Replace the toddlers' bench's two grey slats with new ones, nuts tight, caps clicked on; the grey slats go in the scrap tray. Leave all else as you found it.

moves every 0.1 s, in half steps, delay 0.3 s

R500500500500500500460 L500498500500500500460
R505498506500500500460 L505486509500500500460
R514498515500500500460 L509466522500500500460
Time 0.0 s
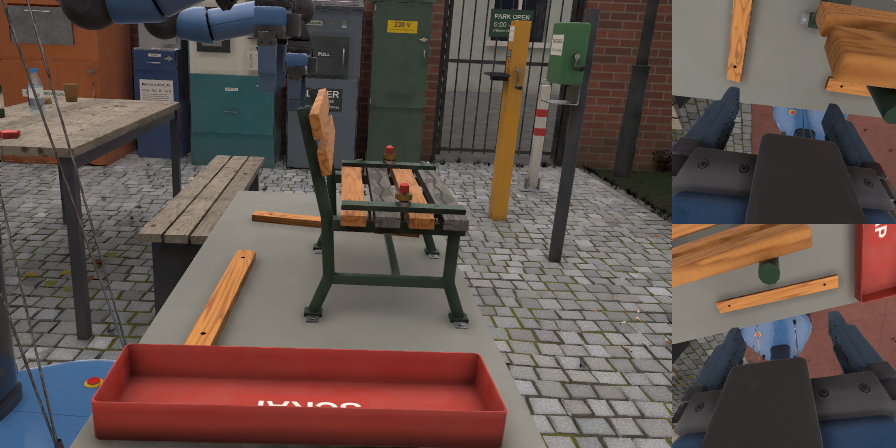C518 R472527525500600500492500400094e396494523 L477549639500600500492500400094e397499633

R523498524 L522444529500502500460
R531500531500500500460 L534430532500502500460
R535498534500500500466 L548428532
R532498533 L557434529
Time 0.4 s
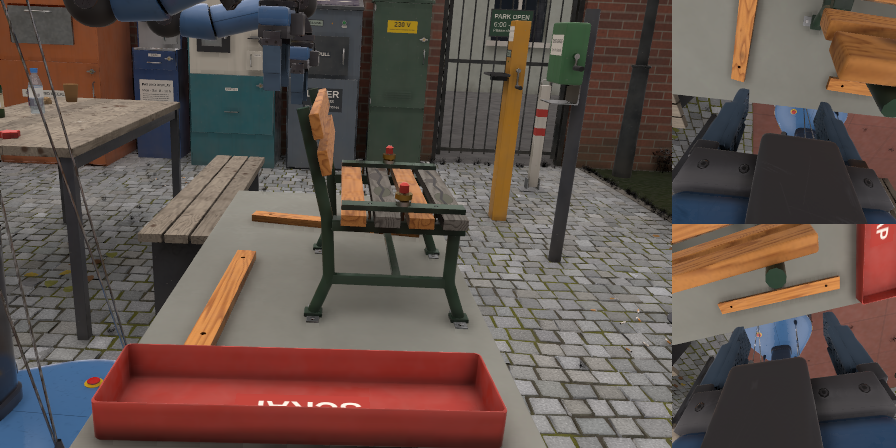C518 R475527528500600500492500400068e399491524 L479542643500600500492500400060e401496634

R525498528 L555448524500498500500
R518498518 L545462518
R510498511501500497500 L525478510
L508490503
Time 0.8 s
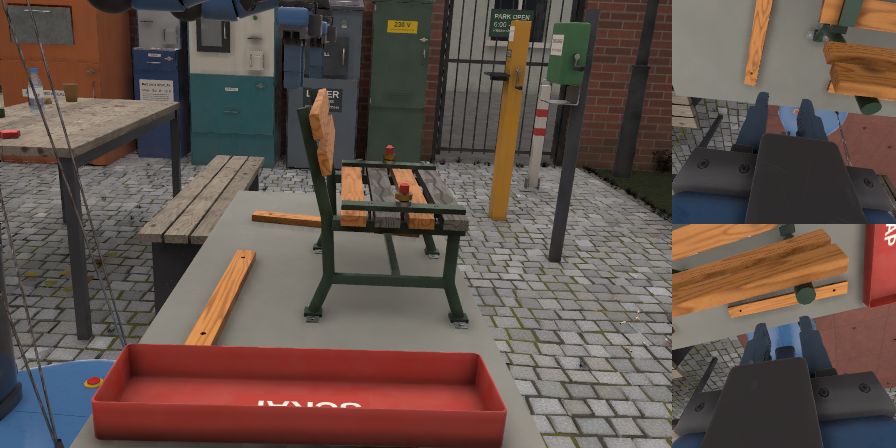C518 R482527535499600500492500400034e404485528 L491528650500600500492500400034e413485638

hold
hold
R500500500
B501500500
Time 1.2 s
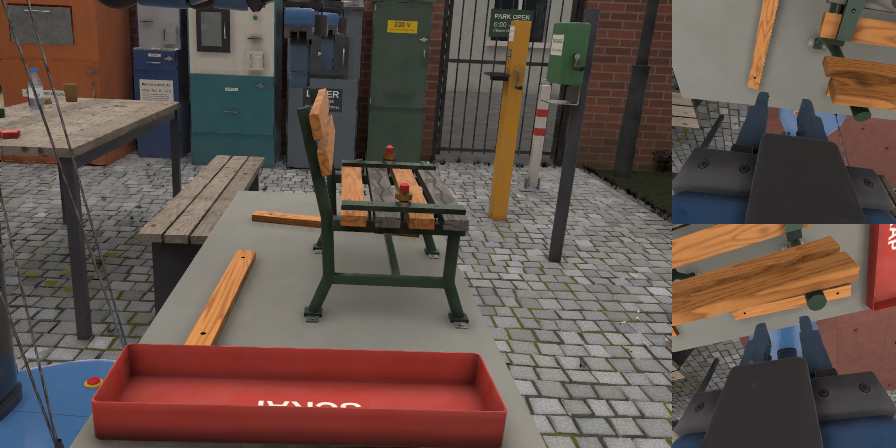C518 R483527536500600500492500400034e405485528 L494525651500600500492500400034e416481639

B504498501
B508497501
B512495502
R503502496 B515494503
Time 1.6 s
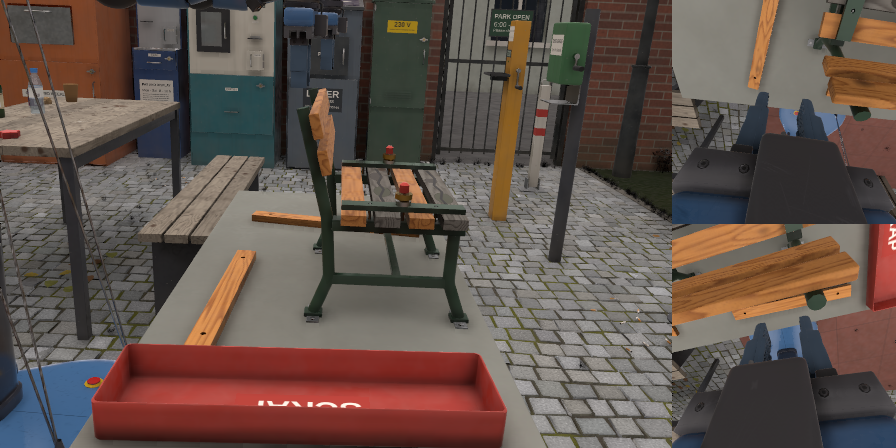C518 R484527536500600500492500400034e406484528 L494525651500600500492500400034e417481639

B518492503
B521492503
B524491504
B526490505
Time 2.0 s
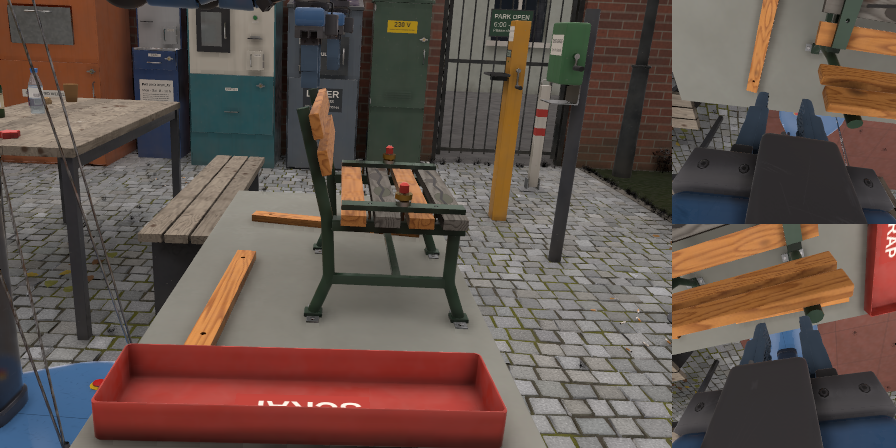C518 R490527534500600500493500400034e412485525 L500525649500600500493500400034e422481636

B527489505
B528489505
B529488505
B529488505
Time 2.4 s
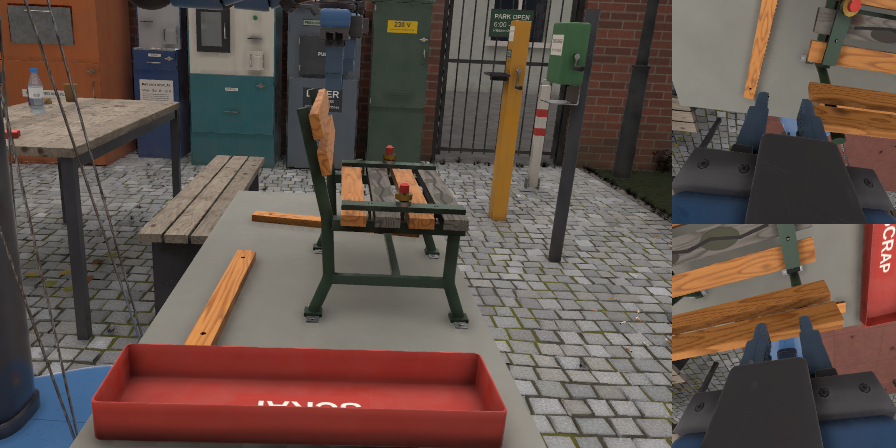C518 R502527531500600500495500400034e424485521 L510525646500600500494500400034e433481632

B529489505
B527490505
B526490505
B524490504
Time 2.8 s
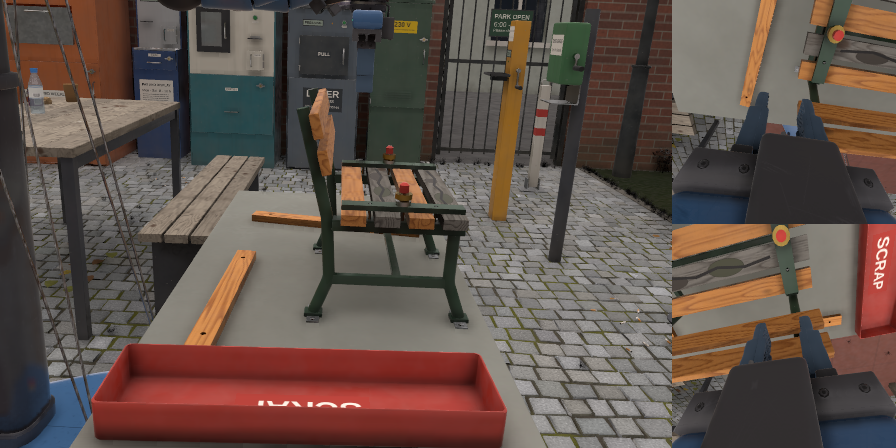C518 R517527527500600500496500400034e437485517 L523525642500600500496500400034e444481628

B522491504
B518492503
B515494503
B512495502
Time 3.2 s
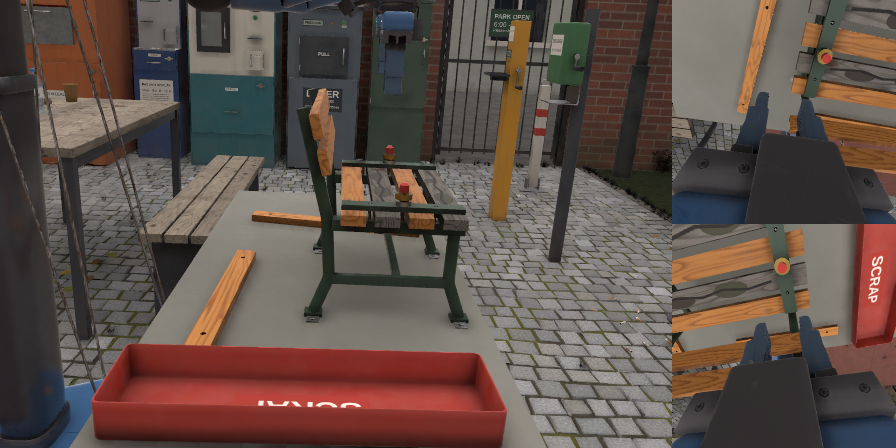C518 R527527526500600500498500400034e449485513 L532526640500600500497500400034e454481625

B509497502
B505498501
hold
hold
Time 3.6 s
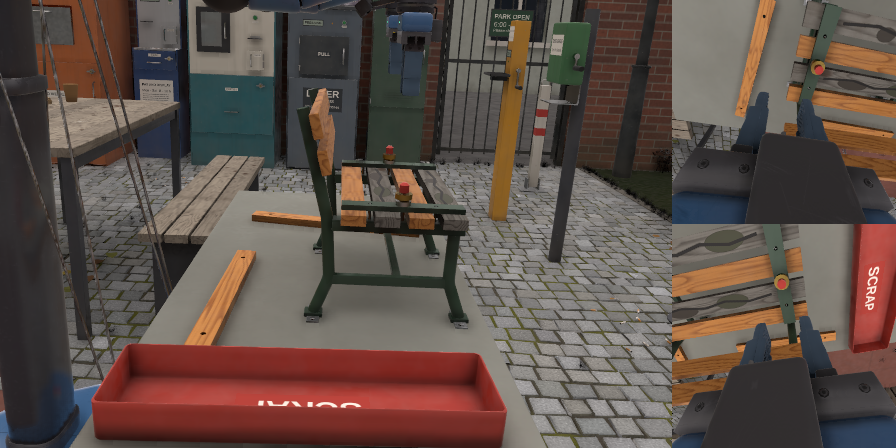C518 R532527524500600500498500400034e455485511 L537525639500600500498500400034e459481623

hold
hold
hold
hold
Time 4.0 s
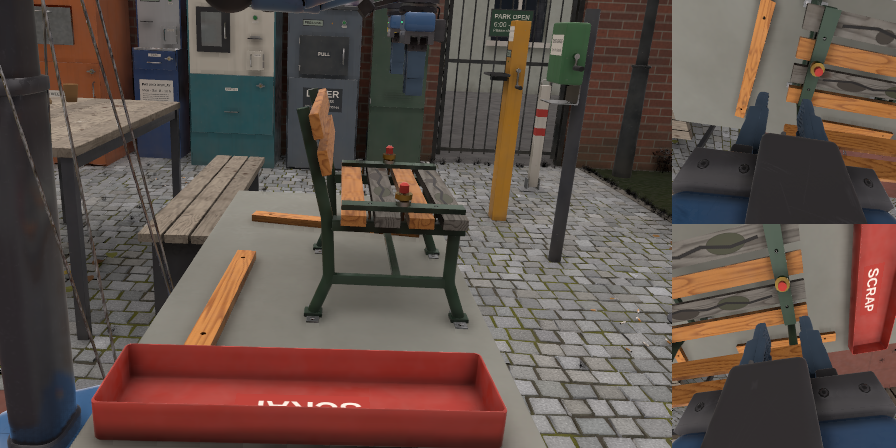C518 R532527524500600500498500400034e455485511 L537525639500600500498500400034e459481623

hold
R500506500e500506500 L500506500e500506500
R498520501e500520500 L498520501e500520500
R498534501e500534500 L498534501e500534500
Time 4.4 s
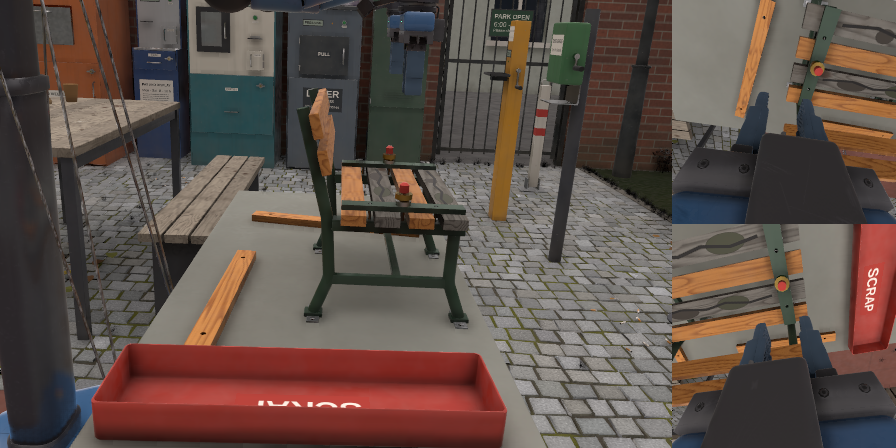C518 R533527524500600500498500400034e455485511 L537525639500600500498500400034e459481623

R500546500e498542501 L500546500e500542500
R500552500e497544499 L502552499e497544499
R500544500e500542500 L500544500e500542500
R500538500e500540500 L500536500e500540500
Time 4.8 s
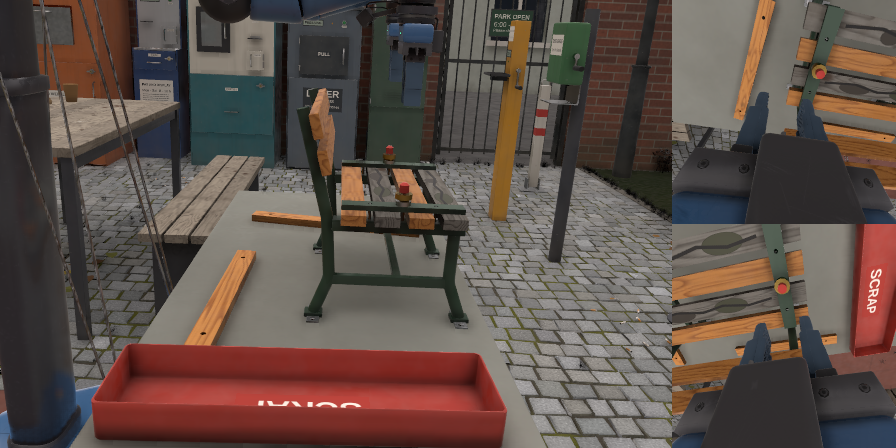C518 R532535524500600500498500400034e455491511 L536533639500600500498500400034e459488623

R499538498e500540500 L500536500e500540500
R497540499e500540500 L497540499e500540500
R498534501e500538500 L497534499e500540500
R500520500e503534501 L500520500e503534501
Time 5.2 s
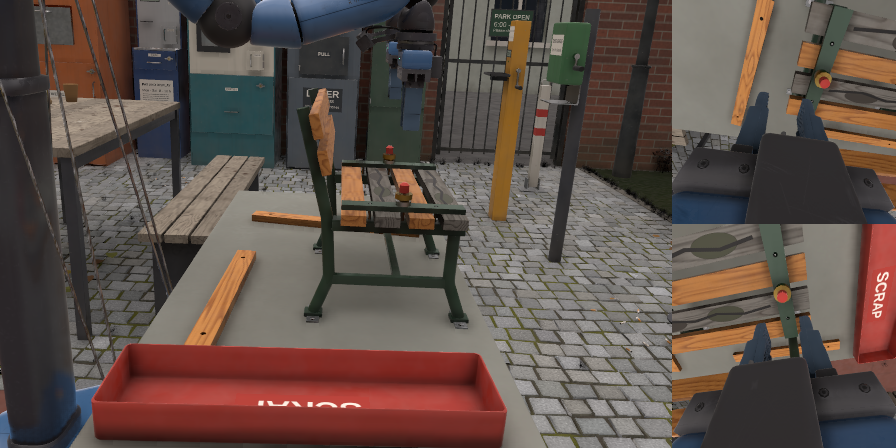C518 R533544524500600500498500400034e455500511 L537543639500600500498500400034e459497623

hold
hold
hold
hold
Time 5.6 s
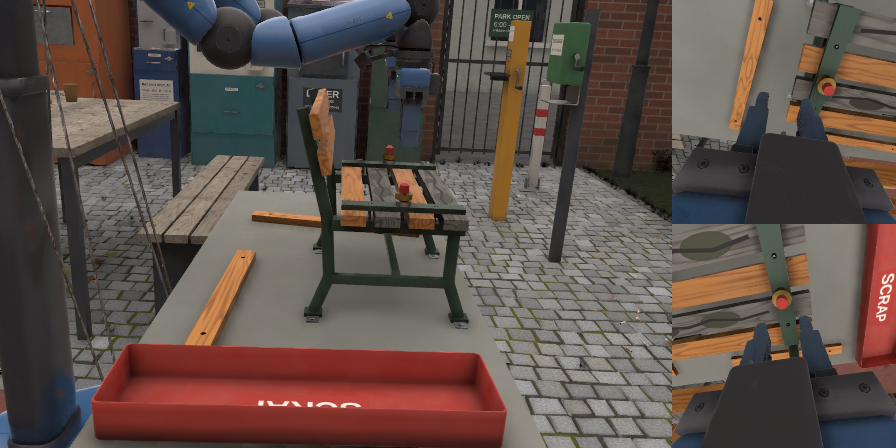C518 R533550524500600500498500400034e455507511 L537548639500600500498500400034e460504623

hold
R499518503 L497520477
R499538503 L493542452
R499554503 L492558435
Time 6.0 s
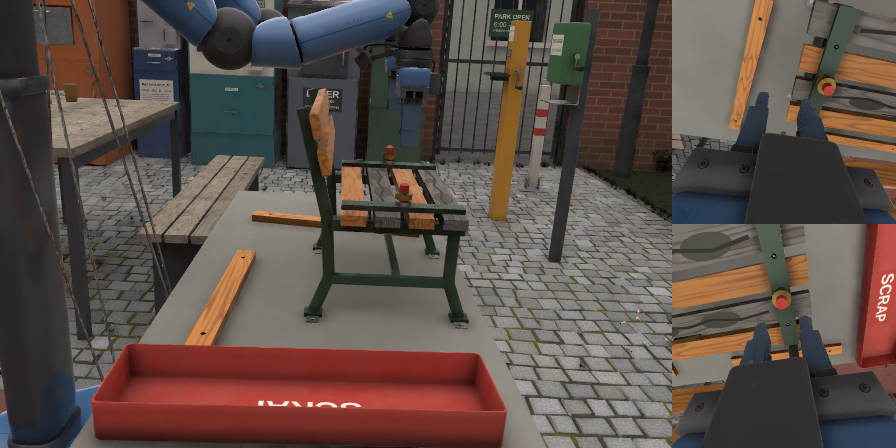C518 R532549524500600500498500400034e455507511 L537547639500600500498500400034e460503623

R501556502 L491564428
R501546502 L491554437
R499532503500500500500 L494538456
R498516501 L495520478
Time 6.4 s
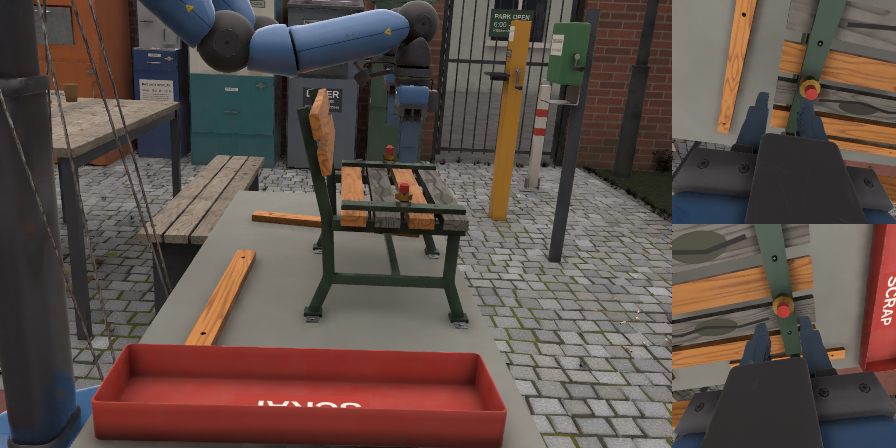C518 R533561525500600500498500400034e454508511 L535561624500600500498500400034e456509616

hold
R500500500
hold
hold
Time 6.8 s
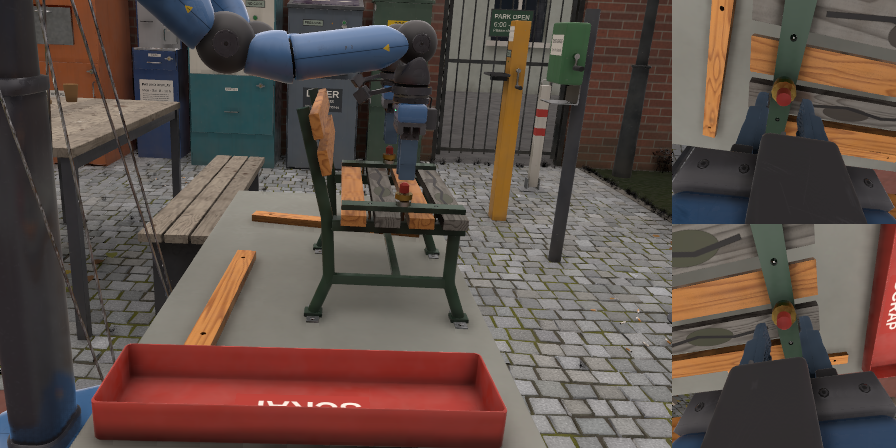C518 R533564525500600500498500400034e454508511 L534565620500600500498500400034e454511613

hold
R500512500 L500512500
R498524501 L502526499
R498526501 L502528499
R500522500500500500466 L500520500500500500466
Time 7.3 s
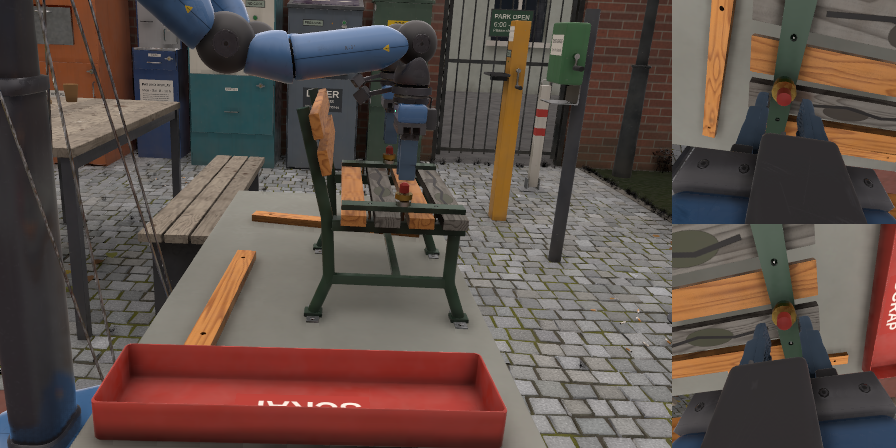C518 R533565525500600500498500400034e454508511 L534565620500600500498500400034e454511613

R500514500 L500512500
hold
hold
hold
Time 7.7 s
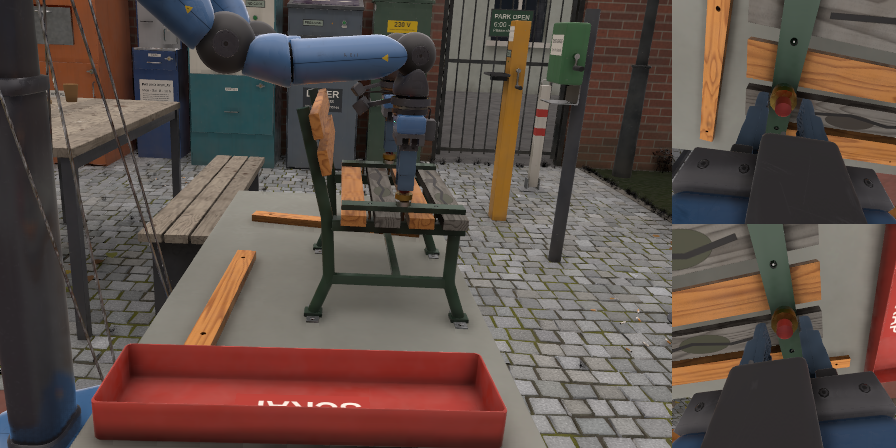C518 R533570525500600500498500400032e454508511 L534570620500600500498500400034e455510613

L497500499
hold
hold
hold
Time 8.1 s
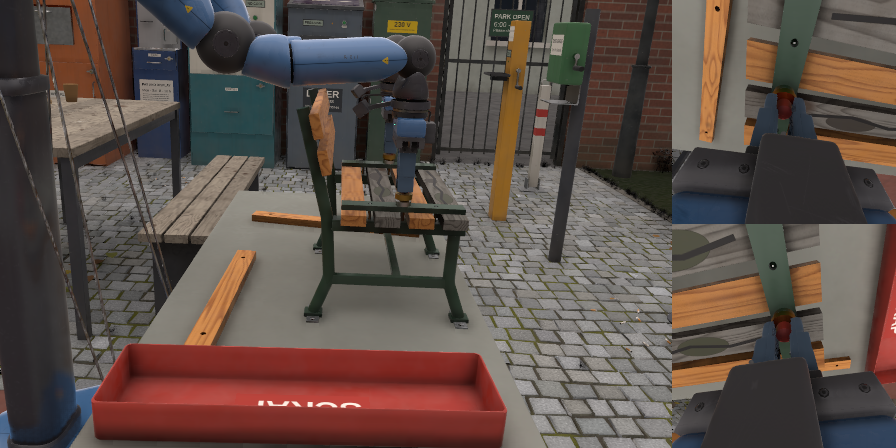C518 R533571525500600500498500400017e454508511 L534571620500600500498500400017e454510613

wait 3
R498498501
hold
hold
R498486501 L497484499
R498474501 L497470499
R498460501 L497452499
R495460498 L494446505
R483472488500502500500 L483458533499504494500
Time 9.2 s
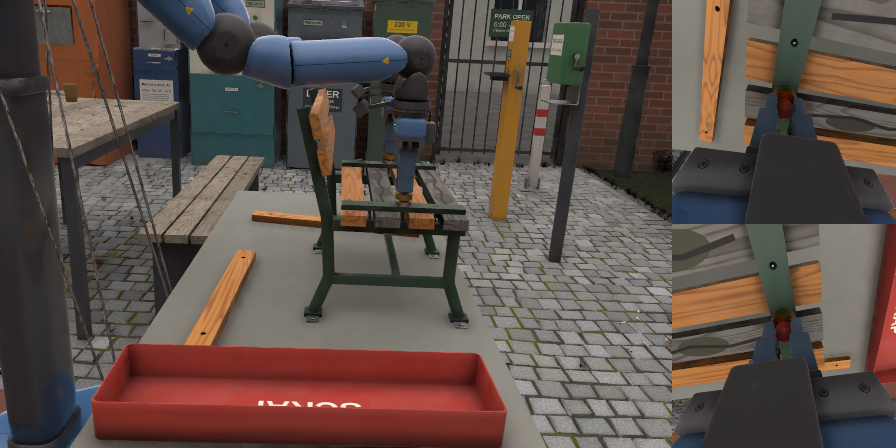C518 R533569525499600500498500400017e453509511 L535569620499600500498500400017e454511613

R476484474501506502500 L474468565498510487500
R467502456504512503500 L468474583497516486500
R459516438506516504500 L460472590498520487500
R462524425506518504500 L445474582500522487500
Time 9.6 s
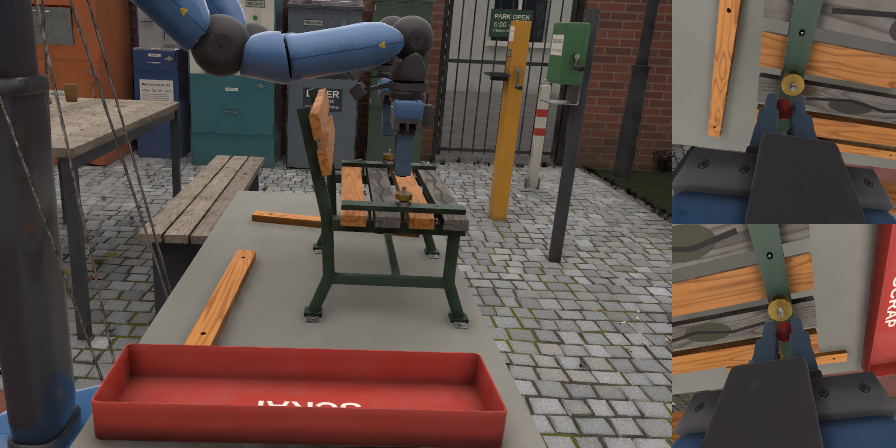C518 R529562522500600501496501400017e451511510 L531559627505600499495499400017e450514616

R470528423504522504500 L427482568501524488500
R471536425503524505500 L414494555503526492500
R472544431502526504500 L408506544504526496500
R467552443499528503500 L404520528505530497500
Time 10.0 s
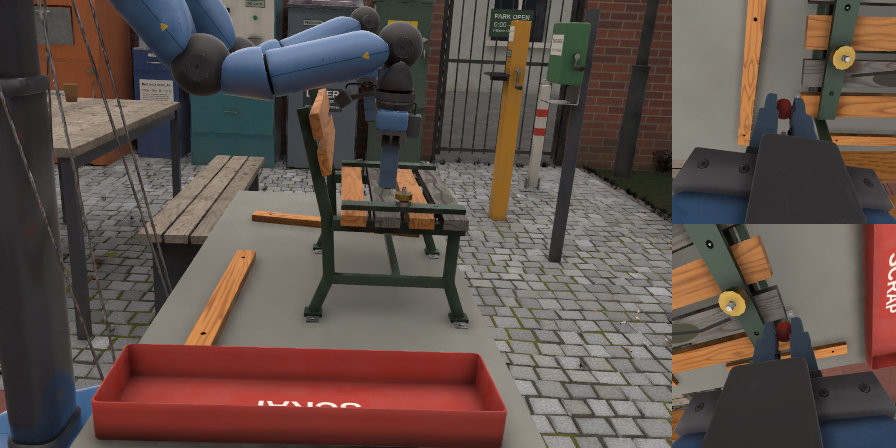C518 R522567507498600505482505402017e444518502 L519554645515599496478500403017e438522624

R461556450496528502500 L403532513505532497500
R457558459496528502500 L410548494507534501500
R453558465498530501500 L417560477508534503500
R451556473497530499500 L427568463509534504500
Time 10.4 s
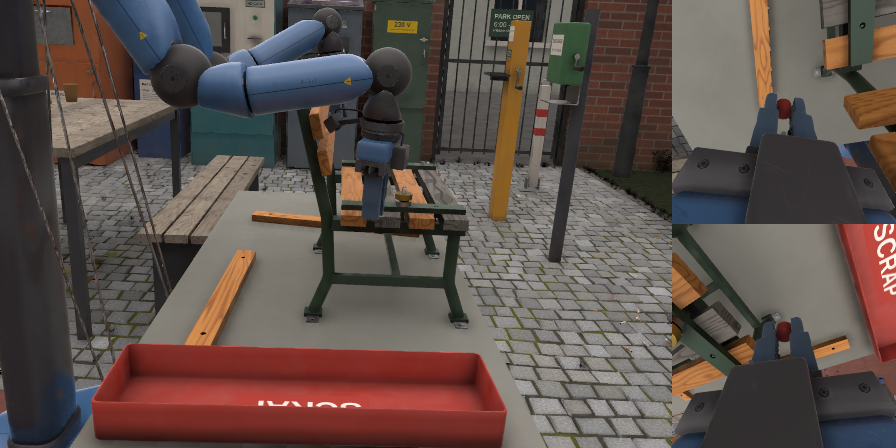C518 R513580493496600506459504409017e437523497 L496559652518598496453505412017e421530622

R449554479496530500500 L439572455507534505500
R448554481496530500500 L450576449506532508500
R444556483497530499500 L454580445506532508500
R441554485497530499500 L458580443505532506500
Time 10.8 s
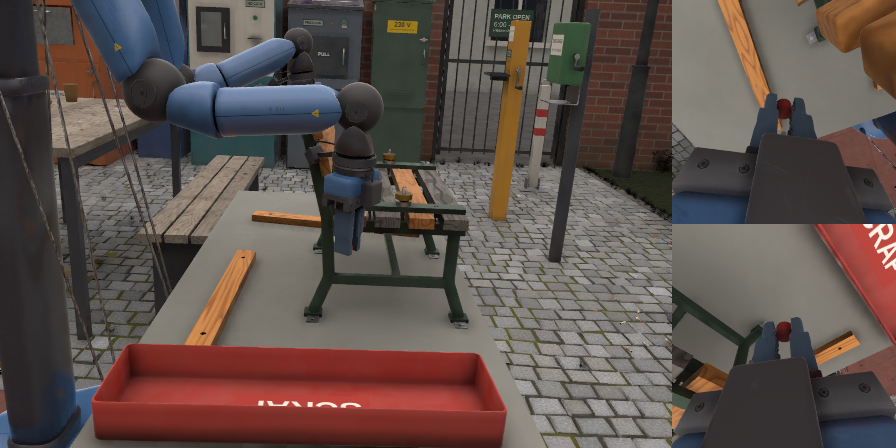C518 R503591487497600504441502419017e426528495 L482572644515599498434508425017e403535614

R438554484496530500500 L462580443503534505500
R436556483497528499500 L467582443503534505500
R436558483497526499500 L470582446503534505500
R436558483497526499500 L474582448503536505500
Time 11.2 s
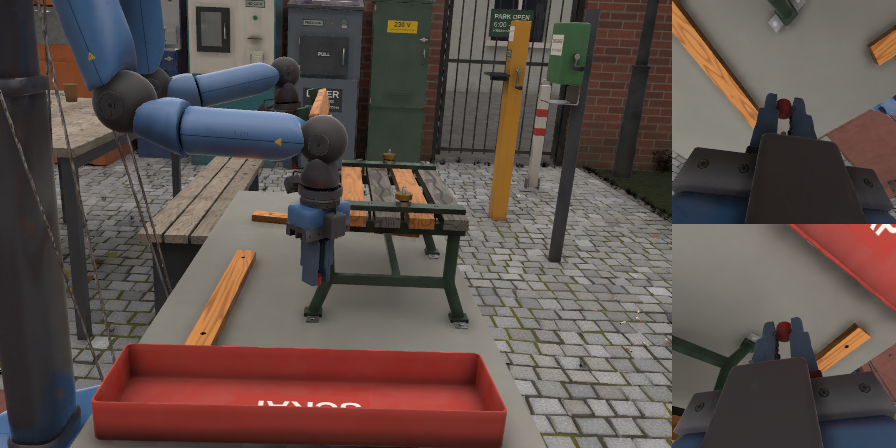C518 R490604484498600502424500435017e414533496 L472590632509600499417507445017e391536608

R436556483497526499500 L479582450501536506500
R444554486497524499500 L482580451501534506500
R453554488497520499500 L485580454501532506500
R470554493497512499500 L489576465500524504500
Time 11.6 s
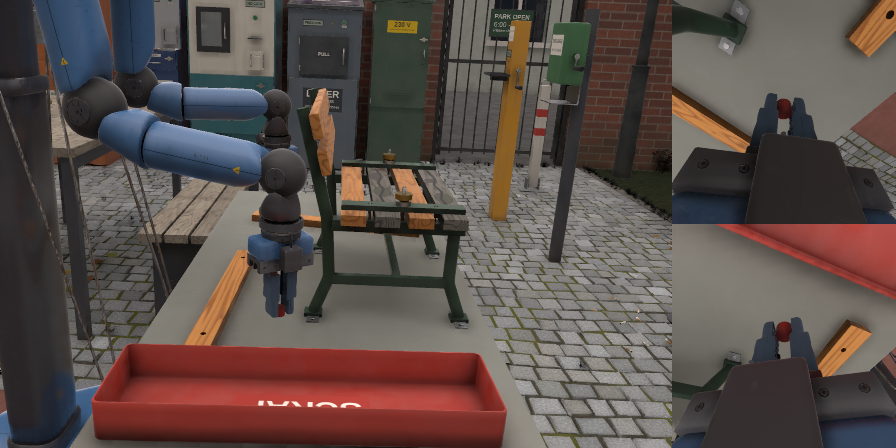C518 R476616480499600501412500452017e402535497 L466609620503600500405503470017e387536607

R487552497 L494568479499516503500
R497540499500500500500 L497554490
R500526500 L501542497
R500518500 L500530500
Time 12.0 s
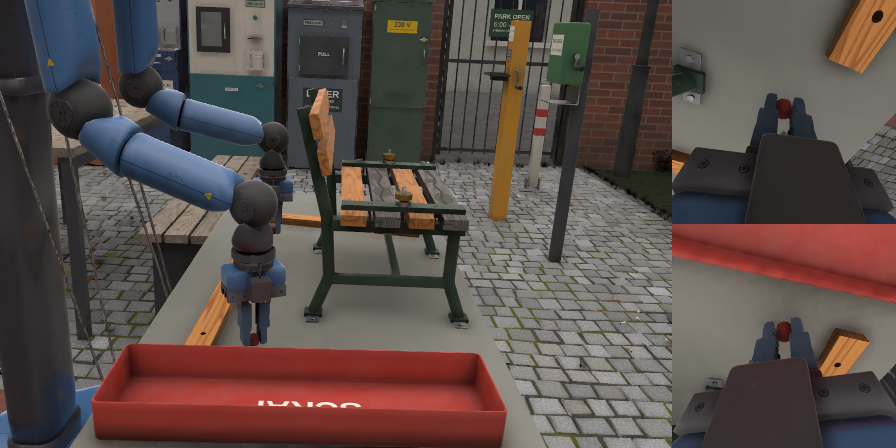C518 R469629478500600499408500461017e399536498 L464626612499600500401499489017e391536608

R500516500500500500512 L500520500500500500512
L500510500
L500502500
hold
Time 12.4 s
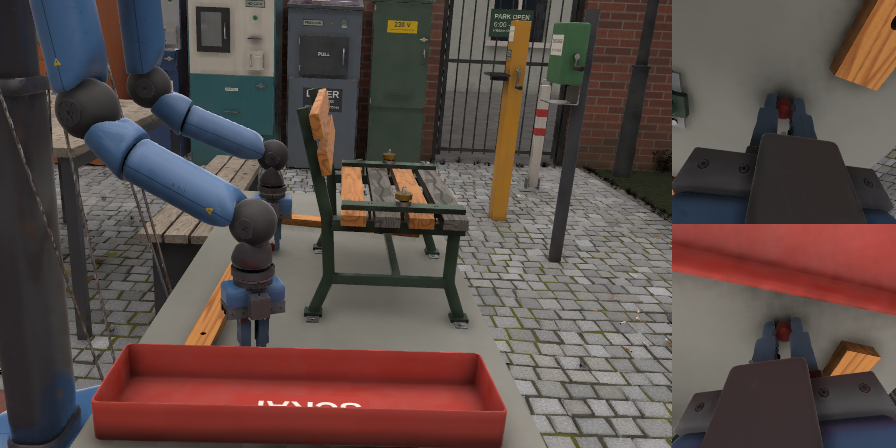C518 R469634478500600500408500461017e402535497 L464634612499600500401499489017e394536608

hold
hold
hold
hold
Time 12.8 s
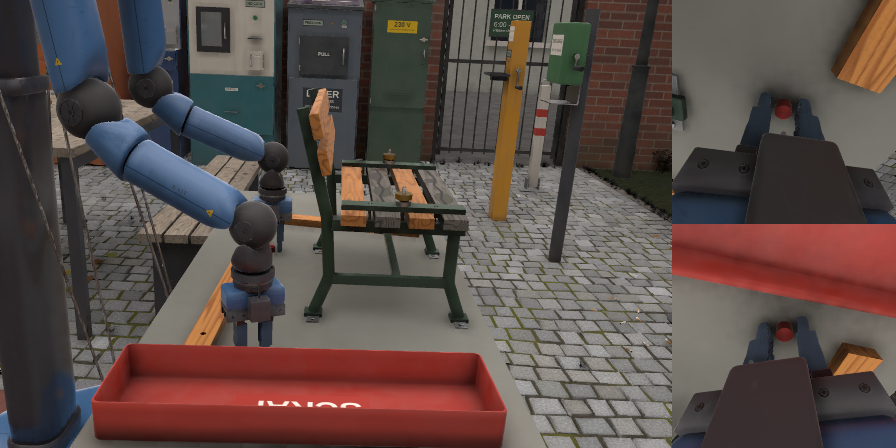C518 R469634478500600500408500461029e402535497 L464634612499600500401499489029e395536608

hold
R500478500 L500476500
R501456502 L499450503
R508444503500504500500 L498436514499506498500
R519440506500510500516 L498430532499512498516
R539446511501520502500 L503430555499518498500
R558456518501530502500 L509434572496524497500
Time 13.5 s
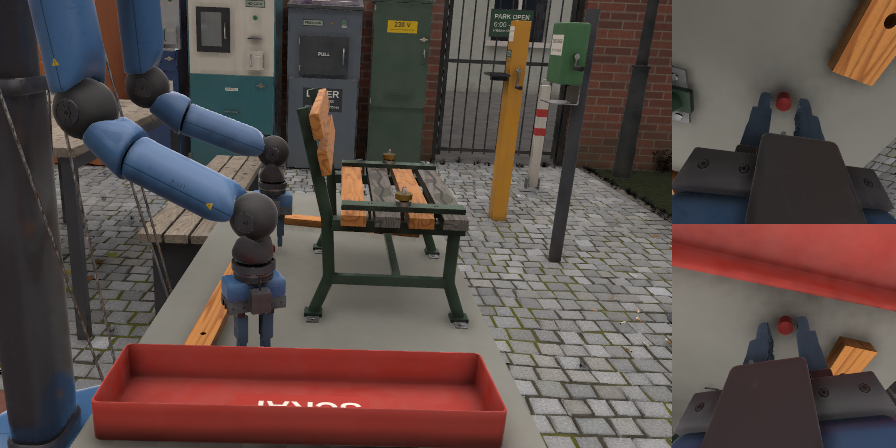C518 R469628479500600500408500461029e399536498 L464627613500600500400500490029e390536608

R568460519501532502500 L521436577496528497500
R568462519499532503500 L530436577499530498500
R566458520498532501500 L541438571499530498500
R563454522500534500500 L550440567499528498500
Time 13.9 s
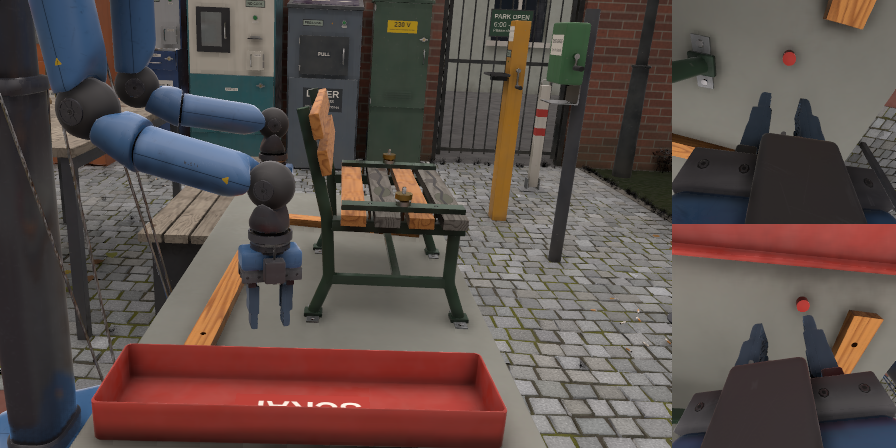C518 R479616481499600500402499478045e406535497 L465612625502600497400502505040e389536608

R560450521500534500500 L559442560500526500500
R561448523498532501500 L568444551498526501500
R561442527498532501500 L575446543498528501500
R557438532500532500500 L580446534500526500500
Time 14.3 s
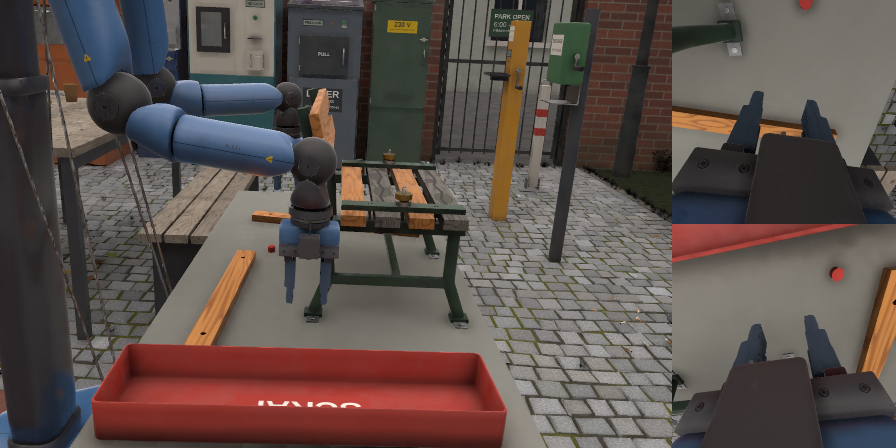C518 R494607486498600500400498504045e419531497 L475598641503600496404504527045e402536613

R551434535500532500500 L582444517502526499500
R548430538500532500500 L582442503502528499500
R546428542502532499500 L580442491502526499500
R542430548502532499500 L580442477502526499500
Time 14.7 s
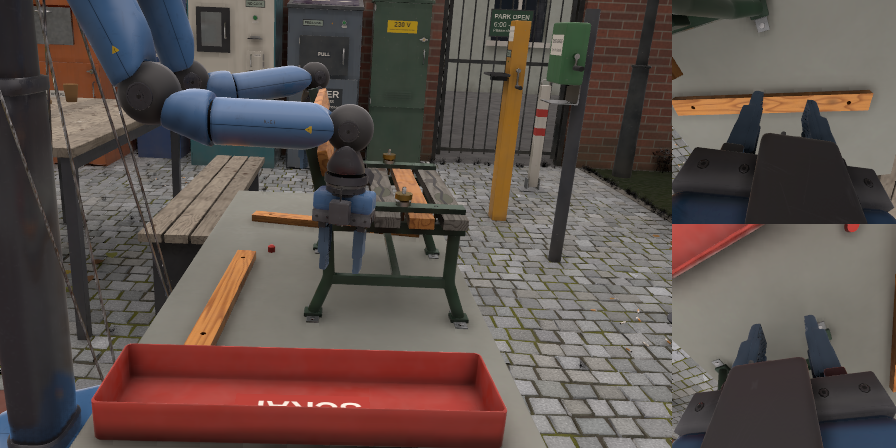C518 R507594492498600499404498528045e430527498 L492586649501600495412504547045e420531621

R541434553500532500500 L578446463502526499500
R540438556500534500500 L572450452502526499500
R538448562501534497500 L569456442502526499500
R537456564501532497500 L565462433502526499500
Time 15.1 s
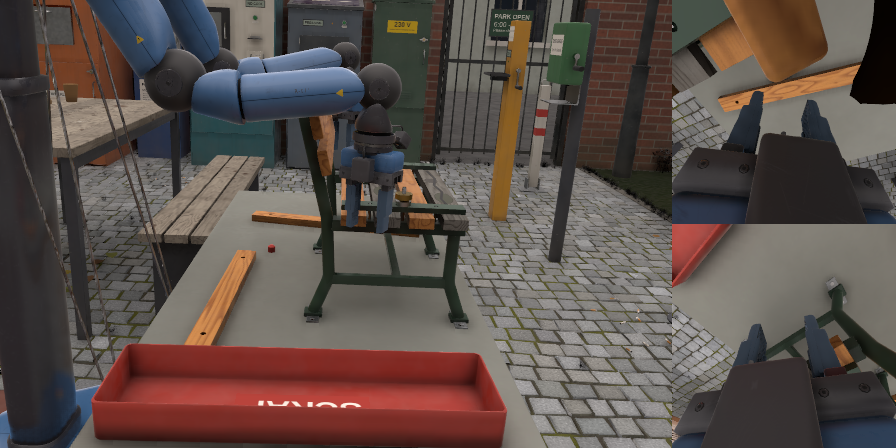C518 R517578502498600500414498551045e440521502 L510573646500600496423503564045e437523623

R538466562499532498500 L560474427504528498500
R538476557499530498500 L554488425504526498500
R532486545502524499500 L543498438504520500500
R524492530502516499500 L530504458502514499500
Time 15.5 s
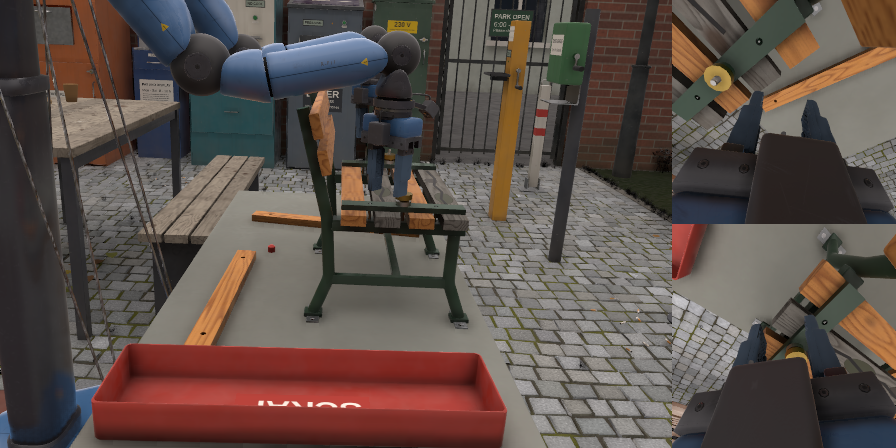C518 R526567516499600500430499571045e448514508 L525564632500600498438502579045e449515618

R512496514499508498500 L516504478500508500500
L504500494
R498498501
hold
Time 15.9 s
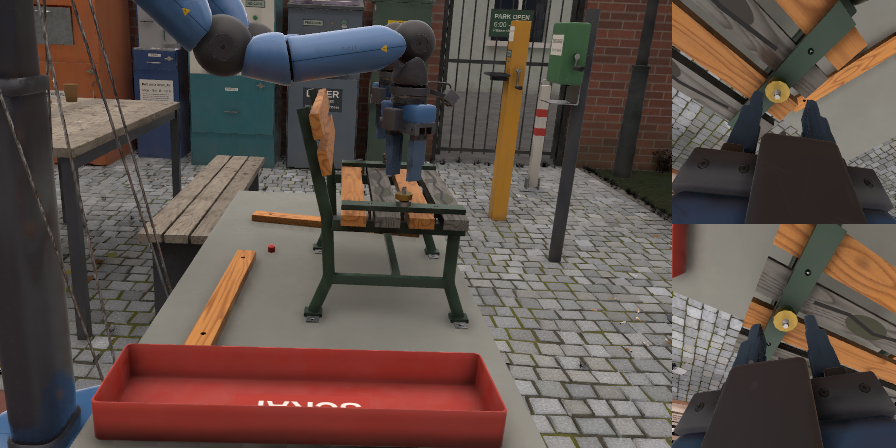C518 R532564525500600500442500582045e454508511 L534564620500600500450500587045e455510613

hold
hold
R502502499
hold
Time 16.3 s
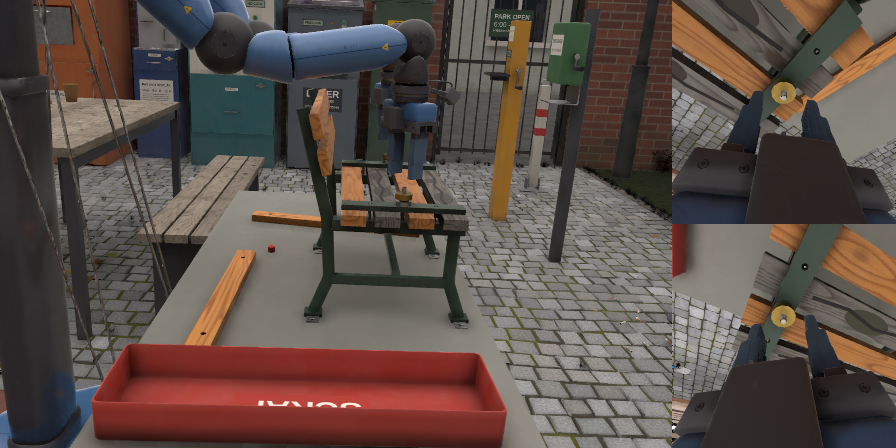C518 R532564525500600500443500582045e453509512 L534564620500600500450500587045e455510613

R499500498
hold
hold
hold
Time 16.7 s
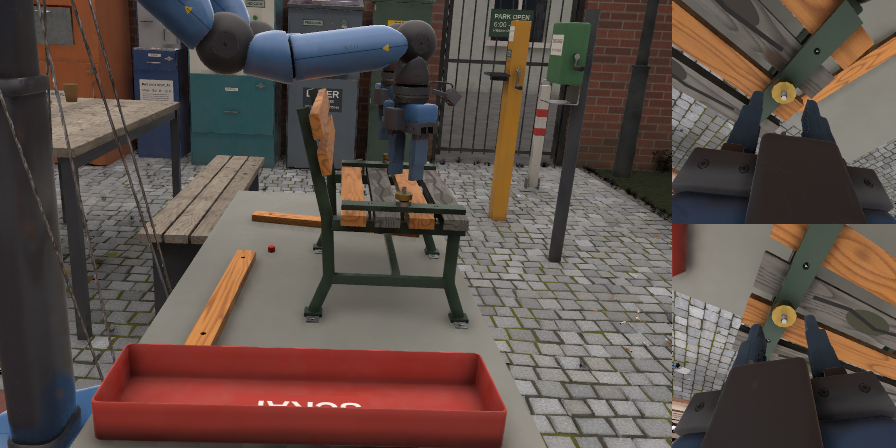C518 R533564525500600500443500582045e454509511 L534564620500600500450500587045e455510613

R500516500 L500518500
R500534500 L500534500
R501536502 L500536500
R501530502 L500530500
R500526500 L500526500
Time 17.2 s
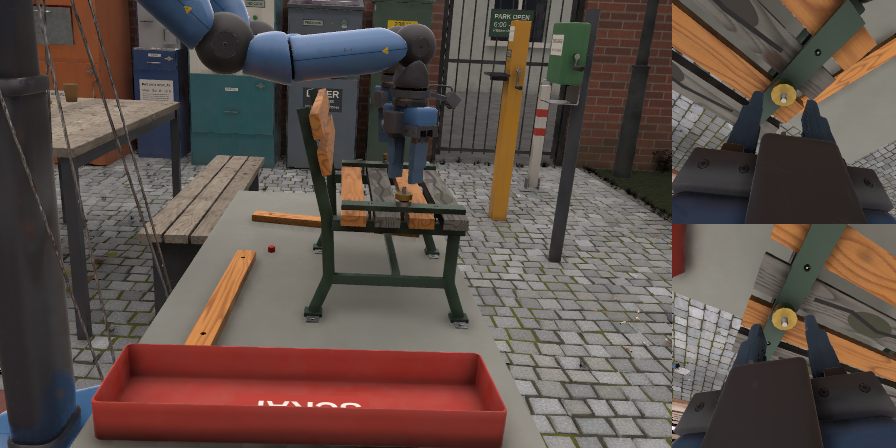C518 R532568525500600500443500582045e454509511 L534568620500600500450500587045e455510613

R499520498500500500460 L500520500499500498460
R500510500500500500460 L500510500499500498460
R498504501502500499460 L498504501500500500460
hold
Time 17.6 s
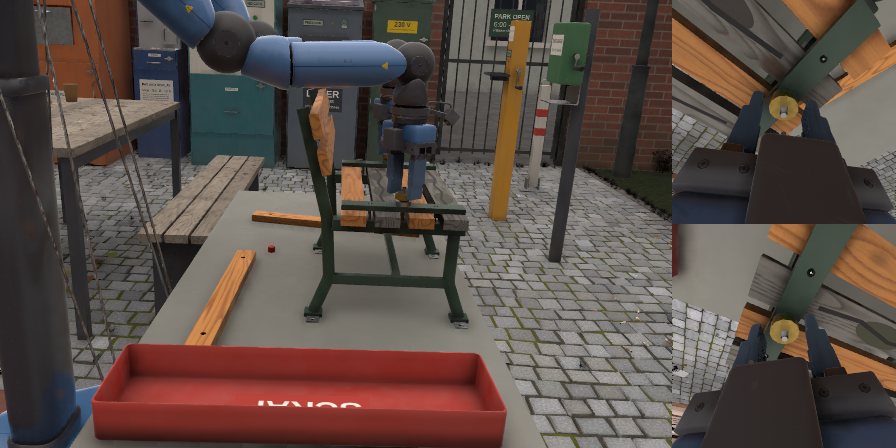C518 R533574525500600500443500582045e454508511 L534574620500600500450500587045e455510613

R500500500500500500500 L499500498500500500469
R500498500500500500466
R500498500500500500500
hold
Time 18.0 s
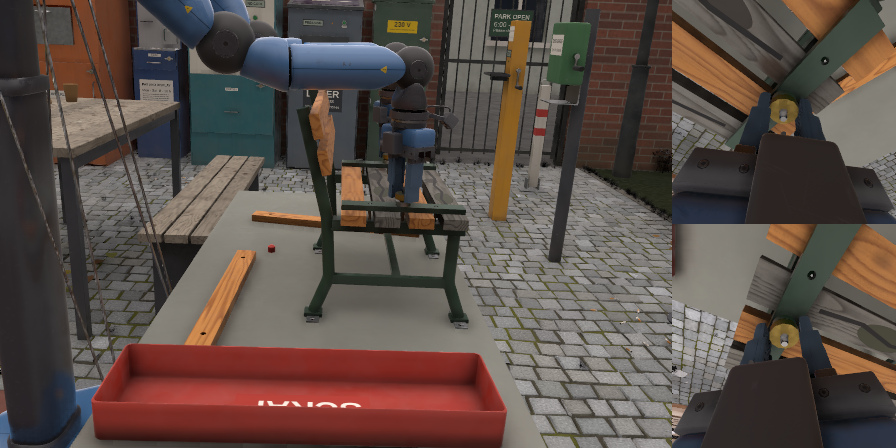C518 R533575525500600500443500582031e454508511 L534575620500600500450500587030e455510613

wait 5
R501496502
hold
hold
R501496502500456500500 L499500498500456500500
R501496502500410500500 L499500498500410500500
R501496502500396500500 L499498498500396500500
R501496502500396500500 L499498498500396500500
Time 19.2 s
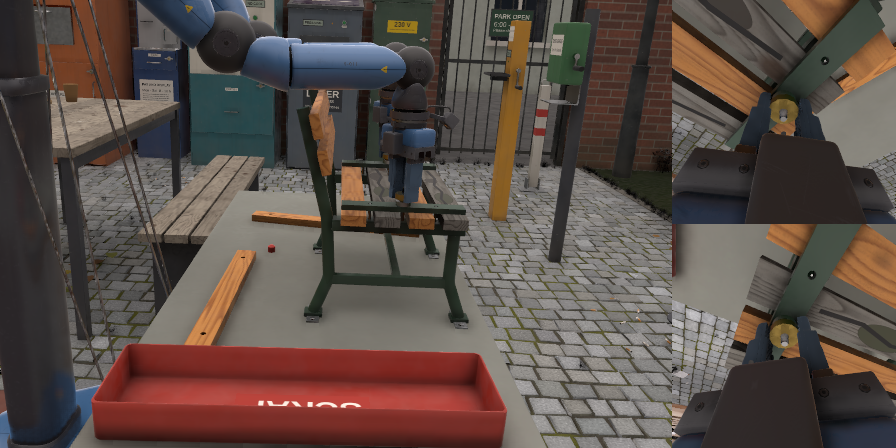C518 R533575525500600500432500574030e454508511 L534575620500600500439500579030e455510613

R499496503500394500500 L500498500500396500500
R499496503500394500500 L500498500500396500500
R499496503500394500500 L500498500500394500500
R498496501500394500500 L500498500500394500500
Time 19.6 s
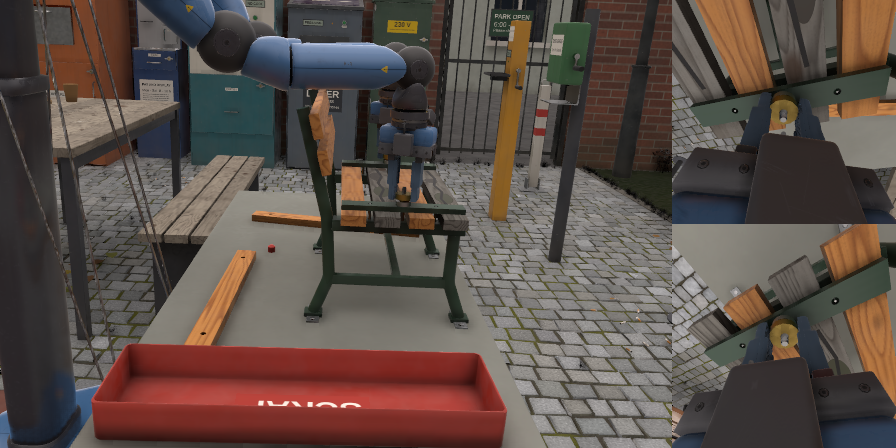C518 R533575525500600500401500514030e454508511 L534575620500600500402500522029e454510613

R498496501500394500500 L500498500500396500500
R498496501500394500500 L498498501500396500500
R498496501500396500500 L498498501500396500500
R498496501500396500500 L498498501500396500500
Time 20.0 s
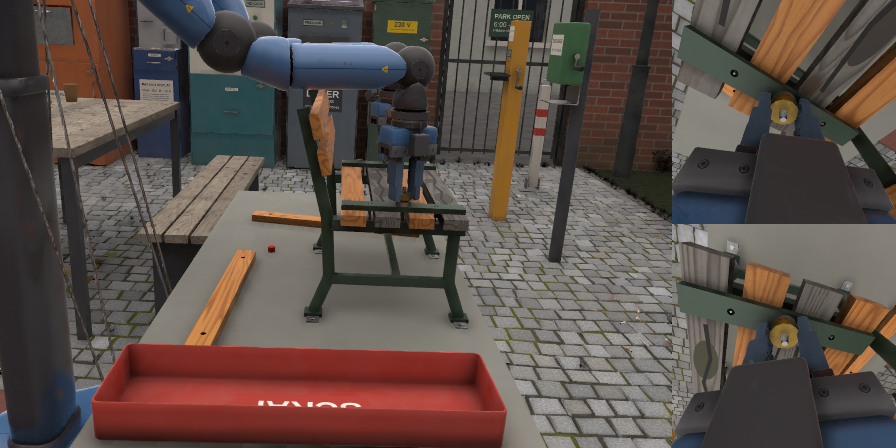C518 R533575525500600500422500438030e454508511 L534575620500600500417500445029e454510613

R498496501500396500500 L498498501500396500500
R498496501500396500500 L498498501500396500500
R498496501500394500500 L497498499500396500500
R498496501500396500500 L497498499500396500500
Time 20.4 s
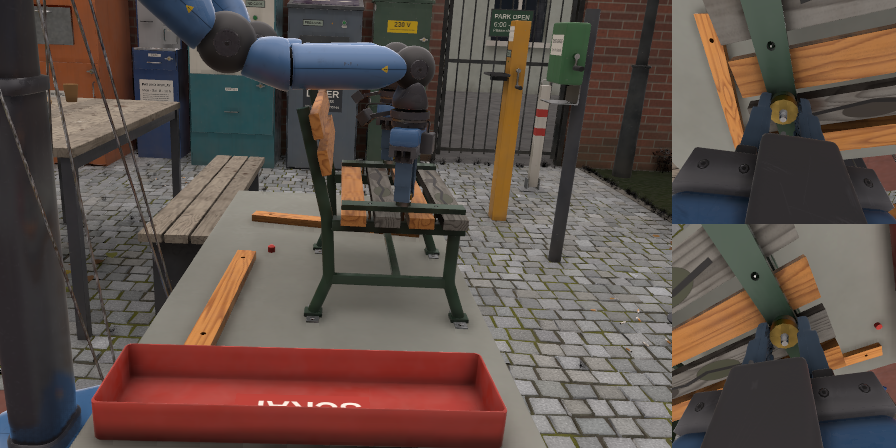C518 R533575525500600500490500400030e454508511 L534575620500600500481500402029e454510613

R498496501500396500500 L497498499500394500500
R498496501500396500500 L497498499500396500500
R498496501500396500500 L499498498500396500500
R498496501500396500500 L499498498500396500500
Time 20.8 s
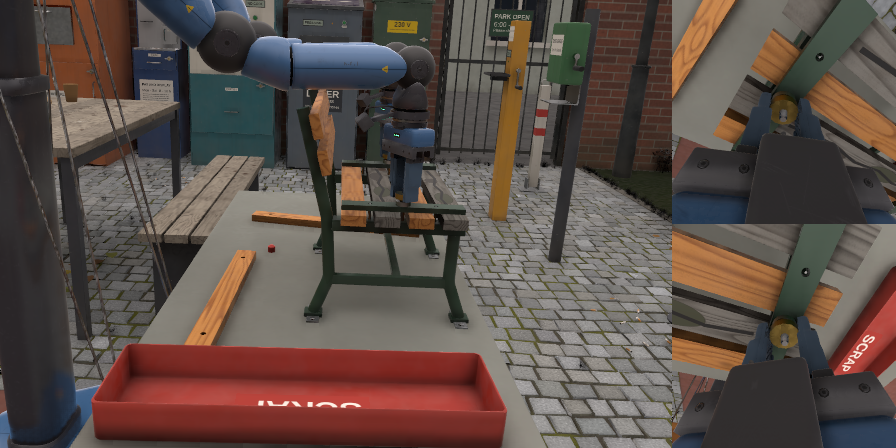C518 R533575525500600500564500423030e454508511 L534575620500600500557500418029e454510613

R498496501500394500500 L499498498500396500500
R500496500500396500500 L499498498500396500500
R500496500500396500500 L499498498500394500500
R500496500500396500500 L499498498500396500500
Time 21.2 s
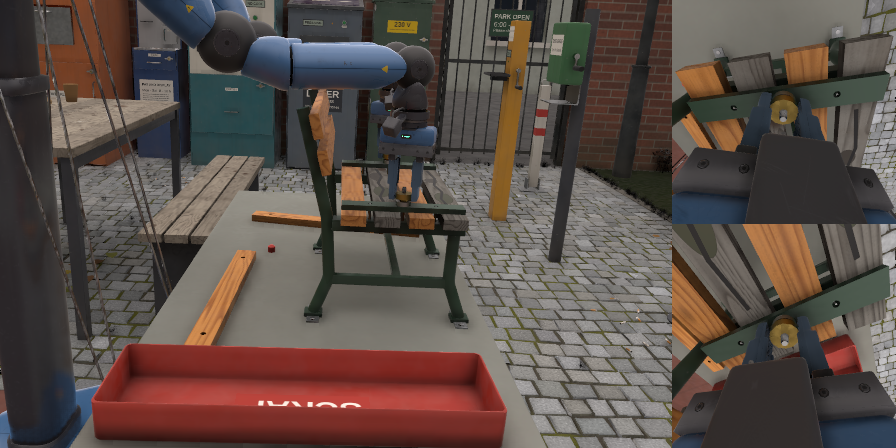C518 R533575525500600500600500493030e454508512 L534575620500600500599500484029e455510613

R500496500500396500500 L499498498500396500500
R500496500500396500512 L499498498500396500513
R500496500500394500500 L499498498500396500500
R500496500500410500500 L502498499500410500500
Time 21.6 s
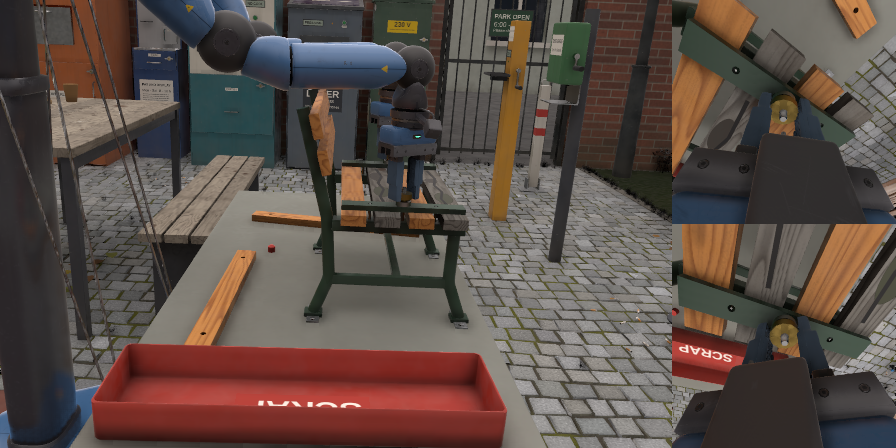C518 R533575525500600500575500567030e454508511 L534575620500600500580500560029e454510613

R500496500500486500500 L500498500500486500500
R500496500500566500500 L498500501500566500500
R498500501500602500500 L498500501500602500500
R498500501500608500500 L500498500500608500500
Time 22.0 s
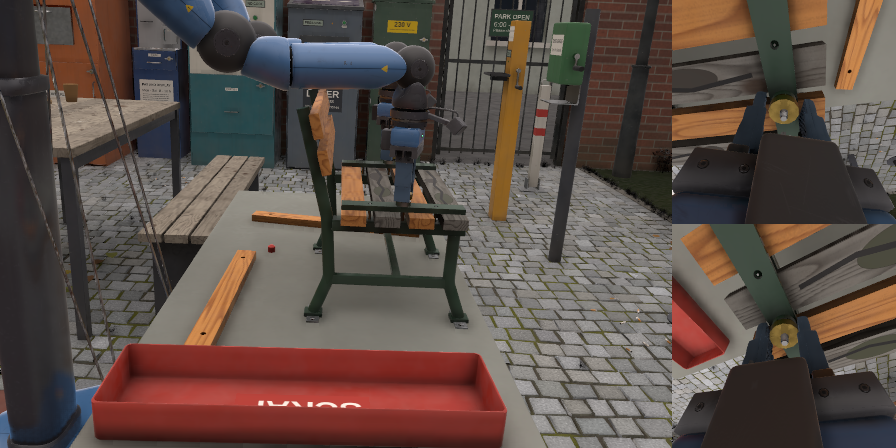C518 R533574525500600500523500597042e454508512 L534574620500600500532500595042e455510613

R497500499500608500500 L500498500500608500500
R497500499500608500500 L500500500500608500500
R499500498500608500500 L500500500500608500500
R500500500500608500500 L500498500500608500500
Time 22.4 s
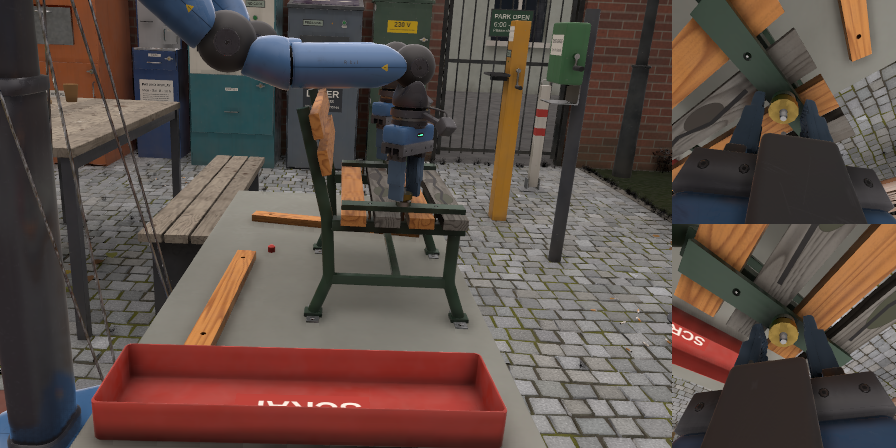C518 R533574525500600500580500560042e454508512 L534574620500600500585500552042e455510613

R500500500500608500500 L500498500500608500500
R500498500500608500500 L497500499500608500500
R500498500500608500500 L497500499500608500500
R498498501502608499500 L500500500500608500500
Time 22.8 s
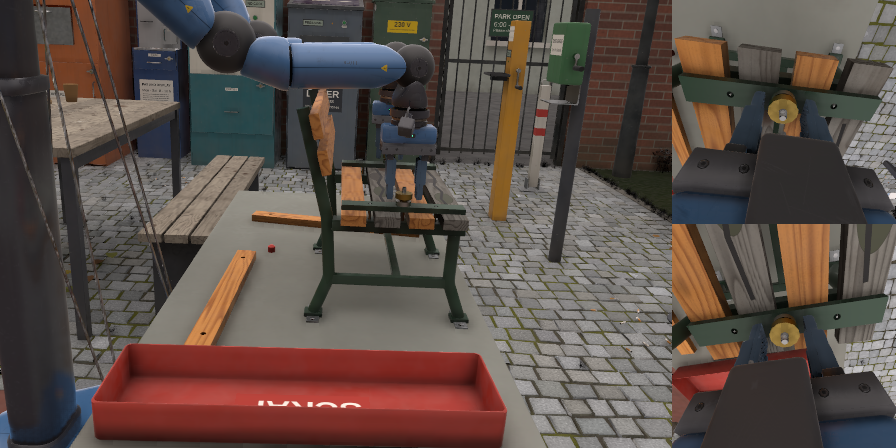C518 R533574525500600500596500471042e454508512 L534574620500600500593500462042e455510613

R498500501502608499500 L500498500500608500500
R499500498501608502500 L500498500500608500500
R500500500501608502500 L500500500500606500500
R500498500500608500500 L500500500500608500500
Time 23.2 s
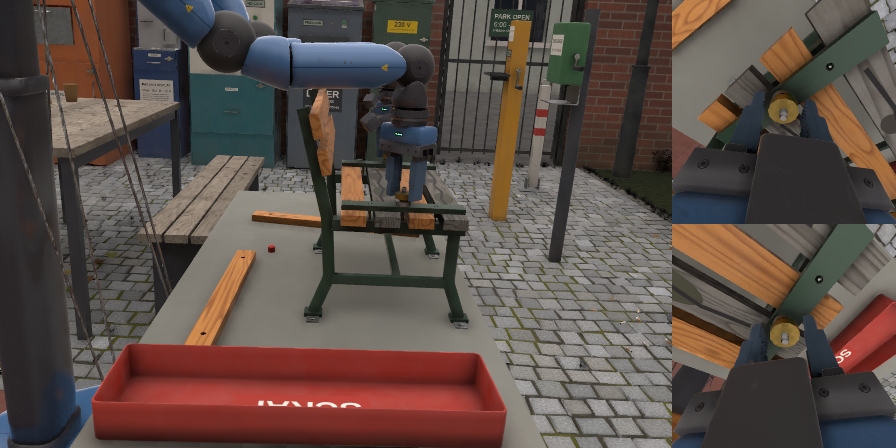C518 R533574525501600500552500415042e454508511 L534575620500600500544500410042e454510613

R500498500500606500500 L500498500500608500500
R500500500500608500500 L498498501500608500500
R500500500500608500500 L498498501500608500500
R498498501500608500500 L500500500500608500500
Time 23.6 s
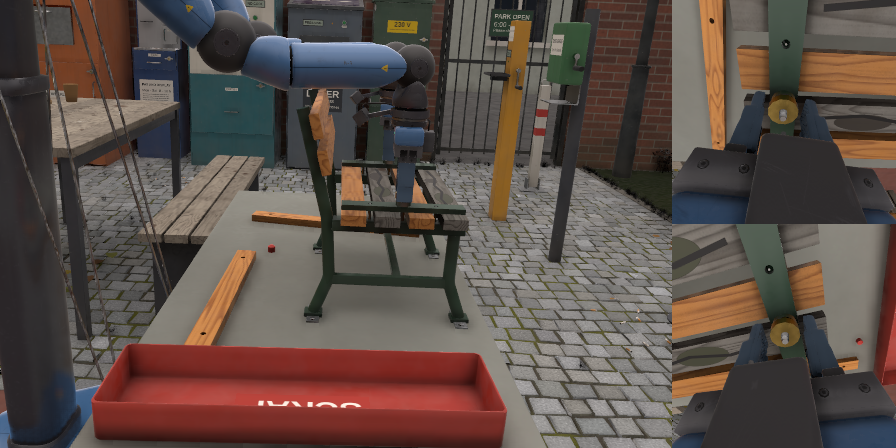C518 R533574525500600500473500404042e454508511 L534575620500600500464500407042e455510613

R498498501500608500500 L500500500500608500500
R500500500500608500500 L499500498500608500500
R500500500500608500500 L499498498500608500500
R500498500500608500500 L500498500500608500500
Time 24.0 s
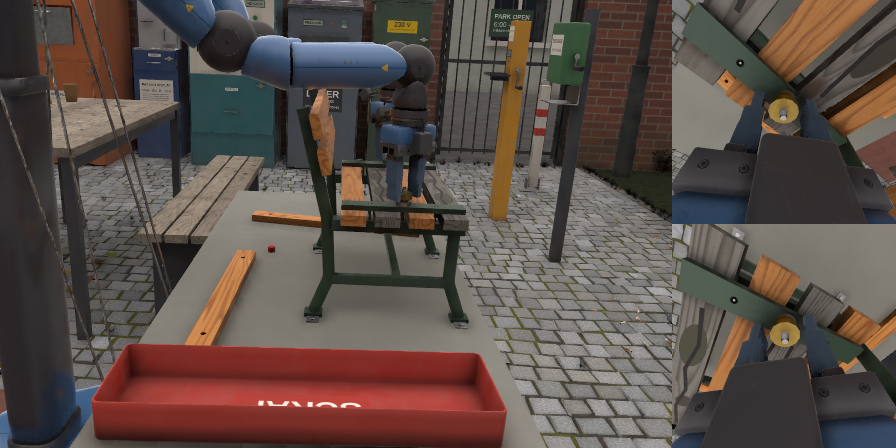C518 R533574525500600500411500455042e454508512 L534574620500600500407500463042e455510613

R499500498500608500500 L500500500500608500500
R499500498500608500460 L498500501500608500460
R498500501500608500460 L500498500500608500460
R498498501500600500460 L500498500500600500460
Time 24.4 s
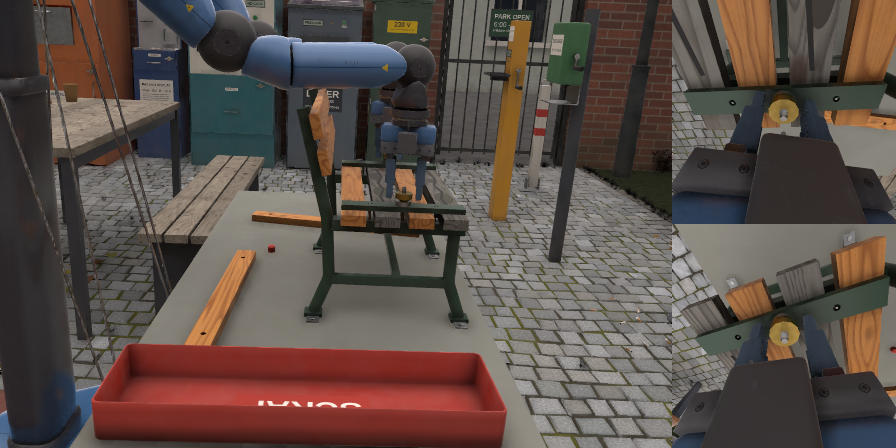C518 R533574525500600500407500536042e454508512 L534574620500600500410500544042e455510613

R500498500500562500500 L500500500499562498500
R500500500
R500500500499502498470 L498500501500502500468
hold
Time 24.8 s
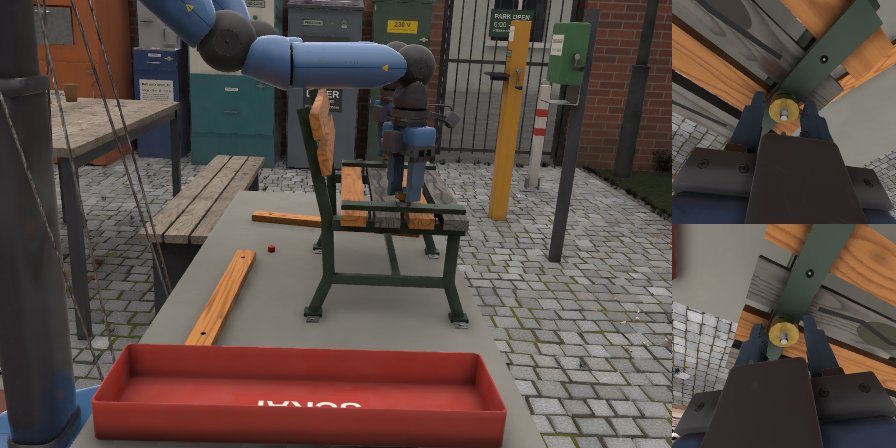C518 R533574525500600500456500590037e454508512 L534574620500600500465500594039e455510613

R498500501500500500500
hold
hold
hold
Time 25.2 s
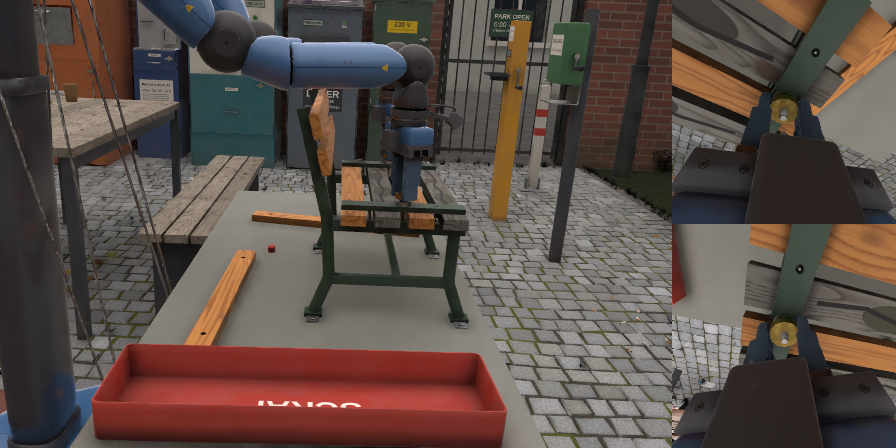C518 R533574525500600500460500592029e454508511 L534574620500600500468500595029e455510613

hold
L497498499
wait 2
R498500501500454500500 L497498499500454500500
R498500501500408500500 L497498499500408500500
R498500501500394500500 L497498499500394500500
R498500501500392500500 L497498499500392500500
R498500501500392500500 L497498499500390500500
R500500500500392500500 L497498499500390500500
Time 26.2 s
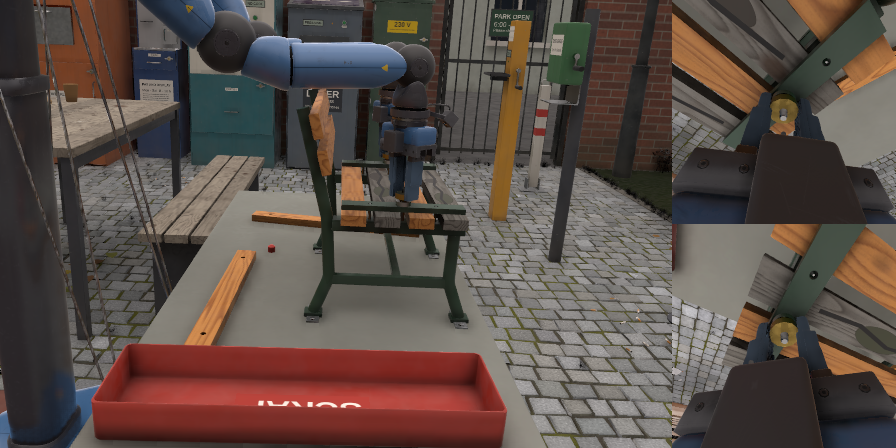C518 R533574525500600500424500565029e454508511 L534574620500600500431500572029e454510613

R500500500500392500500 L497498499500390500500
R500500500500392500500 L497498499500392500500
R500500500500392500500 L497498499500392500500
R500500500500392500500 L497498499500390500500
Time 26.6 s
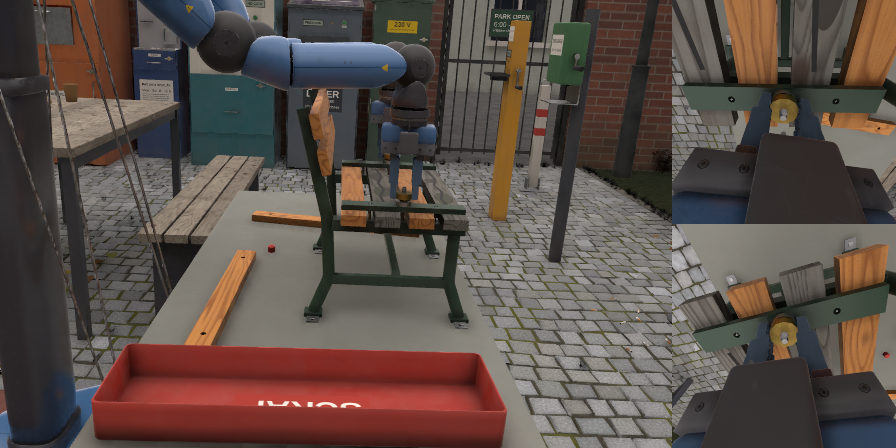C518 R533574525500600500401500489029e454508511 L534574620500600500400500498029e454510613

R500500500500392500500 L497498499500390500500
R500500500500392500500 L497498499500392500500
R500500500500392500500 L497498499500392500500
R500498500500392500500 L497498499500390500500
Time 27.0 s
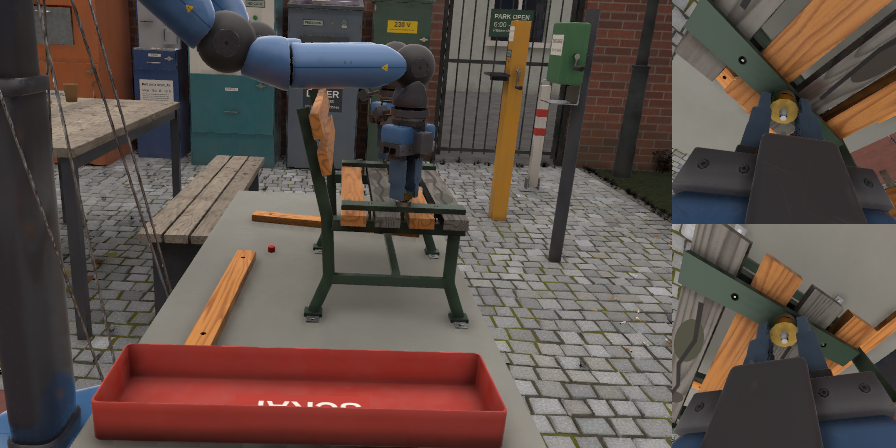C518 R533574525500600500441500419029e454508511 L534574620500600500434500425029e454511613

R500498500500392500500 L497498499500390500500
R500498500500392500500 L497498499500390500500
R500498500500392500500 L498498501500390500500
R500498500500392500500 L498498501500390500500
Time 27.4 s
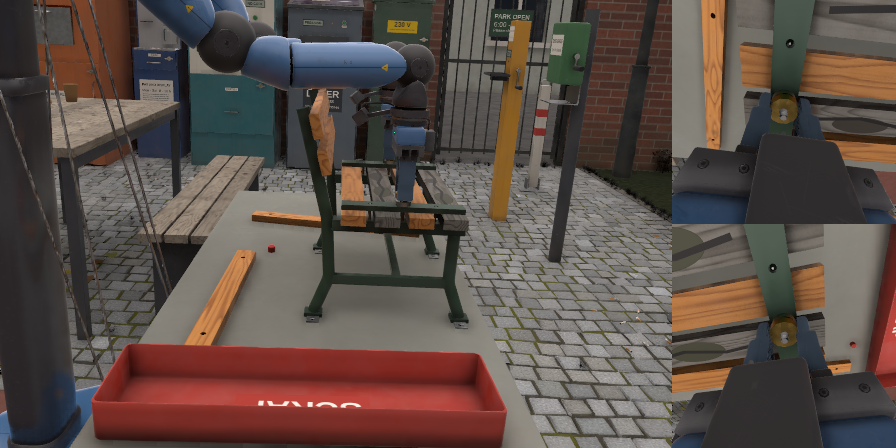C518 R533574525500600500520500402029e454508511 L534574620500600500511500401029e454511613

R501498502500392500500 L498498501500390500500
R500498500500392500500 L498498501500390500500
R498498501500390500500 L498498501500390500500
R498498501500392500500 L498498501500392500500
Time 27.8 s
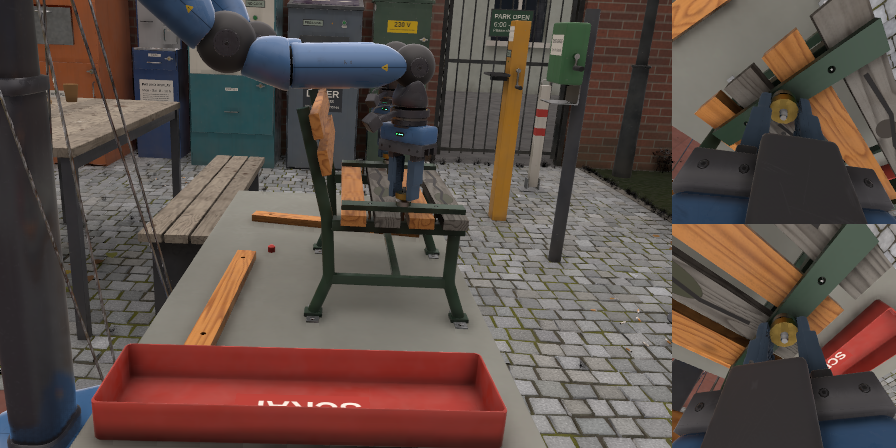C518 R533574525500600500586500448029e454508511 L534574620500600500581500441029e454510613

R498498501500392500500 L498498501500392500500
R498498501500392500500 L498498501500392500500
R498498501500392500500 L498498501500392500500
R498498501500392500513 L498498501500392500513
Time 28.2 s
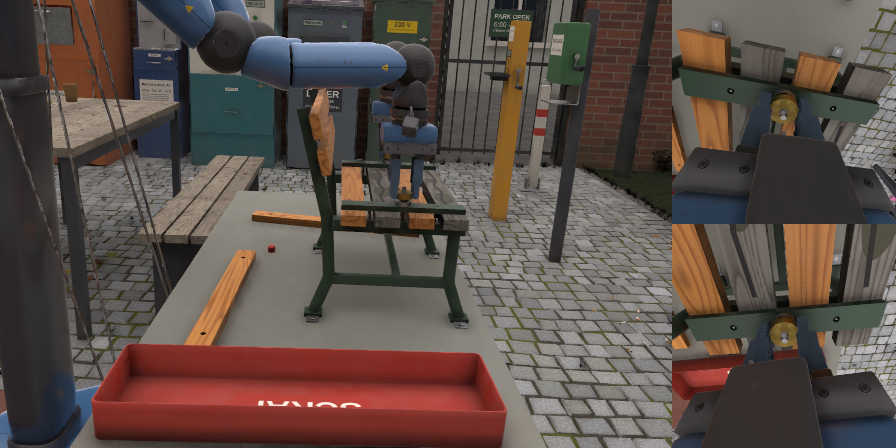C518 R533574525500600500596500528029e454508511 L534574620500600500598500520029e454510613

R498498501500392500500 L497498499500390500500
R498498501500406500500 L497498499500406500500
R498498501500484500500 L498498501500484500500
R500500500500566500500 L498498501500566500500
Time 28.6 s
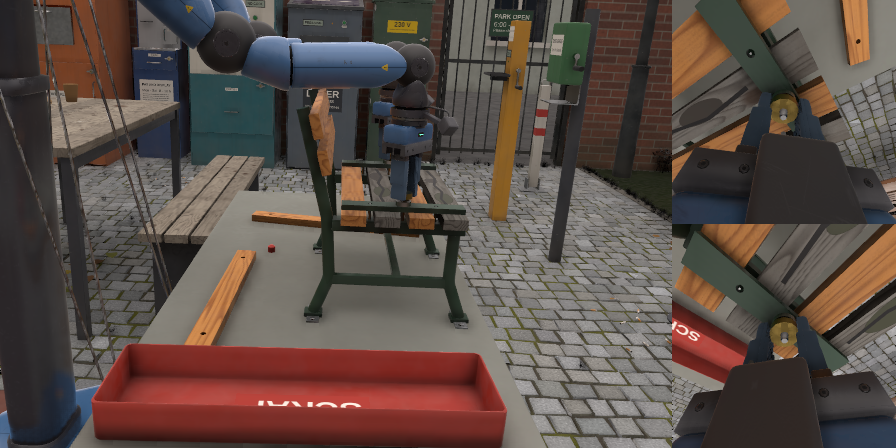C518 R533574525500600500544500590029e454508511 L534574620500600500552500586029e454510613

R500500500500600500500 L500498500500602500500
R500500500500608500500 L502500499500608500500
R500500500500608500500 L500500500500608500500
R500500500500608500500 L500498500500608500500
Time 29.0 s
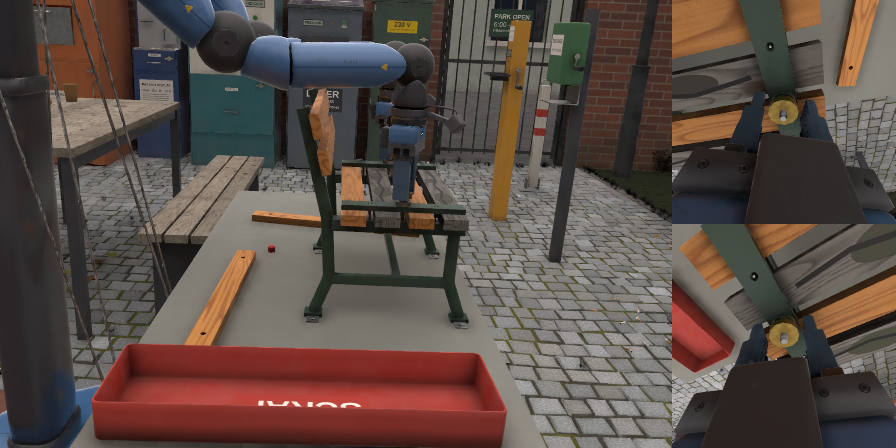C518 R533574525500600500549500587042e454508512 L534574620500600500557500582042e454510613

R500498500500608500500 L500498500500608500500
R500498500500608500500 L500500500500608500500
R497500499500608500500 L498500501500608500500
R497500499500608500500 L498500501500608500500
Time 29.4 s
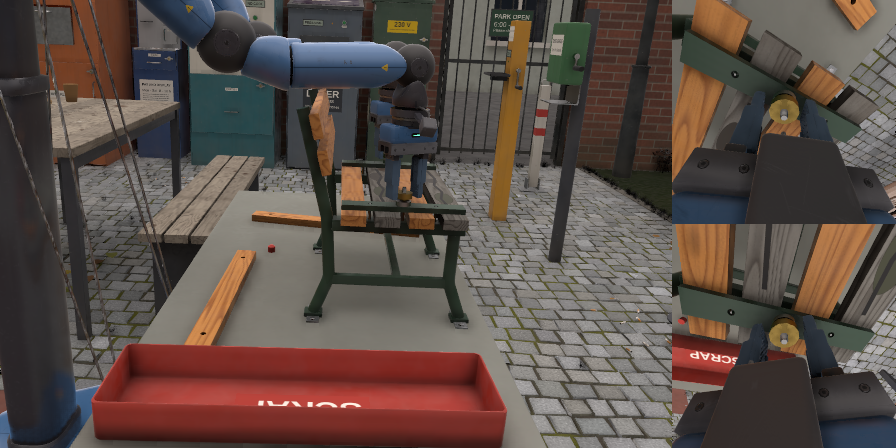C518 R533574525500600500598500522042e454508512 L534574620500600500599500513042e455510613

R500500500500608500500 L500498500500608500500
R500500500500608500500 L499498498500608500500
R500500500500608500500 L499500498500608500500
R500498500502608499500 L498500501500608500500
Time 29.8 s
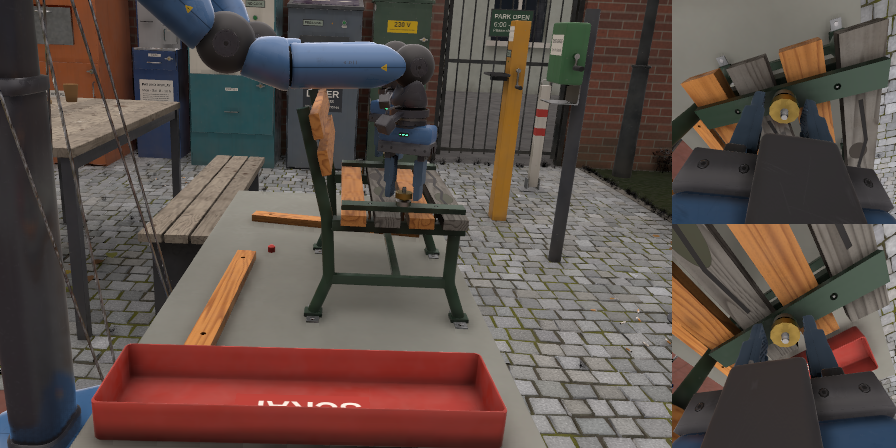C518 R533574525500600500576500435042e454508512 L534574620500600500570500428042e454511613

R500498500502608499500 L498500501500608500500
R497500499500608500500 L500500500500608500500
R498500501500608500500 L500500500501608502500
R500500500500606500500 L500498500501606502500
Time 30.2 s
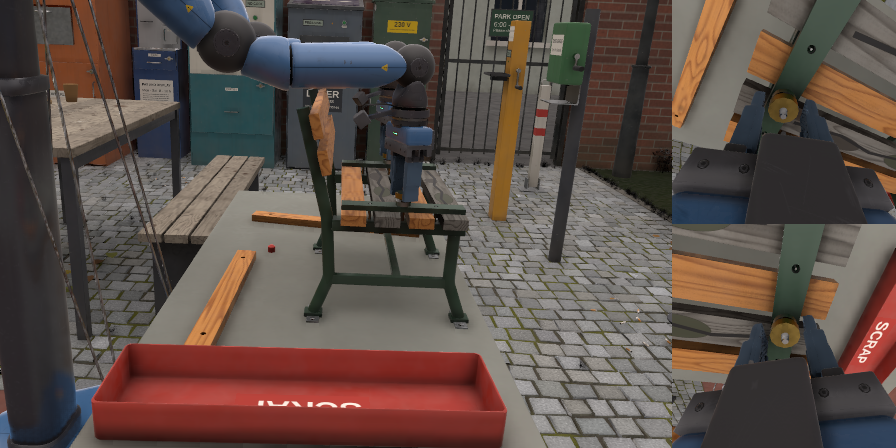C518 R533574525501600500513500401042e454508511 L534574620500600500504500400042e454511613

R500500500501606502500 L499498498500606500500
R500498500500608500500 L500498500500608500500
R500498500500608500500 L500500500500608500500
R498500501502608499500 L500500500500608500500
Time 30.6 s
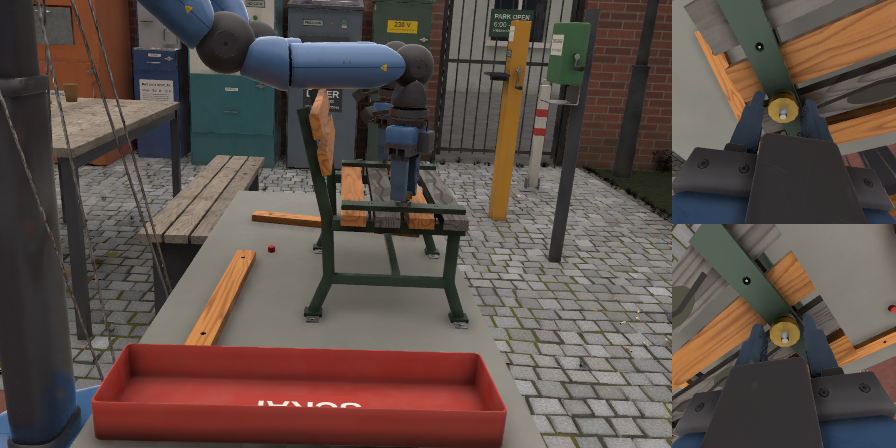C518 R533574525500600500437500423042e454508512 L534574620500600500430500429042e454511613

R500500500502608499500 L498498501500608500500
R500500500500608500500 L500498500500608500500
R500498500500608500500 L500500500500608500500
R500500500500608500460 L500500500500608500460
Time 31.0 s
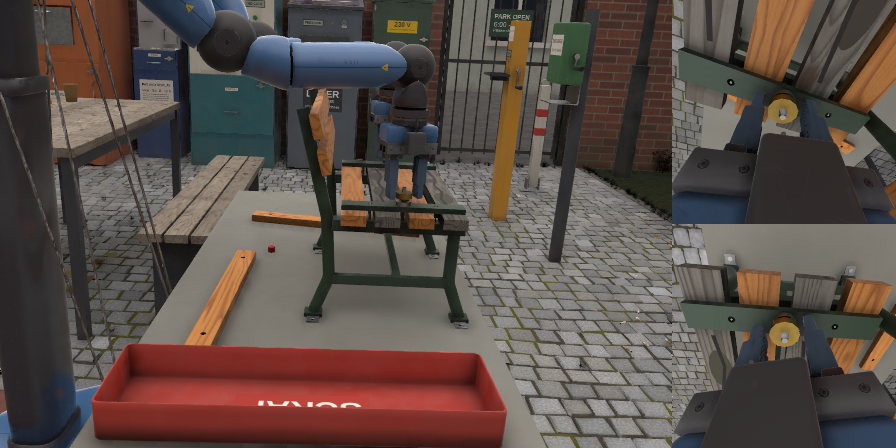C518 R533574525500600500400500495042e454508511 L534574620500600500400500504042e454511613

R499500498500608500460 L500498500500608500460
R500498500500600500460 L500498500500600500460
R498500501500562500500 L499500498500562500500
L497500499
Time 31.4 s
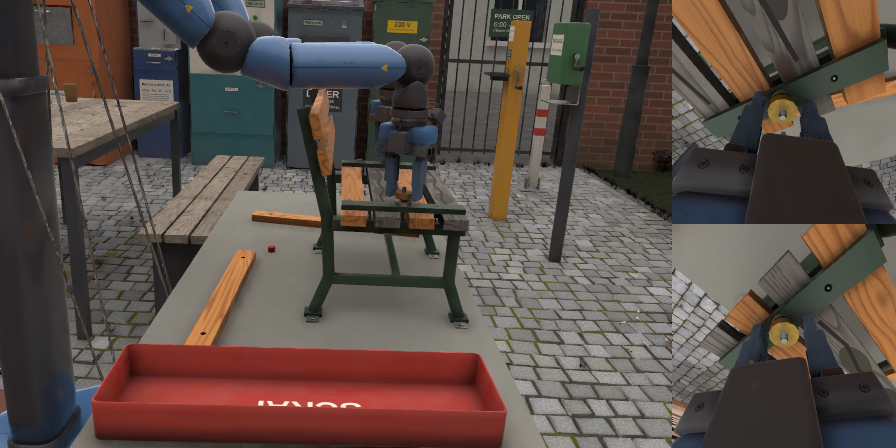C518 R533574525500600500429500570042e454508511 L534574620500600500435500576042e454510613

R500498500500504500468 L498500501500502500469
R498498501500500500500
hold
hold
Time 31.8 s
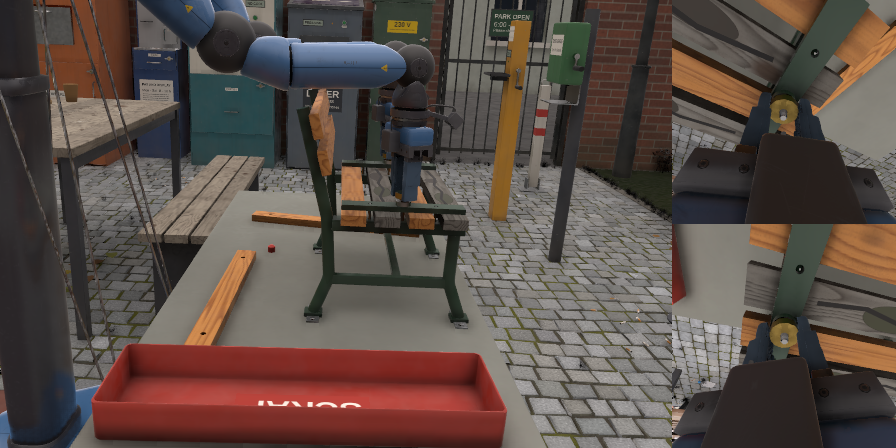C518 R533574525500600500460500592029e454508511 L534574620500600500468500595029e454511613

R498498501500454500500 L500500500500454500500
R498498501500408500500 L500498500500408500500
R498498501500392500500 L498498501500394500500
R498498501500392500500 L498498501500392500500
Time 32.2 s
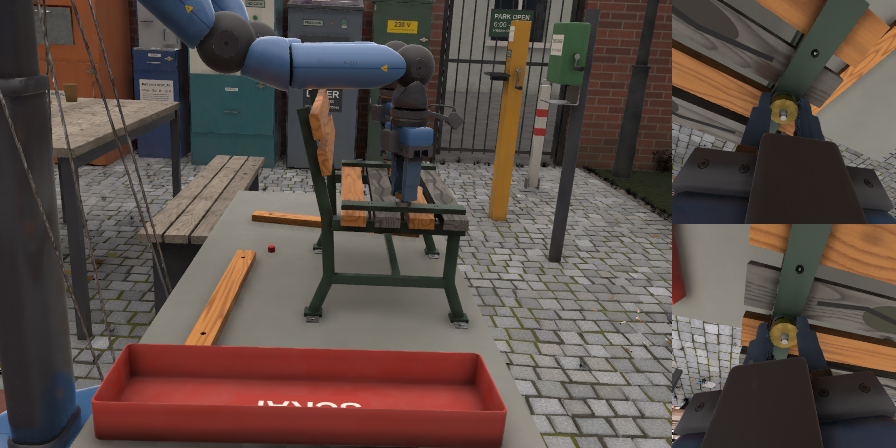C518 R533574525500600500448500585029e454508511 L534574620500600500455500589029e454511613

R498498501500392500500 L498498501500392500500
R500498500500392500500 L498498501500392500500
R500498500500392500500 L498498501500392500500
R500498500500392500500 L498498501500392500500
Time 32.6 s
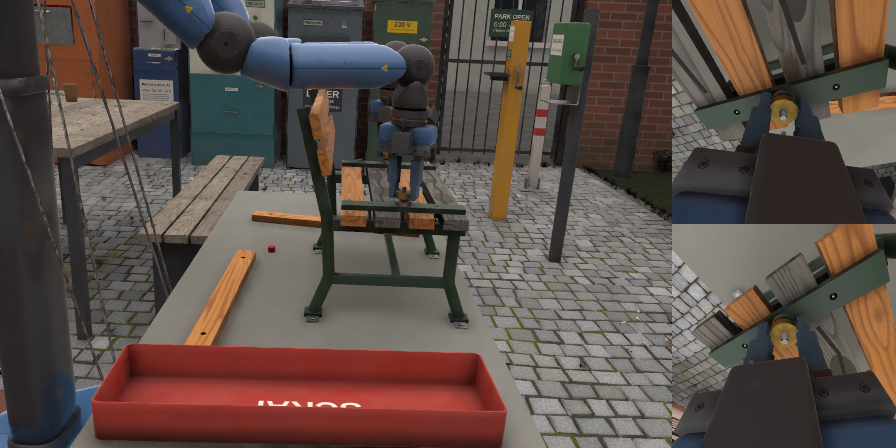C518 R533574525500600500402500519029e454508511 L534574620500600500404500528029e454510613

R500498500500392500500 L498498501500392500500
R500498500499392498500 L498498501500392500500
R500498500499392498500 L496498502500392500500
R500498500500392500500 L496498502500392500500
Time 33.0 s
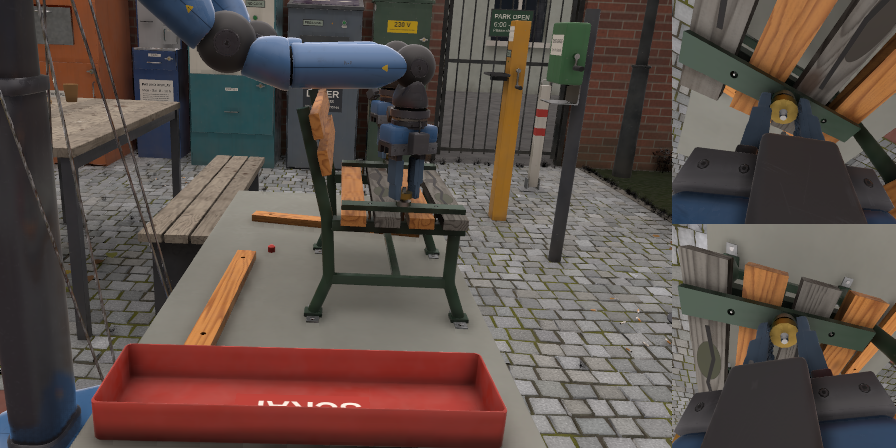C518 R533574525500600500420500441029e454508511 L534574620500600500415500448029e455510613

R500498500500392500500 L496498500500392500500
R500498500499392498500 L496498500500392500500
R500498500499392498500 L496498500500392500500
R500498500500392500500 L496498500501392502500
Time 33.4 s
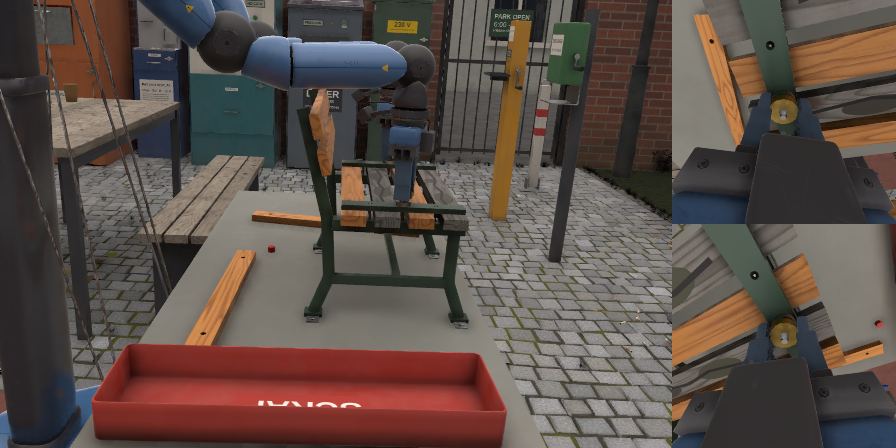C518 R533574525500600500489500401029e454508511 L534574620500600500481500402029e454510613

R500498500499392498500 L496498500501392502500
R500498500499392498500 L496498500500392500500
R499498503500392500500 L496498500500392500500
R499498503500392500500 L497498499501392502500
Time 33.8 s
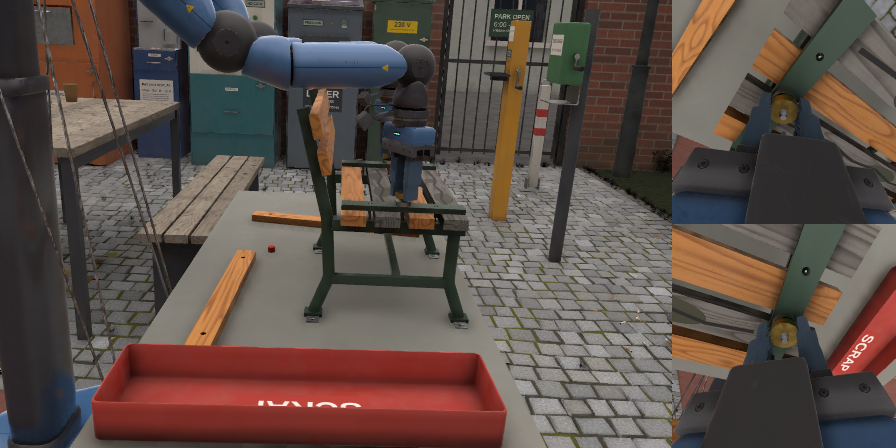C518 R533574525500600500566500425029e454508511 L534574620500600500559500419029e454510613

R498498501500392500500 L497498499501392502500
R498498501502392499500 L497498499500392500500
R498498501500392500500 L497498499500392500500
R499498503500392500500 L497498499500392500500
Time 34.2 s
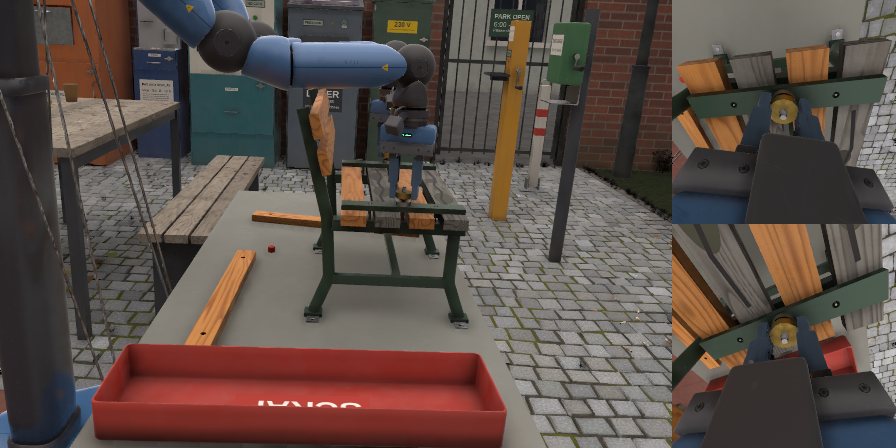C518 R533574525500600500600500498029e454508512 L534574620500600500599500489029e454510613

R499498503502392499500 L497498499500392500500
R498498501502392499513 L499498498500392500513
R498498501500392500500 L499498498500392500500
R498498501500406500500 L499498498500408500500
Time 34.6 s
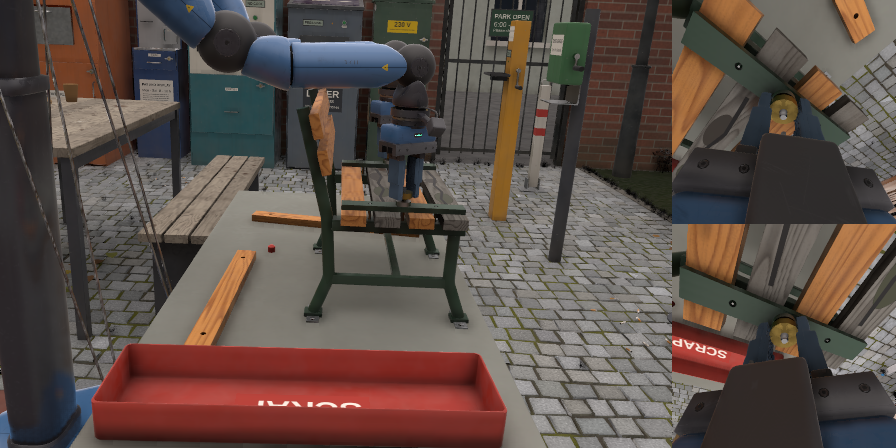C518 R533574525500600500569500572029e454508511 L534574620500600500575500566029e454511613

R498498501502484499500 L498498501500484500500
R500500500502566499500 L498500501500566500500
R500500500500600500500 L500500500500602500500
R500500500500608500500 L500500500500608500500
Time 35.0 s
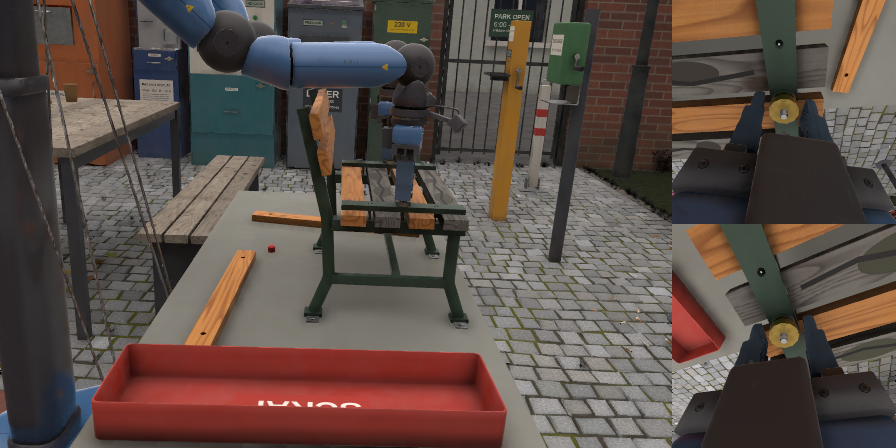C518 R532574525500600500524500597042e454508512 L534574620500600500532500595042e454511613

R500500500500608500500 L500500500500608500500
R500498500500608500500 L500500500500608500500
R500498500500608500500 L500498500500608500500
R497500499500608500500 L498498501500608500500
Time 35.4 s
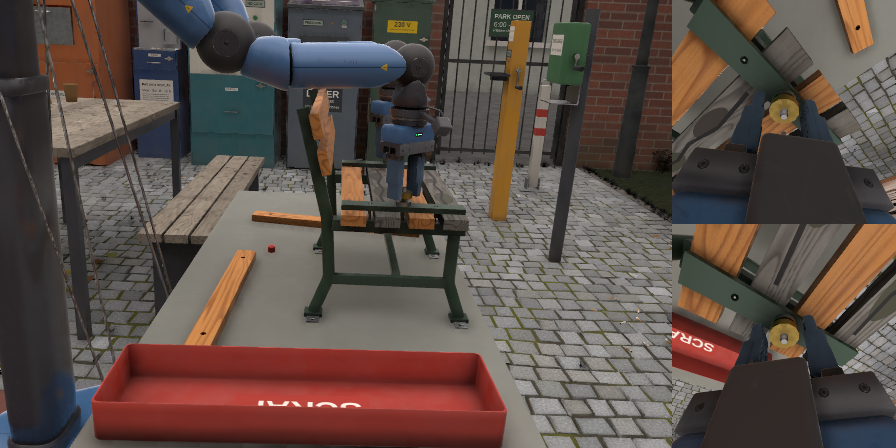C518 R533574525500600500586500551042e454508512 L534574620500600500590500543042e454511613

R497500499500608500500 L498498501500606500500
R500498500500608500500 L500500500500608500500
R500498500500608500500 L500500500500608500500
R500500500502608499500 L500500500501608502500
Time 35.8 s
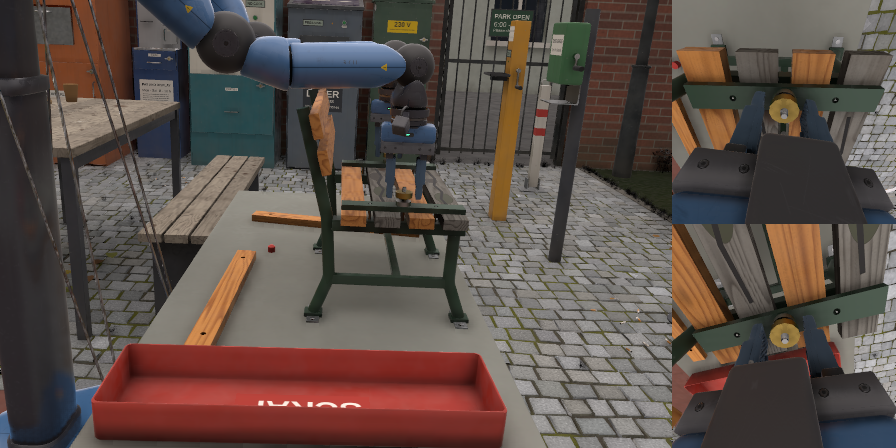C518 R532574525500600500596500471042e454508512 L534574620500600500593500463042e454511613

R500500500502608499500 L499500498501608502500
R500500500501608502500 L499498498500608500500
R500498500501608502500 L498498501500608500500
R500498500500608500500 L498498501500608500500
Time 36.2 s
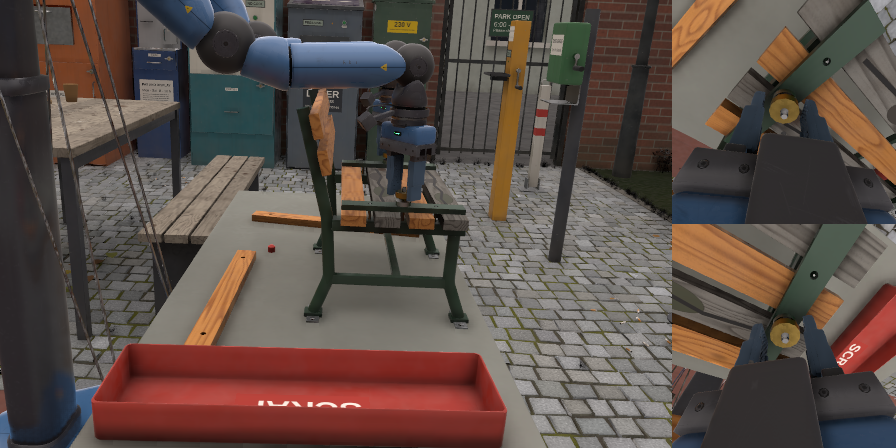C518 R533574525501600500543500410042e454508511 L534574620500600500535500406042e454510613

R498500501500608500500 L500500500500608500500
R498500501500608500500 L500500500500608500500
R500498500500606500500 L500498500500608500500
R500498500500606500500 L500498500500608500500
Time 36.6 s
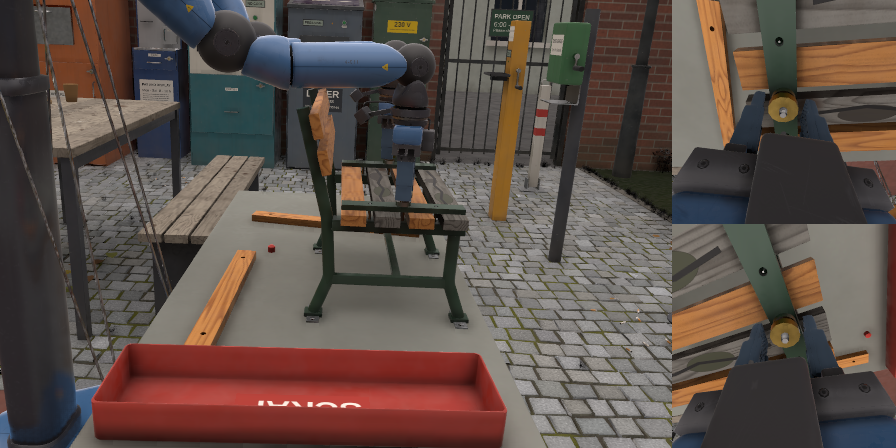C518 R533574525500600500463500407042e454508512 L534574620500600500454500411042e454511613

R499500498500608500500 L500500500500608500500
R499500498500608500500 L500500500500606500500
R500500500500608500500 L500498500500608500500
R500498500500608500500 L500498500500608500500
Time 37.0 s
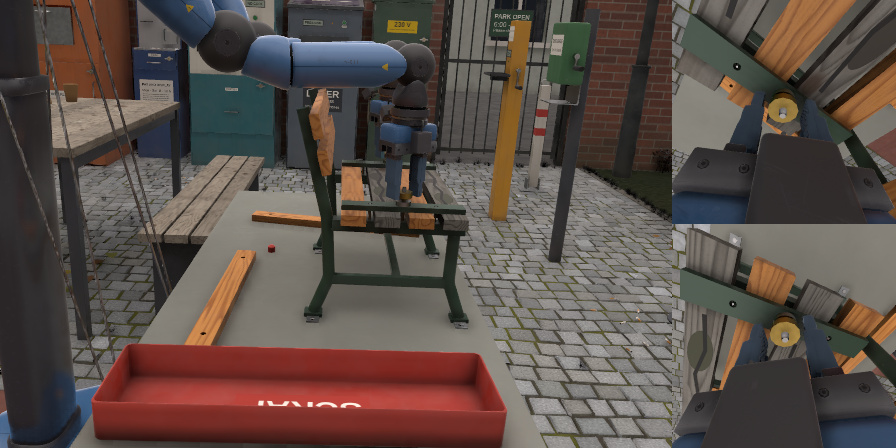C518 R533574525500600500407500464042e454508512 L534574620500600500404500473042e454511613

R498498501500608500500 L498500501500608500500
R498500501500608500460 L497500499500608500460
R500500500500608500460 L499498498500608500460
R500498500499600498460 L500498500500600500460
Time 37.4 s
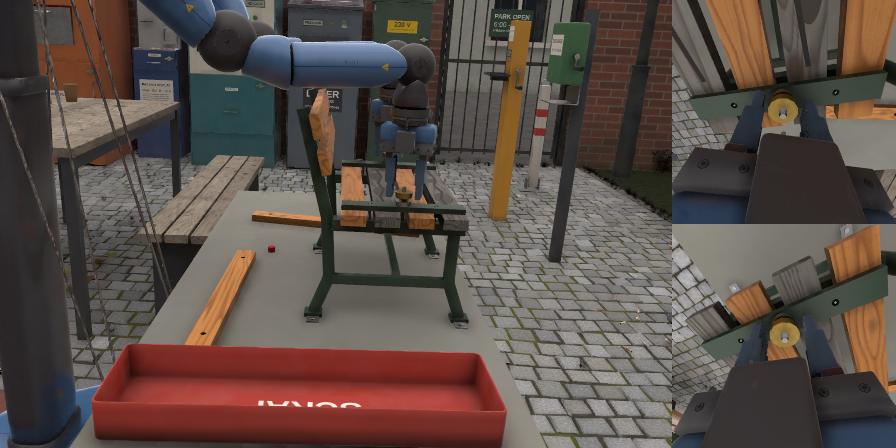C518 R533574525500600500411500545042e454508512 L534574620500600500415500553042e454510613

R500498500499562498500 L500500500500562500500
R498500501500522500500 L500500500500520500466
R498500501500504500470
hold
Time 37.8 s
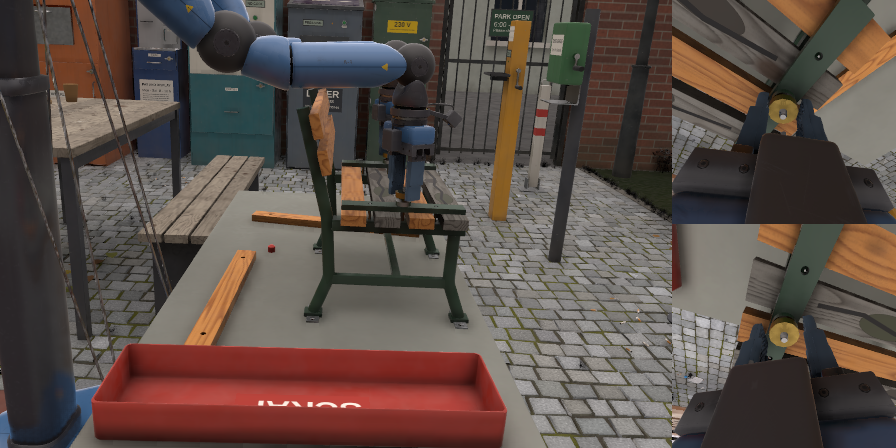C518 R533574525500600500459500591030e454508512 L534574620500600500467500594030e454510613

hold
hold
R498500501501452502500 L500500500500454500500
R498500501500406500500 L500500500500408500500
R498500501500394500500 L500500500500394500500
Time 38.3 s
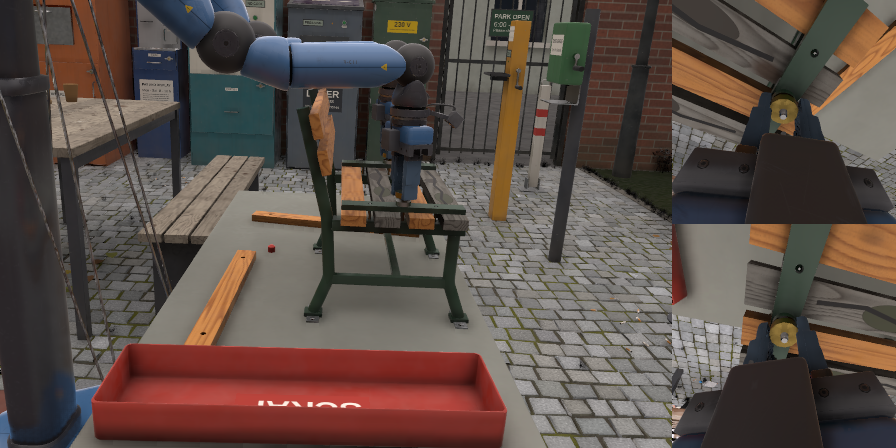C518 R533574525500600500460500592029e454508512 L534574620500600500468500595029e454510613

R498500501501392502500 L498500501500394500500
R498500501500392500500 L498500501500392500500
R500500500500392500500 L498500501500392500500
R500500500500392500500 L498500501500392500500
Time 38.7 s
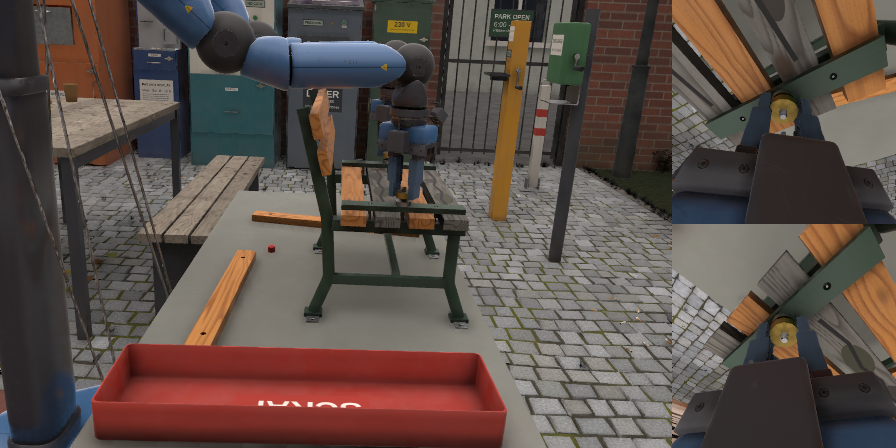C518 R533574525500600500408500539029e454508511 L534574620500600500412500547029e454510613

R500500500500392500500 L498500501500392500500
R500500500500392500500 L498500501500392500500
R500500500500392500500 L496500502500392500500
R500500500500392500500 L496500502500392500500
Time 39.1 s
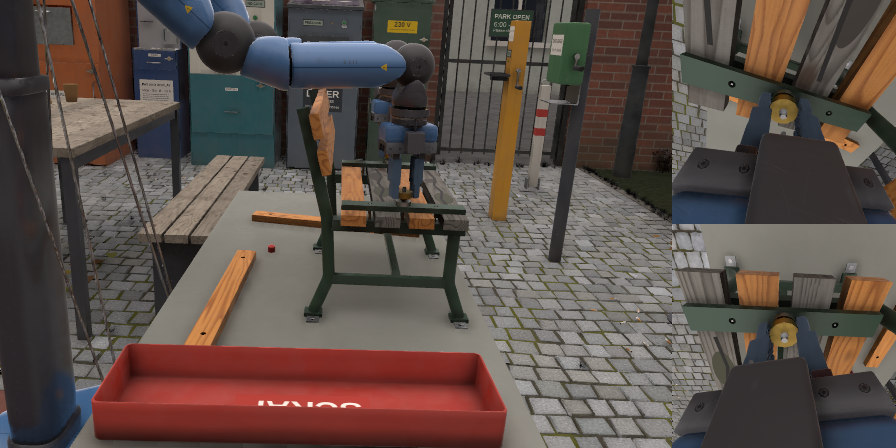C518 R533574525500600500409500458029e454508511 L534573620500600500406500467029e455510613

R500500500499392498500 L496500502500392500500
R500500500499392498500 L496500500501392502500
R500500500499392498500 L496500500501392502500
R500500500499392498500 L496500500500392500500
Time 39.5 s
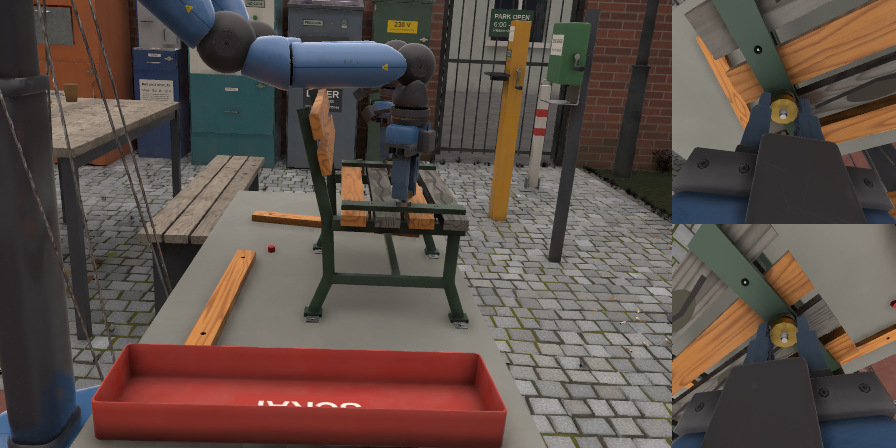C518 R533574525500600500479500402029e454508511 L534573620500600500470500405029e454510613

R500500500499392498500 L496500500500392500500
R501500502499392498500 L496500500501392502500
R501500502499392498500 L496500500501392502500
R501500502499392498500 L496500500500392500500
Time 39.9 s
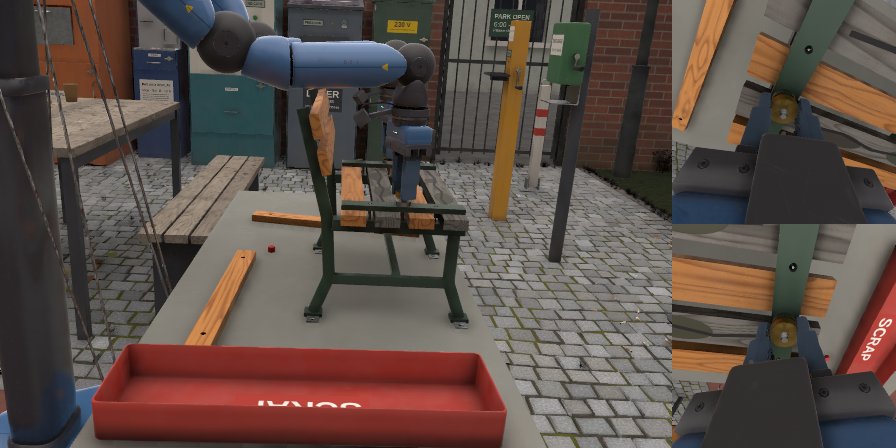C518 R533574525500600500549500413029e454508511 L534573620501600500541500409029e454511613

R501500502499392498500 L497500499500392500500
R499500503501392497500 L496500497498392501500
R498500501502392499500 L496500497498392501500
R499500503500392500500 L497500499500392500500
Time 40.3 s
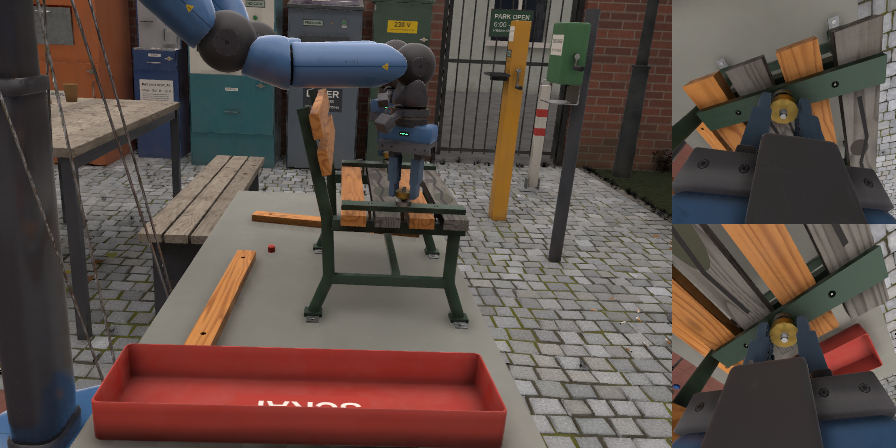C518 R533574525500600500597500477029e454508512 L534573620500600500595500469029e454511613

R499500503499392498500 L497500499500392500500
R499498503502392499500 L497500499498392501500
R498498501500392500513 L499500498500392500513
R498498501500392500500 L499500498500392500500
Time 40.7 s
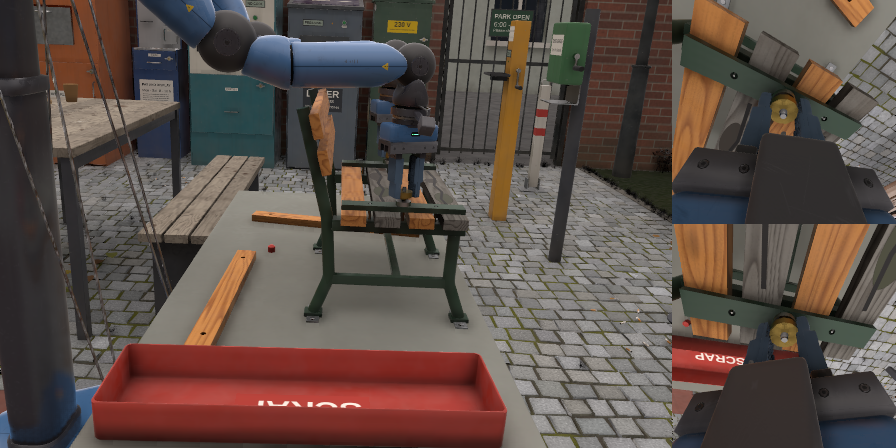C518 R533574525500600500576500565029e454508512 L534573620500600500582500558029e454511613

R498498501502406499500 L499500498500406500500
R498498501502482499500 L499500498500482500500
R500500500500566500500 L500500500500566500500
R502500499500602500500 L500498500500602500500
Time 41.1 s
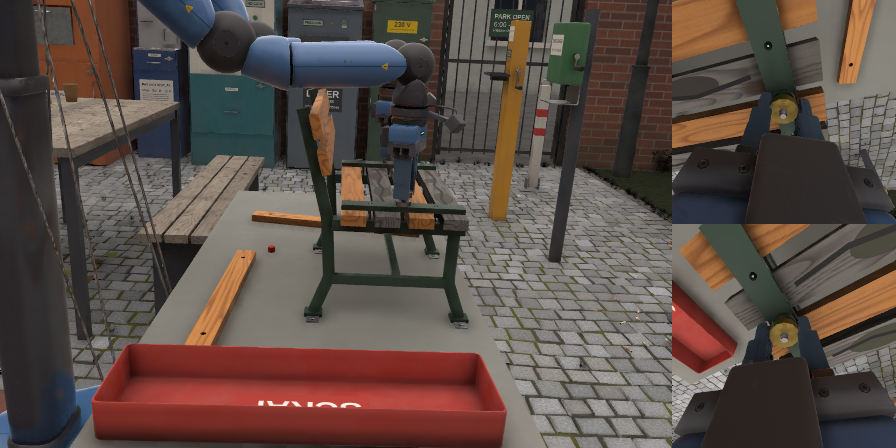C518 R532574525500600500518500598042e454508511 L534573620500600500527500596029e454510613

R502500499500608500500 L500498500500608500500
R500500500500608500500 L500500500498608501500
R498498501500608500500 L498500501498608501500
R498498501500608500500 L498498501500608500500
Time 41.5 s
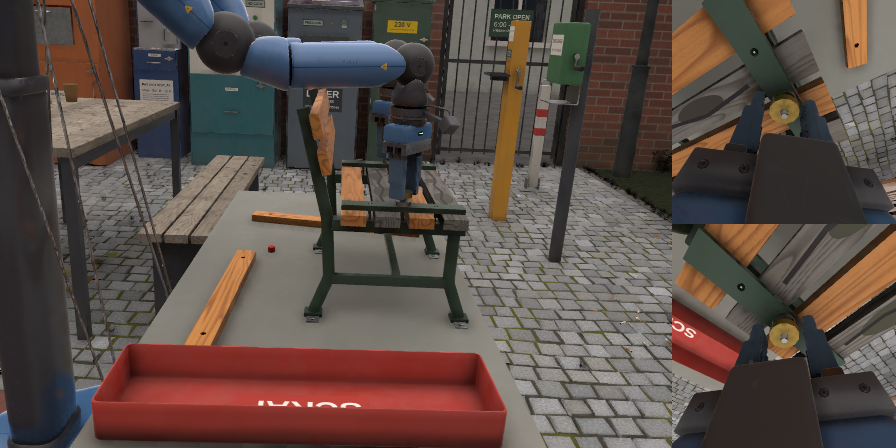C518 R533574525500600500574500568042e454508511 L534573620500600501579500561042e454511613

R500500500500608500500 L500498500500608500500
R500500500500608500500 L500500500500608500500
R499498498502608499500 L500500500500608500500
R500498500502608499500 L500500500500608500500
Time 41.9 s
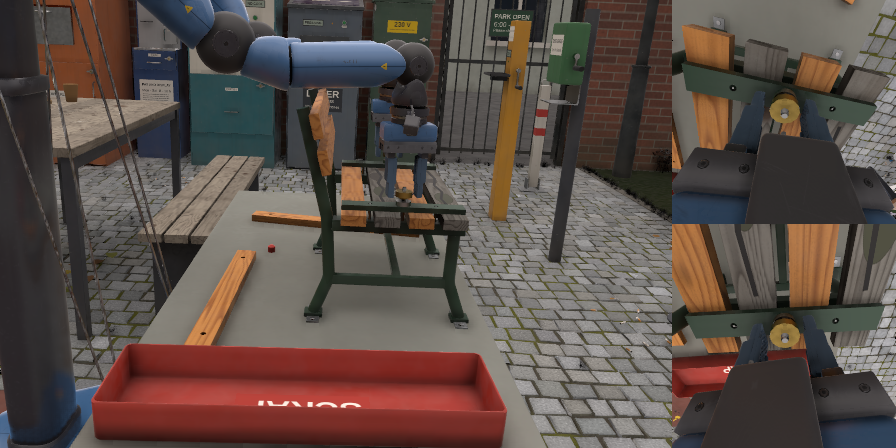C518 R533574525500600500600500491042e454508512 L534573620500600500598500482042e454510613

R500500500501608502500 L500500500500608500500
R500500500501608502500 L498500501500608500500
R500500500500608500500 L498500501500608500500
R498498501500608500500 L500500500500608500500
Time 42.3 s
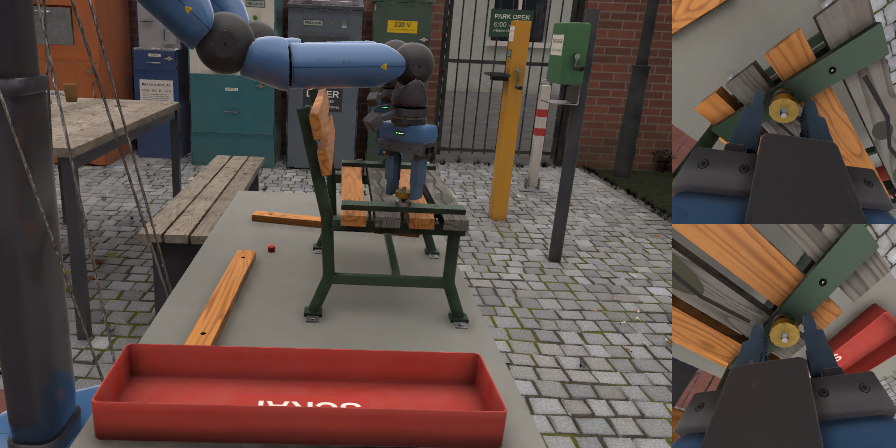C518 R533574525500600500561500421042e454508512 L534573620500600500554500416042e454511613

R498498501500608500500 L500498500500608500500
R499500498500608500500 L499498498500608500500
R500500500500608500500 L499500498500608500500
R500498500500608500500 L500500500500608500500
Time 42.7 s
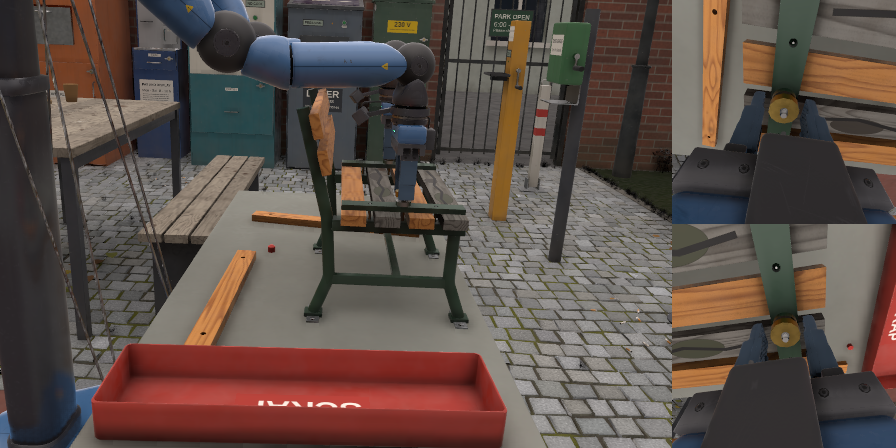C518 R533574525500600500482500402042e454508512 L534573620500600500474500404042e454511613

R500498500500608500500 L500500500500608500500
R500500500502608499500 L500500500500608500500
R500500500502606499500 L500500500500606500500
R497500499500606500500 L498498501500606500500
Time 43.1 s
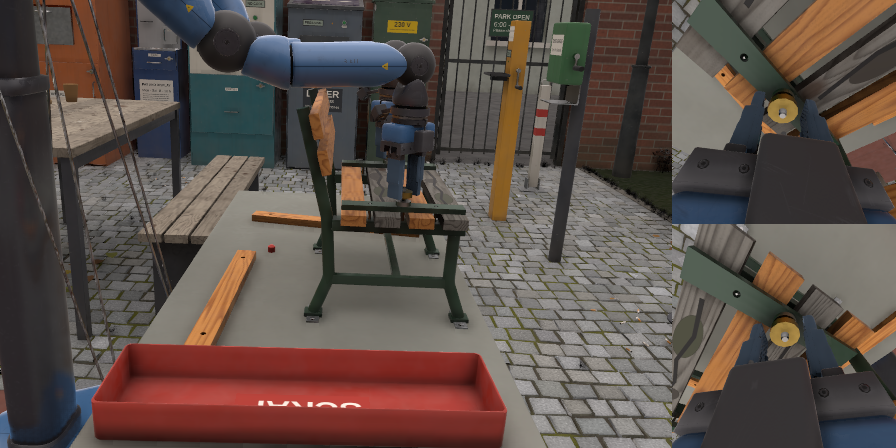C518 R533574525500600500415500447042e454508512 L534574620500600500411500454042e454511613

R498498501500608500500 L498498501500608500500
R498500501500608500500 L500500500500608500500
R500500500500608500460 L500500500500608500460
R500500500500608500460 L500498500500608500460
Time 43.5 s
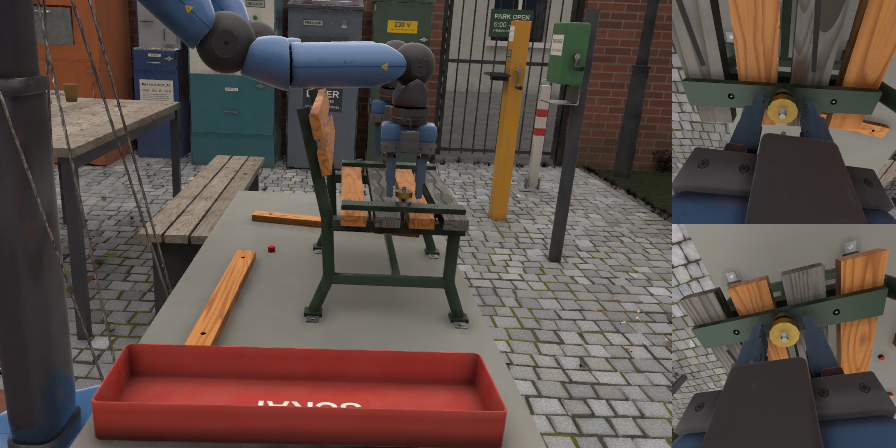C518 R533574525500600500403500526042e454508511 L534574620500600500406500534042e454511613

R500498500500600500460 L500498500500600500460
R500498500500562500465 L499500498500562500500
R498498501500522500500 L499500498499522498465
hold
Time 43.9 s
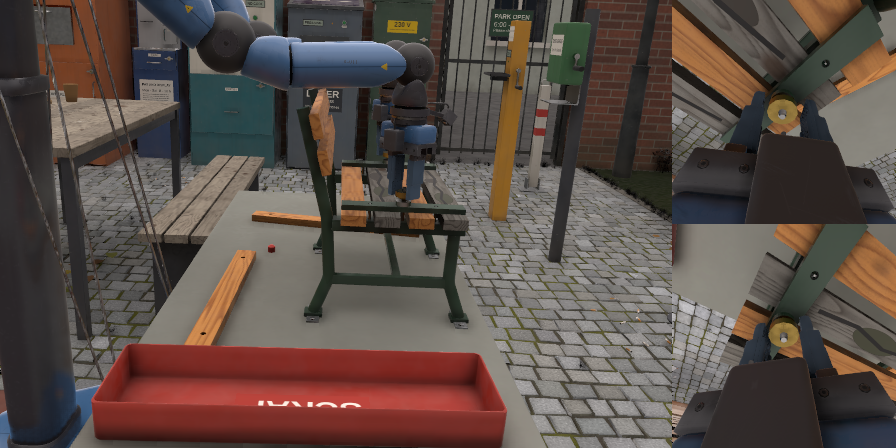C518 R533574525500600500451500587031e454508511 L534574620499600500459500591035e455510613

hold
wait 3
R498498501500454500500 L498498501500454500500
R498498501500406500500 L498498501500408500500
R498498501500392500500 L498498501500392500500
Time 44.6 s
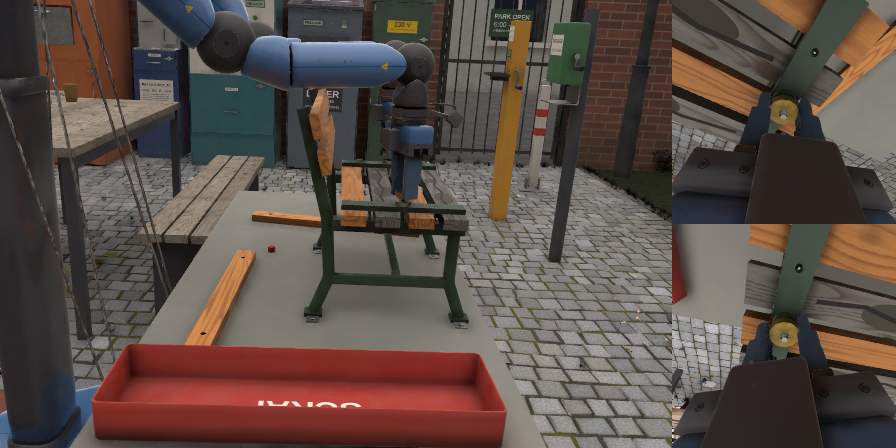C518 R533574525500600500460500592031e454508512 L534574620500600500469500595030e454511613

R498498501500392500500 L498498501500392500500
R498498501500392500500 L498498501500392500500
R499498498500392500500 L498498501500392500500
R499498498500392500500 L498498501500392500500
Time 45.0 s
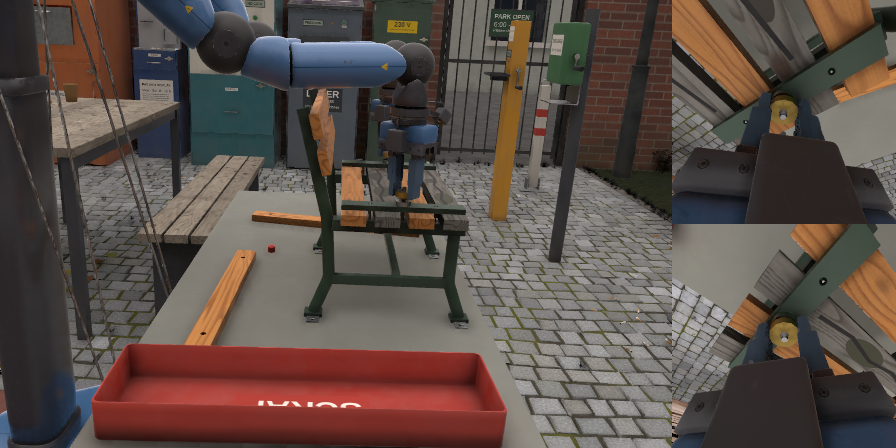C518 R533574525500600500412500548031e454508511 L534574620500600500417500556029e454511613

R500498500500392500500 L498498501500392500500
R500498500500392500500 L498498501500392500500
R500498500499392498500 L498498501500392500500
R500498500499392498500 L496498502500390500500
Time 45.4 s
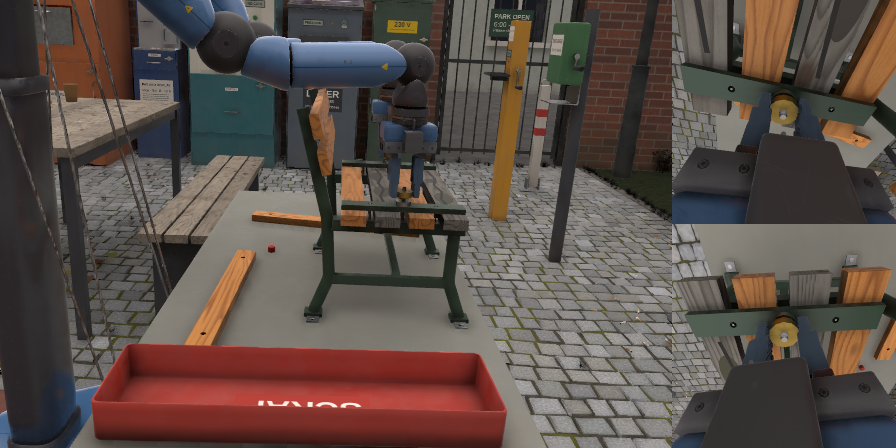C518 R533574525500600500405500468031e454508511 L534574620500600500403500477029e454511613

R500498500500392500500 L496498502500392500500
R500498500500392500500 L496498500500392500500
R500498500499392498500 L496498500500392500500
R500498500499392498500 L496498500500392500500
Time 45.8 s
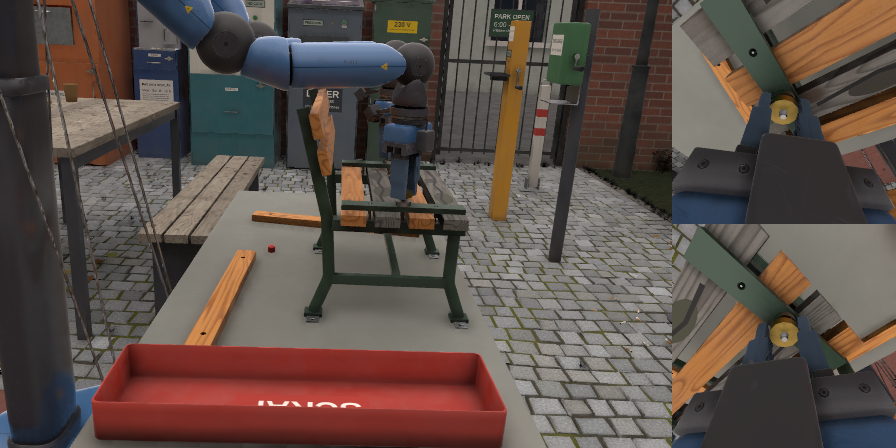C518 R532574525500600500469500405031e454508511 L534574620500600500461500408029e454511613

R501498502500392500500 L496498500498392501500
R501498502499392498500 L496498500498392501500
R501498502501392497500 L497498499500390500500
R501498502500392500500 L497500499500392500500
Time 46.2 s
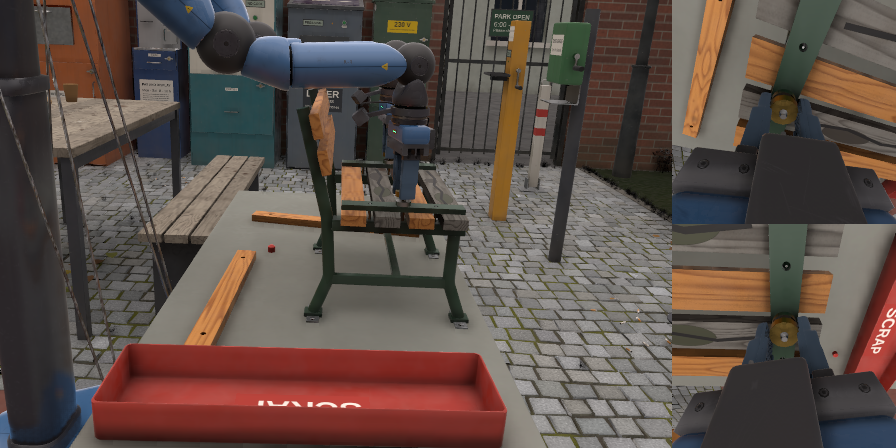C518 R532574525500600500540500408031e454508511 L534574620500600500532500405029e454511613

R501498502500392500500 L497500499500392500500
R499498503500392500500 L497498499498392501500
R499498503502392499500 L497498499498392501500
R499498503502392499500 L497498499500392500500
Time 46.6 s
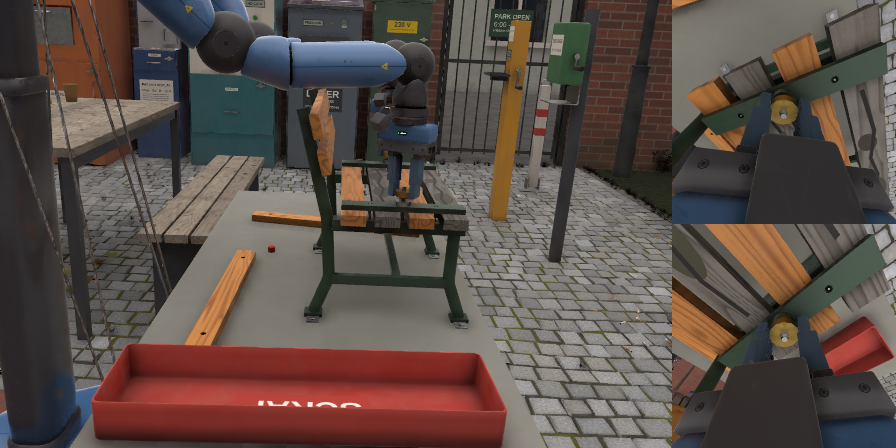C518 R533573525500600500595500468030e454508512 L534573620500600500592500460029e454511613

R498498501500398500500 L497498499500400500500
R498492501500438500500 L499494498500438500500
R498488501500478500500 L499488498
R498490501
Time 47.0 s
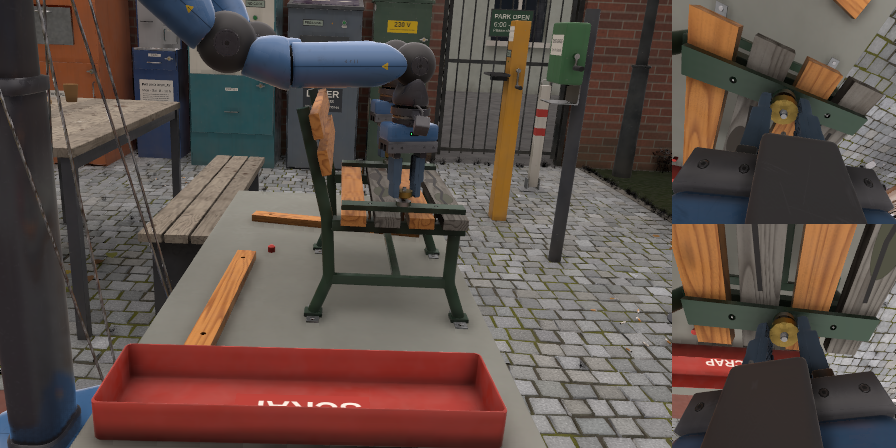C518 R533573525500600500588500547030e454508511 L534573620500600500592500540029e454511613

L498494501500500500500
hold
hold
R498482501 L500480500
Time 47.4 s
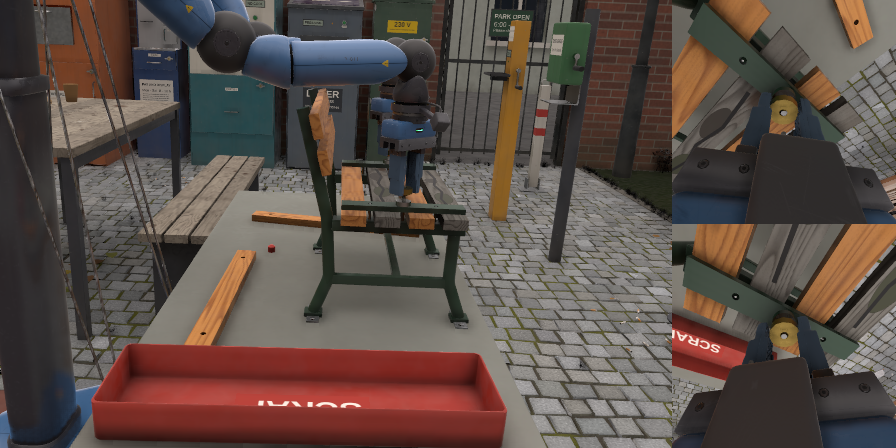C518 R533572525500600500578500563030e454508512 L534572620500600500583500555029e454511613

R497466499502502499500 L497464504
R493462490502506499500 L484468522500506500500
R484464477500510500500 L467482546498512501500
R472478458500518500500 L453504566497516499500
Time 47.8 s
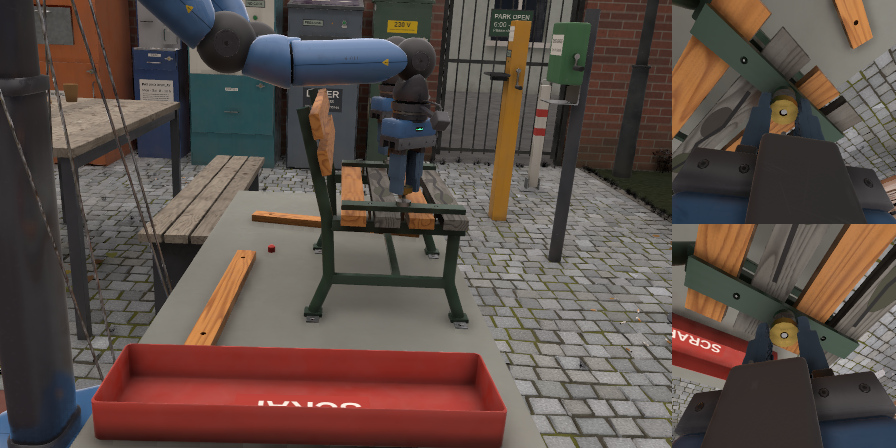C518 R533569525500600500578500563030e453509511 L534569620500600500583500556029e454511613

R461496441500528500500 L443522578497520499500
R455518438500532500500 L437532579497522499500
R455534442500532500500 L436538577497524499500
R455548447500530500500 L434544574498524501500
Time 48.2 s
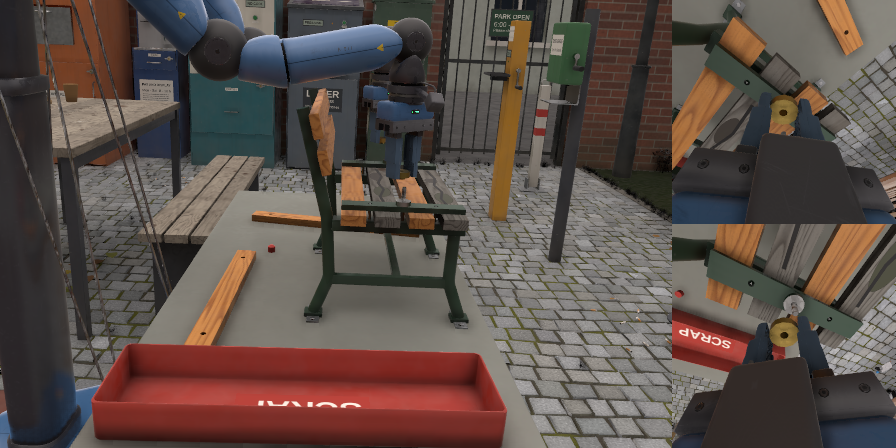C518 R528564518501600501584499554030e448515507 L526568631500600499588500547029e446517619

R458560452500530500500 L432546570498524501500
R458568456498532501500 L432550566497524499500
R458570461498530501500 L430552560497524499500
R457572464500530500500 L425558547499526498500
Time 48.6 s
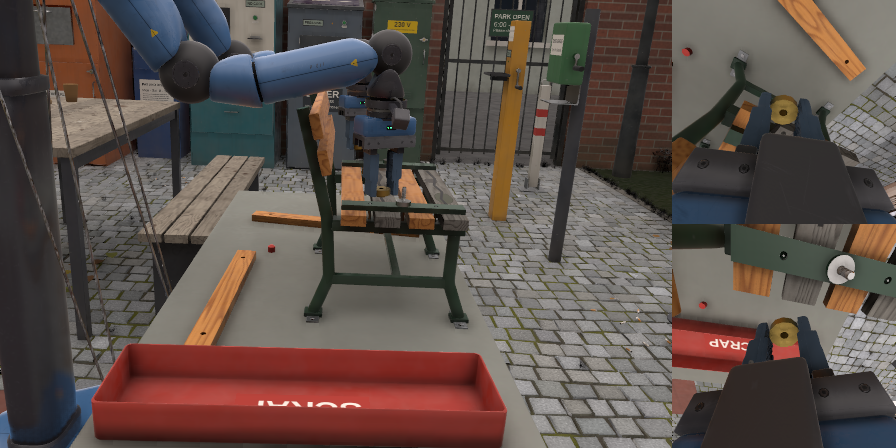C518 R518572505501600501595499532030e437523502 L512577648500600496595501530029e435523625

R457572464500530500500 L423562530499528498500
R456572462500530500500 L423566503501530497500
R456570462500530500500 L427566479504532498500
R456570462500530500500 L431566457504532500500
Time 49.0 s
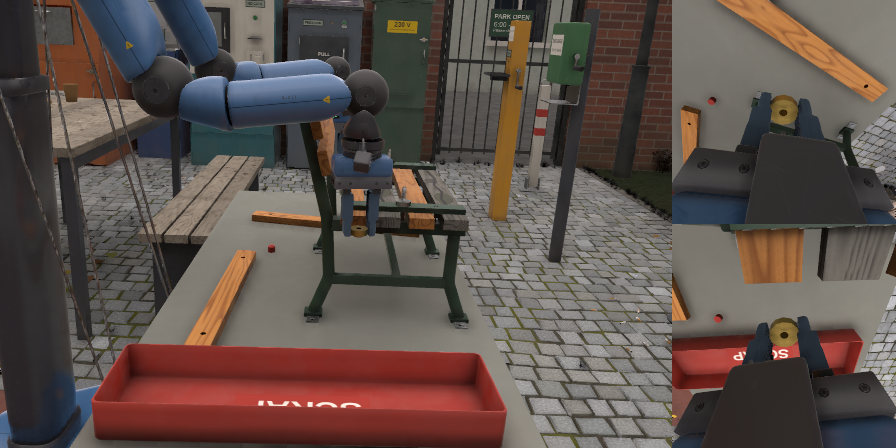C518 R509588497501600500600499508030e428528499 L496589660500600494599500511029e423529626

R458570461500532500500 L439562441504530500500
R458570461500532500500 L442560431504528498500
R458570461500530500500 L450558427502526499500
R459568463500528500500 L451558426503526501500
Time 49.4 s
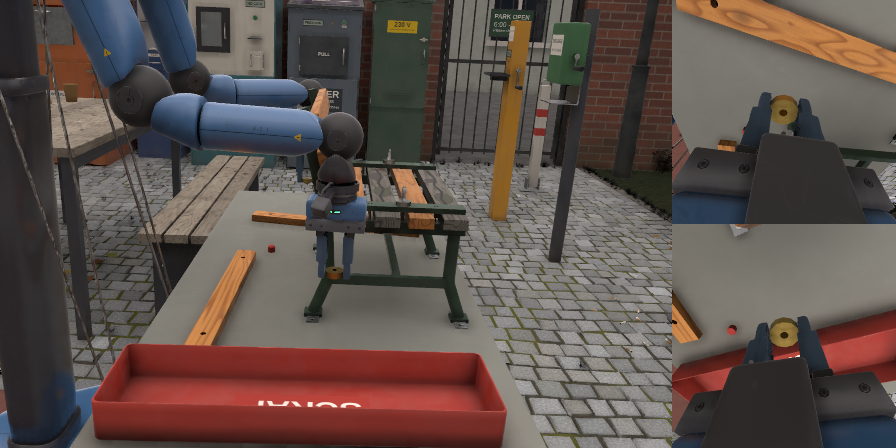C518 R499604488500600500599500484030e420531497 L480604654500600496599499486029e409534617

R466564468498526501500 L454558427504526500500
R478560480498516501500 L464560442502522499500
R491554491 L477560463500514500500
R499542498 L488554481
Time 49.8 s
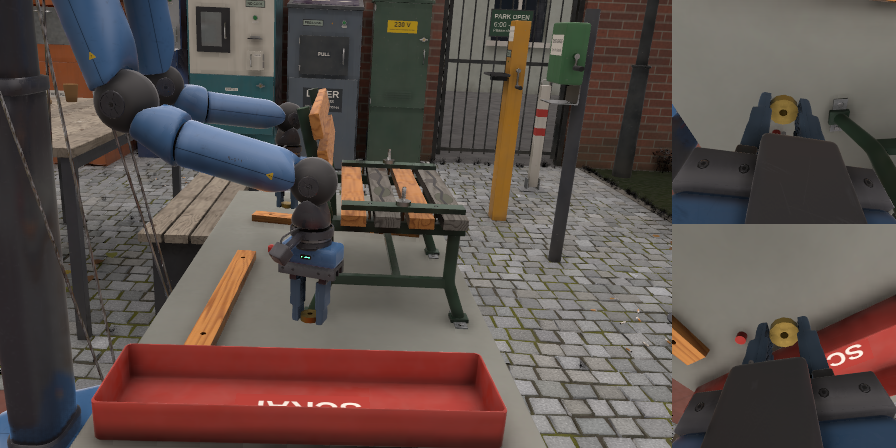C518 R490620480500600501593500462030e417532494 L468618638500600499594500466029e396536610

R501530502 L497544495
R501520502 L502532499
R498516501500500500512 L501520502500500500513
R500508500 L500508500
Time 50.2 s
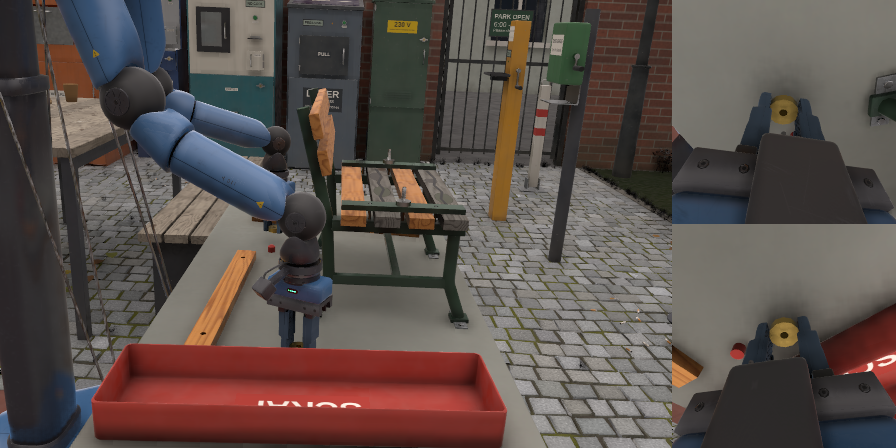C518 R488631478500600500591500458030e423529493 L464630631500600500591500458029e396536610

hold
hold
hold
hold
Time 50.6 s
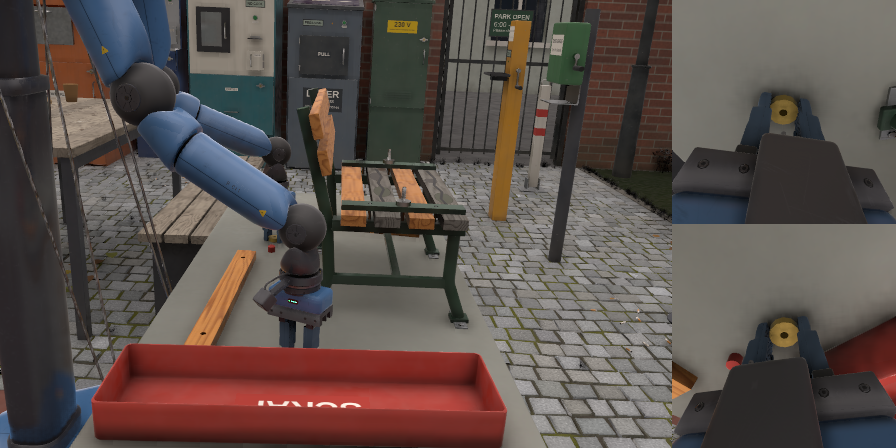C518 R488634478500600500591500458043e425528492 L464634631500600500591500458042e398536610

hold
R499480498 L498476501
R500460500 L499450503
R501448502500502500500 L505432509501504497500
R505440506500504500503 L511422517500508496503
R519438520500514500500 L522416529498514496500
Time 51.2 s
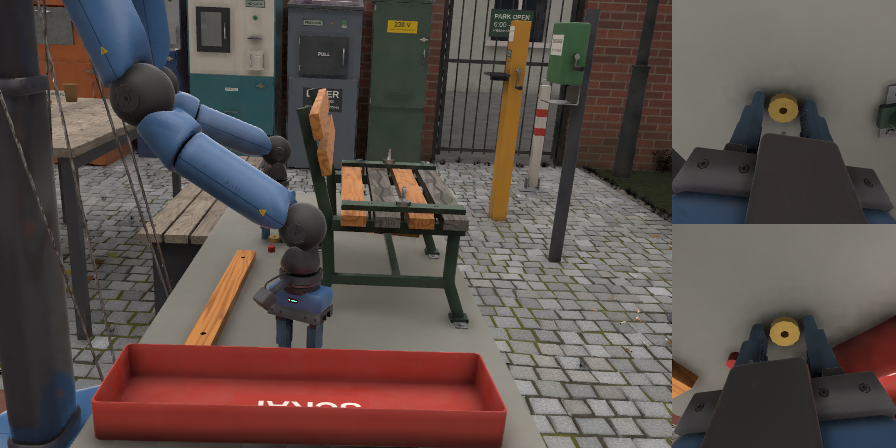C518 R488631478500600500591500458042e421530493 L464631631499600500591500458042e395536609

R534442532500524500500 L532414540498520496500
R541444537498528501500 L538416544500522496500
R543444536498530501500 L540416543500522496500
R542442530500530500500 L540414540501522497500
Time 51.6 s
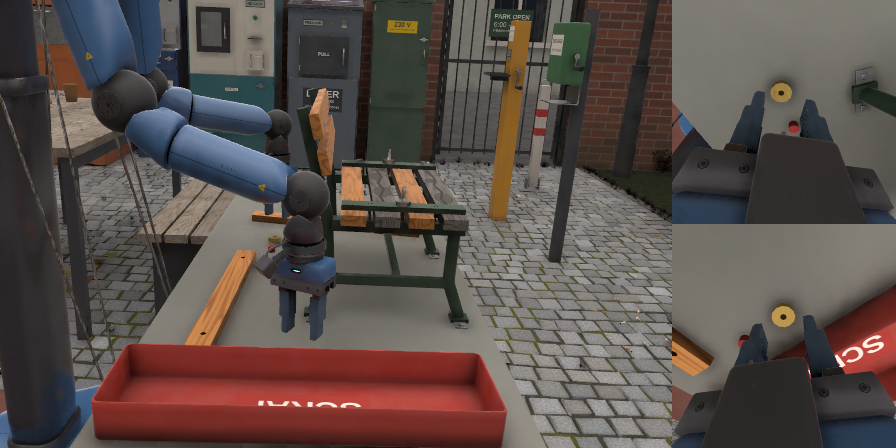C518 R491618481500600500587500451042e418531495 L468613636503600499587497451042e394536609

R539440525500528500500 L542412539501522497500
R539438520498528501500 L543414536500522496500
R542438517499528503500 L548416532500524496500
R542436517501528502500 L554418527501526497500
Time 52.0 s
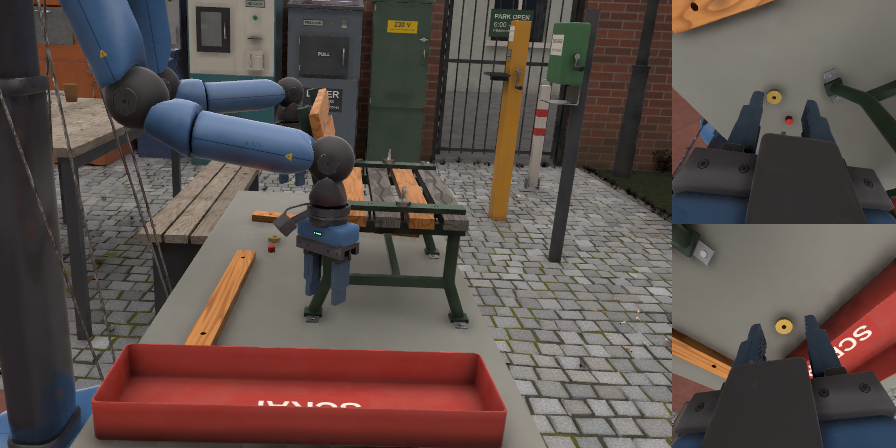C518 R500606489500600499574499432045e423529497 L477594645506600499577495436045e402536613

R540434518500530500500 L561420518501526497500
R539430523500530500500 L568426506501526497500
R535430529500528500500 L574432492502528499500
R531432536501526502500 L579442478503528501500
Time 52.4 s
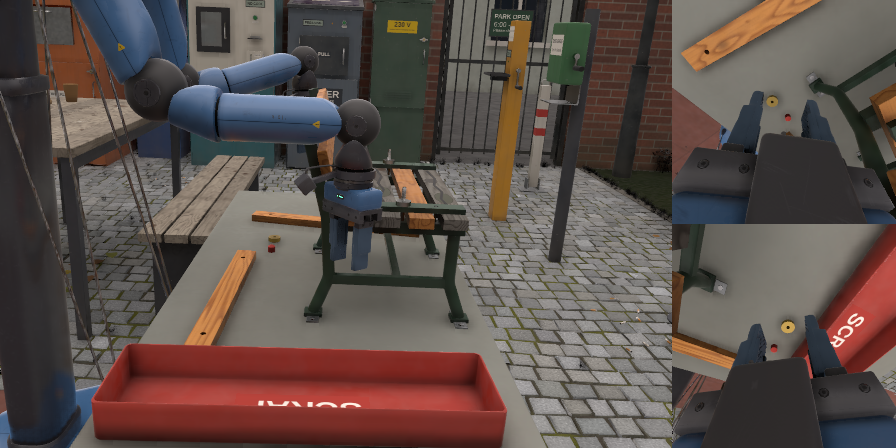C518 R509591493499600499557500418045e432526498 L488575652508600498563493423045e414533619

R531434543501526502500 L581454466503530501500
R529442553502526499500 L582468454504532503500
R528448560502526499500 L579482444504532503500
R529458566502528499500 L572498434502532504500
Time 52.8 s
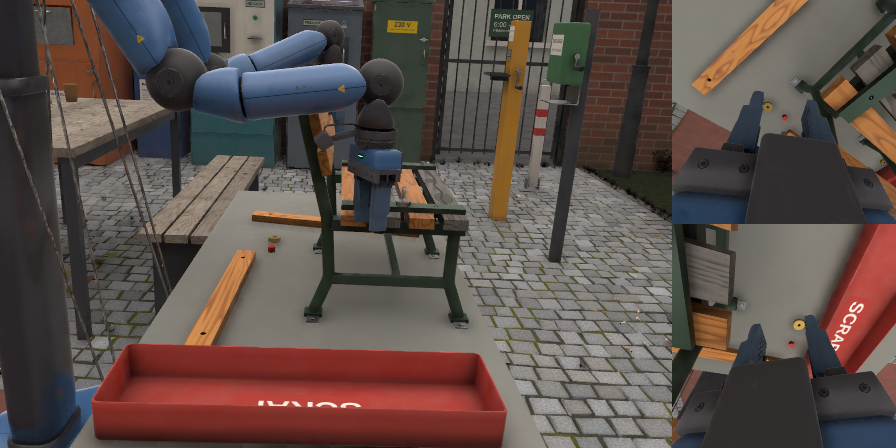C518 R517576500498600499538500407045e440521501 L505561649508600497545494411045e431526623

R531468570502528499500 L567510428503532505500
R534480563501526497500 L561520426504532504500
R537490555499524498500 L556524429504530503500
R532498540499520498500 L543522443502524504500
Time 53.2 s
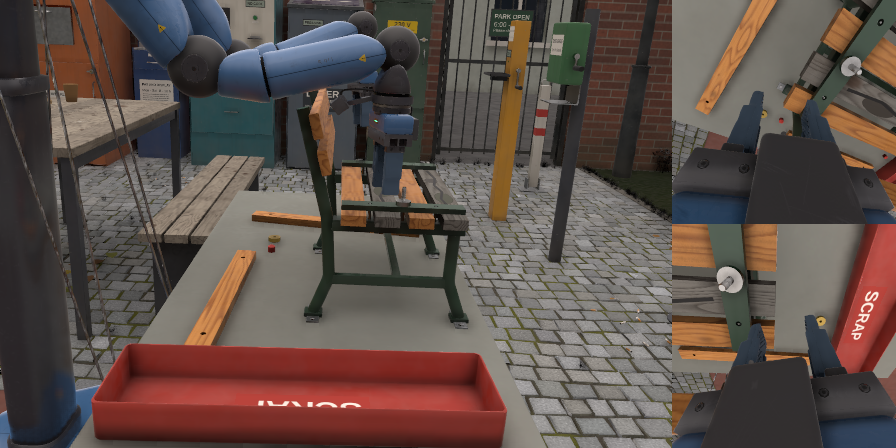C518 R524566513499600500517500402045e447515507 L522559635504600498522497402045e445518619

R523502524501514497500 L529516460501518502500
R512502510502508499500 L515508481500510500500
L504500494
hold
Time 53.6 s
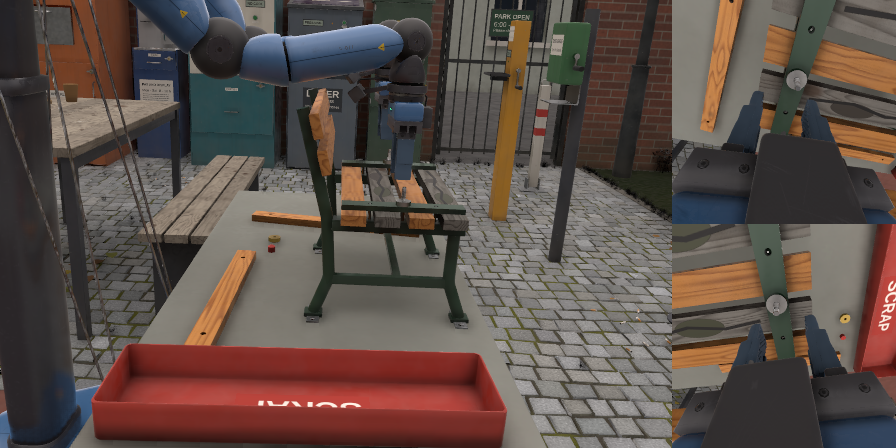C518 R531564524500600500501500400045e453509511 L533564621500600500501500400045e454511614

hold
hold
hold
L501500502
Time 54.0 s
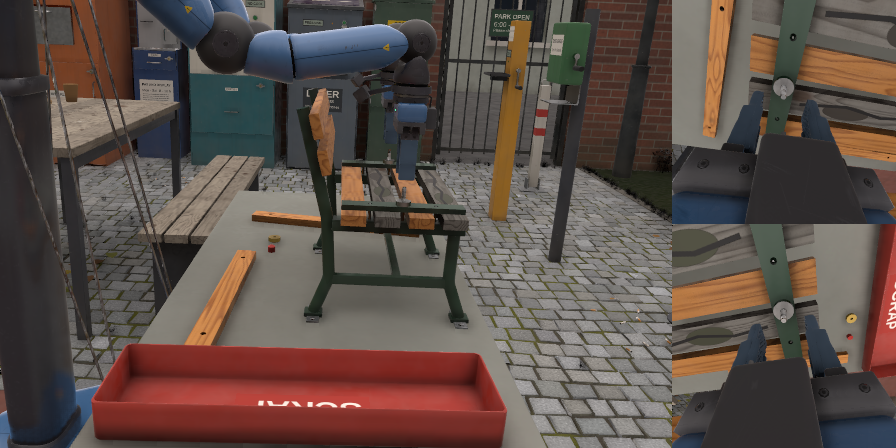C518 R532564525500600500498500400045e454508511 L534564620500600500498500400045e454511613

R500502500 L501500502
hold
L500498500
R500498500
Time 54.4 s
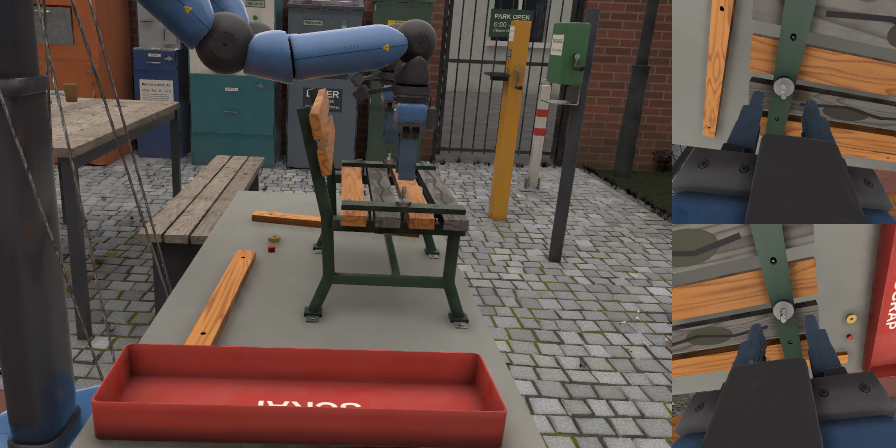C518 R532564525500600500498500400045e454508511 L534564620500600500498500400045e454511613

hold
R500512500 L500512500
R500536500 L499536498
R500550500 L499550498
R500550500 L500552500
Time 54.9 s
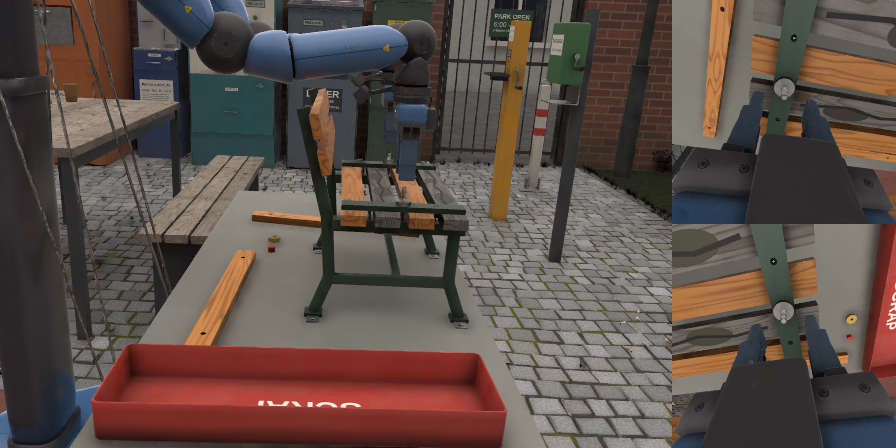C518 R533565525500600500498500400045e454508511 L534564620500600500498500400045e454510613

R501542502 L500544500
R498534501 L500534500
R498522501 L500520500
L500508500
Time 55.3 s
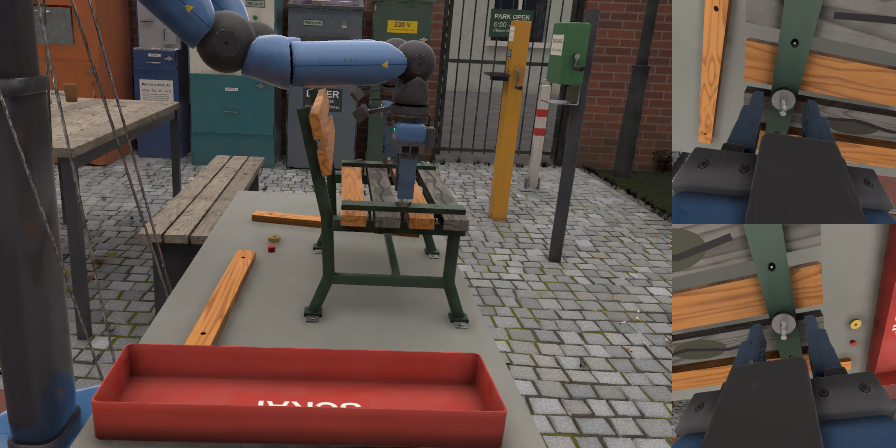C518 R533575525500600500498500400045e455507511 L534575620500600500498500400045e455510613

hold
hold
R499500498500500500460 L497498499500500500460
R500502500500500500460 L498500501500500500460
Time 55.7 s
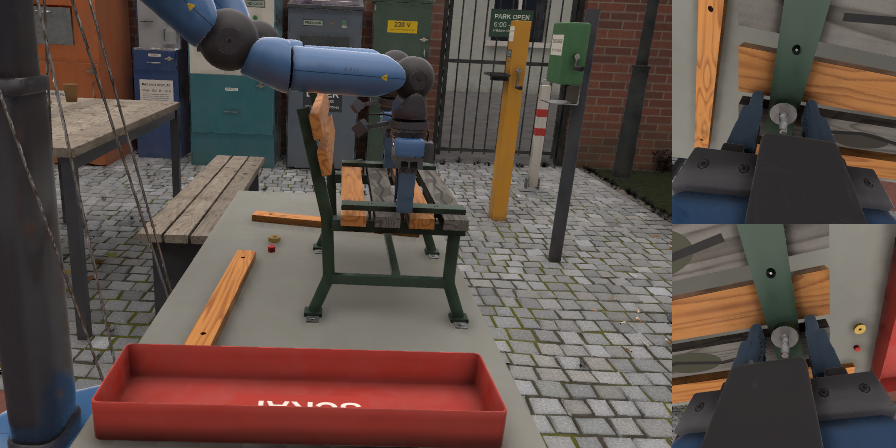C518 R533579525500600500498500400045e455507512 L534579620500600500498500400045e455510613

R500502500500500500460 L500502500500500500460
hold
R500498500500500500468 L500498500500500500462
L500498500
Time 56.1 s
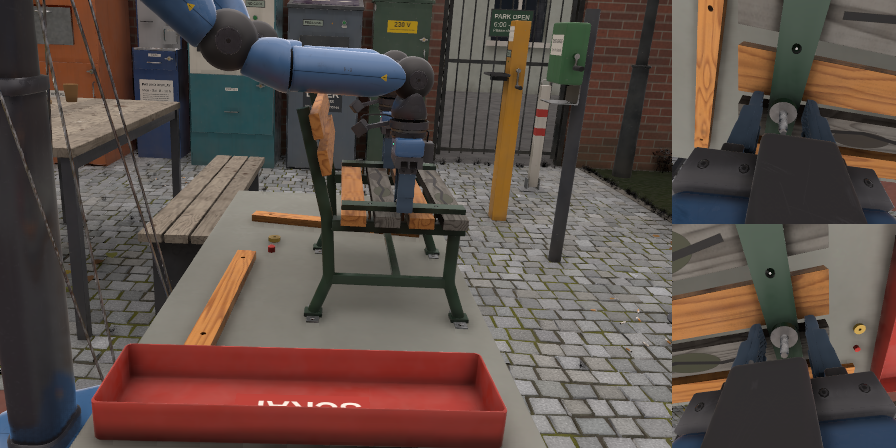C518 R532580525500600500498500400037e455507512 L534579620500600500498500400044e455510613

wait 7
L499496498
R498496501
hold
hold
hold
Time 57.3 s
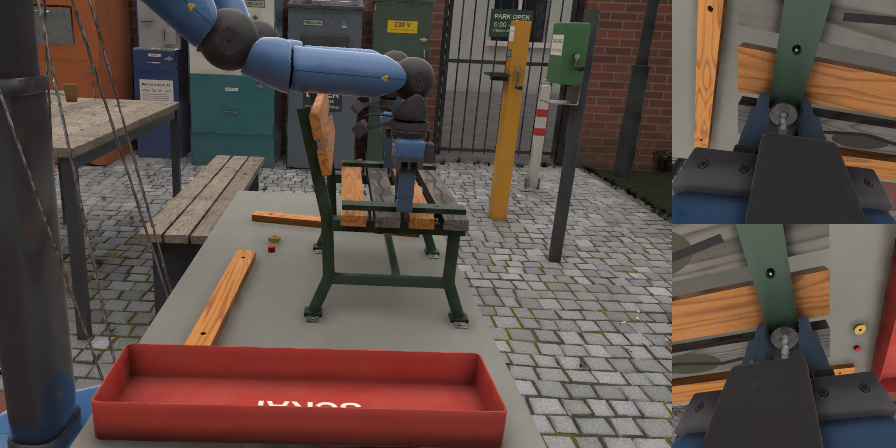C518 R533579525500600500498500400031e455507512 L534579620500600500498500400031e455510613

R497480499 L498478501
R497460499 L498460501
R499452498 L497452499
R500450500 L497452499
R499452498 L499452503
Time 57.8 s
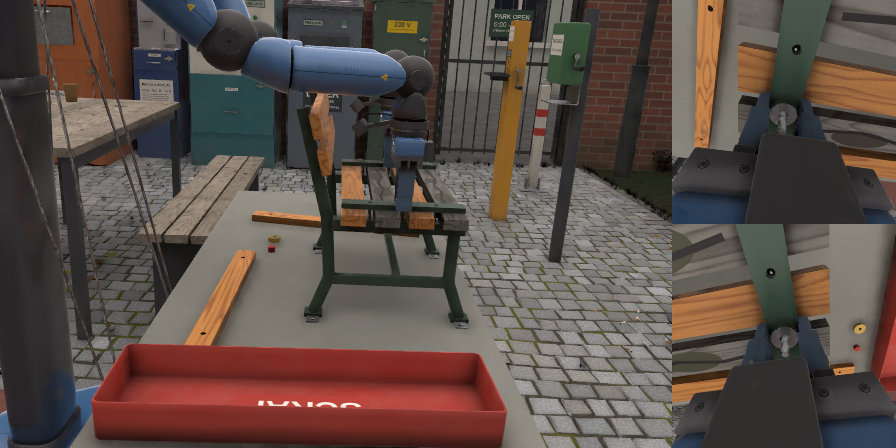C518 R532577525500600500498500400031e454508511 L534577620500600500498500400031e454511613

R500456491500498500500 L499454512
R501468462499494498500 L500468540499502498500
R497484432501492497500 L497488569498504496500
R484508416502490499500 L483508585498504496500
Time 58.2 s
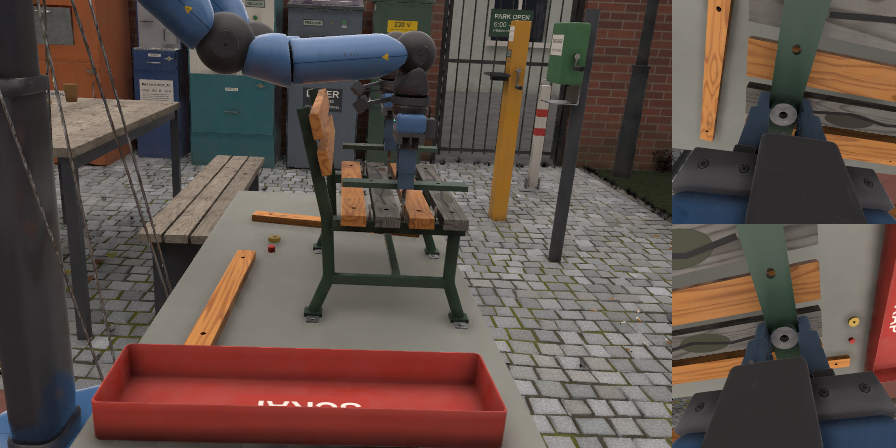C518 R532566524500600500499500400031e454509511 L534566620500600500498500400031e454511614

R469524412502490499500 L466524589499506498500
R452536428500492500500 L445536577498506501500
R444542448500494500500 L428540561
R443546464 L419544548500502500500
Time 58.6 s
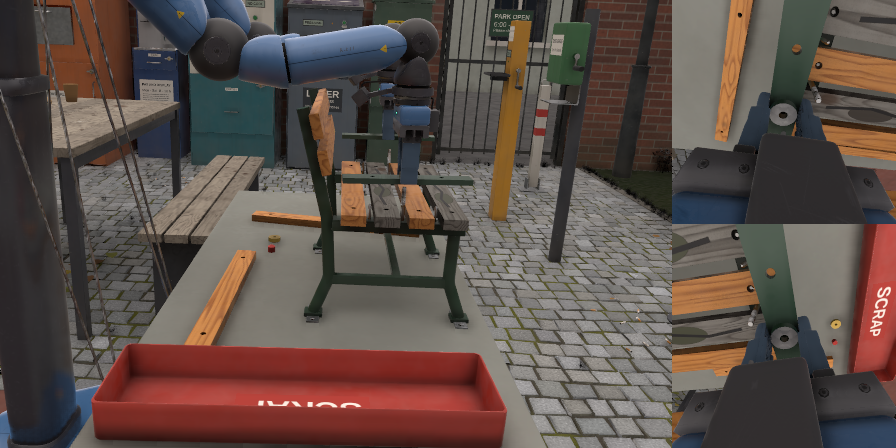C518 R531566509501600501506501400031e449514503 L532566636502600499495499400031e451512622

R447548471500498500500 L419544539499504503500
R453548474 L428546530
R460548478498498501500 L442546523501502502500
R464548482498498501500 L454548516501502502500
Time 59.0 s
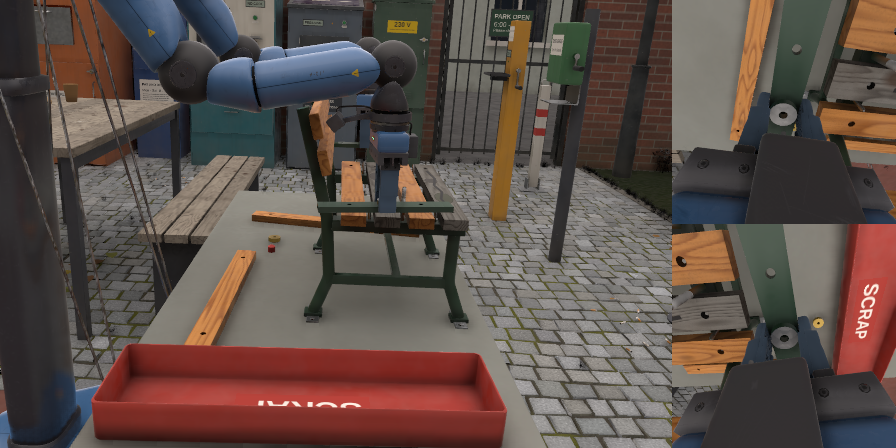C518 R519576498501600502509502400031e437523499 L516575649502600498492498400031e438522625

R466548486500498500500 L462548510500504504500
R468548489 L471548506
R470546493500498500500 L476546501501502502500
R472546494 L480546497
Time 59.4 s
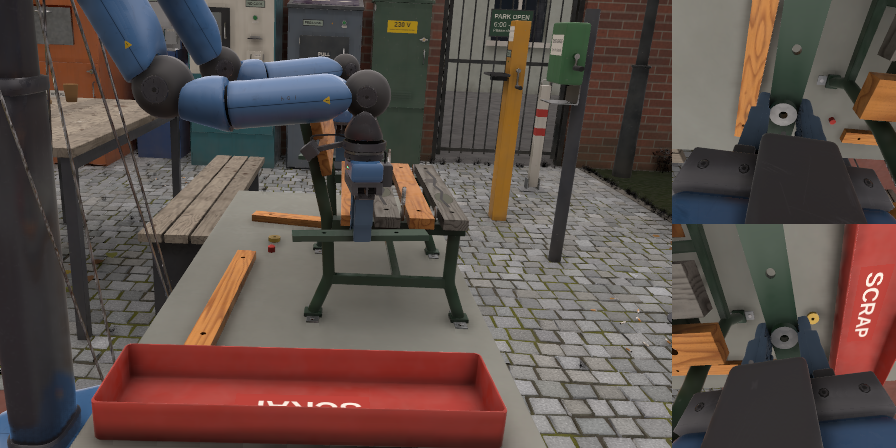C518 R510587494501600501511501401031e429527498 L504586654500600497490497401031e430526625

R476546497 L484546495502504499500
R477548498 L480548492
R479548502500498500500 L478548491
R479546504 L478546491502502499500
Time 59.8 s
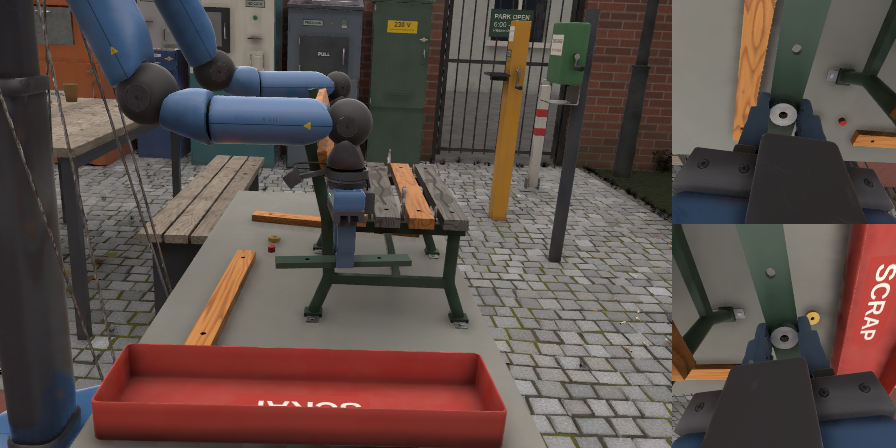C518 R504598492501600501512501401031e424529498 L499597654498600498488497401031e427527624

R481546507 L473546491502504499500
R485546510 L470548490
R486546512498500501500 L472548489501502497500
R488546513 L475548490
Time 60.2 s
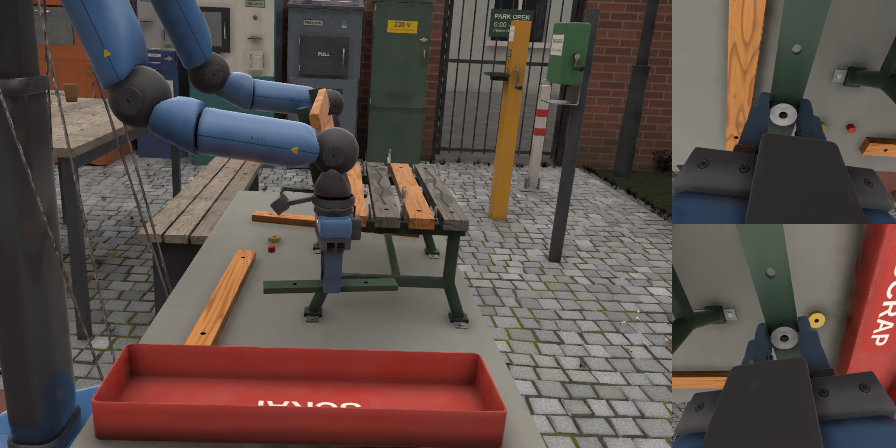C518 R499609493500600501513501401031e422530498 L494609652499600499486499401031e424529622

R491548513 L478548493502502499500
R494548510500498500500 L485546496502502499500
R498546505 L491546496
R501540502 L497540499
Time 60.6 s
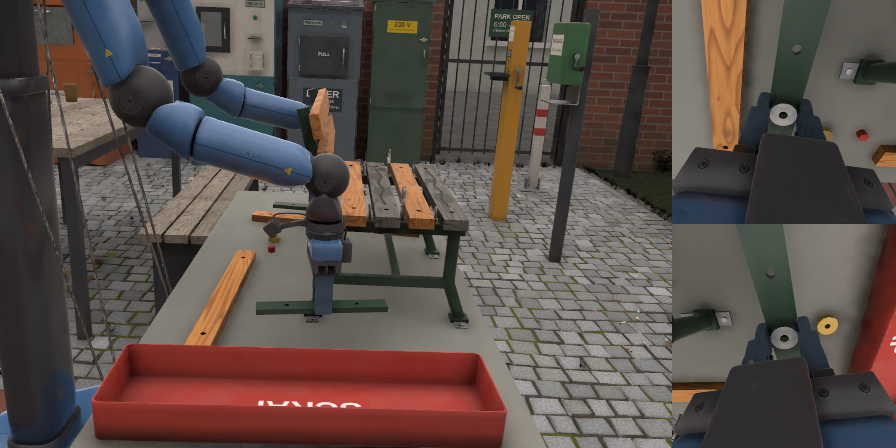C518 R496620496500600500513500401031e424529499 L489620650500600500484500401031e421530621

R498534501 L500534500
R498526501 L500528500
R500520500499500498512 L500522500500500500512
L500508500
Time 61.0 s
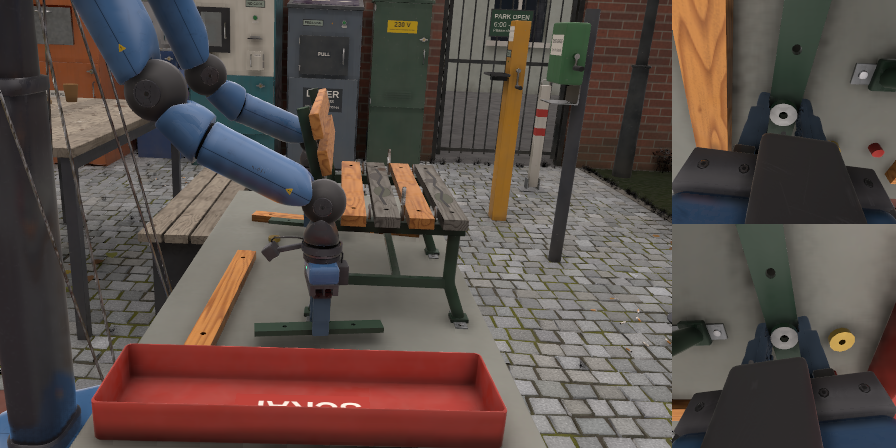C518 R496631497500600500514500401031e431526499 L487630649500600500484500401031e426528623

hold
hold
hold
hold
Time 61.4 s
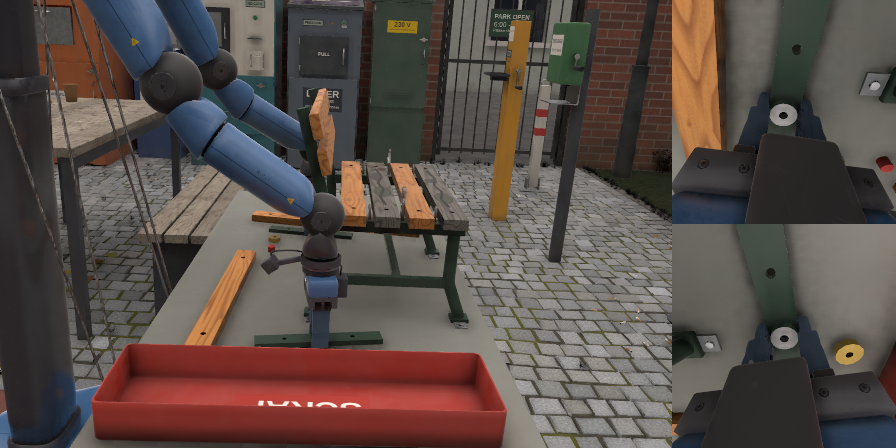C518 R496634497500600500514500401034e434524499 L487634649500600500484500401042e429526624

hold
hold
hold
R500476500 L500490500
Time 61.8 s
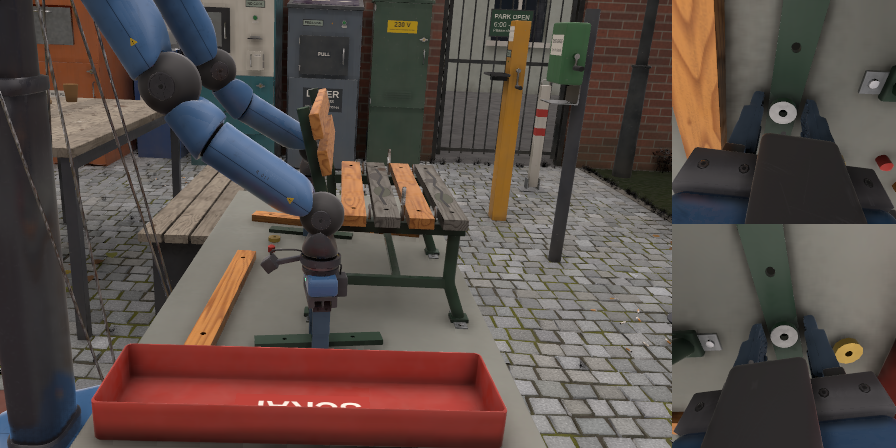C518 R496634497500600500514500401043e434524499 L487634649500600500484500401043e429527624

R500450500 L500478500
R499436498500492500500 L497472499
R504434498500484500507 L497470499
R510440497502474499500 L500468500
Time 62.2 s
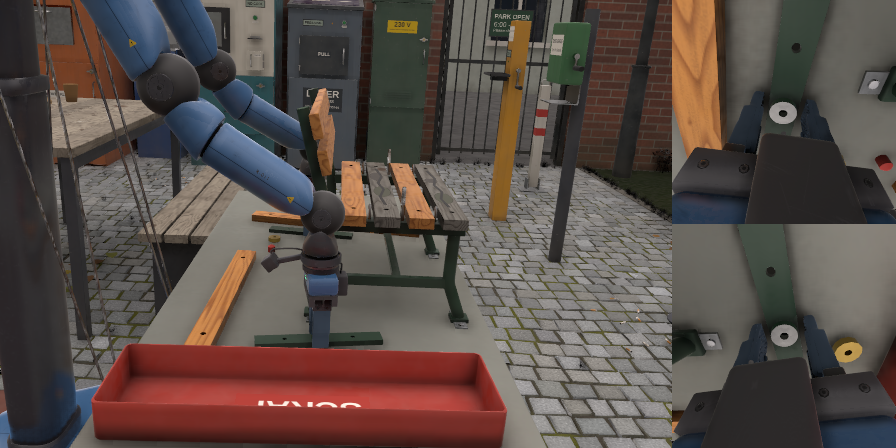C518 R496631497500600500514500401043e428528499 L487633649500600500484500401043e427528623

R514448497502466499500 L500470500500500500517
R518450495502464499500 L500476500
R522450495502464499500 L500482500
R525448496500462500500 L500490500
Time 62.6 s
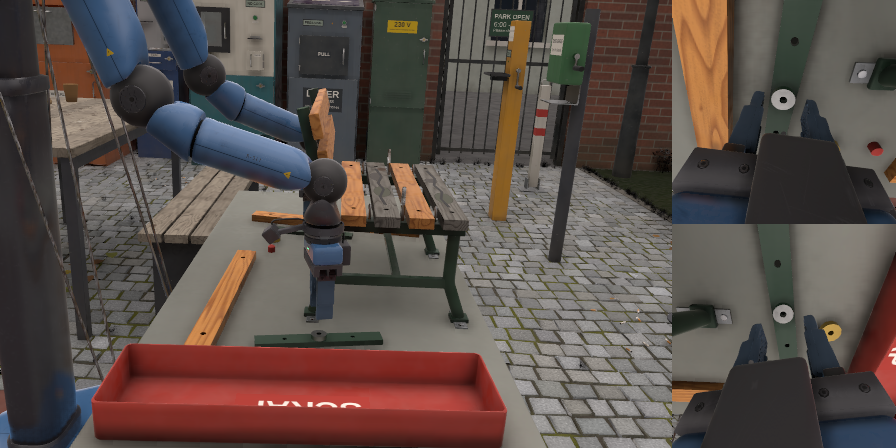C518 R497617496501600501529501404043e422530499 L487626649500600500484500401043e421530621

R528446497499462498500
R529446499501464497500
R531446500502464499500
R535442503500464500500
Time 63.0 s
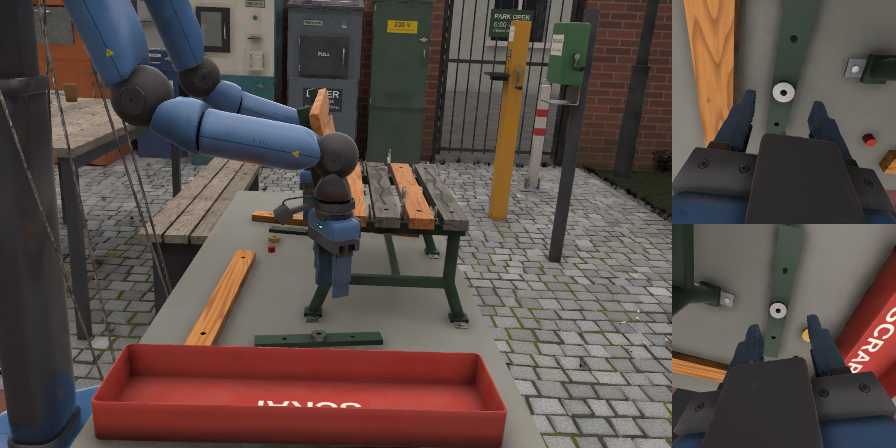C518 R502606495501600502555501416050e424529499 L487623649500600500484500401060e420531621

R538442508500464500500
R544440516500462500500
R548438525500462500500
R553436534499464498500
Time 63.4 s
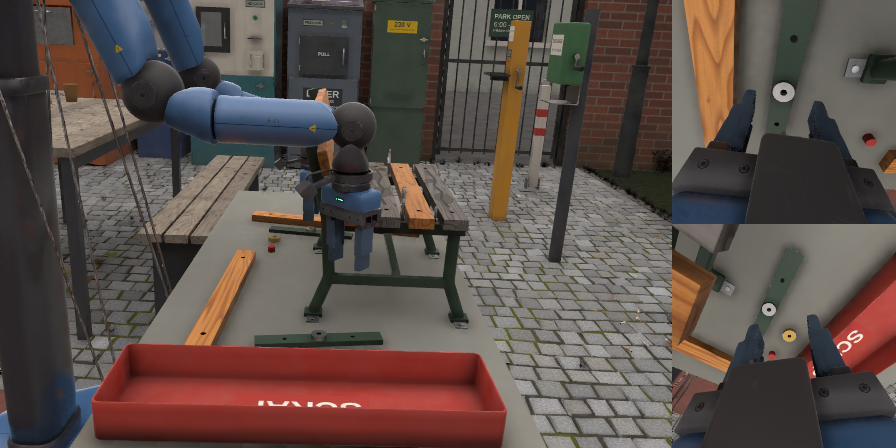C518 R510593496502600503576500435050e430526498 L487623649500600500484500401060e420531621

R552436541497464499500
R549440547497464499500
R544446552498464501500
R536454553498464501500
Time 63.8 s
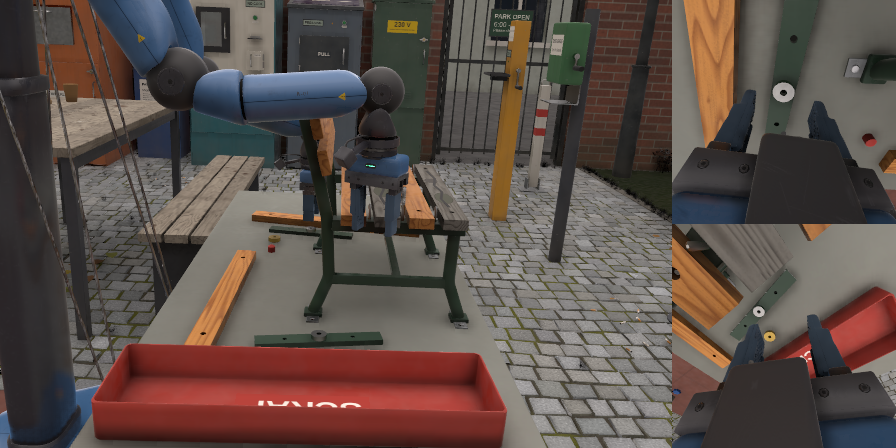C518 R521579502502600503591500459050e441520501 L487623649500600500484500401060e420531621

R529460557498464501500
R522470561498464501500
R517476561500466500500
R513486552500472500500
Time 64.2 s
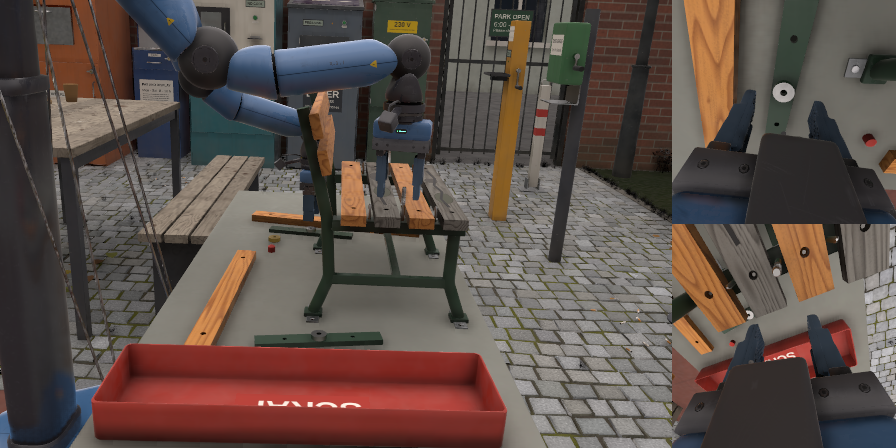C518 R530568513500600501599500487050e451512507 L487623649500600500484500401060e420531621

R508492538500480500500
R503496519500490500500
hold
hold
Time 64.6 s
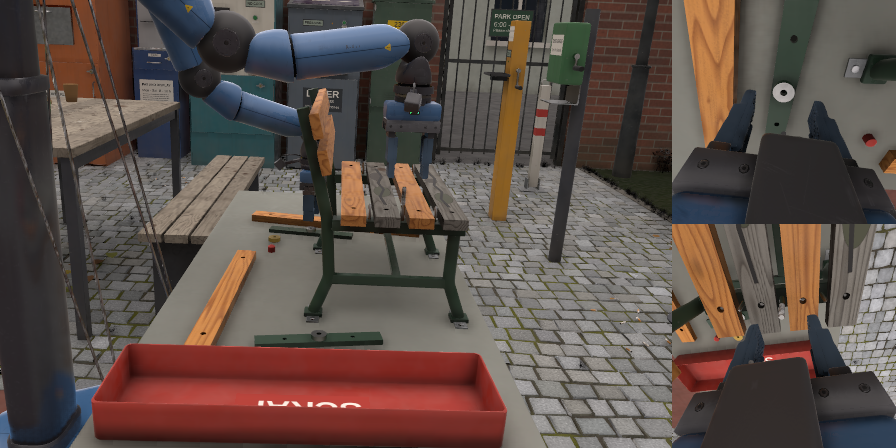C518 R534564526500600500599500510050e455507512 L487623649500600500484500401060e420531621

R500500500
hold
hold
hold
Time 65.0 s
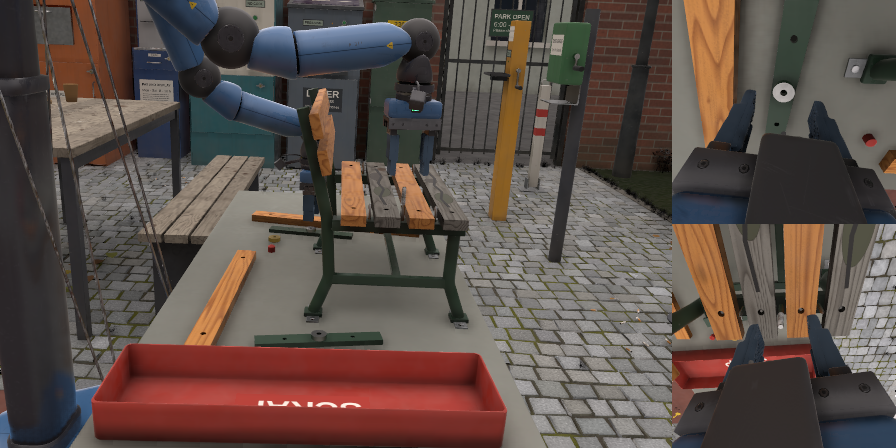C518 R534564527500600500599500513050e455506513 L487623649500600500484500401060e420531621

L500500500
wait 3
B499505499
B498512496
B497521493
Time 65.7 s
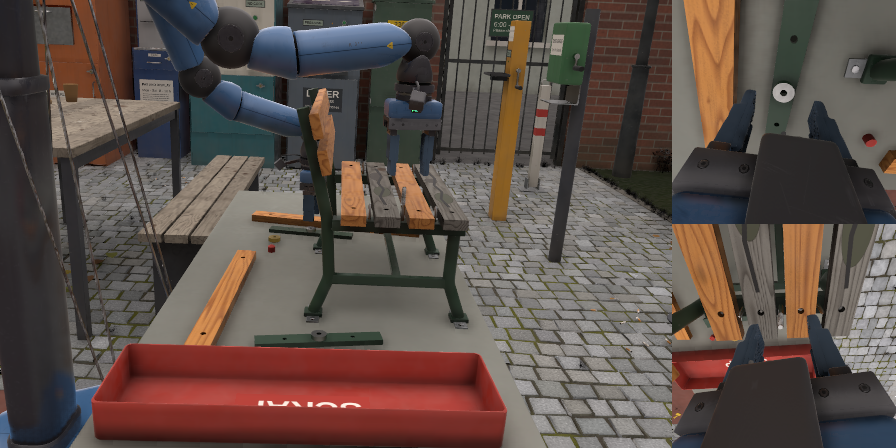C518 R534564527500600500599500513050e455506513 L487623649500600500484500401060e420531621

B497530491
B496537489
B495542487
B494547486
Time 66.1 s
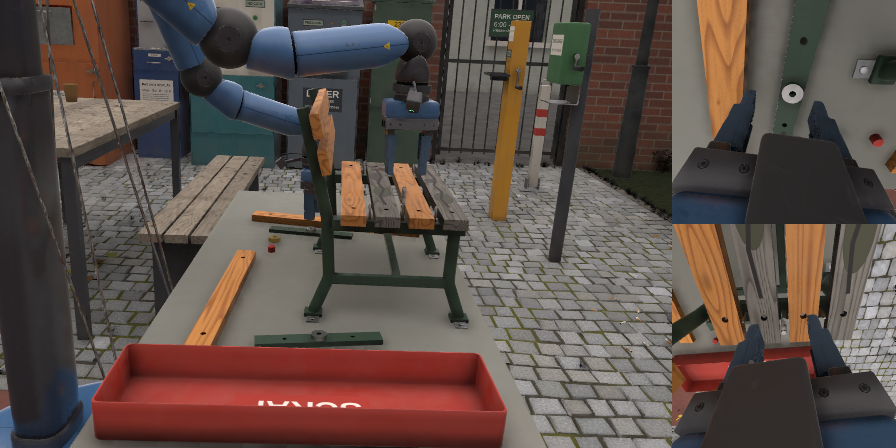C518 R532564533500600501599500511050e454506519 L488622657500600501481501402060e420531628

B494550484
B495551483
B495551484
B494551485
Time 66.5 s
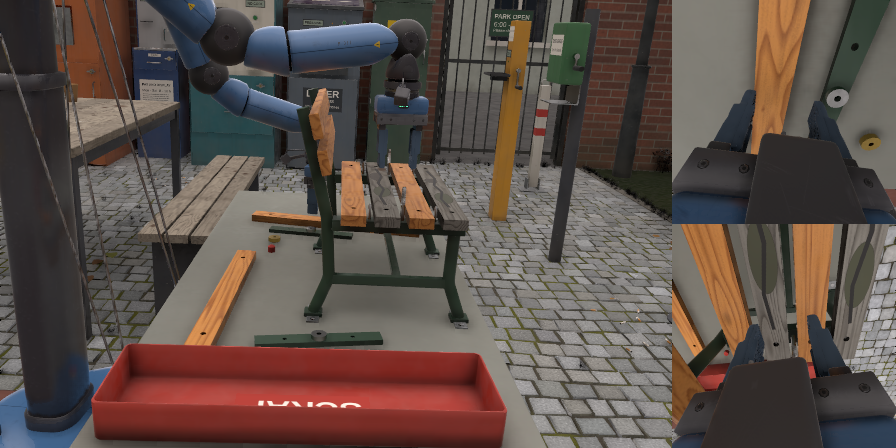C518 R529564546500600500600500507050e450506537 L490623671500600500477500403060e422531647

B494549485
B495545486
B496539488
B496532490
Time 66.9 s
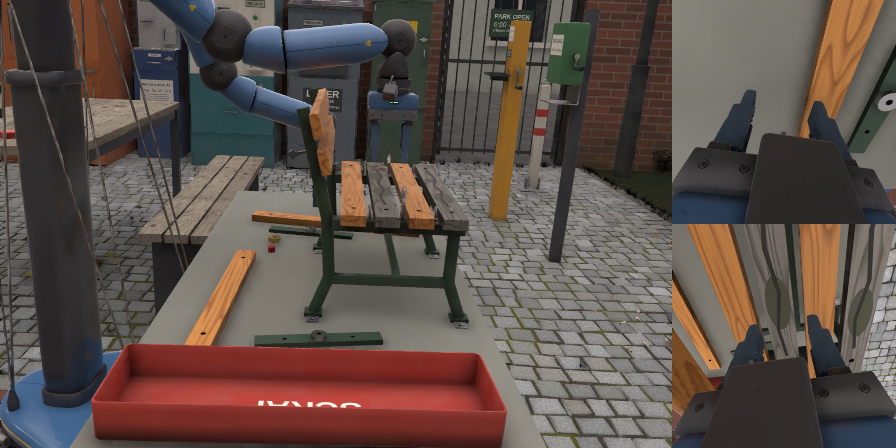C518 R527564561500600500600500502050e447506555 L494623688500600500473500404060e424531667

B497524492
B498516494
B499508497
hold
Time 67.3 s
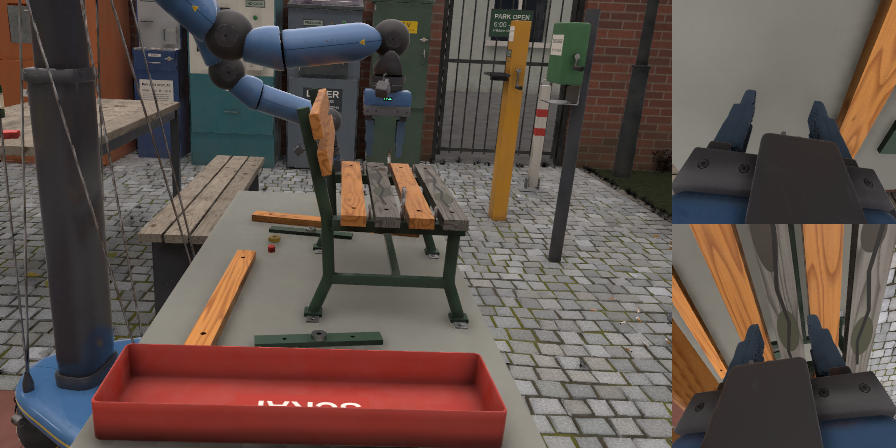C518 R526564572500600500600500498050e446506568 L497623700500600500469500405060e427531680

hold
hold
hold
hold
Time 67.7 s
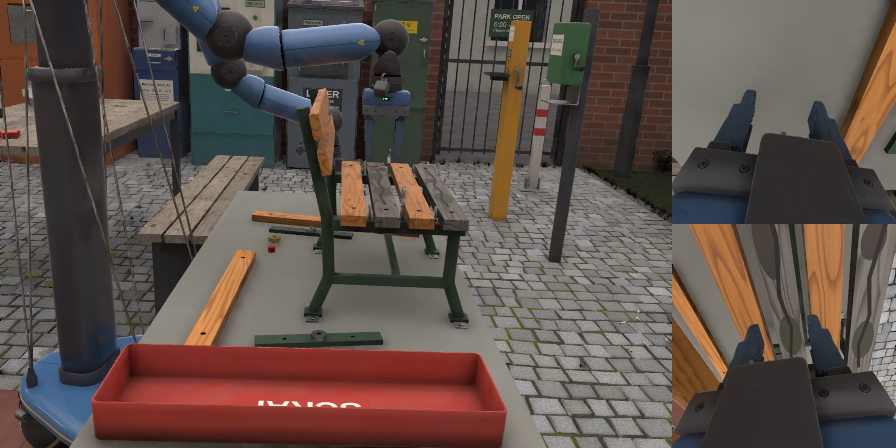C518 R526564572500600500600500498050e446506569 L497623700500600500469500405060e427531681

L501500497
L505500475500498500500
R501500502 L508498449500494500500
L512498427500492500500
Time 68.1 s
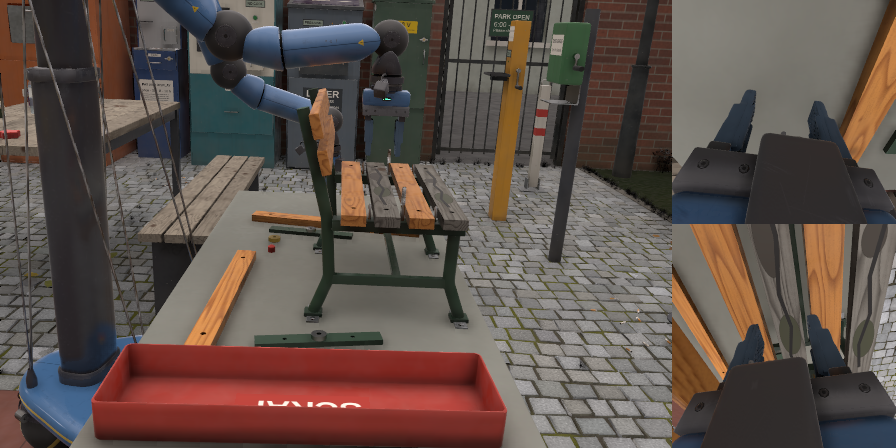C518 R526564572500600500600500498050e446506569 L498623700500600500469500405060e427531681

R500498500 L517498410500492500500
L518498408500490500500
L517498413498490501500
L512498431497492499500
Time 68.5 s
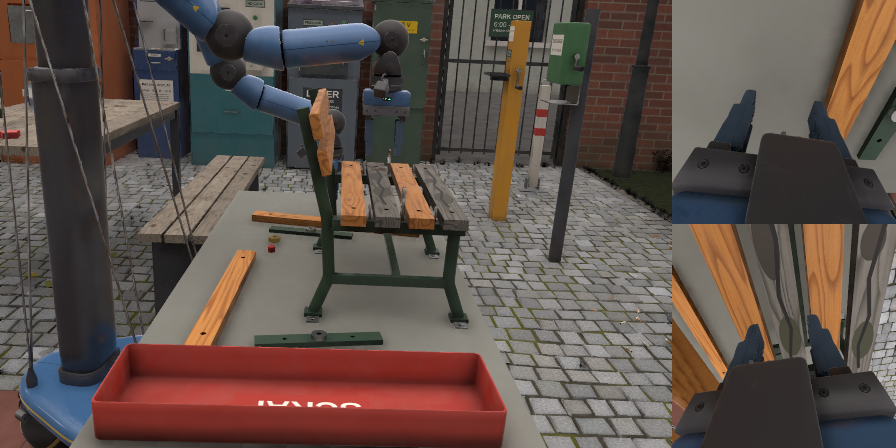C518 R526564573500600500600500498050e446506570 L500623684500600501474500403060e428531677

L510498453
L503500476500498500500
hold
hold
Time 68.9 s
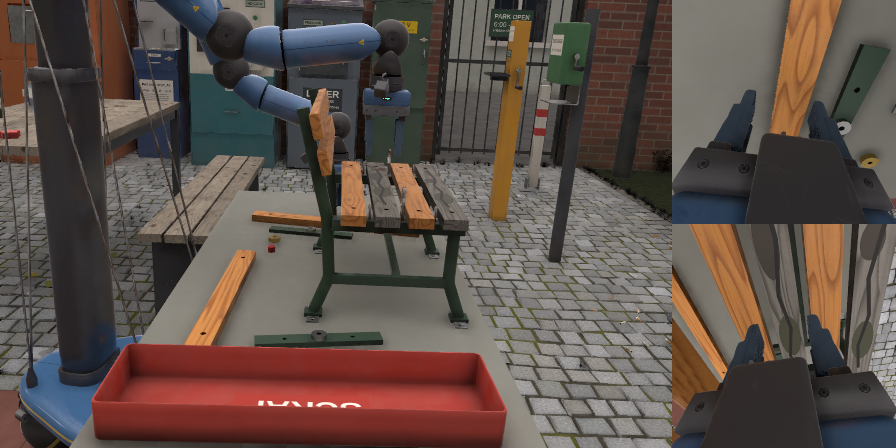C518 R526564573500600500600500498050e446506570 L503622669500600500480500402060e431530672

hold
hold
hold
R500500500
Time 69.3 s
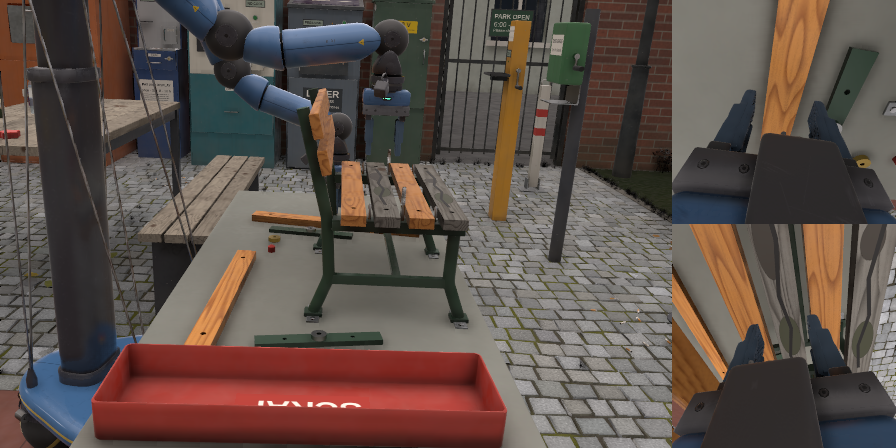C518 R526564573500600500600500498050e446506570 L503622668500600500480500402060e431529672

hold
R500500500
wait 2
R499524498 L500514500
R499550498497498499500 L501530497
R499562498 L501532497
R500558500 L502526499
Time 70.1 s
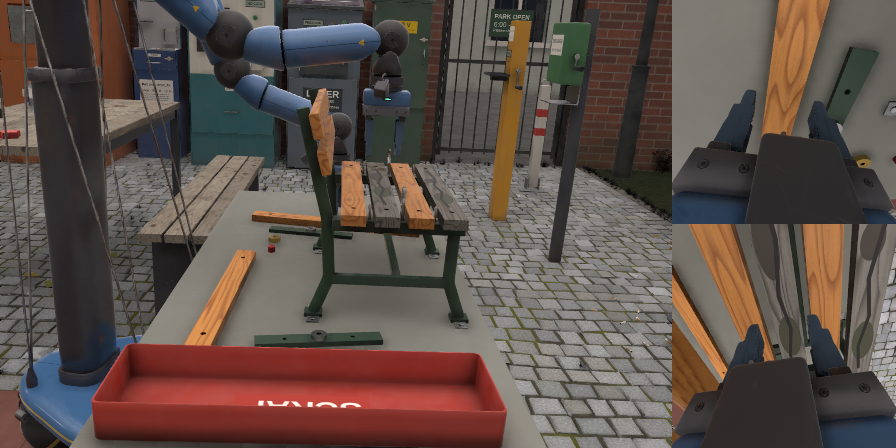C518 R526566573500600500600500498050e446506570 L503624668500600500480500402060e432529672

R500546500 L502522499
R500534500 L500520500
R500528500 L500518500
R500524500502500499460 L498514501500500500460
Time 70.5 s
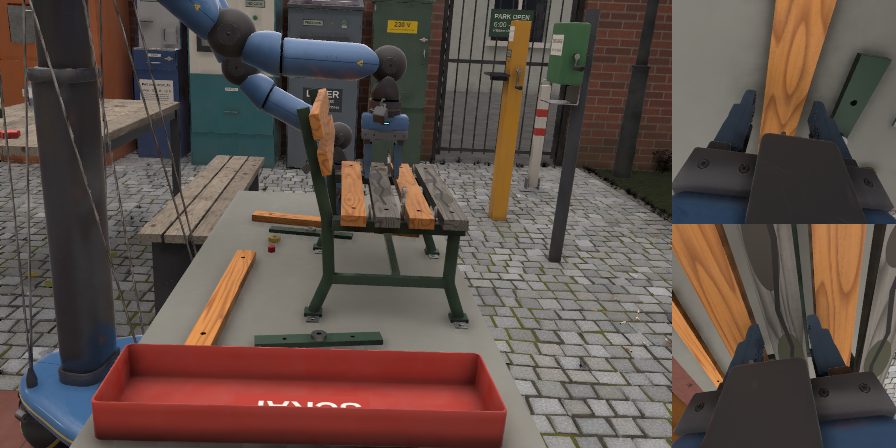C518 R526578572500600499600500499050e447505570 L504630668500600500480500402060e438526671

R500514500502500499460 L500508500500500500460
R500506500500500500460 L500504500500500500460
L500500500500500500460
R498498501500500500460 L500500500499500498490
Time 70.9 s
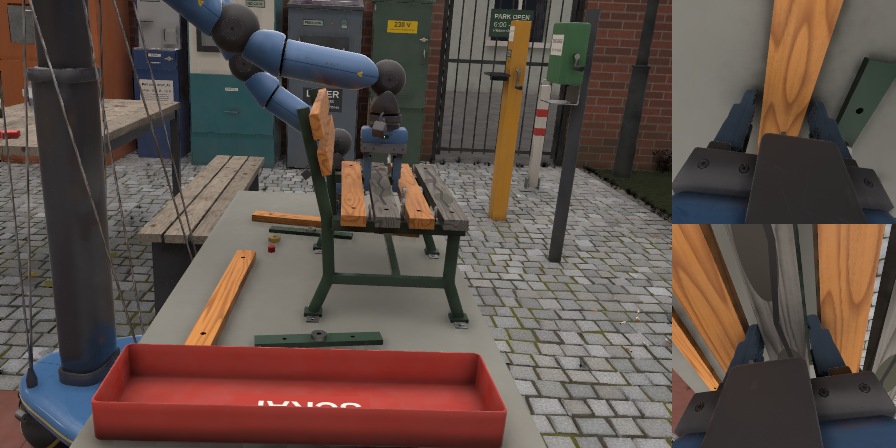C518 R526584572500600500600500499050e449503570 L504634668500600500480500402053e442524671

R498498501500500500490 L500500500499500498490
R500498500500500500490 L500500500500500500490
R500498500500500500490
hold
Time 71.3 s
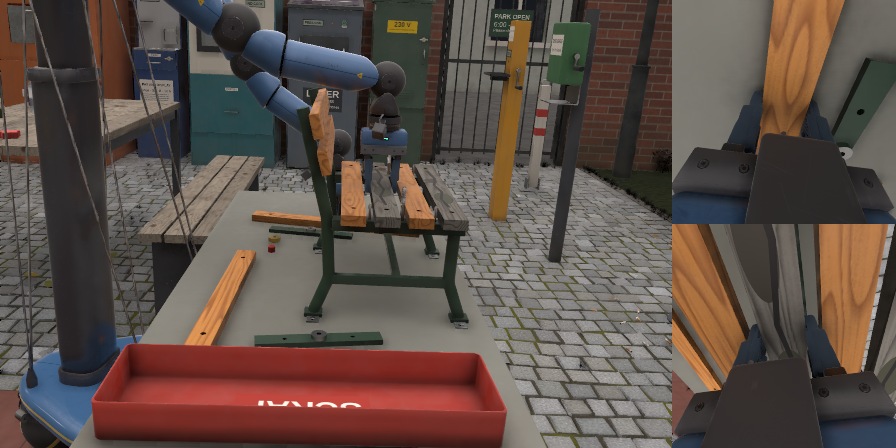C518 R526584572500600500600500499044e449503570 L504634668500600500480500402044e442524671

hold
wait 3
R500482500 L500484500
R500466500 L500468500
R498454501 L500448500
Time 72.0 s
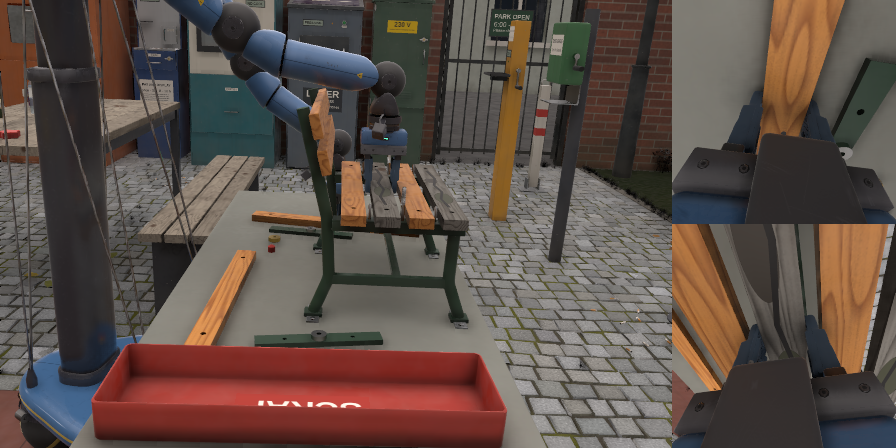C518 R526584572500600500600500499044e449502570 L504634668500600500480500402044e442524671

R497442499 L504432498499502498500
R496428496500502500500 L518418495499508498500
R497422486500504500500 L532412493499516498500
R498448452503516501500 L543410492499520498500
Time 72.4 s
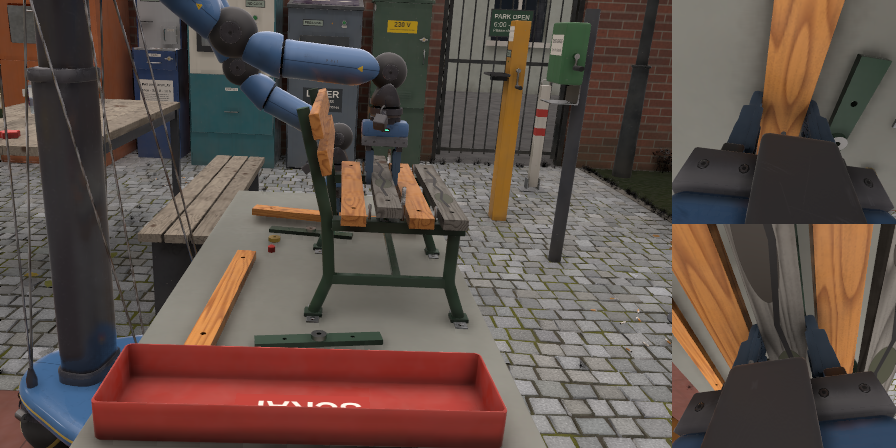C518 R526576572500600500600500499044e446506570 L504625668500600500480500402044e432529672

R493480416507530501500 L546410494499518498500
R491492399507536501500 L546408497501518497500
R492494396507536501500 L538406501501518497500
R499492400505536502500 L534404505501520497500
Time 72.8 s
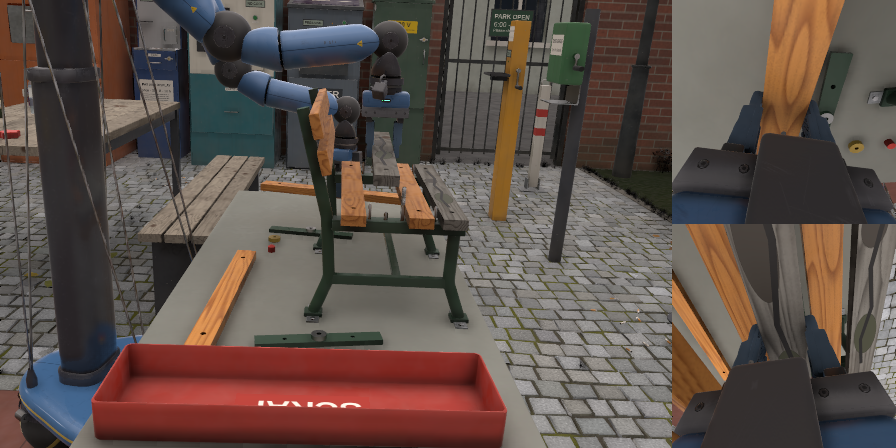C518 R525564565500600501599500490044e445507564 L511606666501600499468500405044e434528671

R504490402504536503500 L529404508502522499500
R510488405504536503500 L521406503502526499500
R510490405504538504500 L512410494500530500500
R504492406503536505500 L506426481501532502500
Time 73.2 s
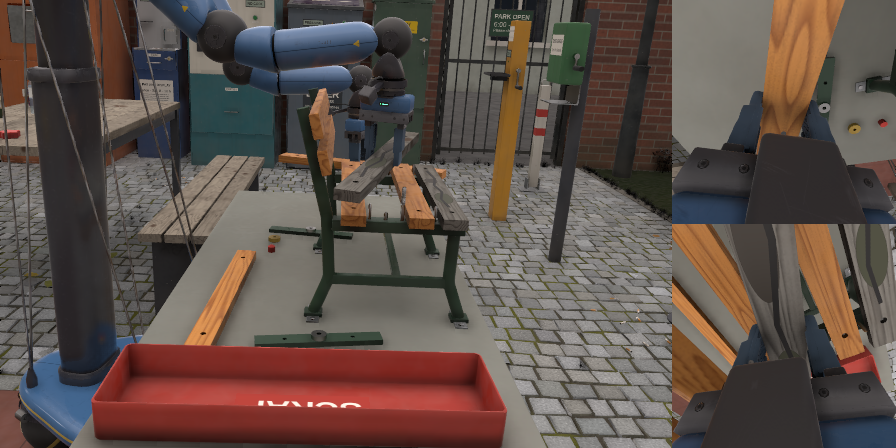C518 R524563542500600507592503462044e447504552 L520586667502600500454501411044e439526671

R494494409502536504500 L500444469503532501500
R479500414501536502500 L495458460502534499500
R465506421501536502500 L494468456500534500500
R448512428501536502500 L493476452501532502500
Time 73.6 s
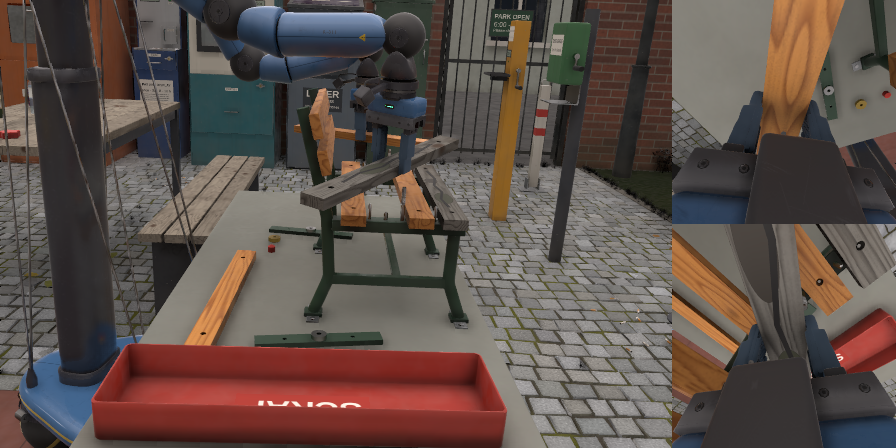C518 R526561521499599510578507438044e452492540 L522568664502600500434501425044e443523670

R435518434498538501500 L494482449501532502500
R425528444498538501500 L497488450500534500500
R416534453498536501500 L499490449498534501500
R412540464498536501500 L502492450498532501500
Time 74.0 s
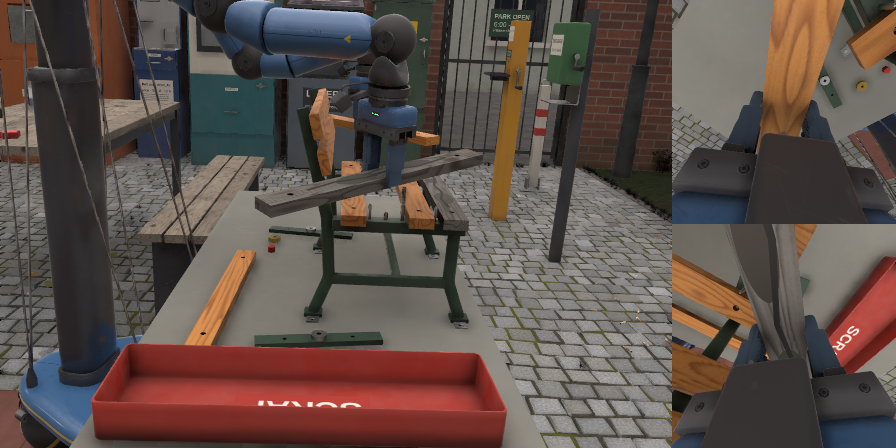C518 R517564504500599511556509418044e444498533 L521562654501600501417502445044e444522665

R412548477498536501500 L505496453500532500500
R415558496496536502500 L510498453500534500500
R420564511497536504500 L515498454500534500500
R429570527497534504500 L519500459500532500500
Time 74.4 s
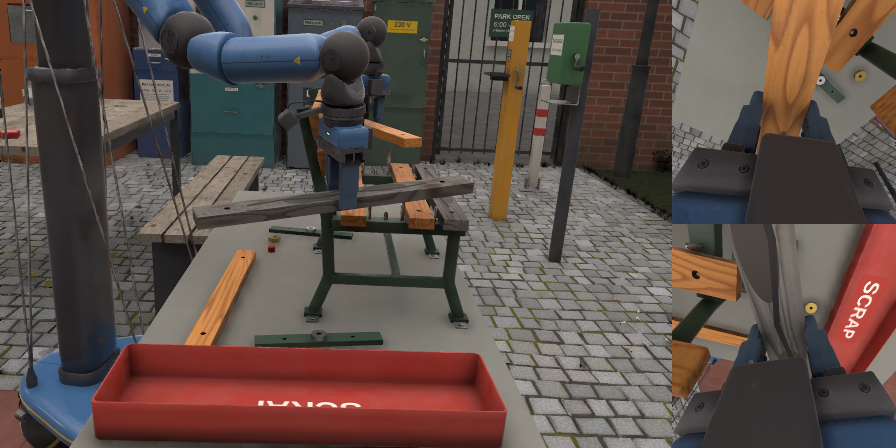C518 R496574494503600509527508404044e428514534 L522561641501600501404501471044e446521661

R435574540496532504500 L523500461498532501500
R442576549494530505500 L526502462498534501500
R448576556495528503500 L526504462499534498500
R448574558495526503500 L526504462499532498500
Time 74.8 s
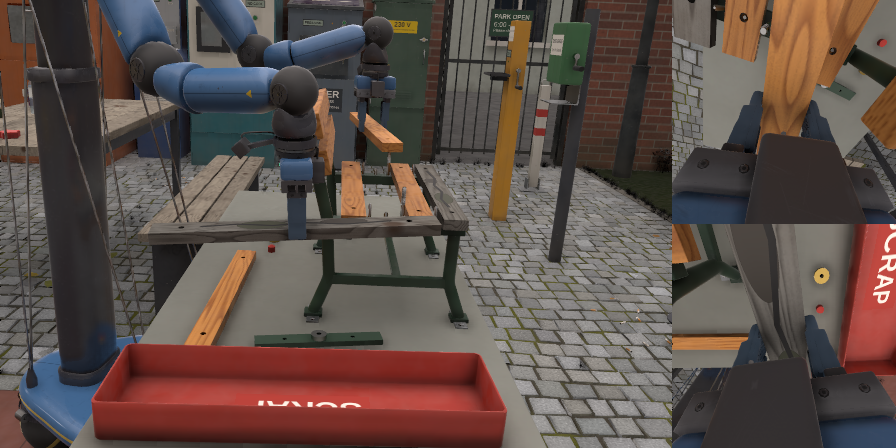C518 R482588498503600506503506400044e413526542 L525561632500600501400500494044e451516656

R451570554495524503500 L523504466500530500500
R462556544496518502500 L518502473500524500500
R472538532499514503500 L512500480499516498500
R484518517 L506498490499508498500
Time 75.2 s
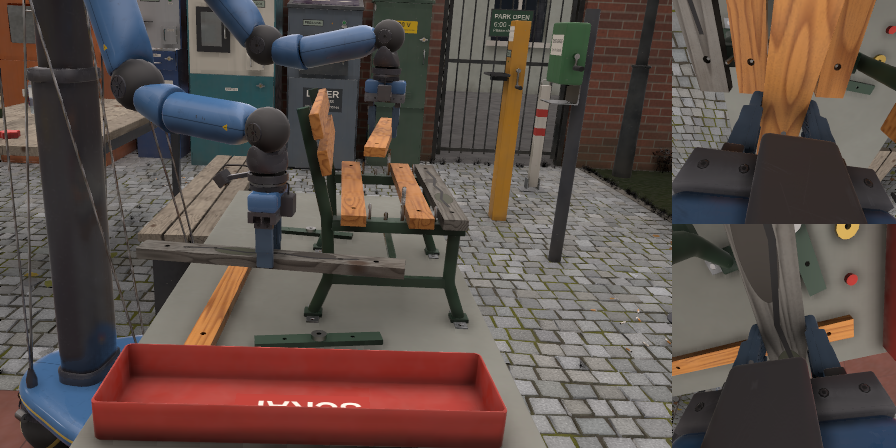C518 R470605510501600501481501402044e402532553 L531563624500600500402500521044e457509651

hold
hold
hold
B500498501
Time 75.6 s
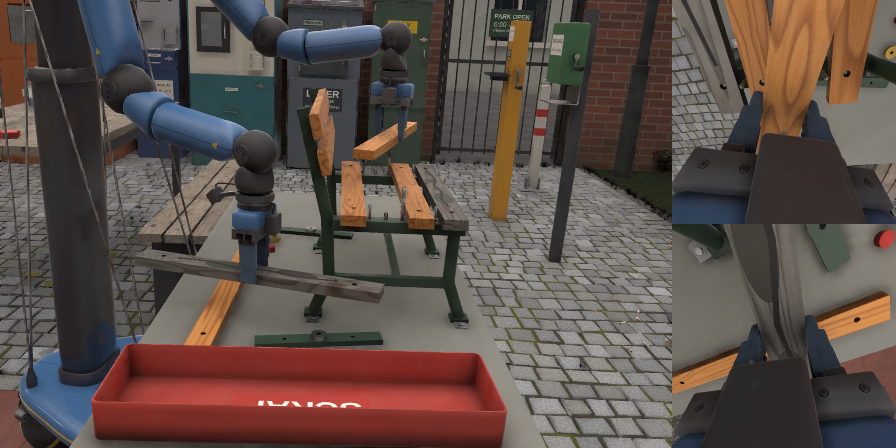C518 R465613516500600500472500404044e398533555 L534563620501600500405501531044e459507649

B500492503
R500498500 B500485507
B500477510
B500470513
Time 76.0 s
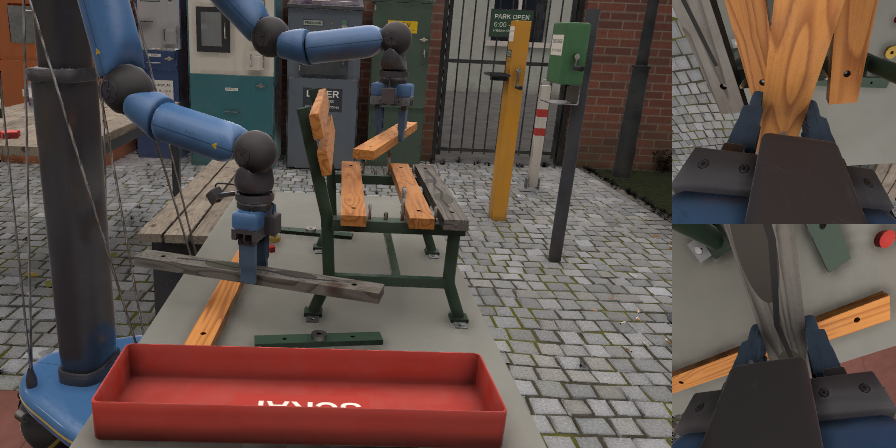C518 R465612515500600500473500404044e399533554 L534563620501600500405501531044e458507648

B501463517
B501457520
B501452522
R499498498499502498500 B501449523
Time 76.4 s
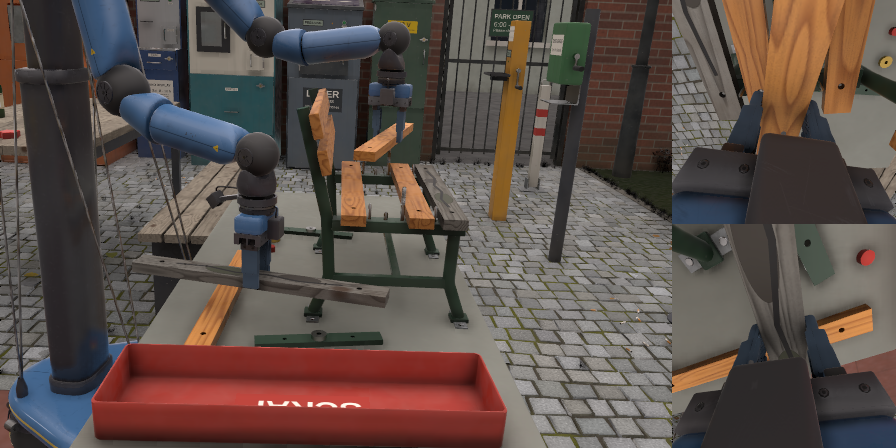C518 R468612507500600500477500403044e400533543 L532563614501600500404501527044e455507640

B501446525
R498498501500500500500 B501444526
B502442527
B502442527
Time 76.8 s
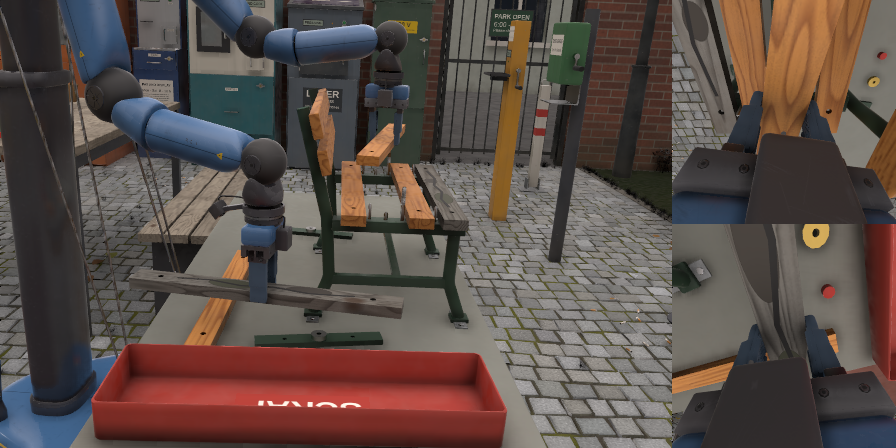C518 R474612489500600499484499401044e402533523 L528563602501600500402501519044e451507623

B501443527
B501445525
R498498501 B501448524
B501452522
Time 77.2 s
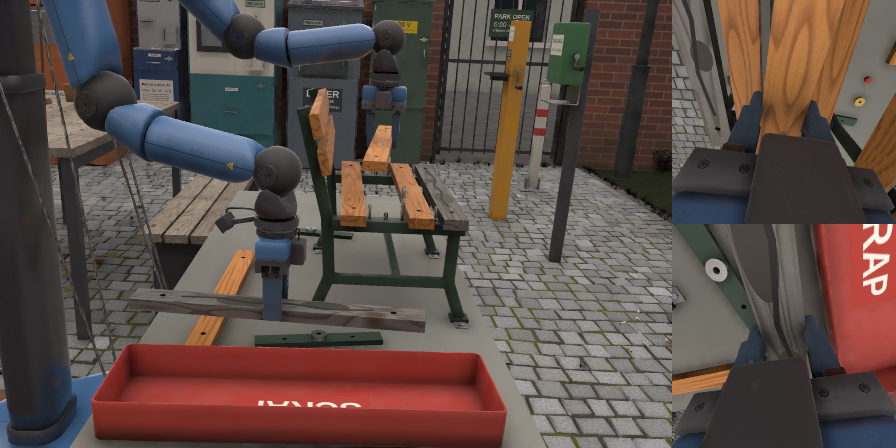C518 R480613475500600500492500400044e407533501 L527563591501600500401501511044e447507605

B501456520
B501462518
B500468515
L500498504498500501500 B500475511
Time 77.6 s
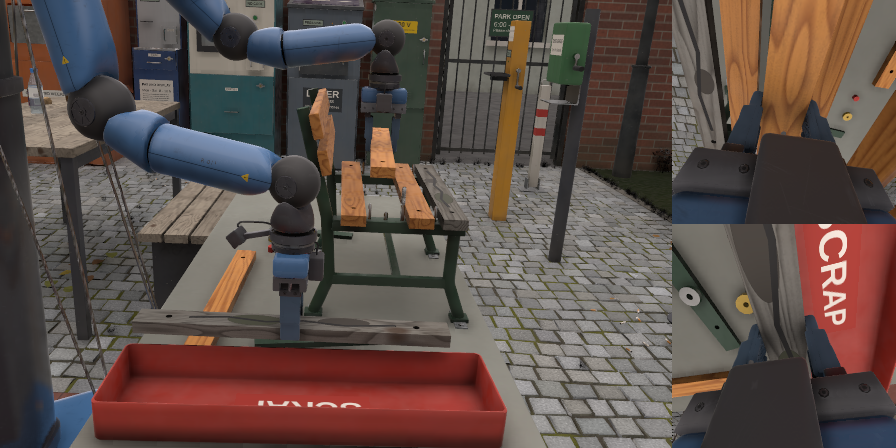C518 R487613461500600500498500400044e412533482 L526563580501600500400501504044e446507589

B500483508
B500491505
hold
hold
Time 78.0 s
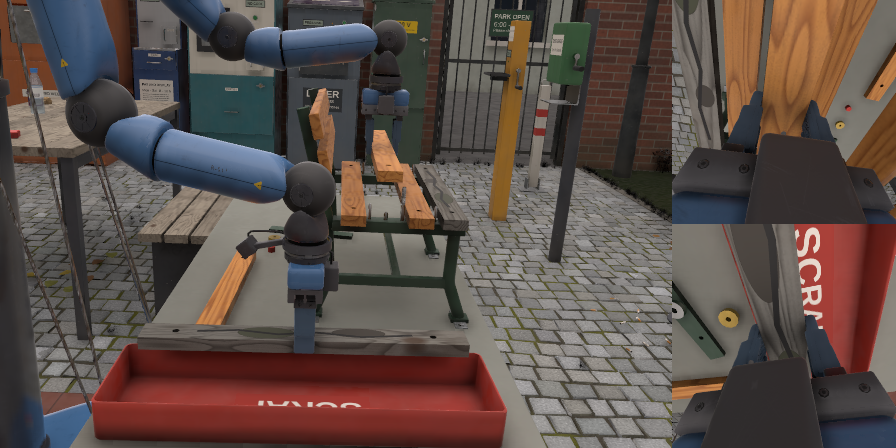C518 R492613454500600500502500400044e416533472 L526563575500600500400500501044e446507580

hold
hold
hold
hold
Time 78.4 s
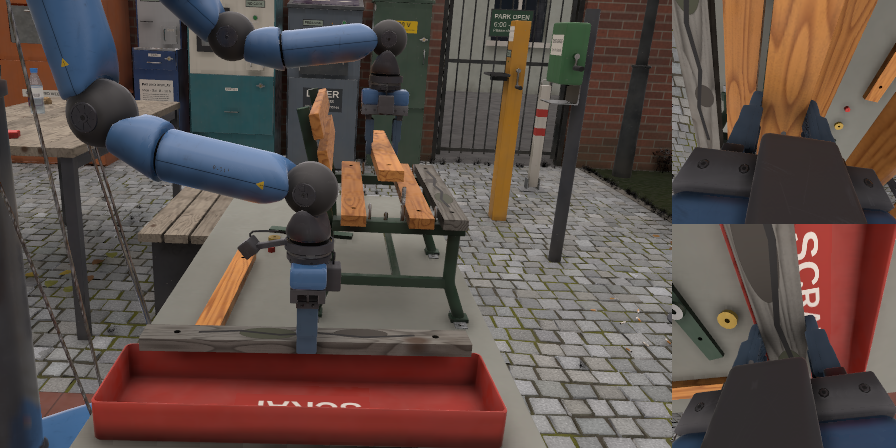C518 R492613455500600499503499400044e416533472 L525564576500600499400500500044e445507580

L499496498
hold
hold
R496510496 L500512491500502500500
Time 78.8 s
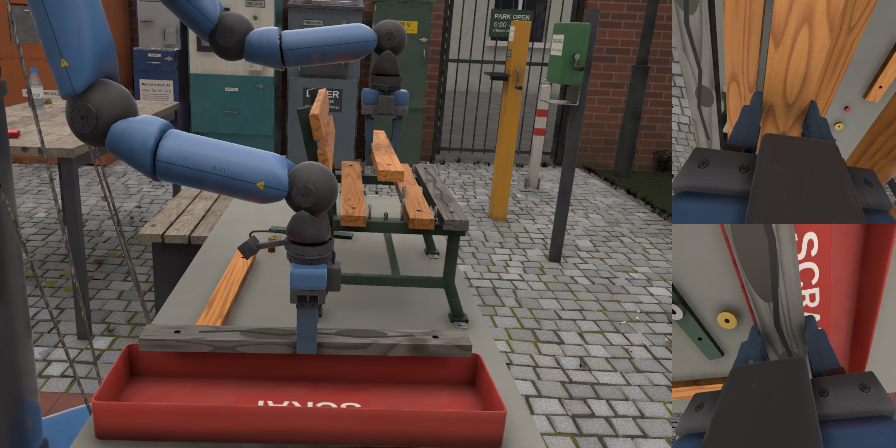C518 R492613454500600500503500400044e416533472 L526563575500600500400500500044e445507580

R493526490500502500500 L501528484
R495536489 L502540486502502499500
R497540495 L502546495
R500542500 L500546500
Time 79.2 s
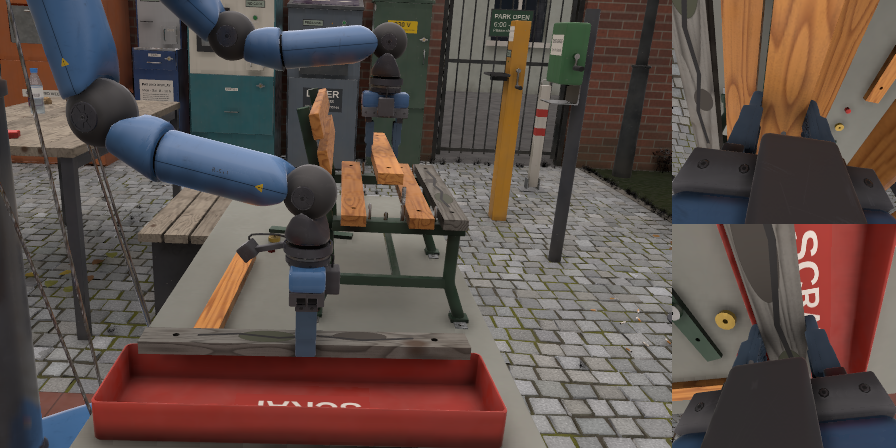C518 R491616453500600500502500400044e417533471 L526567573500600499400500501044e446506579

R501540502 L498540501
R498534501 L498528501
R498526501 L498518501
R497520499 L498514501
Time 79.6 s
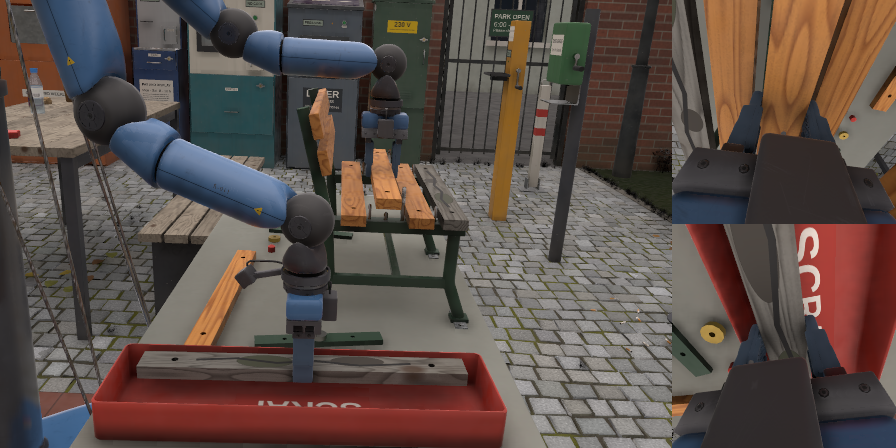C518 R491626453500600500502500400044e421532470 L526577573500600500400500502044e447505578

R500514500 L497514499
R500510500 L499512498
R498512501500500500510 L500512500
R500506500500500500506
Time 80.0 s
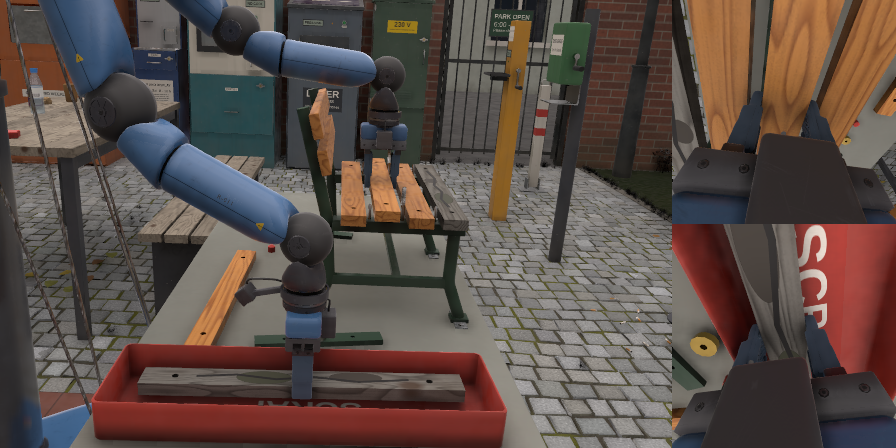C518 R491631453500600500502500400044e424531469 L526582573500600500400500502044e448504578

hold
hold
hold
hold
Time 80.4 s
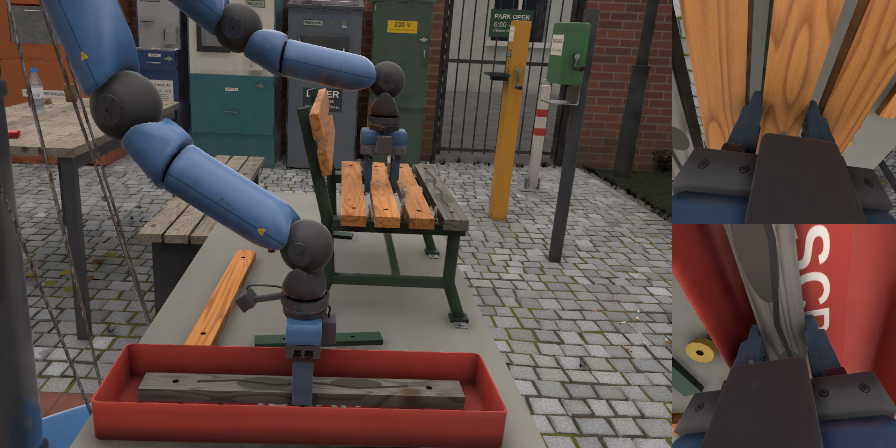C518 R491633453500600500502500400055e426530469 L526584573500600500400500502044e449502578

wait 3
L500500500500500500510
L500500500500500500506
hold
hold
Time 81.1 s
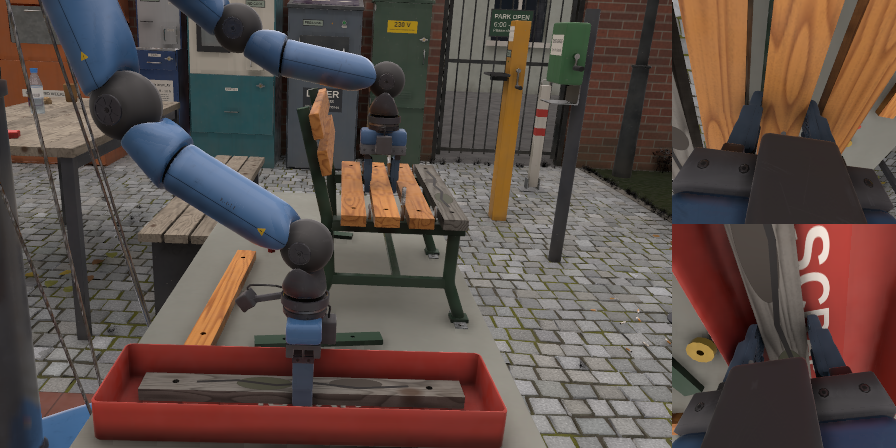C518 R491633453500600500502500400050e426530469 L526584573500600500400500502044e449502578

R500498500
hold
R498484501 L500490500
R498460501 L500470500
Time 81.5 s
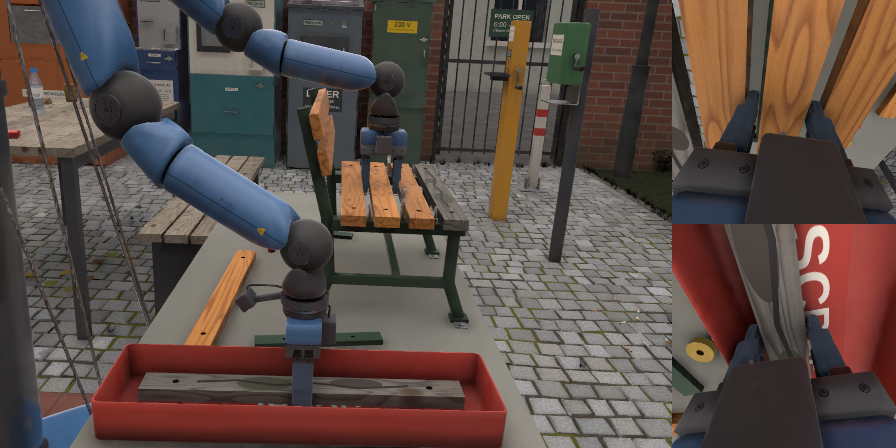C518 R491633453500600500502500400050e426530469 L526584573500600500400500502050e449502578

R500440500 L497450499
R499426498 L497436499
R504422496500496500500 L498430505
R518426491501488502500 L498432514
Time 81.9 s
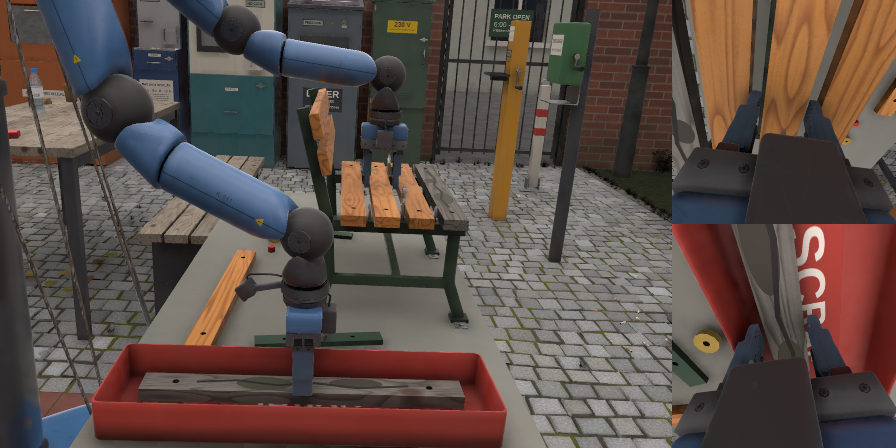C518 R491625453500600499502499400050e420532470 L526578573500600500400500502050e447505578

R534434483501478502500 L496444536
R548440476500470500500 L492464564
R554444475500466500500 L489478584
R554444475500466500500 L489478589
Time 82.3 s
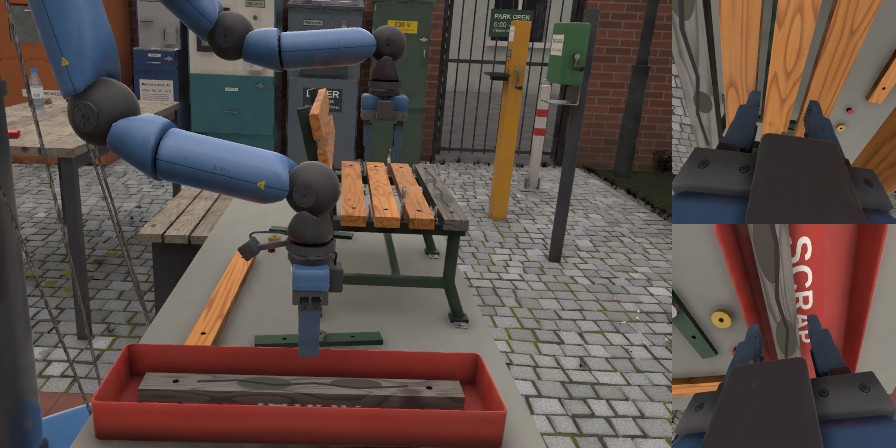C518 R495608451500600500511500401050e419532470 L525563577501600500400501502050e445507580

R552444474500466500500 L487476590
R554444473500464500500 L486478588
R554446473500464500500 L486478588
R554446473500466500500 L488478587
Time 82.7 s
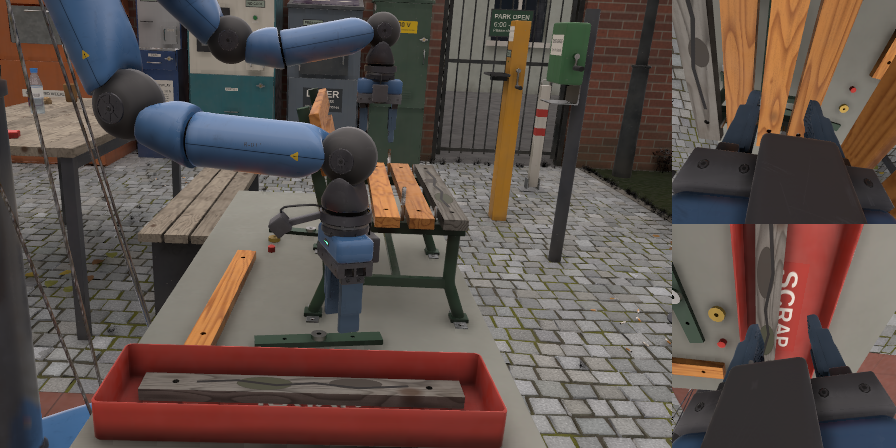C518 R507596445500600500537500407050e430528466 L523558596500600500400500502050e443509589

R554444473500466500500 L488478587
R554444473500466500500 L488476587
R552446474500466500500 L488476587
R552446474500466500500 L488478582
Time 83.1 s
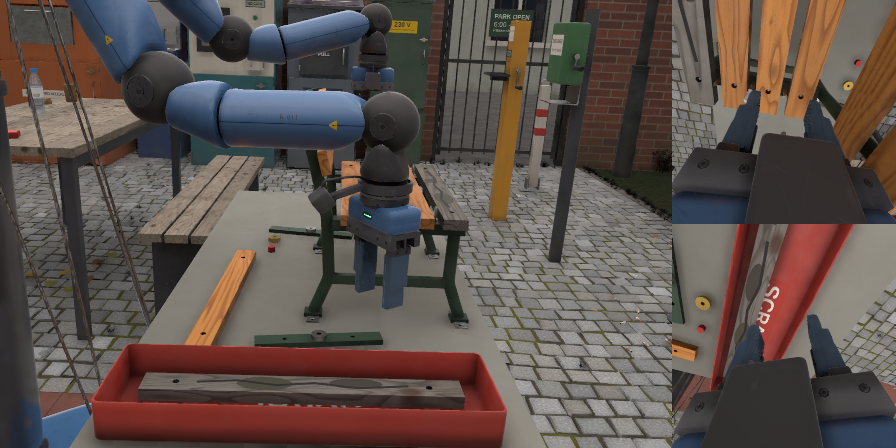C518 R519584439500600500561500420050e442521462 L520553615500600500400500502050e443508598

R545452477500470500500 L489482571
R534464483499478498500 L493486553
R521478489499488498500 L496492531
R508490494498494501500 L497496513
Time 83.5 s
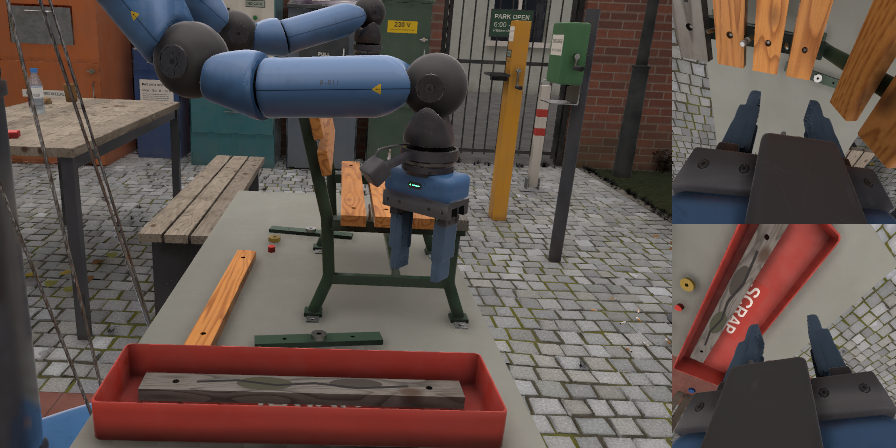C518 R531572433500600500580500440050e454510457 L517548635500600500400500502050e443504607

L498498501
hold
hold
hold
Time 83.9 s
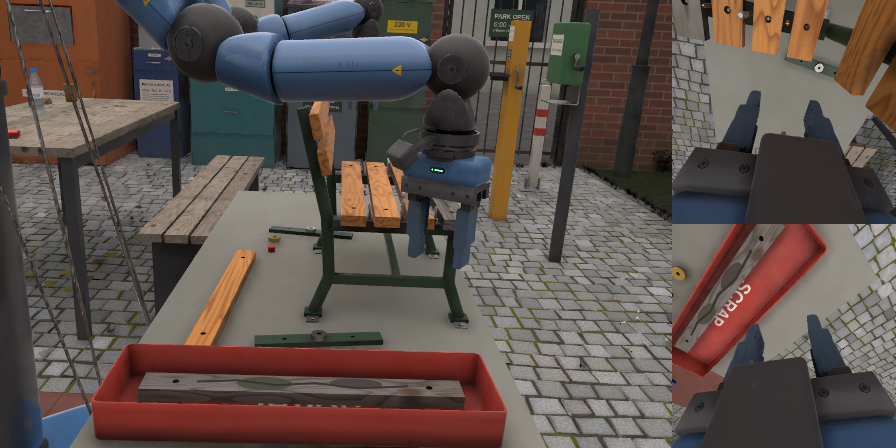C518 R533570431500600500583500443050e457507456 L517548638500600500400500502050e444503609

B500500501
B500504510
B500510526
B500516542
B499521554
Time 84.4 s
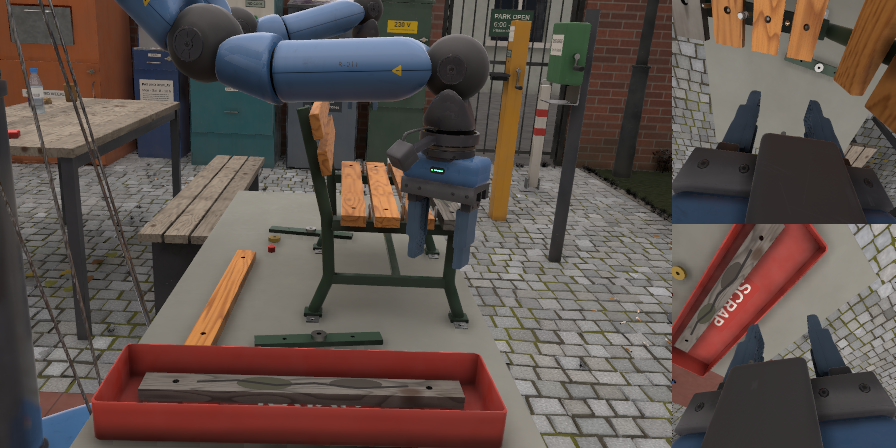C518 R533570432500600500583500444050e458507458 L517548638500600500400500501050e443503610

B499524561
B499524560
B499521554
B499515542
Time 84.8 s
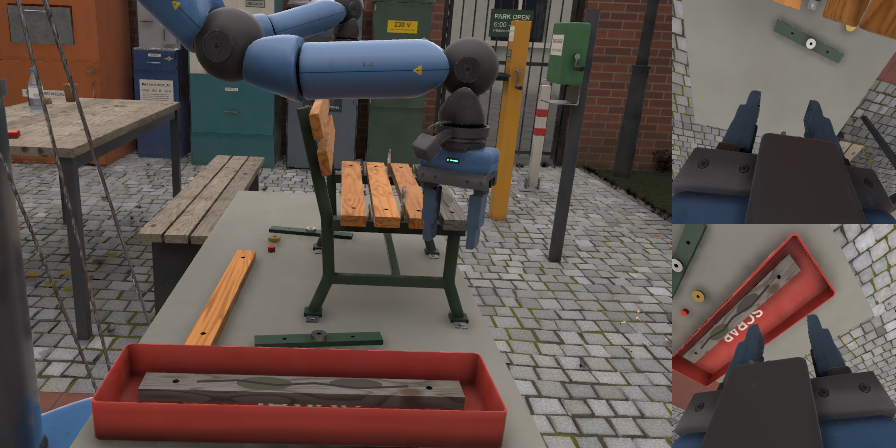C518 R544570463500600500590500456050e466507481 L499548665500600501401500487050e427503629

R500502491 B499508526
B500503511
B503503513
B508507528
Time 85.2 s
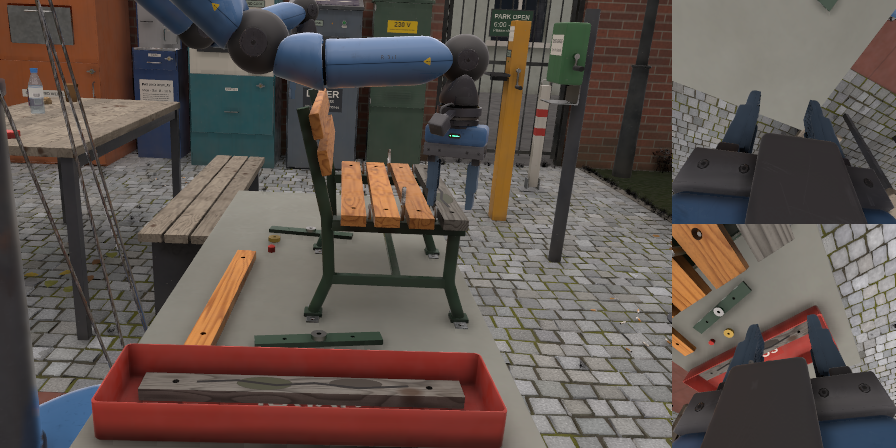C518 R549569501500600499595500470050e469507502 L474548693500600500404500473050e411503644

B513513546
B515518557
B516520561
B515518559
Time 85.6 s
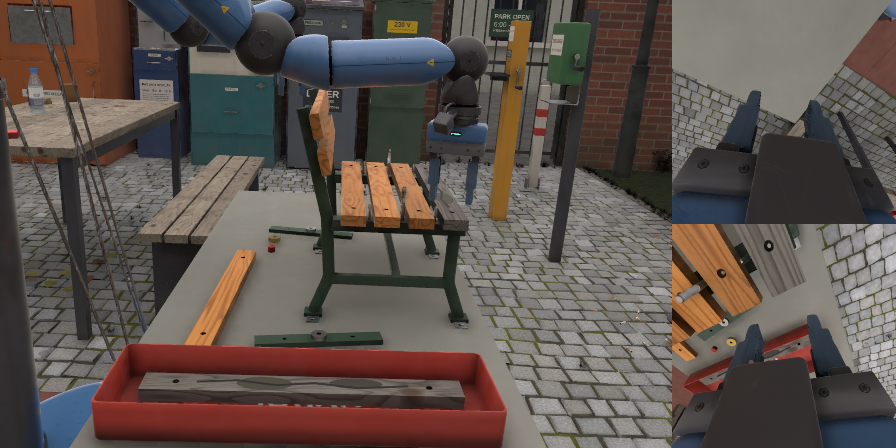C518 R553570513500600500597500476050e474508515 L465546700500600501406500466050e404503651

B512515550
B508510536
B504504518
hold
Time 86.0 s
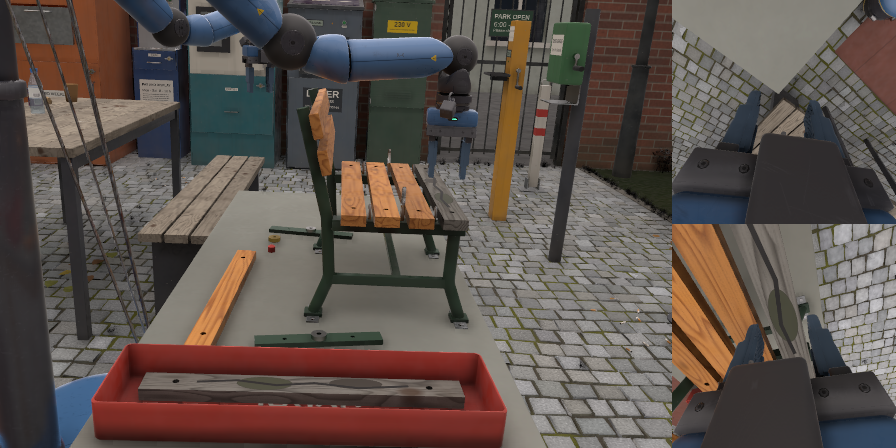C518 R556570562500600499600500494050e479507546 L436549730500600500414500450050e386503668

hold
hold
hold
hold
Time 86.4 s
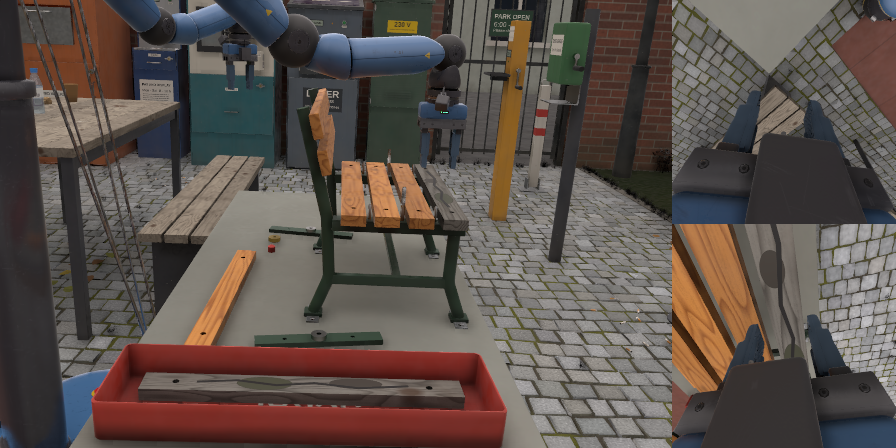C518 R556570572500600499600500499050e479507550 L428548734500600500416500446050e383503669

R497516504 B500500500
R500536500
R501540497
R501534497
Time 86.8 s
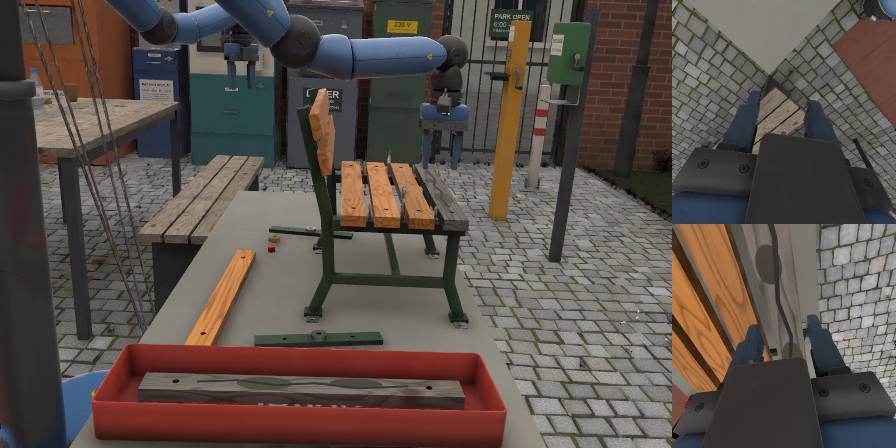C518 R556570572500600499600500499050e479507550 L428548734500600500416500446050e383503669

R500528500
R500522500
R498520501
R500518500
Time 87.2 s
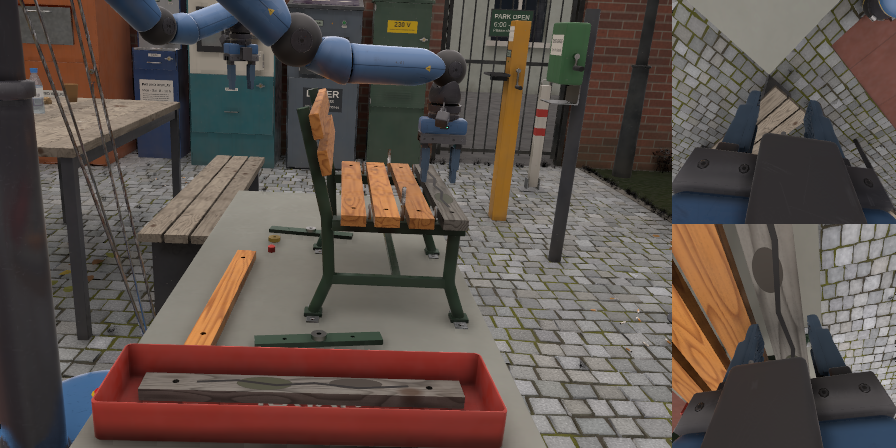C518 R556579572500600500600500499050e481506551 L428548734500600500416500446050e383503669

R500510500
hold
hold
R500500500500502500460
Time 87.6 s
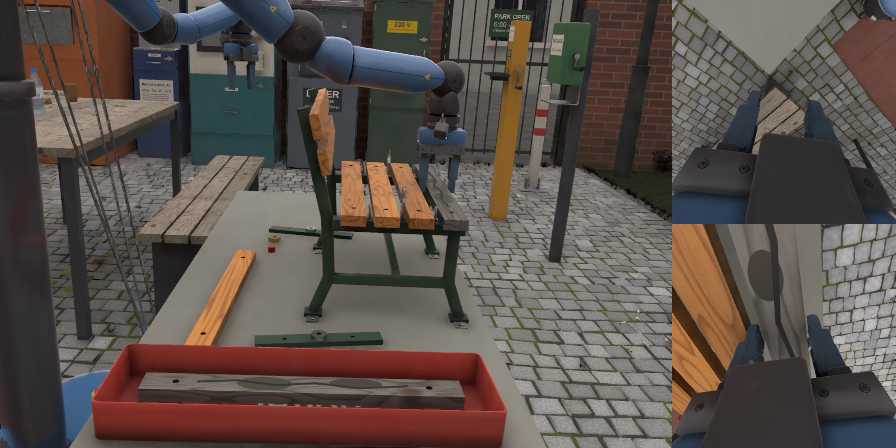C518 R556583572500600499600500499050e482505551 L428548734500600500416500446050e383503669

R500500500500502500460
R500500500500500500460
hold
R500500500500500500460
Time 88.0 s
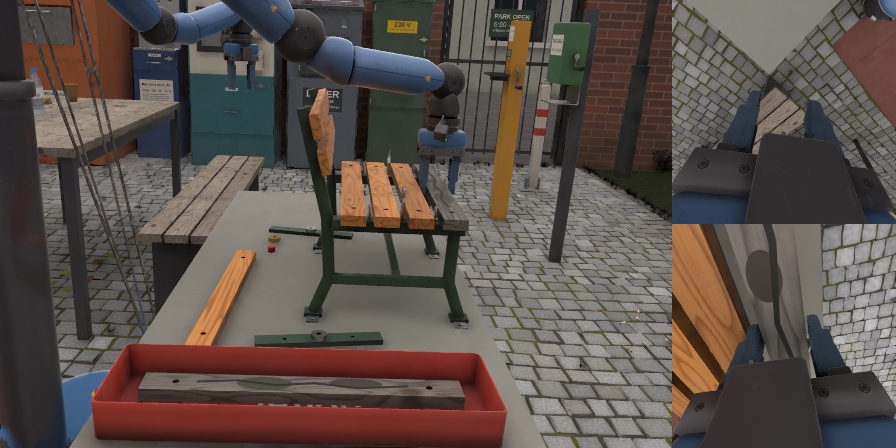C518 R556583572500600500600500498050e482505551 L428548734500600500416500446050e383503669

R500500500500500500490
R500500500500500500490
R500500500500500500490
hold
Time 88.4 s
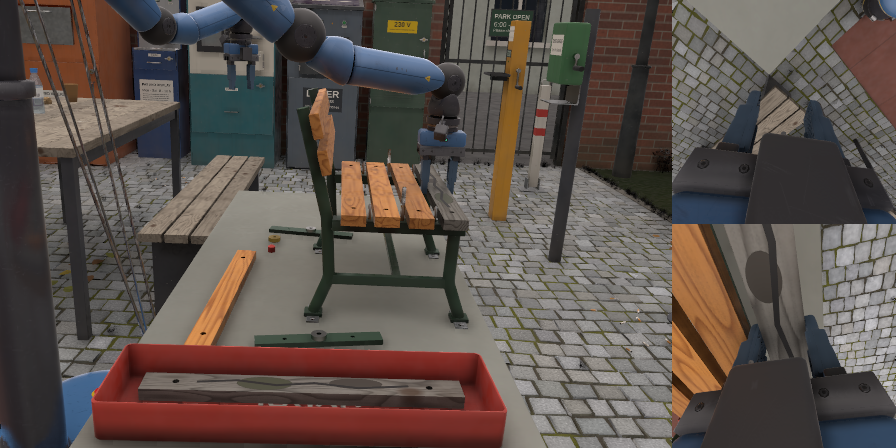C518 R556583572500600500600500498044e482505551 L428548734500600500416500446050e383503669

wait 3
R499492498 L491518478
R499482498 L481538454500498500509
R500476500 L471554434500496500500
R498476501 L467560425
R497472499 L465566421500498500500
R499468498 L467566421500496500500
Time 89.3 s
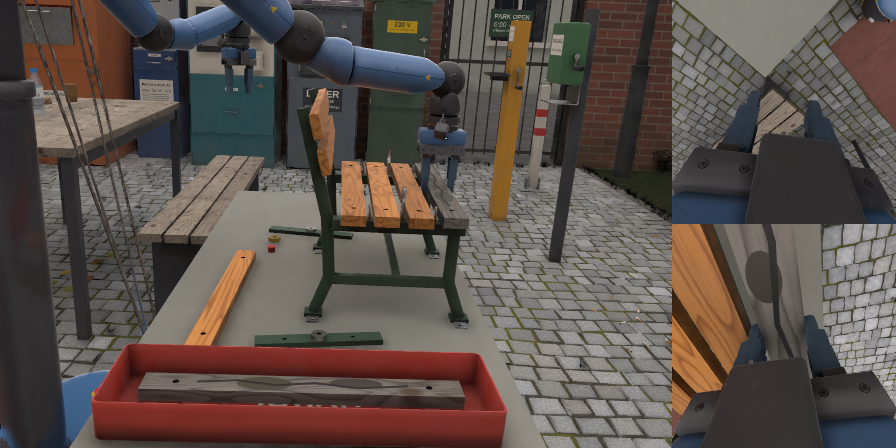C518 R556581572500600499600500498044e481506551 L425555725500600500417500444050e379513661

R500462500 L467566421498496501500
R500456504 L467566421498496501500
R494456519500506500500 L466566423
R488460533500512500500 L466566423500498500500
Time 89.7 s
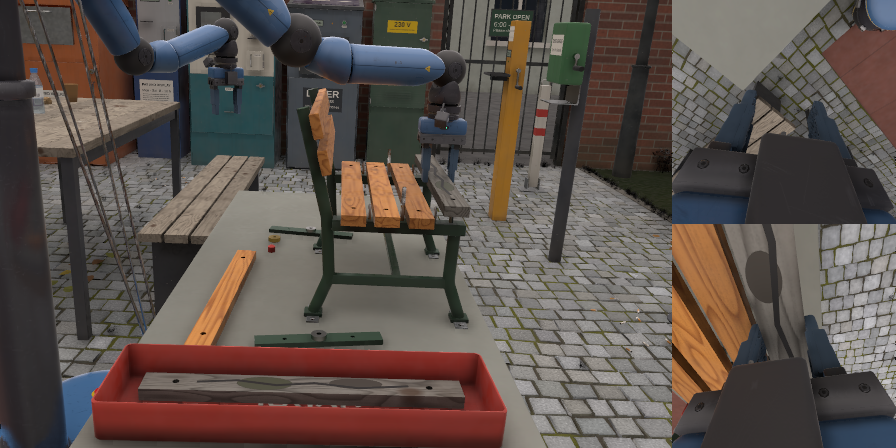C518 R556575572500600500600500498044e480507550 L418568710500600501418500443059e369526645

R484462544500514500500 L465566421500496500500
R484462548500516500500 L465566421499496498500
R482464549500518500500 L467566421499496498500
R482466549500518500500 L467566421
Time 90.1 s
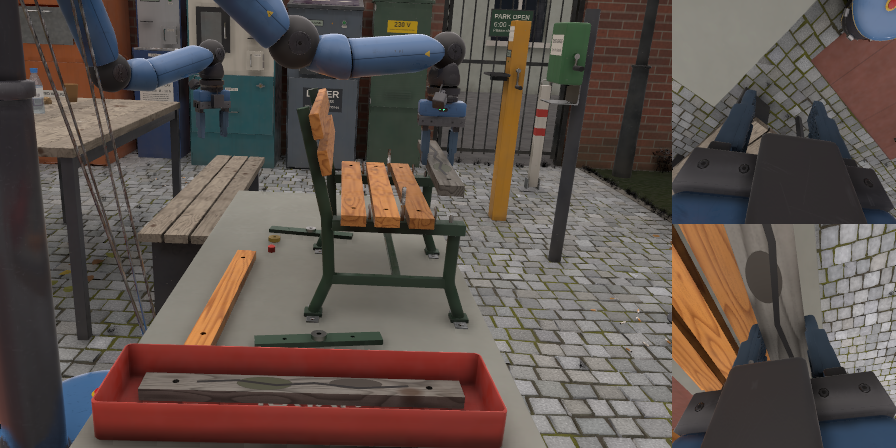C518 R555566577500600499600500492044e478508553 L411583693500600500419500441059e358533629

R482464549502516499500 L467564421500498500500
R484464548502516499500 L467564422500496500500
R483466547501516502500 L467566422498496501500
R484464548500516500500 L465566421498496501500
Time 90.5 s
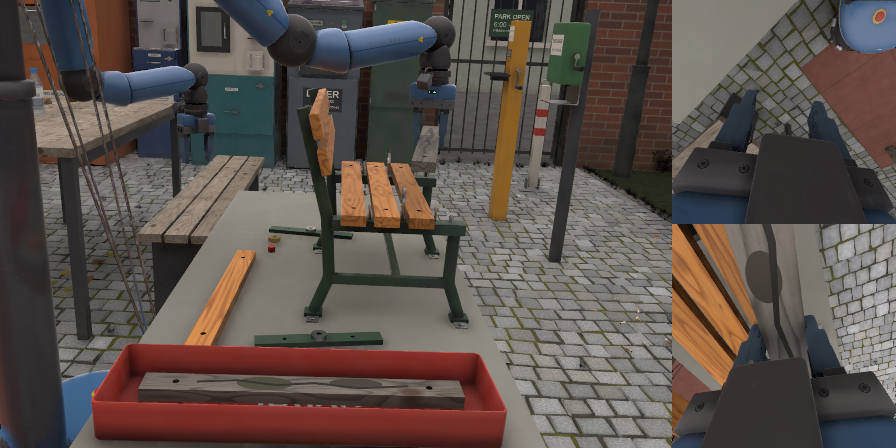C518 R550558590501600500597499477044e477507558 L402600673500600500421500438059e346536615

R484468544500514500500 L466564423
R487474536500512500500 L469562426499498498500
R490480525500508500500 L474550439499498498500
R494484519500506500500 L480534456500498500500
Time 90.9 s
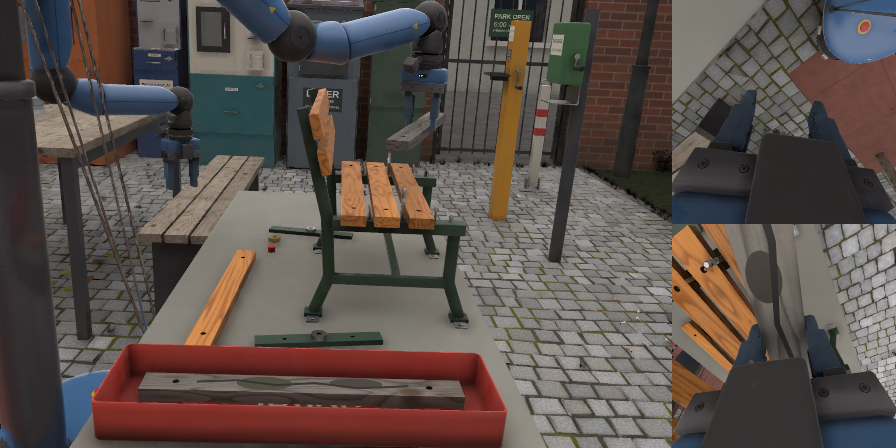C518 R548551599500600500594499466044e477504564 L395613657500600500423500436059e336536605

R496490511 L491516478
hold
L500500500
hold
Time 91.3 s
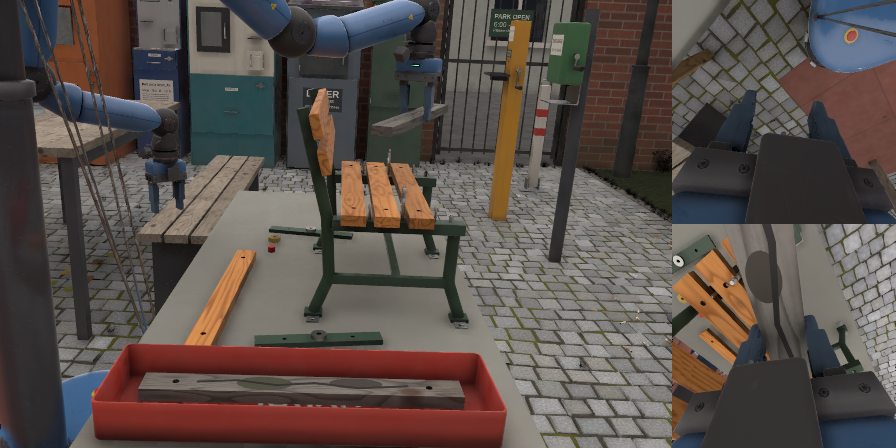C518 R546548604500600499592500460044e477503566 L390622646500600500424500435059e330535602

B500500499
B496496491
R499498498 B489490476
B481483460
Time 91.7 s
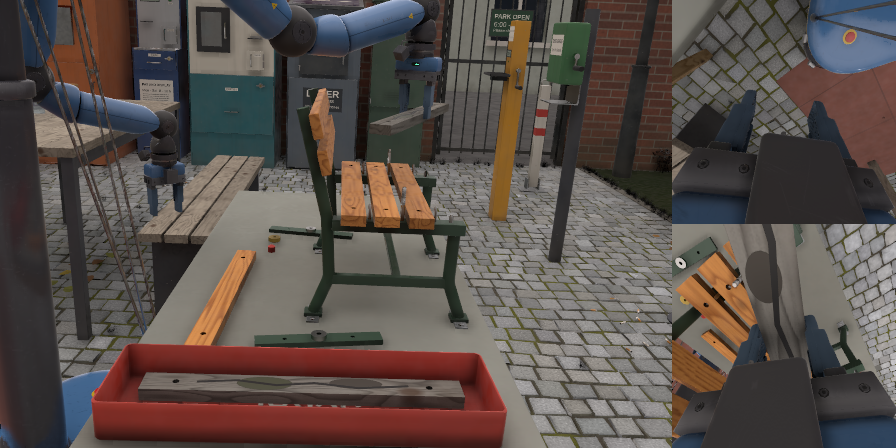C518 R546548604500600499592500460044e477503566 L390623646500600500424500435059e330535602

B475477447
B471474438
B470473434
B470474436
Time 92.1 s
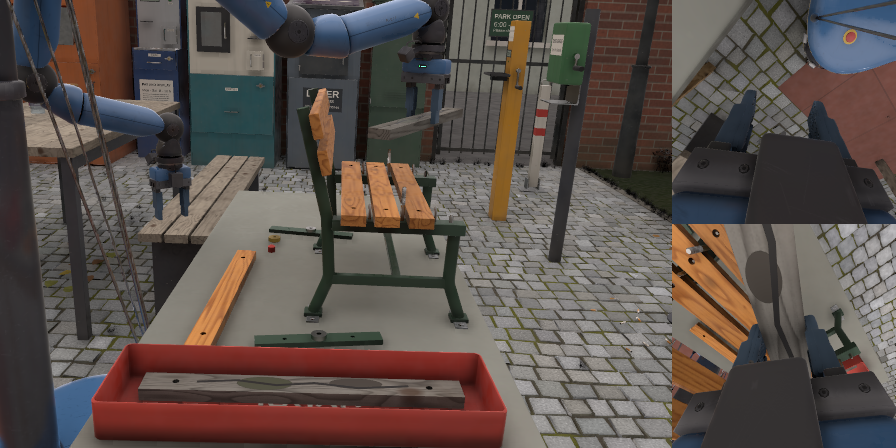C518 R549548575500600499587499450044e476503544 L399623633500600499417499444059e334535596

B473476442
B478481451
B485486465
B492493481
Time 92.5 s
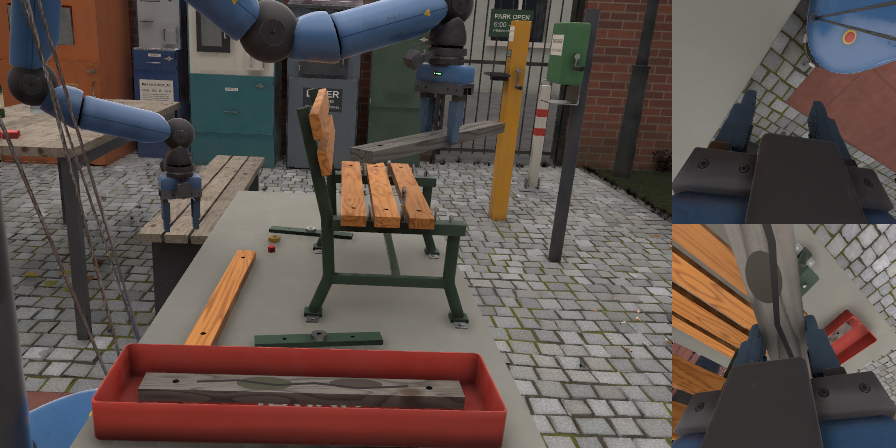C518 R546548519500600500575500434044e468503504 L410622606500600500408500462059e339535584

B499496491
B503490484
B504479469
B505469453
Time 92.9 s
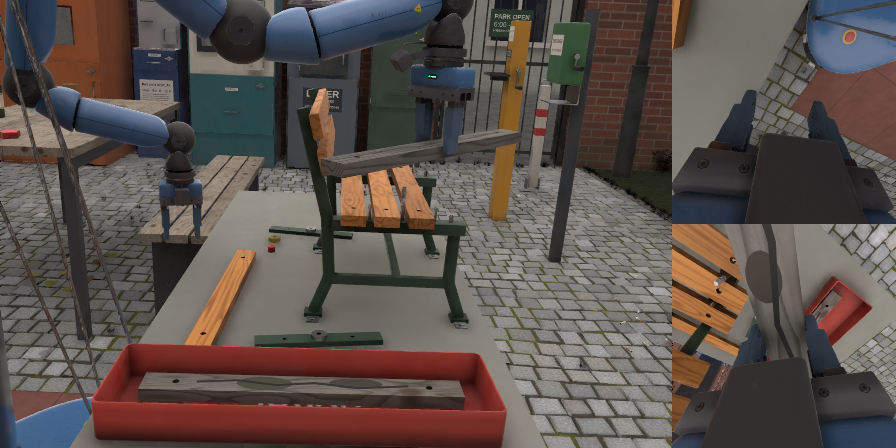C518 R541547500500600500570500429044e464503491 L413622596500600500405500469059e341535579

B505462442
B505457435
B505456435
B505460439
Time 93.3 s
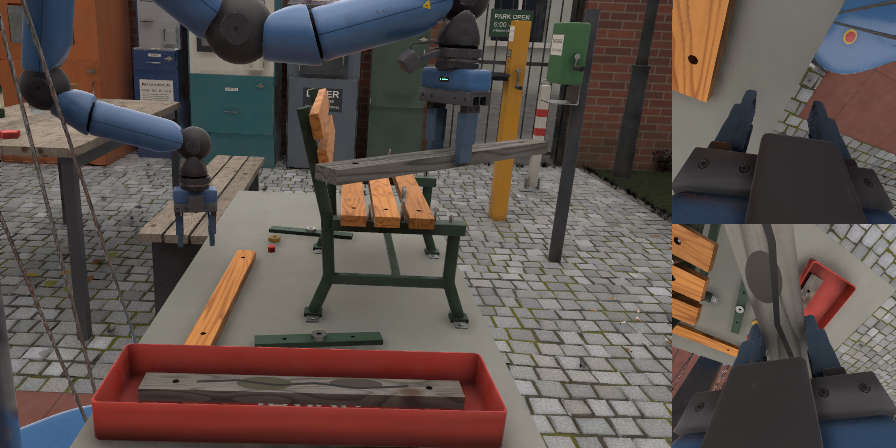C518 R543547467500600499560499420044e464503467 L428623579500600499402500481059e354535570

B504467447
B503476459
B502485475
B501495490
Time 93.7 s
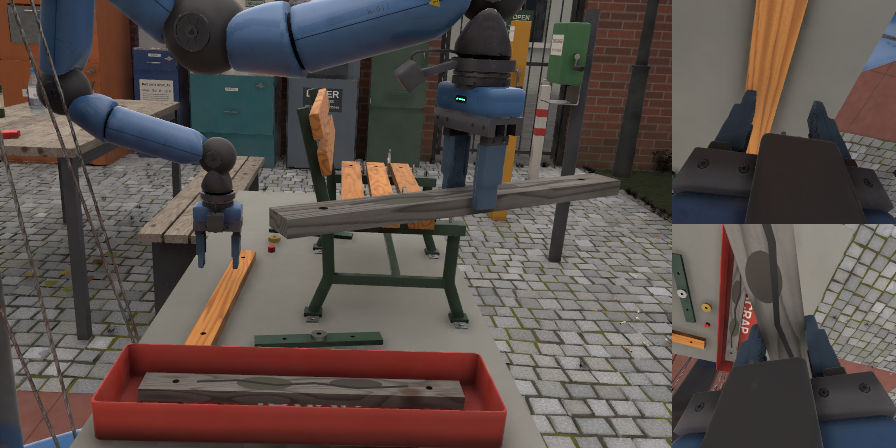C518 R536548414500600500544500410044e459503430 L445622546500600500400500500059e370535553

hold
hold
hold
hold
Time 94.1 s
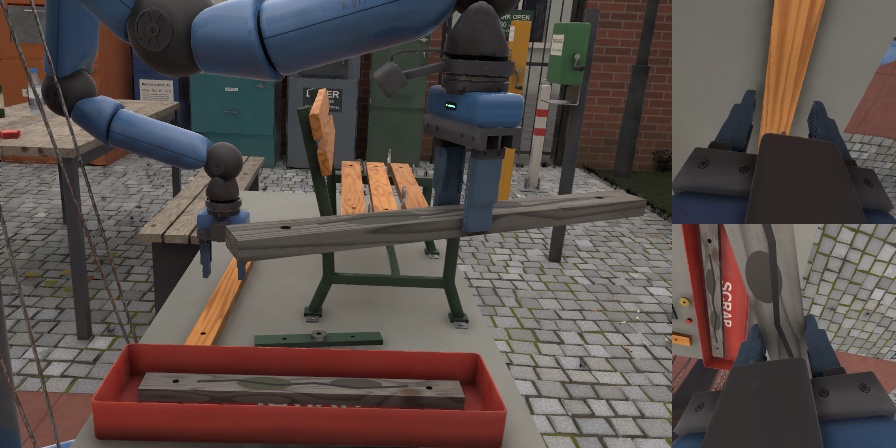C518 R532548403500600500540500408044e456503423 L447622539500600500400500505059e373535550

hold
hold
hold
hold
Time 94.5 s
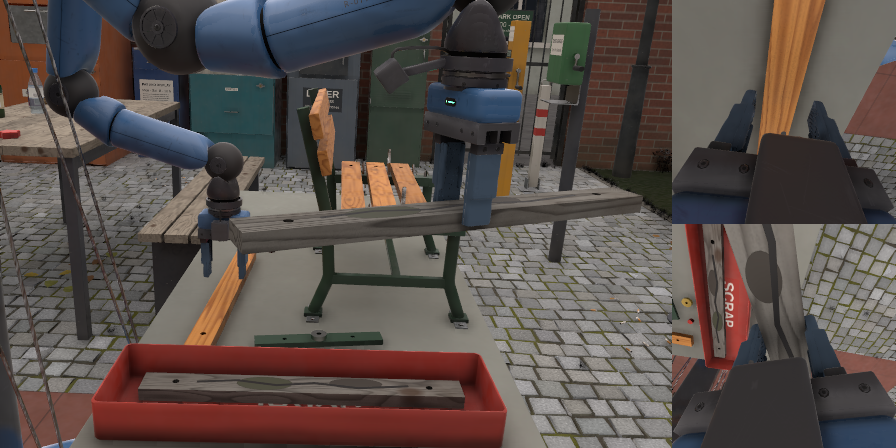C518 R532548404500600499540500408044e456503423 L447623540500600500400500505059e373535550

hold
R484520513500504500500
R469546523500508500500 L500498500
R456564533500512500500
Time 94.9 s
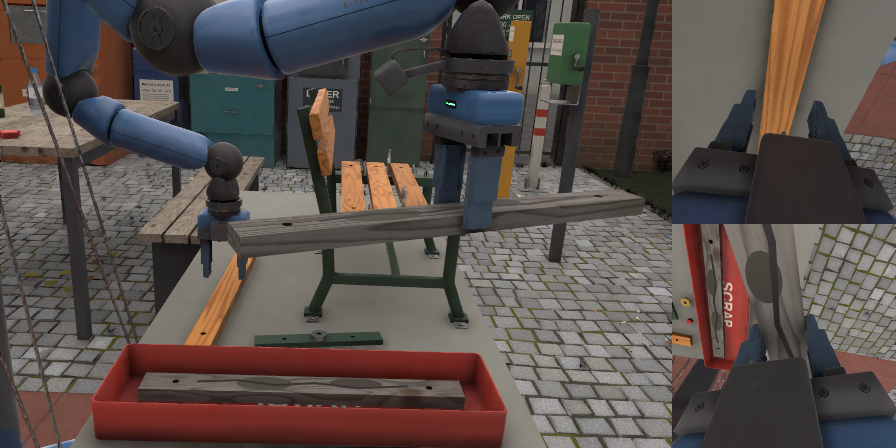C518 R532548404500600499540500408044e456503423 L447623540500600500400500505059e373535549

R450572539500514500500
R447580542500514500500
R447580545500512500500
R446580543500512500500
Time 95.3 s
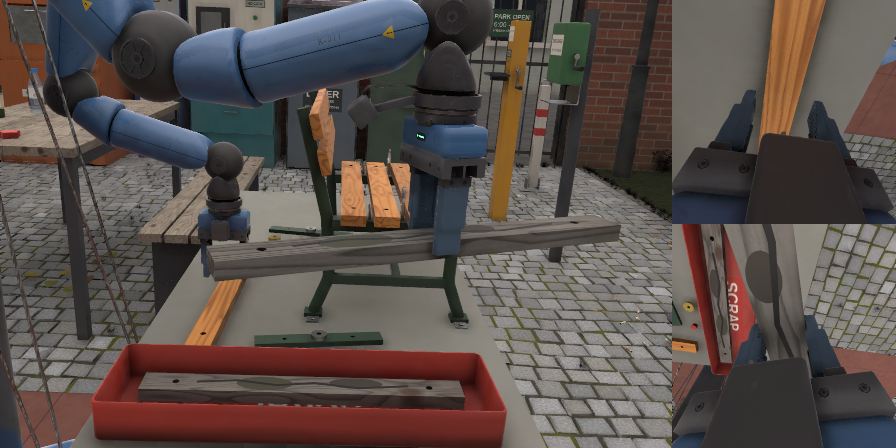C518 R524561410500600500532500405044e446514427 L447622540500600500400500505059e373535550

R447580542500514500500
R449578541500514500500
R447578541500514500500
R447580541503514501500
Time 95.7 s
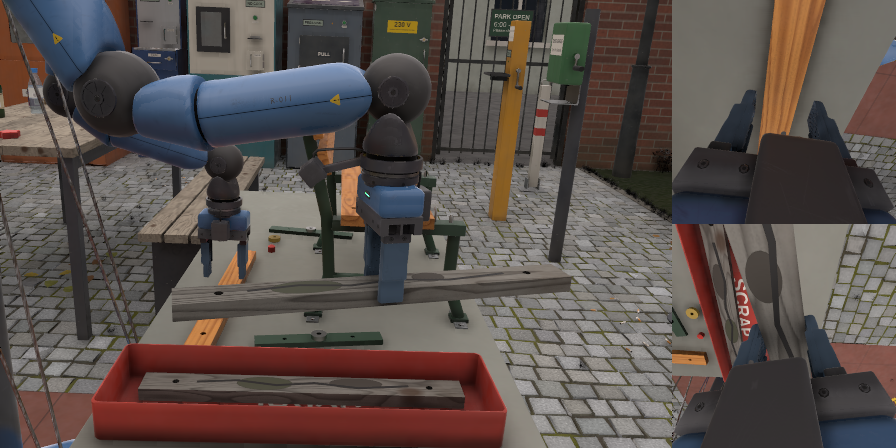C518 R512580420500600499521499402044e433524433 L447622540500600500400500505059e373535550

R447580542503514501500
R447578542500514500500
R450574539500512500500
R460558532500510500500
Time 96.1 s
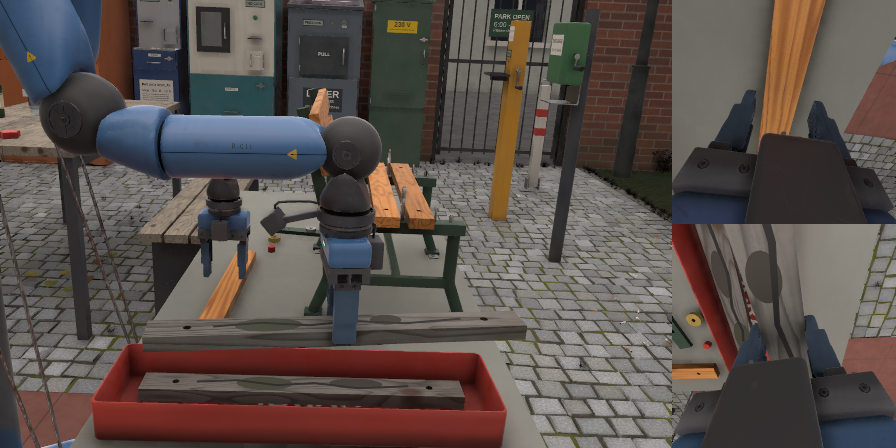C518 R500598429500600500510500401044e422530437 L447622540500600500400500505059e373535550

R471540523500508500500
R486520512
hold
R500496500
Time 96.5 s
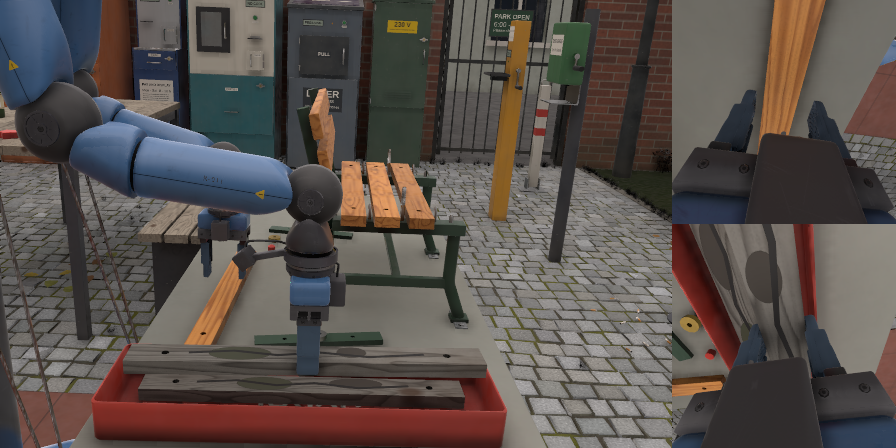C518 R491612437500600500502500400044e414532439 L447622540500600500400500505059e373535550

hold
R500502500 L500502500
R498524496 L500514500
R499546494 L500528500500498500500
R500558496 L500530500
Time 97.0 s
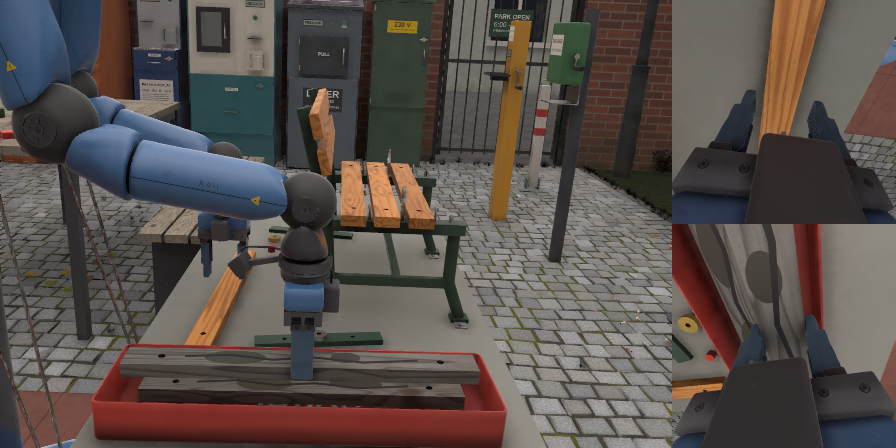C518 R491613437500600500502500400044e414532439 L447622540500600500400500505059e374535550

R502560499 L502526499
R500550500 L502522499
R500538500 L498520501
R500526500 L498518501
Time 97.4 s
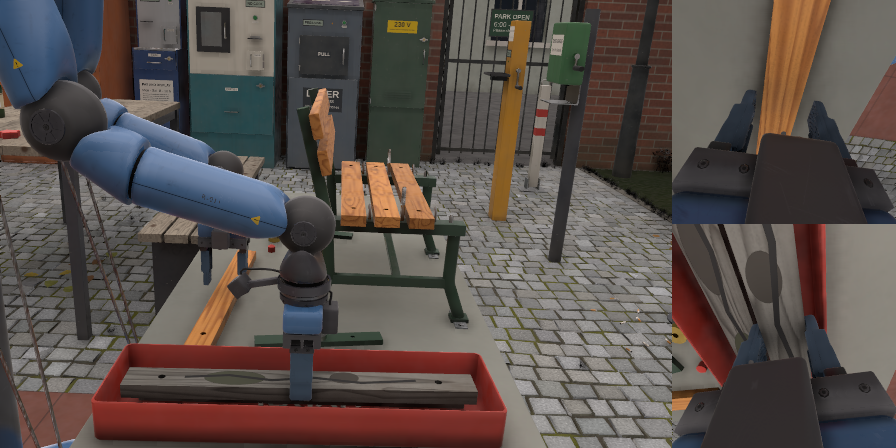C518 R491624436500600500502500400044e420530439 L447628540500600500400500504059e376535549

R498520501499500498510 L500514500499500498460
R500510500500500500506 L500510500499500498460
R497502499500500500500 L500504500500500500460
L500502500500500500460
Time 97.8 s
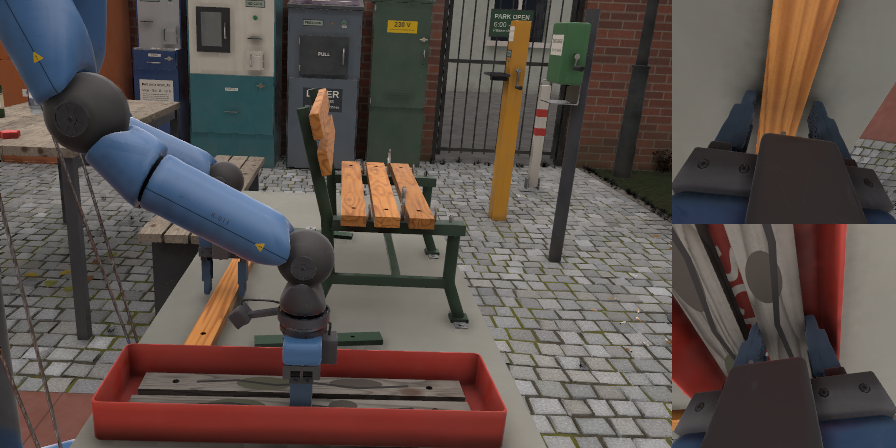C518 R491632436500600500502500400044e425528438 L447633540500600500400500504059e378536549

R500502500 L500500500500500500490
L500500500500500500490
L500500500500500500490
hold
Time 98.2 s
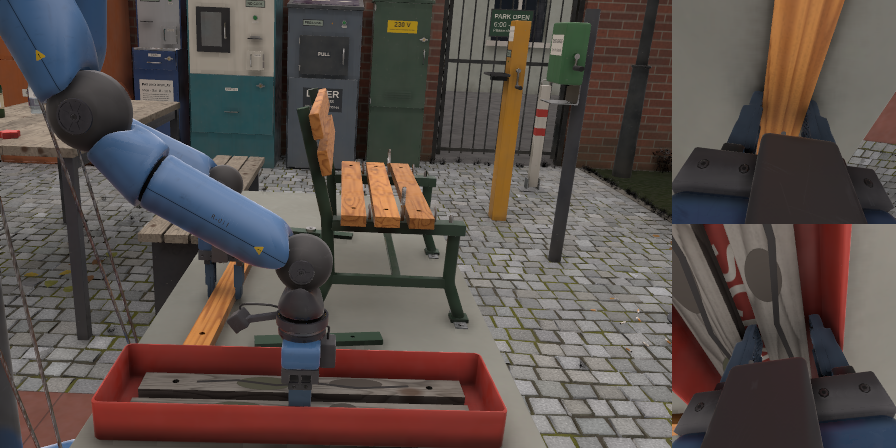C518 R491633436500600500502500400050e425528438 L447634540500600499400500504044e378536549

hold
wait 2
R500486500 L500484500
R500474500 L500466500
R497464499 L500444500
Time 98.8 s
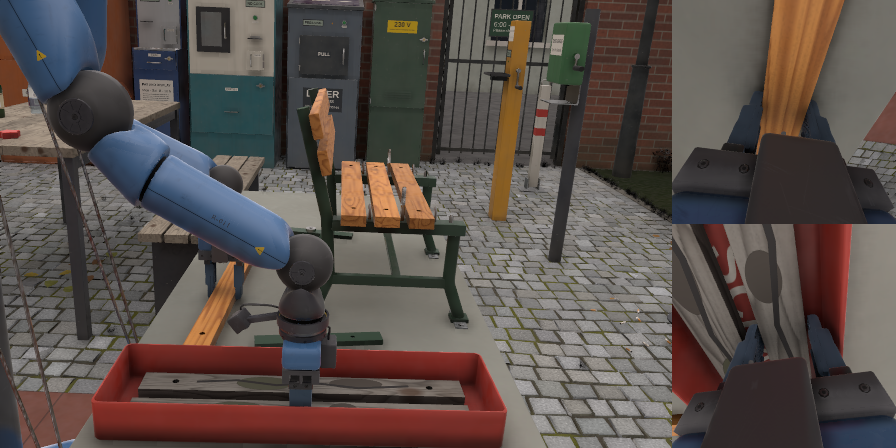C518 R491633436500600500502500400050e425528438 L447634540500600500400500504044e378536549

R497458499 L500424500500496500500
R498456501 L500408500500484500500
R500454500 L500400500501474502500
R500456500 L500398500501470502500
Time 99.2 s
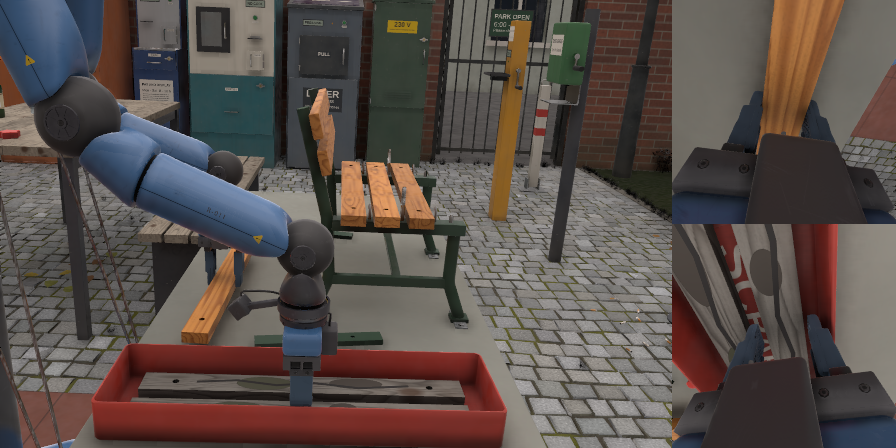C518 R491625436500600500502500400050e419531439 L448622540500600499400500503044e373535550

R500460500 L500400500500470500500
R500470500 L500420500500476500500
R500478500 L500444500500484500500
L500472500500492500500
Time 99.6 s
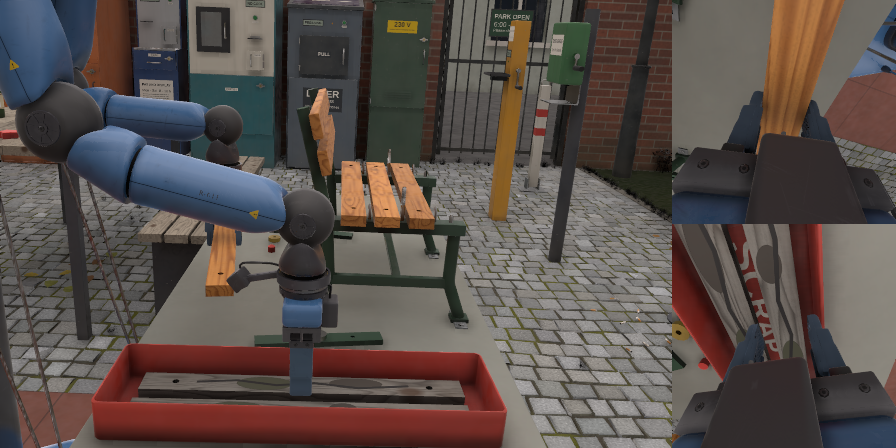C518 R491616436500600500502500400050e415532439 L447600540500600500402500481044e368534550

L500490500
R500500500
R500498500
hold
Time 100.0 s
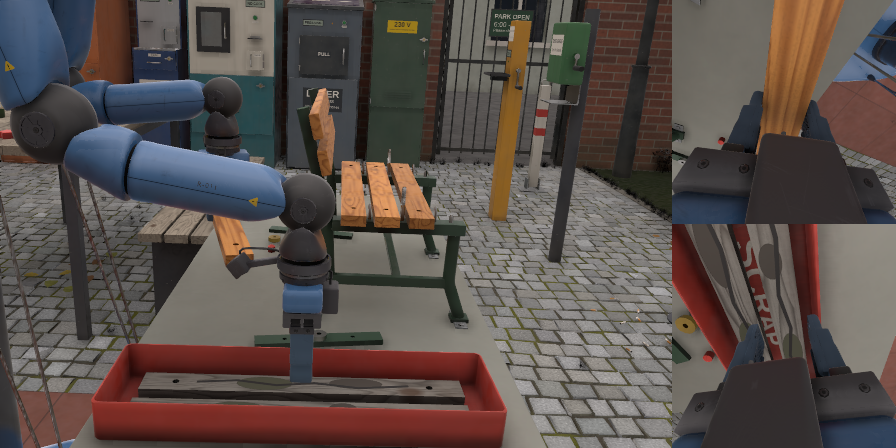C518 R491613436500600500502500400050e414533439 L447592540500600500404500473044e368534550

hold
hold
L501498497
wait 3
B499501497
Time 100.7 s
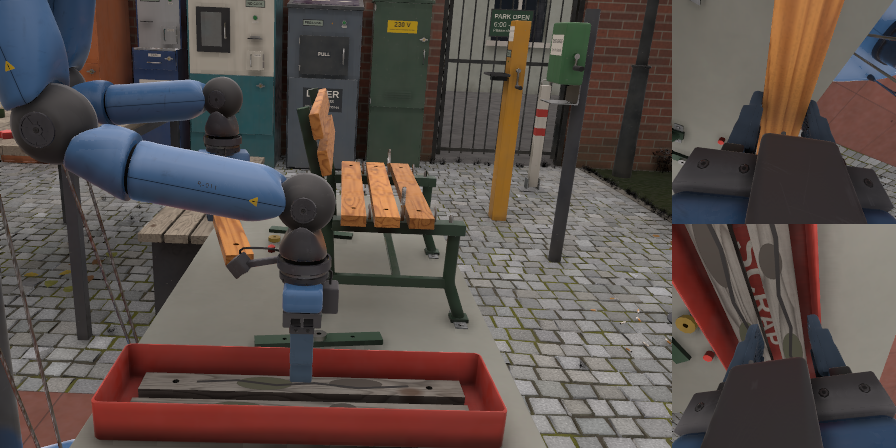C518 R491613436500600500502500400050e414533439 L448592540500600500404500473044e368534550

B497506490
B494514481
B492522471
B489529461
B487535453
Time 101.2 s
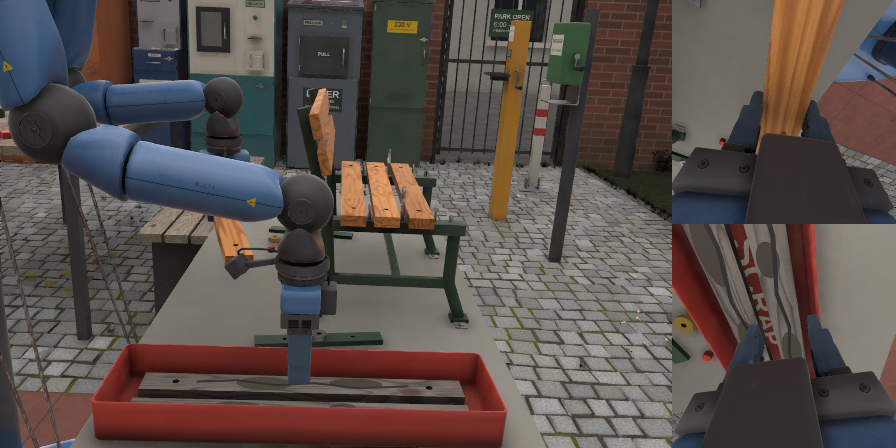C518 R489613435500600500500500400050e411533440 L448592539500600500403500475044e369534553

B486539447
B485542442
B484544439
L500500500 B484546437
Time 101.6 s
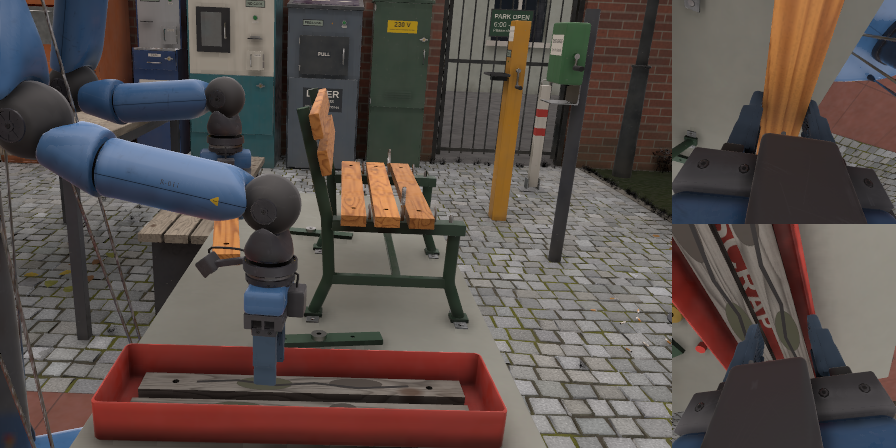C518 R476613434500600500487500401050e398533450 L448592543500600500401500488044e372534568

B484546437
B485544439
B485542442
B486539447
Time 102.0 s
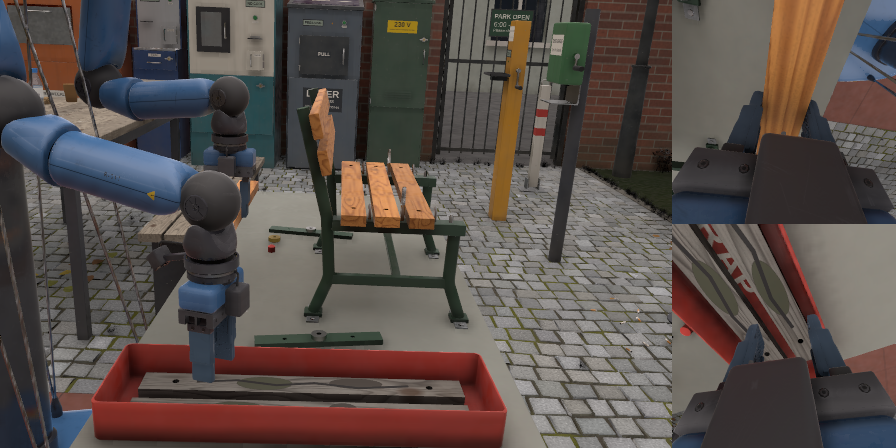C518 R454613436500600500466500406050e383533466 L450592548500600500400500509044e380534586

B487534453
B490527461
B492521470
B494514480
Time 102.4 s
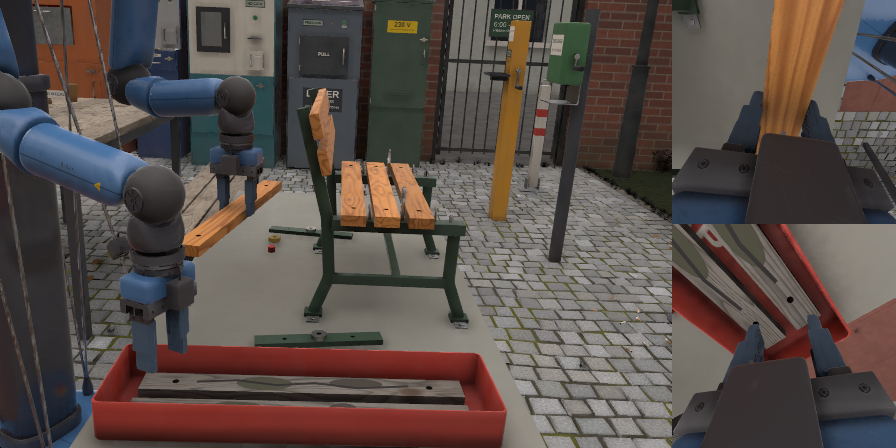C518 R440612440500600500452500412050e373533482 L453593551500600500403500524044e390534601

B497507490
hold
hold
hold
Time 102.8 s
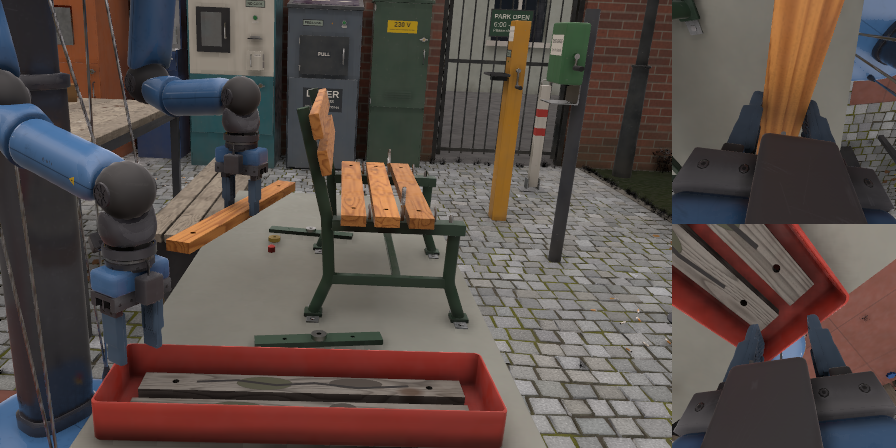C518 R432612443500600499445500416050e369533488 L454593553500600500405500532044e395534606

hold
hold
L501492502499500498500
L503470496498496492500
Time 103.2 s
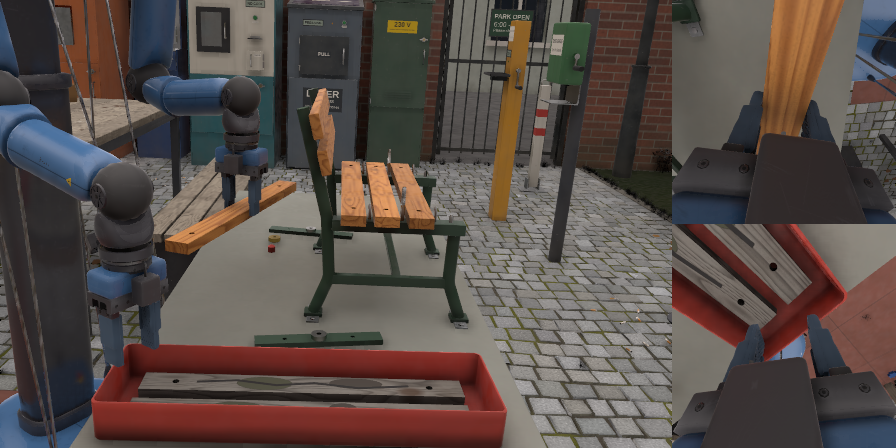C518 R432613442500600500445500416050e370533488 L454593552500600500405500532044e395534606

L506442490499494485500
L511416486500492478500
L514400484497490472500
L520396483496490471500
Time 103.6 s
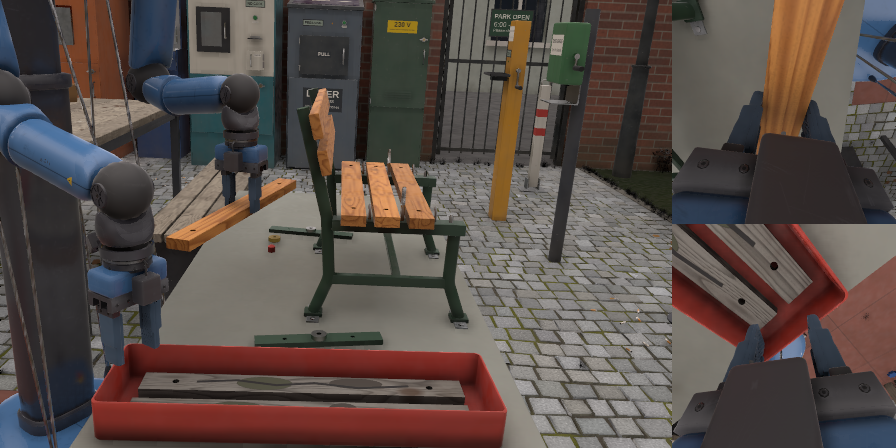C518 R432613443500600500445500416050e370533488 L455588552504600499405504530044e394533608

L529398481497490472500
L537400479495492473500
L543402478494492471500
L551404476495492473500
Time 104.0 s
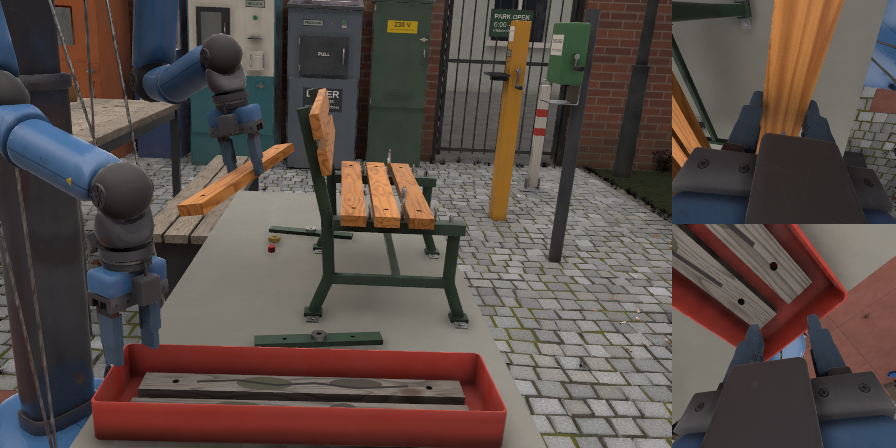C518 R432613442500600500445500416050e370533488 L459566548525597499406525523044e398534608

L555408476496494475500
L562412480496496475500
L568416484495496476500
L577422488494496479500
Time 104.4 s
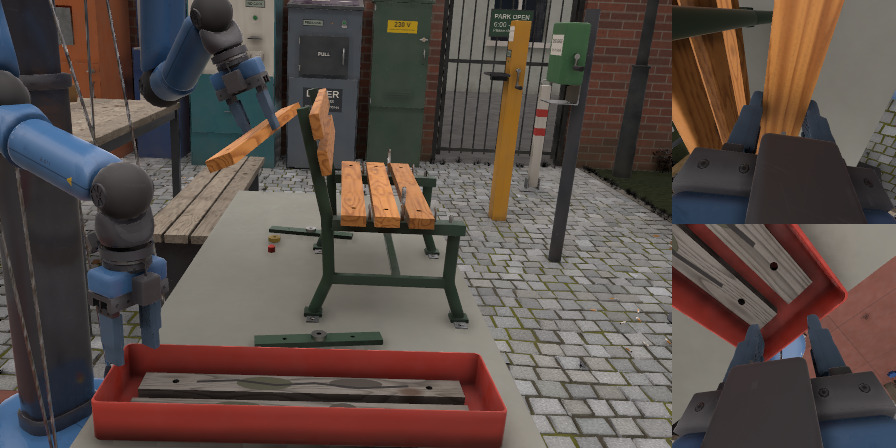C518 R432613442500600500445500416050e370533488 L471543543547588498413546515044e406536598

L582432494493498481500
L589448507494500488500
L593466520495502494500
L587488539495504503500
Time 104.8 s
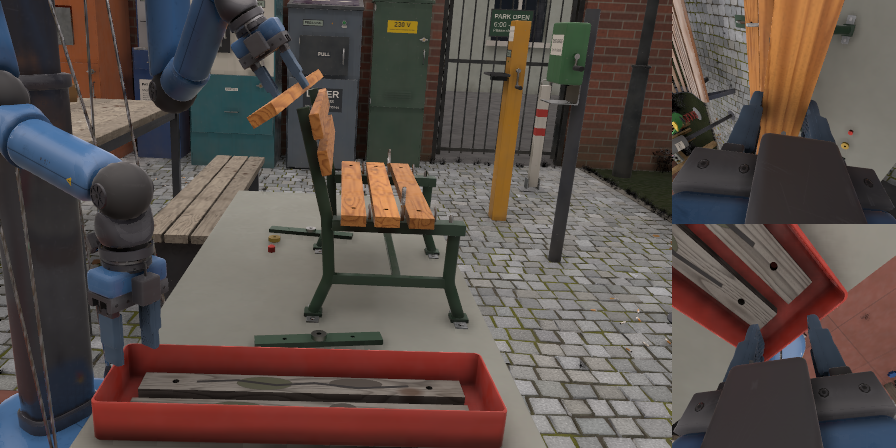C518 R432613442500600500445500416050e370533488 L485527540559581496420559512044e416536585

L577510555494506510500
L565528566493502517500
L556542570496500522500
L556554561497498526500
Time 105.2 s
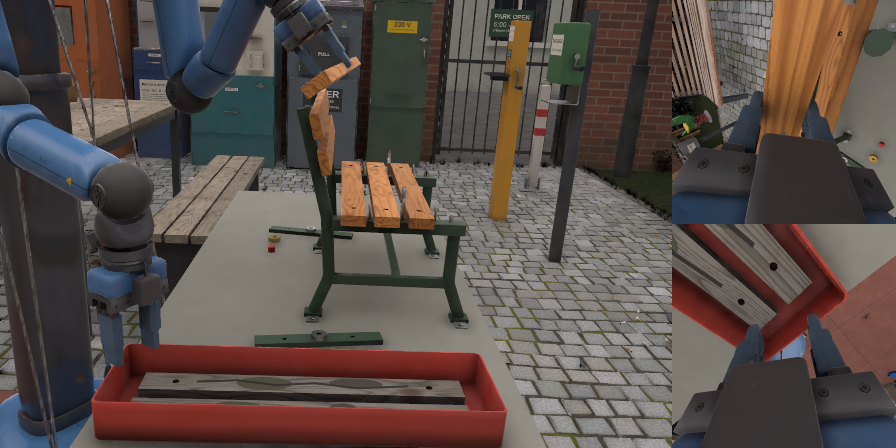C518 R432613442500600500445500416050e370533488 L507523548558580489420559511044e426534582

L560560548501496529500
L567562535503496528500
L571564529505494527500
L571566525506494526500
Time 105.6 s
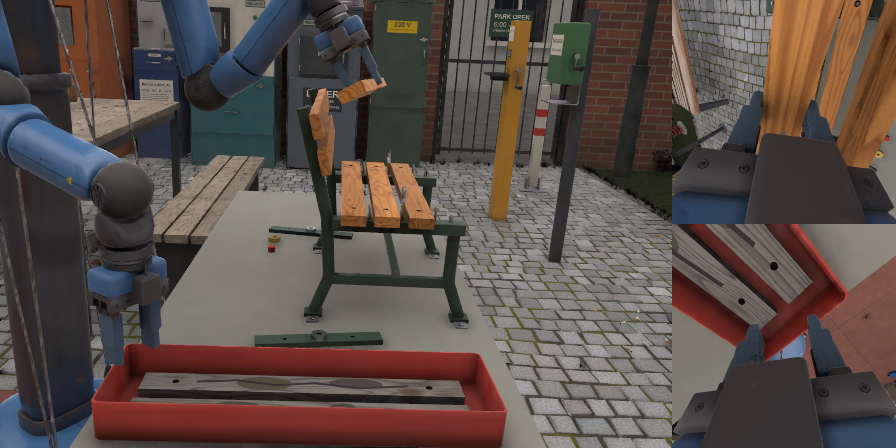C518 R432613443500600500445500416050e370533488 L519533560544589487411545509044e437532584

L569566521505494524500
L568566519505494522500
L568566519506494521500
L564562515506496521500
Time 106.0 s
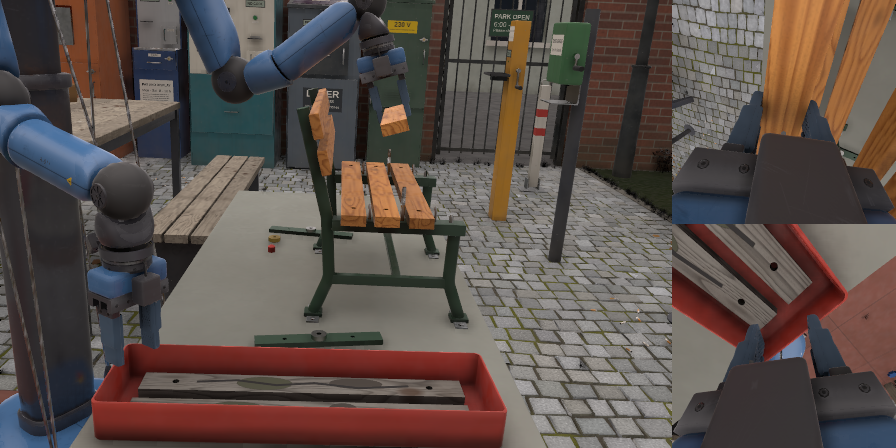C518 R432613442500600500445500416050e370533488 L535548566525597492404525507044e452526584

L558560513505496520500
L547550512505496515500
L534538510504496512500
L520522503504498507500
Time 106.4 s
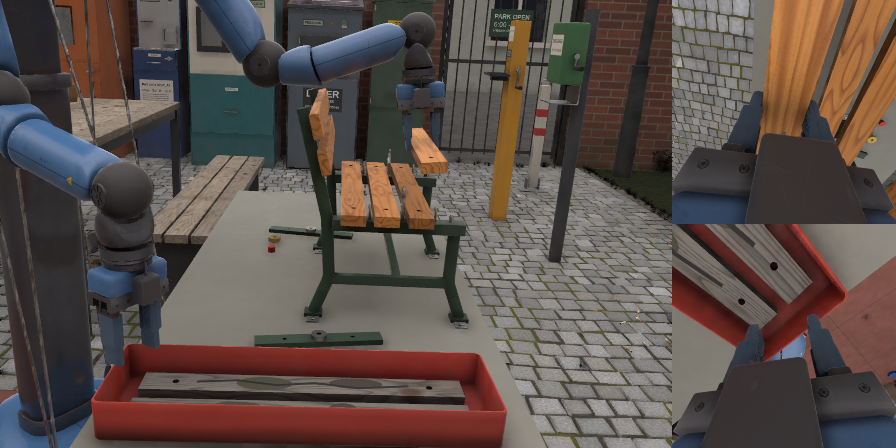C518 R432613442500600500445500416050e369533488 L551564571506600498400506503044e469515583

hold
L499498498
hold
hold
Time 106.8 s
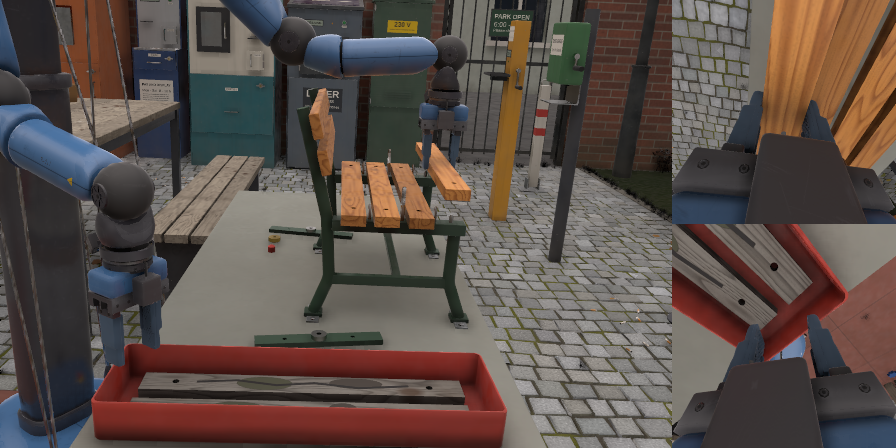C518 R432613442500600500445500416050e370533488 L557570572499600500400499502044e477507583

L497514499498500501500
L497534499497498499500
L498540501
L498534501
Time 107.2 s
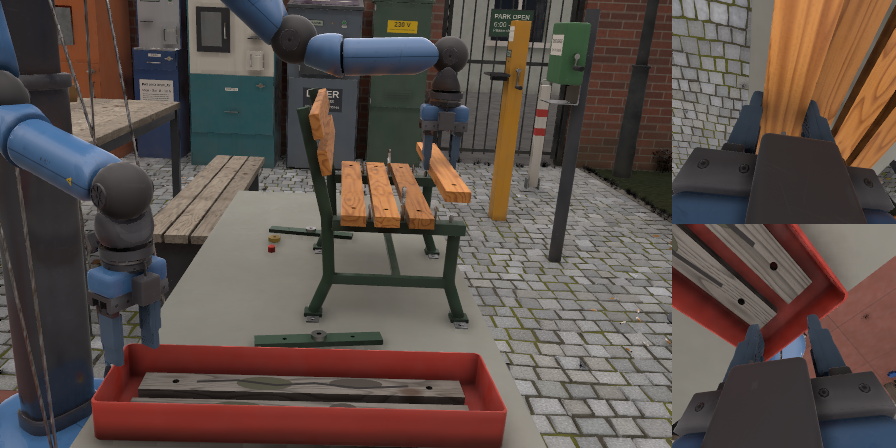C518 R432613442500600500445500416050e370533488 L556570572500600500400500502044e477507583

L500524500
L499518498
L499514498
L498516501
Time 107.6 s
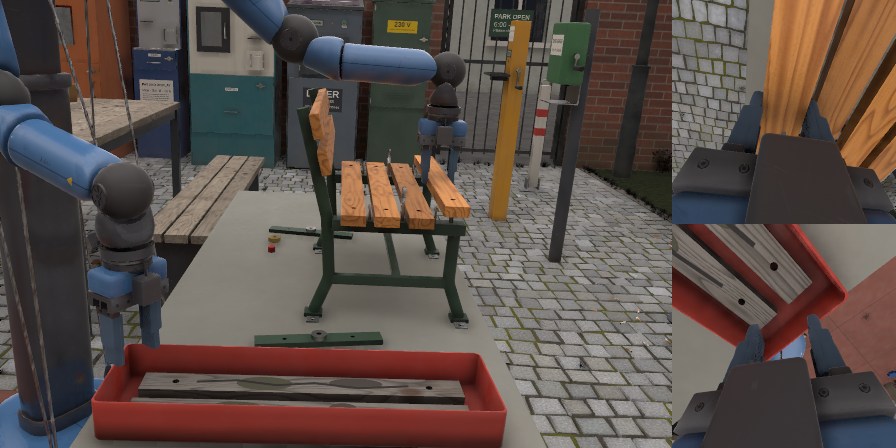C518 R432613442500600500445500416050e370533488 L556579572500600499400500501044e478506583

L498510501
hold
hold
L498500501500500500510
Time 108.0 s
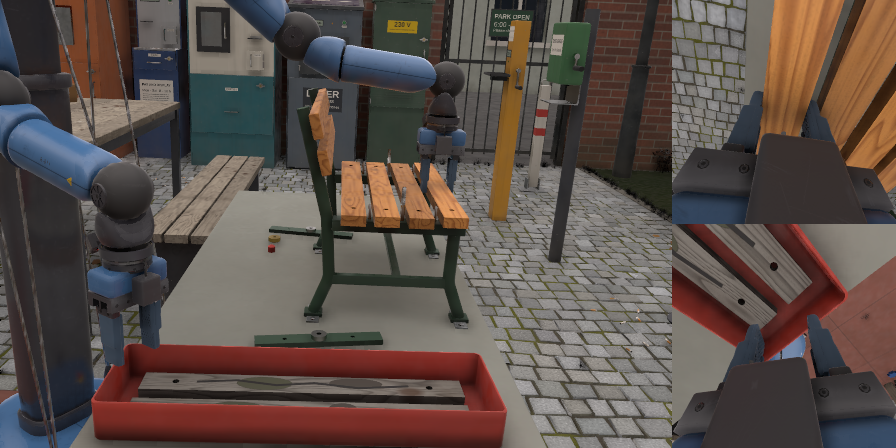C518 R432613442500600500445500416050e370533488 L556583572500600499400500501044e479505583

L498500501500500500506
hold
hold
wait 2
R504496494500500500495 L500492500
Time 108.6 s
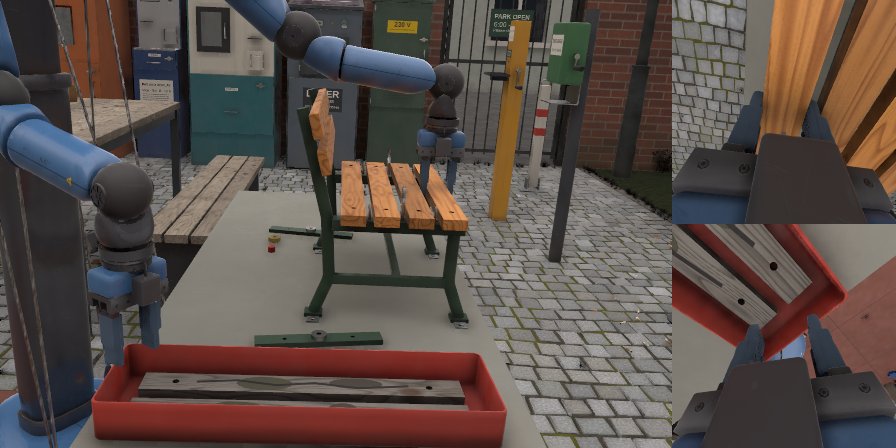C518 R432613442500600500445500416050e370533488 L556584572500600499400500501050e479505583

R520484474 L502470499
R537474454 L502448499500500500494
R549464437 L500430500
R552462434 L500424500
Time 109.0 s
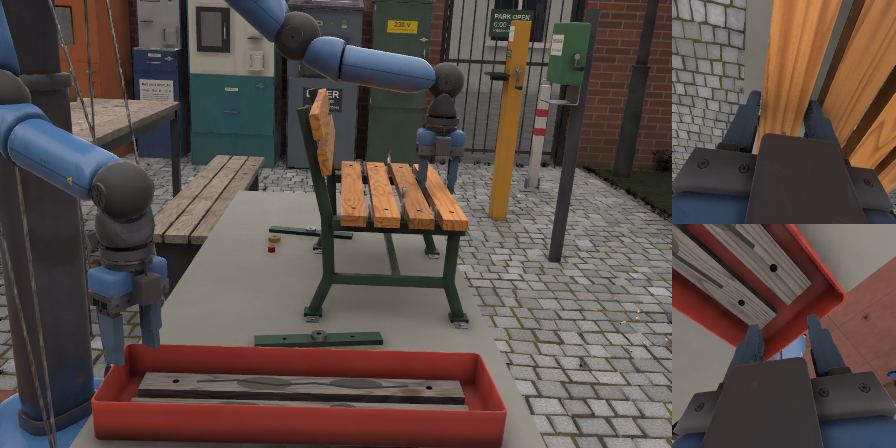C518 R434611440500600500445500416050e372532486 L556581572500600499400500501050e478506583

R544468444 L500434500
R530478462 L498450501
R513488482 L498474501
hold
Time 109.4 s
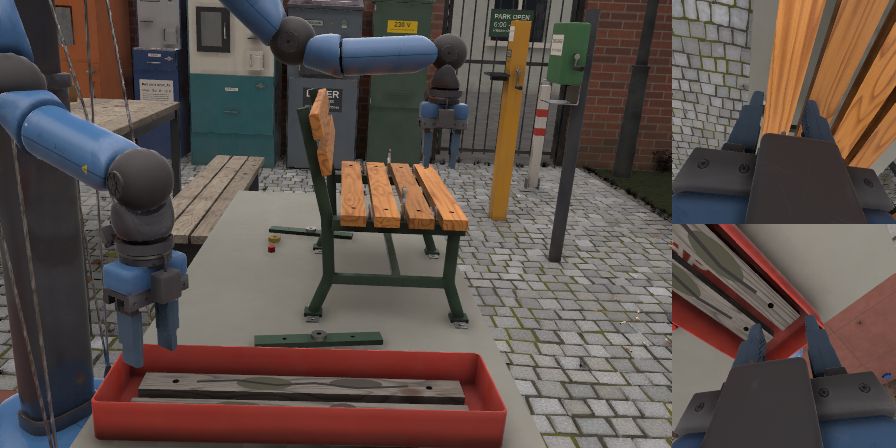C518 R445604426500600500445500417045e384524475 L556564572500600499400500501044e477508583

hold
hold
B500499502
B501499509
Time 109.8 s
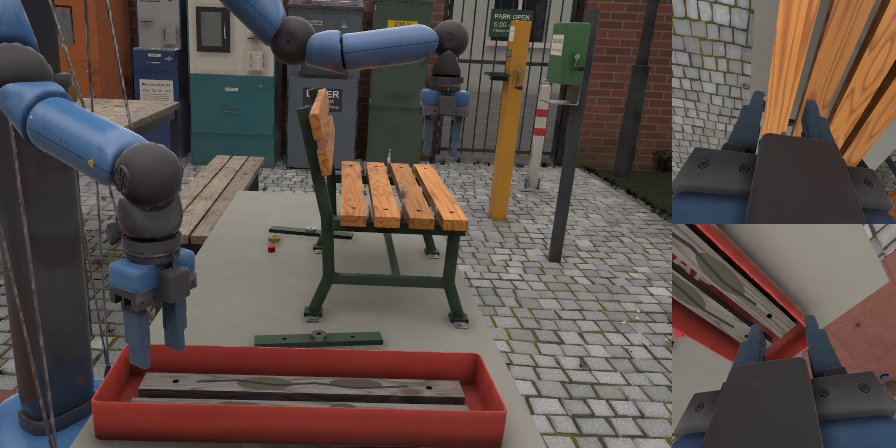C518 R446603424500600500445500416045e386522473 L556562572500600499400500501044e477508583

B502499521
B503500535
B504500547
B505499556
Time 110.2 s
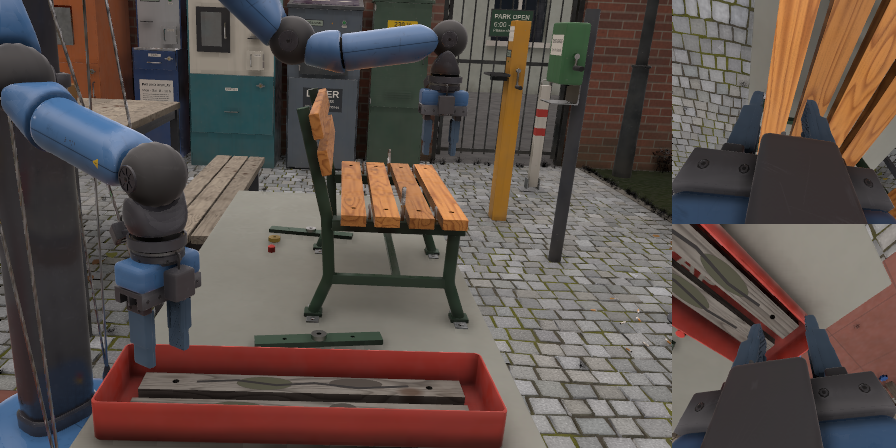C518 R452603427500600500449500414045e389523473 L555562580500600500400500497044e476508586

B506499564
B506499569
B507499572
B507498573
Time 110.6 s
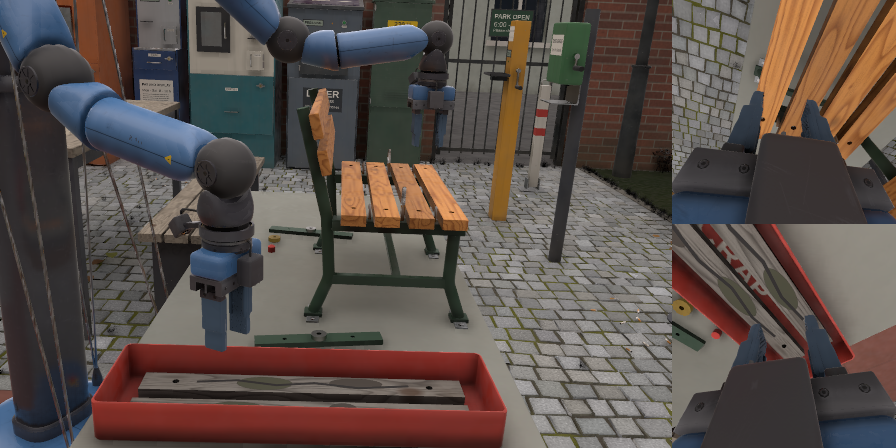C518 R473603442500600500463500407045e404523477 L552563609500600499402500481044e472508603

B506498571
B505499566
B505500558
B504499549
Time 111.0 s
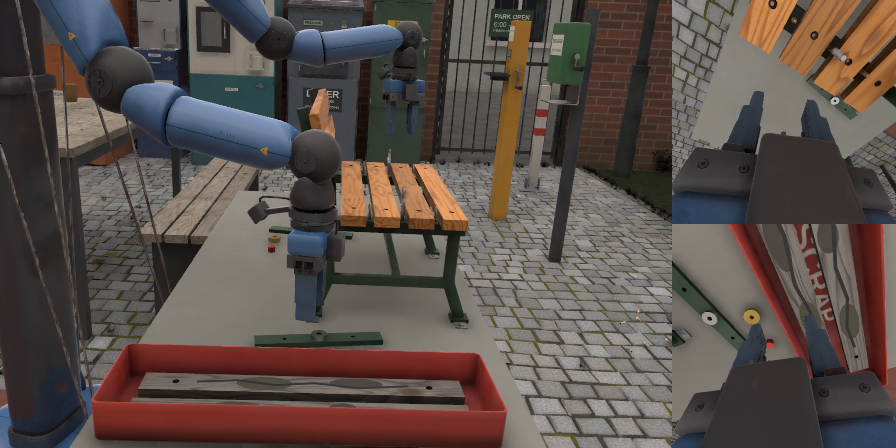C518 R498603467500600500484500401045e424523486 L538563647500600499408500460044e461508624

B503499538
B502499525
B502500512
hold
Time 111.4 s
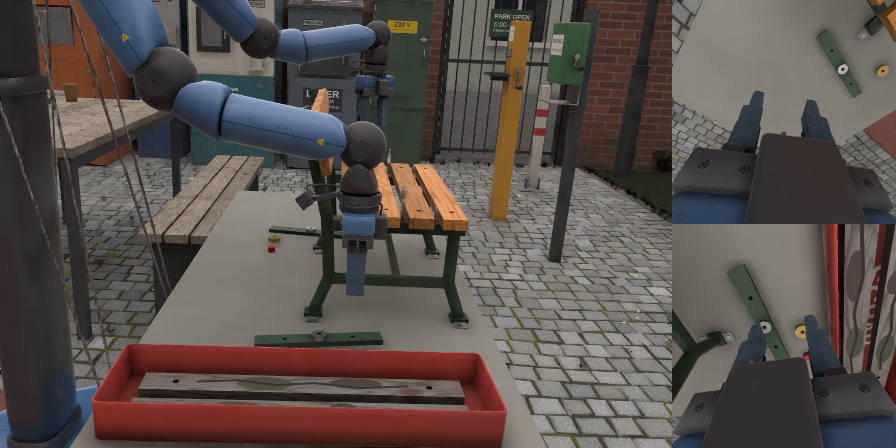C518 R512603488500600499500499400045e435522495 L523563672501600499416500446044e451508637

hold
hold
hold
R492506502 L484524490500490500500
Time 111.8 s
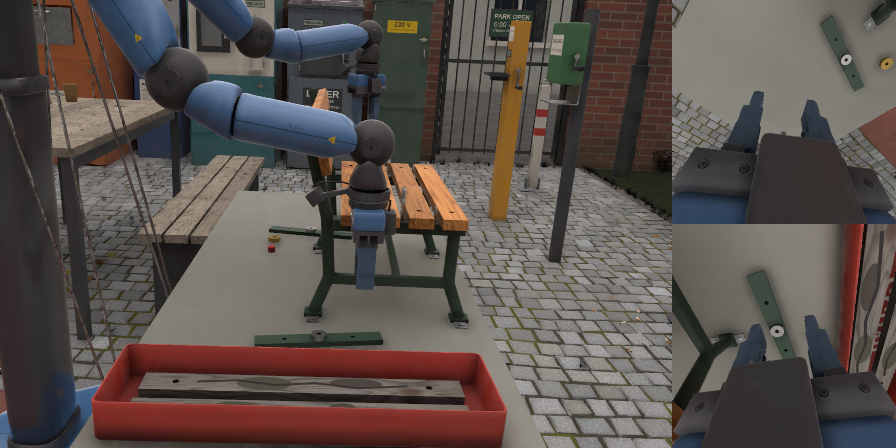C518 R514603490500600500502500400045e437523497 L521562675501600499417500444044e450508639

R483514502500498500500 L470552477500480500500
R477522503500496500500 L460572469500472500500
R474528502502494499500 L453582465500468500500
R470532502502494499500 L449588461500466500500
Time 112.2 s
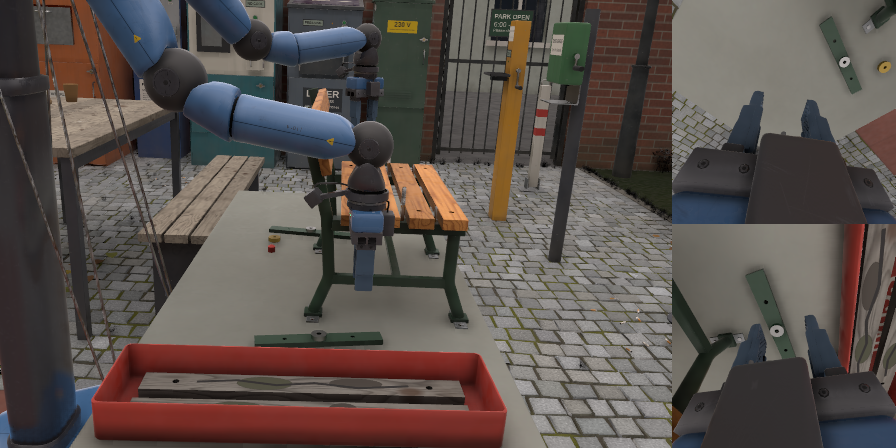C518 R512604491500600500503500400045e436523497 L518568672500600499421500438044e446512637

R467534501502494499500 L449588461500466500500
R465534502500494500500 L448588464500466500500
R464536505500494500500 L449588465500466500500
R468534512500494500500 L451588464500466500500
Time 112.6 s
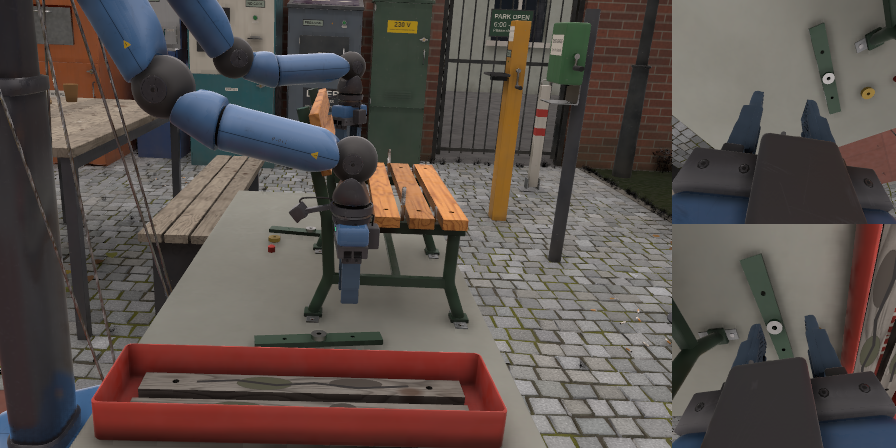C518 R506611491500600501507501400045e430526497 L507587664500600500440500420044e435522630

R471532514 L450588463500466500500
R479526515500496500500 L450586463500466500500
R482522518500496500500 L452582464500468500500
R488516517 L460566471500474500500
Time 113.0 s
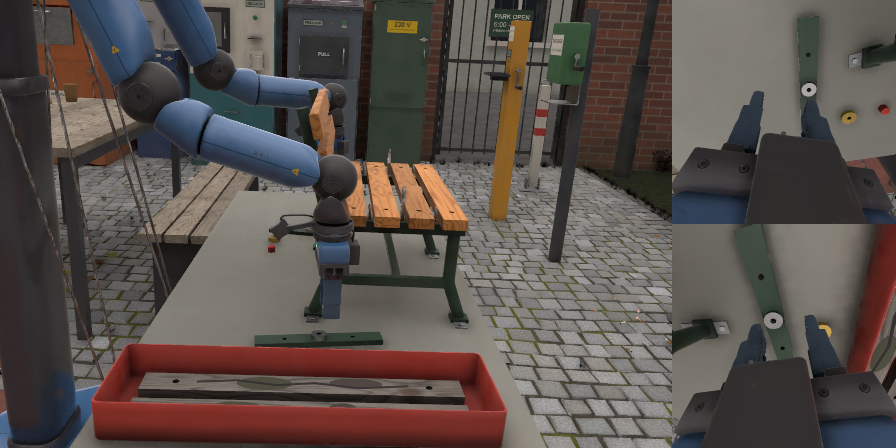C518 R499619493500600501511501401045e425529498 L496607656500600500463500407044e426528624

R492510511498498501500 L472546480500482500500
R496506506 L487524491500490500500
L496506497
hold
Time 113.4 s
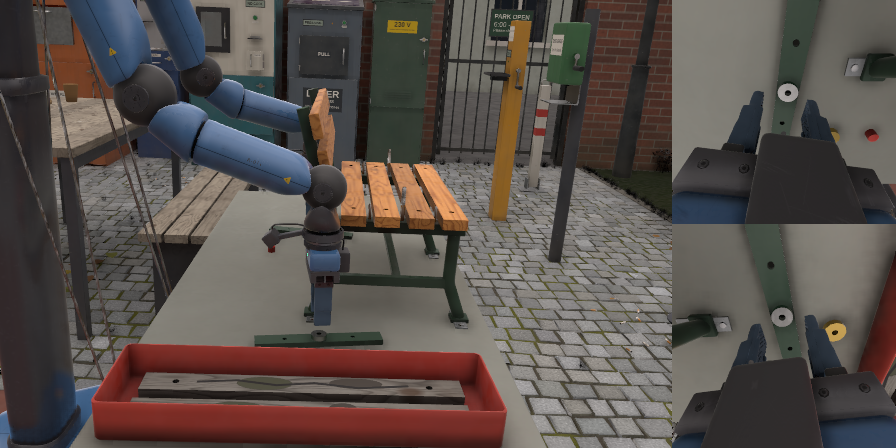C518 R496623497500600500513500401045e424529499 L487622650500600500483500402044e420530621

hold
R499516498 L501518497
R499534498 L502536499
R502538499 L503538501
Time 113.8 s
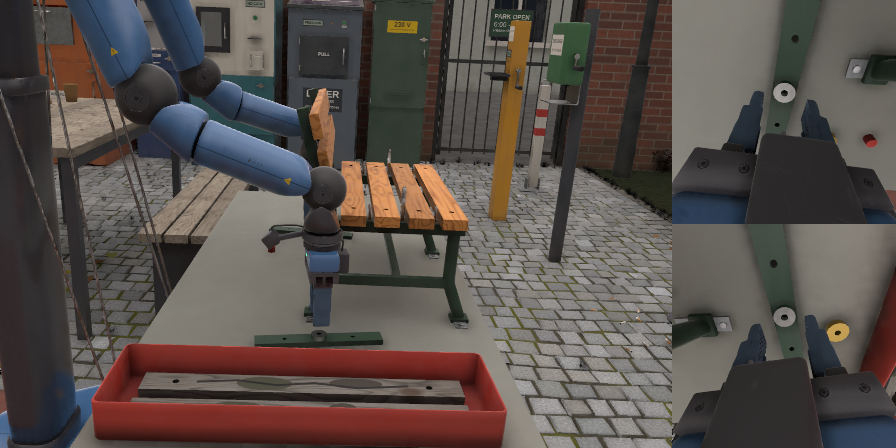C518 R496623497500600500513500401045e424529499 L487623650500600500484500401044e420530621

R502534499 L502534499
R500528500 L502528499
R500522500 L500520500
R500510500 L500510500
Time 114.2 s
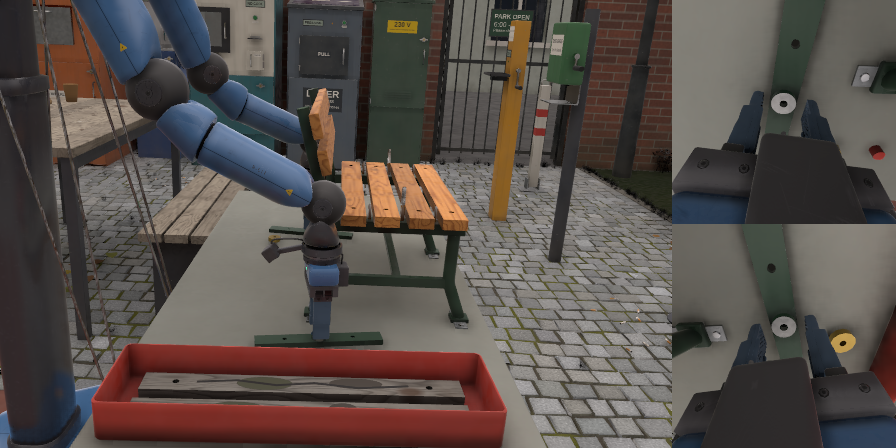C518 R496631497500600500513500401045e431526499 L487631649500600500484500401044e426528623

L500502500
hold
R498500501500498500460 L497500499500500500460
R500502500500498500460 L498500501500500500460
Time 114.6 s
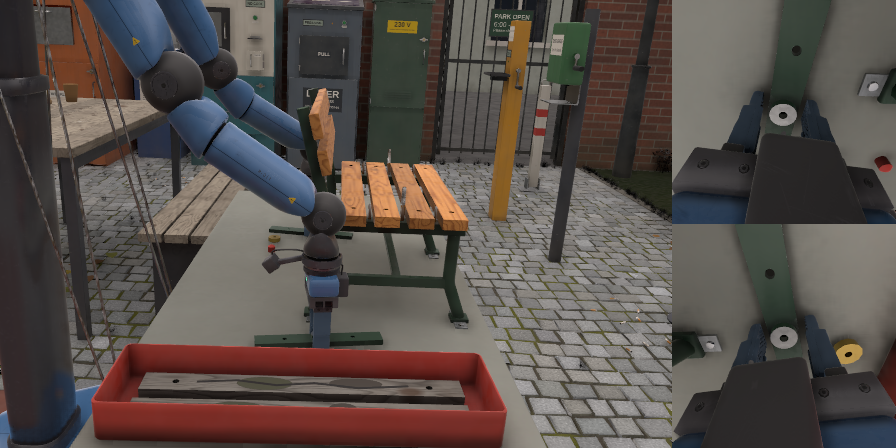C518 R496634497500600500513500401045e435524499 L488634649500600500484500401044e429526625

R500502500500500500460 L500500500500500500460
L500500500500500500460
R500500500500500500468 L500500500500500500468
hold
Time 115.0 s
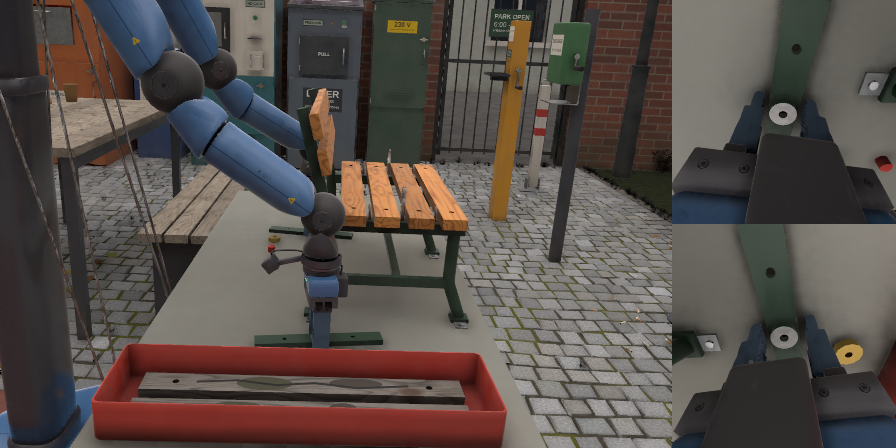C518 R496634497500600500514500401032e435524499 L487634649500600500484500401031e429526625

hold
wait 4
R500486500 L500486500
R500470500 L500468500
R500452500 L502448499
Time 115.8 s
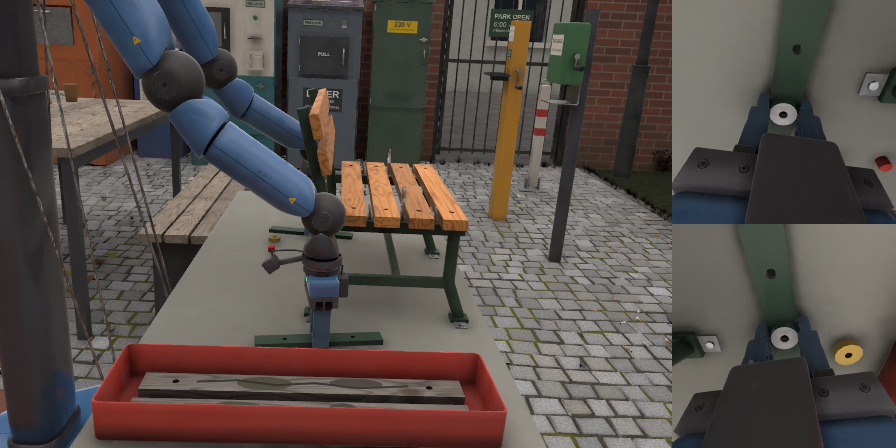C518 R496634497500600500514500401031e435524499 L487634649500600500484500401031e429526625

R498438496 L503432501
R503424487502502499500 L512418505498500501500
R512416478 L522410512497502499500
R523414479502502499500 L530406516497502499500
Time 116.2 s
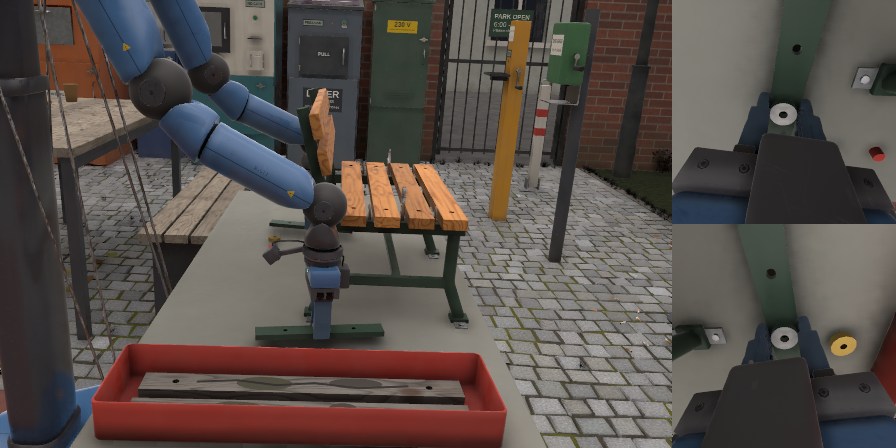C518 R496627497500600500514500401031e425529499 L488626649500600500484500401031e421530621

R532414484502504499500 L536408518496500500500
R538414490500506500500 L542410517
R543414496 L547414514500498500500
R545416504500504500500 L555418503
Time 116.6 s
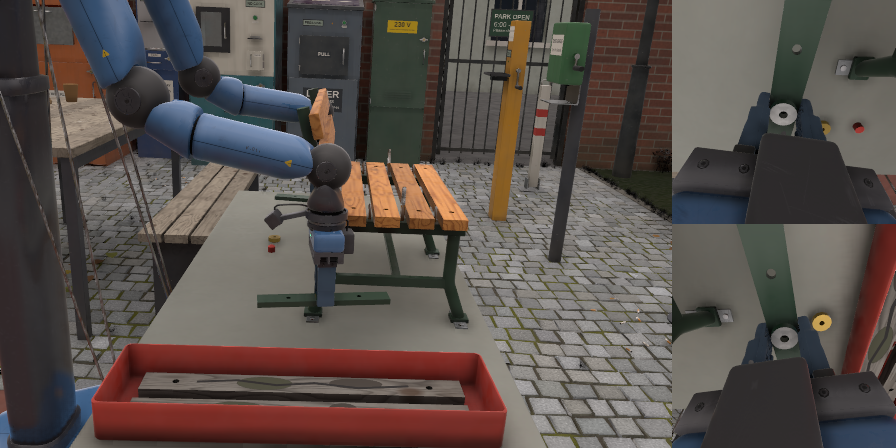C518 R499608493501600501512501401031e422530498 L493606652501600498483498401031e422530622

R547418512500506500500 L561420492500498500500
R548422523500506500500 L563426475500496500500
R548426534500506500500 L564434463
R545432544500506500500 L565442451500496500500
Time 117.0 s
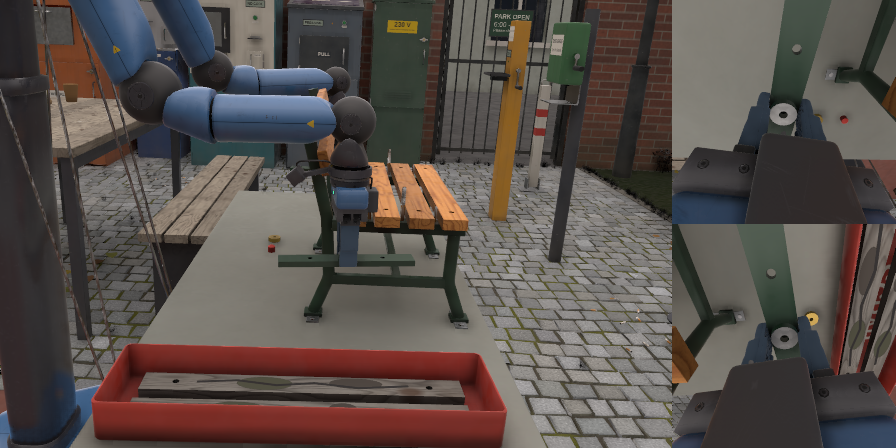C518 R509590493501600501508501400031e430527498 L504587653501600498484498401031e431525625

R543436554500504500500 L563448443497496499500
R543444563500504500500 L560454436497494499500
R542456570500506500500 L557458431500494500500
R538472575500506500500 L551470425503492501500
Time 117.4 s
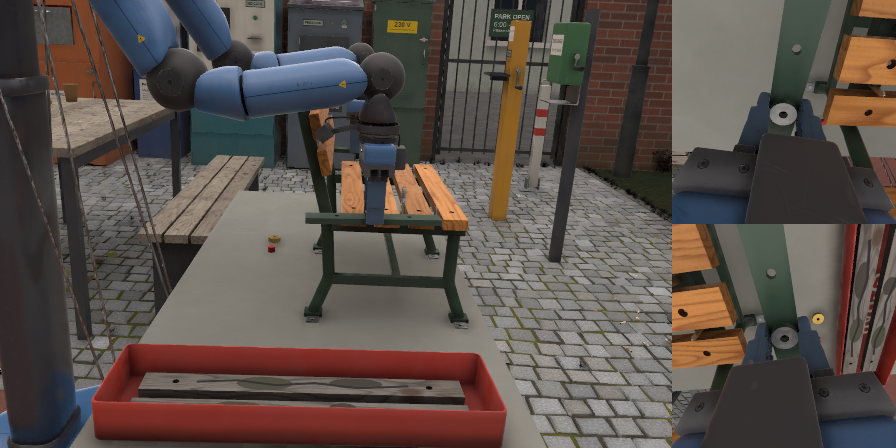C518 R520574501501600501504501400031e441520501 L519574644500600497487498401031e443518623

R535484574500504500500 L543480422503490501500
R528492560500502500500 L530490435502490499500
R517496543500502500500 L517496453504492498500
R507498523 L503500476
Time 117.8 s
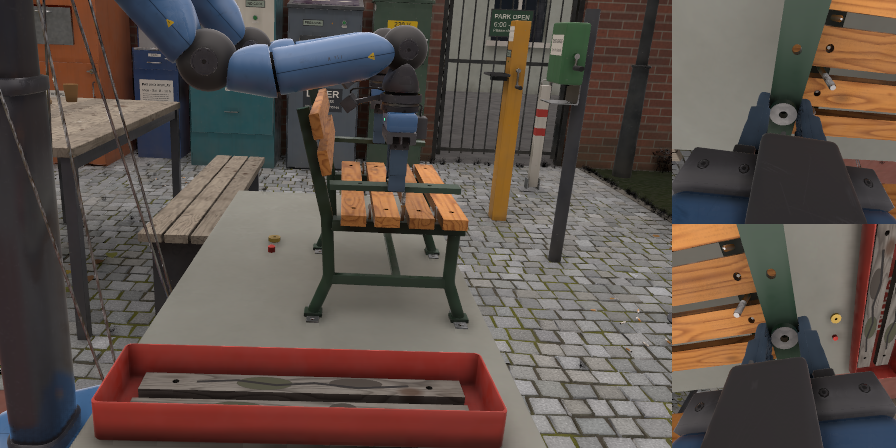C518 R529566517500600500500500400031e451512508 L531566628500600498493498400031e453511617

L499498494500498500500
L498496501
hold
hold
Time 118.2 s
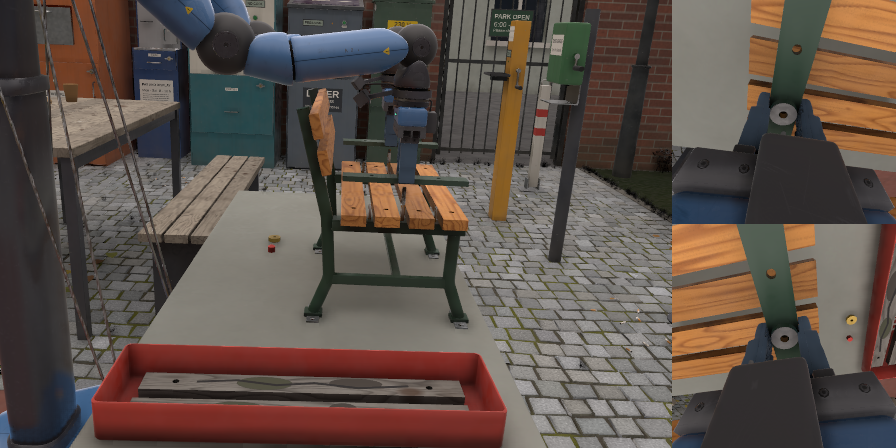C518 R533566525500600500499500400031e454509511 L534566620500600500498500400031e454510613

hold
R500502500 L500502500
R500506500 L498506501
R500508500 L498506501
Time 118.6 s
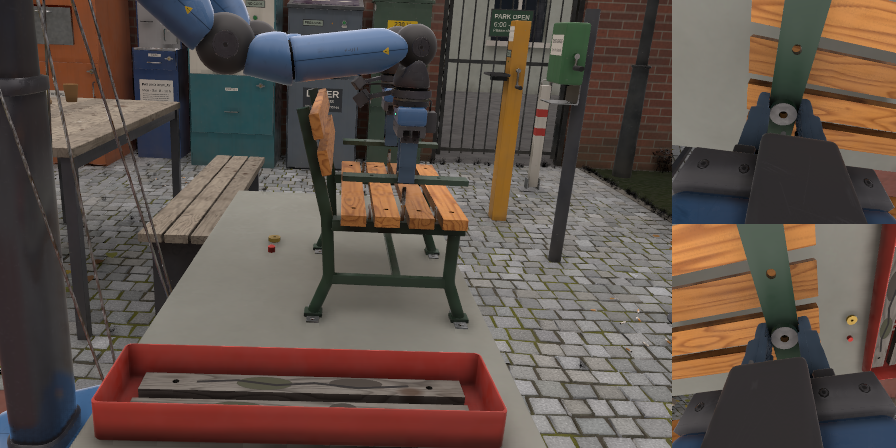C518 R533566525500600500499500400031e454509511 L534566620500600500498500400031e454510613

R500508500 L497508499
R498508501 L499510498
R498508501 L499510498
R498506501
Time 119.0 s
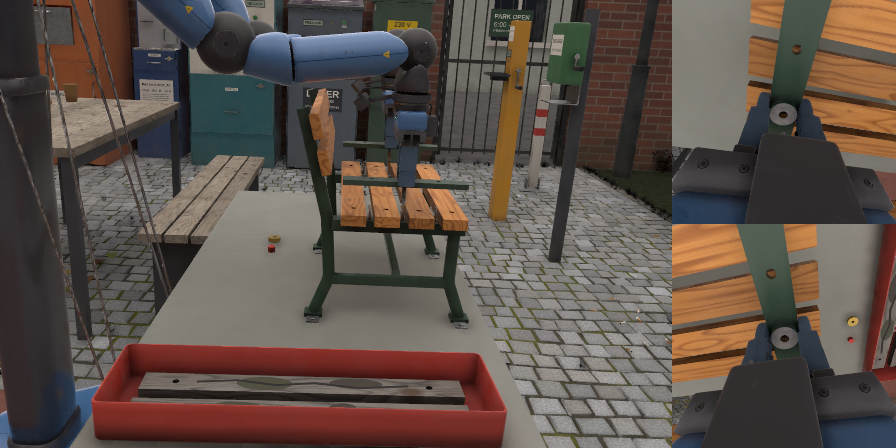C518 R533568525500600500499500400031e454508511 L534568620500600500498500400031e454510614

L498498501
hold
hold
hold
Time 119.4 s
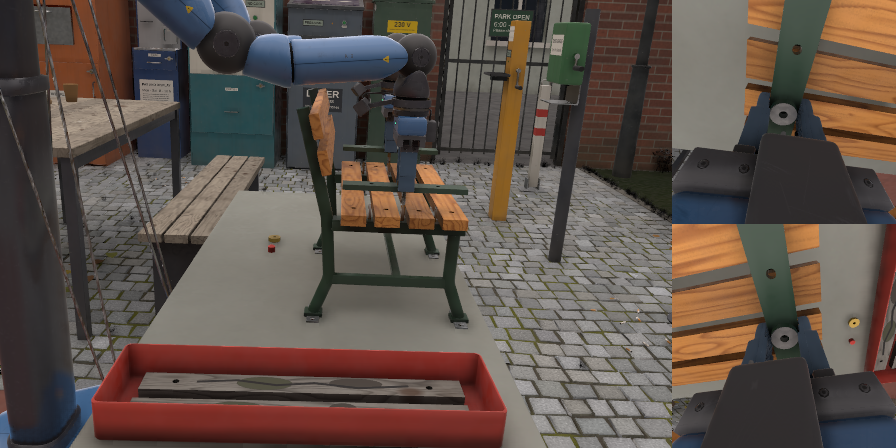C518 R533570525500600500499500400031e454508511 L534570620500600500498500400031e455510613

hold
hold
L497496499
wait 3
R499508498 L500508500
R499518498 L500518500
R500522500 L498522501
R500524500 L498524501
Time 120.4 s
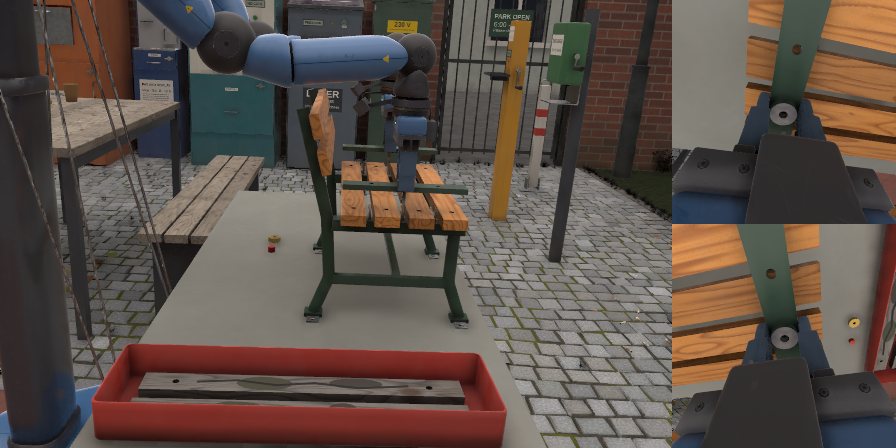C518 R533571525500600500499500400031e454508511 L534570620500600500498500400031e454510613

R498522501 L498522501
R498518501 L500516500
R498516501 L500514500
R497514499 L497514499
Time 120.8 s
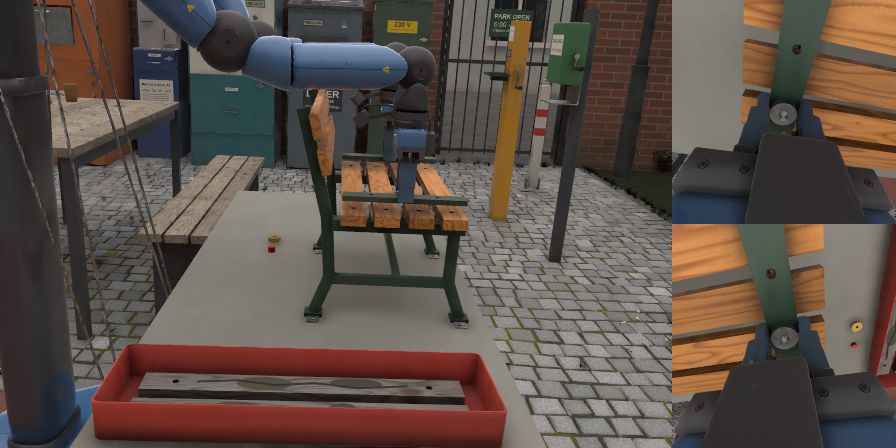C518 R533576525500600500499500400031e455508511 L534576620500600500498500400031e455510614

L498508501
hold
hold
R500500500
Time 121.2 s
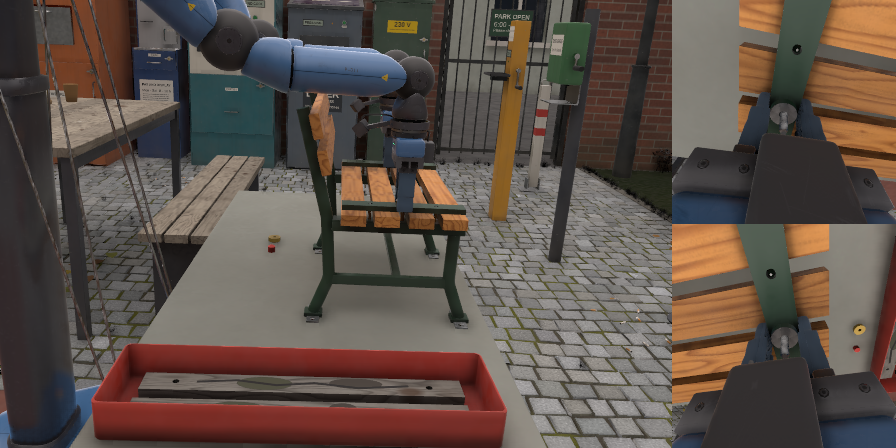C518 R533579525500600500499500400031e455507512 L534579620500600500498500400031e455509614

hold
hold
R500502500500500500510 L499502498500500500510
R500502500500500500509 L499502498500500500509
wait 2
L500500500
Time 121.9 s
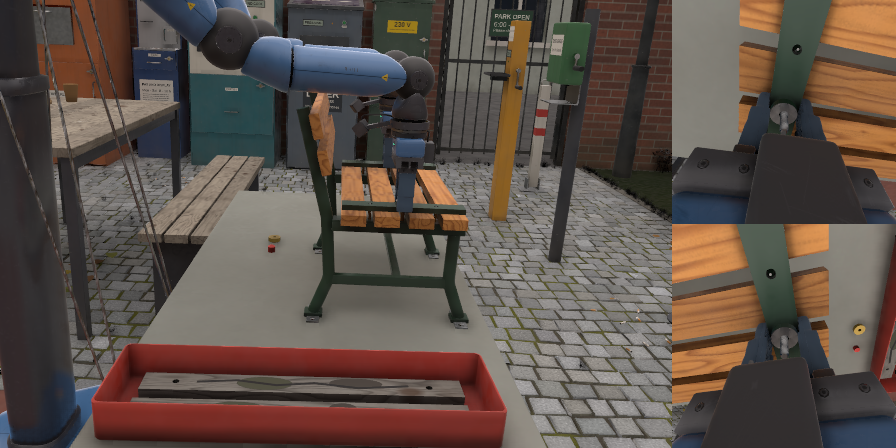C518 R533579525500600500499500400031e455507512 L534579620500600500498500400031e455509614

hold
R498496501499500498505 L500494500500500500505
R498480501 L500474500
R497462499 L498452501
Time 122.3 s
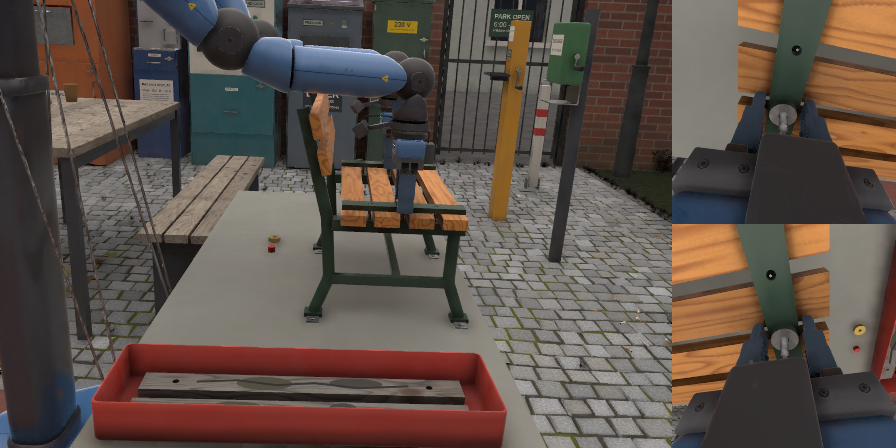C518 R533580525500600500499500400040e455507512 L534580620500600500498500400040e455509614

R499444498 L496434504
R496436497 L491426513500496500500
R484446486501492502500 L475440539498486501500
R469466469501482502500 L457462569496478502500
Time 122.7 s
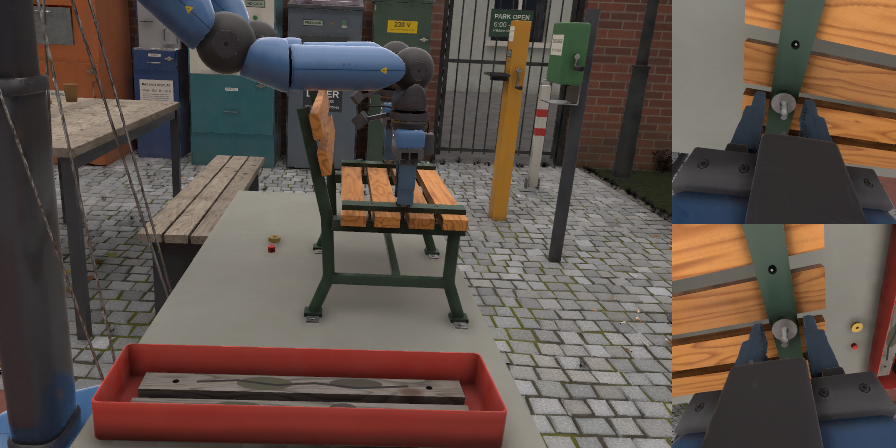C518 R533572525501600500499500400045e454509511 L534570620500600500498500400045e454511614

R461490450499476503500 L444478584494472501500
R459510438499472503500 L440486584494470501500
R463528431499470503500 L434500578496472502500
R467540430499472503500 L428514570497472504500
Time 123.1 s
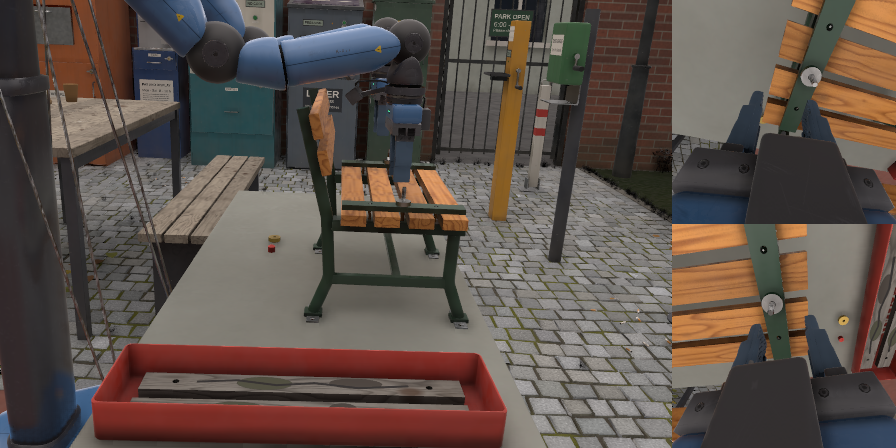C518 R527564518500600500510500401045e448514508 L526560633500600497514497401045e448515620

R469550435499472503500 L423530557497470504500
R468558442498472501500 L422542544498470501500
R467564452499472498500 L420556527501470502500
R464566460499470498500 L420564514501470502500
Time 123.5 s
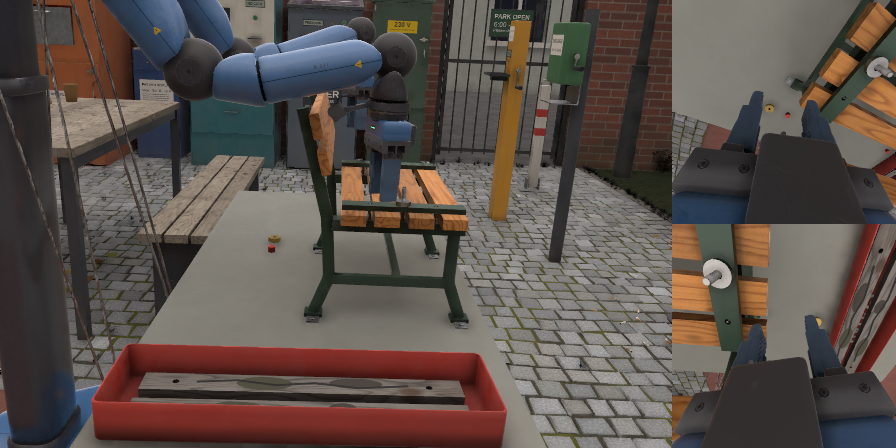C518 R519574502498600500535500406045e441520502 L508564650500600494538494408045e437522626

R462568465500470500500 L425570498501472502500
R460570471500472500500 L430574486501472502500
R460570478499470498500 L435576477503474501500
R459568481499470498500 L439578473503474501500
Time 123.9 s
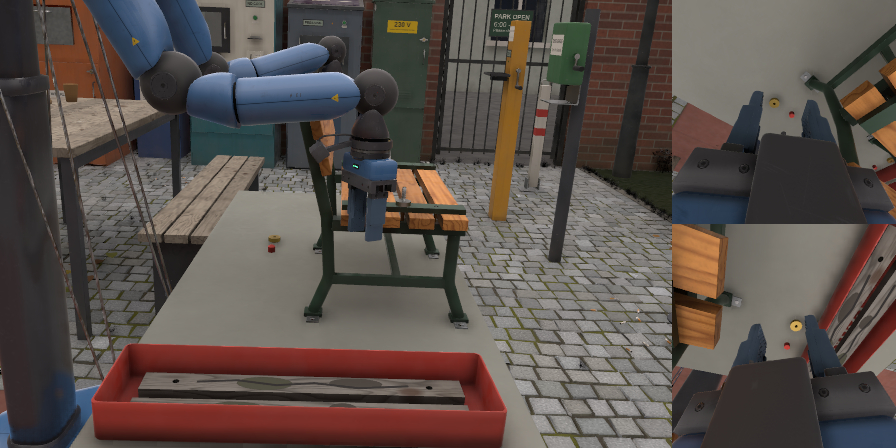C518 R511587494498600499553500415045e433525498 L492577653500600494556495417045e421530623

R458564479500470500500 L443580468503472501500
R457562477500470500500 L445580463503472501500
R457562472502470499500 L450580458503474501500
R458560470502472499500 L455580456503474501500
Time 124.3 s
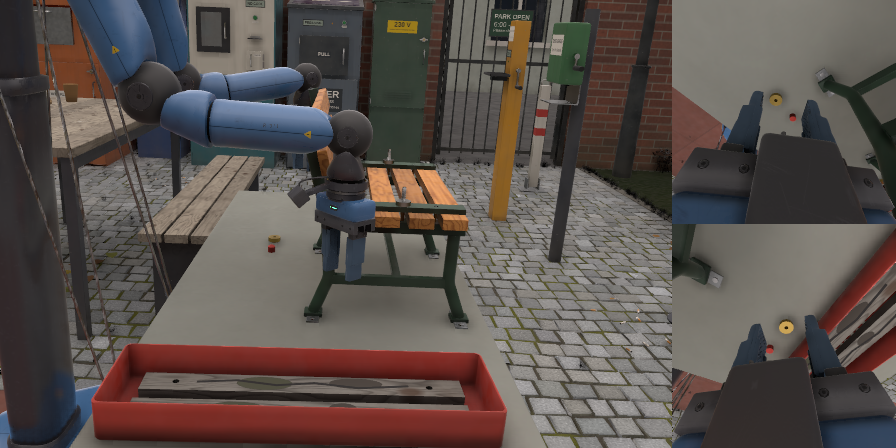C518 R502603489499600499571500430045e425529497 L479595647501600496572497431045e406535615

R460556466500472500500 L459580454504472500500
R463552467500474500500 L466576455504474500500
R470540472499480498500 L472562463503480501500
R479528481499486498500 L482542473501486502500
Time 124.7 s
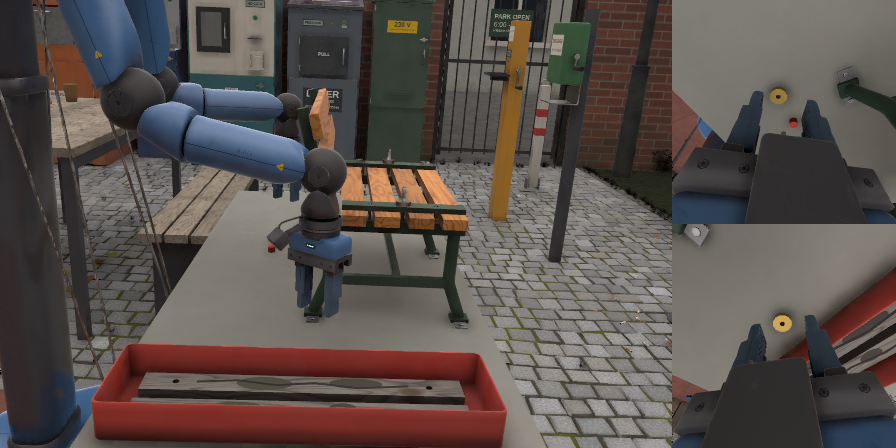C518 R493616482499600500585500447045e419531495 L468613637501600498585499448045e395536610

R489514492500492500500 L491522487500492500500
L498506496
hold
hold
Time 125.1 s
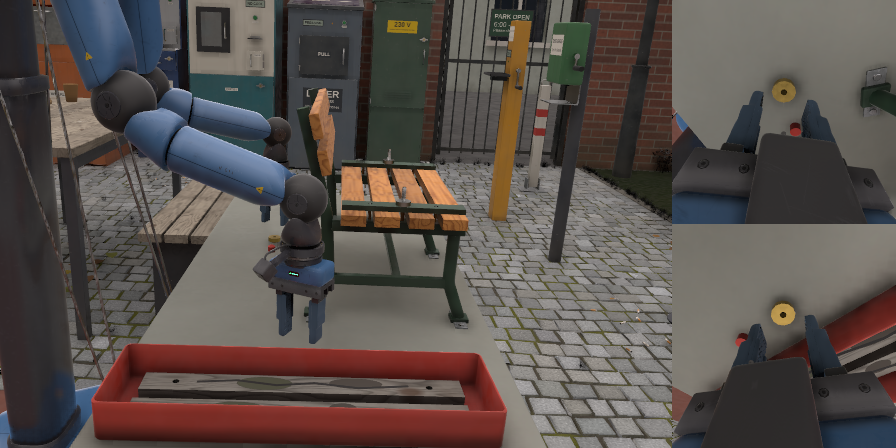C518 R488623478500600500591500458045e417532494 L464623631500600500591500458045e392536609

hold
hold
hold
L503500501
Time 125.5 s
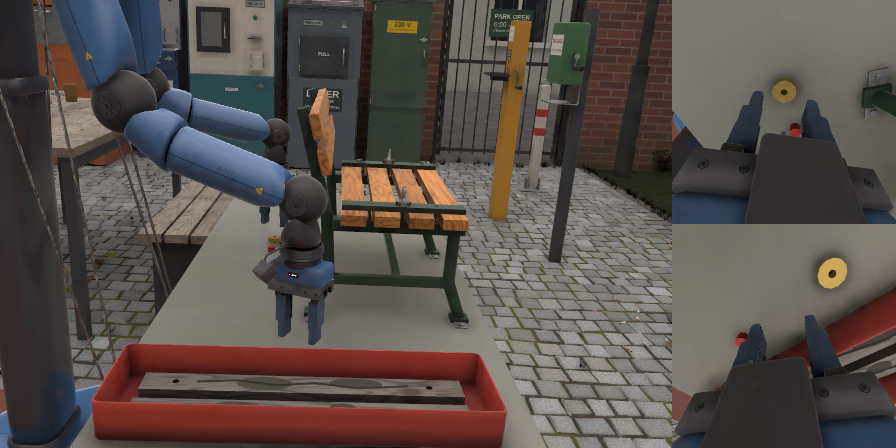C518 R488623478500600500591500458045e417532494 L464623631500600500591500458045e392536609

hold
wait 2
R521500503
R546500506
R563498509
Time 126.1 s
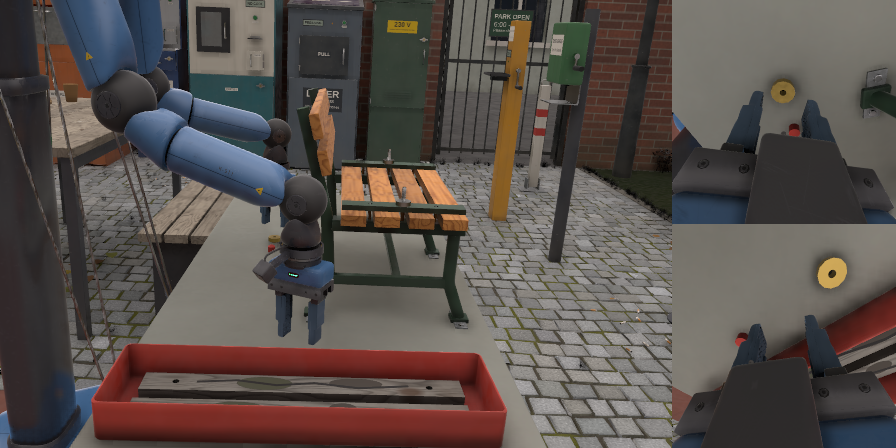C518 R488623478500600500591500458045e417532494 L464623631500600500591500458045e393536609

R568500510 L500500500
R558498509
R541498506
R520498503
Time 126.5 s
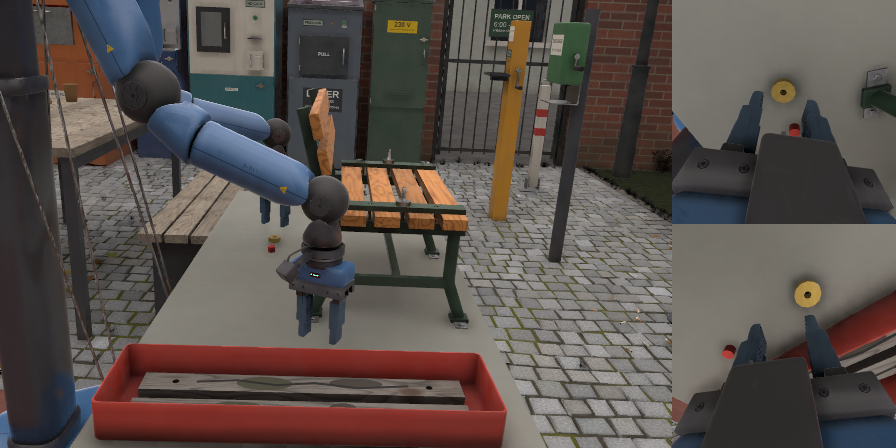C518 R500623480500600500591500458045e432525493 L464623631500600500591500458045e393536609

hold
hold
hold
R500502500
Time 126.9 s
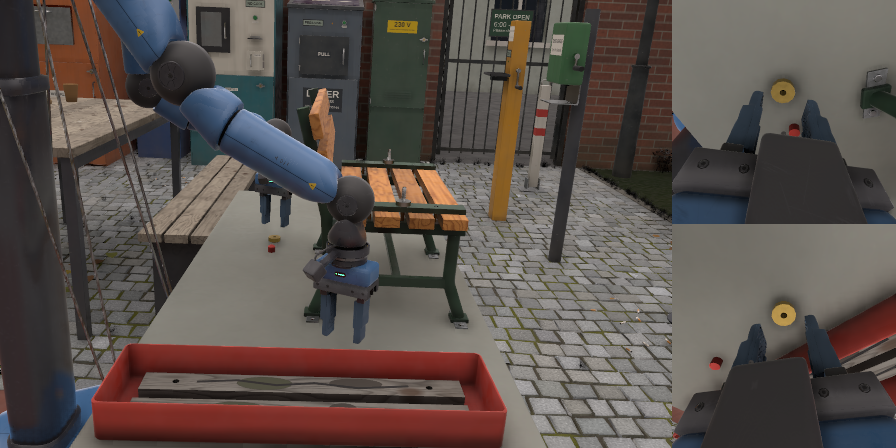C518 R506623481500600500591500458045e441520492 L464623631500600500591500458045e393536609

R500512500e497512499 L500510500e500510500
R500526500e497530499 L500526500e500528500
R500538500e497542499 L500538500e500540500
R500540500e497544499 L500540500e500542500
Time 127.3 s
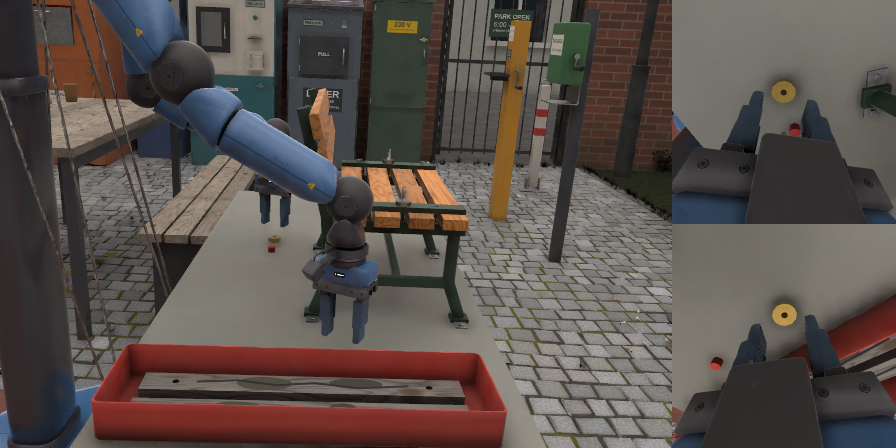C518 R506625481500600500591500458045e441521492 L464625631500600500591500458045e393537609

R500532500e497536499 L500532500e500534500
R500516500e497520499 L500516500e500518500
R500504500
hold
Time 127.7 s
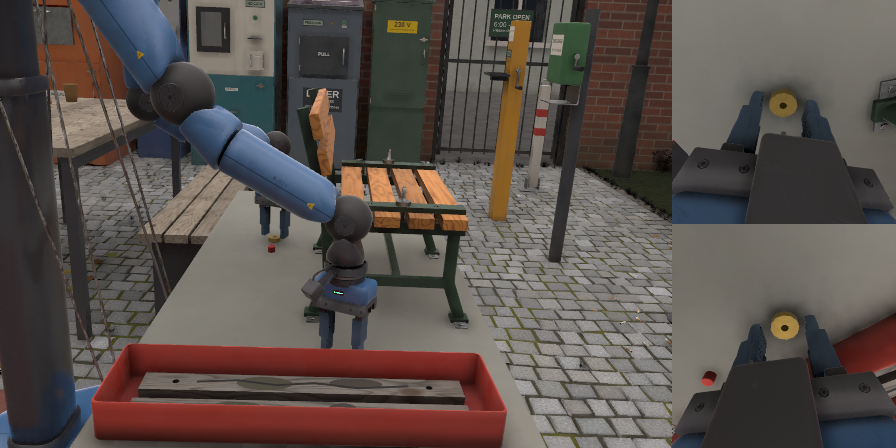C518 R506632481500600500591500458045e440529492 L464632631500600500591500458045e393546609

hold
hold
R500504500 L499506498
R500506500500500500460 L496510497500500500460
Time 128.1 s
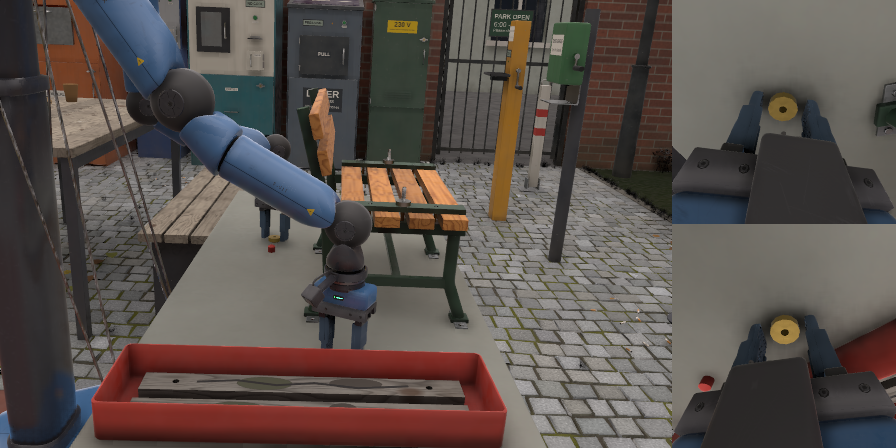C518 R506633481500600500591500458045e440530492 L464633631500600500591500458045e393546609

R500506500500500500460 L497508499500500500460
R502502499500500500460 L500502500500500500460
L500500500500500500460
R500500500500500500460 L500500500
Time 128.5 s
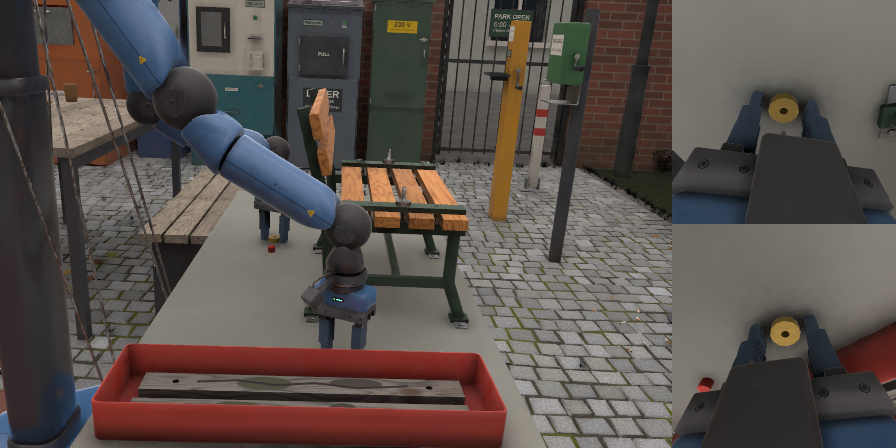C518 R506634481500600500591500458045e442529492 L464634631500600500591500458040e393546609

hold
hold
hold
hold
hold
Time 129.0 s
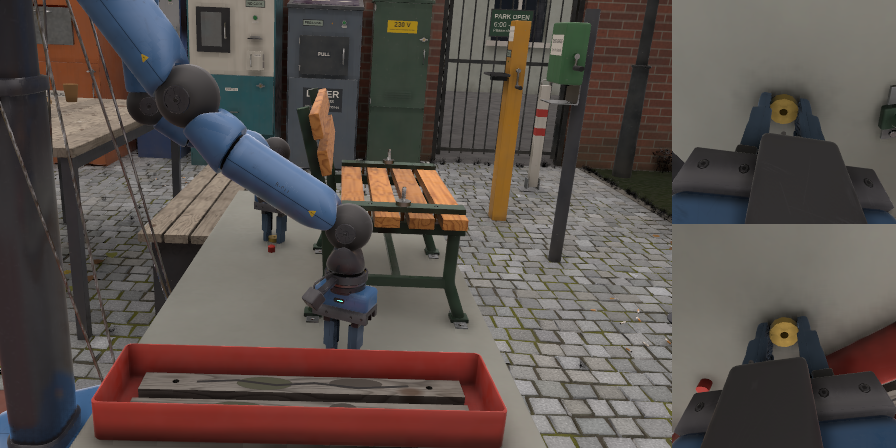C518 R506634480500600500591500458030e443528491 L464634631500600500591500458029e393546609

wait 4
R498502501
hold
hold
R498496501e496498500 L500494500
R498484501e496484500 L500482500e500482500
R500466500e498468501 L500466500e500468500
R500456500e496462500 L500458500e500460500
R498460501e500460500 L498460501e500460500
R500472500e504466500 L498472501e500468500
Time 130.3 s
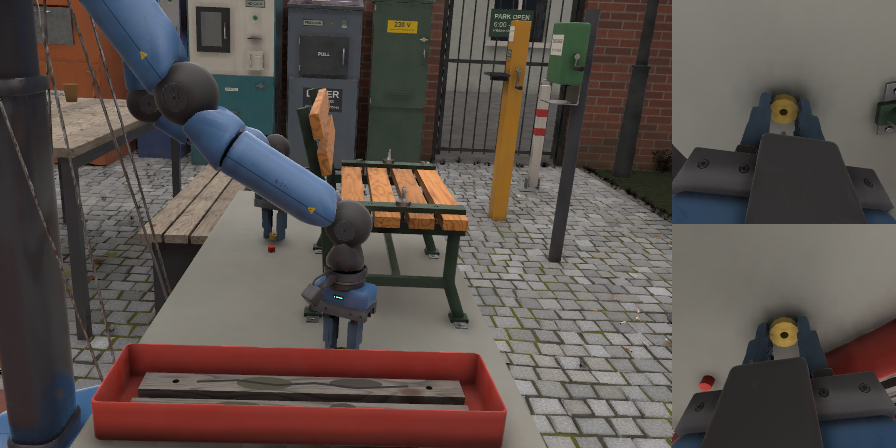C518 R506630481500600500591500458030e442525492 L464630631500600500591500458029e393543609

Re504482498 Le500486500
hold
R500500500
hold
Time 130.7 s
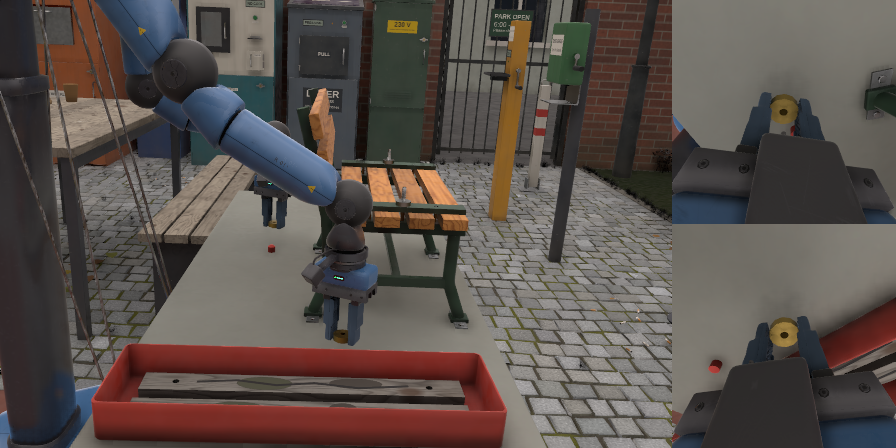C518 R506624481500600500591500458030e442519492 L464624631500600500591500458029e393536609

hold
R504488507500490500500 L507492514500492500500
R507476514500478500500 L518484531500482500500
R512466519500472500500 L525478545499472498500
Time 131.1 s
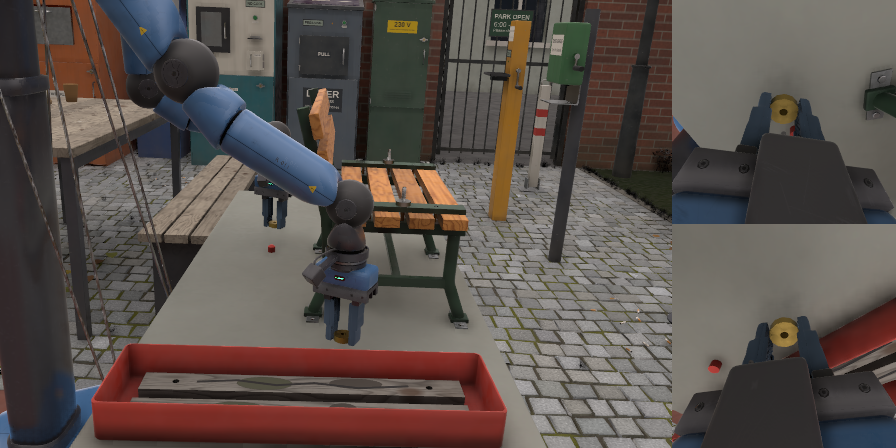C518 R506625481500600500591500458030e442519492 L464624631500600500591500458029e393537609

R514460522500466500500 L527476554499468498500
R514458524498464501500 L531474556502466499500
R514458522498464501500 L532472555502466499500
R512462519501464502500 L538470553500466500500
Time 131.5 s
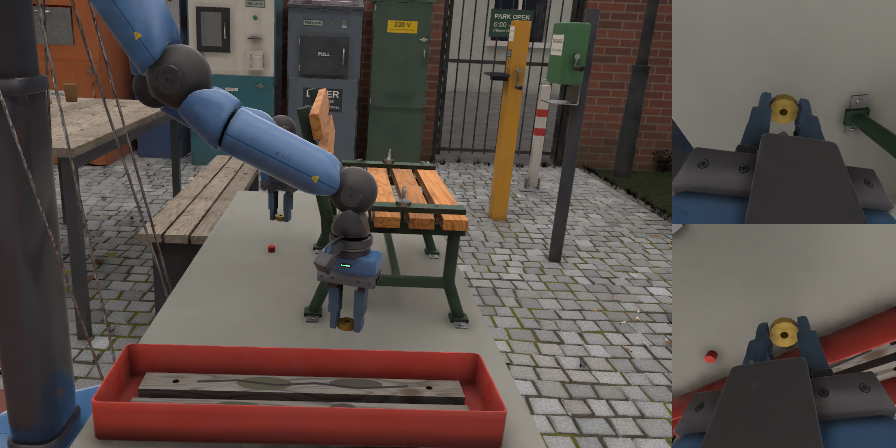C518 R508618485500600500597500477030e438522494 L469620640501600499597499476029e398536611

R512464519501464502500 L543466550500466500500
R513468516501464502500 L548460545500466500500
R512470514499464503500 L554454540497466499500
R513470513498464501500 L561448532498466501500
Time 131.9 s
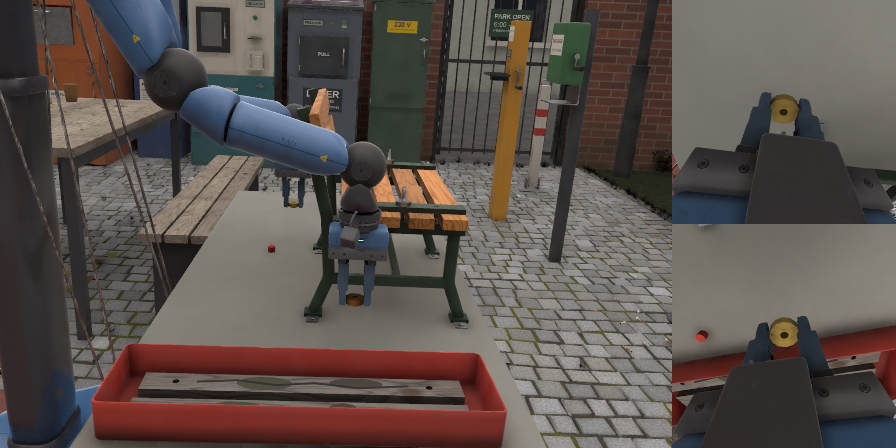C518 R511609489499600499600501505030e437523496 L478614652501600500600499502029e408534617

R511470512500464500500 L565444526498466501500
R508466512501466502500 L566438516500466500500
R508458512501466502500 L565434505500466500500
R508446512500464500500 L564432490498466501500
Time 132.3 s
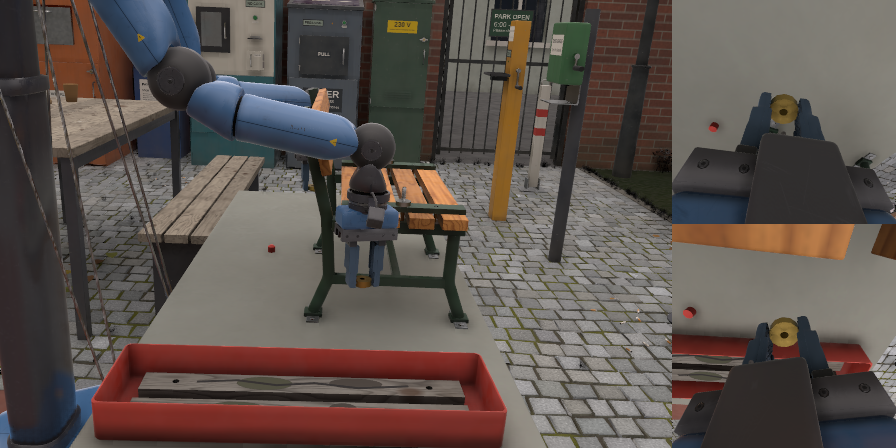C518 R514603492499600498594502533030e438522498 L491603659501600499596499529029e420530624

R506438512500464500500 L561432478498466501500
R505428518503464501500 L554434466500466500500
R505422522503464501500 L550434452500466500500
R506422530500464500500 L547436443500466500500
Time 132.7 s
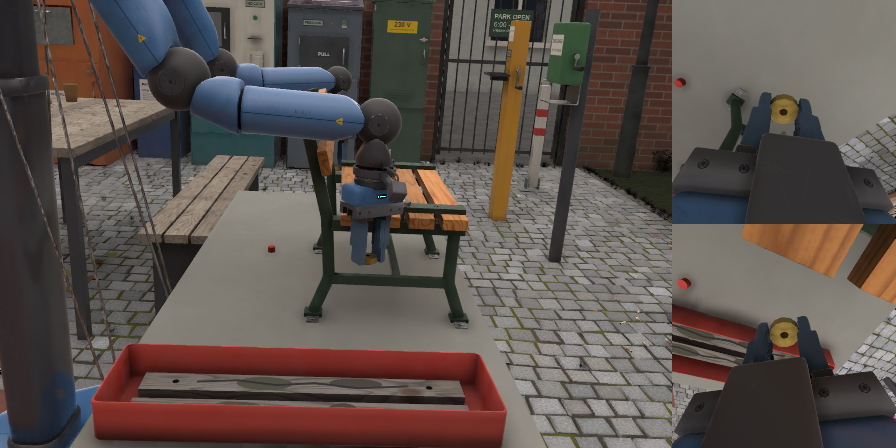C518 R516591495499600498582502557030e437523499 L505588658501600498585500553029e432525626

R508424538502464499500 L545440434500466500500
R512432550502464499500 L543446431500466500500
R515444560503464501500 L543454429498464501500
R522458565501466502500 L543462431498464501500
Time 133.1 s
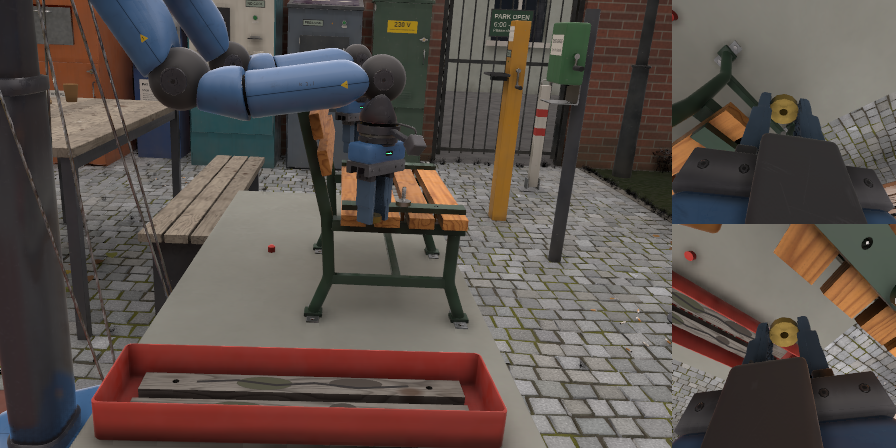C518 R517574502499600499562501578030e438522501 L516574645501600499568500573029e439521623

R530470568502466499500 L544472433501466502500
R539488563502464499500 L544486437501468502500
R546502555502466499500 L544496444500468500500
R544508538501474497500 L535500458500474500500
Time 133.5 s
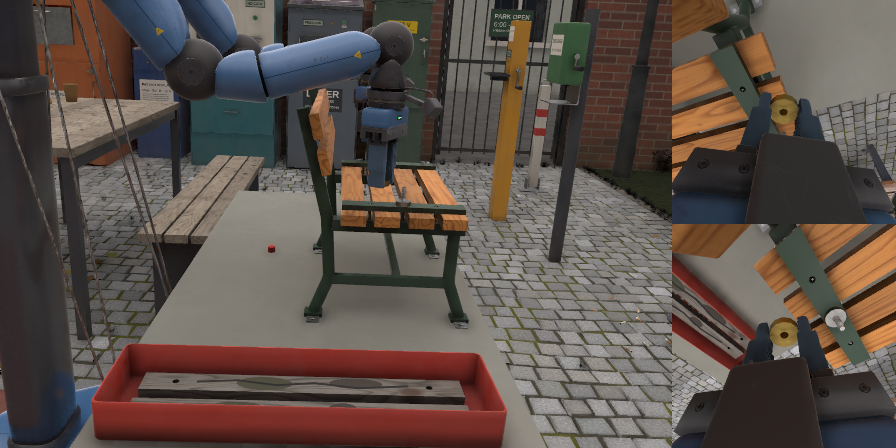C518 R522564516499600500539500592030e444518507 L526565630500600500546500589029e447516617

R535508520501482497500 L524502472500482500500
R518504509499490498500 L513502487
hold
R498500501500500500500
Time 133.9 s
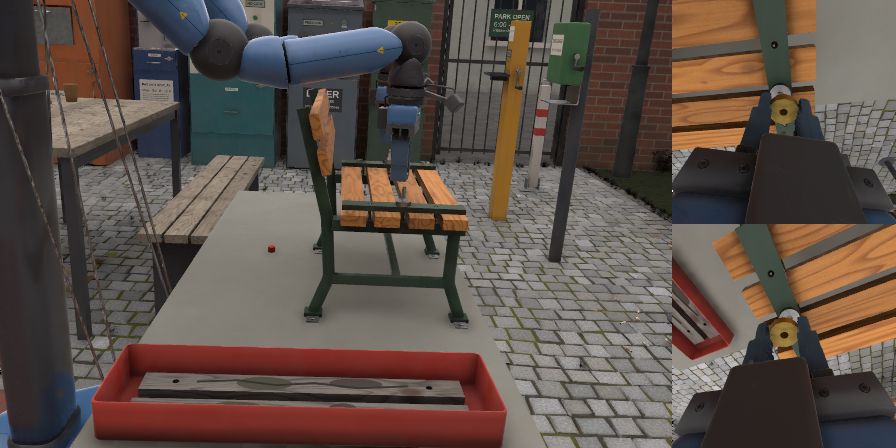C518 R532566525500600500519500598030e453510511 L534566620500600500527500596029e454511614

L498498501500498500500
R499498498
hold
hold
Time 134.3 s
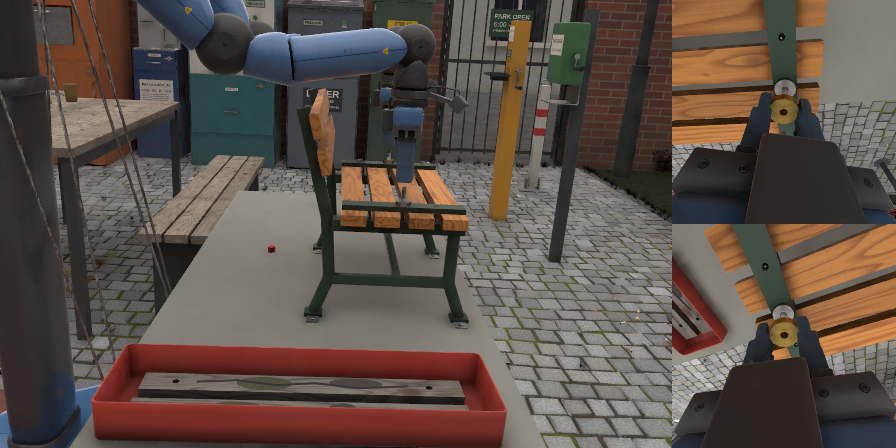C518 R532566525500600500517500598030e454509512 L534566620500600500526500597029e455510613

R500502500 L500502500
R502506499 L499506503
R502508499 L499508503
R502510499 L500510500
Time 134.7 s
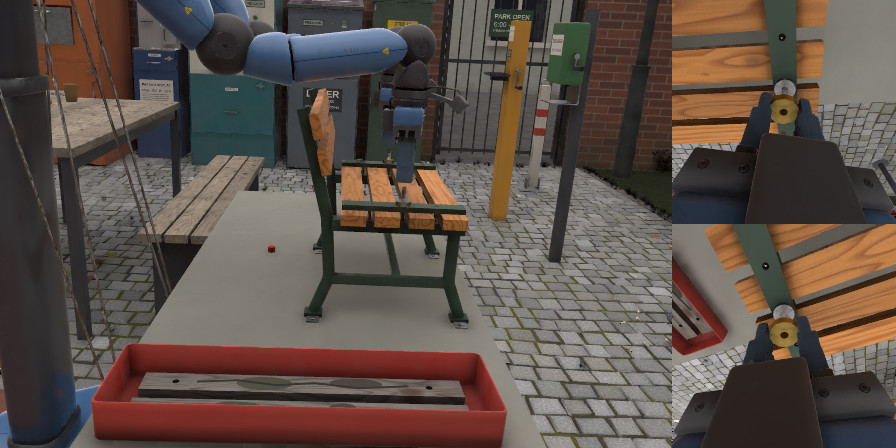C518 R532566525500600500517500598030e454509512 L534566620500600500526500597029e455510613

R500512500 L500512500
R500510500 L500510500
L500506500
hold
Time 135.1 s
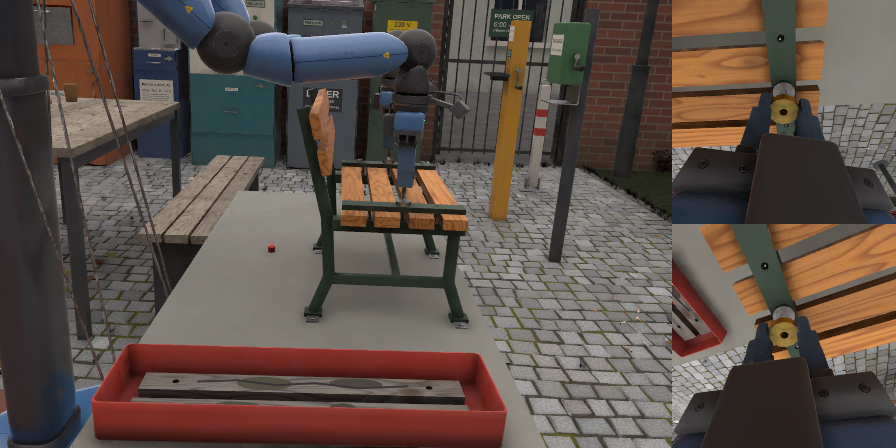C518 R533569525500600500517500598030e454508512 L534569620499600500526500597029e455510614

hold
hold
R500508500 L498506501
R500516500 L498514501
R500518500 L499520498
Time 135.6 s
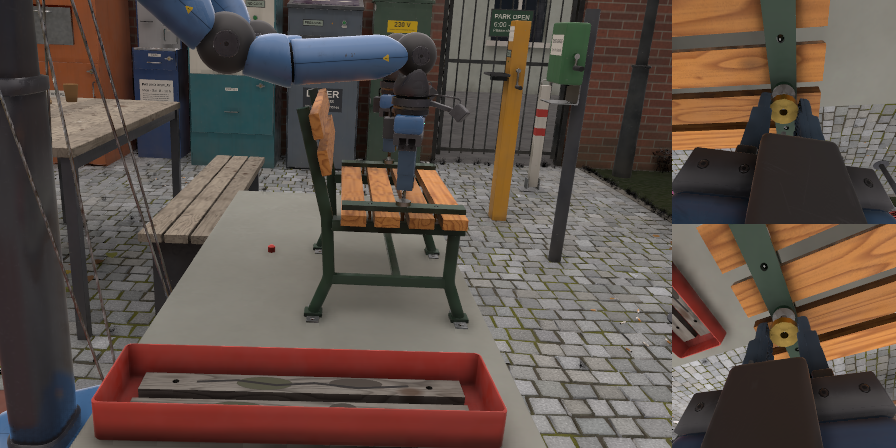C518 R533569525500600500518500598030e454508512 L534570620500600500526500597029e455510614

R500516500500506500500 L500518500500508500500
R500510500500544500500 L500508500500546500500
R498502501502586499500 L500500500499586498500
R498502501502604499500 L500500500499602498500
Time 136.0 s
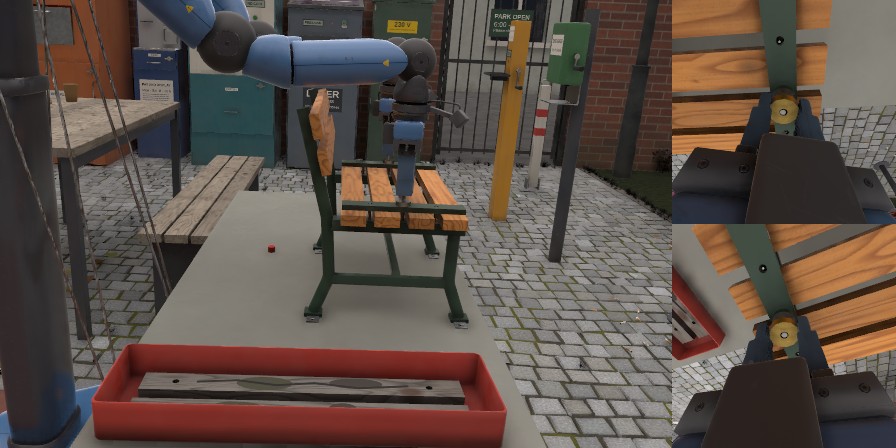C518 R533573525500600500518500598030e454508512 L534573620499600500527500596029e455510614

R498502501500606500500 L500500500500604500500
R498502501500606500500 L500500500499606498500
R499502503500606500500 L500500500499606498500
R499502503500606500500 L500500500500606500500
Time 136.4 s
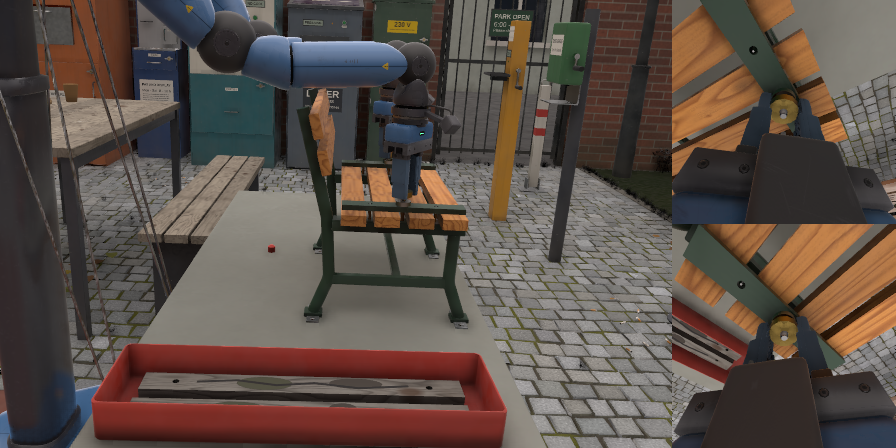C518 R533573525500600500573500568029e454508511 L534574620500600500579500562029e455510613

R501502502502606499500 L500500500500606500500
R501502502502606499500 L500500500500606500500
R501502502500606500500 L500500500500606500500
R504502503500606500500 L500500500500608500500
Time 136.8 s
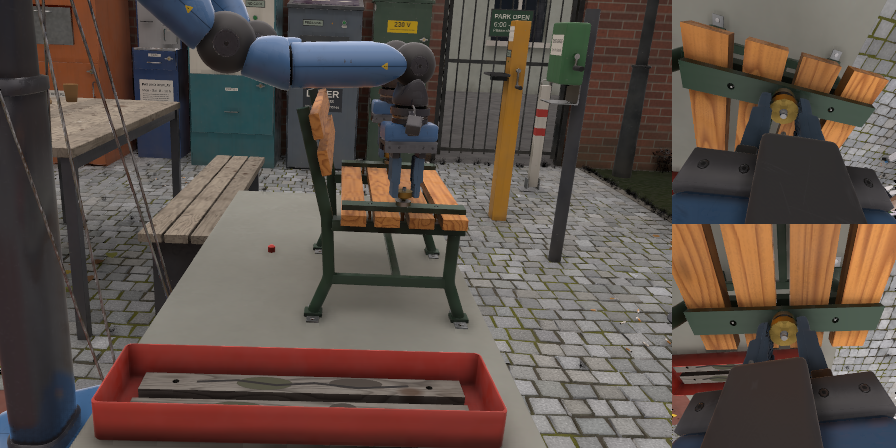C518 R533573524500600500600500494029e454508511 L534574620500600500599500485029e455510613

R504502503502606499500 L500500500500606500500
R504502503501606497500 L500500500500606500500
R504502500501606497500 L502500499500606500500
R504502500502606499500 L502500499500606500500
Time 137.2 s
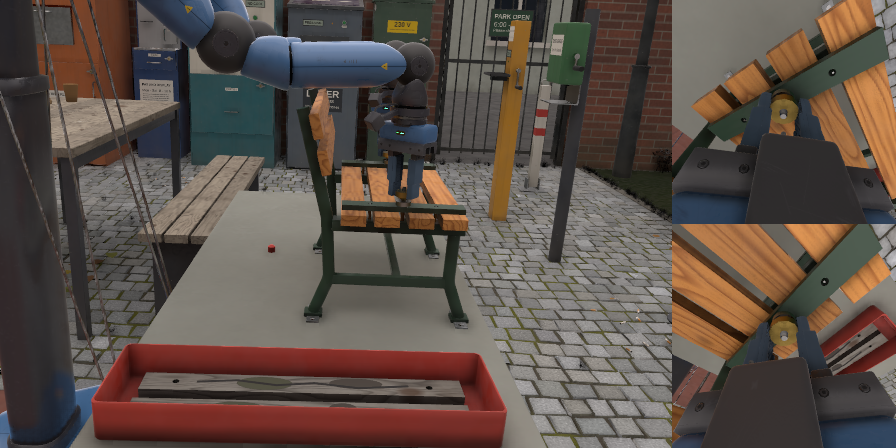C518 R532574525500600500564500423029e454508511 L534574620500600500557500418029e455510613

R504502500500608500500 L500500500500606500500
R504502500499608498500 L501500502500606500500
R504502500501606497500 L500500500500606500500
R505502497501606497500 L500500500500606500500
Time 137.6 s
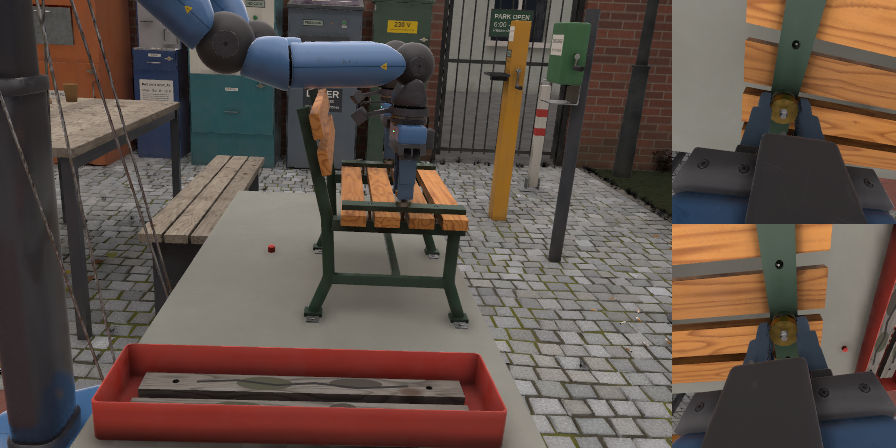C518 R532574525500600500489500401029e454508512 L534574620500600500480500402029e455510613

R505502497500606500500 L502500499500606500500
R504502498499606498500 L500500500500606500500
R503502496499606498500 L500500500500606500500
R503502496500606500500 L500500500500606500500
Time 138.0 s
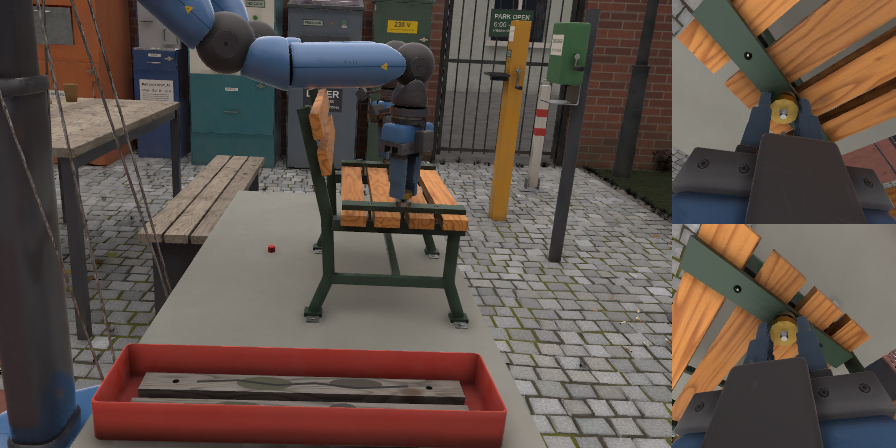C518 R532574525500600500420500440029e454508512 L534574620500600500415500447029e455510613

R503502496500608500500 L500500500500606500500
R503502496500608500500 L500500500500606500500
R500502496500606500513 L500502500500608500513
R500502496500606500500 L500502500500606500500
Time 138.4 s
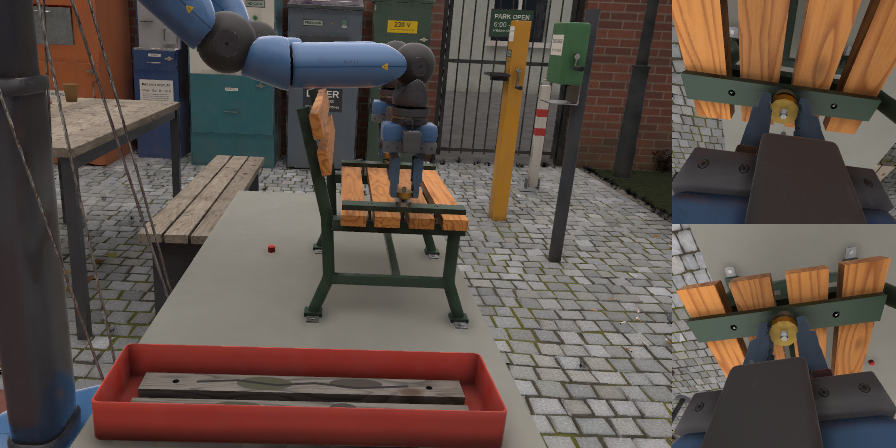C518 R533574525500600500401500517029e454508512 L534574620500600500403500526029e455510614

R498502496500592500500 L500502500500592500500
R498502496500516500500 L500500500500516500500
R499502498500434500500 L500500500500434500500
R500500500500398500500 L499498498500398500500
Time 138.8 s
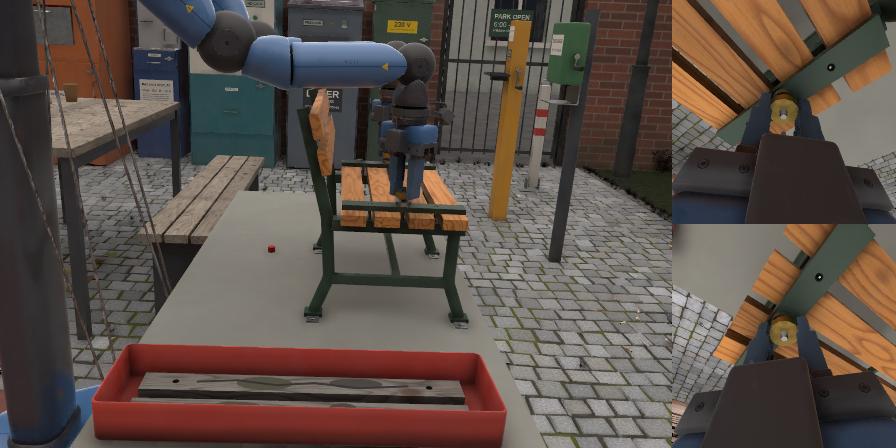C518 R533574525500600500444500583029e454508512 L534574620500600500451500587029e455510614

R500498500500392500500 L499498498500392500500
R500498500500392500500 L500500500500392500500
R500500500500392500500 L500500500500392500500
R498500501499392498500 L500498500500392500500
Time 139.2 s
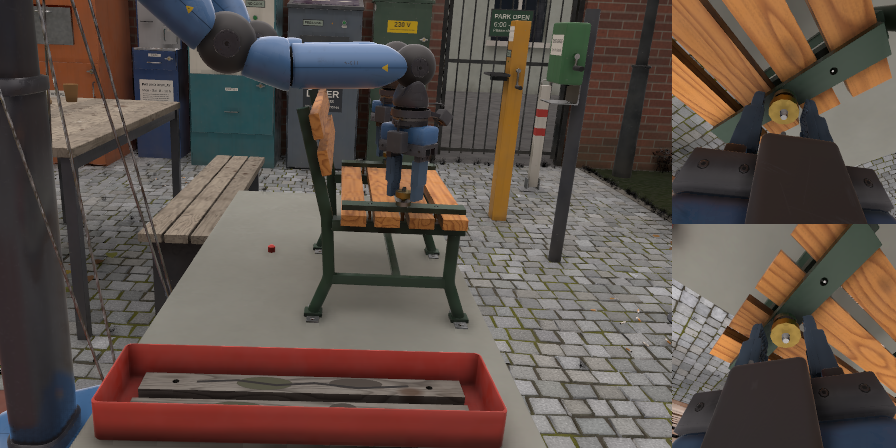C518 R533574525500600500413500549042e454508511 L534574620500600500417500556042e455510613

R498498501499392498500 L500498500500392500500
R499500498500392500500 L500500500500392500500
R499500498500392500500 L498500501500392500500
R500500500498392501500 L500498500500392500500
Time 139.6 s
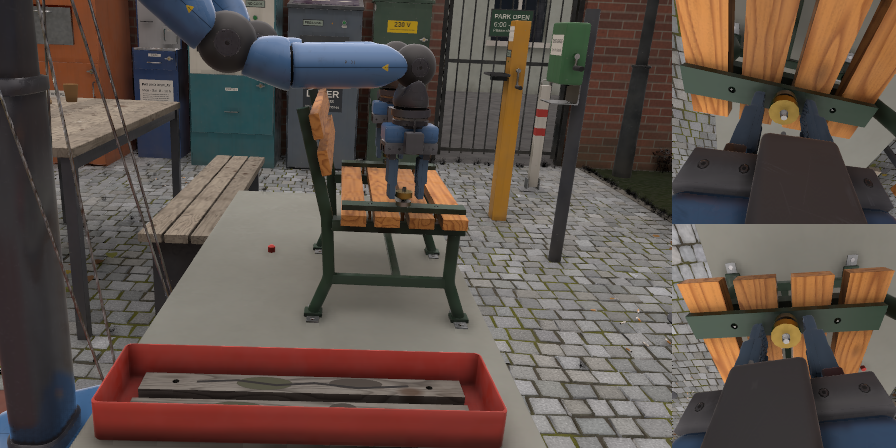C518 R533574525501600500405501468042e454509512 L534574620500600500403500477042e455510613

R500498500498392501500 L500498500500392500500
R500498500500392500500 L500498500500392500500
R498500501500392500500 L497500499500392500500
R498500501500392500500 L499500498500392500500
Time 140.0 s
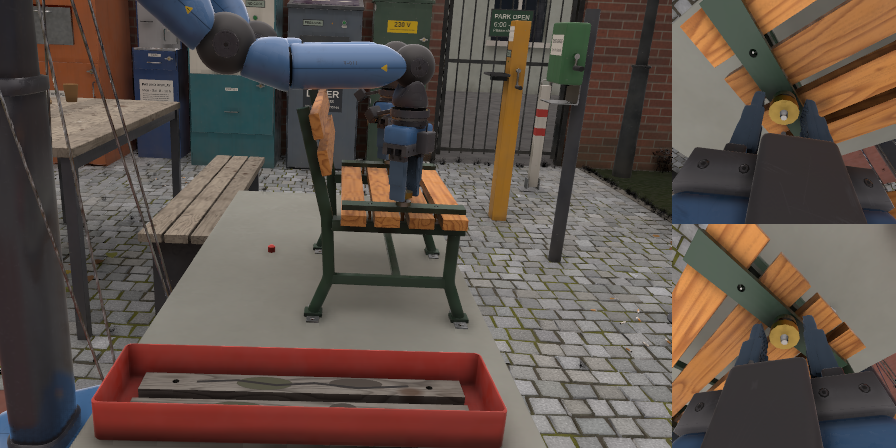C518 R533574525500600500459500409042e454508512 L534574620500600500452500412042e455510613

R500498500500392500500 L500498500500394500500
R500498500500392500500 L500498500500392500500
R500500500500394500500 L498500501500392500500
R500500500500392500500 L500500500500392500500
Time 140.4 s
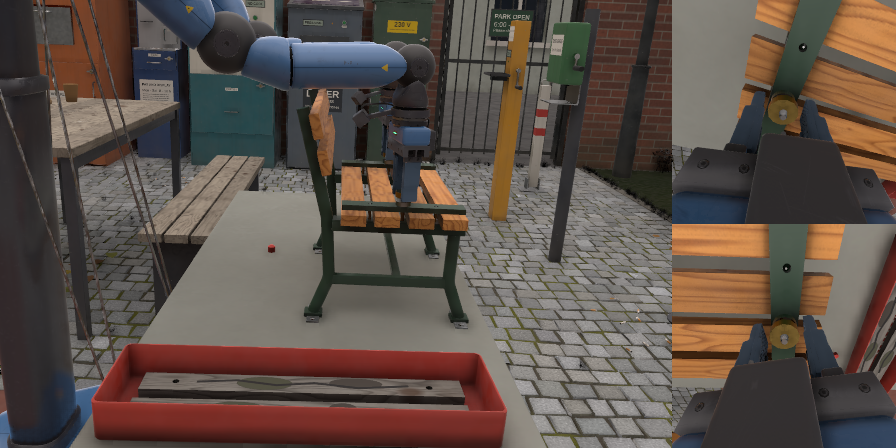C518 R533574525500600500540500408042e454508511 L534574620500600500532500405042e455510613

R500498500499392498500 L500498500500392500500
R499498498499392498500 L500498500500392500500
R497500499500392500500 L498500501500392500500
R498500501500394500500 L498500501500394500500
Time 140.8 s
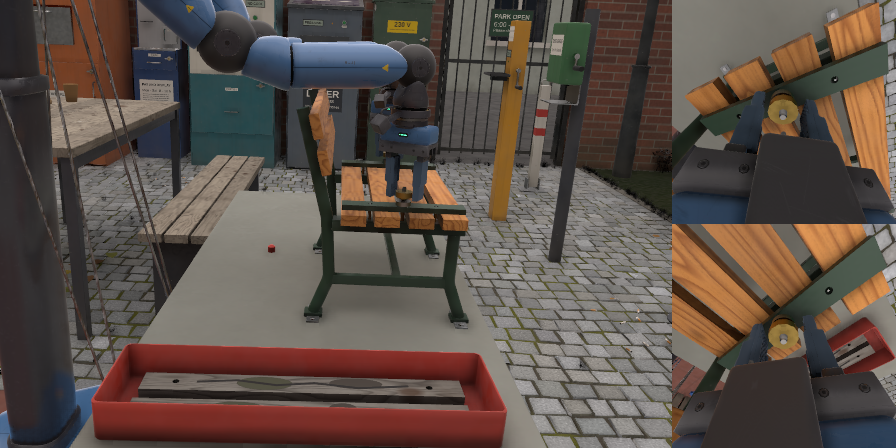C518 R533574525500600500595500467042e454508511 L534574620500600500591500459042e455510613

R500500500500392500500 L500500500500392500500
R500500500498392501500 L500498500500392500500
R500498500499392498460 L500498500500392500460
R500498500500392500460 L499500498502392499460
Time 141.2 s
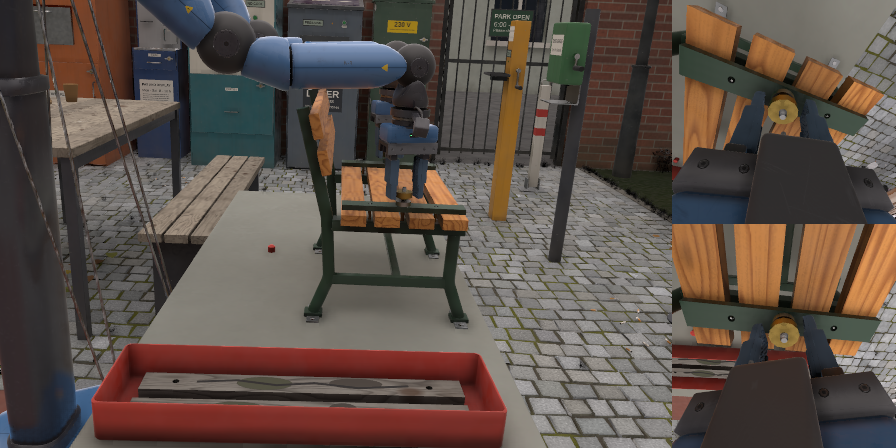C518 R533574525500600501588500547042e454508511 L534574620499600500592501540042e455510614

R500500500500400500460 L499500498502400499460
R500498500500438500500 L500498500500438500500
R498500501500478500500 L498498501500478500465
R500500500500496500468
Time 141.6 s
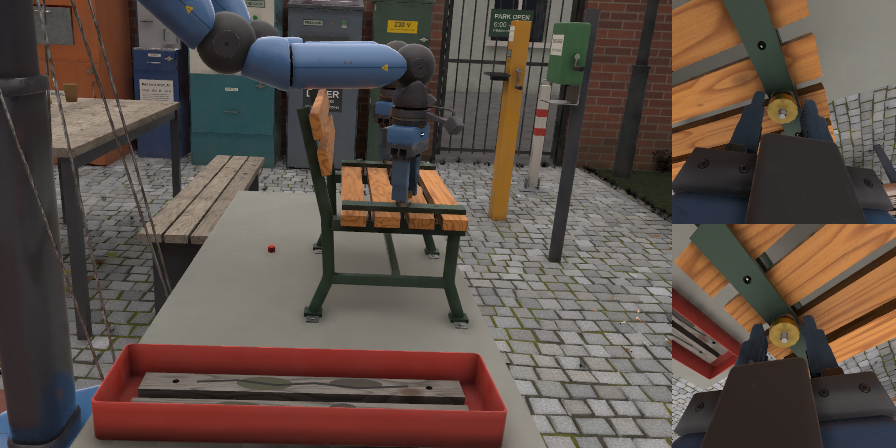C518 R533574525500600500525500597042e455508512 L534574620500600500534500594041e455510613

hold
hold
L500498500
hold
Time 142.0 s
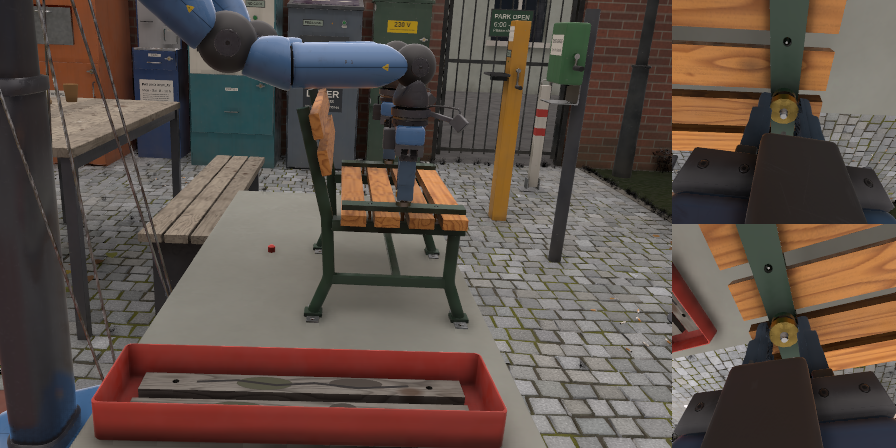C518 R533574525500600500507500600030e454508512 L534574620500600500515500599029e455510613

hold
R500500500500548500500 L500498500500548500500
R500500500500594500500 L498498501500594500500
R498500501500606500500 L498498501500606500500
R498500501500608500500 L500498500500606500500
R498500501500608500500 L500498500500608500500
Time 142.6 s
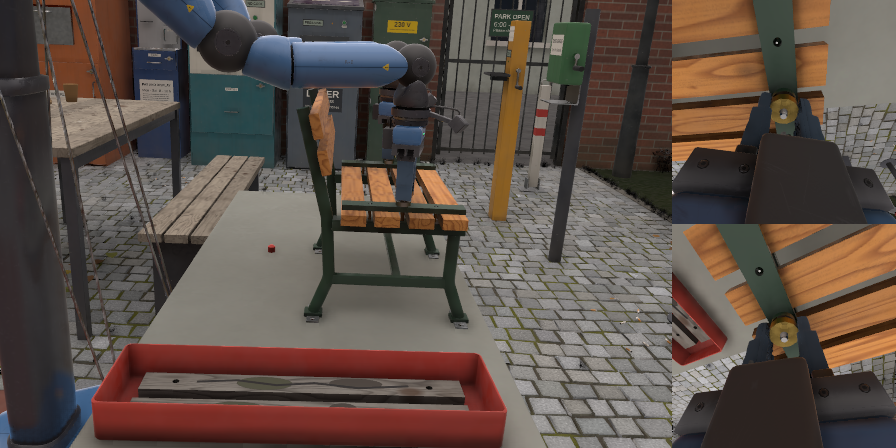C518 R533574525500600500541500591029e455508512 L534574620500600500549500587029e455510613

R498500501500608500500 L500498500500608500500
R501500502500608500500 L500498500500608500500
R501500502500608500500 L501498502498610501500
R501500502499608498500 L501498502498608501500
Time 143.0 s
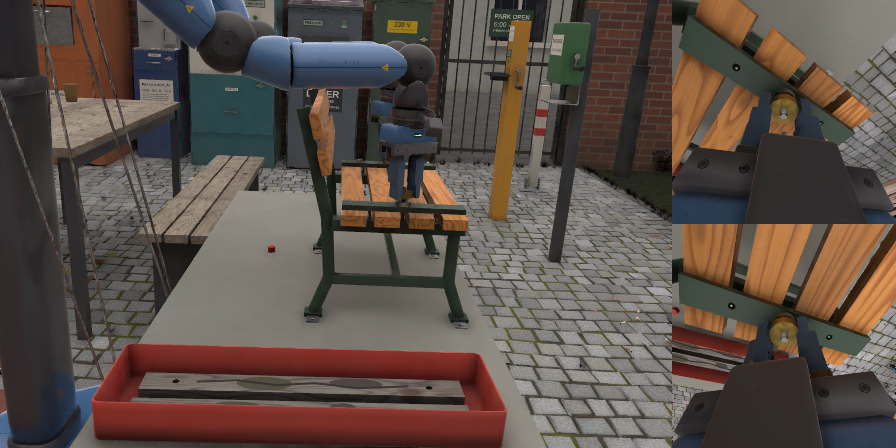C518 R533574524500600500595500532029e454508511 L534574620500600500597500524029e455510613

R501500502500608500500 L501498502500608500500
R503500501500608500500 L501498502500608500500
R503500501499608498500 L501498502500608500500
R503500501499608498500 L501498502500608500500
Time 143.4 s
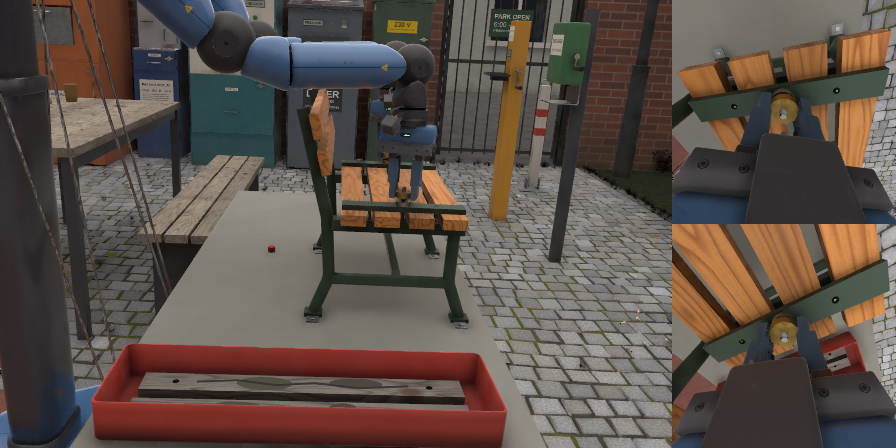C518 R532574525500600500587500451029e454508511 L534574620500600500583500444029e455510613

R503500501500608500500 L503498501500608500500
R504500500499608498500 L503498501500608500500
R504500500499608498500 L503498501500608500500
R504500500500608500500 L503498501500608500500
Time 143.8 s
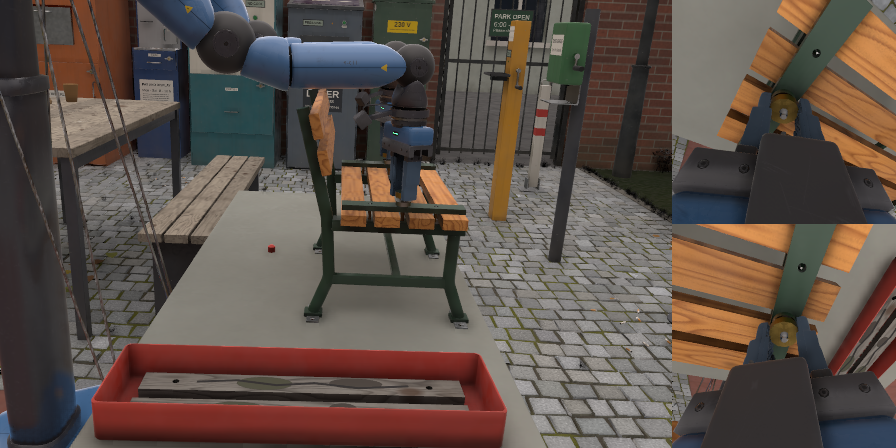C518 R532574525500600500523500403029e454508512 L534574620500600500515500401029e455510613

R504500500500608500500 L502498499500608500500
R504500498499608498500 L502498499500608500500
R504500498499608498500 L502498499500608500500
R504500498500608500500 L502500499500608500500
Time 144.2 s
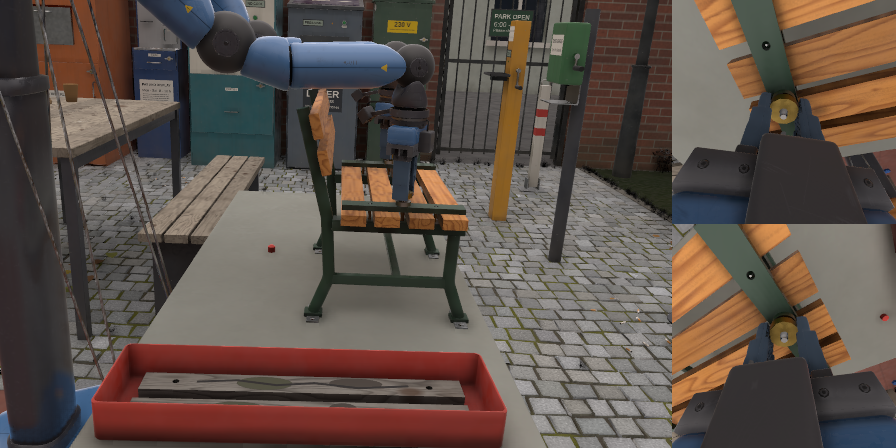C518 R532574525500600500436500423029e454508512 L534574620500600500430500429029e455510613

R504500498500608500500 L502500499500608500500
R503500496500608500500 L502500499500608500500
R503500496500608500500 L500500500500608500500
R501500497500610500500 L500500500500608500500
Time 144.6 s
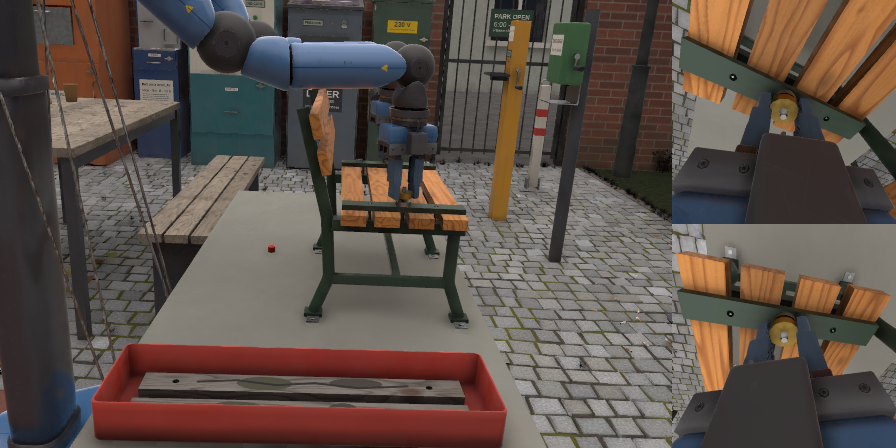C518 R533574525500600500401500485029e454508512 L534574620500600500400500494029e455510613

R501500497500608500513 L500500500500608500513
R501500497500608500500 L500500500500608500500
R500500496500594500500 L500500500500594500500
R499500498500516500500 L499500498500518500500
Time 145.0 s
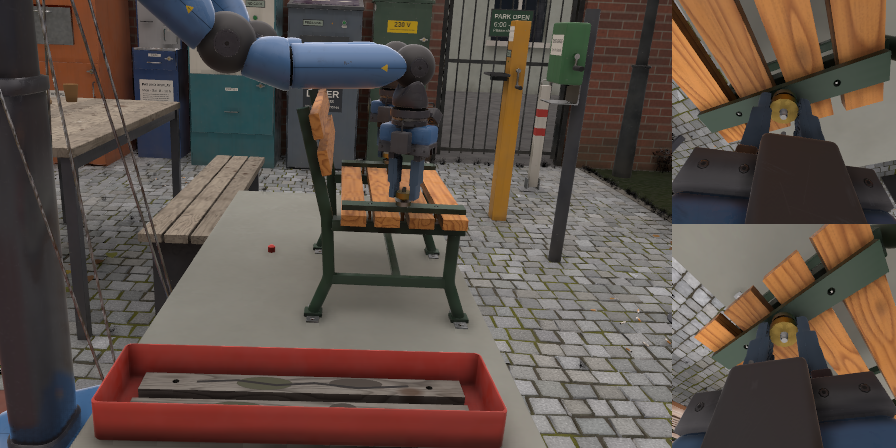C518 R533574525500600500422500563029e454508512 L534574620500600500428500569029e455510614

R499500498500434500500 L499498498500434500500
R500500500500398500500 L499498498500398500500
R500498500500392500500 L498500501500392500500
R498498501500392500500 L498500501500392500500
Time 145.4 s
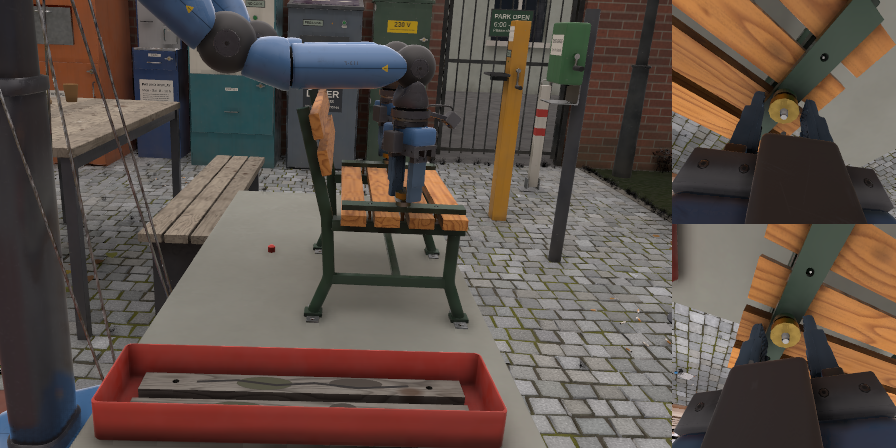C518 R533574525500600500432500573042e454508511 L534574620500600500439500579042e455510613

R498500501500392500500 L500500500500392500500
R500500500500392500500 L500498500500392500500
R500498500500392500500 L500498500500392500500
R500498500500392500500 L500500500500392500500
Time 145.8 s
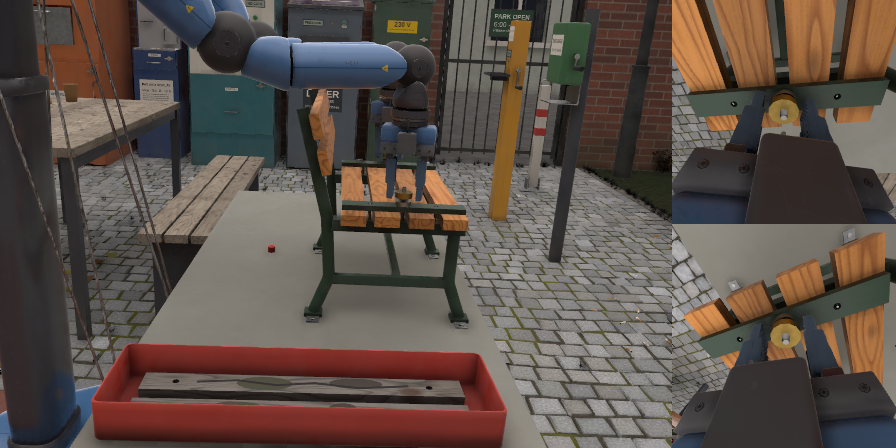C518 R533575525500600500400500499042e454508511 L534574620500600500400500508042e455510613

R500500500500392500500 L500500500500392500500
R500500500500392500500 L497498499500392500500
R497498499500394500500 L497498499500392500500
R497498499500392500500 L500500500500392500500
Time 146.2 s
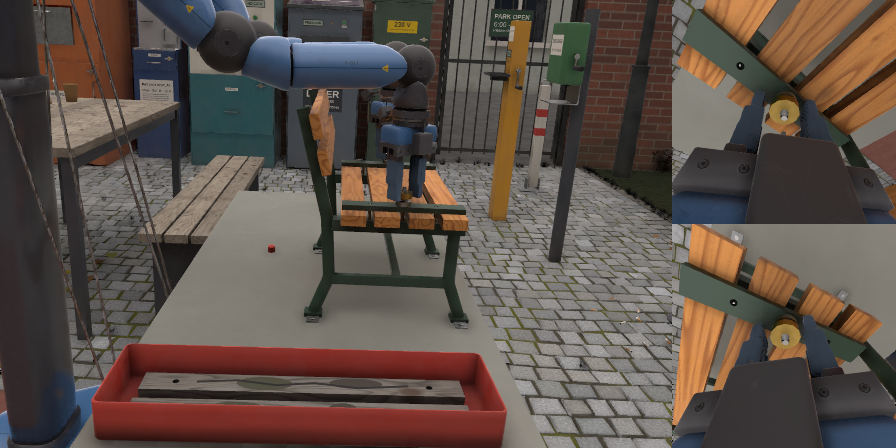C518 R533574525500600500433500425042e454508512 L534574620500600500427500432042e455510613

R500500500500392500500 L500500500500392500500
R500500500499392498500 L500498500500392500500
R500498500499392498500 L500500500500392500500
R500500500500392500500 L500500500500392500500
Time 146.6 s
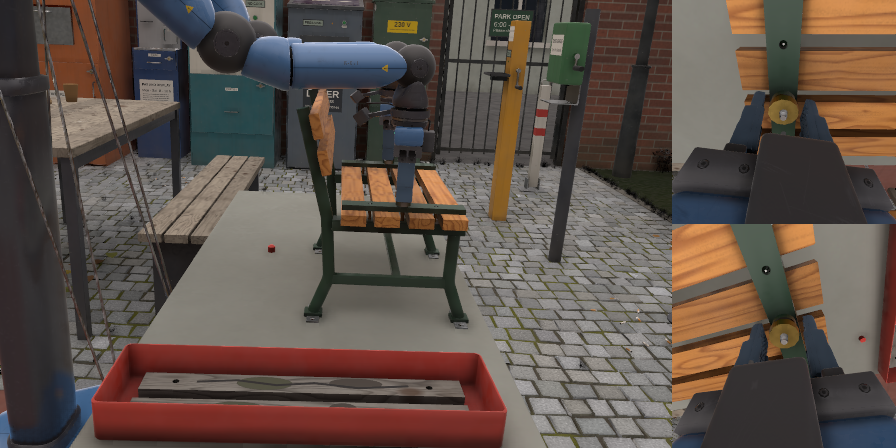C518 R533574525500600500509500400042e454508511 L534574620500600500501500400042e455510613

R500500500500392500500 L498498501500392500500
R500500500500392500500 L498498501500392500500
R498498501498392501500 L500500500500392500500
R500498500499392498500 L500500500500392500500
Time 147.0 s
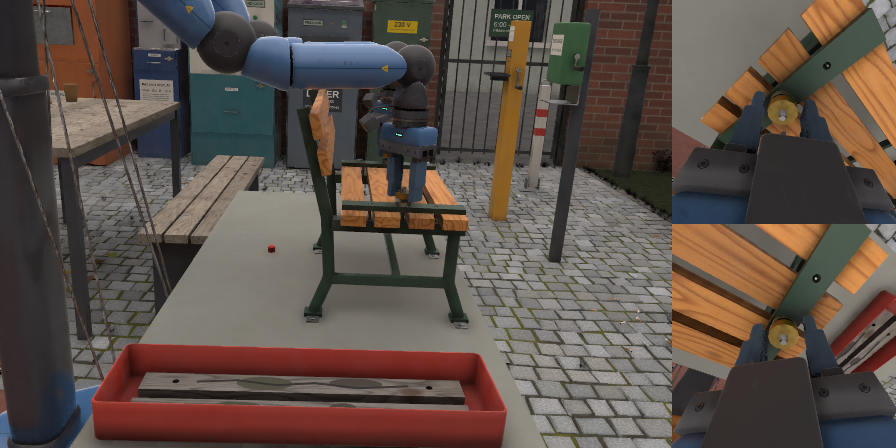C518 R533575525500600500580500440042e454508511 L534574620500600500574500433042e455510613

R500500500500392500500 L500500500500392500500
R499500498500392500500 L499500498500392500500
R500498500500392500500 L499498498502392499500
R498500501500392500500 L500498500502392499500
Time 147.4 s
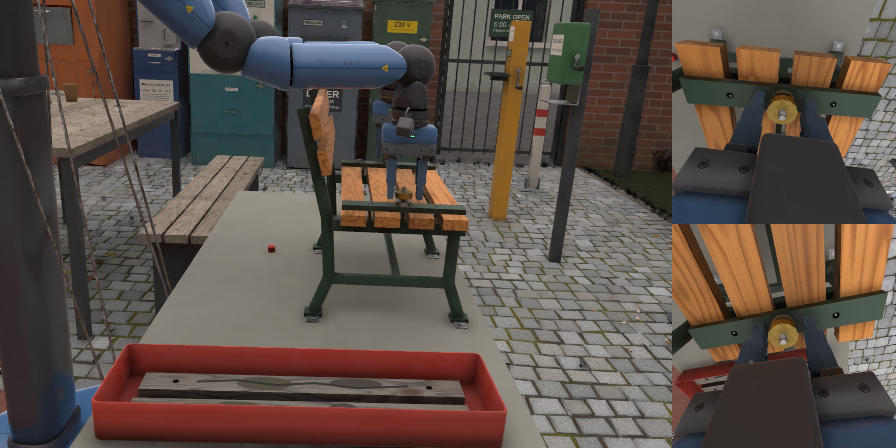C518 R533575525500600500598500518042e454508511 L534574620499600500600501510042e455510614

R498498501499392498460 L498500501500392500460
R498500501499392498460 L498500501499392498460
R500500500500400500460 L500500500500400500460
R500498500500438500500 L500498500500438500500
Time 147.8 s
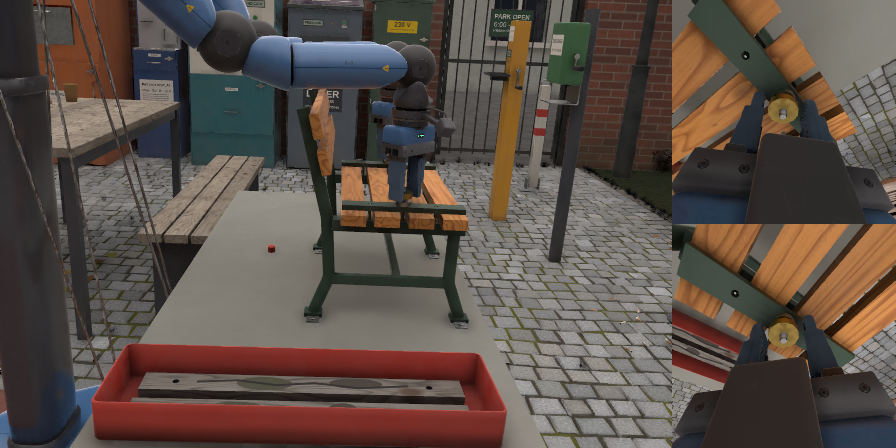C518 R533574525500600500553500585042e454508512 L534574620500600500560500580042e455510613

R500498500500478500466 L500498500500478500469
hold
hold
hold
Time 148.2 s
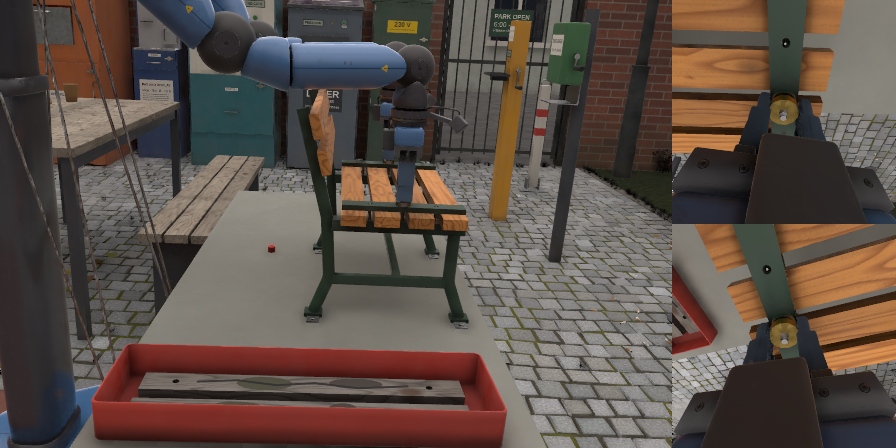C518 R533574525500600500507500600029e454508512 L534574620500600500516500599030e455510614

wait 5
R500498500
hold
R502496499
hold
hold
R500496500500546500500 L500498500500546500500
R500496500500592500500 L500498500500592500500
R500496500500608500500 L500498500499608498500
R500496500500608500500 L500498500499608498500
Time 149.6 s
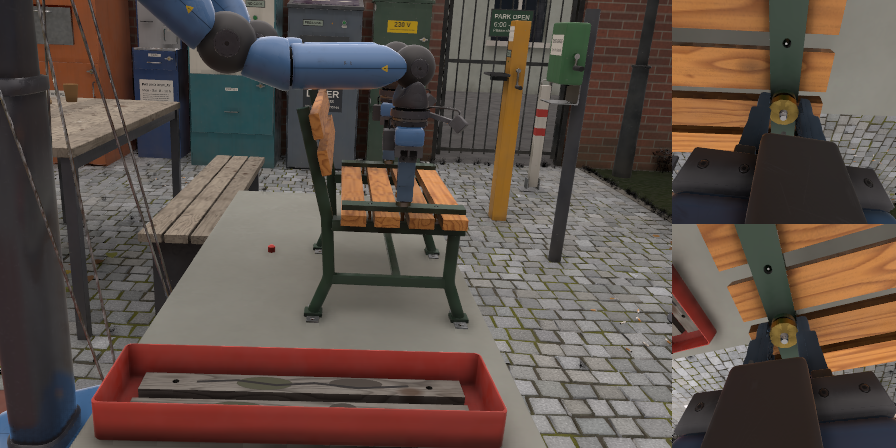C518 R533575525500600500521500598029e454508511 L534574620499600500530500595030e455510614

R500496500500608500500 L500498500500608500500
R502498499500608500500 L500498500500608500500
R502498499500608500500 L500498500500608500500
R503498501500608500500 L500498500500608500500
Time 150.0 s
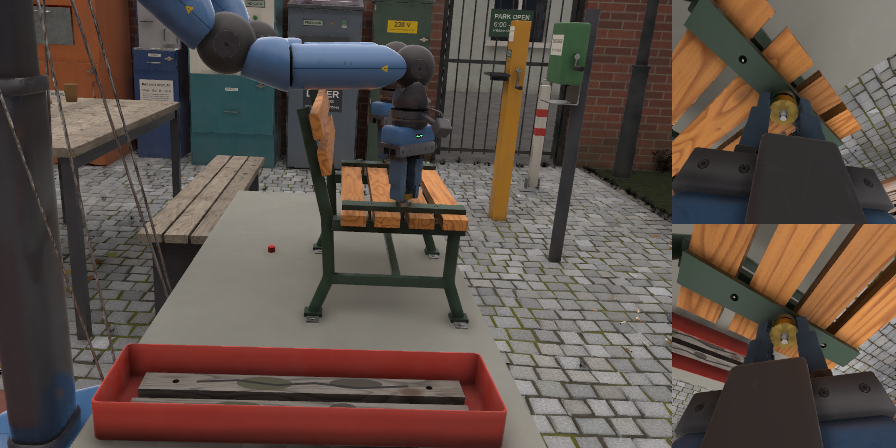C518 R533575525500600500586500550029e454508512 L534574620500600500590500543030e455510613

R503498501500608500500 L500498500500608500500
R503498501502608499500 L500498500500608500500
R503498501502608499500 L500498500500608500500
R503498501500608500500 L500498500500608500500
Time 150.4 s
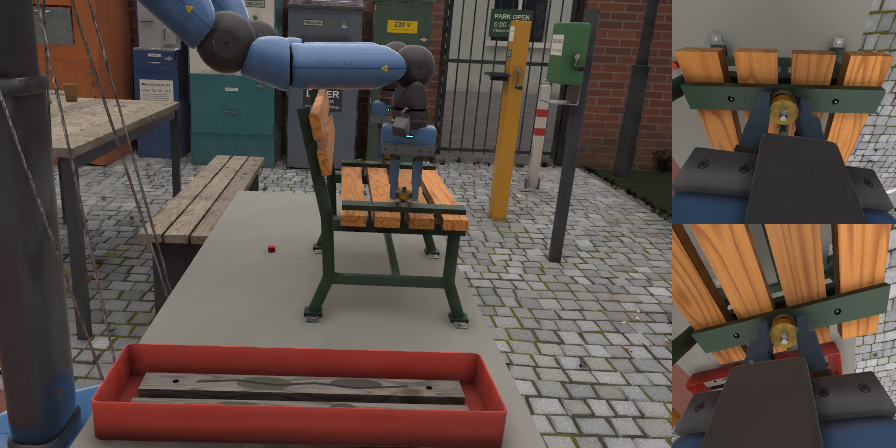C518 R533575525500600500596500471029e454508512 L534574620500600500593500462030e455510613

R503498501502608499500 L500498500500608500500
R503498501502608499500 L500498500500608500500
R504498500502610499500 L500498500500608500500
R504498500501608497500 L500498500500608500500
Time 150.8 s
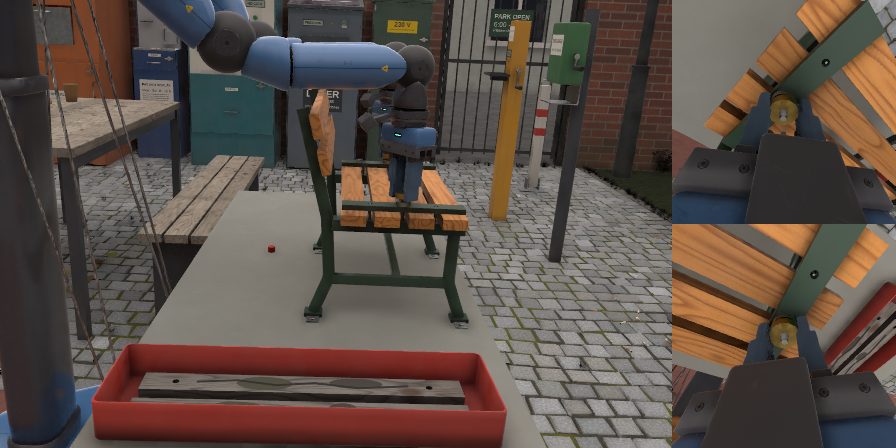C518 R532575525500600500534500406029e454508512 L534574620500600500525500403030e455510613

R504498498499608498500 L500498500500608500500
R504498498499608498500 L500498500500608500500
R504498498499608498500 L500498500500608500500
R504498498499608498500 L500498500500608500500
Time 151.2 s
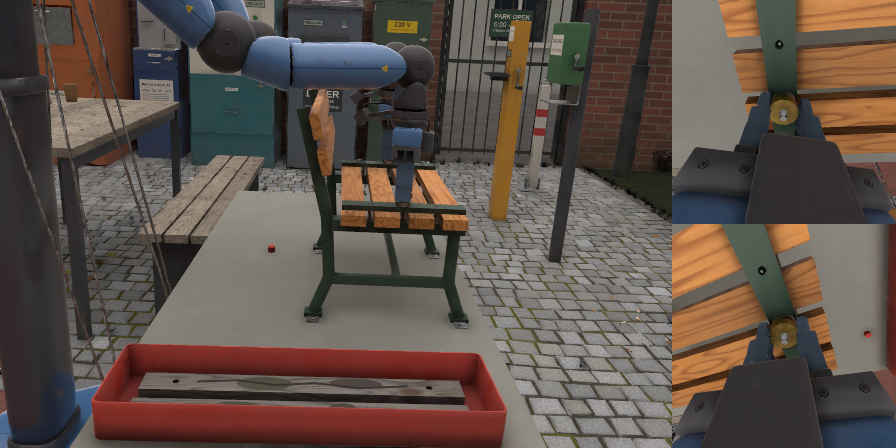C518 R532575525500600500462500407029e454508512 L534575620500600500455500411030e454510613

R504498498499608498500 L500498500500608500500
R504498498499608498500 L500498500500608500500
R504498498499608498500 L500498500500608500500
R504498498499608498500 L500498500500608500500
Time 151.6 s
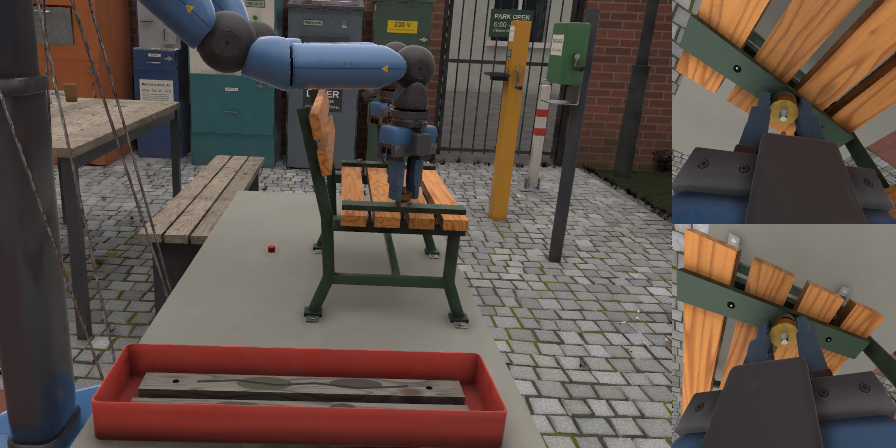C518 R533575525500600500406500465029e454508512 L534575620500600500404500473030e454510613

R502498499499610498500 L500498500500610500500
R501498497499608498513 L500498500500608500512
R501498497500608500500 L500498500500608500500
R501498497500594500500 L500498500500592500500
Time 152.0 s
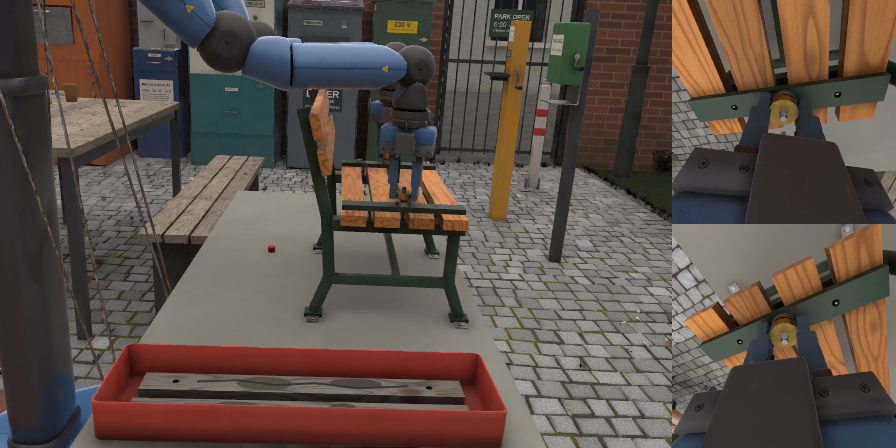C518 R533575525500600500411500546029e454508512 L534575620500600500415500553030e454510614

R502498499499516498500 L500498500500516500500
R502498499499434498500 L500500500500436500500
R497500499500398500500 L500500500500400500500
R497500499500392500500 L497500499500392500500
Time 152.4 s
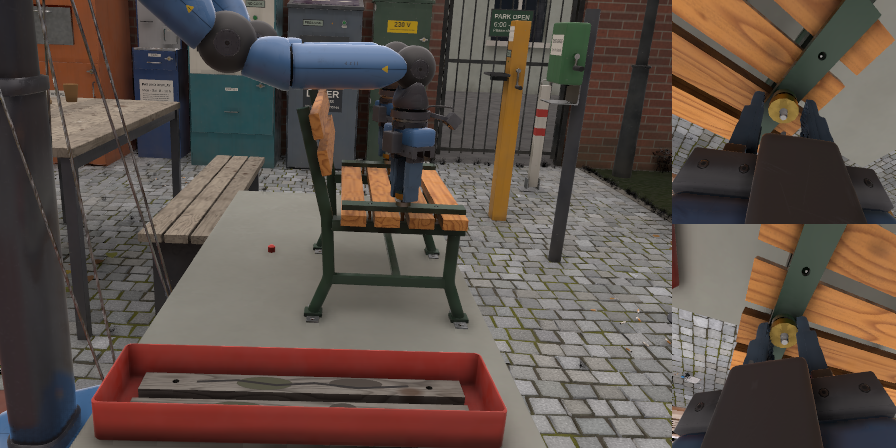C518 R533574525500600500446500584041e454508512 L534574620500600500453500588042e455510614

R498500501498392501500 L497500499500390500500
R498500501498392501500 L500500500501392502500
R500498500500392500500 L500498500500392500500
R500500500500392500500 L500498500500392500500
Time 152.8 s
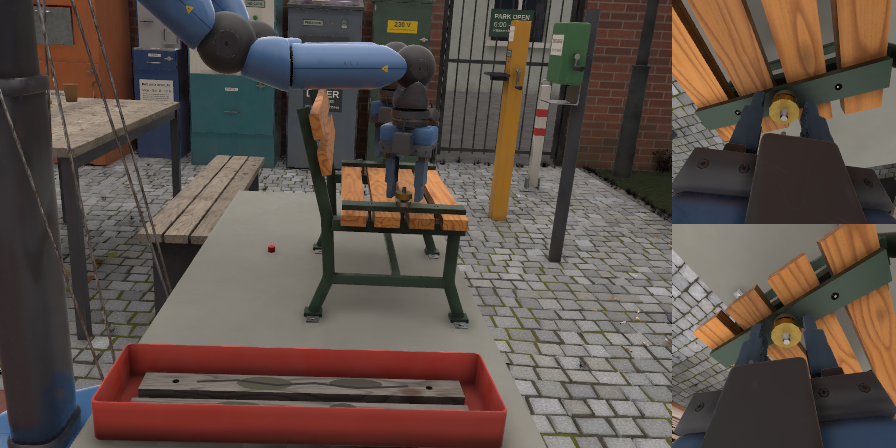C518 R533575525500600500402500520042e454508512 L534575620500600500404500528042e454510613

R499500498500392500500 L498500501500392500500
R499498498500392500500 L500498500500392500500
R500498500500392500500 L499500498500392500500
R498500501500392500500 L500500500500392500500
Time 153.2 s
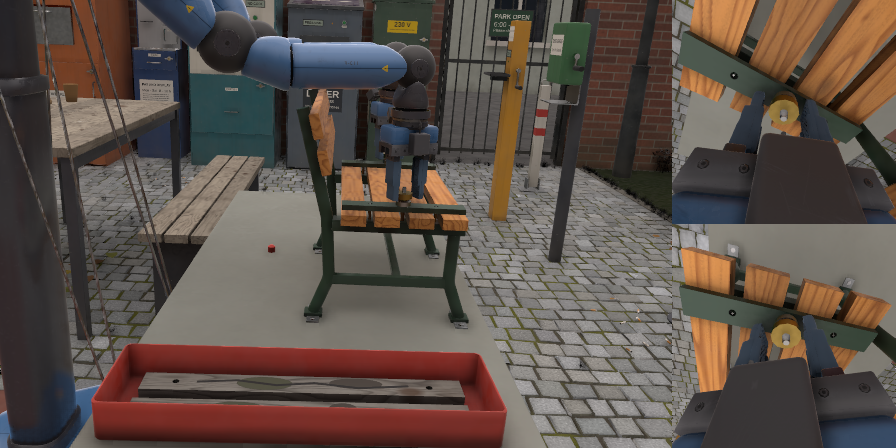C518 R533575525500600500419500441042e454508512 L534574620500600500414500448042e455510613

R498500501500392500500 L498500501500392500500
R500500500500392500500 L500498500500392500500
R500498500500392500500 L500498500500392500500
R500498500498392501500 L500498500500392500500
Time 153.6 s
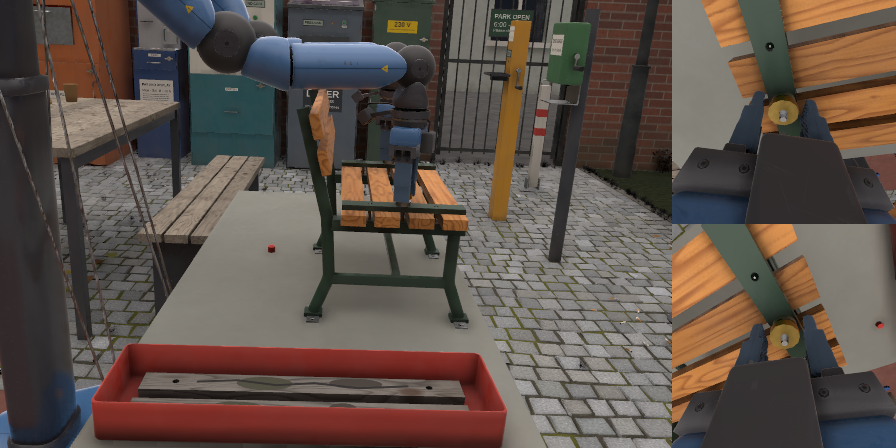C518 R533575525500600500489500401042e454508511 L534575620500600500480500402042e455510613

R500500500499392498500 L498500501500392500500
R500500500500392500500 L500500500500392500500
R497500499500392500500 L500500500500392500500
R500498500500392500500 L499498498500392500500
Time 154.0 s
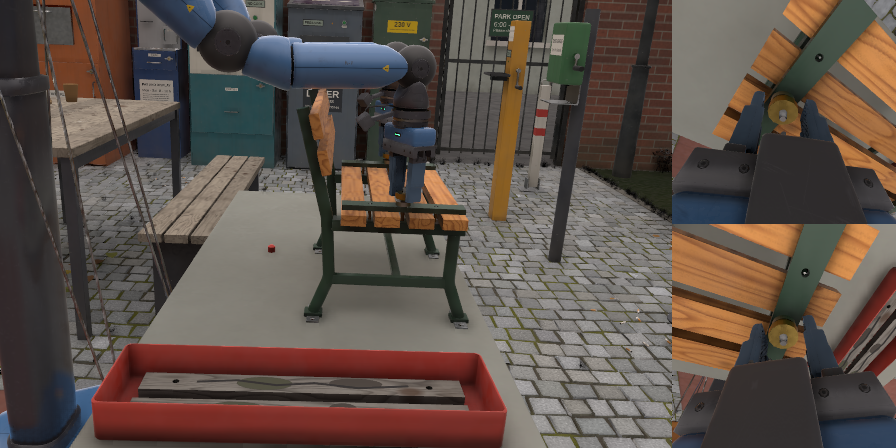C518 R533575525500600500566500425042e454508512 L534574620500600500559500419042e455510613

R498500501500392500500 L499498498500392500500
R500498500499392498500 L500500500500392500500
R497500499499394498500 L498500501500392500500
R500498500500394500500 L498498501500392500500
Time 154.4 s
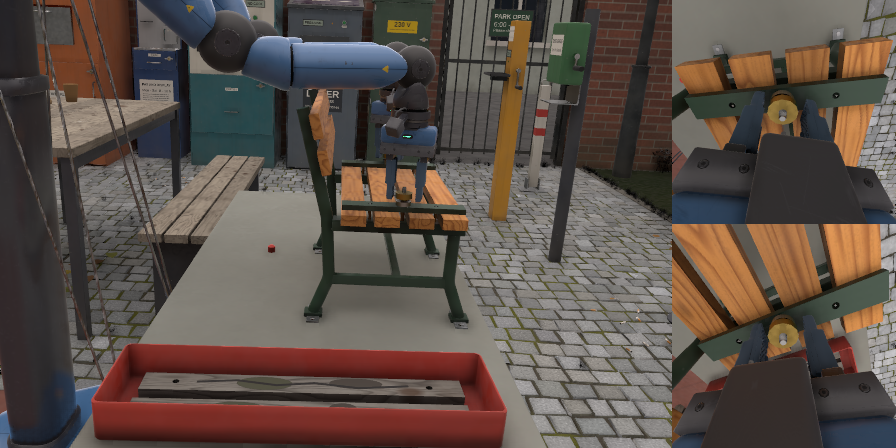C518 R533575525500600500600500498042e455508511 L534574620500600500599500489042e455510613

R500498500500392500500 L500498500502394499500
R500498500500392500460 L500500500502394499460
R500500500500392500460 L499500498500392500460
R500500500499400498460 L500498500500398500460
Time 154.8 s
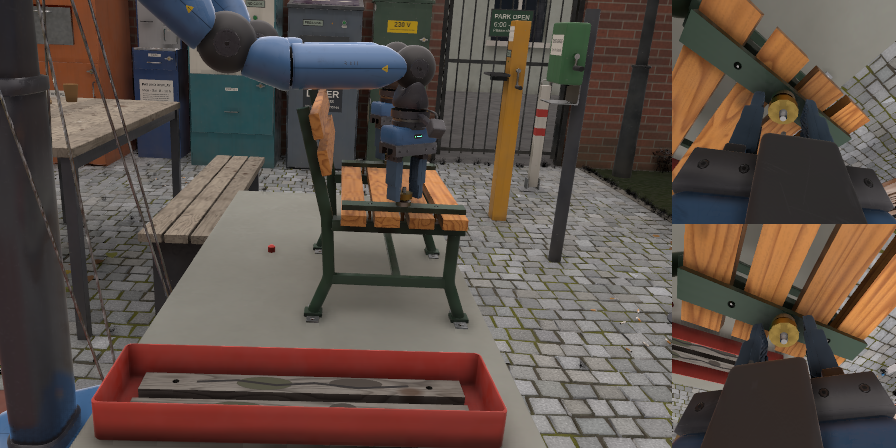C518 R533574525500600500570500572042e454508511 L534574620500600500576500566042e455510613

R498500501499438498462 L500498500500438500500
R498500501500478500500 L498500501500480500500
hold
L500498500500500500464
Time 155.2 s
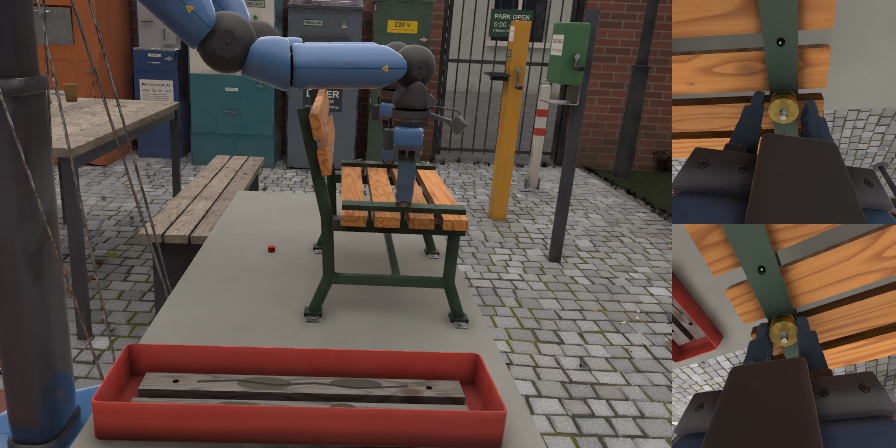C518 R533574525501600500509500600029e454508511 L534574620500600500518500598042e455510613

hold
hold
R497500499500546500500 L500498500499546498500
R497500499500592500500 L500498500499592498500
R498500501501608502500 L500498500500606500500
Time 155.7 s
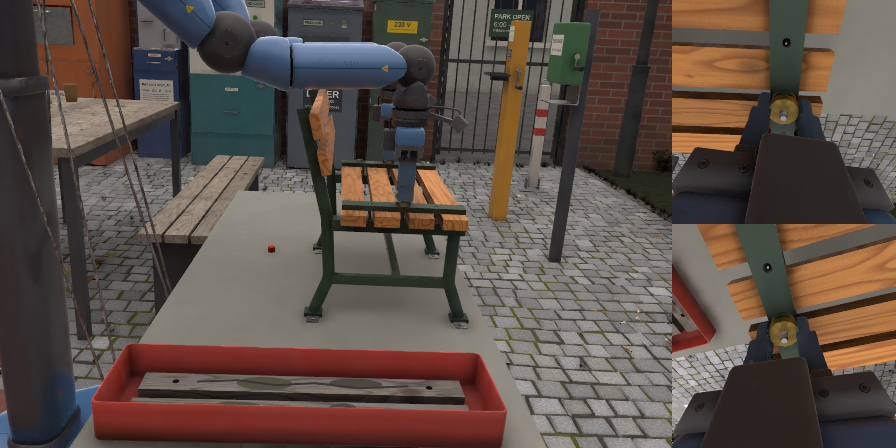C518 R533574525501600500507500600029e454508512 L534575620499600500516500599030e455510614

R498500501501610502500 L500498500500608500500
R498500501500608500500 L500498500500610500500
R499500503500608500500 L500498500500608500500
R501500502500608500500 L500498500500608500500
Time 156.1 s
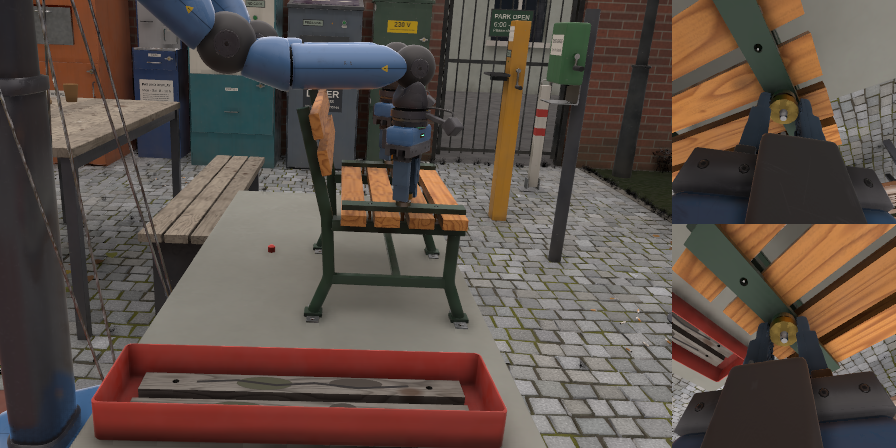C518 R533575524500600500574500567029e454508511 L534575620500600500580500561030e455510613

R501500502502608499500 L500498500500608500500
R501500502502608499500 L500498500500608500500
R502500504502608499500 L500498500500608500500
R504500503502608499500 L500498500500608500500
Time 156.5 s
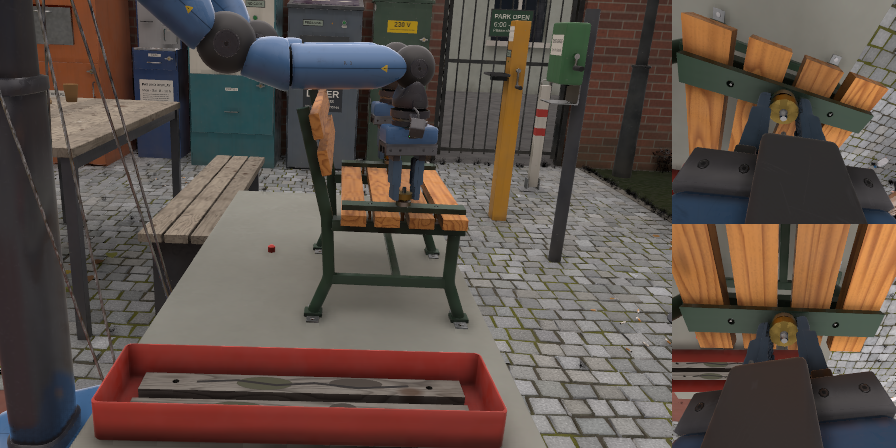C518 R533575524500600500600500501029e454508511 L534575620500600500600500492030e455510613

R504500503502608499500 L500500500498608501500
R505500502502608499500 L500500500498608501500
R505500502502608499500 L501500502500608500500
R505500502501608497500 L502500499500608500500
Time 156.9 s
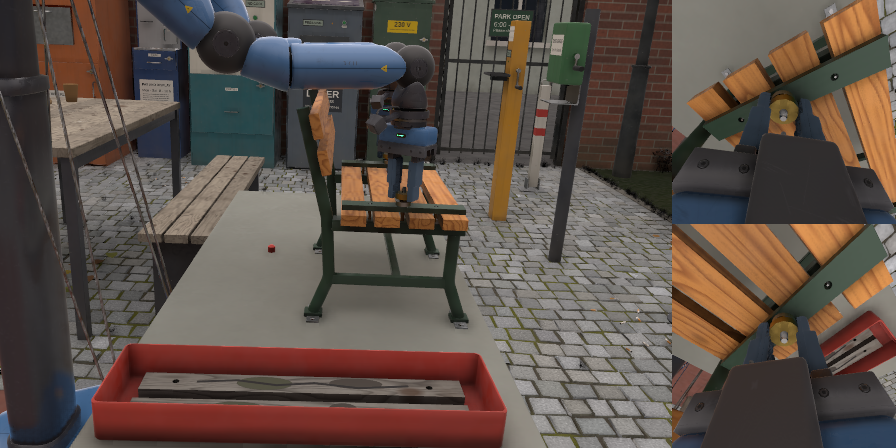C518 R532575525500600500568500427029e454508512 L534575620500600500562500421030e455510613

R506500499501608497500 L502500499500608500500
R506500499501608497500 L502500499500608500500
R506500499499608498500 L500500500500608500500
R506500499499608498500 L500500500500608500500
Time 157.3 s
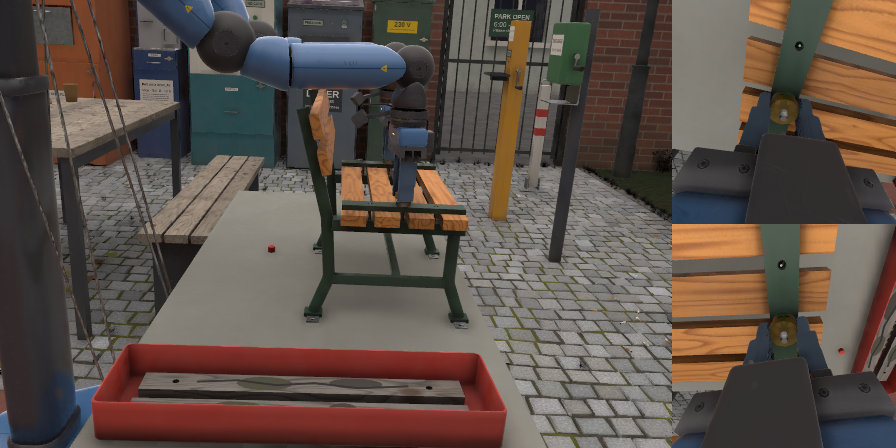C518 R532575525500600500493500400029e454508512 L534575620500600500484500401030e455510613

R505500497499608498500 L500500500500608500500
R505500497499610498500 L502500499500608500500
R504500496499610498500 L500500500500608500500
R504500496499608498500 L500500500500608500500
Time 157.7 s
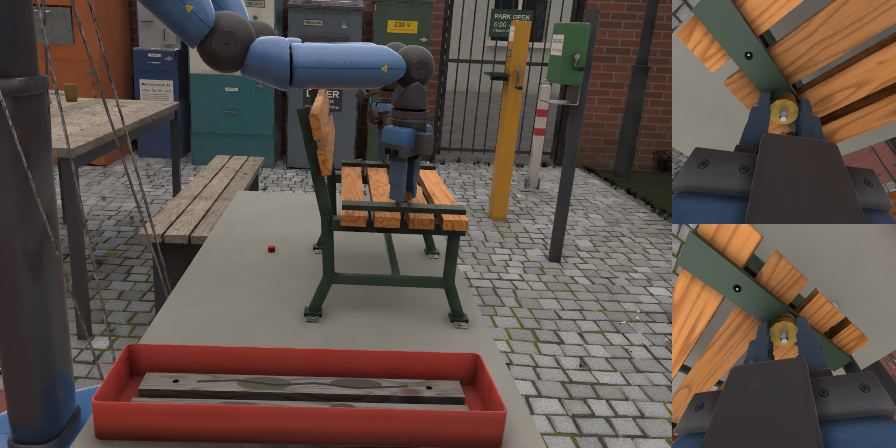C518 R532575525500600500422500438029e454508512 L534575620500600500417500445030e455510613

R503500496499608498500 L500500500500608500500
R503500496500608500500 L500500500500610500500
R502500495500608500513 L500500500500608500512
R500500496500608500500 L500500500500608500500
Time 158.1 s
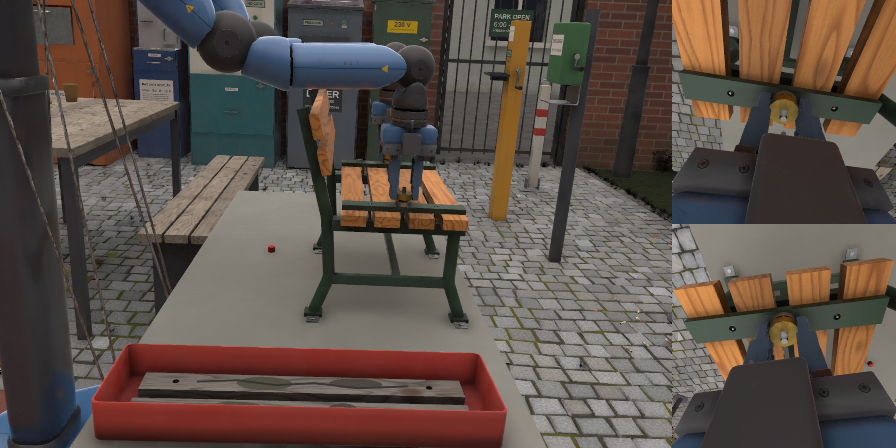C518 R533575525500600500401500516029e454508512 L534575620500600500403500524030e455510613

R500500496500594500500 L500500500500592500500
R500500496500518500500 L500500500500516500500
R499500498500434500500 L500500500500434500500
R500498500500398500500 L500498500500400500500
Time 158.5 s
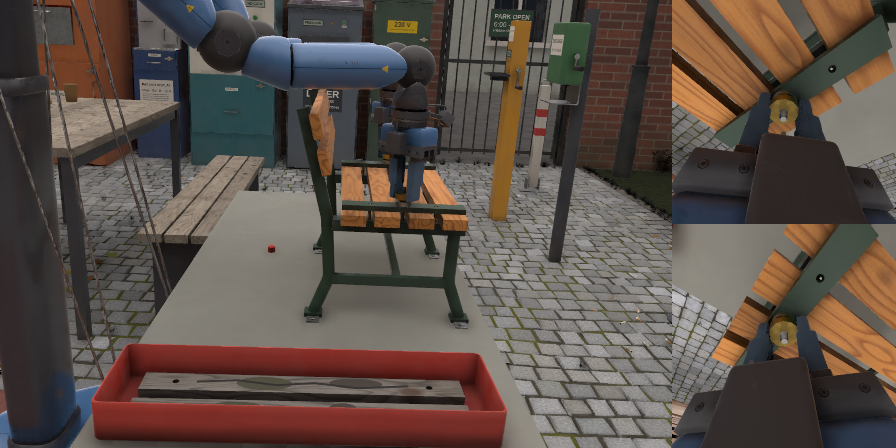C518 R533575525500600500444500583029e454508512 L534575620500600500451500587030e455510614

R501498502499392498500 L500498500500392500500
R500500500499392498500 L500500500500392500500
R498500501500392500500 L499500498500392500500
R500498500500392500500 L499498498500392500500
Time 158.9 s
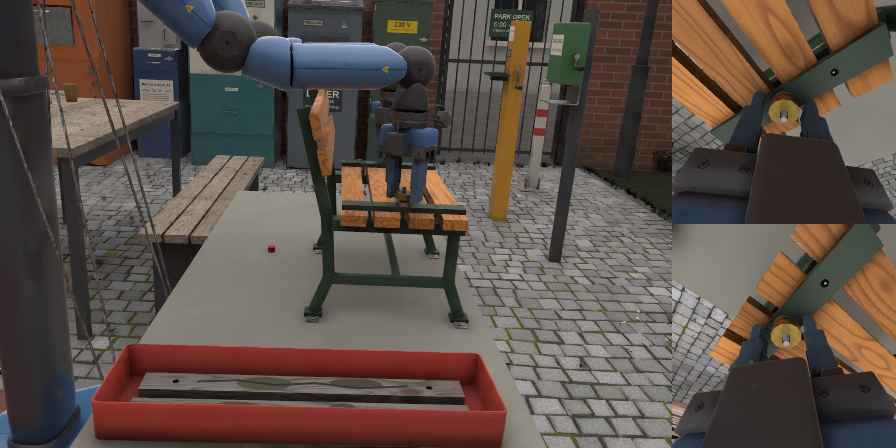C518 R533575525500600500413500549042e454508511 L534575620500600500417500556042e455510614

R500498500500392500500 L500498500500392500500
R500500500500392500500 L500500500500392500500
R500500500500392500500 L498500501500392500500
R500498500500392500500 L498500501500392500500
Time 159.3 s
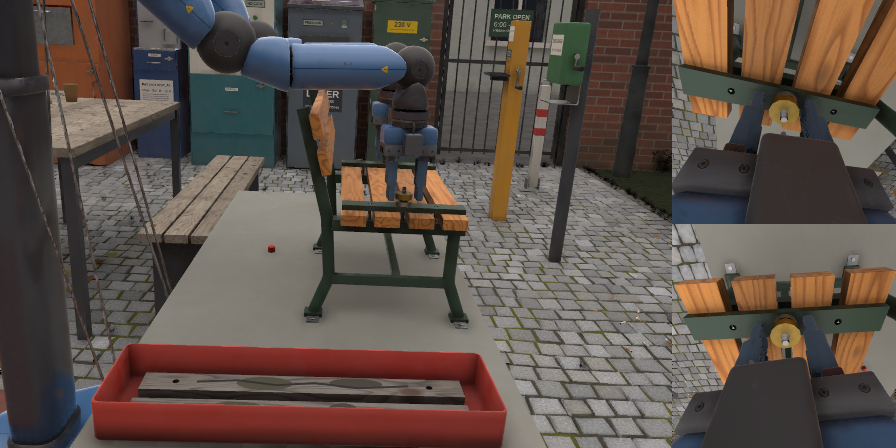C518 R533575525500600500405500469042e454508511 L534575620500600500403500477042e455510613

R500498500500392500500 L500498500500392500500
R499500498500392500500 L500498500500392500500
R499500498499392498500 L499500498500392500500
R498500501499392498500 L499500498500392500500
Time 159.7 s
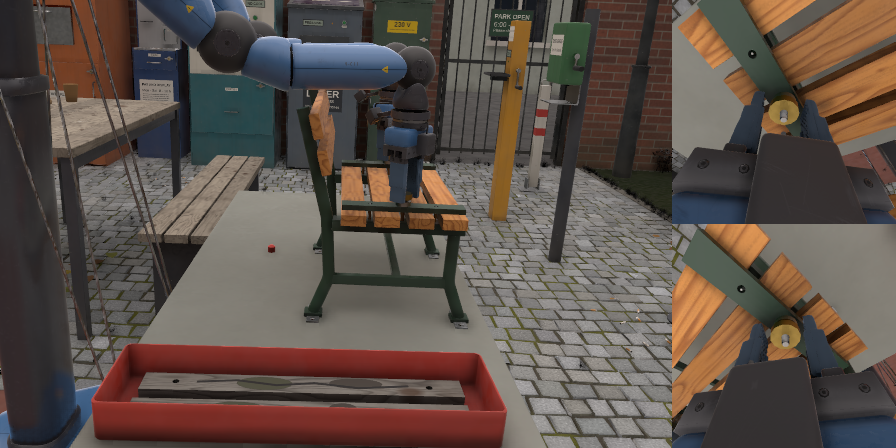C518 R533575525500600501459501409042e455508511 L534575620500600500451500413042e455510613

R498498501498392501500 L500500500500392500500
R500498500498392501500 L498498501500394500500
R500500500500392500500 L498498501500392500500
R500500500500394500500 L500500500500392500500
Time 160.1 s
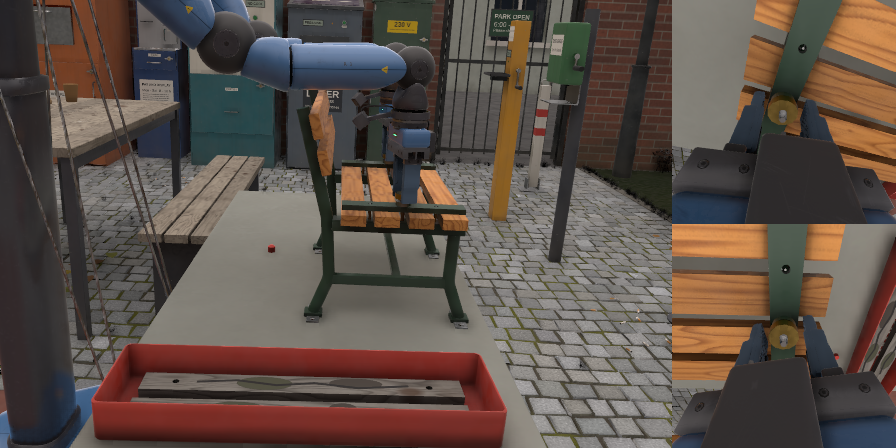C518 R533575525500600500540500408042e454508512 L534575620500600500532500405042e455510613

R500500500500392500500 L500500500500392500500
R500498500500392500500 L500498500500392500500
R498498501500392500500 L500498500499392498500
R498500501499392498500 L500500500499392498500
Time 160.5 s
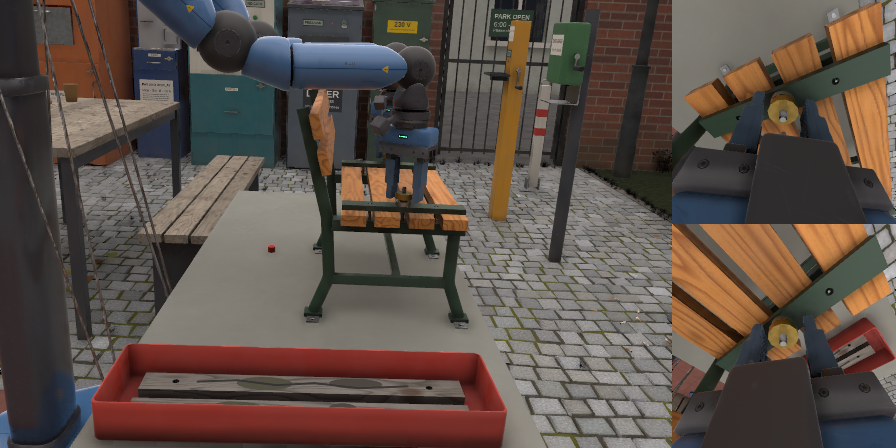C518 R533575525500600500594500467042e455508512 L534575620500600500591501459042e455510613

R497500499500392500500 L498500501500392500500
R500498500500392500500 L500498500500392500500
R502498499500394500460 L500498500500394500460
R500500500500392500460 L500500500500394500460
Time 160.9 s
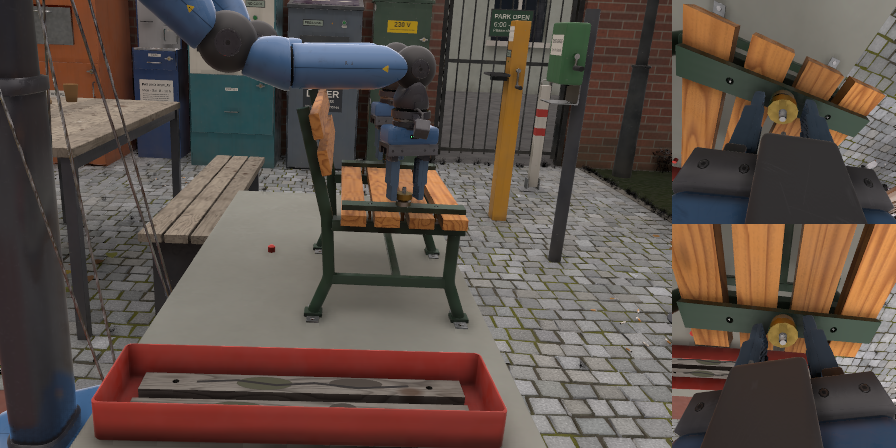C518 R533575525500600500588500548042e454508512 L534575620500600500592500540042e455510614

R500500500500400500460 L500500500500400500460
R498500501500438500462 L499500498500438500500
L499498498500478500500
L498498501500496500471
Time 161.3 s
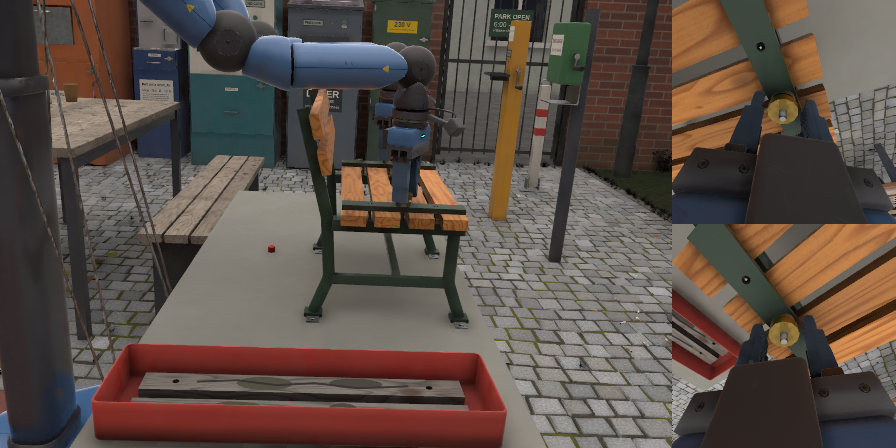C518 R533575525500600500525500597031e455508512 L534575620500600500534500594042e455510614

hold
hold
hold
hold
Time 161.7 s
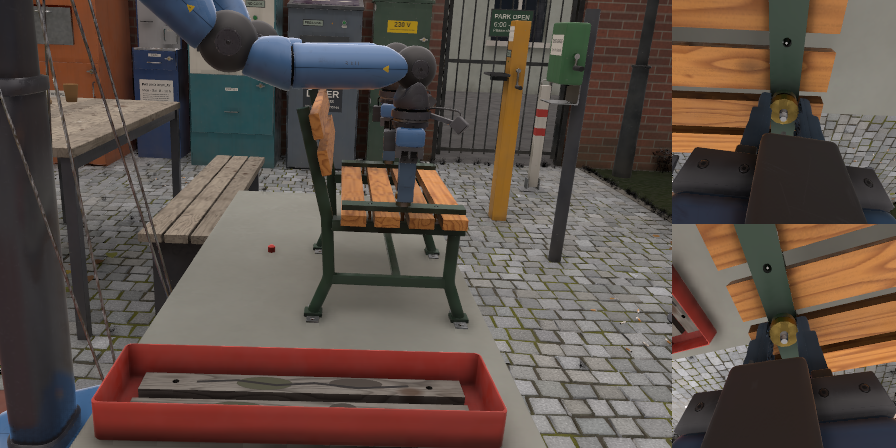C518 R533575525500600500508500600029e455508512 L534575620500600500516500599029e455510614

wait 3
R497500499500546500500 L496498502500546500500
R497500499500592500500 L496498502500594500500
R497500499500606500500 L496498502500608500500
R498500501500608500500 L498498501500610500500
R498500501500610500500 L498498501500610500500
R500500500500610500500 L498498501500610500500
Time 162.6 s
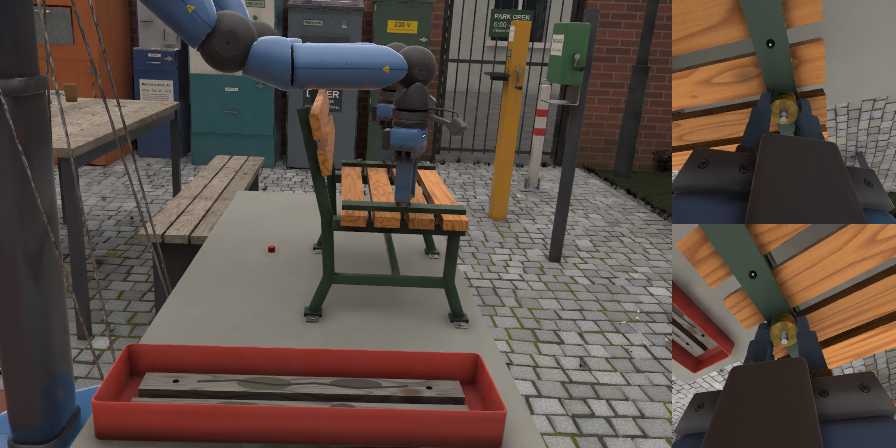C518 R533575525500600500559500581029e454508511 L534575620500600500565500576029e455510614

R501500502500608500500 L498498501500610500500
R501500502500608500500 L498498501500608500500
R501500502500610500500 L498498501500608500500
R502500504500610500500 L499498503500610500500
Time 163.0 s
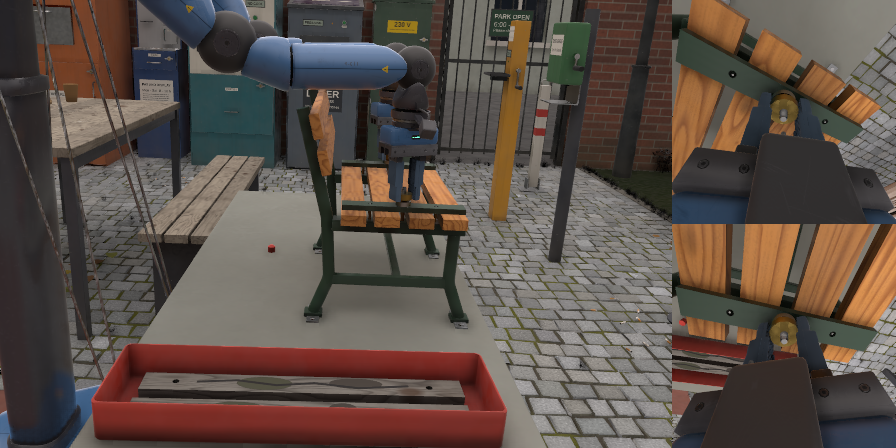C518 R533575524500600500598500520029e454508511 L534575620500600500599500512029e455510613

R504500503500608500500 L499498503500610500500
R504500503500608500500 L499498503500610500500
R505500502500610500500 L501498502500610500500
R505500502500610500500 L500498500500610500500
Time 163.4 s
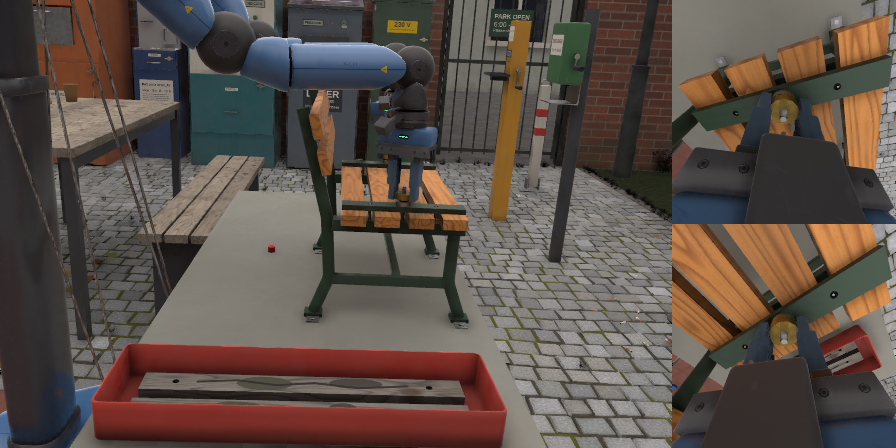C518 R532575524500600500581500441029e454508511 L534575620500600500576500434029e455510613

R505500502499608498500 L500498500500608500500
R506500499499608498500 L500498500500608500500
R506500499499610498500 L500498500500610500500
R506500499499610498500 L500498500500610500500
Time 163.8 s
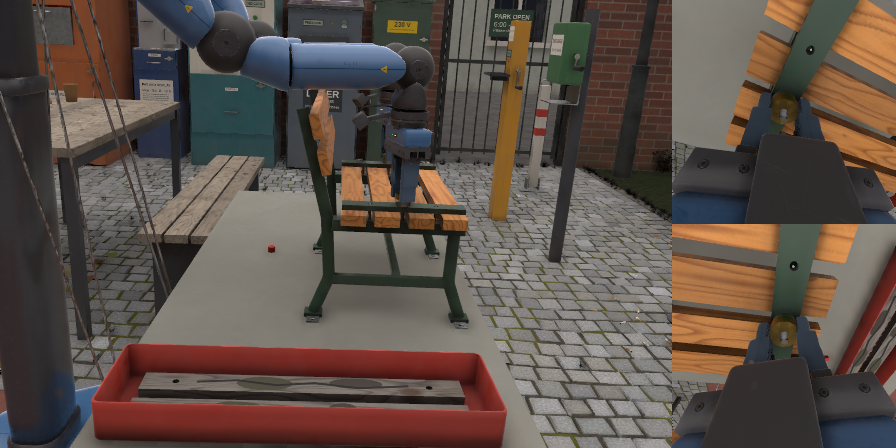C518 R532575525499600500511500401029e454508512 L534575620500600500502500400029e455510613

R506500499499610498500 L500498500500610500500
R505500497501612497500 L500498500500612500500
R505500497501614497500 L500498500500614500500
R503500501500614500500 L499498498500614500500
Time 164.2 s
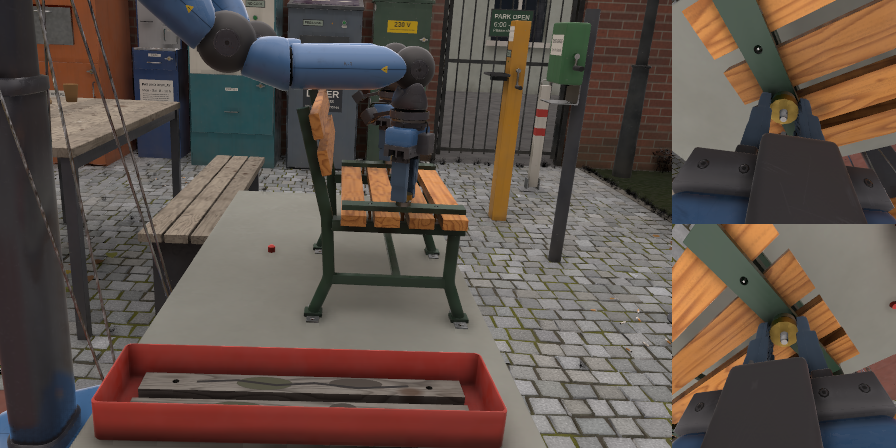C518 R532575525499600500435499424029e455508512 L534575620500600500429500430029e454510614

R501500502500614500500 L499498498500614500500
R503498501499604498500 L499498498500604500500
R503498501499564498500 L500500500500566500500
R503498501499526498500 L498500501
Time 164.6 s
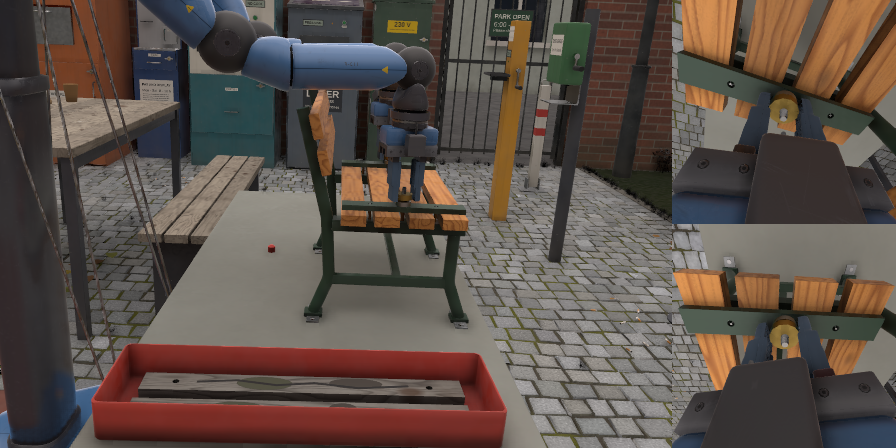C518 R533575525500600500400499509030e454508511 L534575620500600500402500517031e454510614

hold
hold
R502498499502502499510 L497500499501502502510
R502498499502502499509 L497500499501502502509
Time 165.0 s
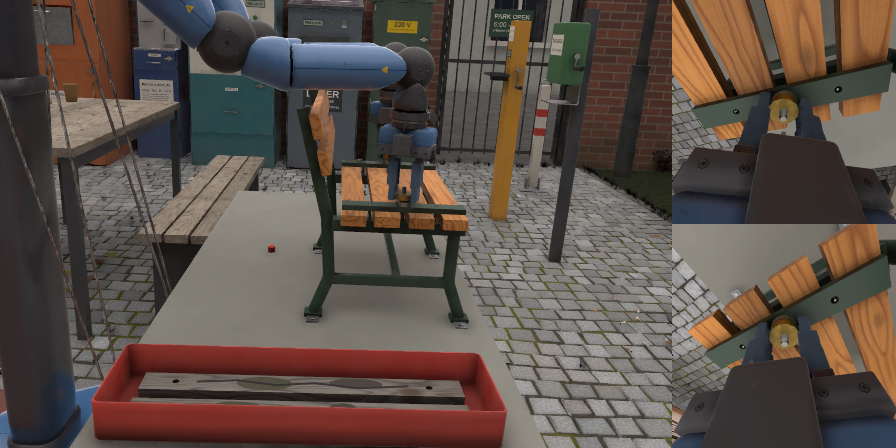C518 R533575525500600500407500536031e454508512 L534575620500600500410500544031e454510614

hold
hold
hold
L500498500
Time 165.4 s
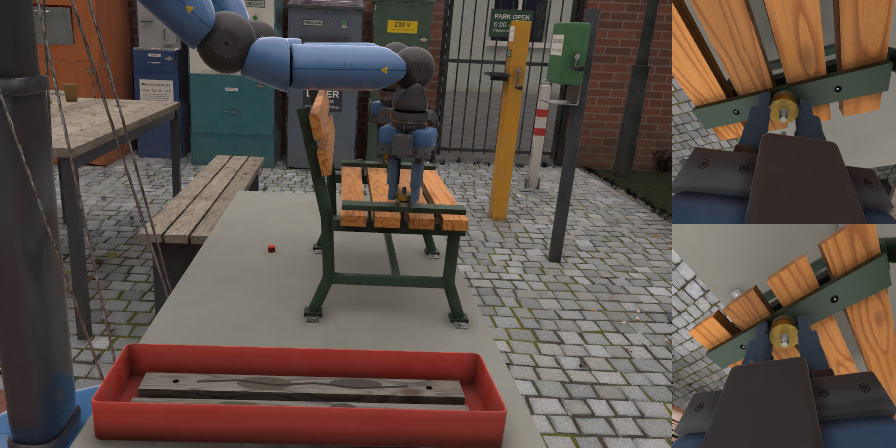C518 R533575525500600500407500537036e454508511 L534575620500600500411500545031e455510614

R500496500500500500505 L500494500500500500505
R500480500 L500476500
R499464498 L497456504
R494456488500496500500 L485448519499496498500
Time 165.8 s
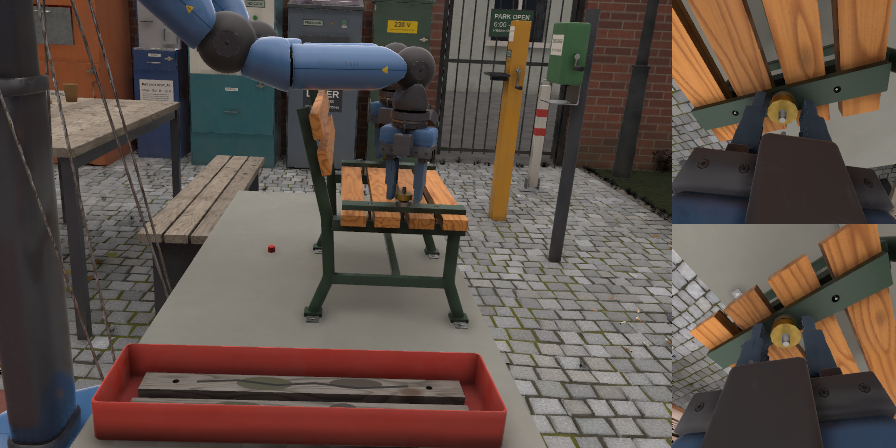C518 R533575525500600500407500537040e454508511 L534575620500600500411500545040e455510613

R487458475500492500489 L470454538497492499493
R477486454500488500500 L453476557498488501500
R467520436501484502500 L441500570498486501500
R465542435501482502500 L436522573496486500500
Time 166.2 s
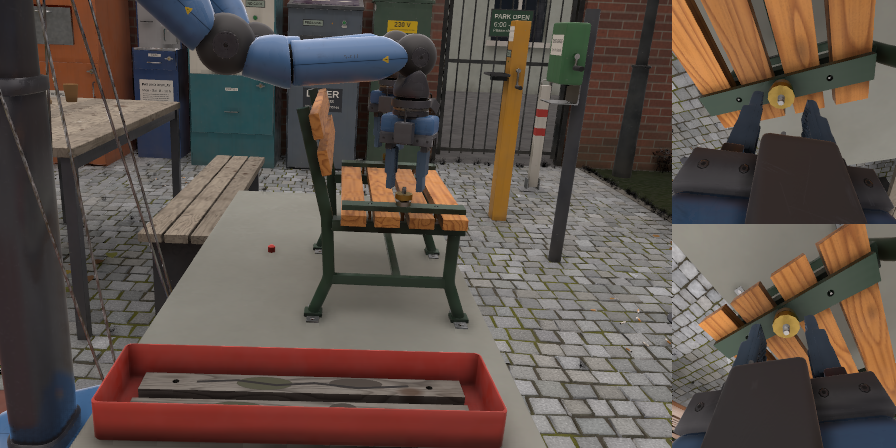C518 R532567523500600500406500535045e452510510 L532566623500600500410501543045e451513615

R463550440501482502500 L435532571496486500500
R463556445501484502500 L431540564498484501500
R465560448501484502500 L429544554498484501500
R465564453501484502500 L425548542498484501500
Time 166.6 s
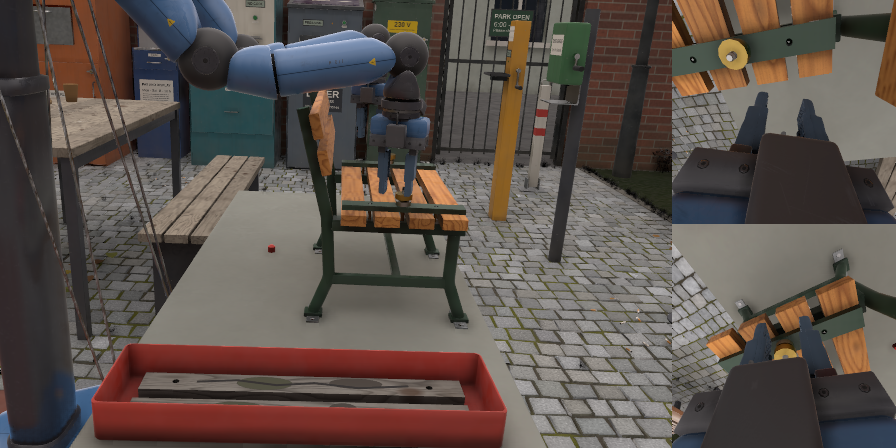C518 R525572510500600501403499523034e445517503 L519567638501600497406502534033e440521622

R462566456500484500500 L421552529500484500500
R459566458498484501500 L417552508501486502500
R456564462498484501500 L416552489501486502500
R452560464500482500500 L418550474502486499500
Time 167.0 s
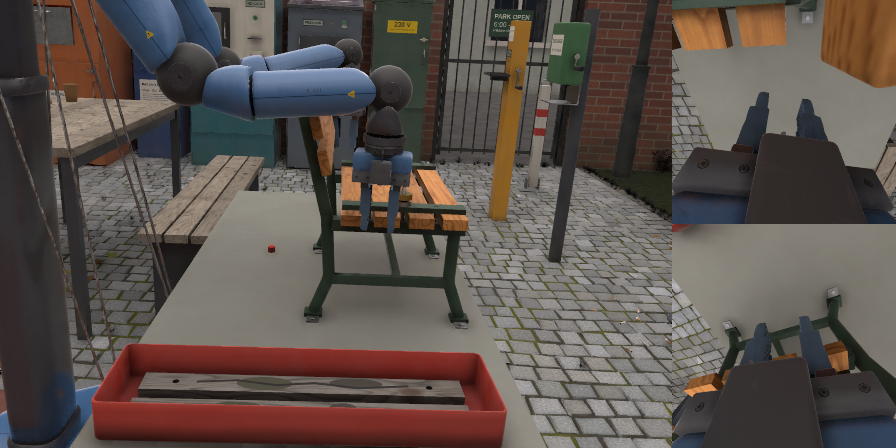C518 R517586499498600502401498511034e438523499 L503577649501600495402502522033e426528623

R444556465500480500500 L420550462502486499500
R437552469499480498500 L426550452502488499500
R435548473499482498500 L433552447502488499500
R432544476499480498500 L442556442503488501500
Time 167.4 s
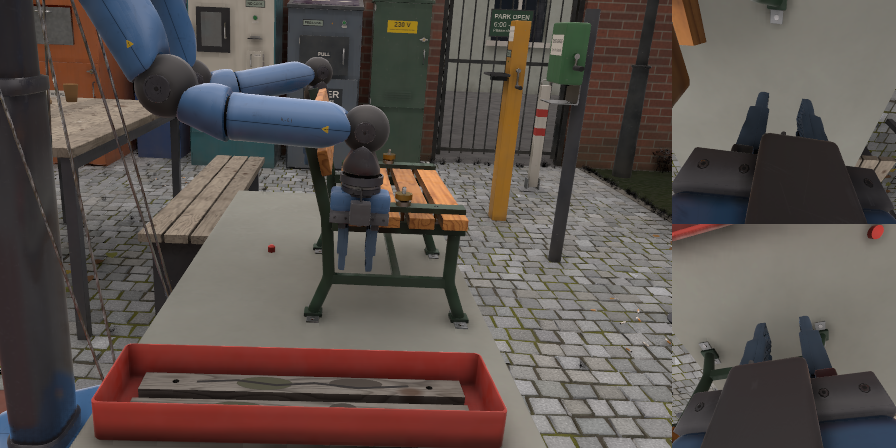C518 R507600490497600501400497497034e429527497 L485589646502600496401502511033e408535616

R428542478499480498500 L449560439501488502500
R427542479499480498500 L459564436501488502500
R427540479499480498500 L469566435503490501500
R427536481499480498500 L480568434503490501500
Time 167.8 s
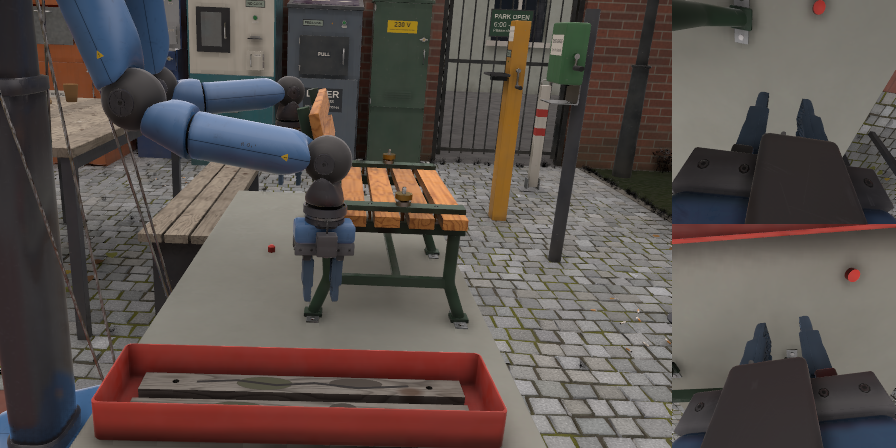C518 R492611484499600501402499482034e414533496 L470601634502600498400502501033e392537609

R433534482499482498500 L488566437501490502500
R449528488500486500500 L494552449500494500500
R467518492500490500500 L500536464500496500500
R484508495500494500500 L502520481
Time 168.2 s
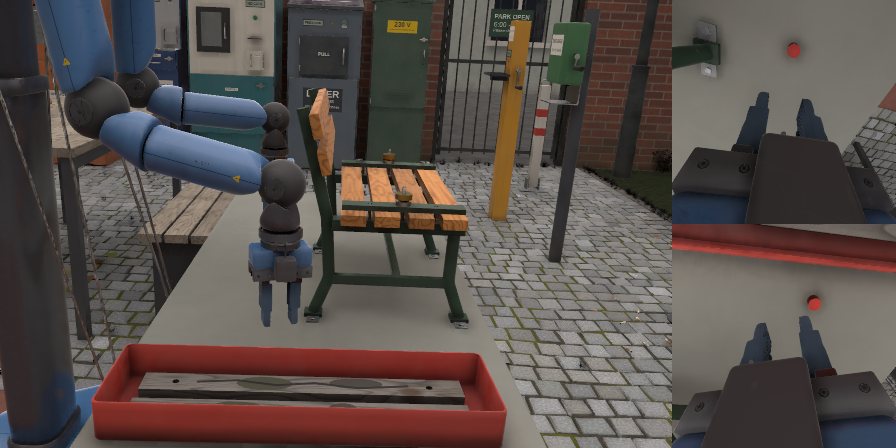C518 R474620480500600500406500465034e400536498 L464618617500600500400500492033e387536608

hold
R500500500
hold
R500502500 L500502500
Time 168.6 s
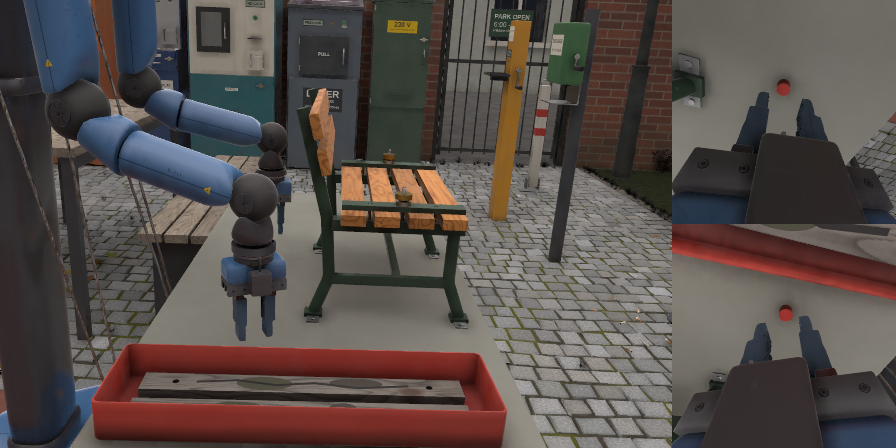C518 R469623478500600500408500461034e397536498 L464623613500600500400500490033e389537608

R498518501 L500518500
R498534501 L502534499
R498538501 L501536497
R498532501 L502532499
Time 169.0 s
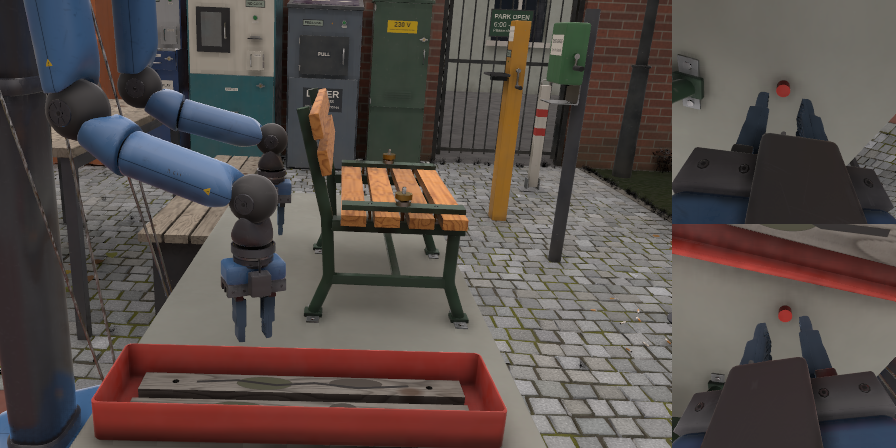C518 R469625478500600500408500461034e398536498 L464625613500600500400500490033e389537608

R499526498 L500526500500498500500
R499520498500500500466 L500520500500498500466
R498512501 L500512500
R500504500
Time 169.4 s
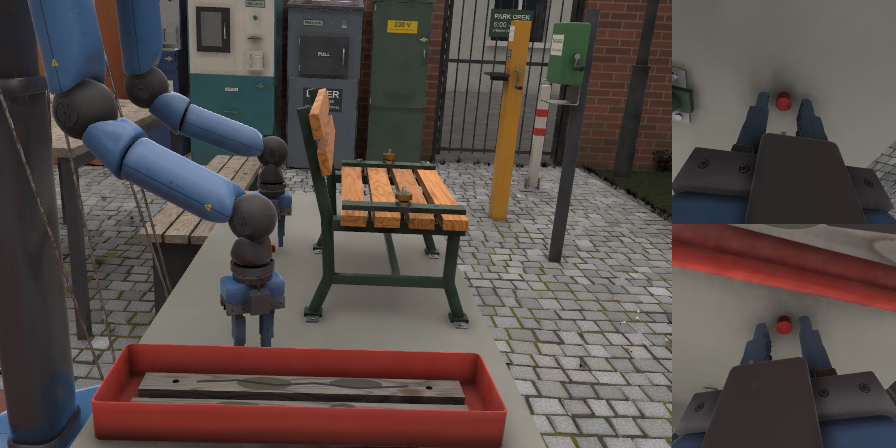C518 R469632478500600500408500461034e401536497 L464632612500600500401500490033e393537608

hold
R500500500 L500500500
hold
hold
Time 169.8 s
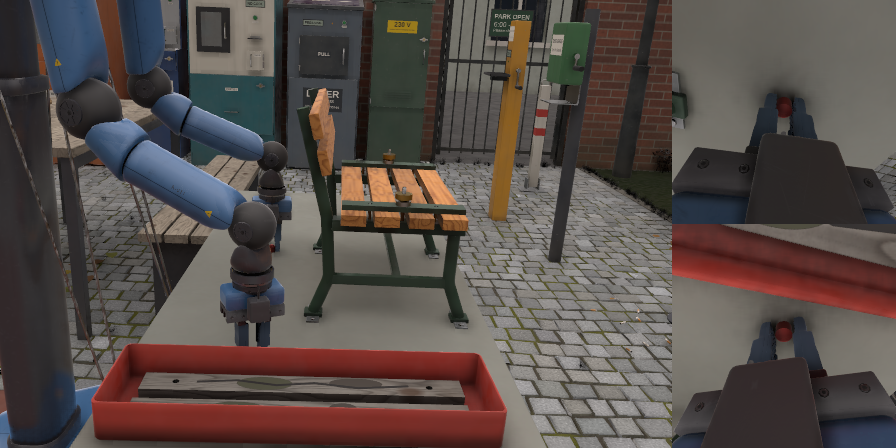C518 R469634478500600500408500461017e402536497 L464634612500600500401500489017e394536609

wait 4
L500502500
R500502500
hold
hold
R500488500 L500486500
R500474500 L500468500
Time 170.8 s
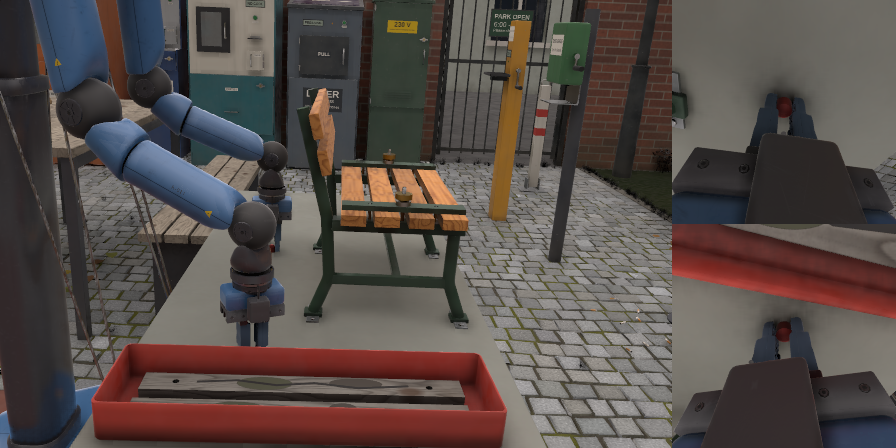C518 R469634478500600500408500461017e402535497 L464634612500600500401500489017e394536609

R500458500 L501446506500498500500
R504448503500498500500 L502432517500494500500
R522444509500490500500 L505430545497486499500
R543446514501480502500 L512432572497476499500
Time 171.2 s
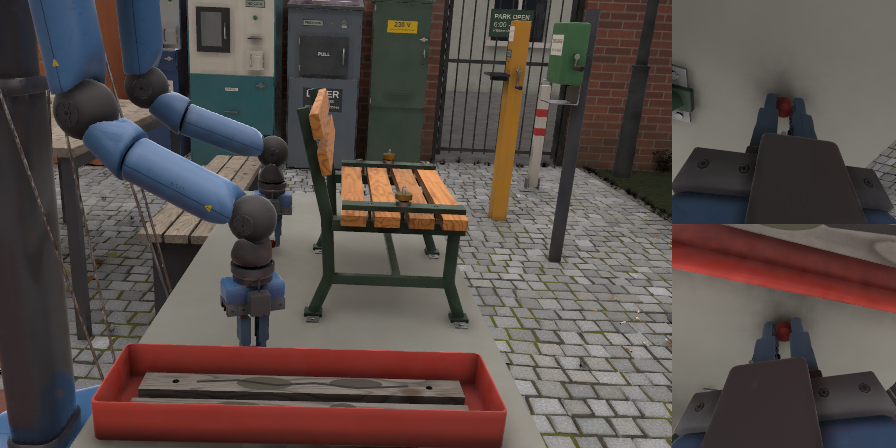C518 R469629478500600500408500461017e399536498 L464627613500600500401500489017e391537608

R561448518501472502500 L522436583498472501500
R569450521501470502500 L533436582498472501500
R568452519503470501500 L542436575498472501500
R565452518504470503500 L551436570498472501500
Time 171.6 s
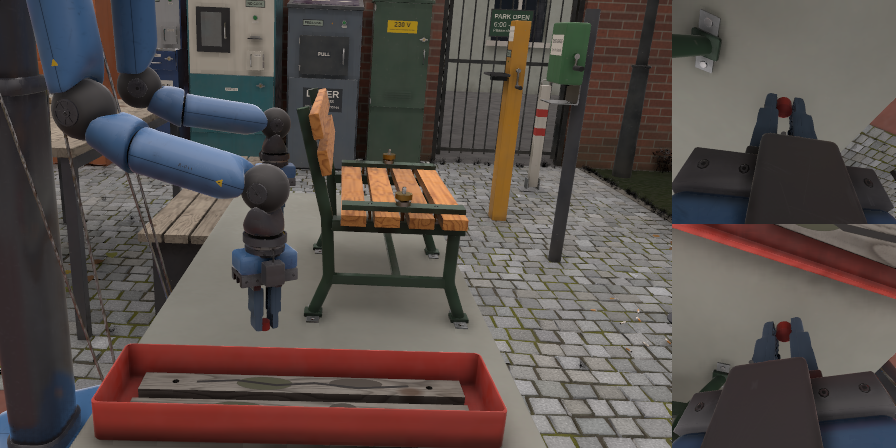C518 R477617481500600501414500448017e403535498 L467612626501600498404501473017e390537608

R561452518503470501500 L563436562501472502500
R561450518503468501500 L569438552501472502500
R558452518503468501500 L576442544498472501500
R557450516503470501500 L583442536498472501500
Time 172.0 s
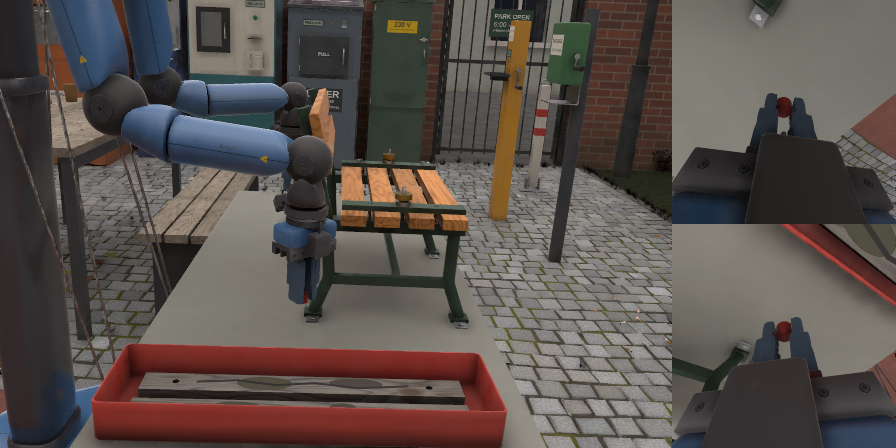C518 R492606486498600502429500430017e415533496 L478598642501600497412500453017e403535613

R556446517503470501500 L588442527499472503500
R555440519502470499500 L589444516499472503500
R552436523502470499500 L586444501501468502500
R547432526503472501500 L583444487500466500500
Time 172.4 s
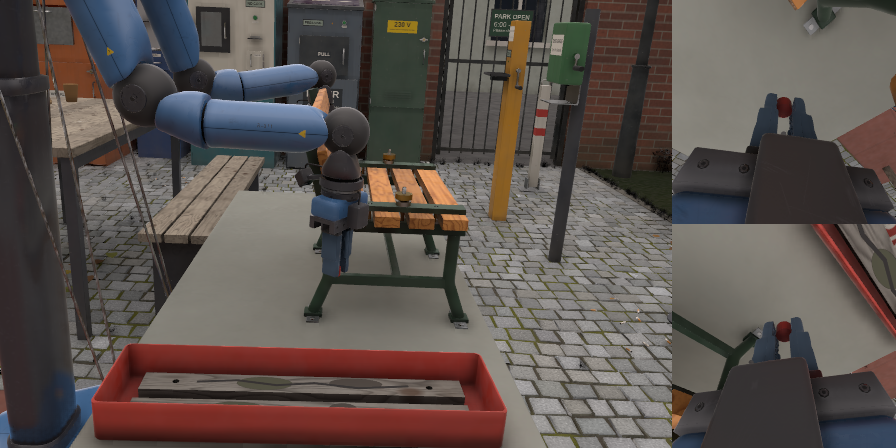C518 R505594489497600503448501415017e428528496 L496585650500600496424498435017e422530621

R543430532503474501500 L572448470500466500500
R539430541502474499500 L561454456503464501500
R533436553501476497500 L550462443503462501500
R529442562501478497500 L542468436502462499500
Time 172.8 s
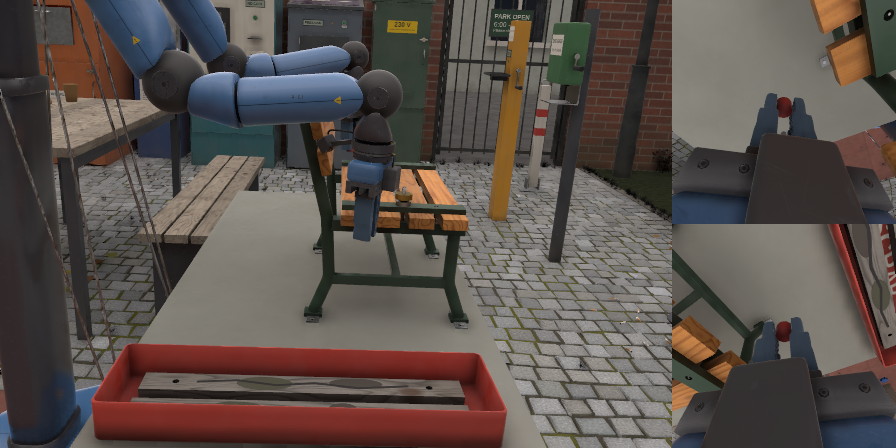C518 R516580495496600504468503405017e438522498 L514573647500600496443497418017e439521624

R526452570498480496500 L539474435502464499500
R525464575498482496500 L540478437500464500500
R533482573496482497500 L541490439500464500500
R539498568496484496500 L538500443503466501500
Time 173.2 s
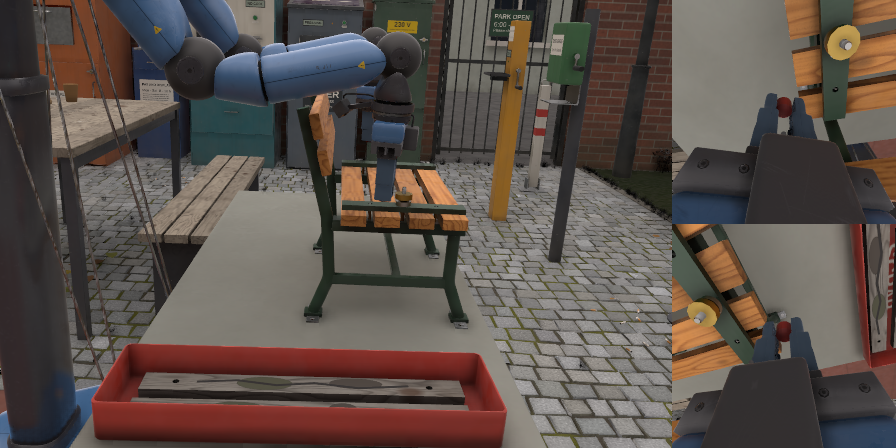C518 R523567509497600503485503401017e445517503 L525565634500600499468499405017e447516619

R535506552498488496500 L531506455503472501500
R527508531499492498500 L520508469500480500500
R514504515 L510506484499488498500
hold
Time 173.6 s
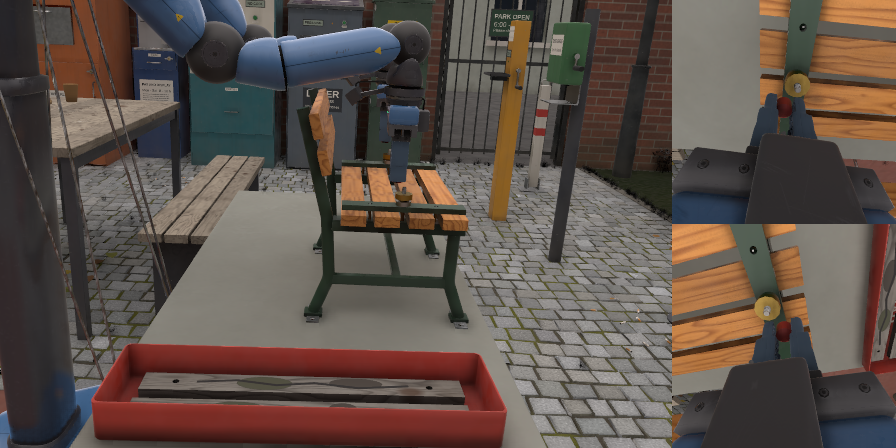C518 R531565523499600500497500400017e452511510 L533565622499600500493500400017e454511614

L498498501
hold
hold
hold
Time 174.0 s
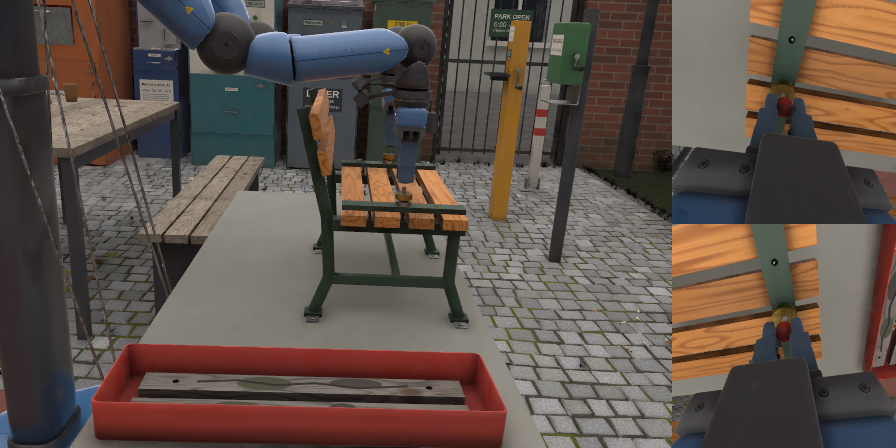C518 R532566525500600500498500400017e454509512 L534566620500600500499500400017e454510613

R502506499 L498506501
R501510497 L499510503
R501512497 L499514503
R500514500 L500512500
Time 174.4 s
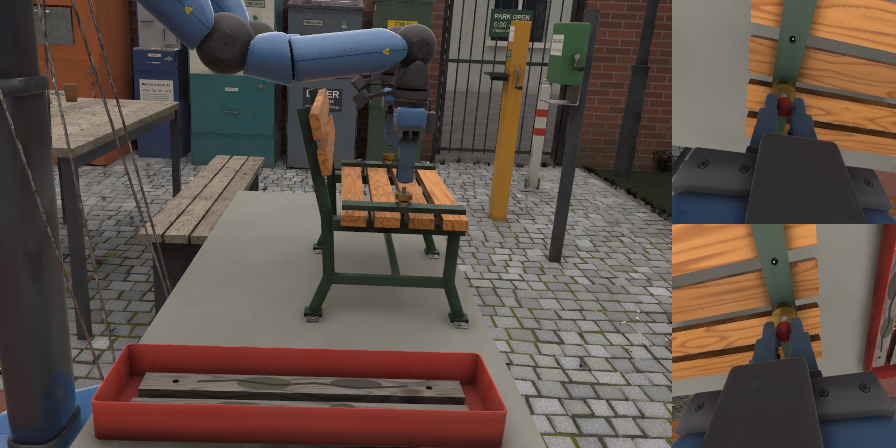C518 R533567525500600500498500400017e454509512 L534566620500600500499500400017e454511613

L499508498
R500508500
hold
hold
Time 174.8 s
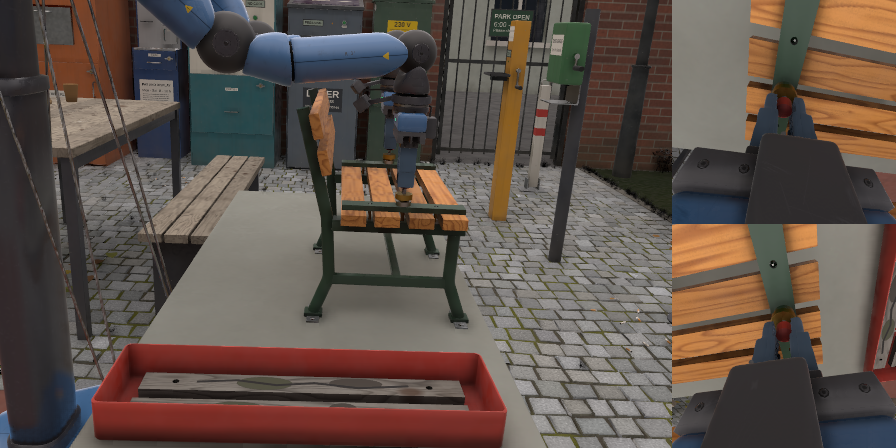C518 R532569525500600500498500400017e454508511 L534569620500600500499500400017e454510614

R500502500499500498500 L498504501
R500508500 L498510501
R500512500 L500514500
R500514500 L500514500
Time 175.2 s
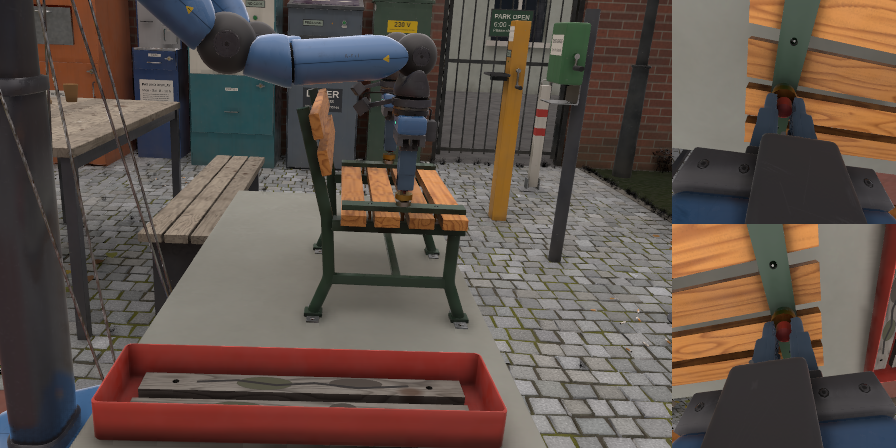C518 R533570525500600500498500400017e454509512 L534569620500600500498500400017e454511614

R500520500 L500520500
R500526500 L500526500
R502530499 L500530500
R501534497 L500534500
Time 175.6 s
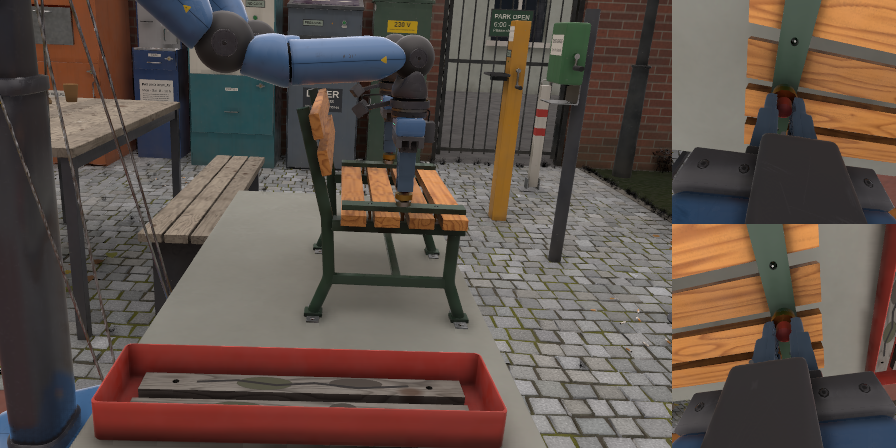C518 R533571525501600500498500400017e454508512 L534570620501600500498500400017e454510614

R501536497 L500536500
hold
hold
hold
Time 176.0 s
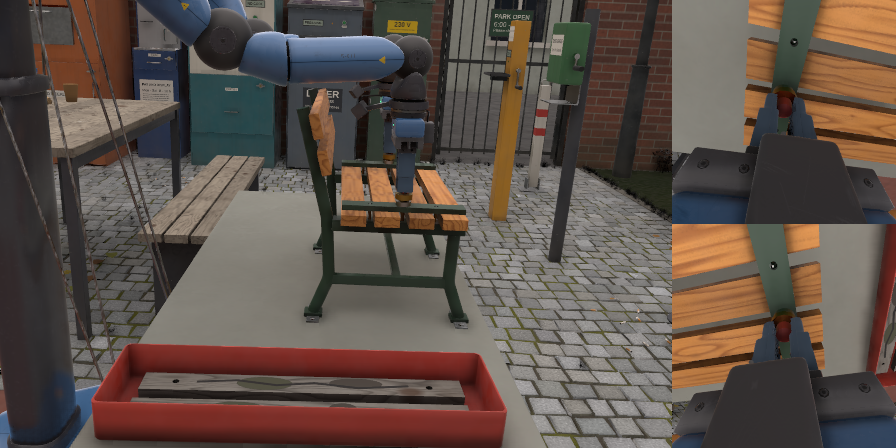C518 R533571525502600500498500400017e454508512 L534570620502600500498500400017e455510614

R500524500 L500524500
R499514498 L500514500
R499504498 L500504500
R499496498 L500496500
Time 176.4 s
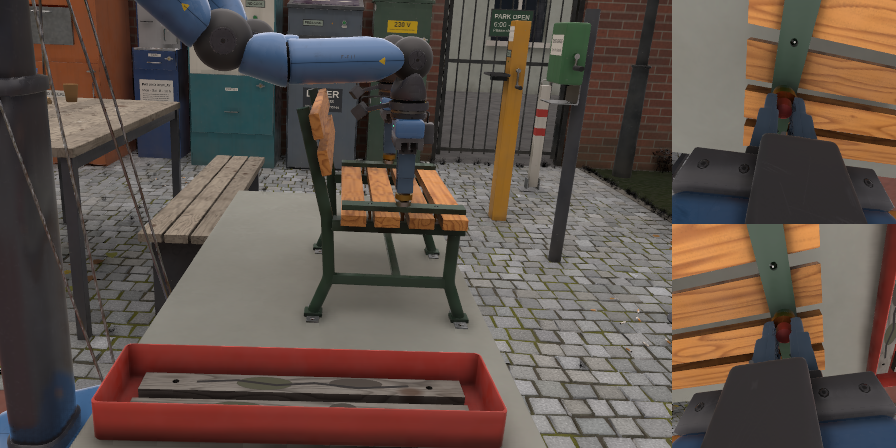C518 R533571525502600500498500400017e454508512 L534571620502600500498500400017e455510614

hold
hold
R500494500500500500510 L500494500500500500510
R500494500500500500509 L500494500500500500509
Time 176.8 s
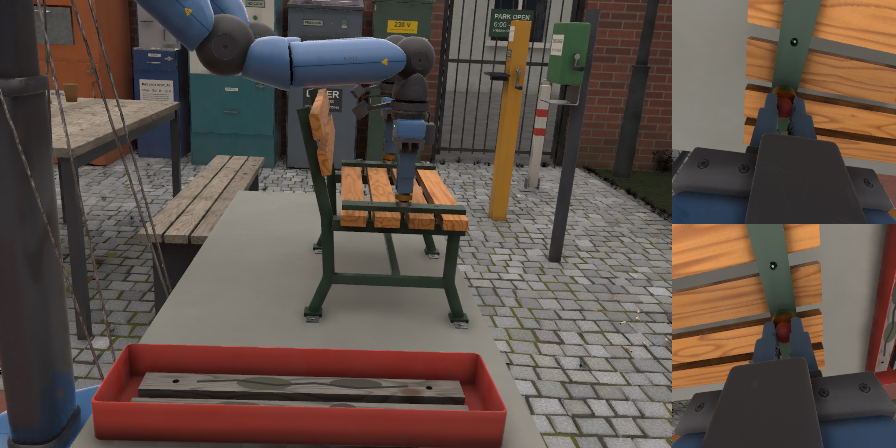C518 R533571525500600500498500400017e453509511 L534571620500600500498500400017e454511614

hold
hold
hold
R497500499
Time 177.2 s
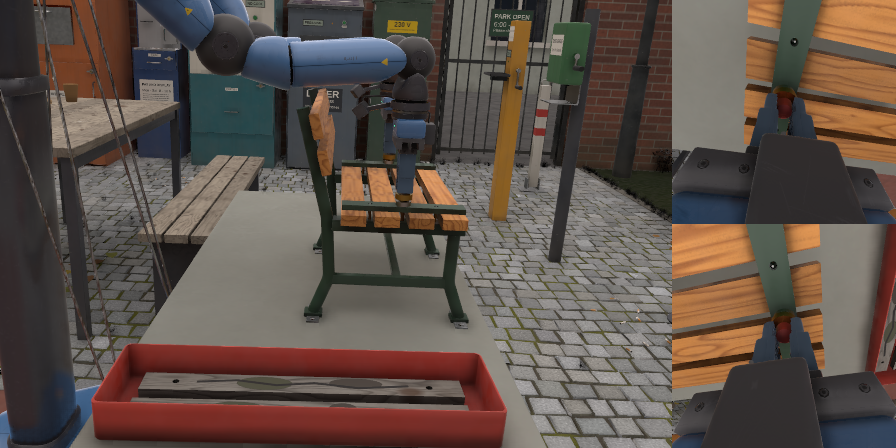C518 R533571525500600500498500400017e453509511 L534571620500600500498500400018e454511613

R499500498501500502508 L498500501500500500508
R500484500 L498484501
R499464498500500500540 L499464503501500502540
R498450487500500500540 L500450513500500500540
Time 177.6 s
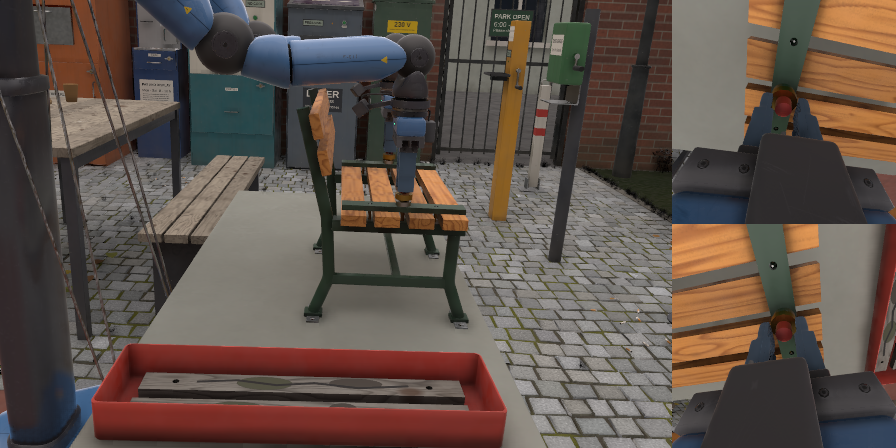C518 R533570525500600500498500400026e454509511 L534570620500600500498500400026e454511614

R498444470498500501540 L499444530500500500540
R497450445500500500537 L499452552500500500540
R499462427500500500500 L501462573500500500540
R499468422 L501468578500500500540
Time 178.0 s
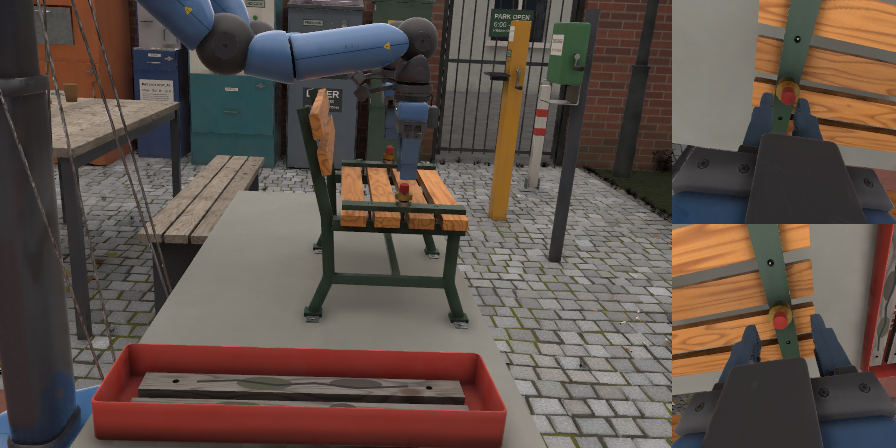C518 R533560522500600500498500400072e454509510 L534560623500600500499500400027e455510615

R499470427 L501470573500500500538
R498476443 L499478556
R498482461 L500484540
R499492480 L499490521
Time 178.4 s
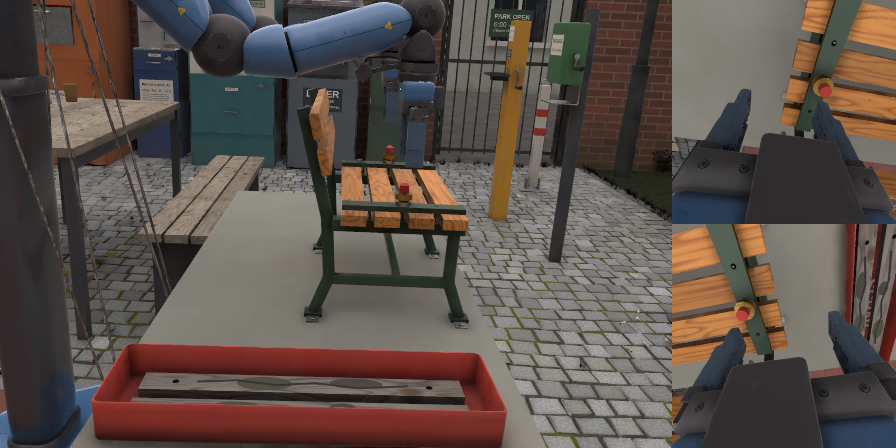C518 R532552505500600500498500400094e454509503 L535552639500600500498500400084e457506623

R499498494
hold
hold
R500500500 L500500500
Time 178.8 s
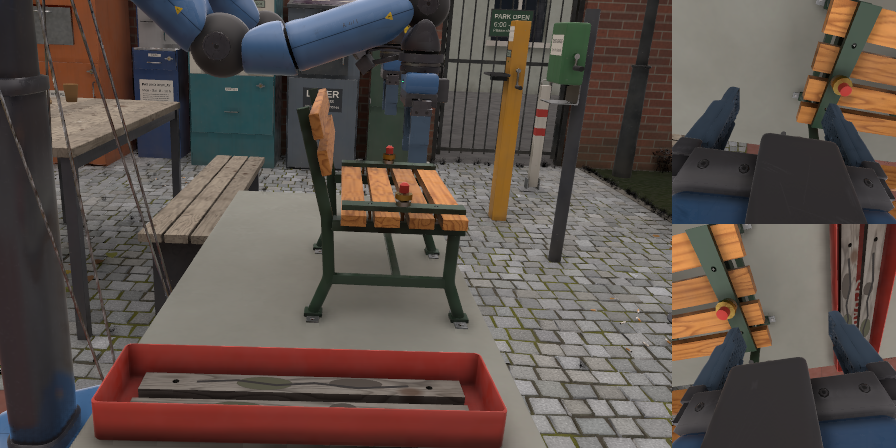C518 R532550500500600500498500400094e454509500 L534550645500600500498500400094e458504626

hold
hold
hold
hold
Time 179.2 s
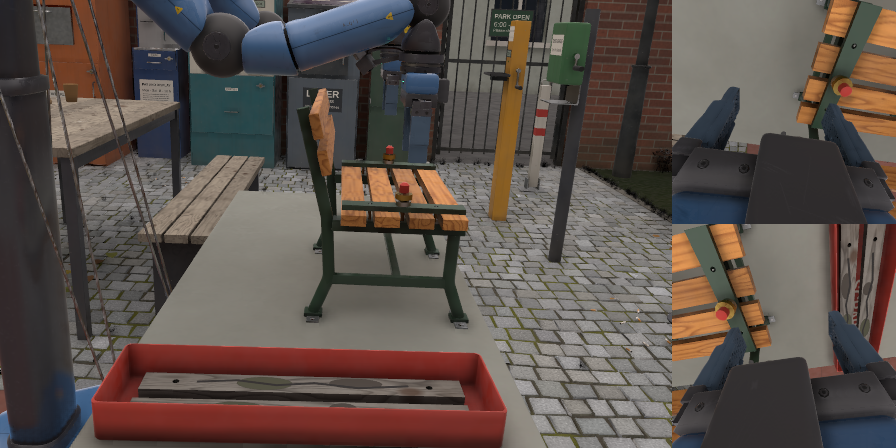C518 R532550500500600500498500400094e454509500 L535550645500600500498500400094e458504625

hold
hold
hold
hold
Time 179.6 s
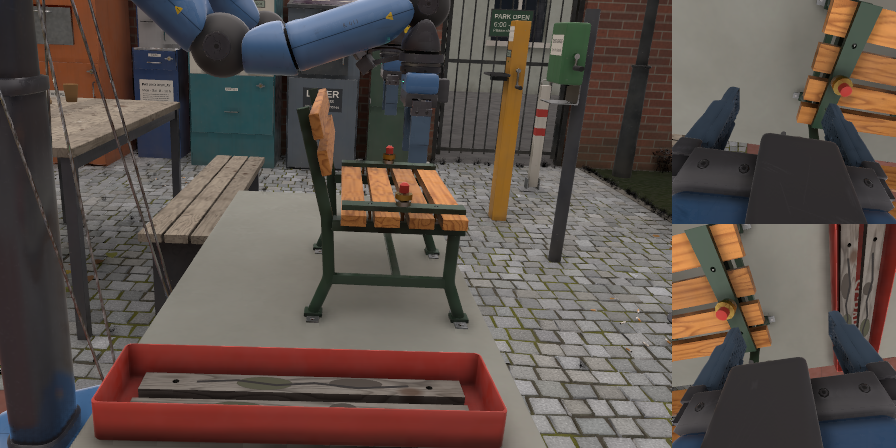C518 R532550500500600500498500400094e454509500 L535550645500600500498500400094e458504625

done
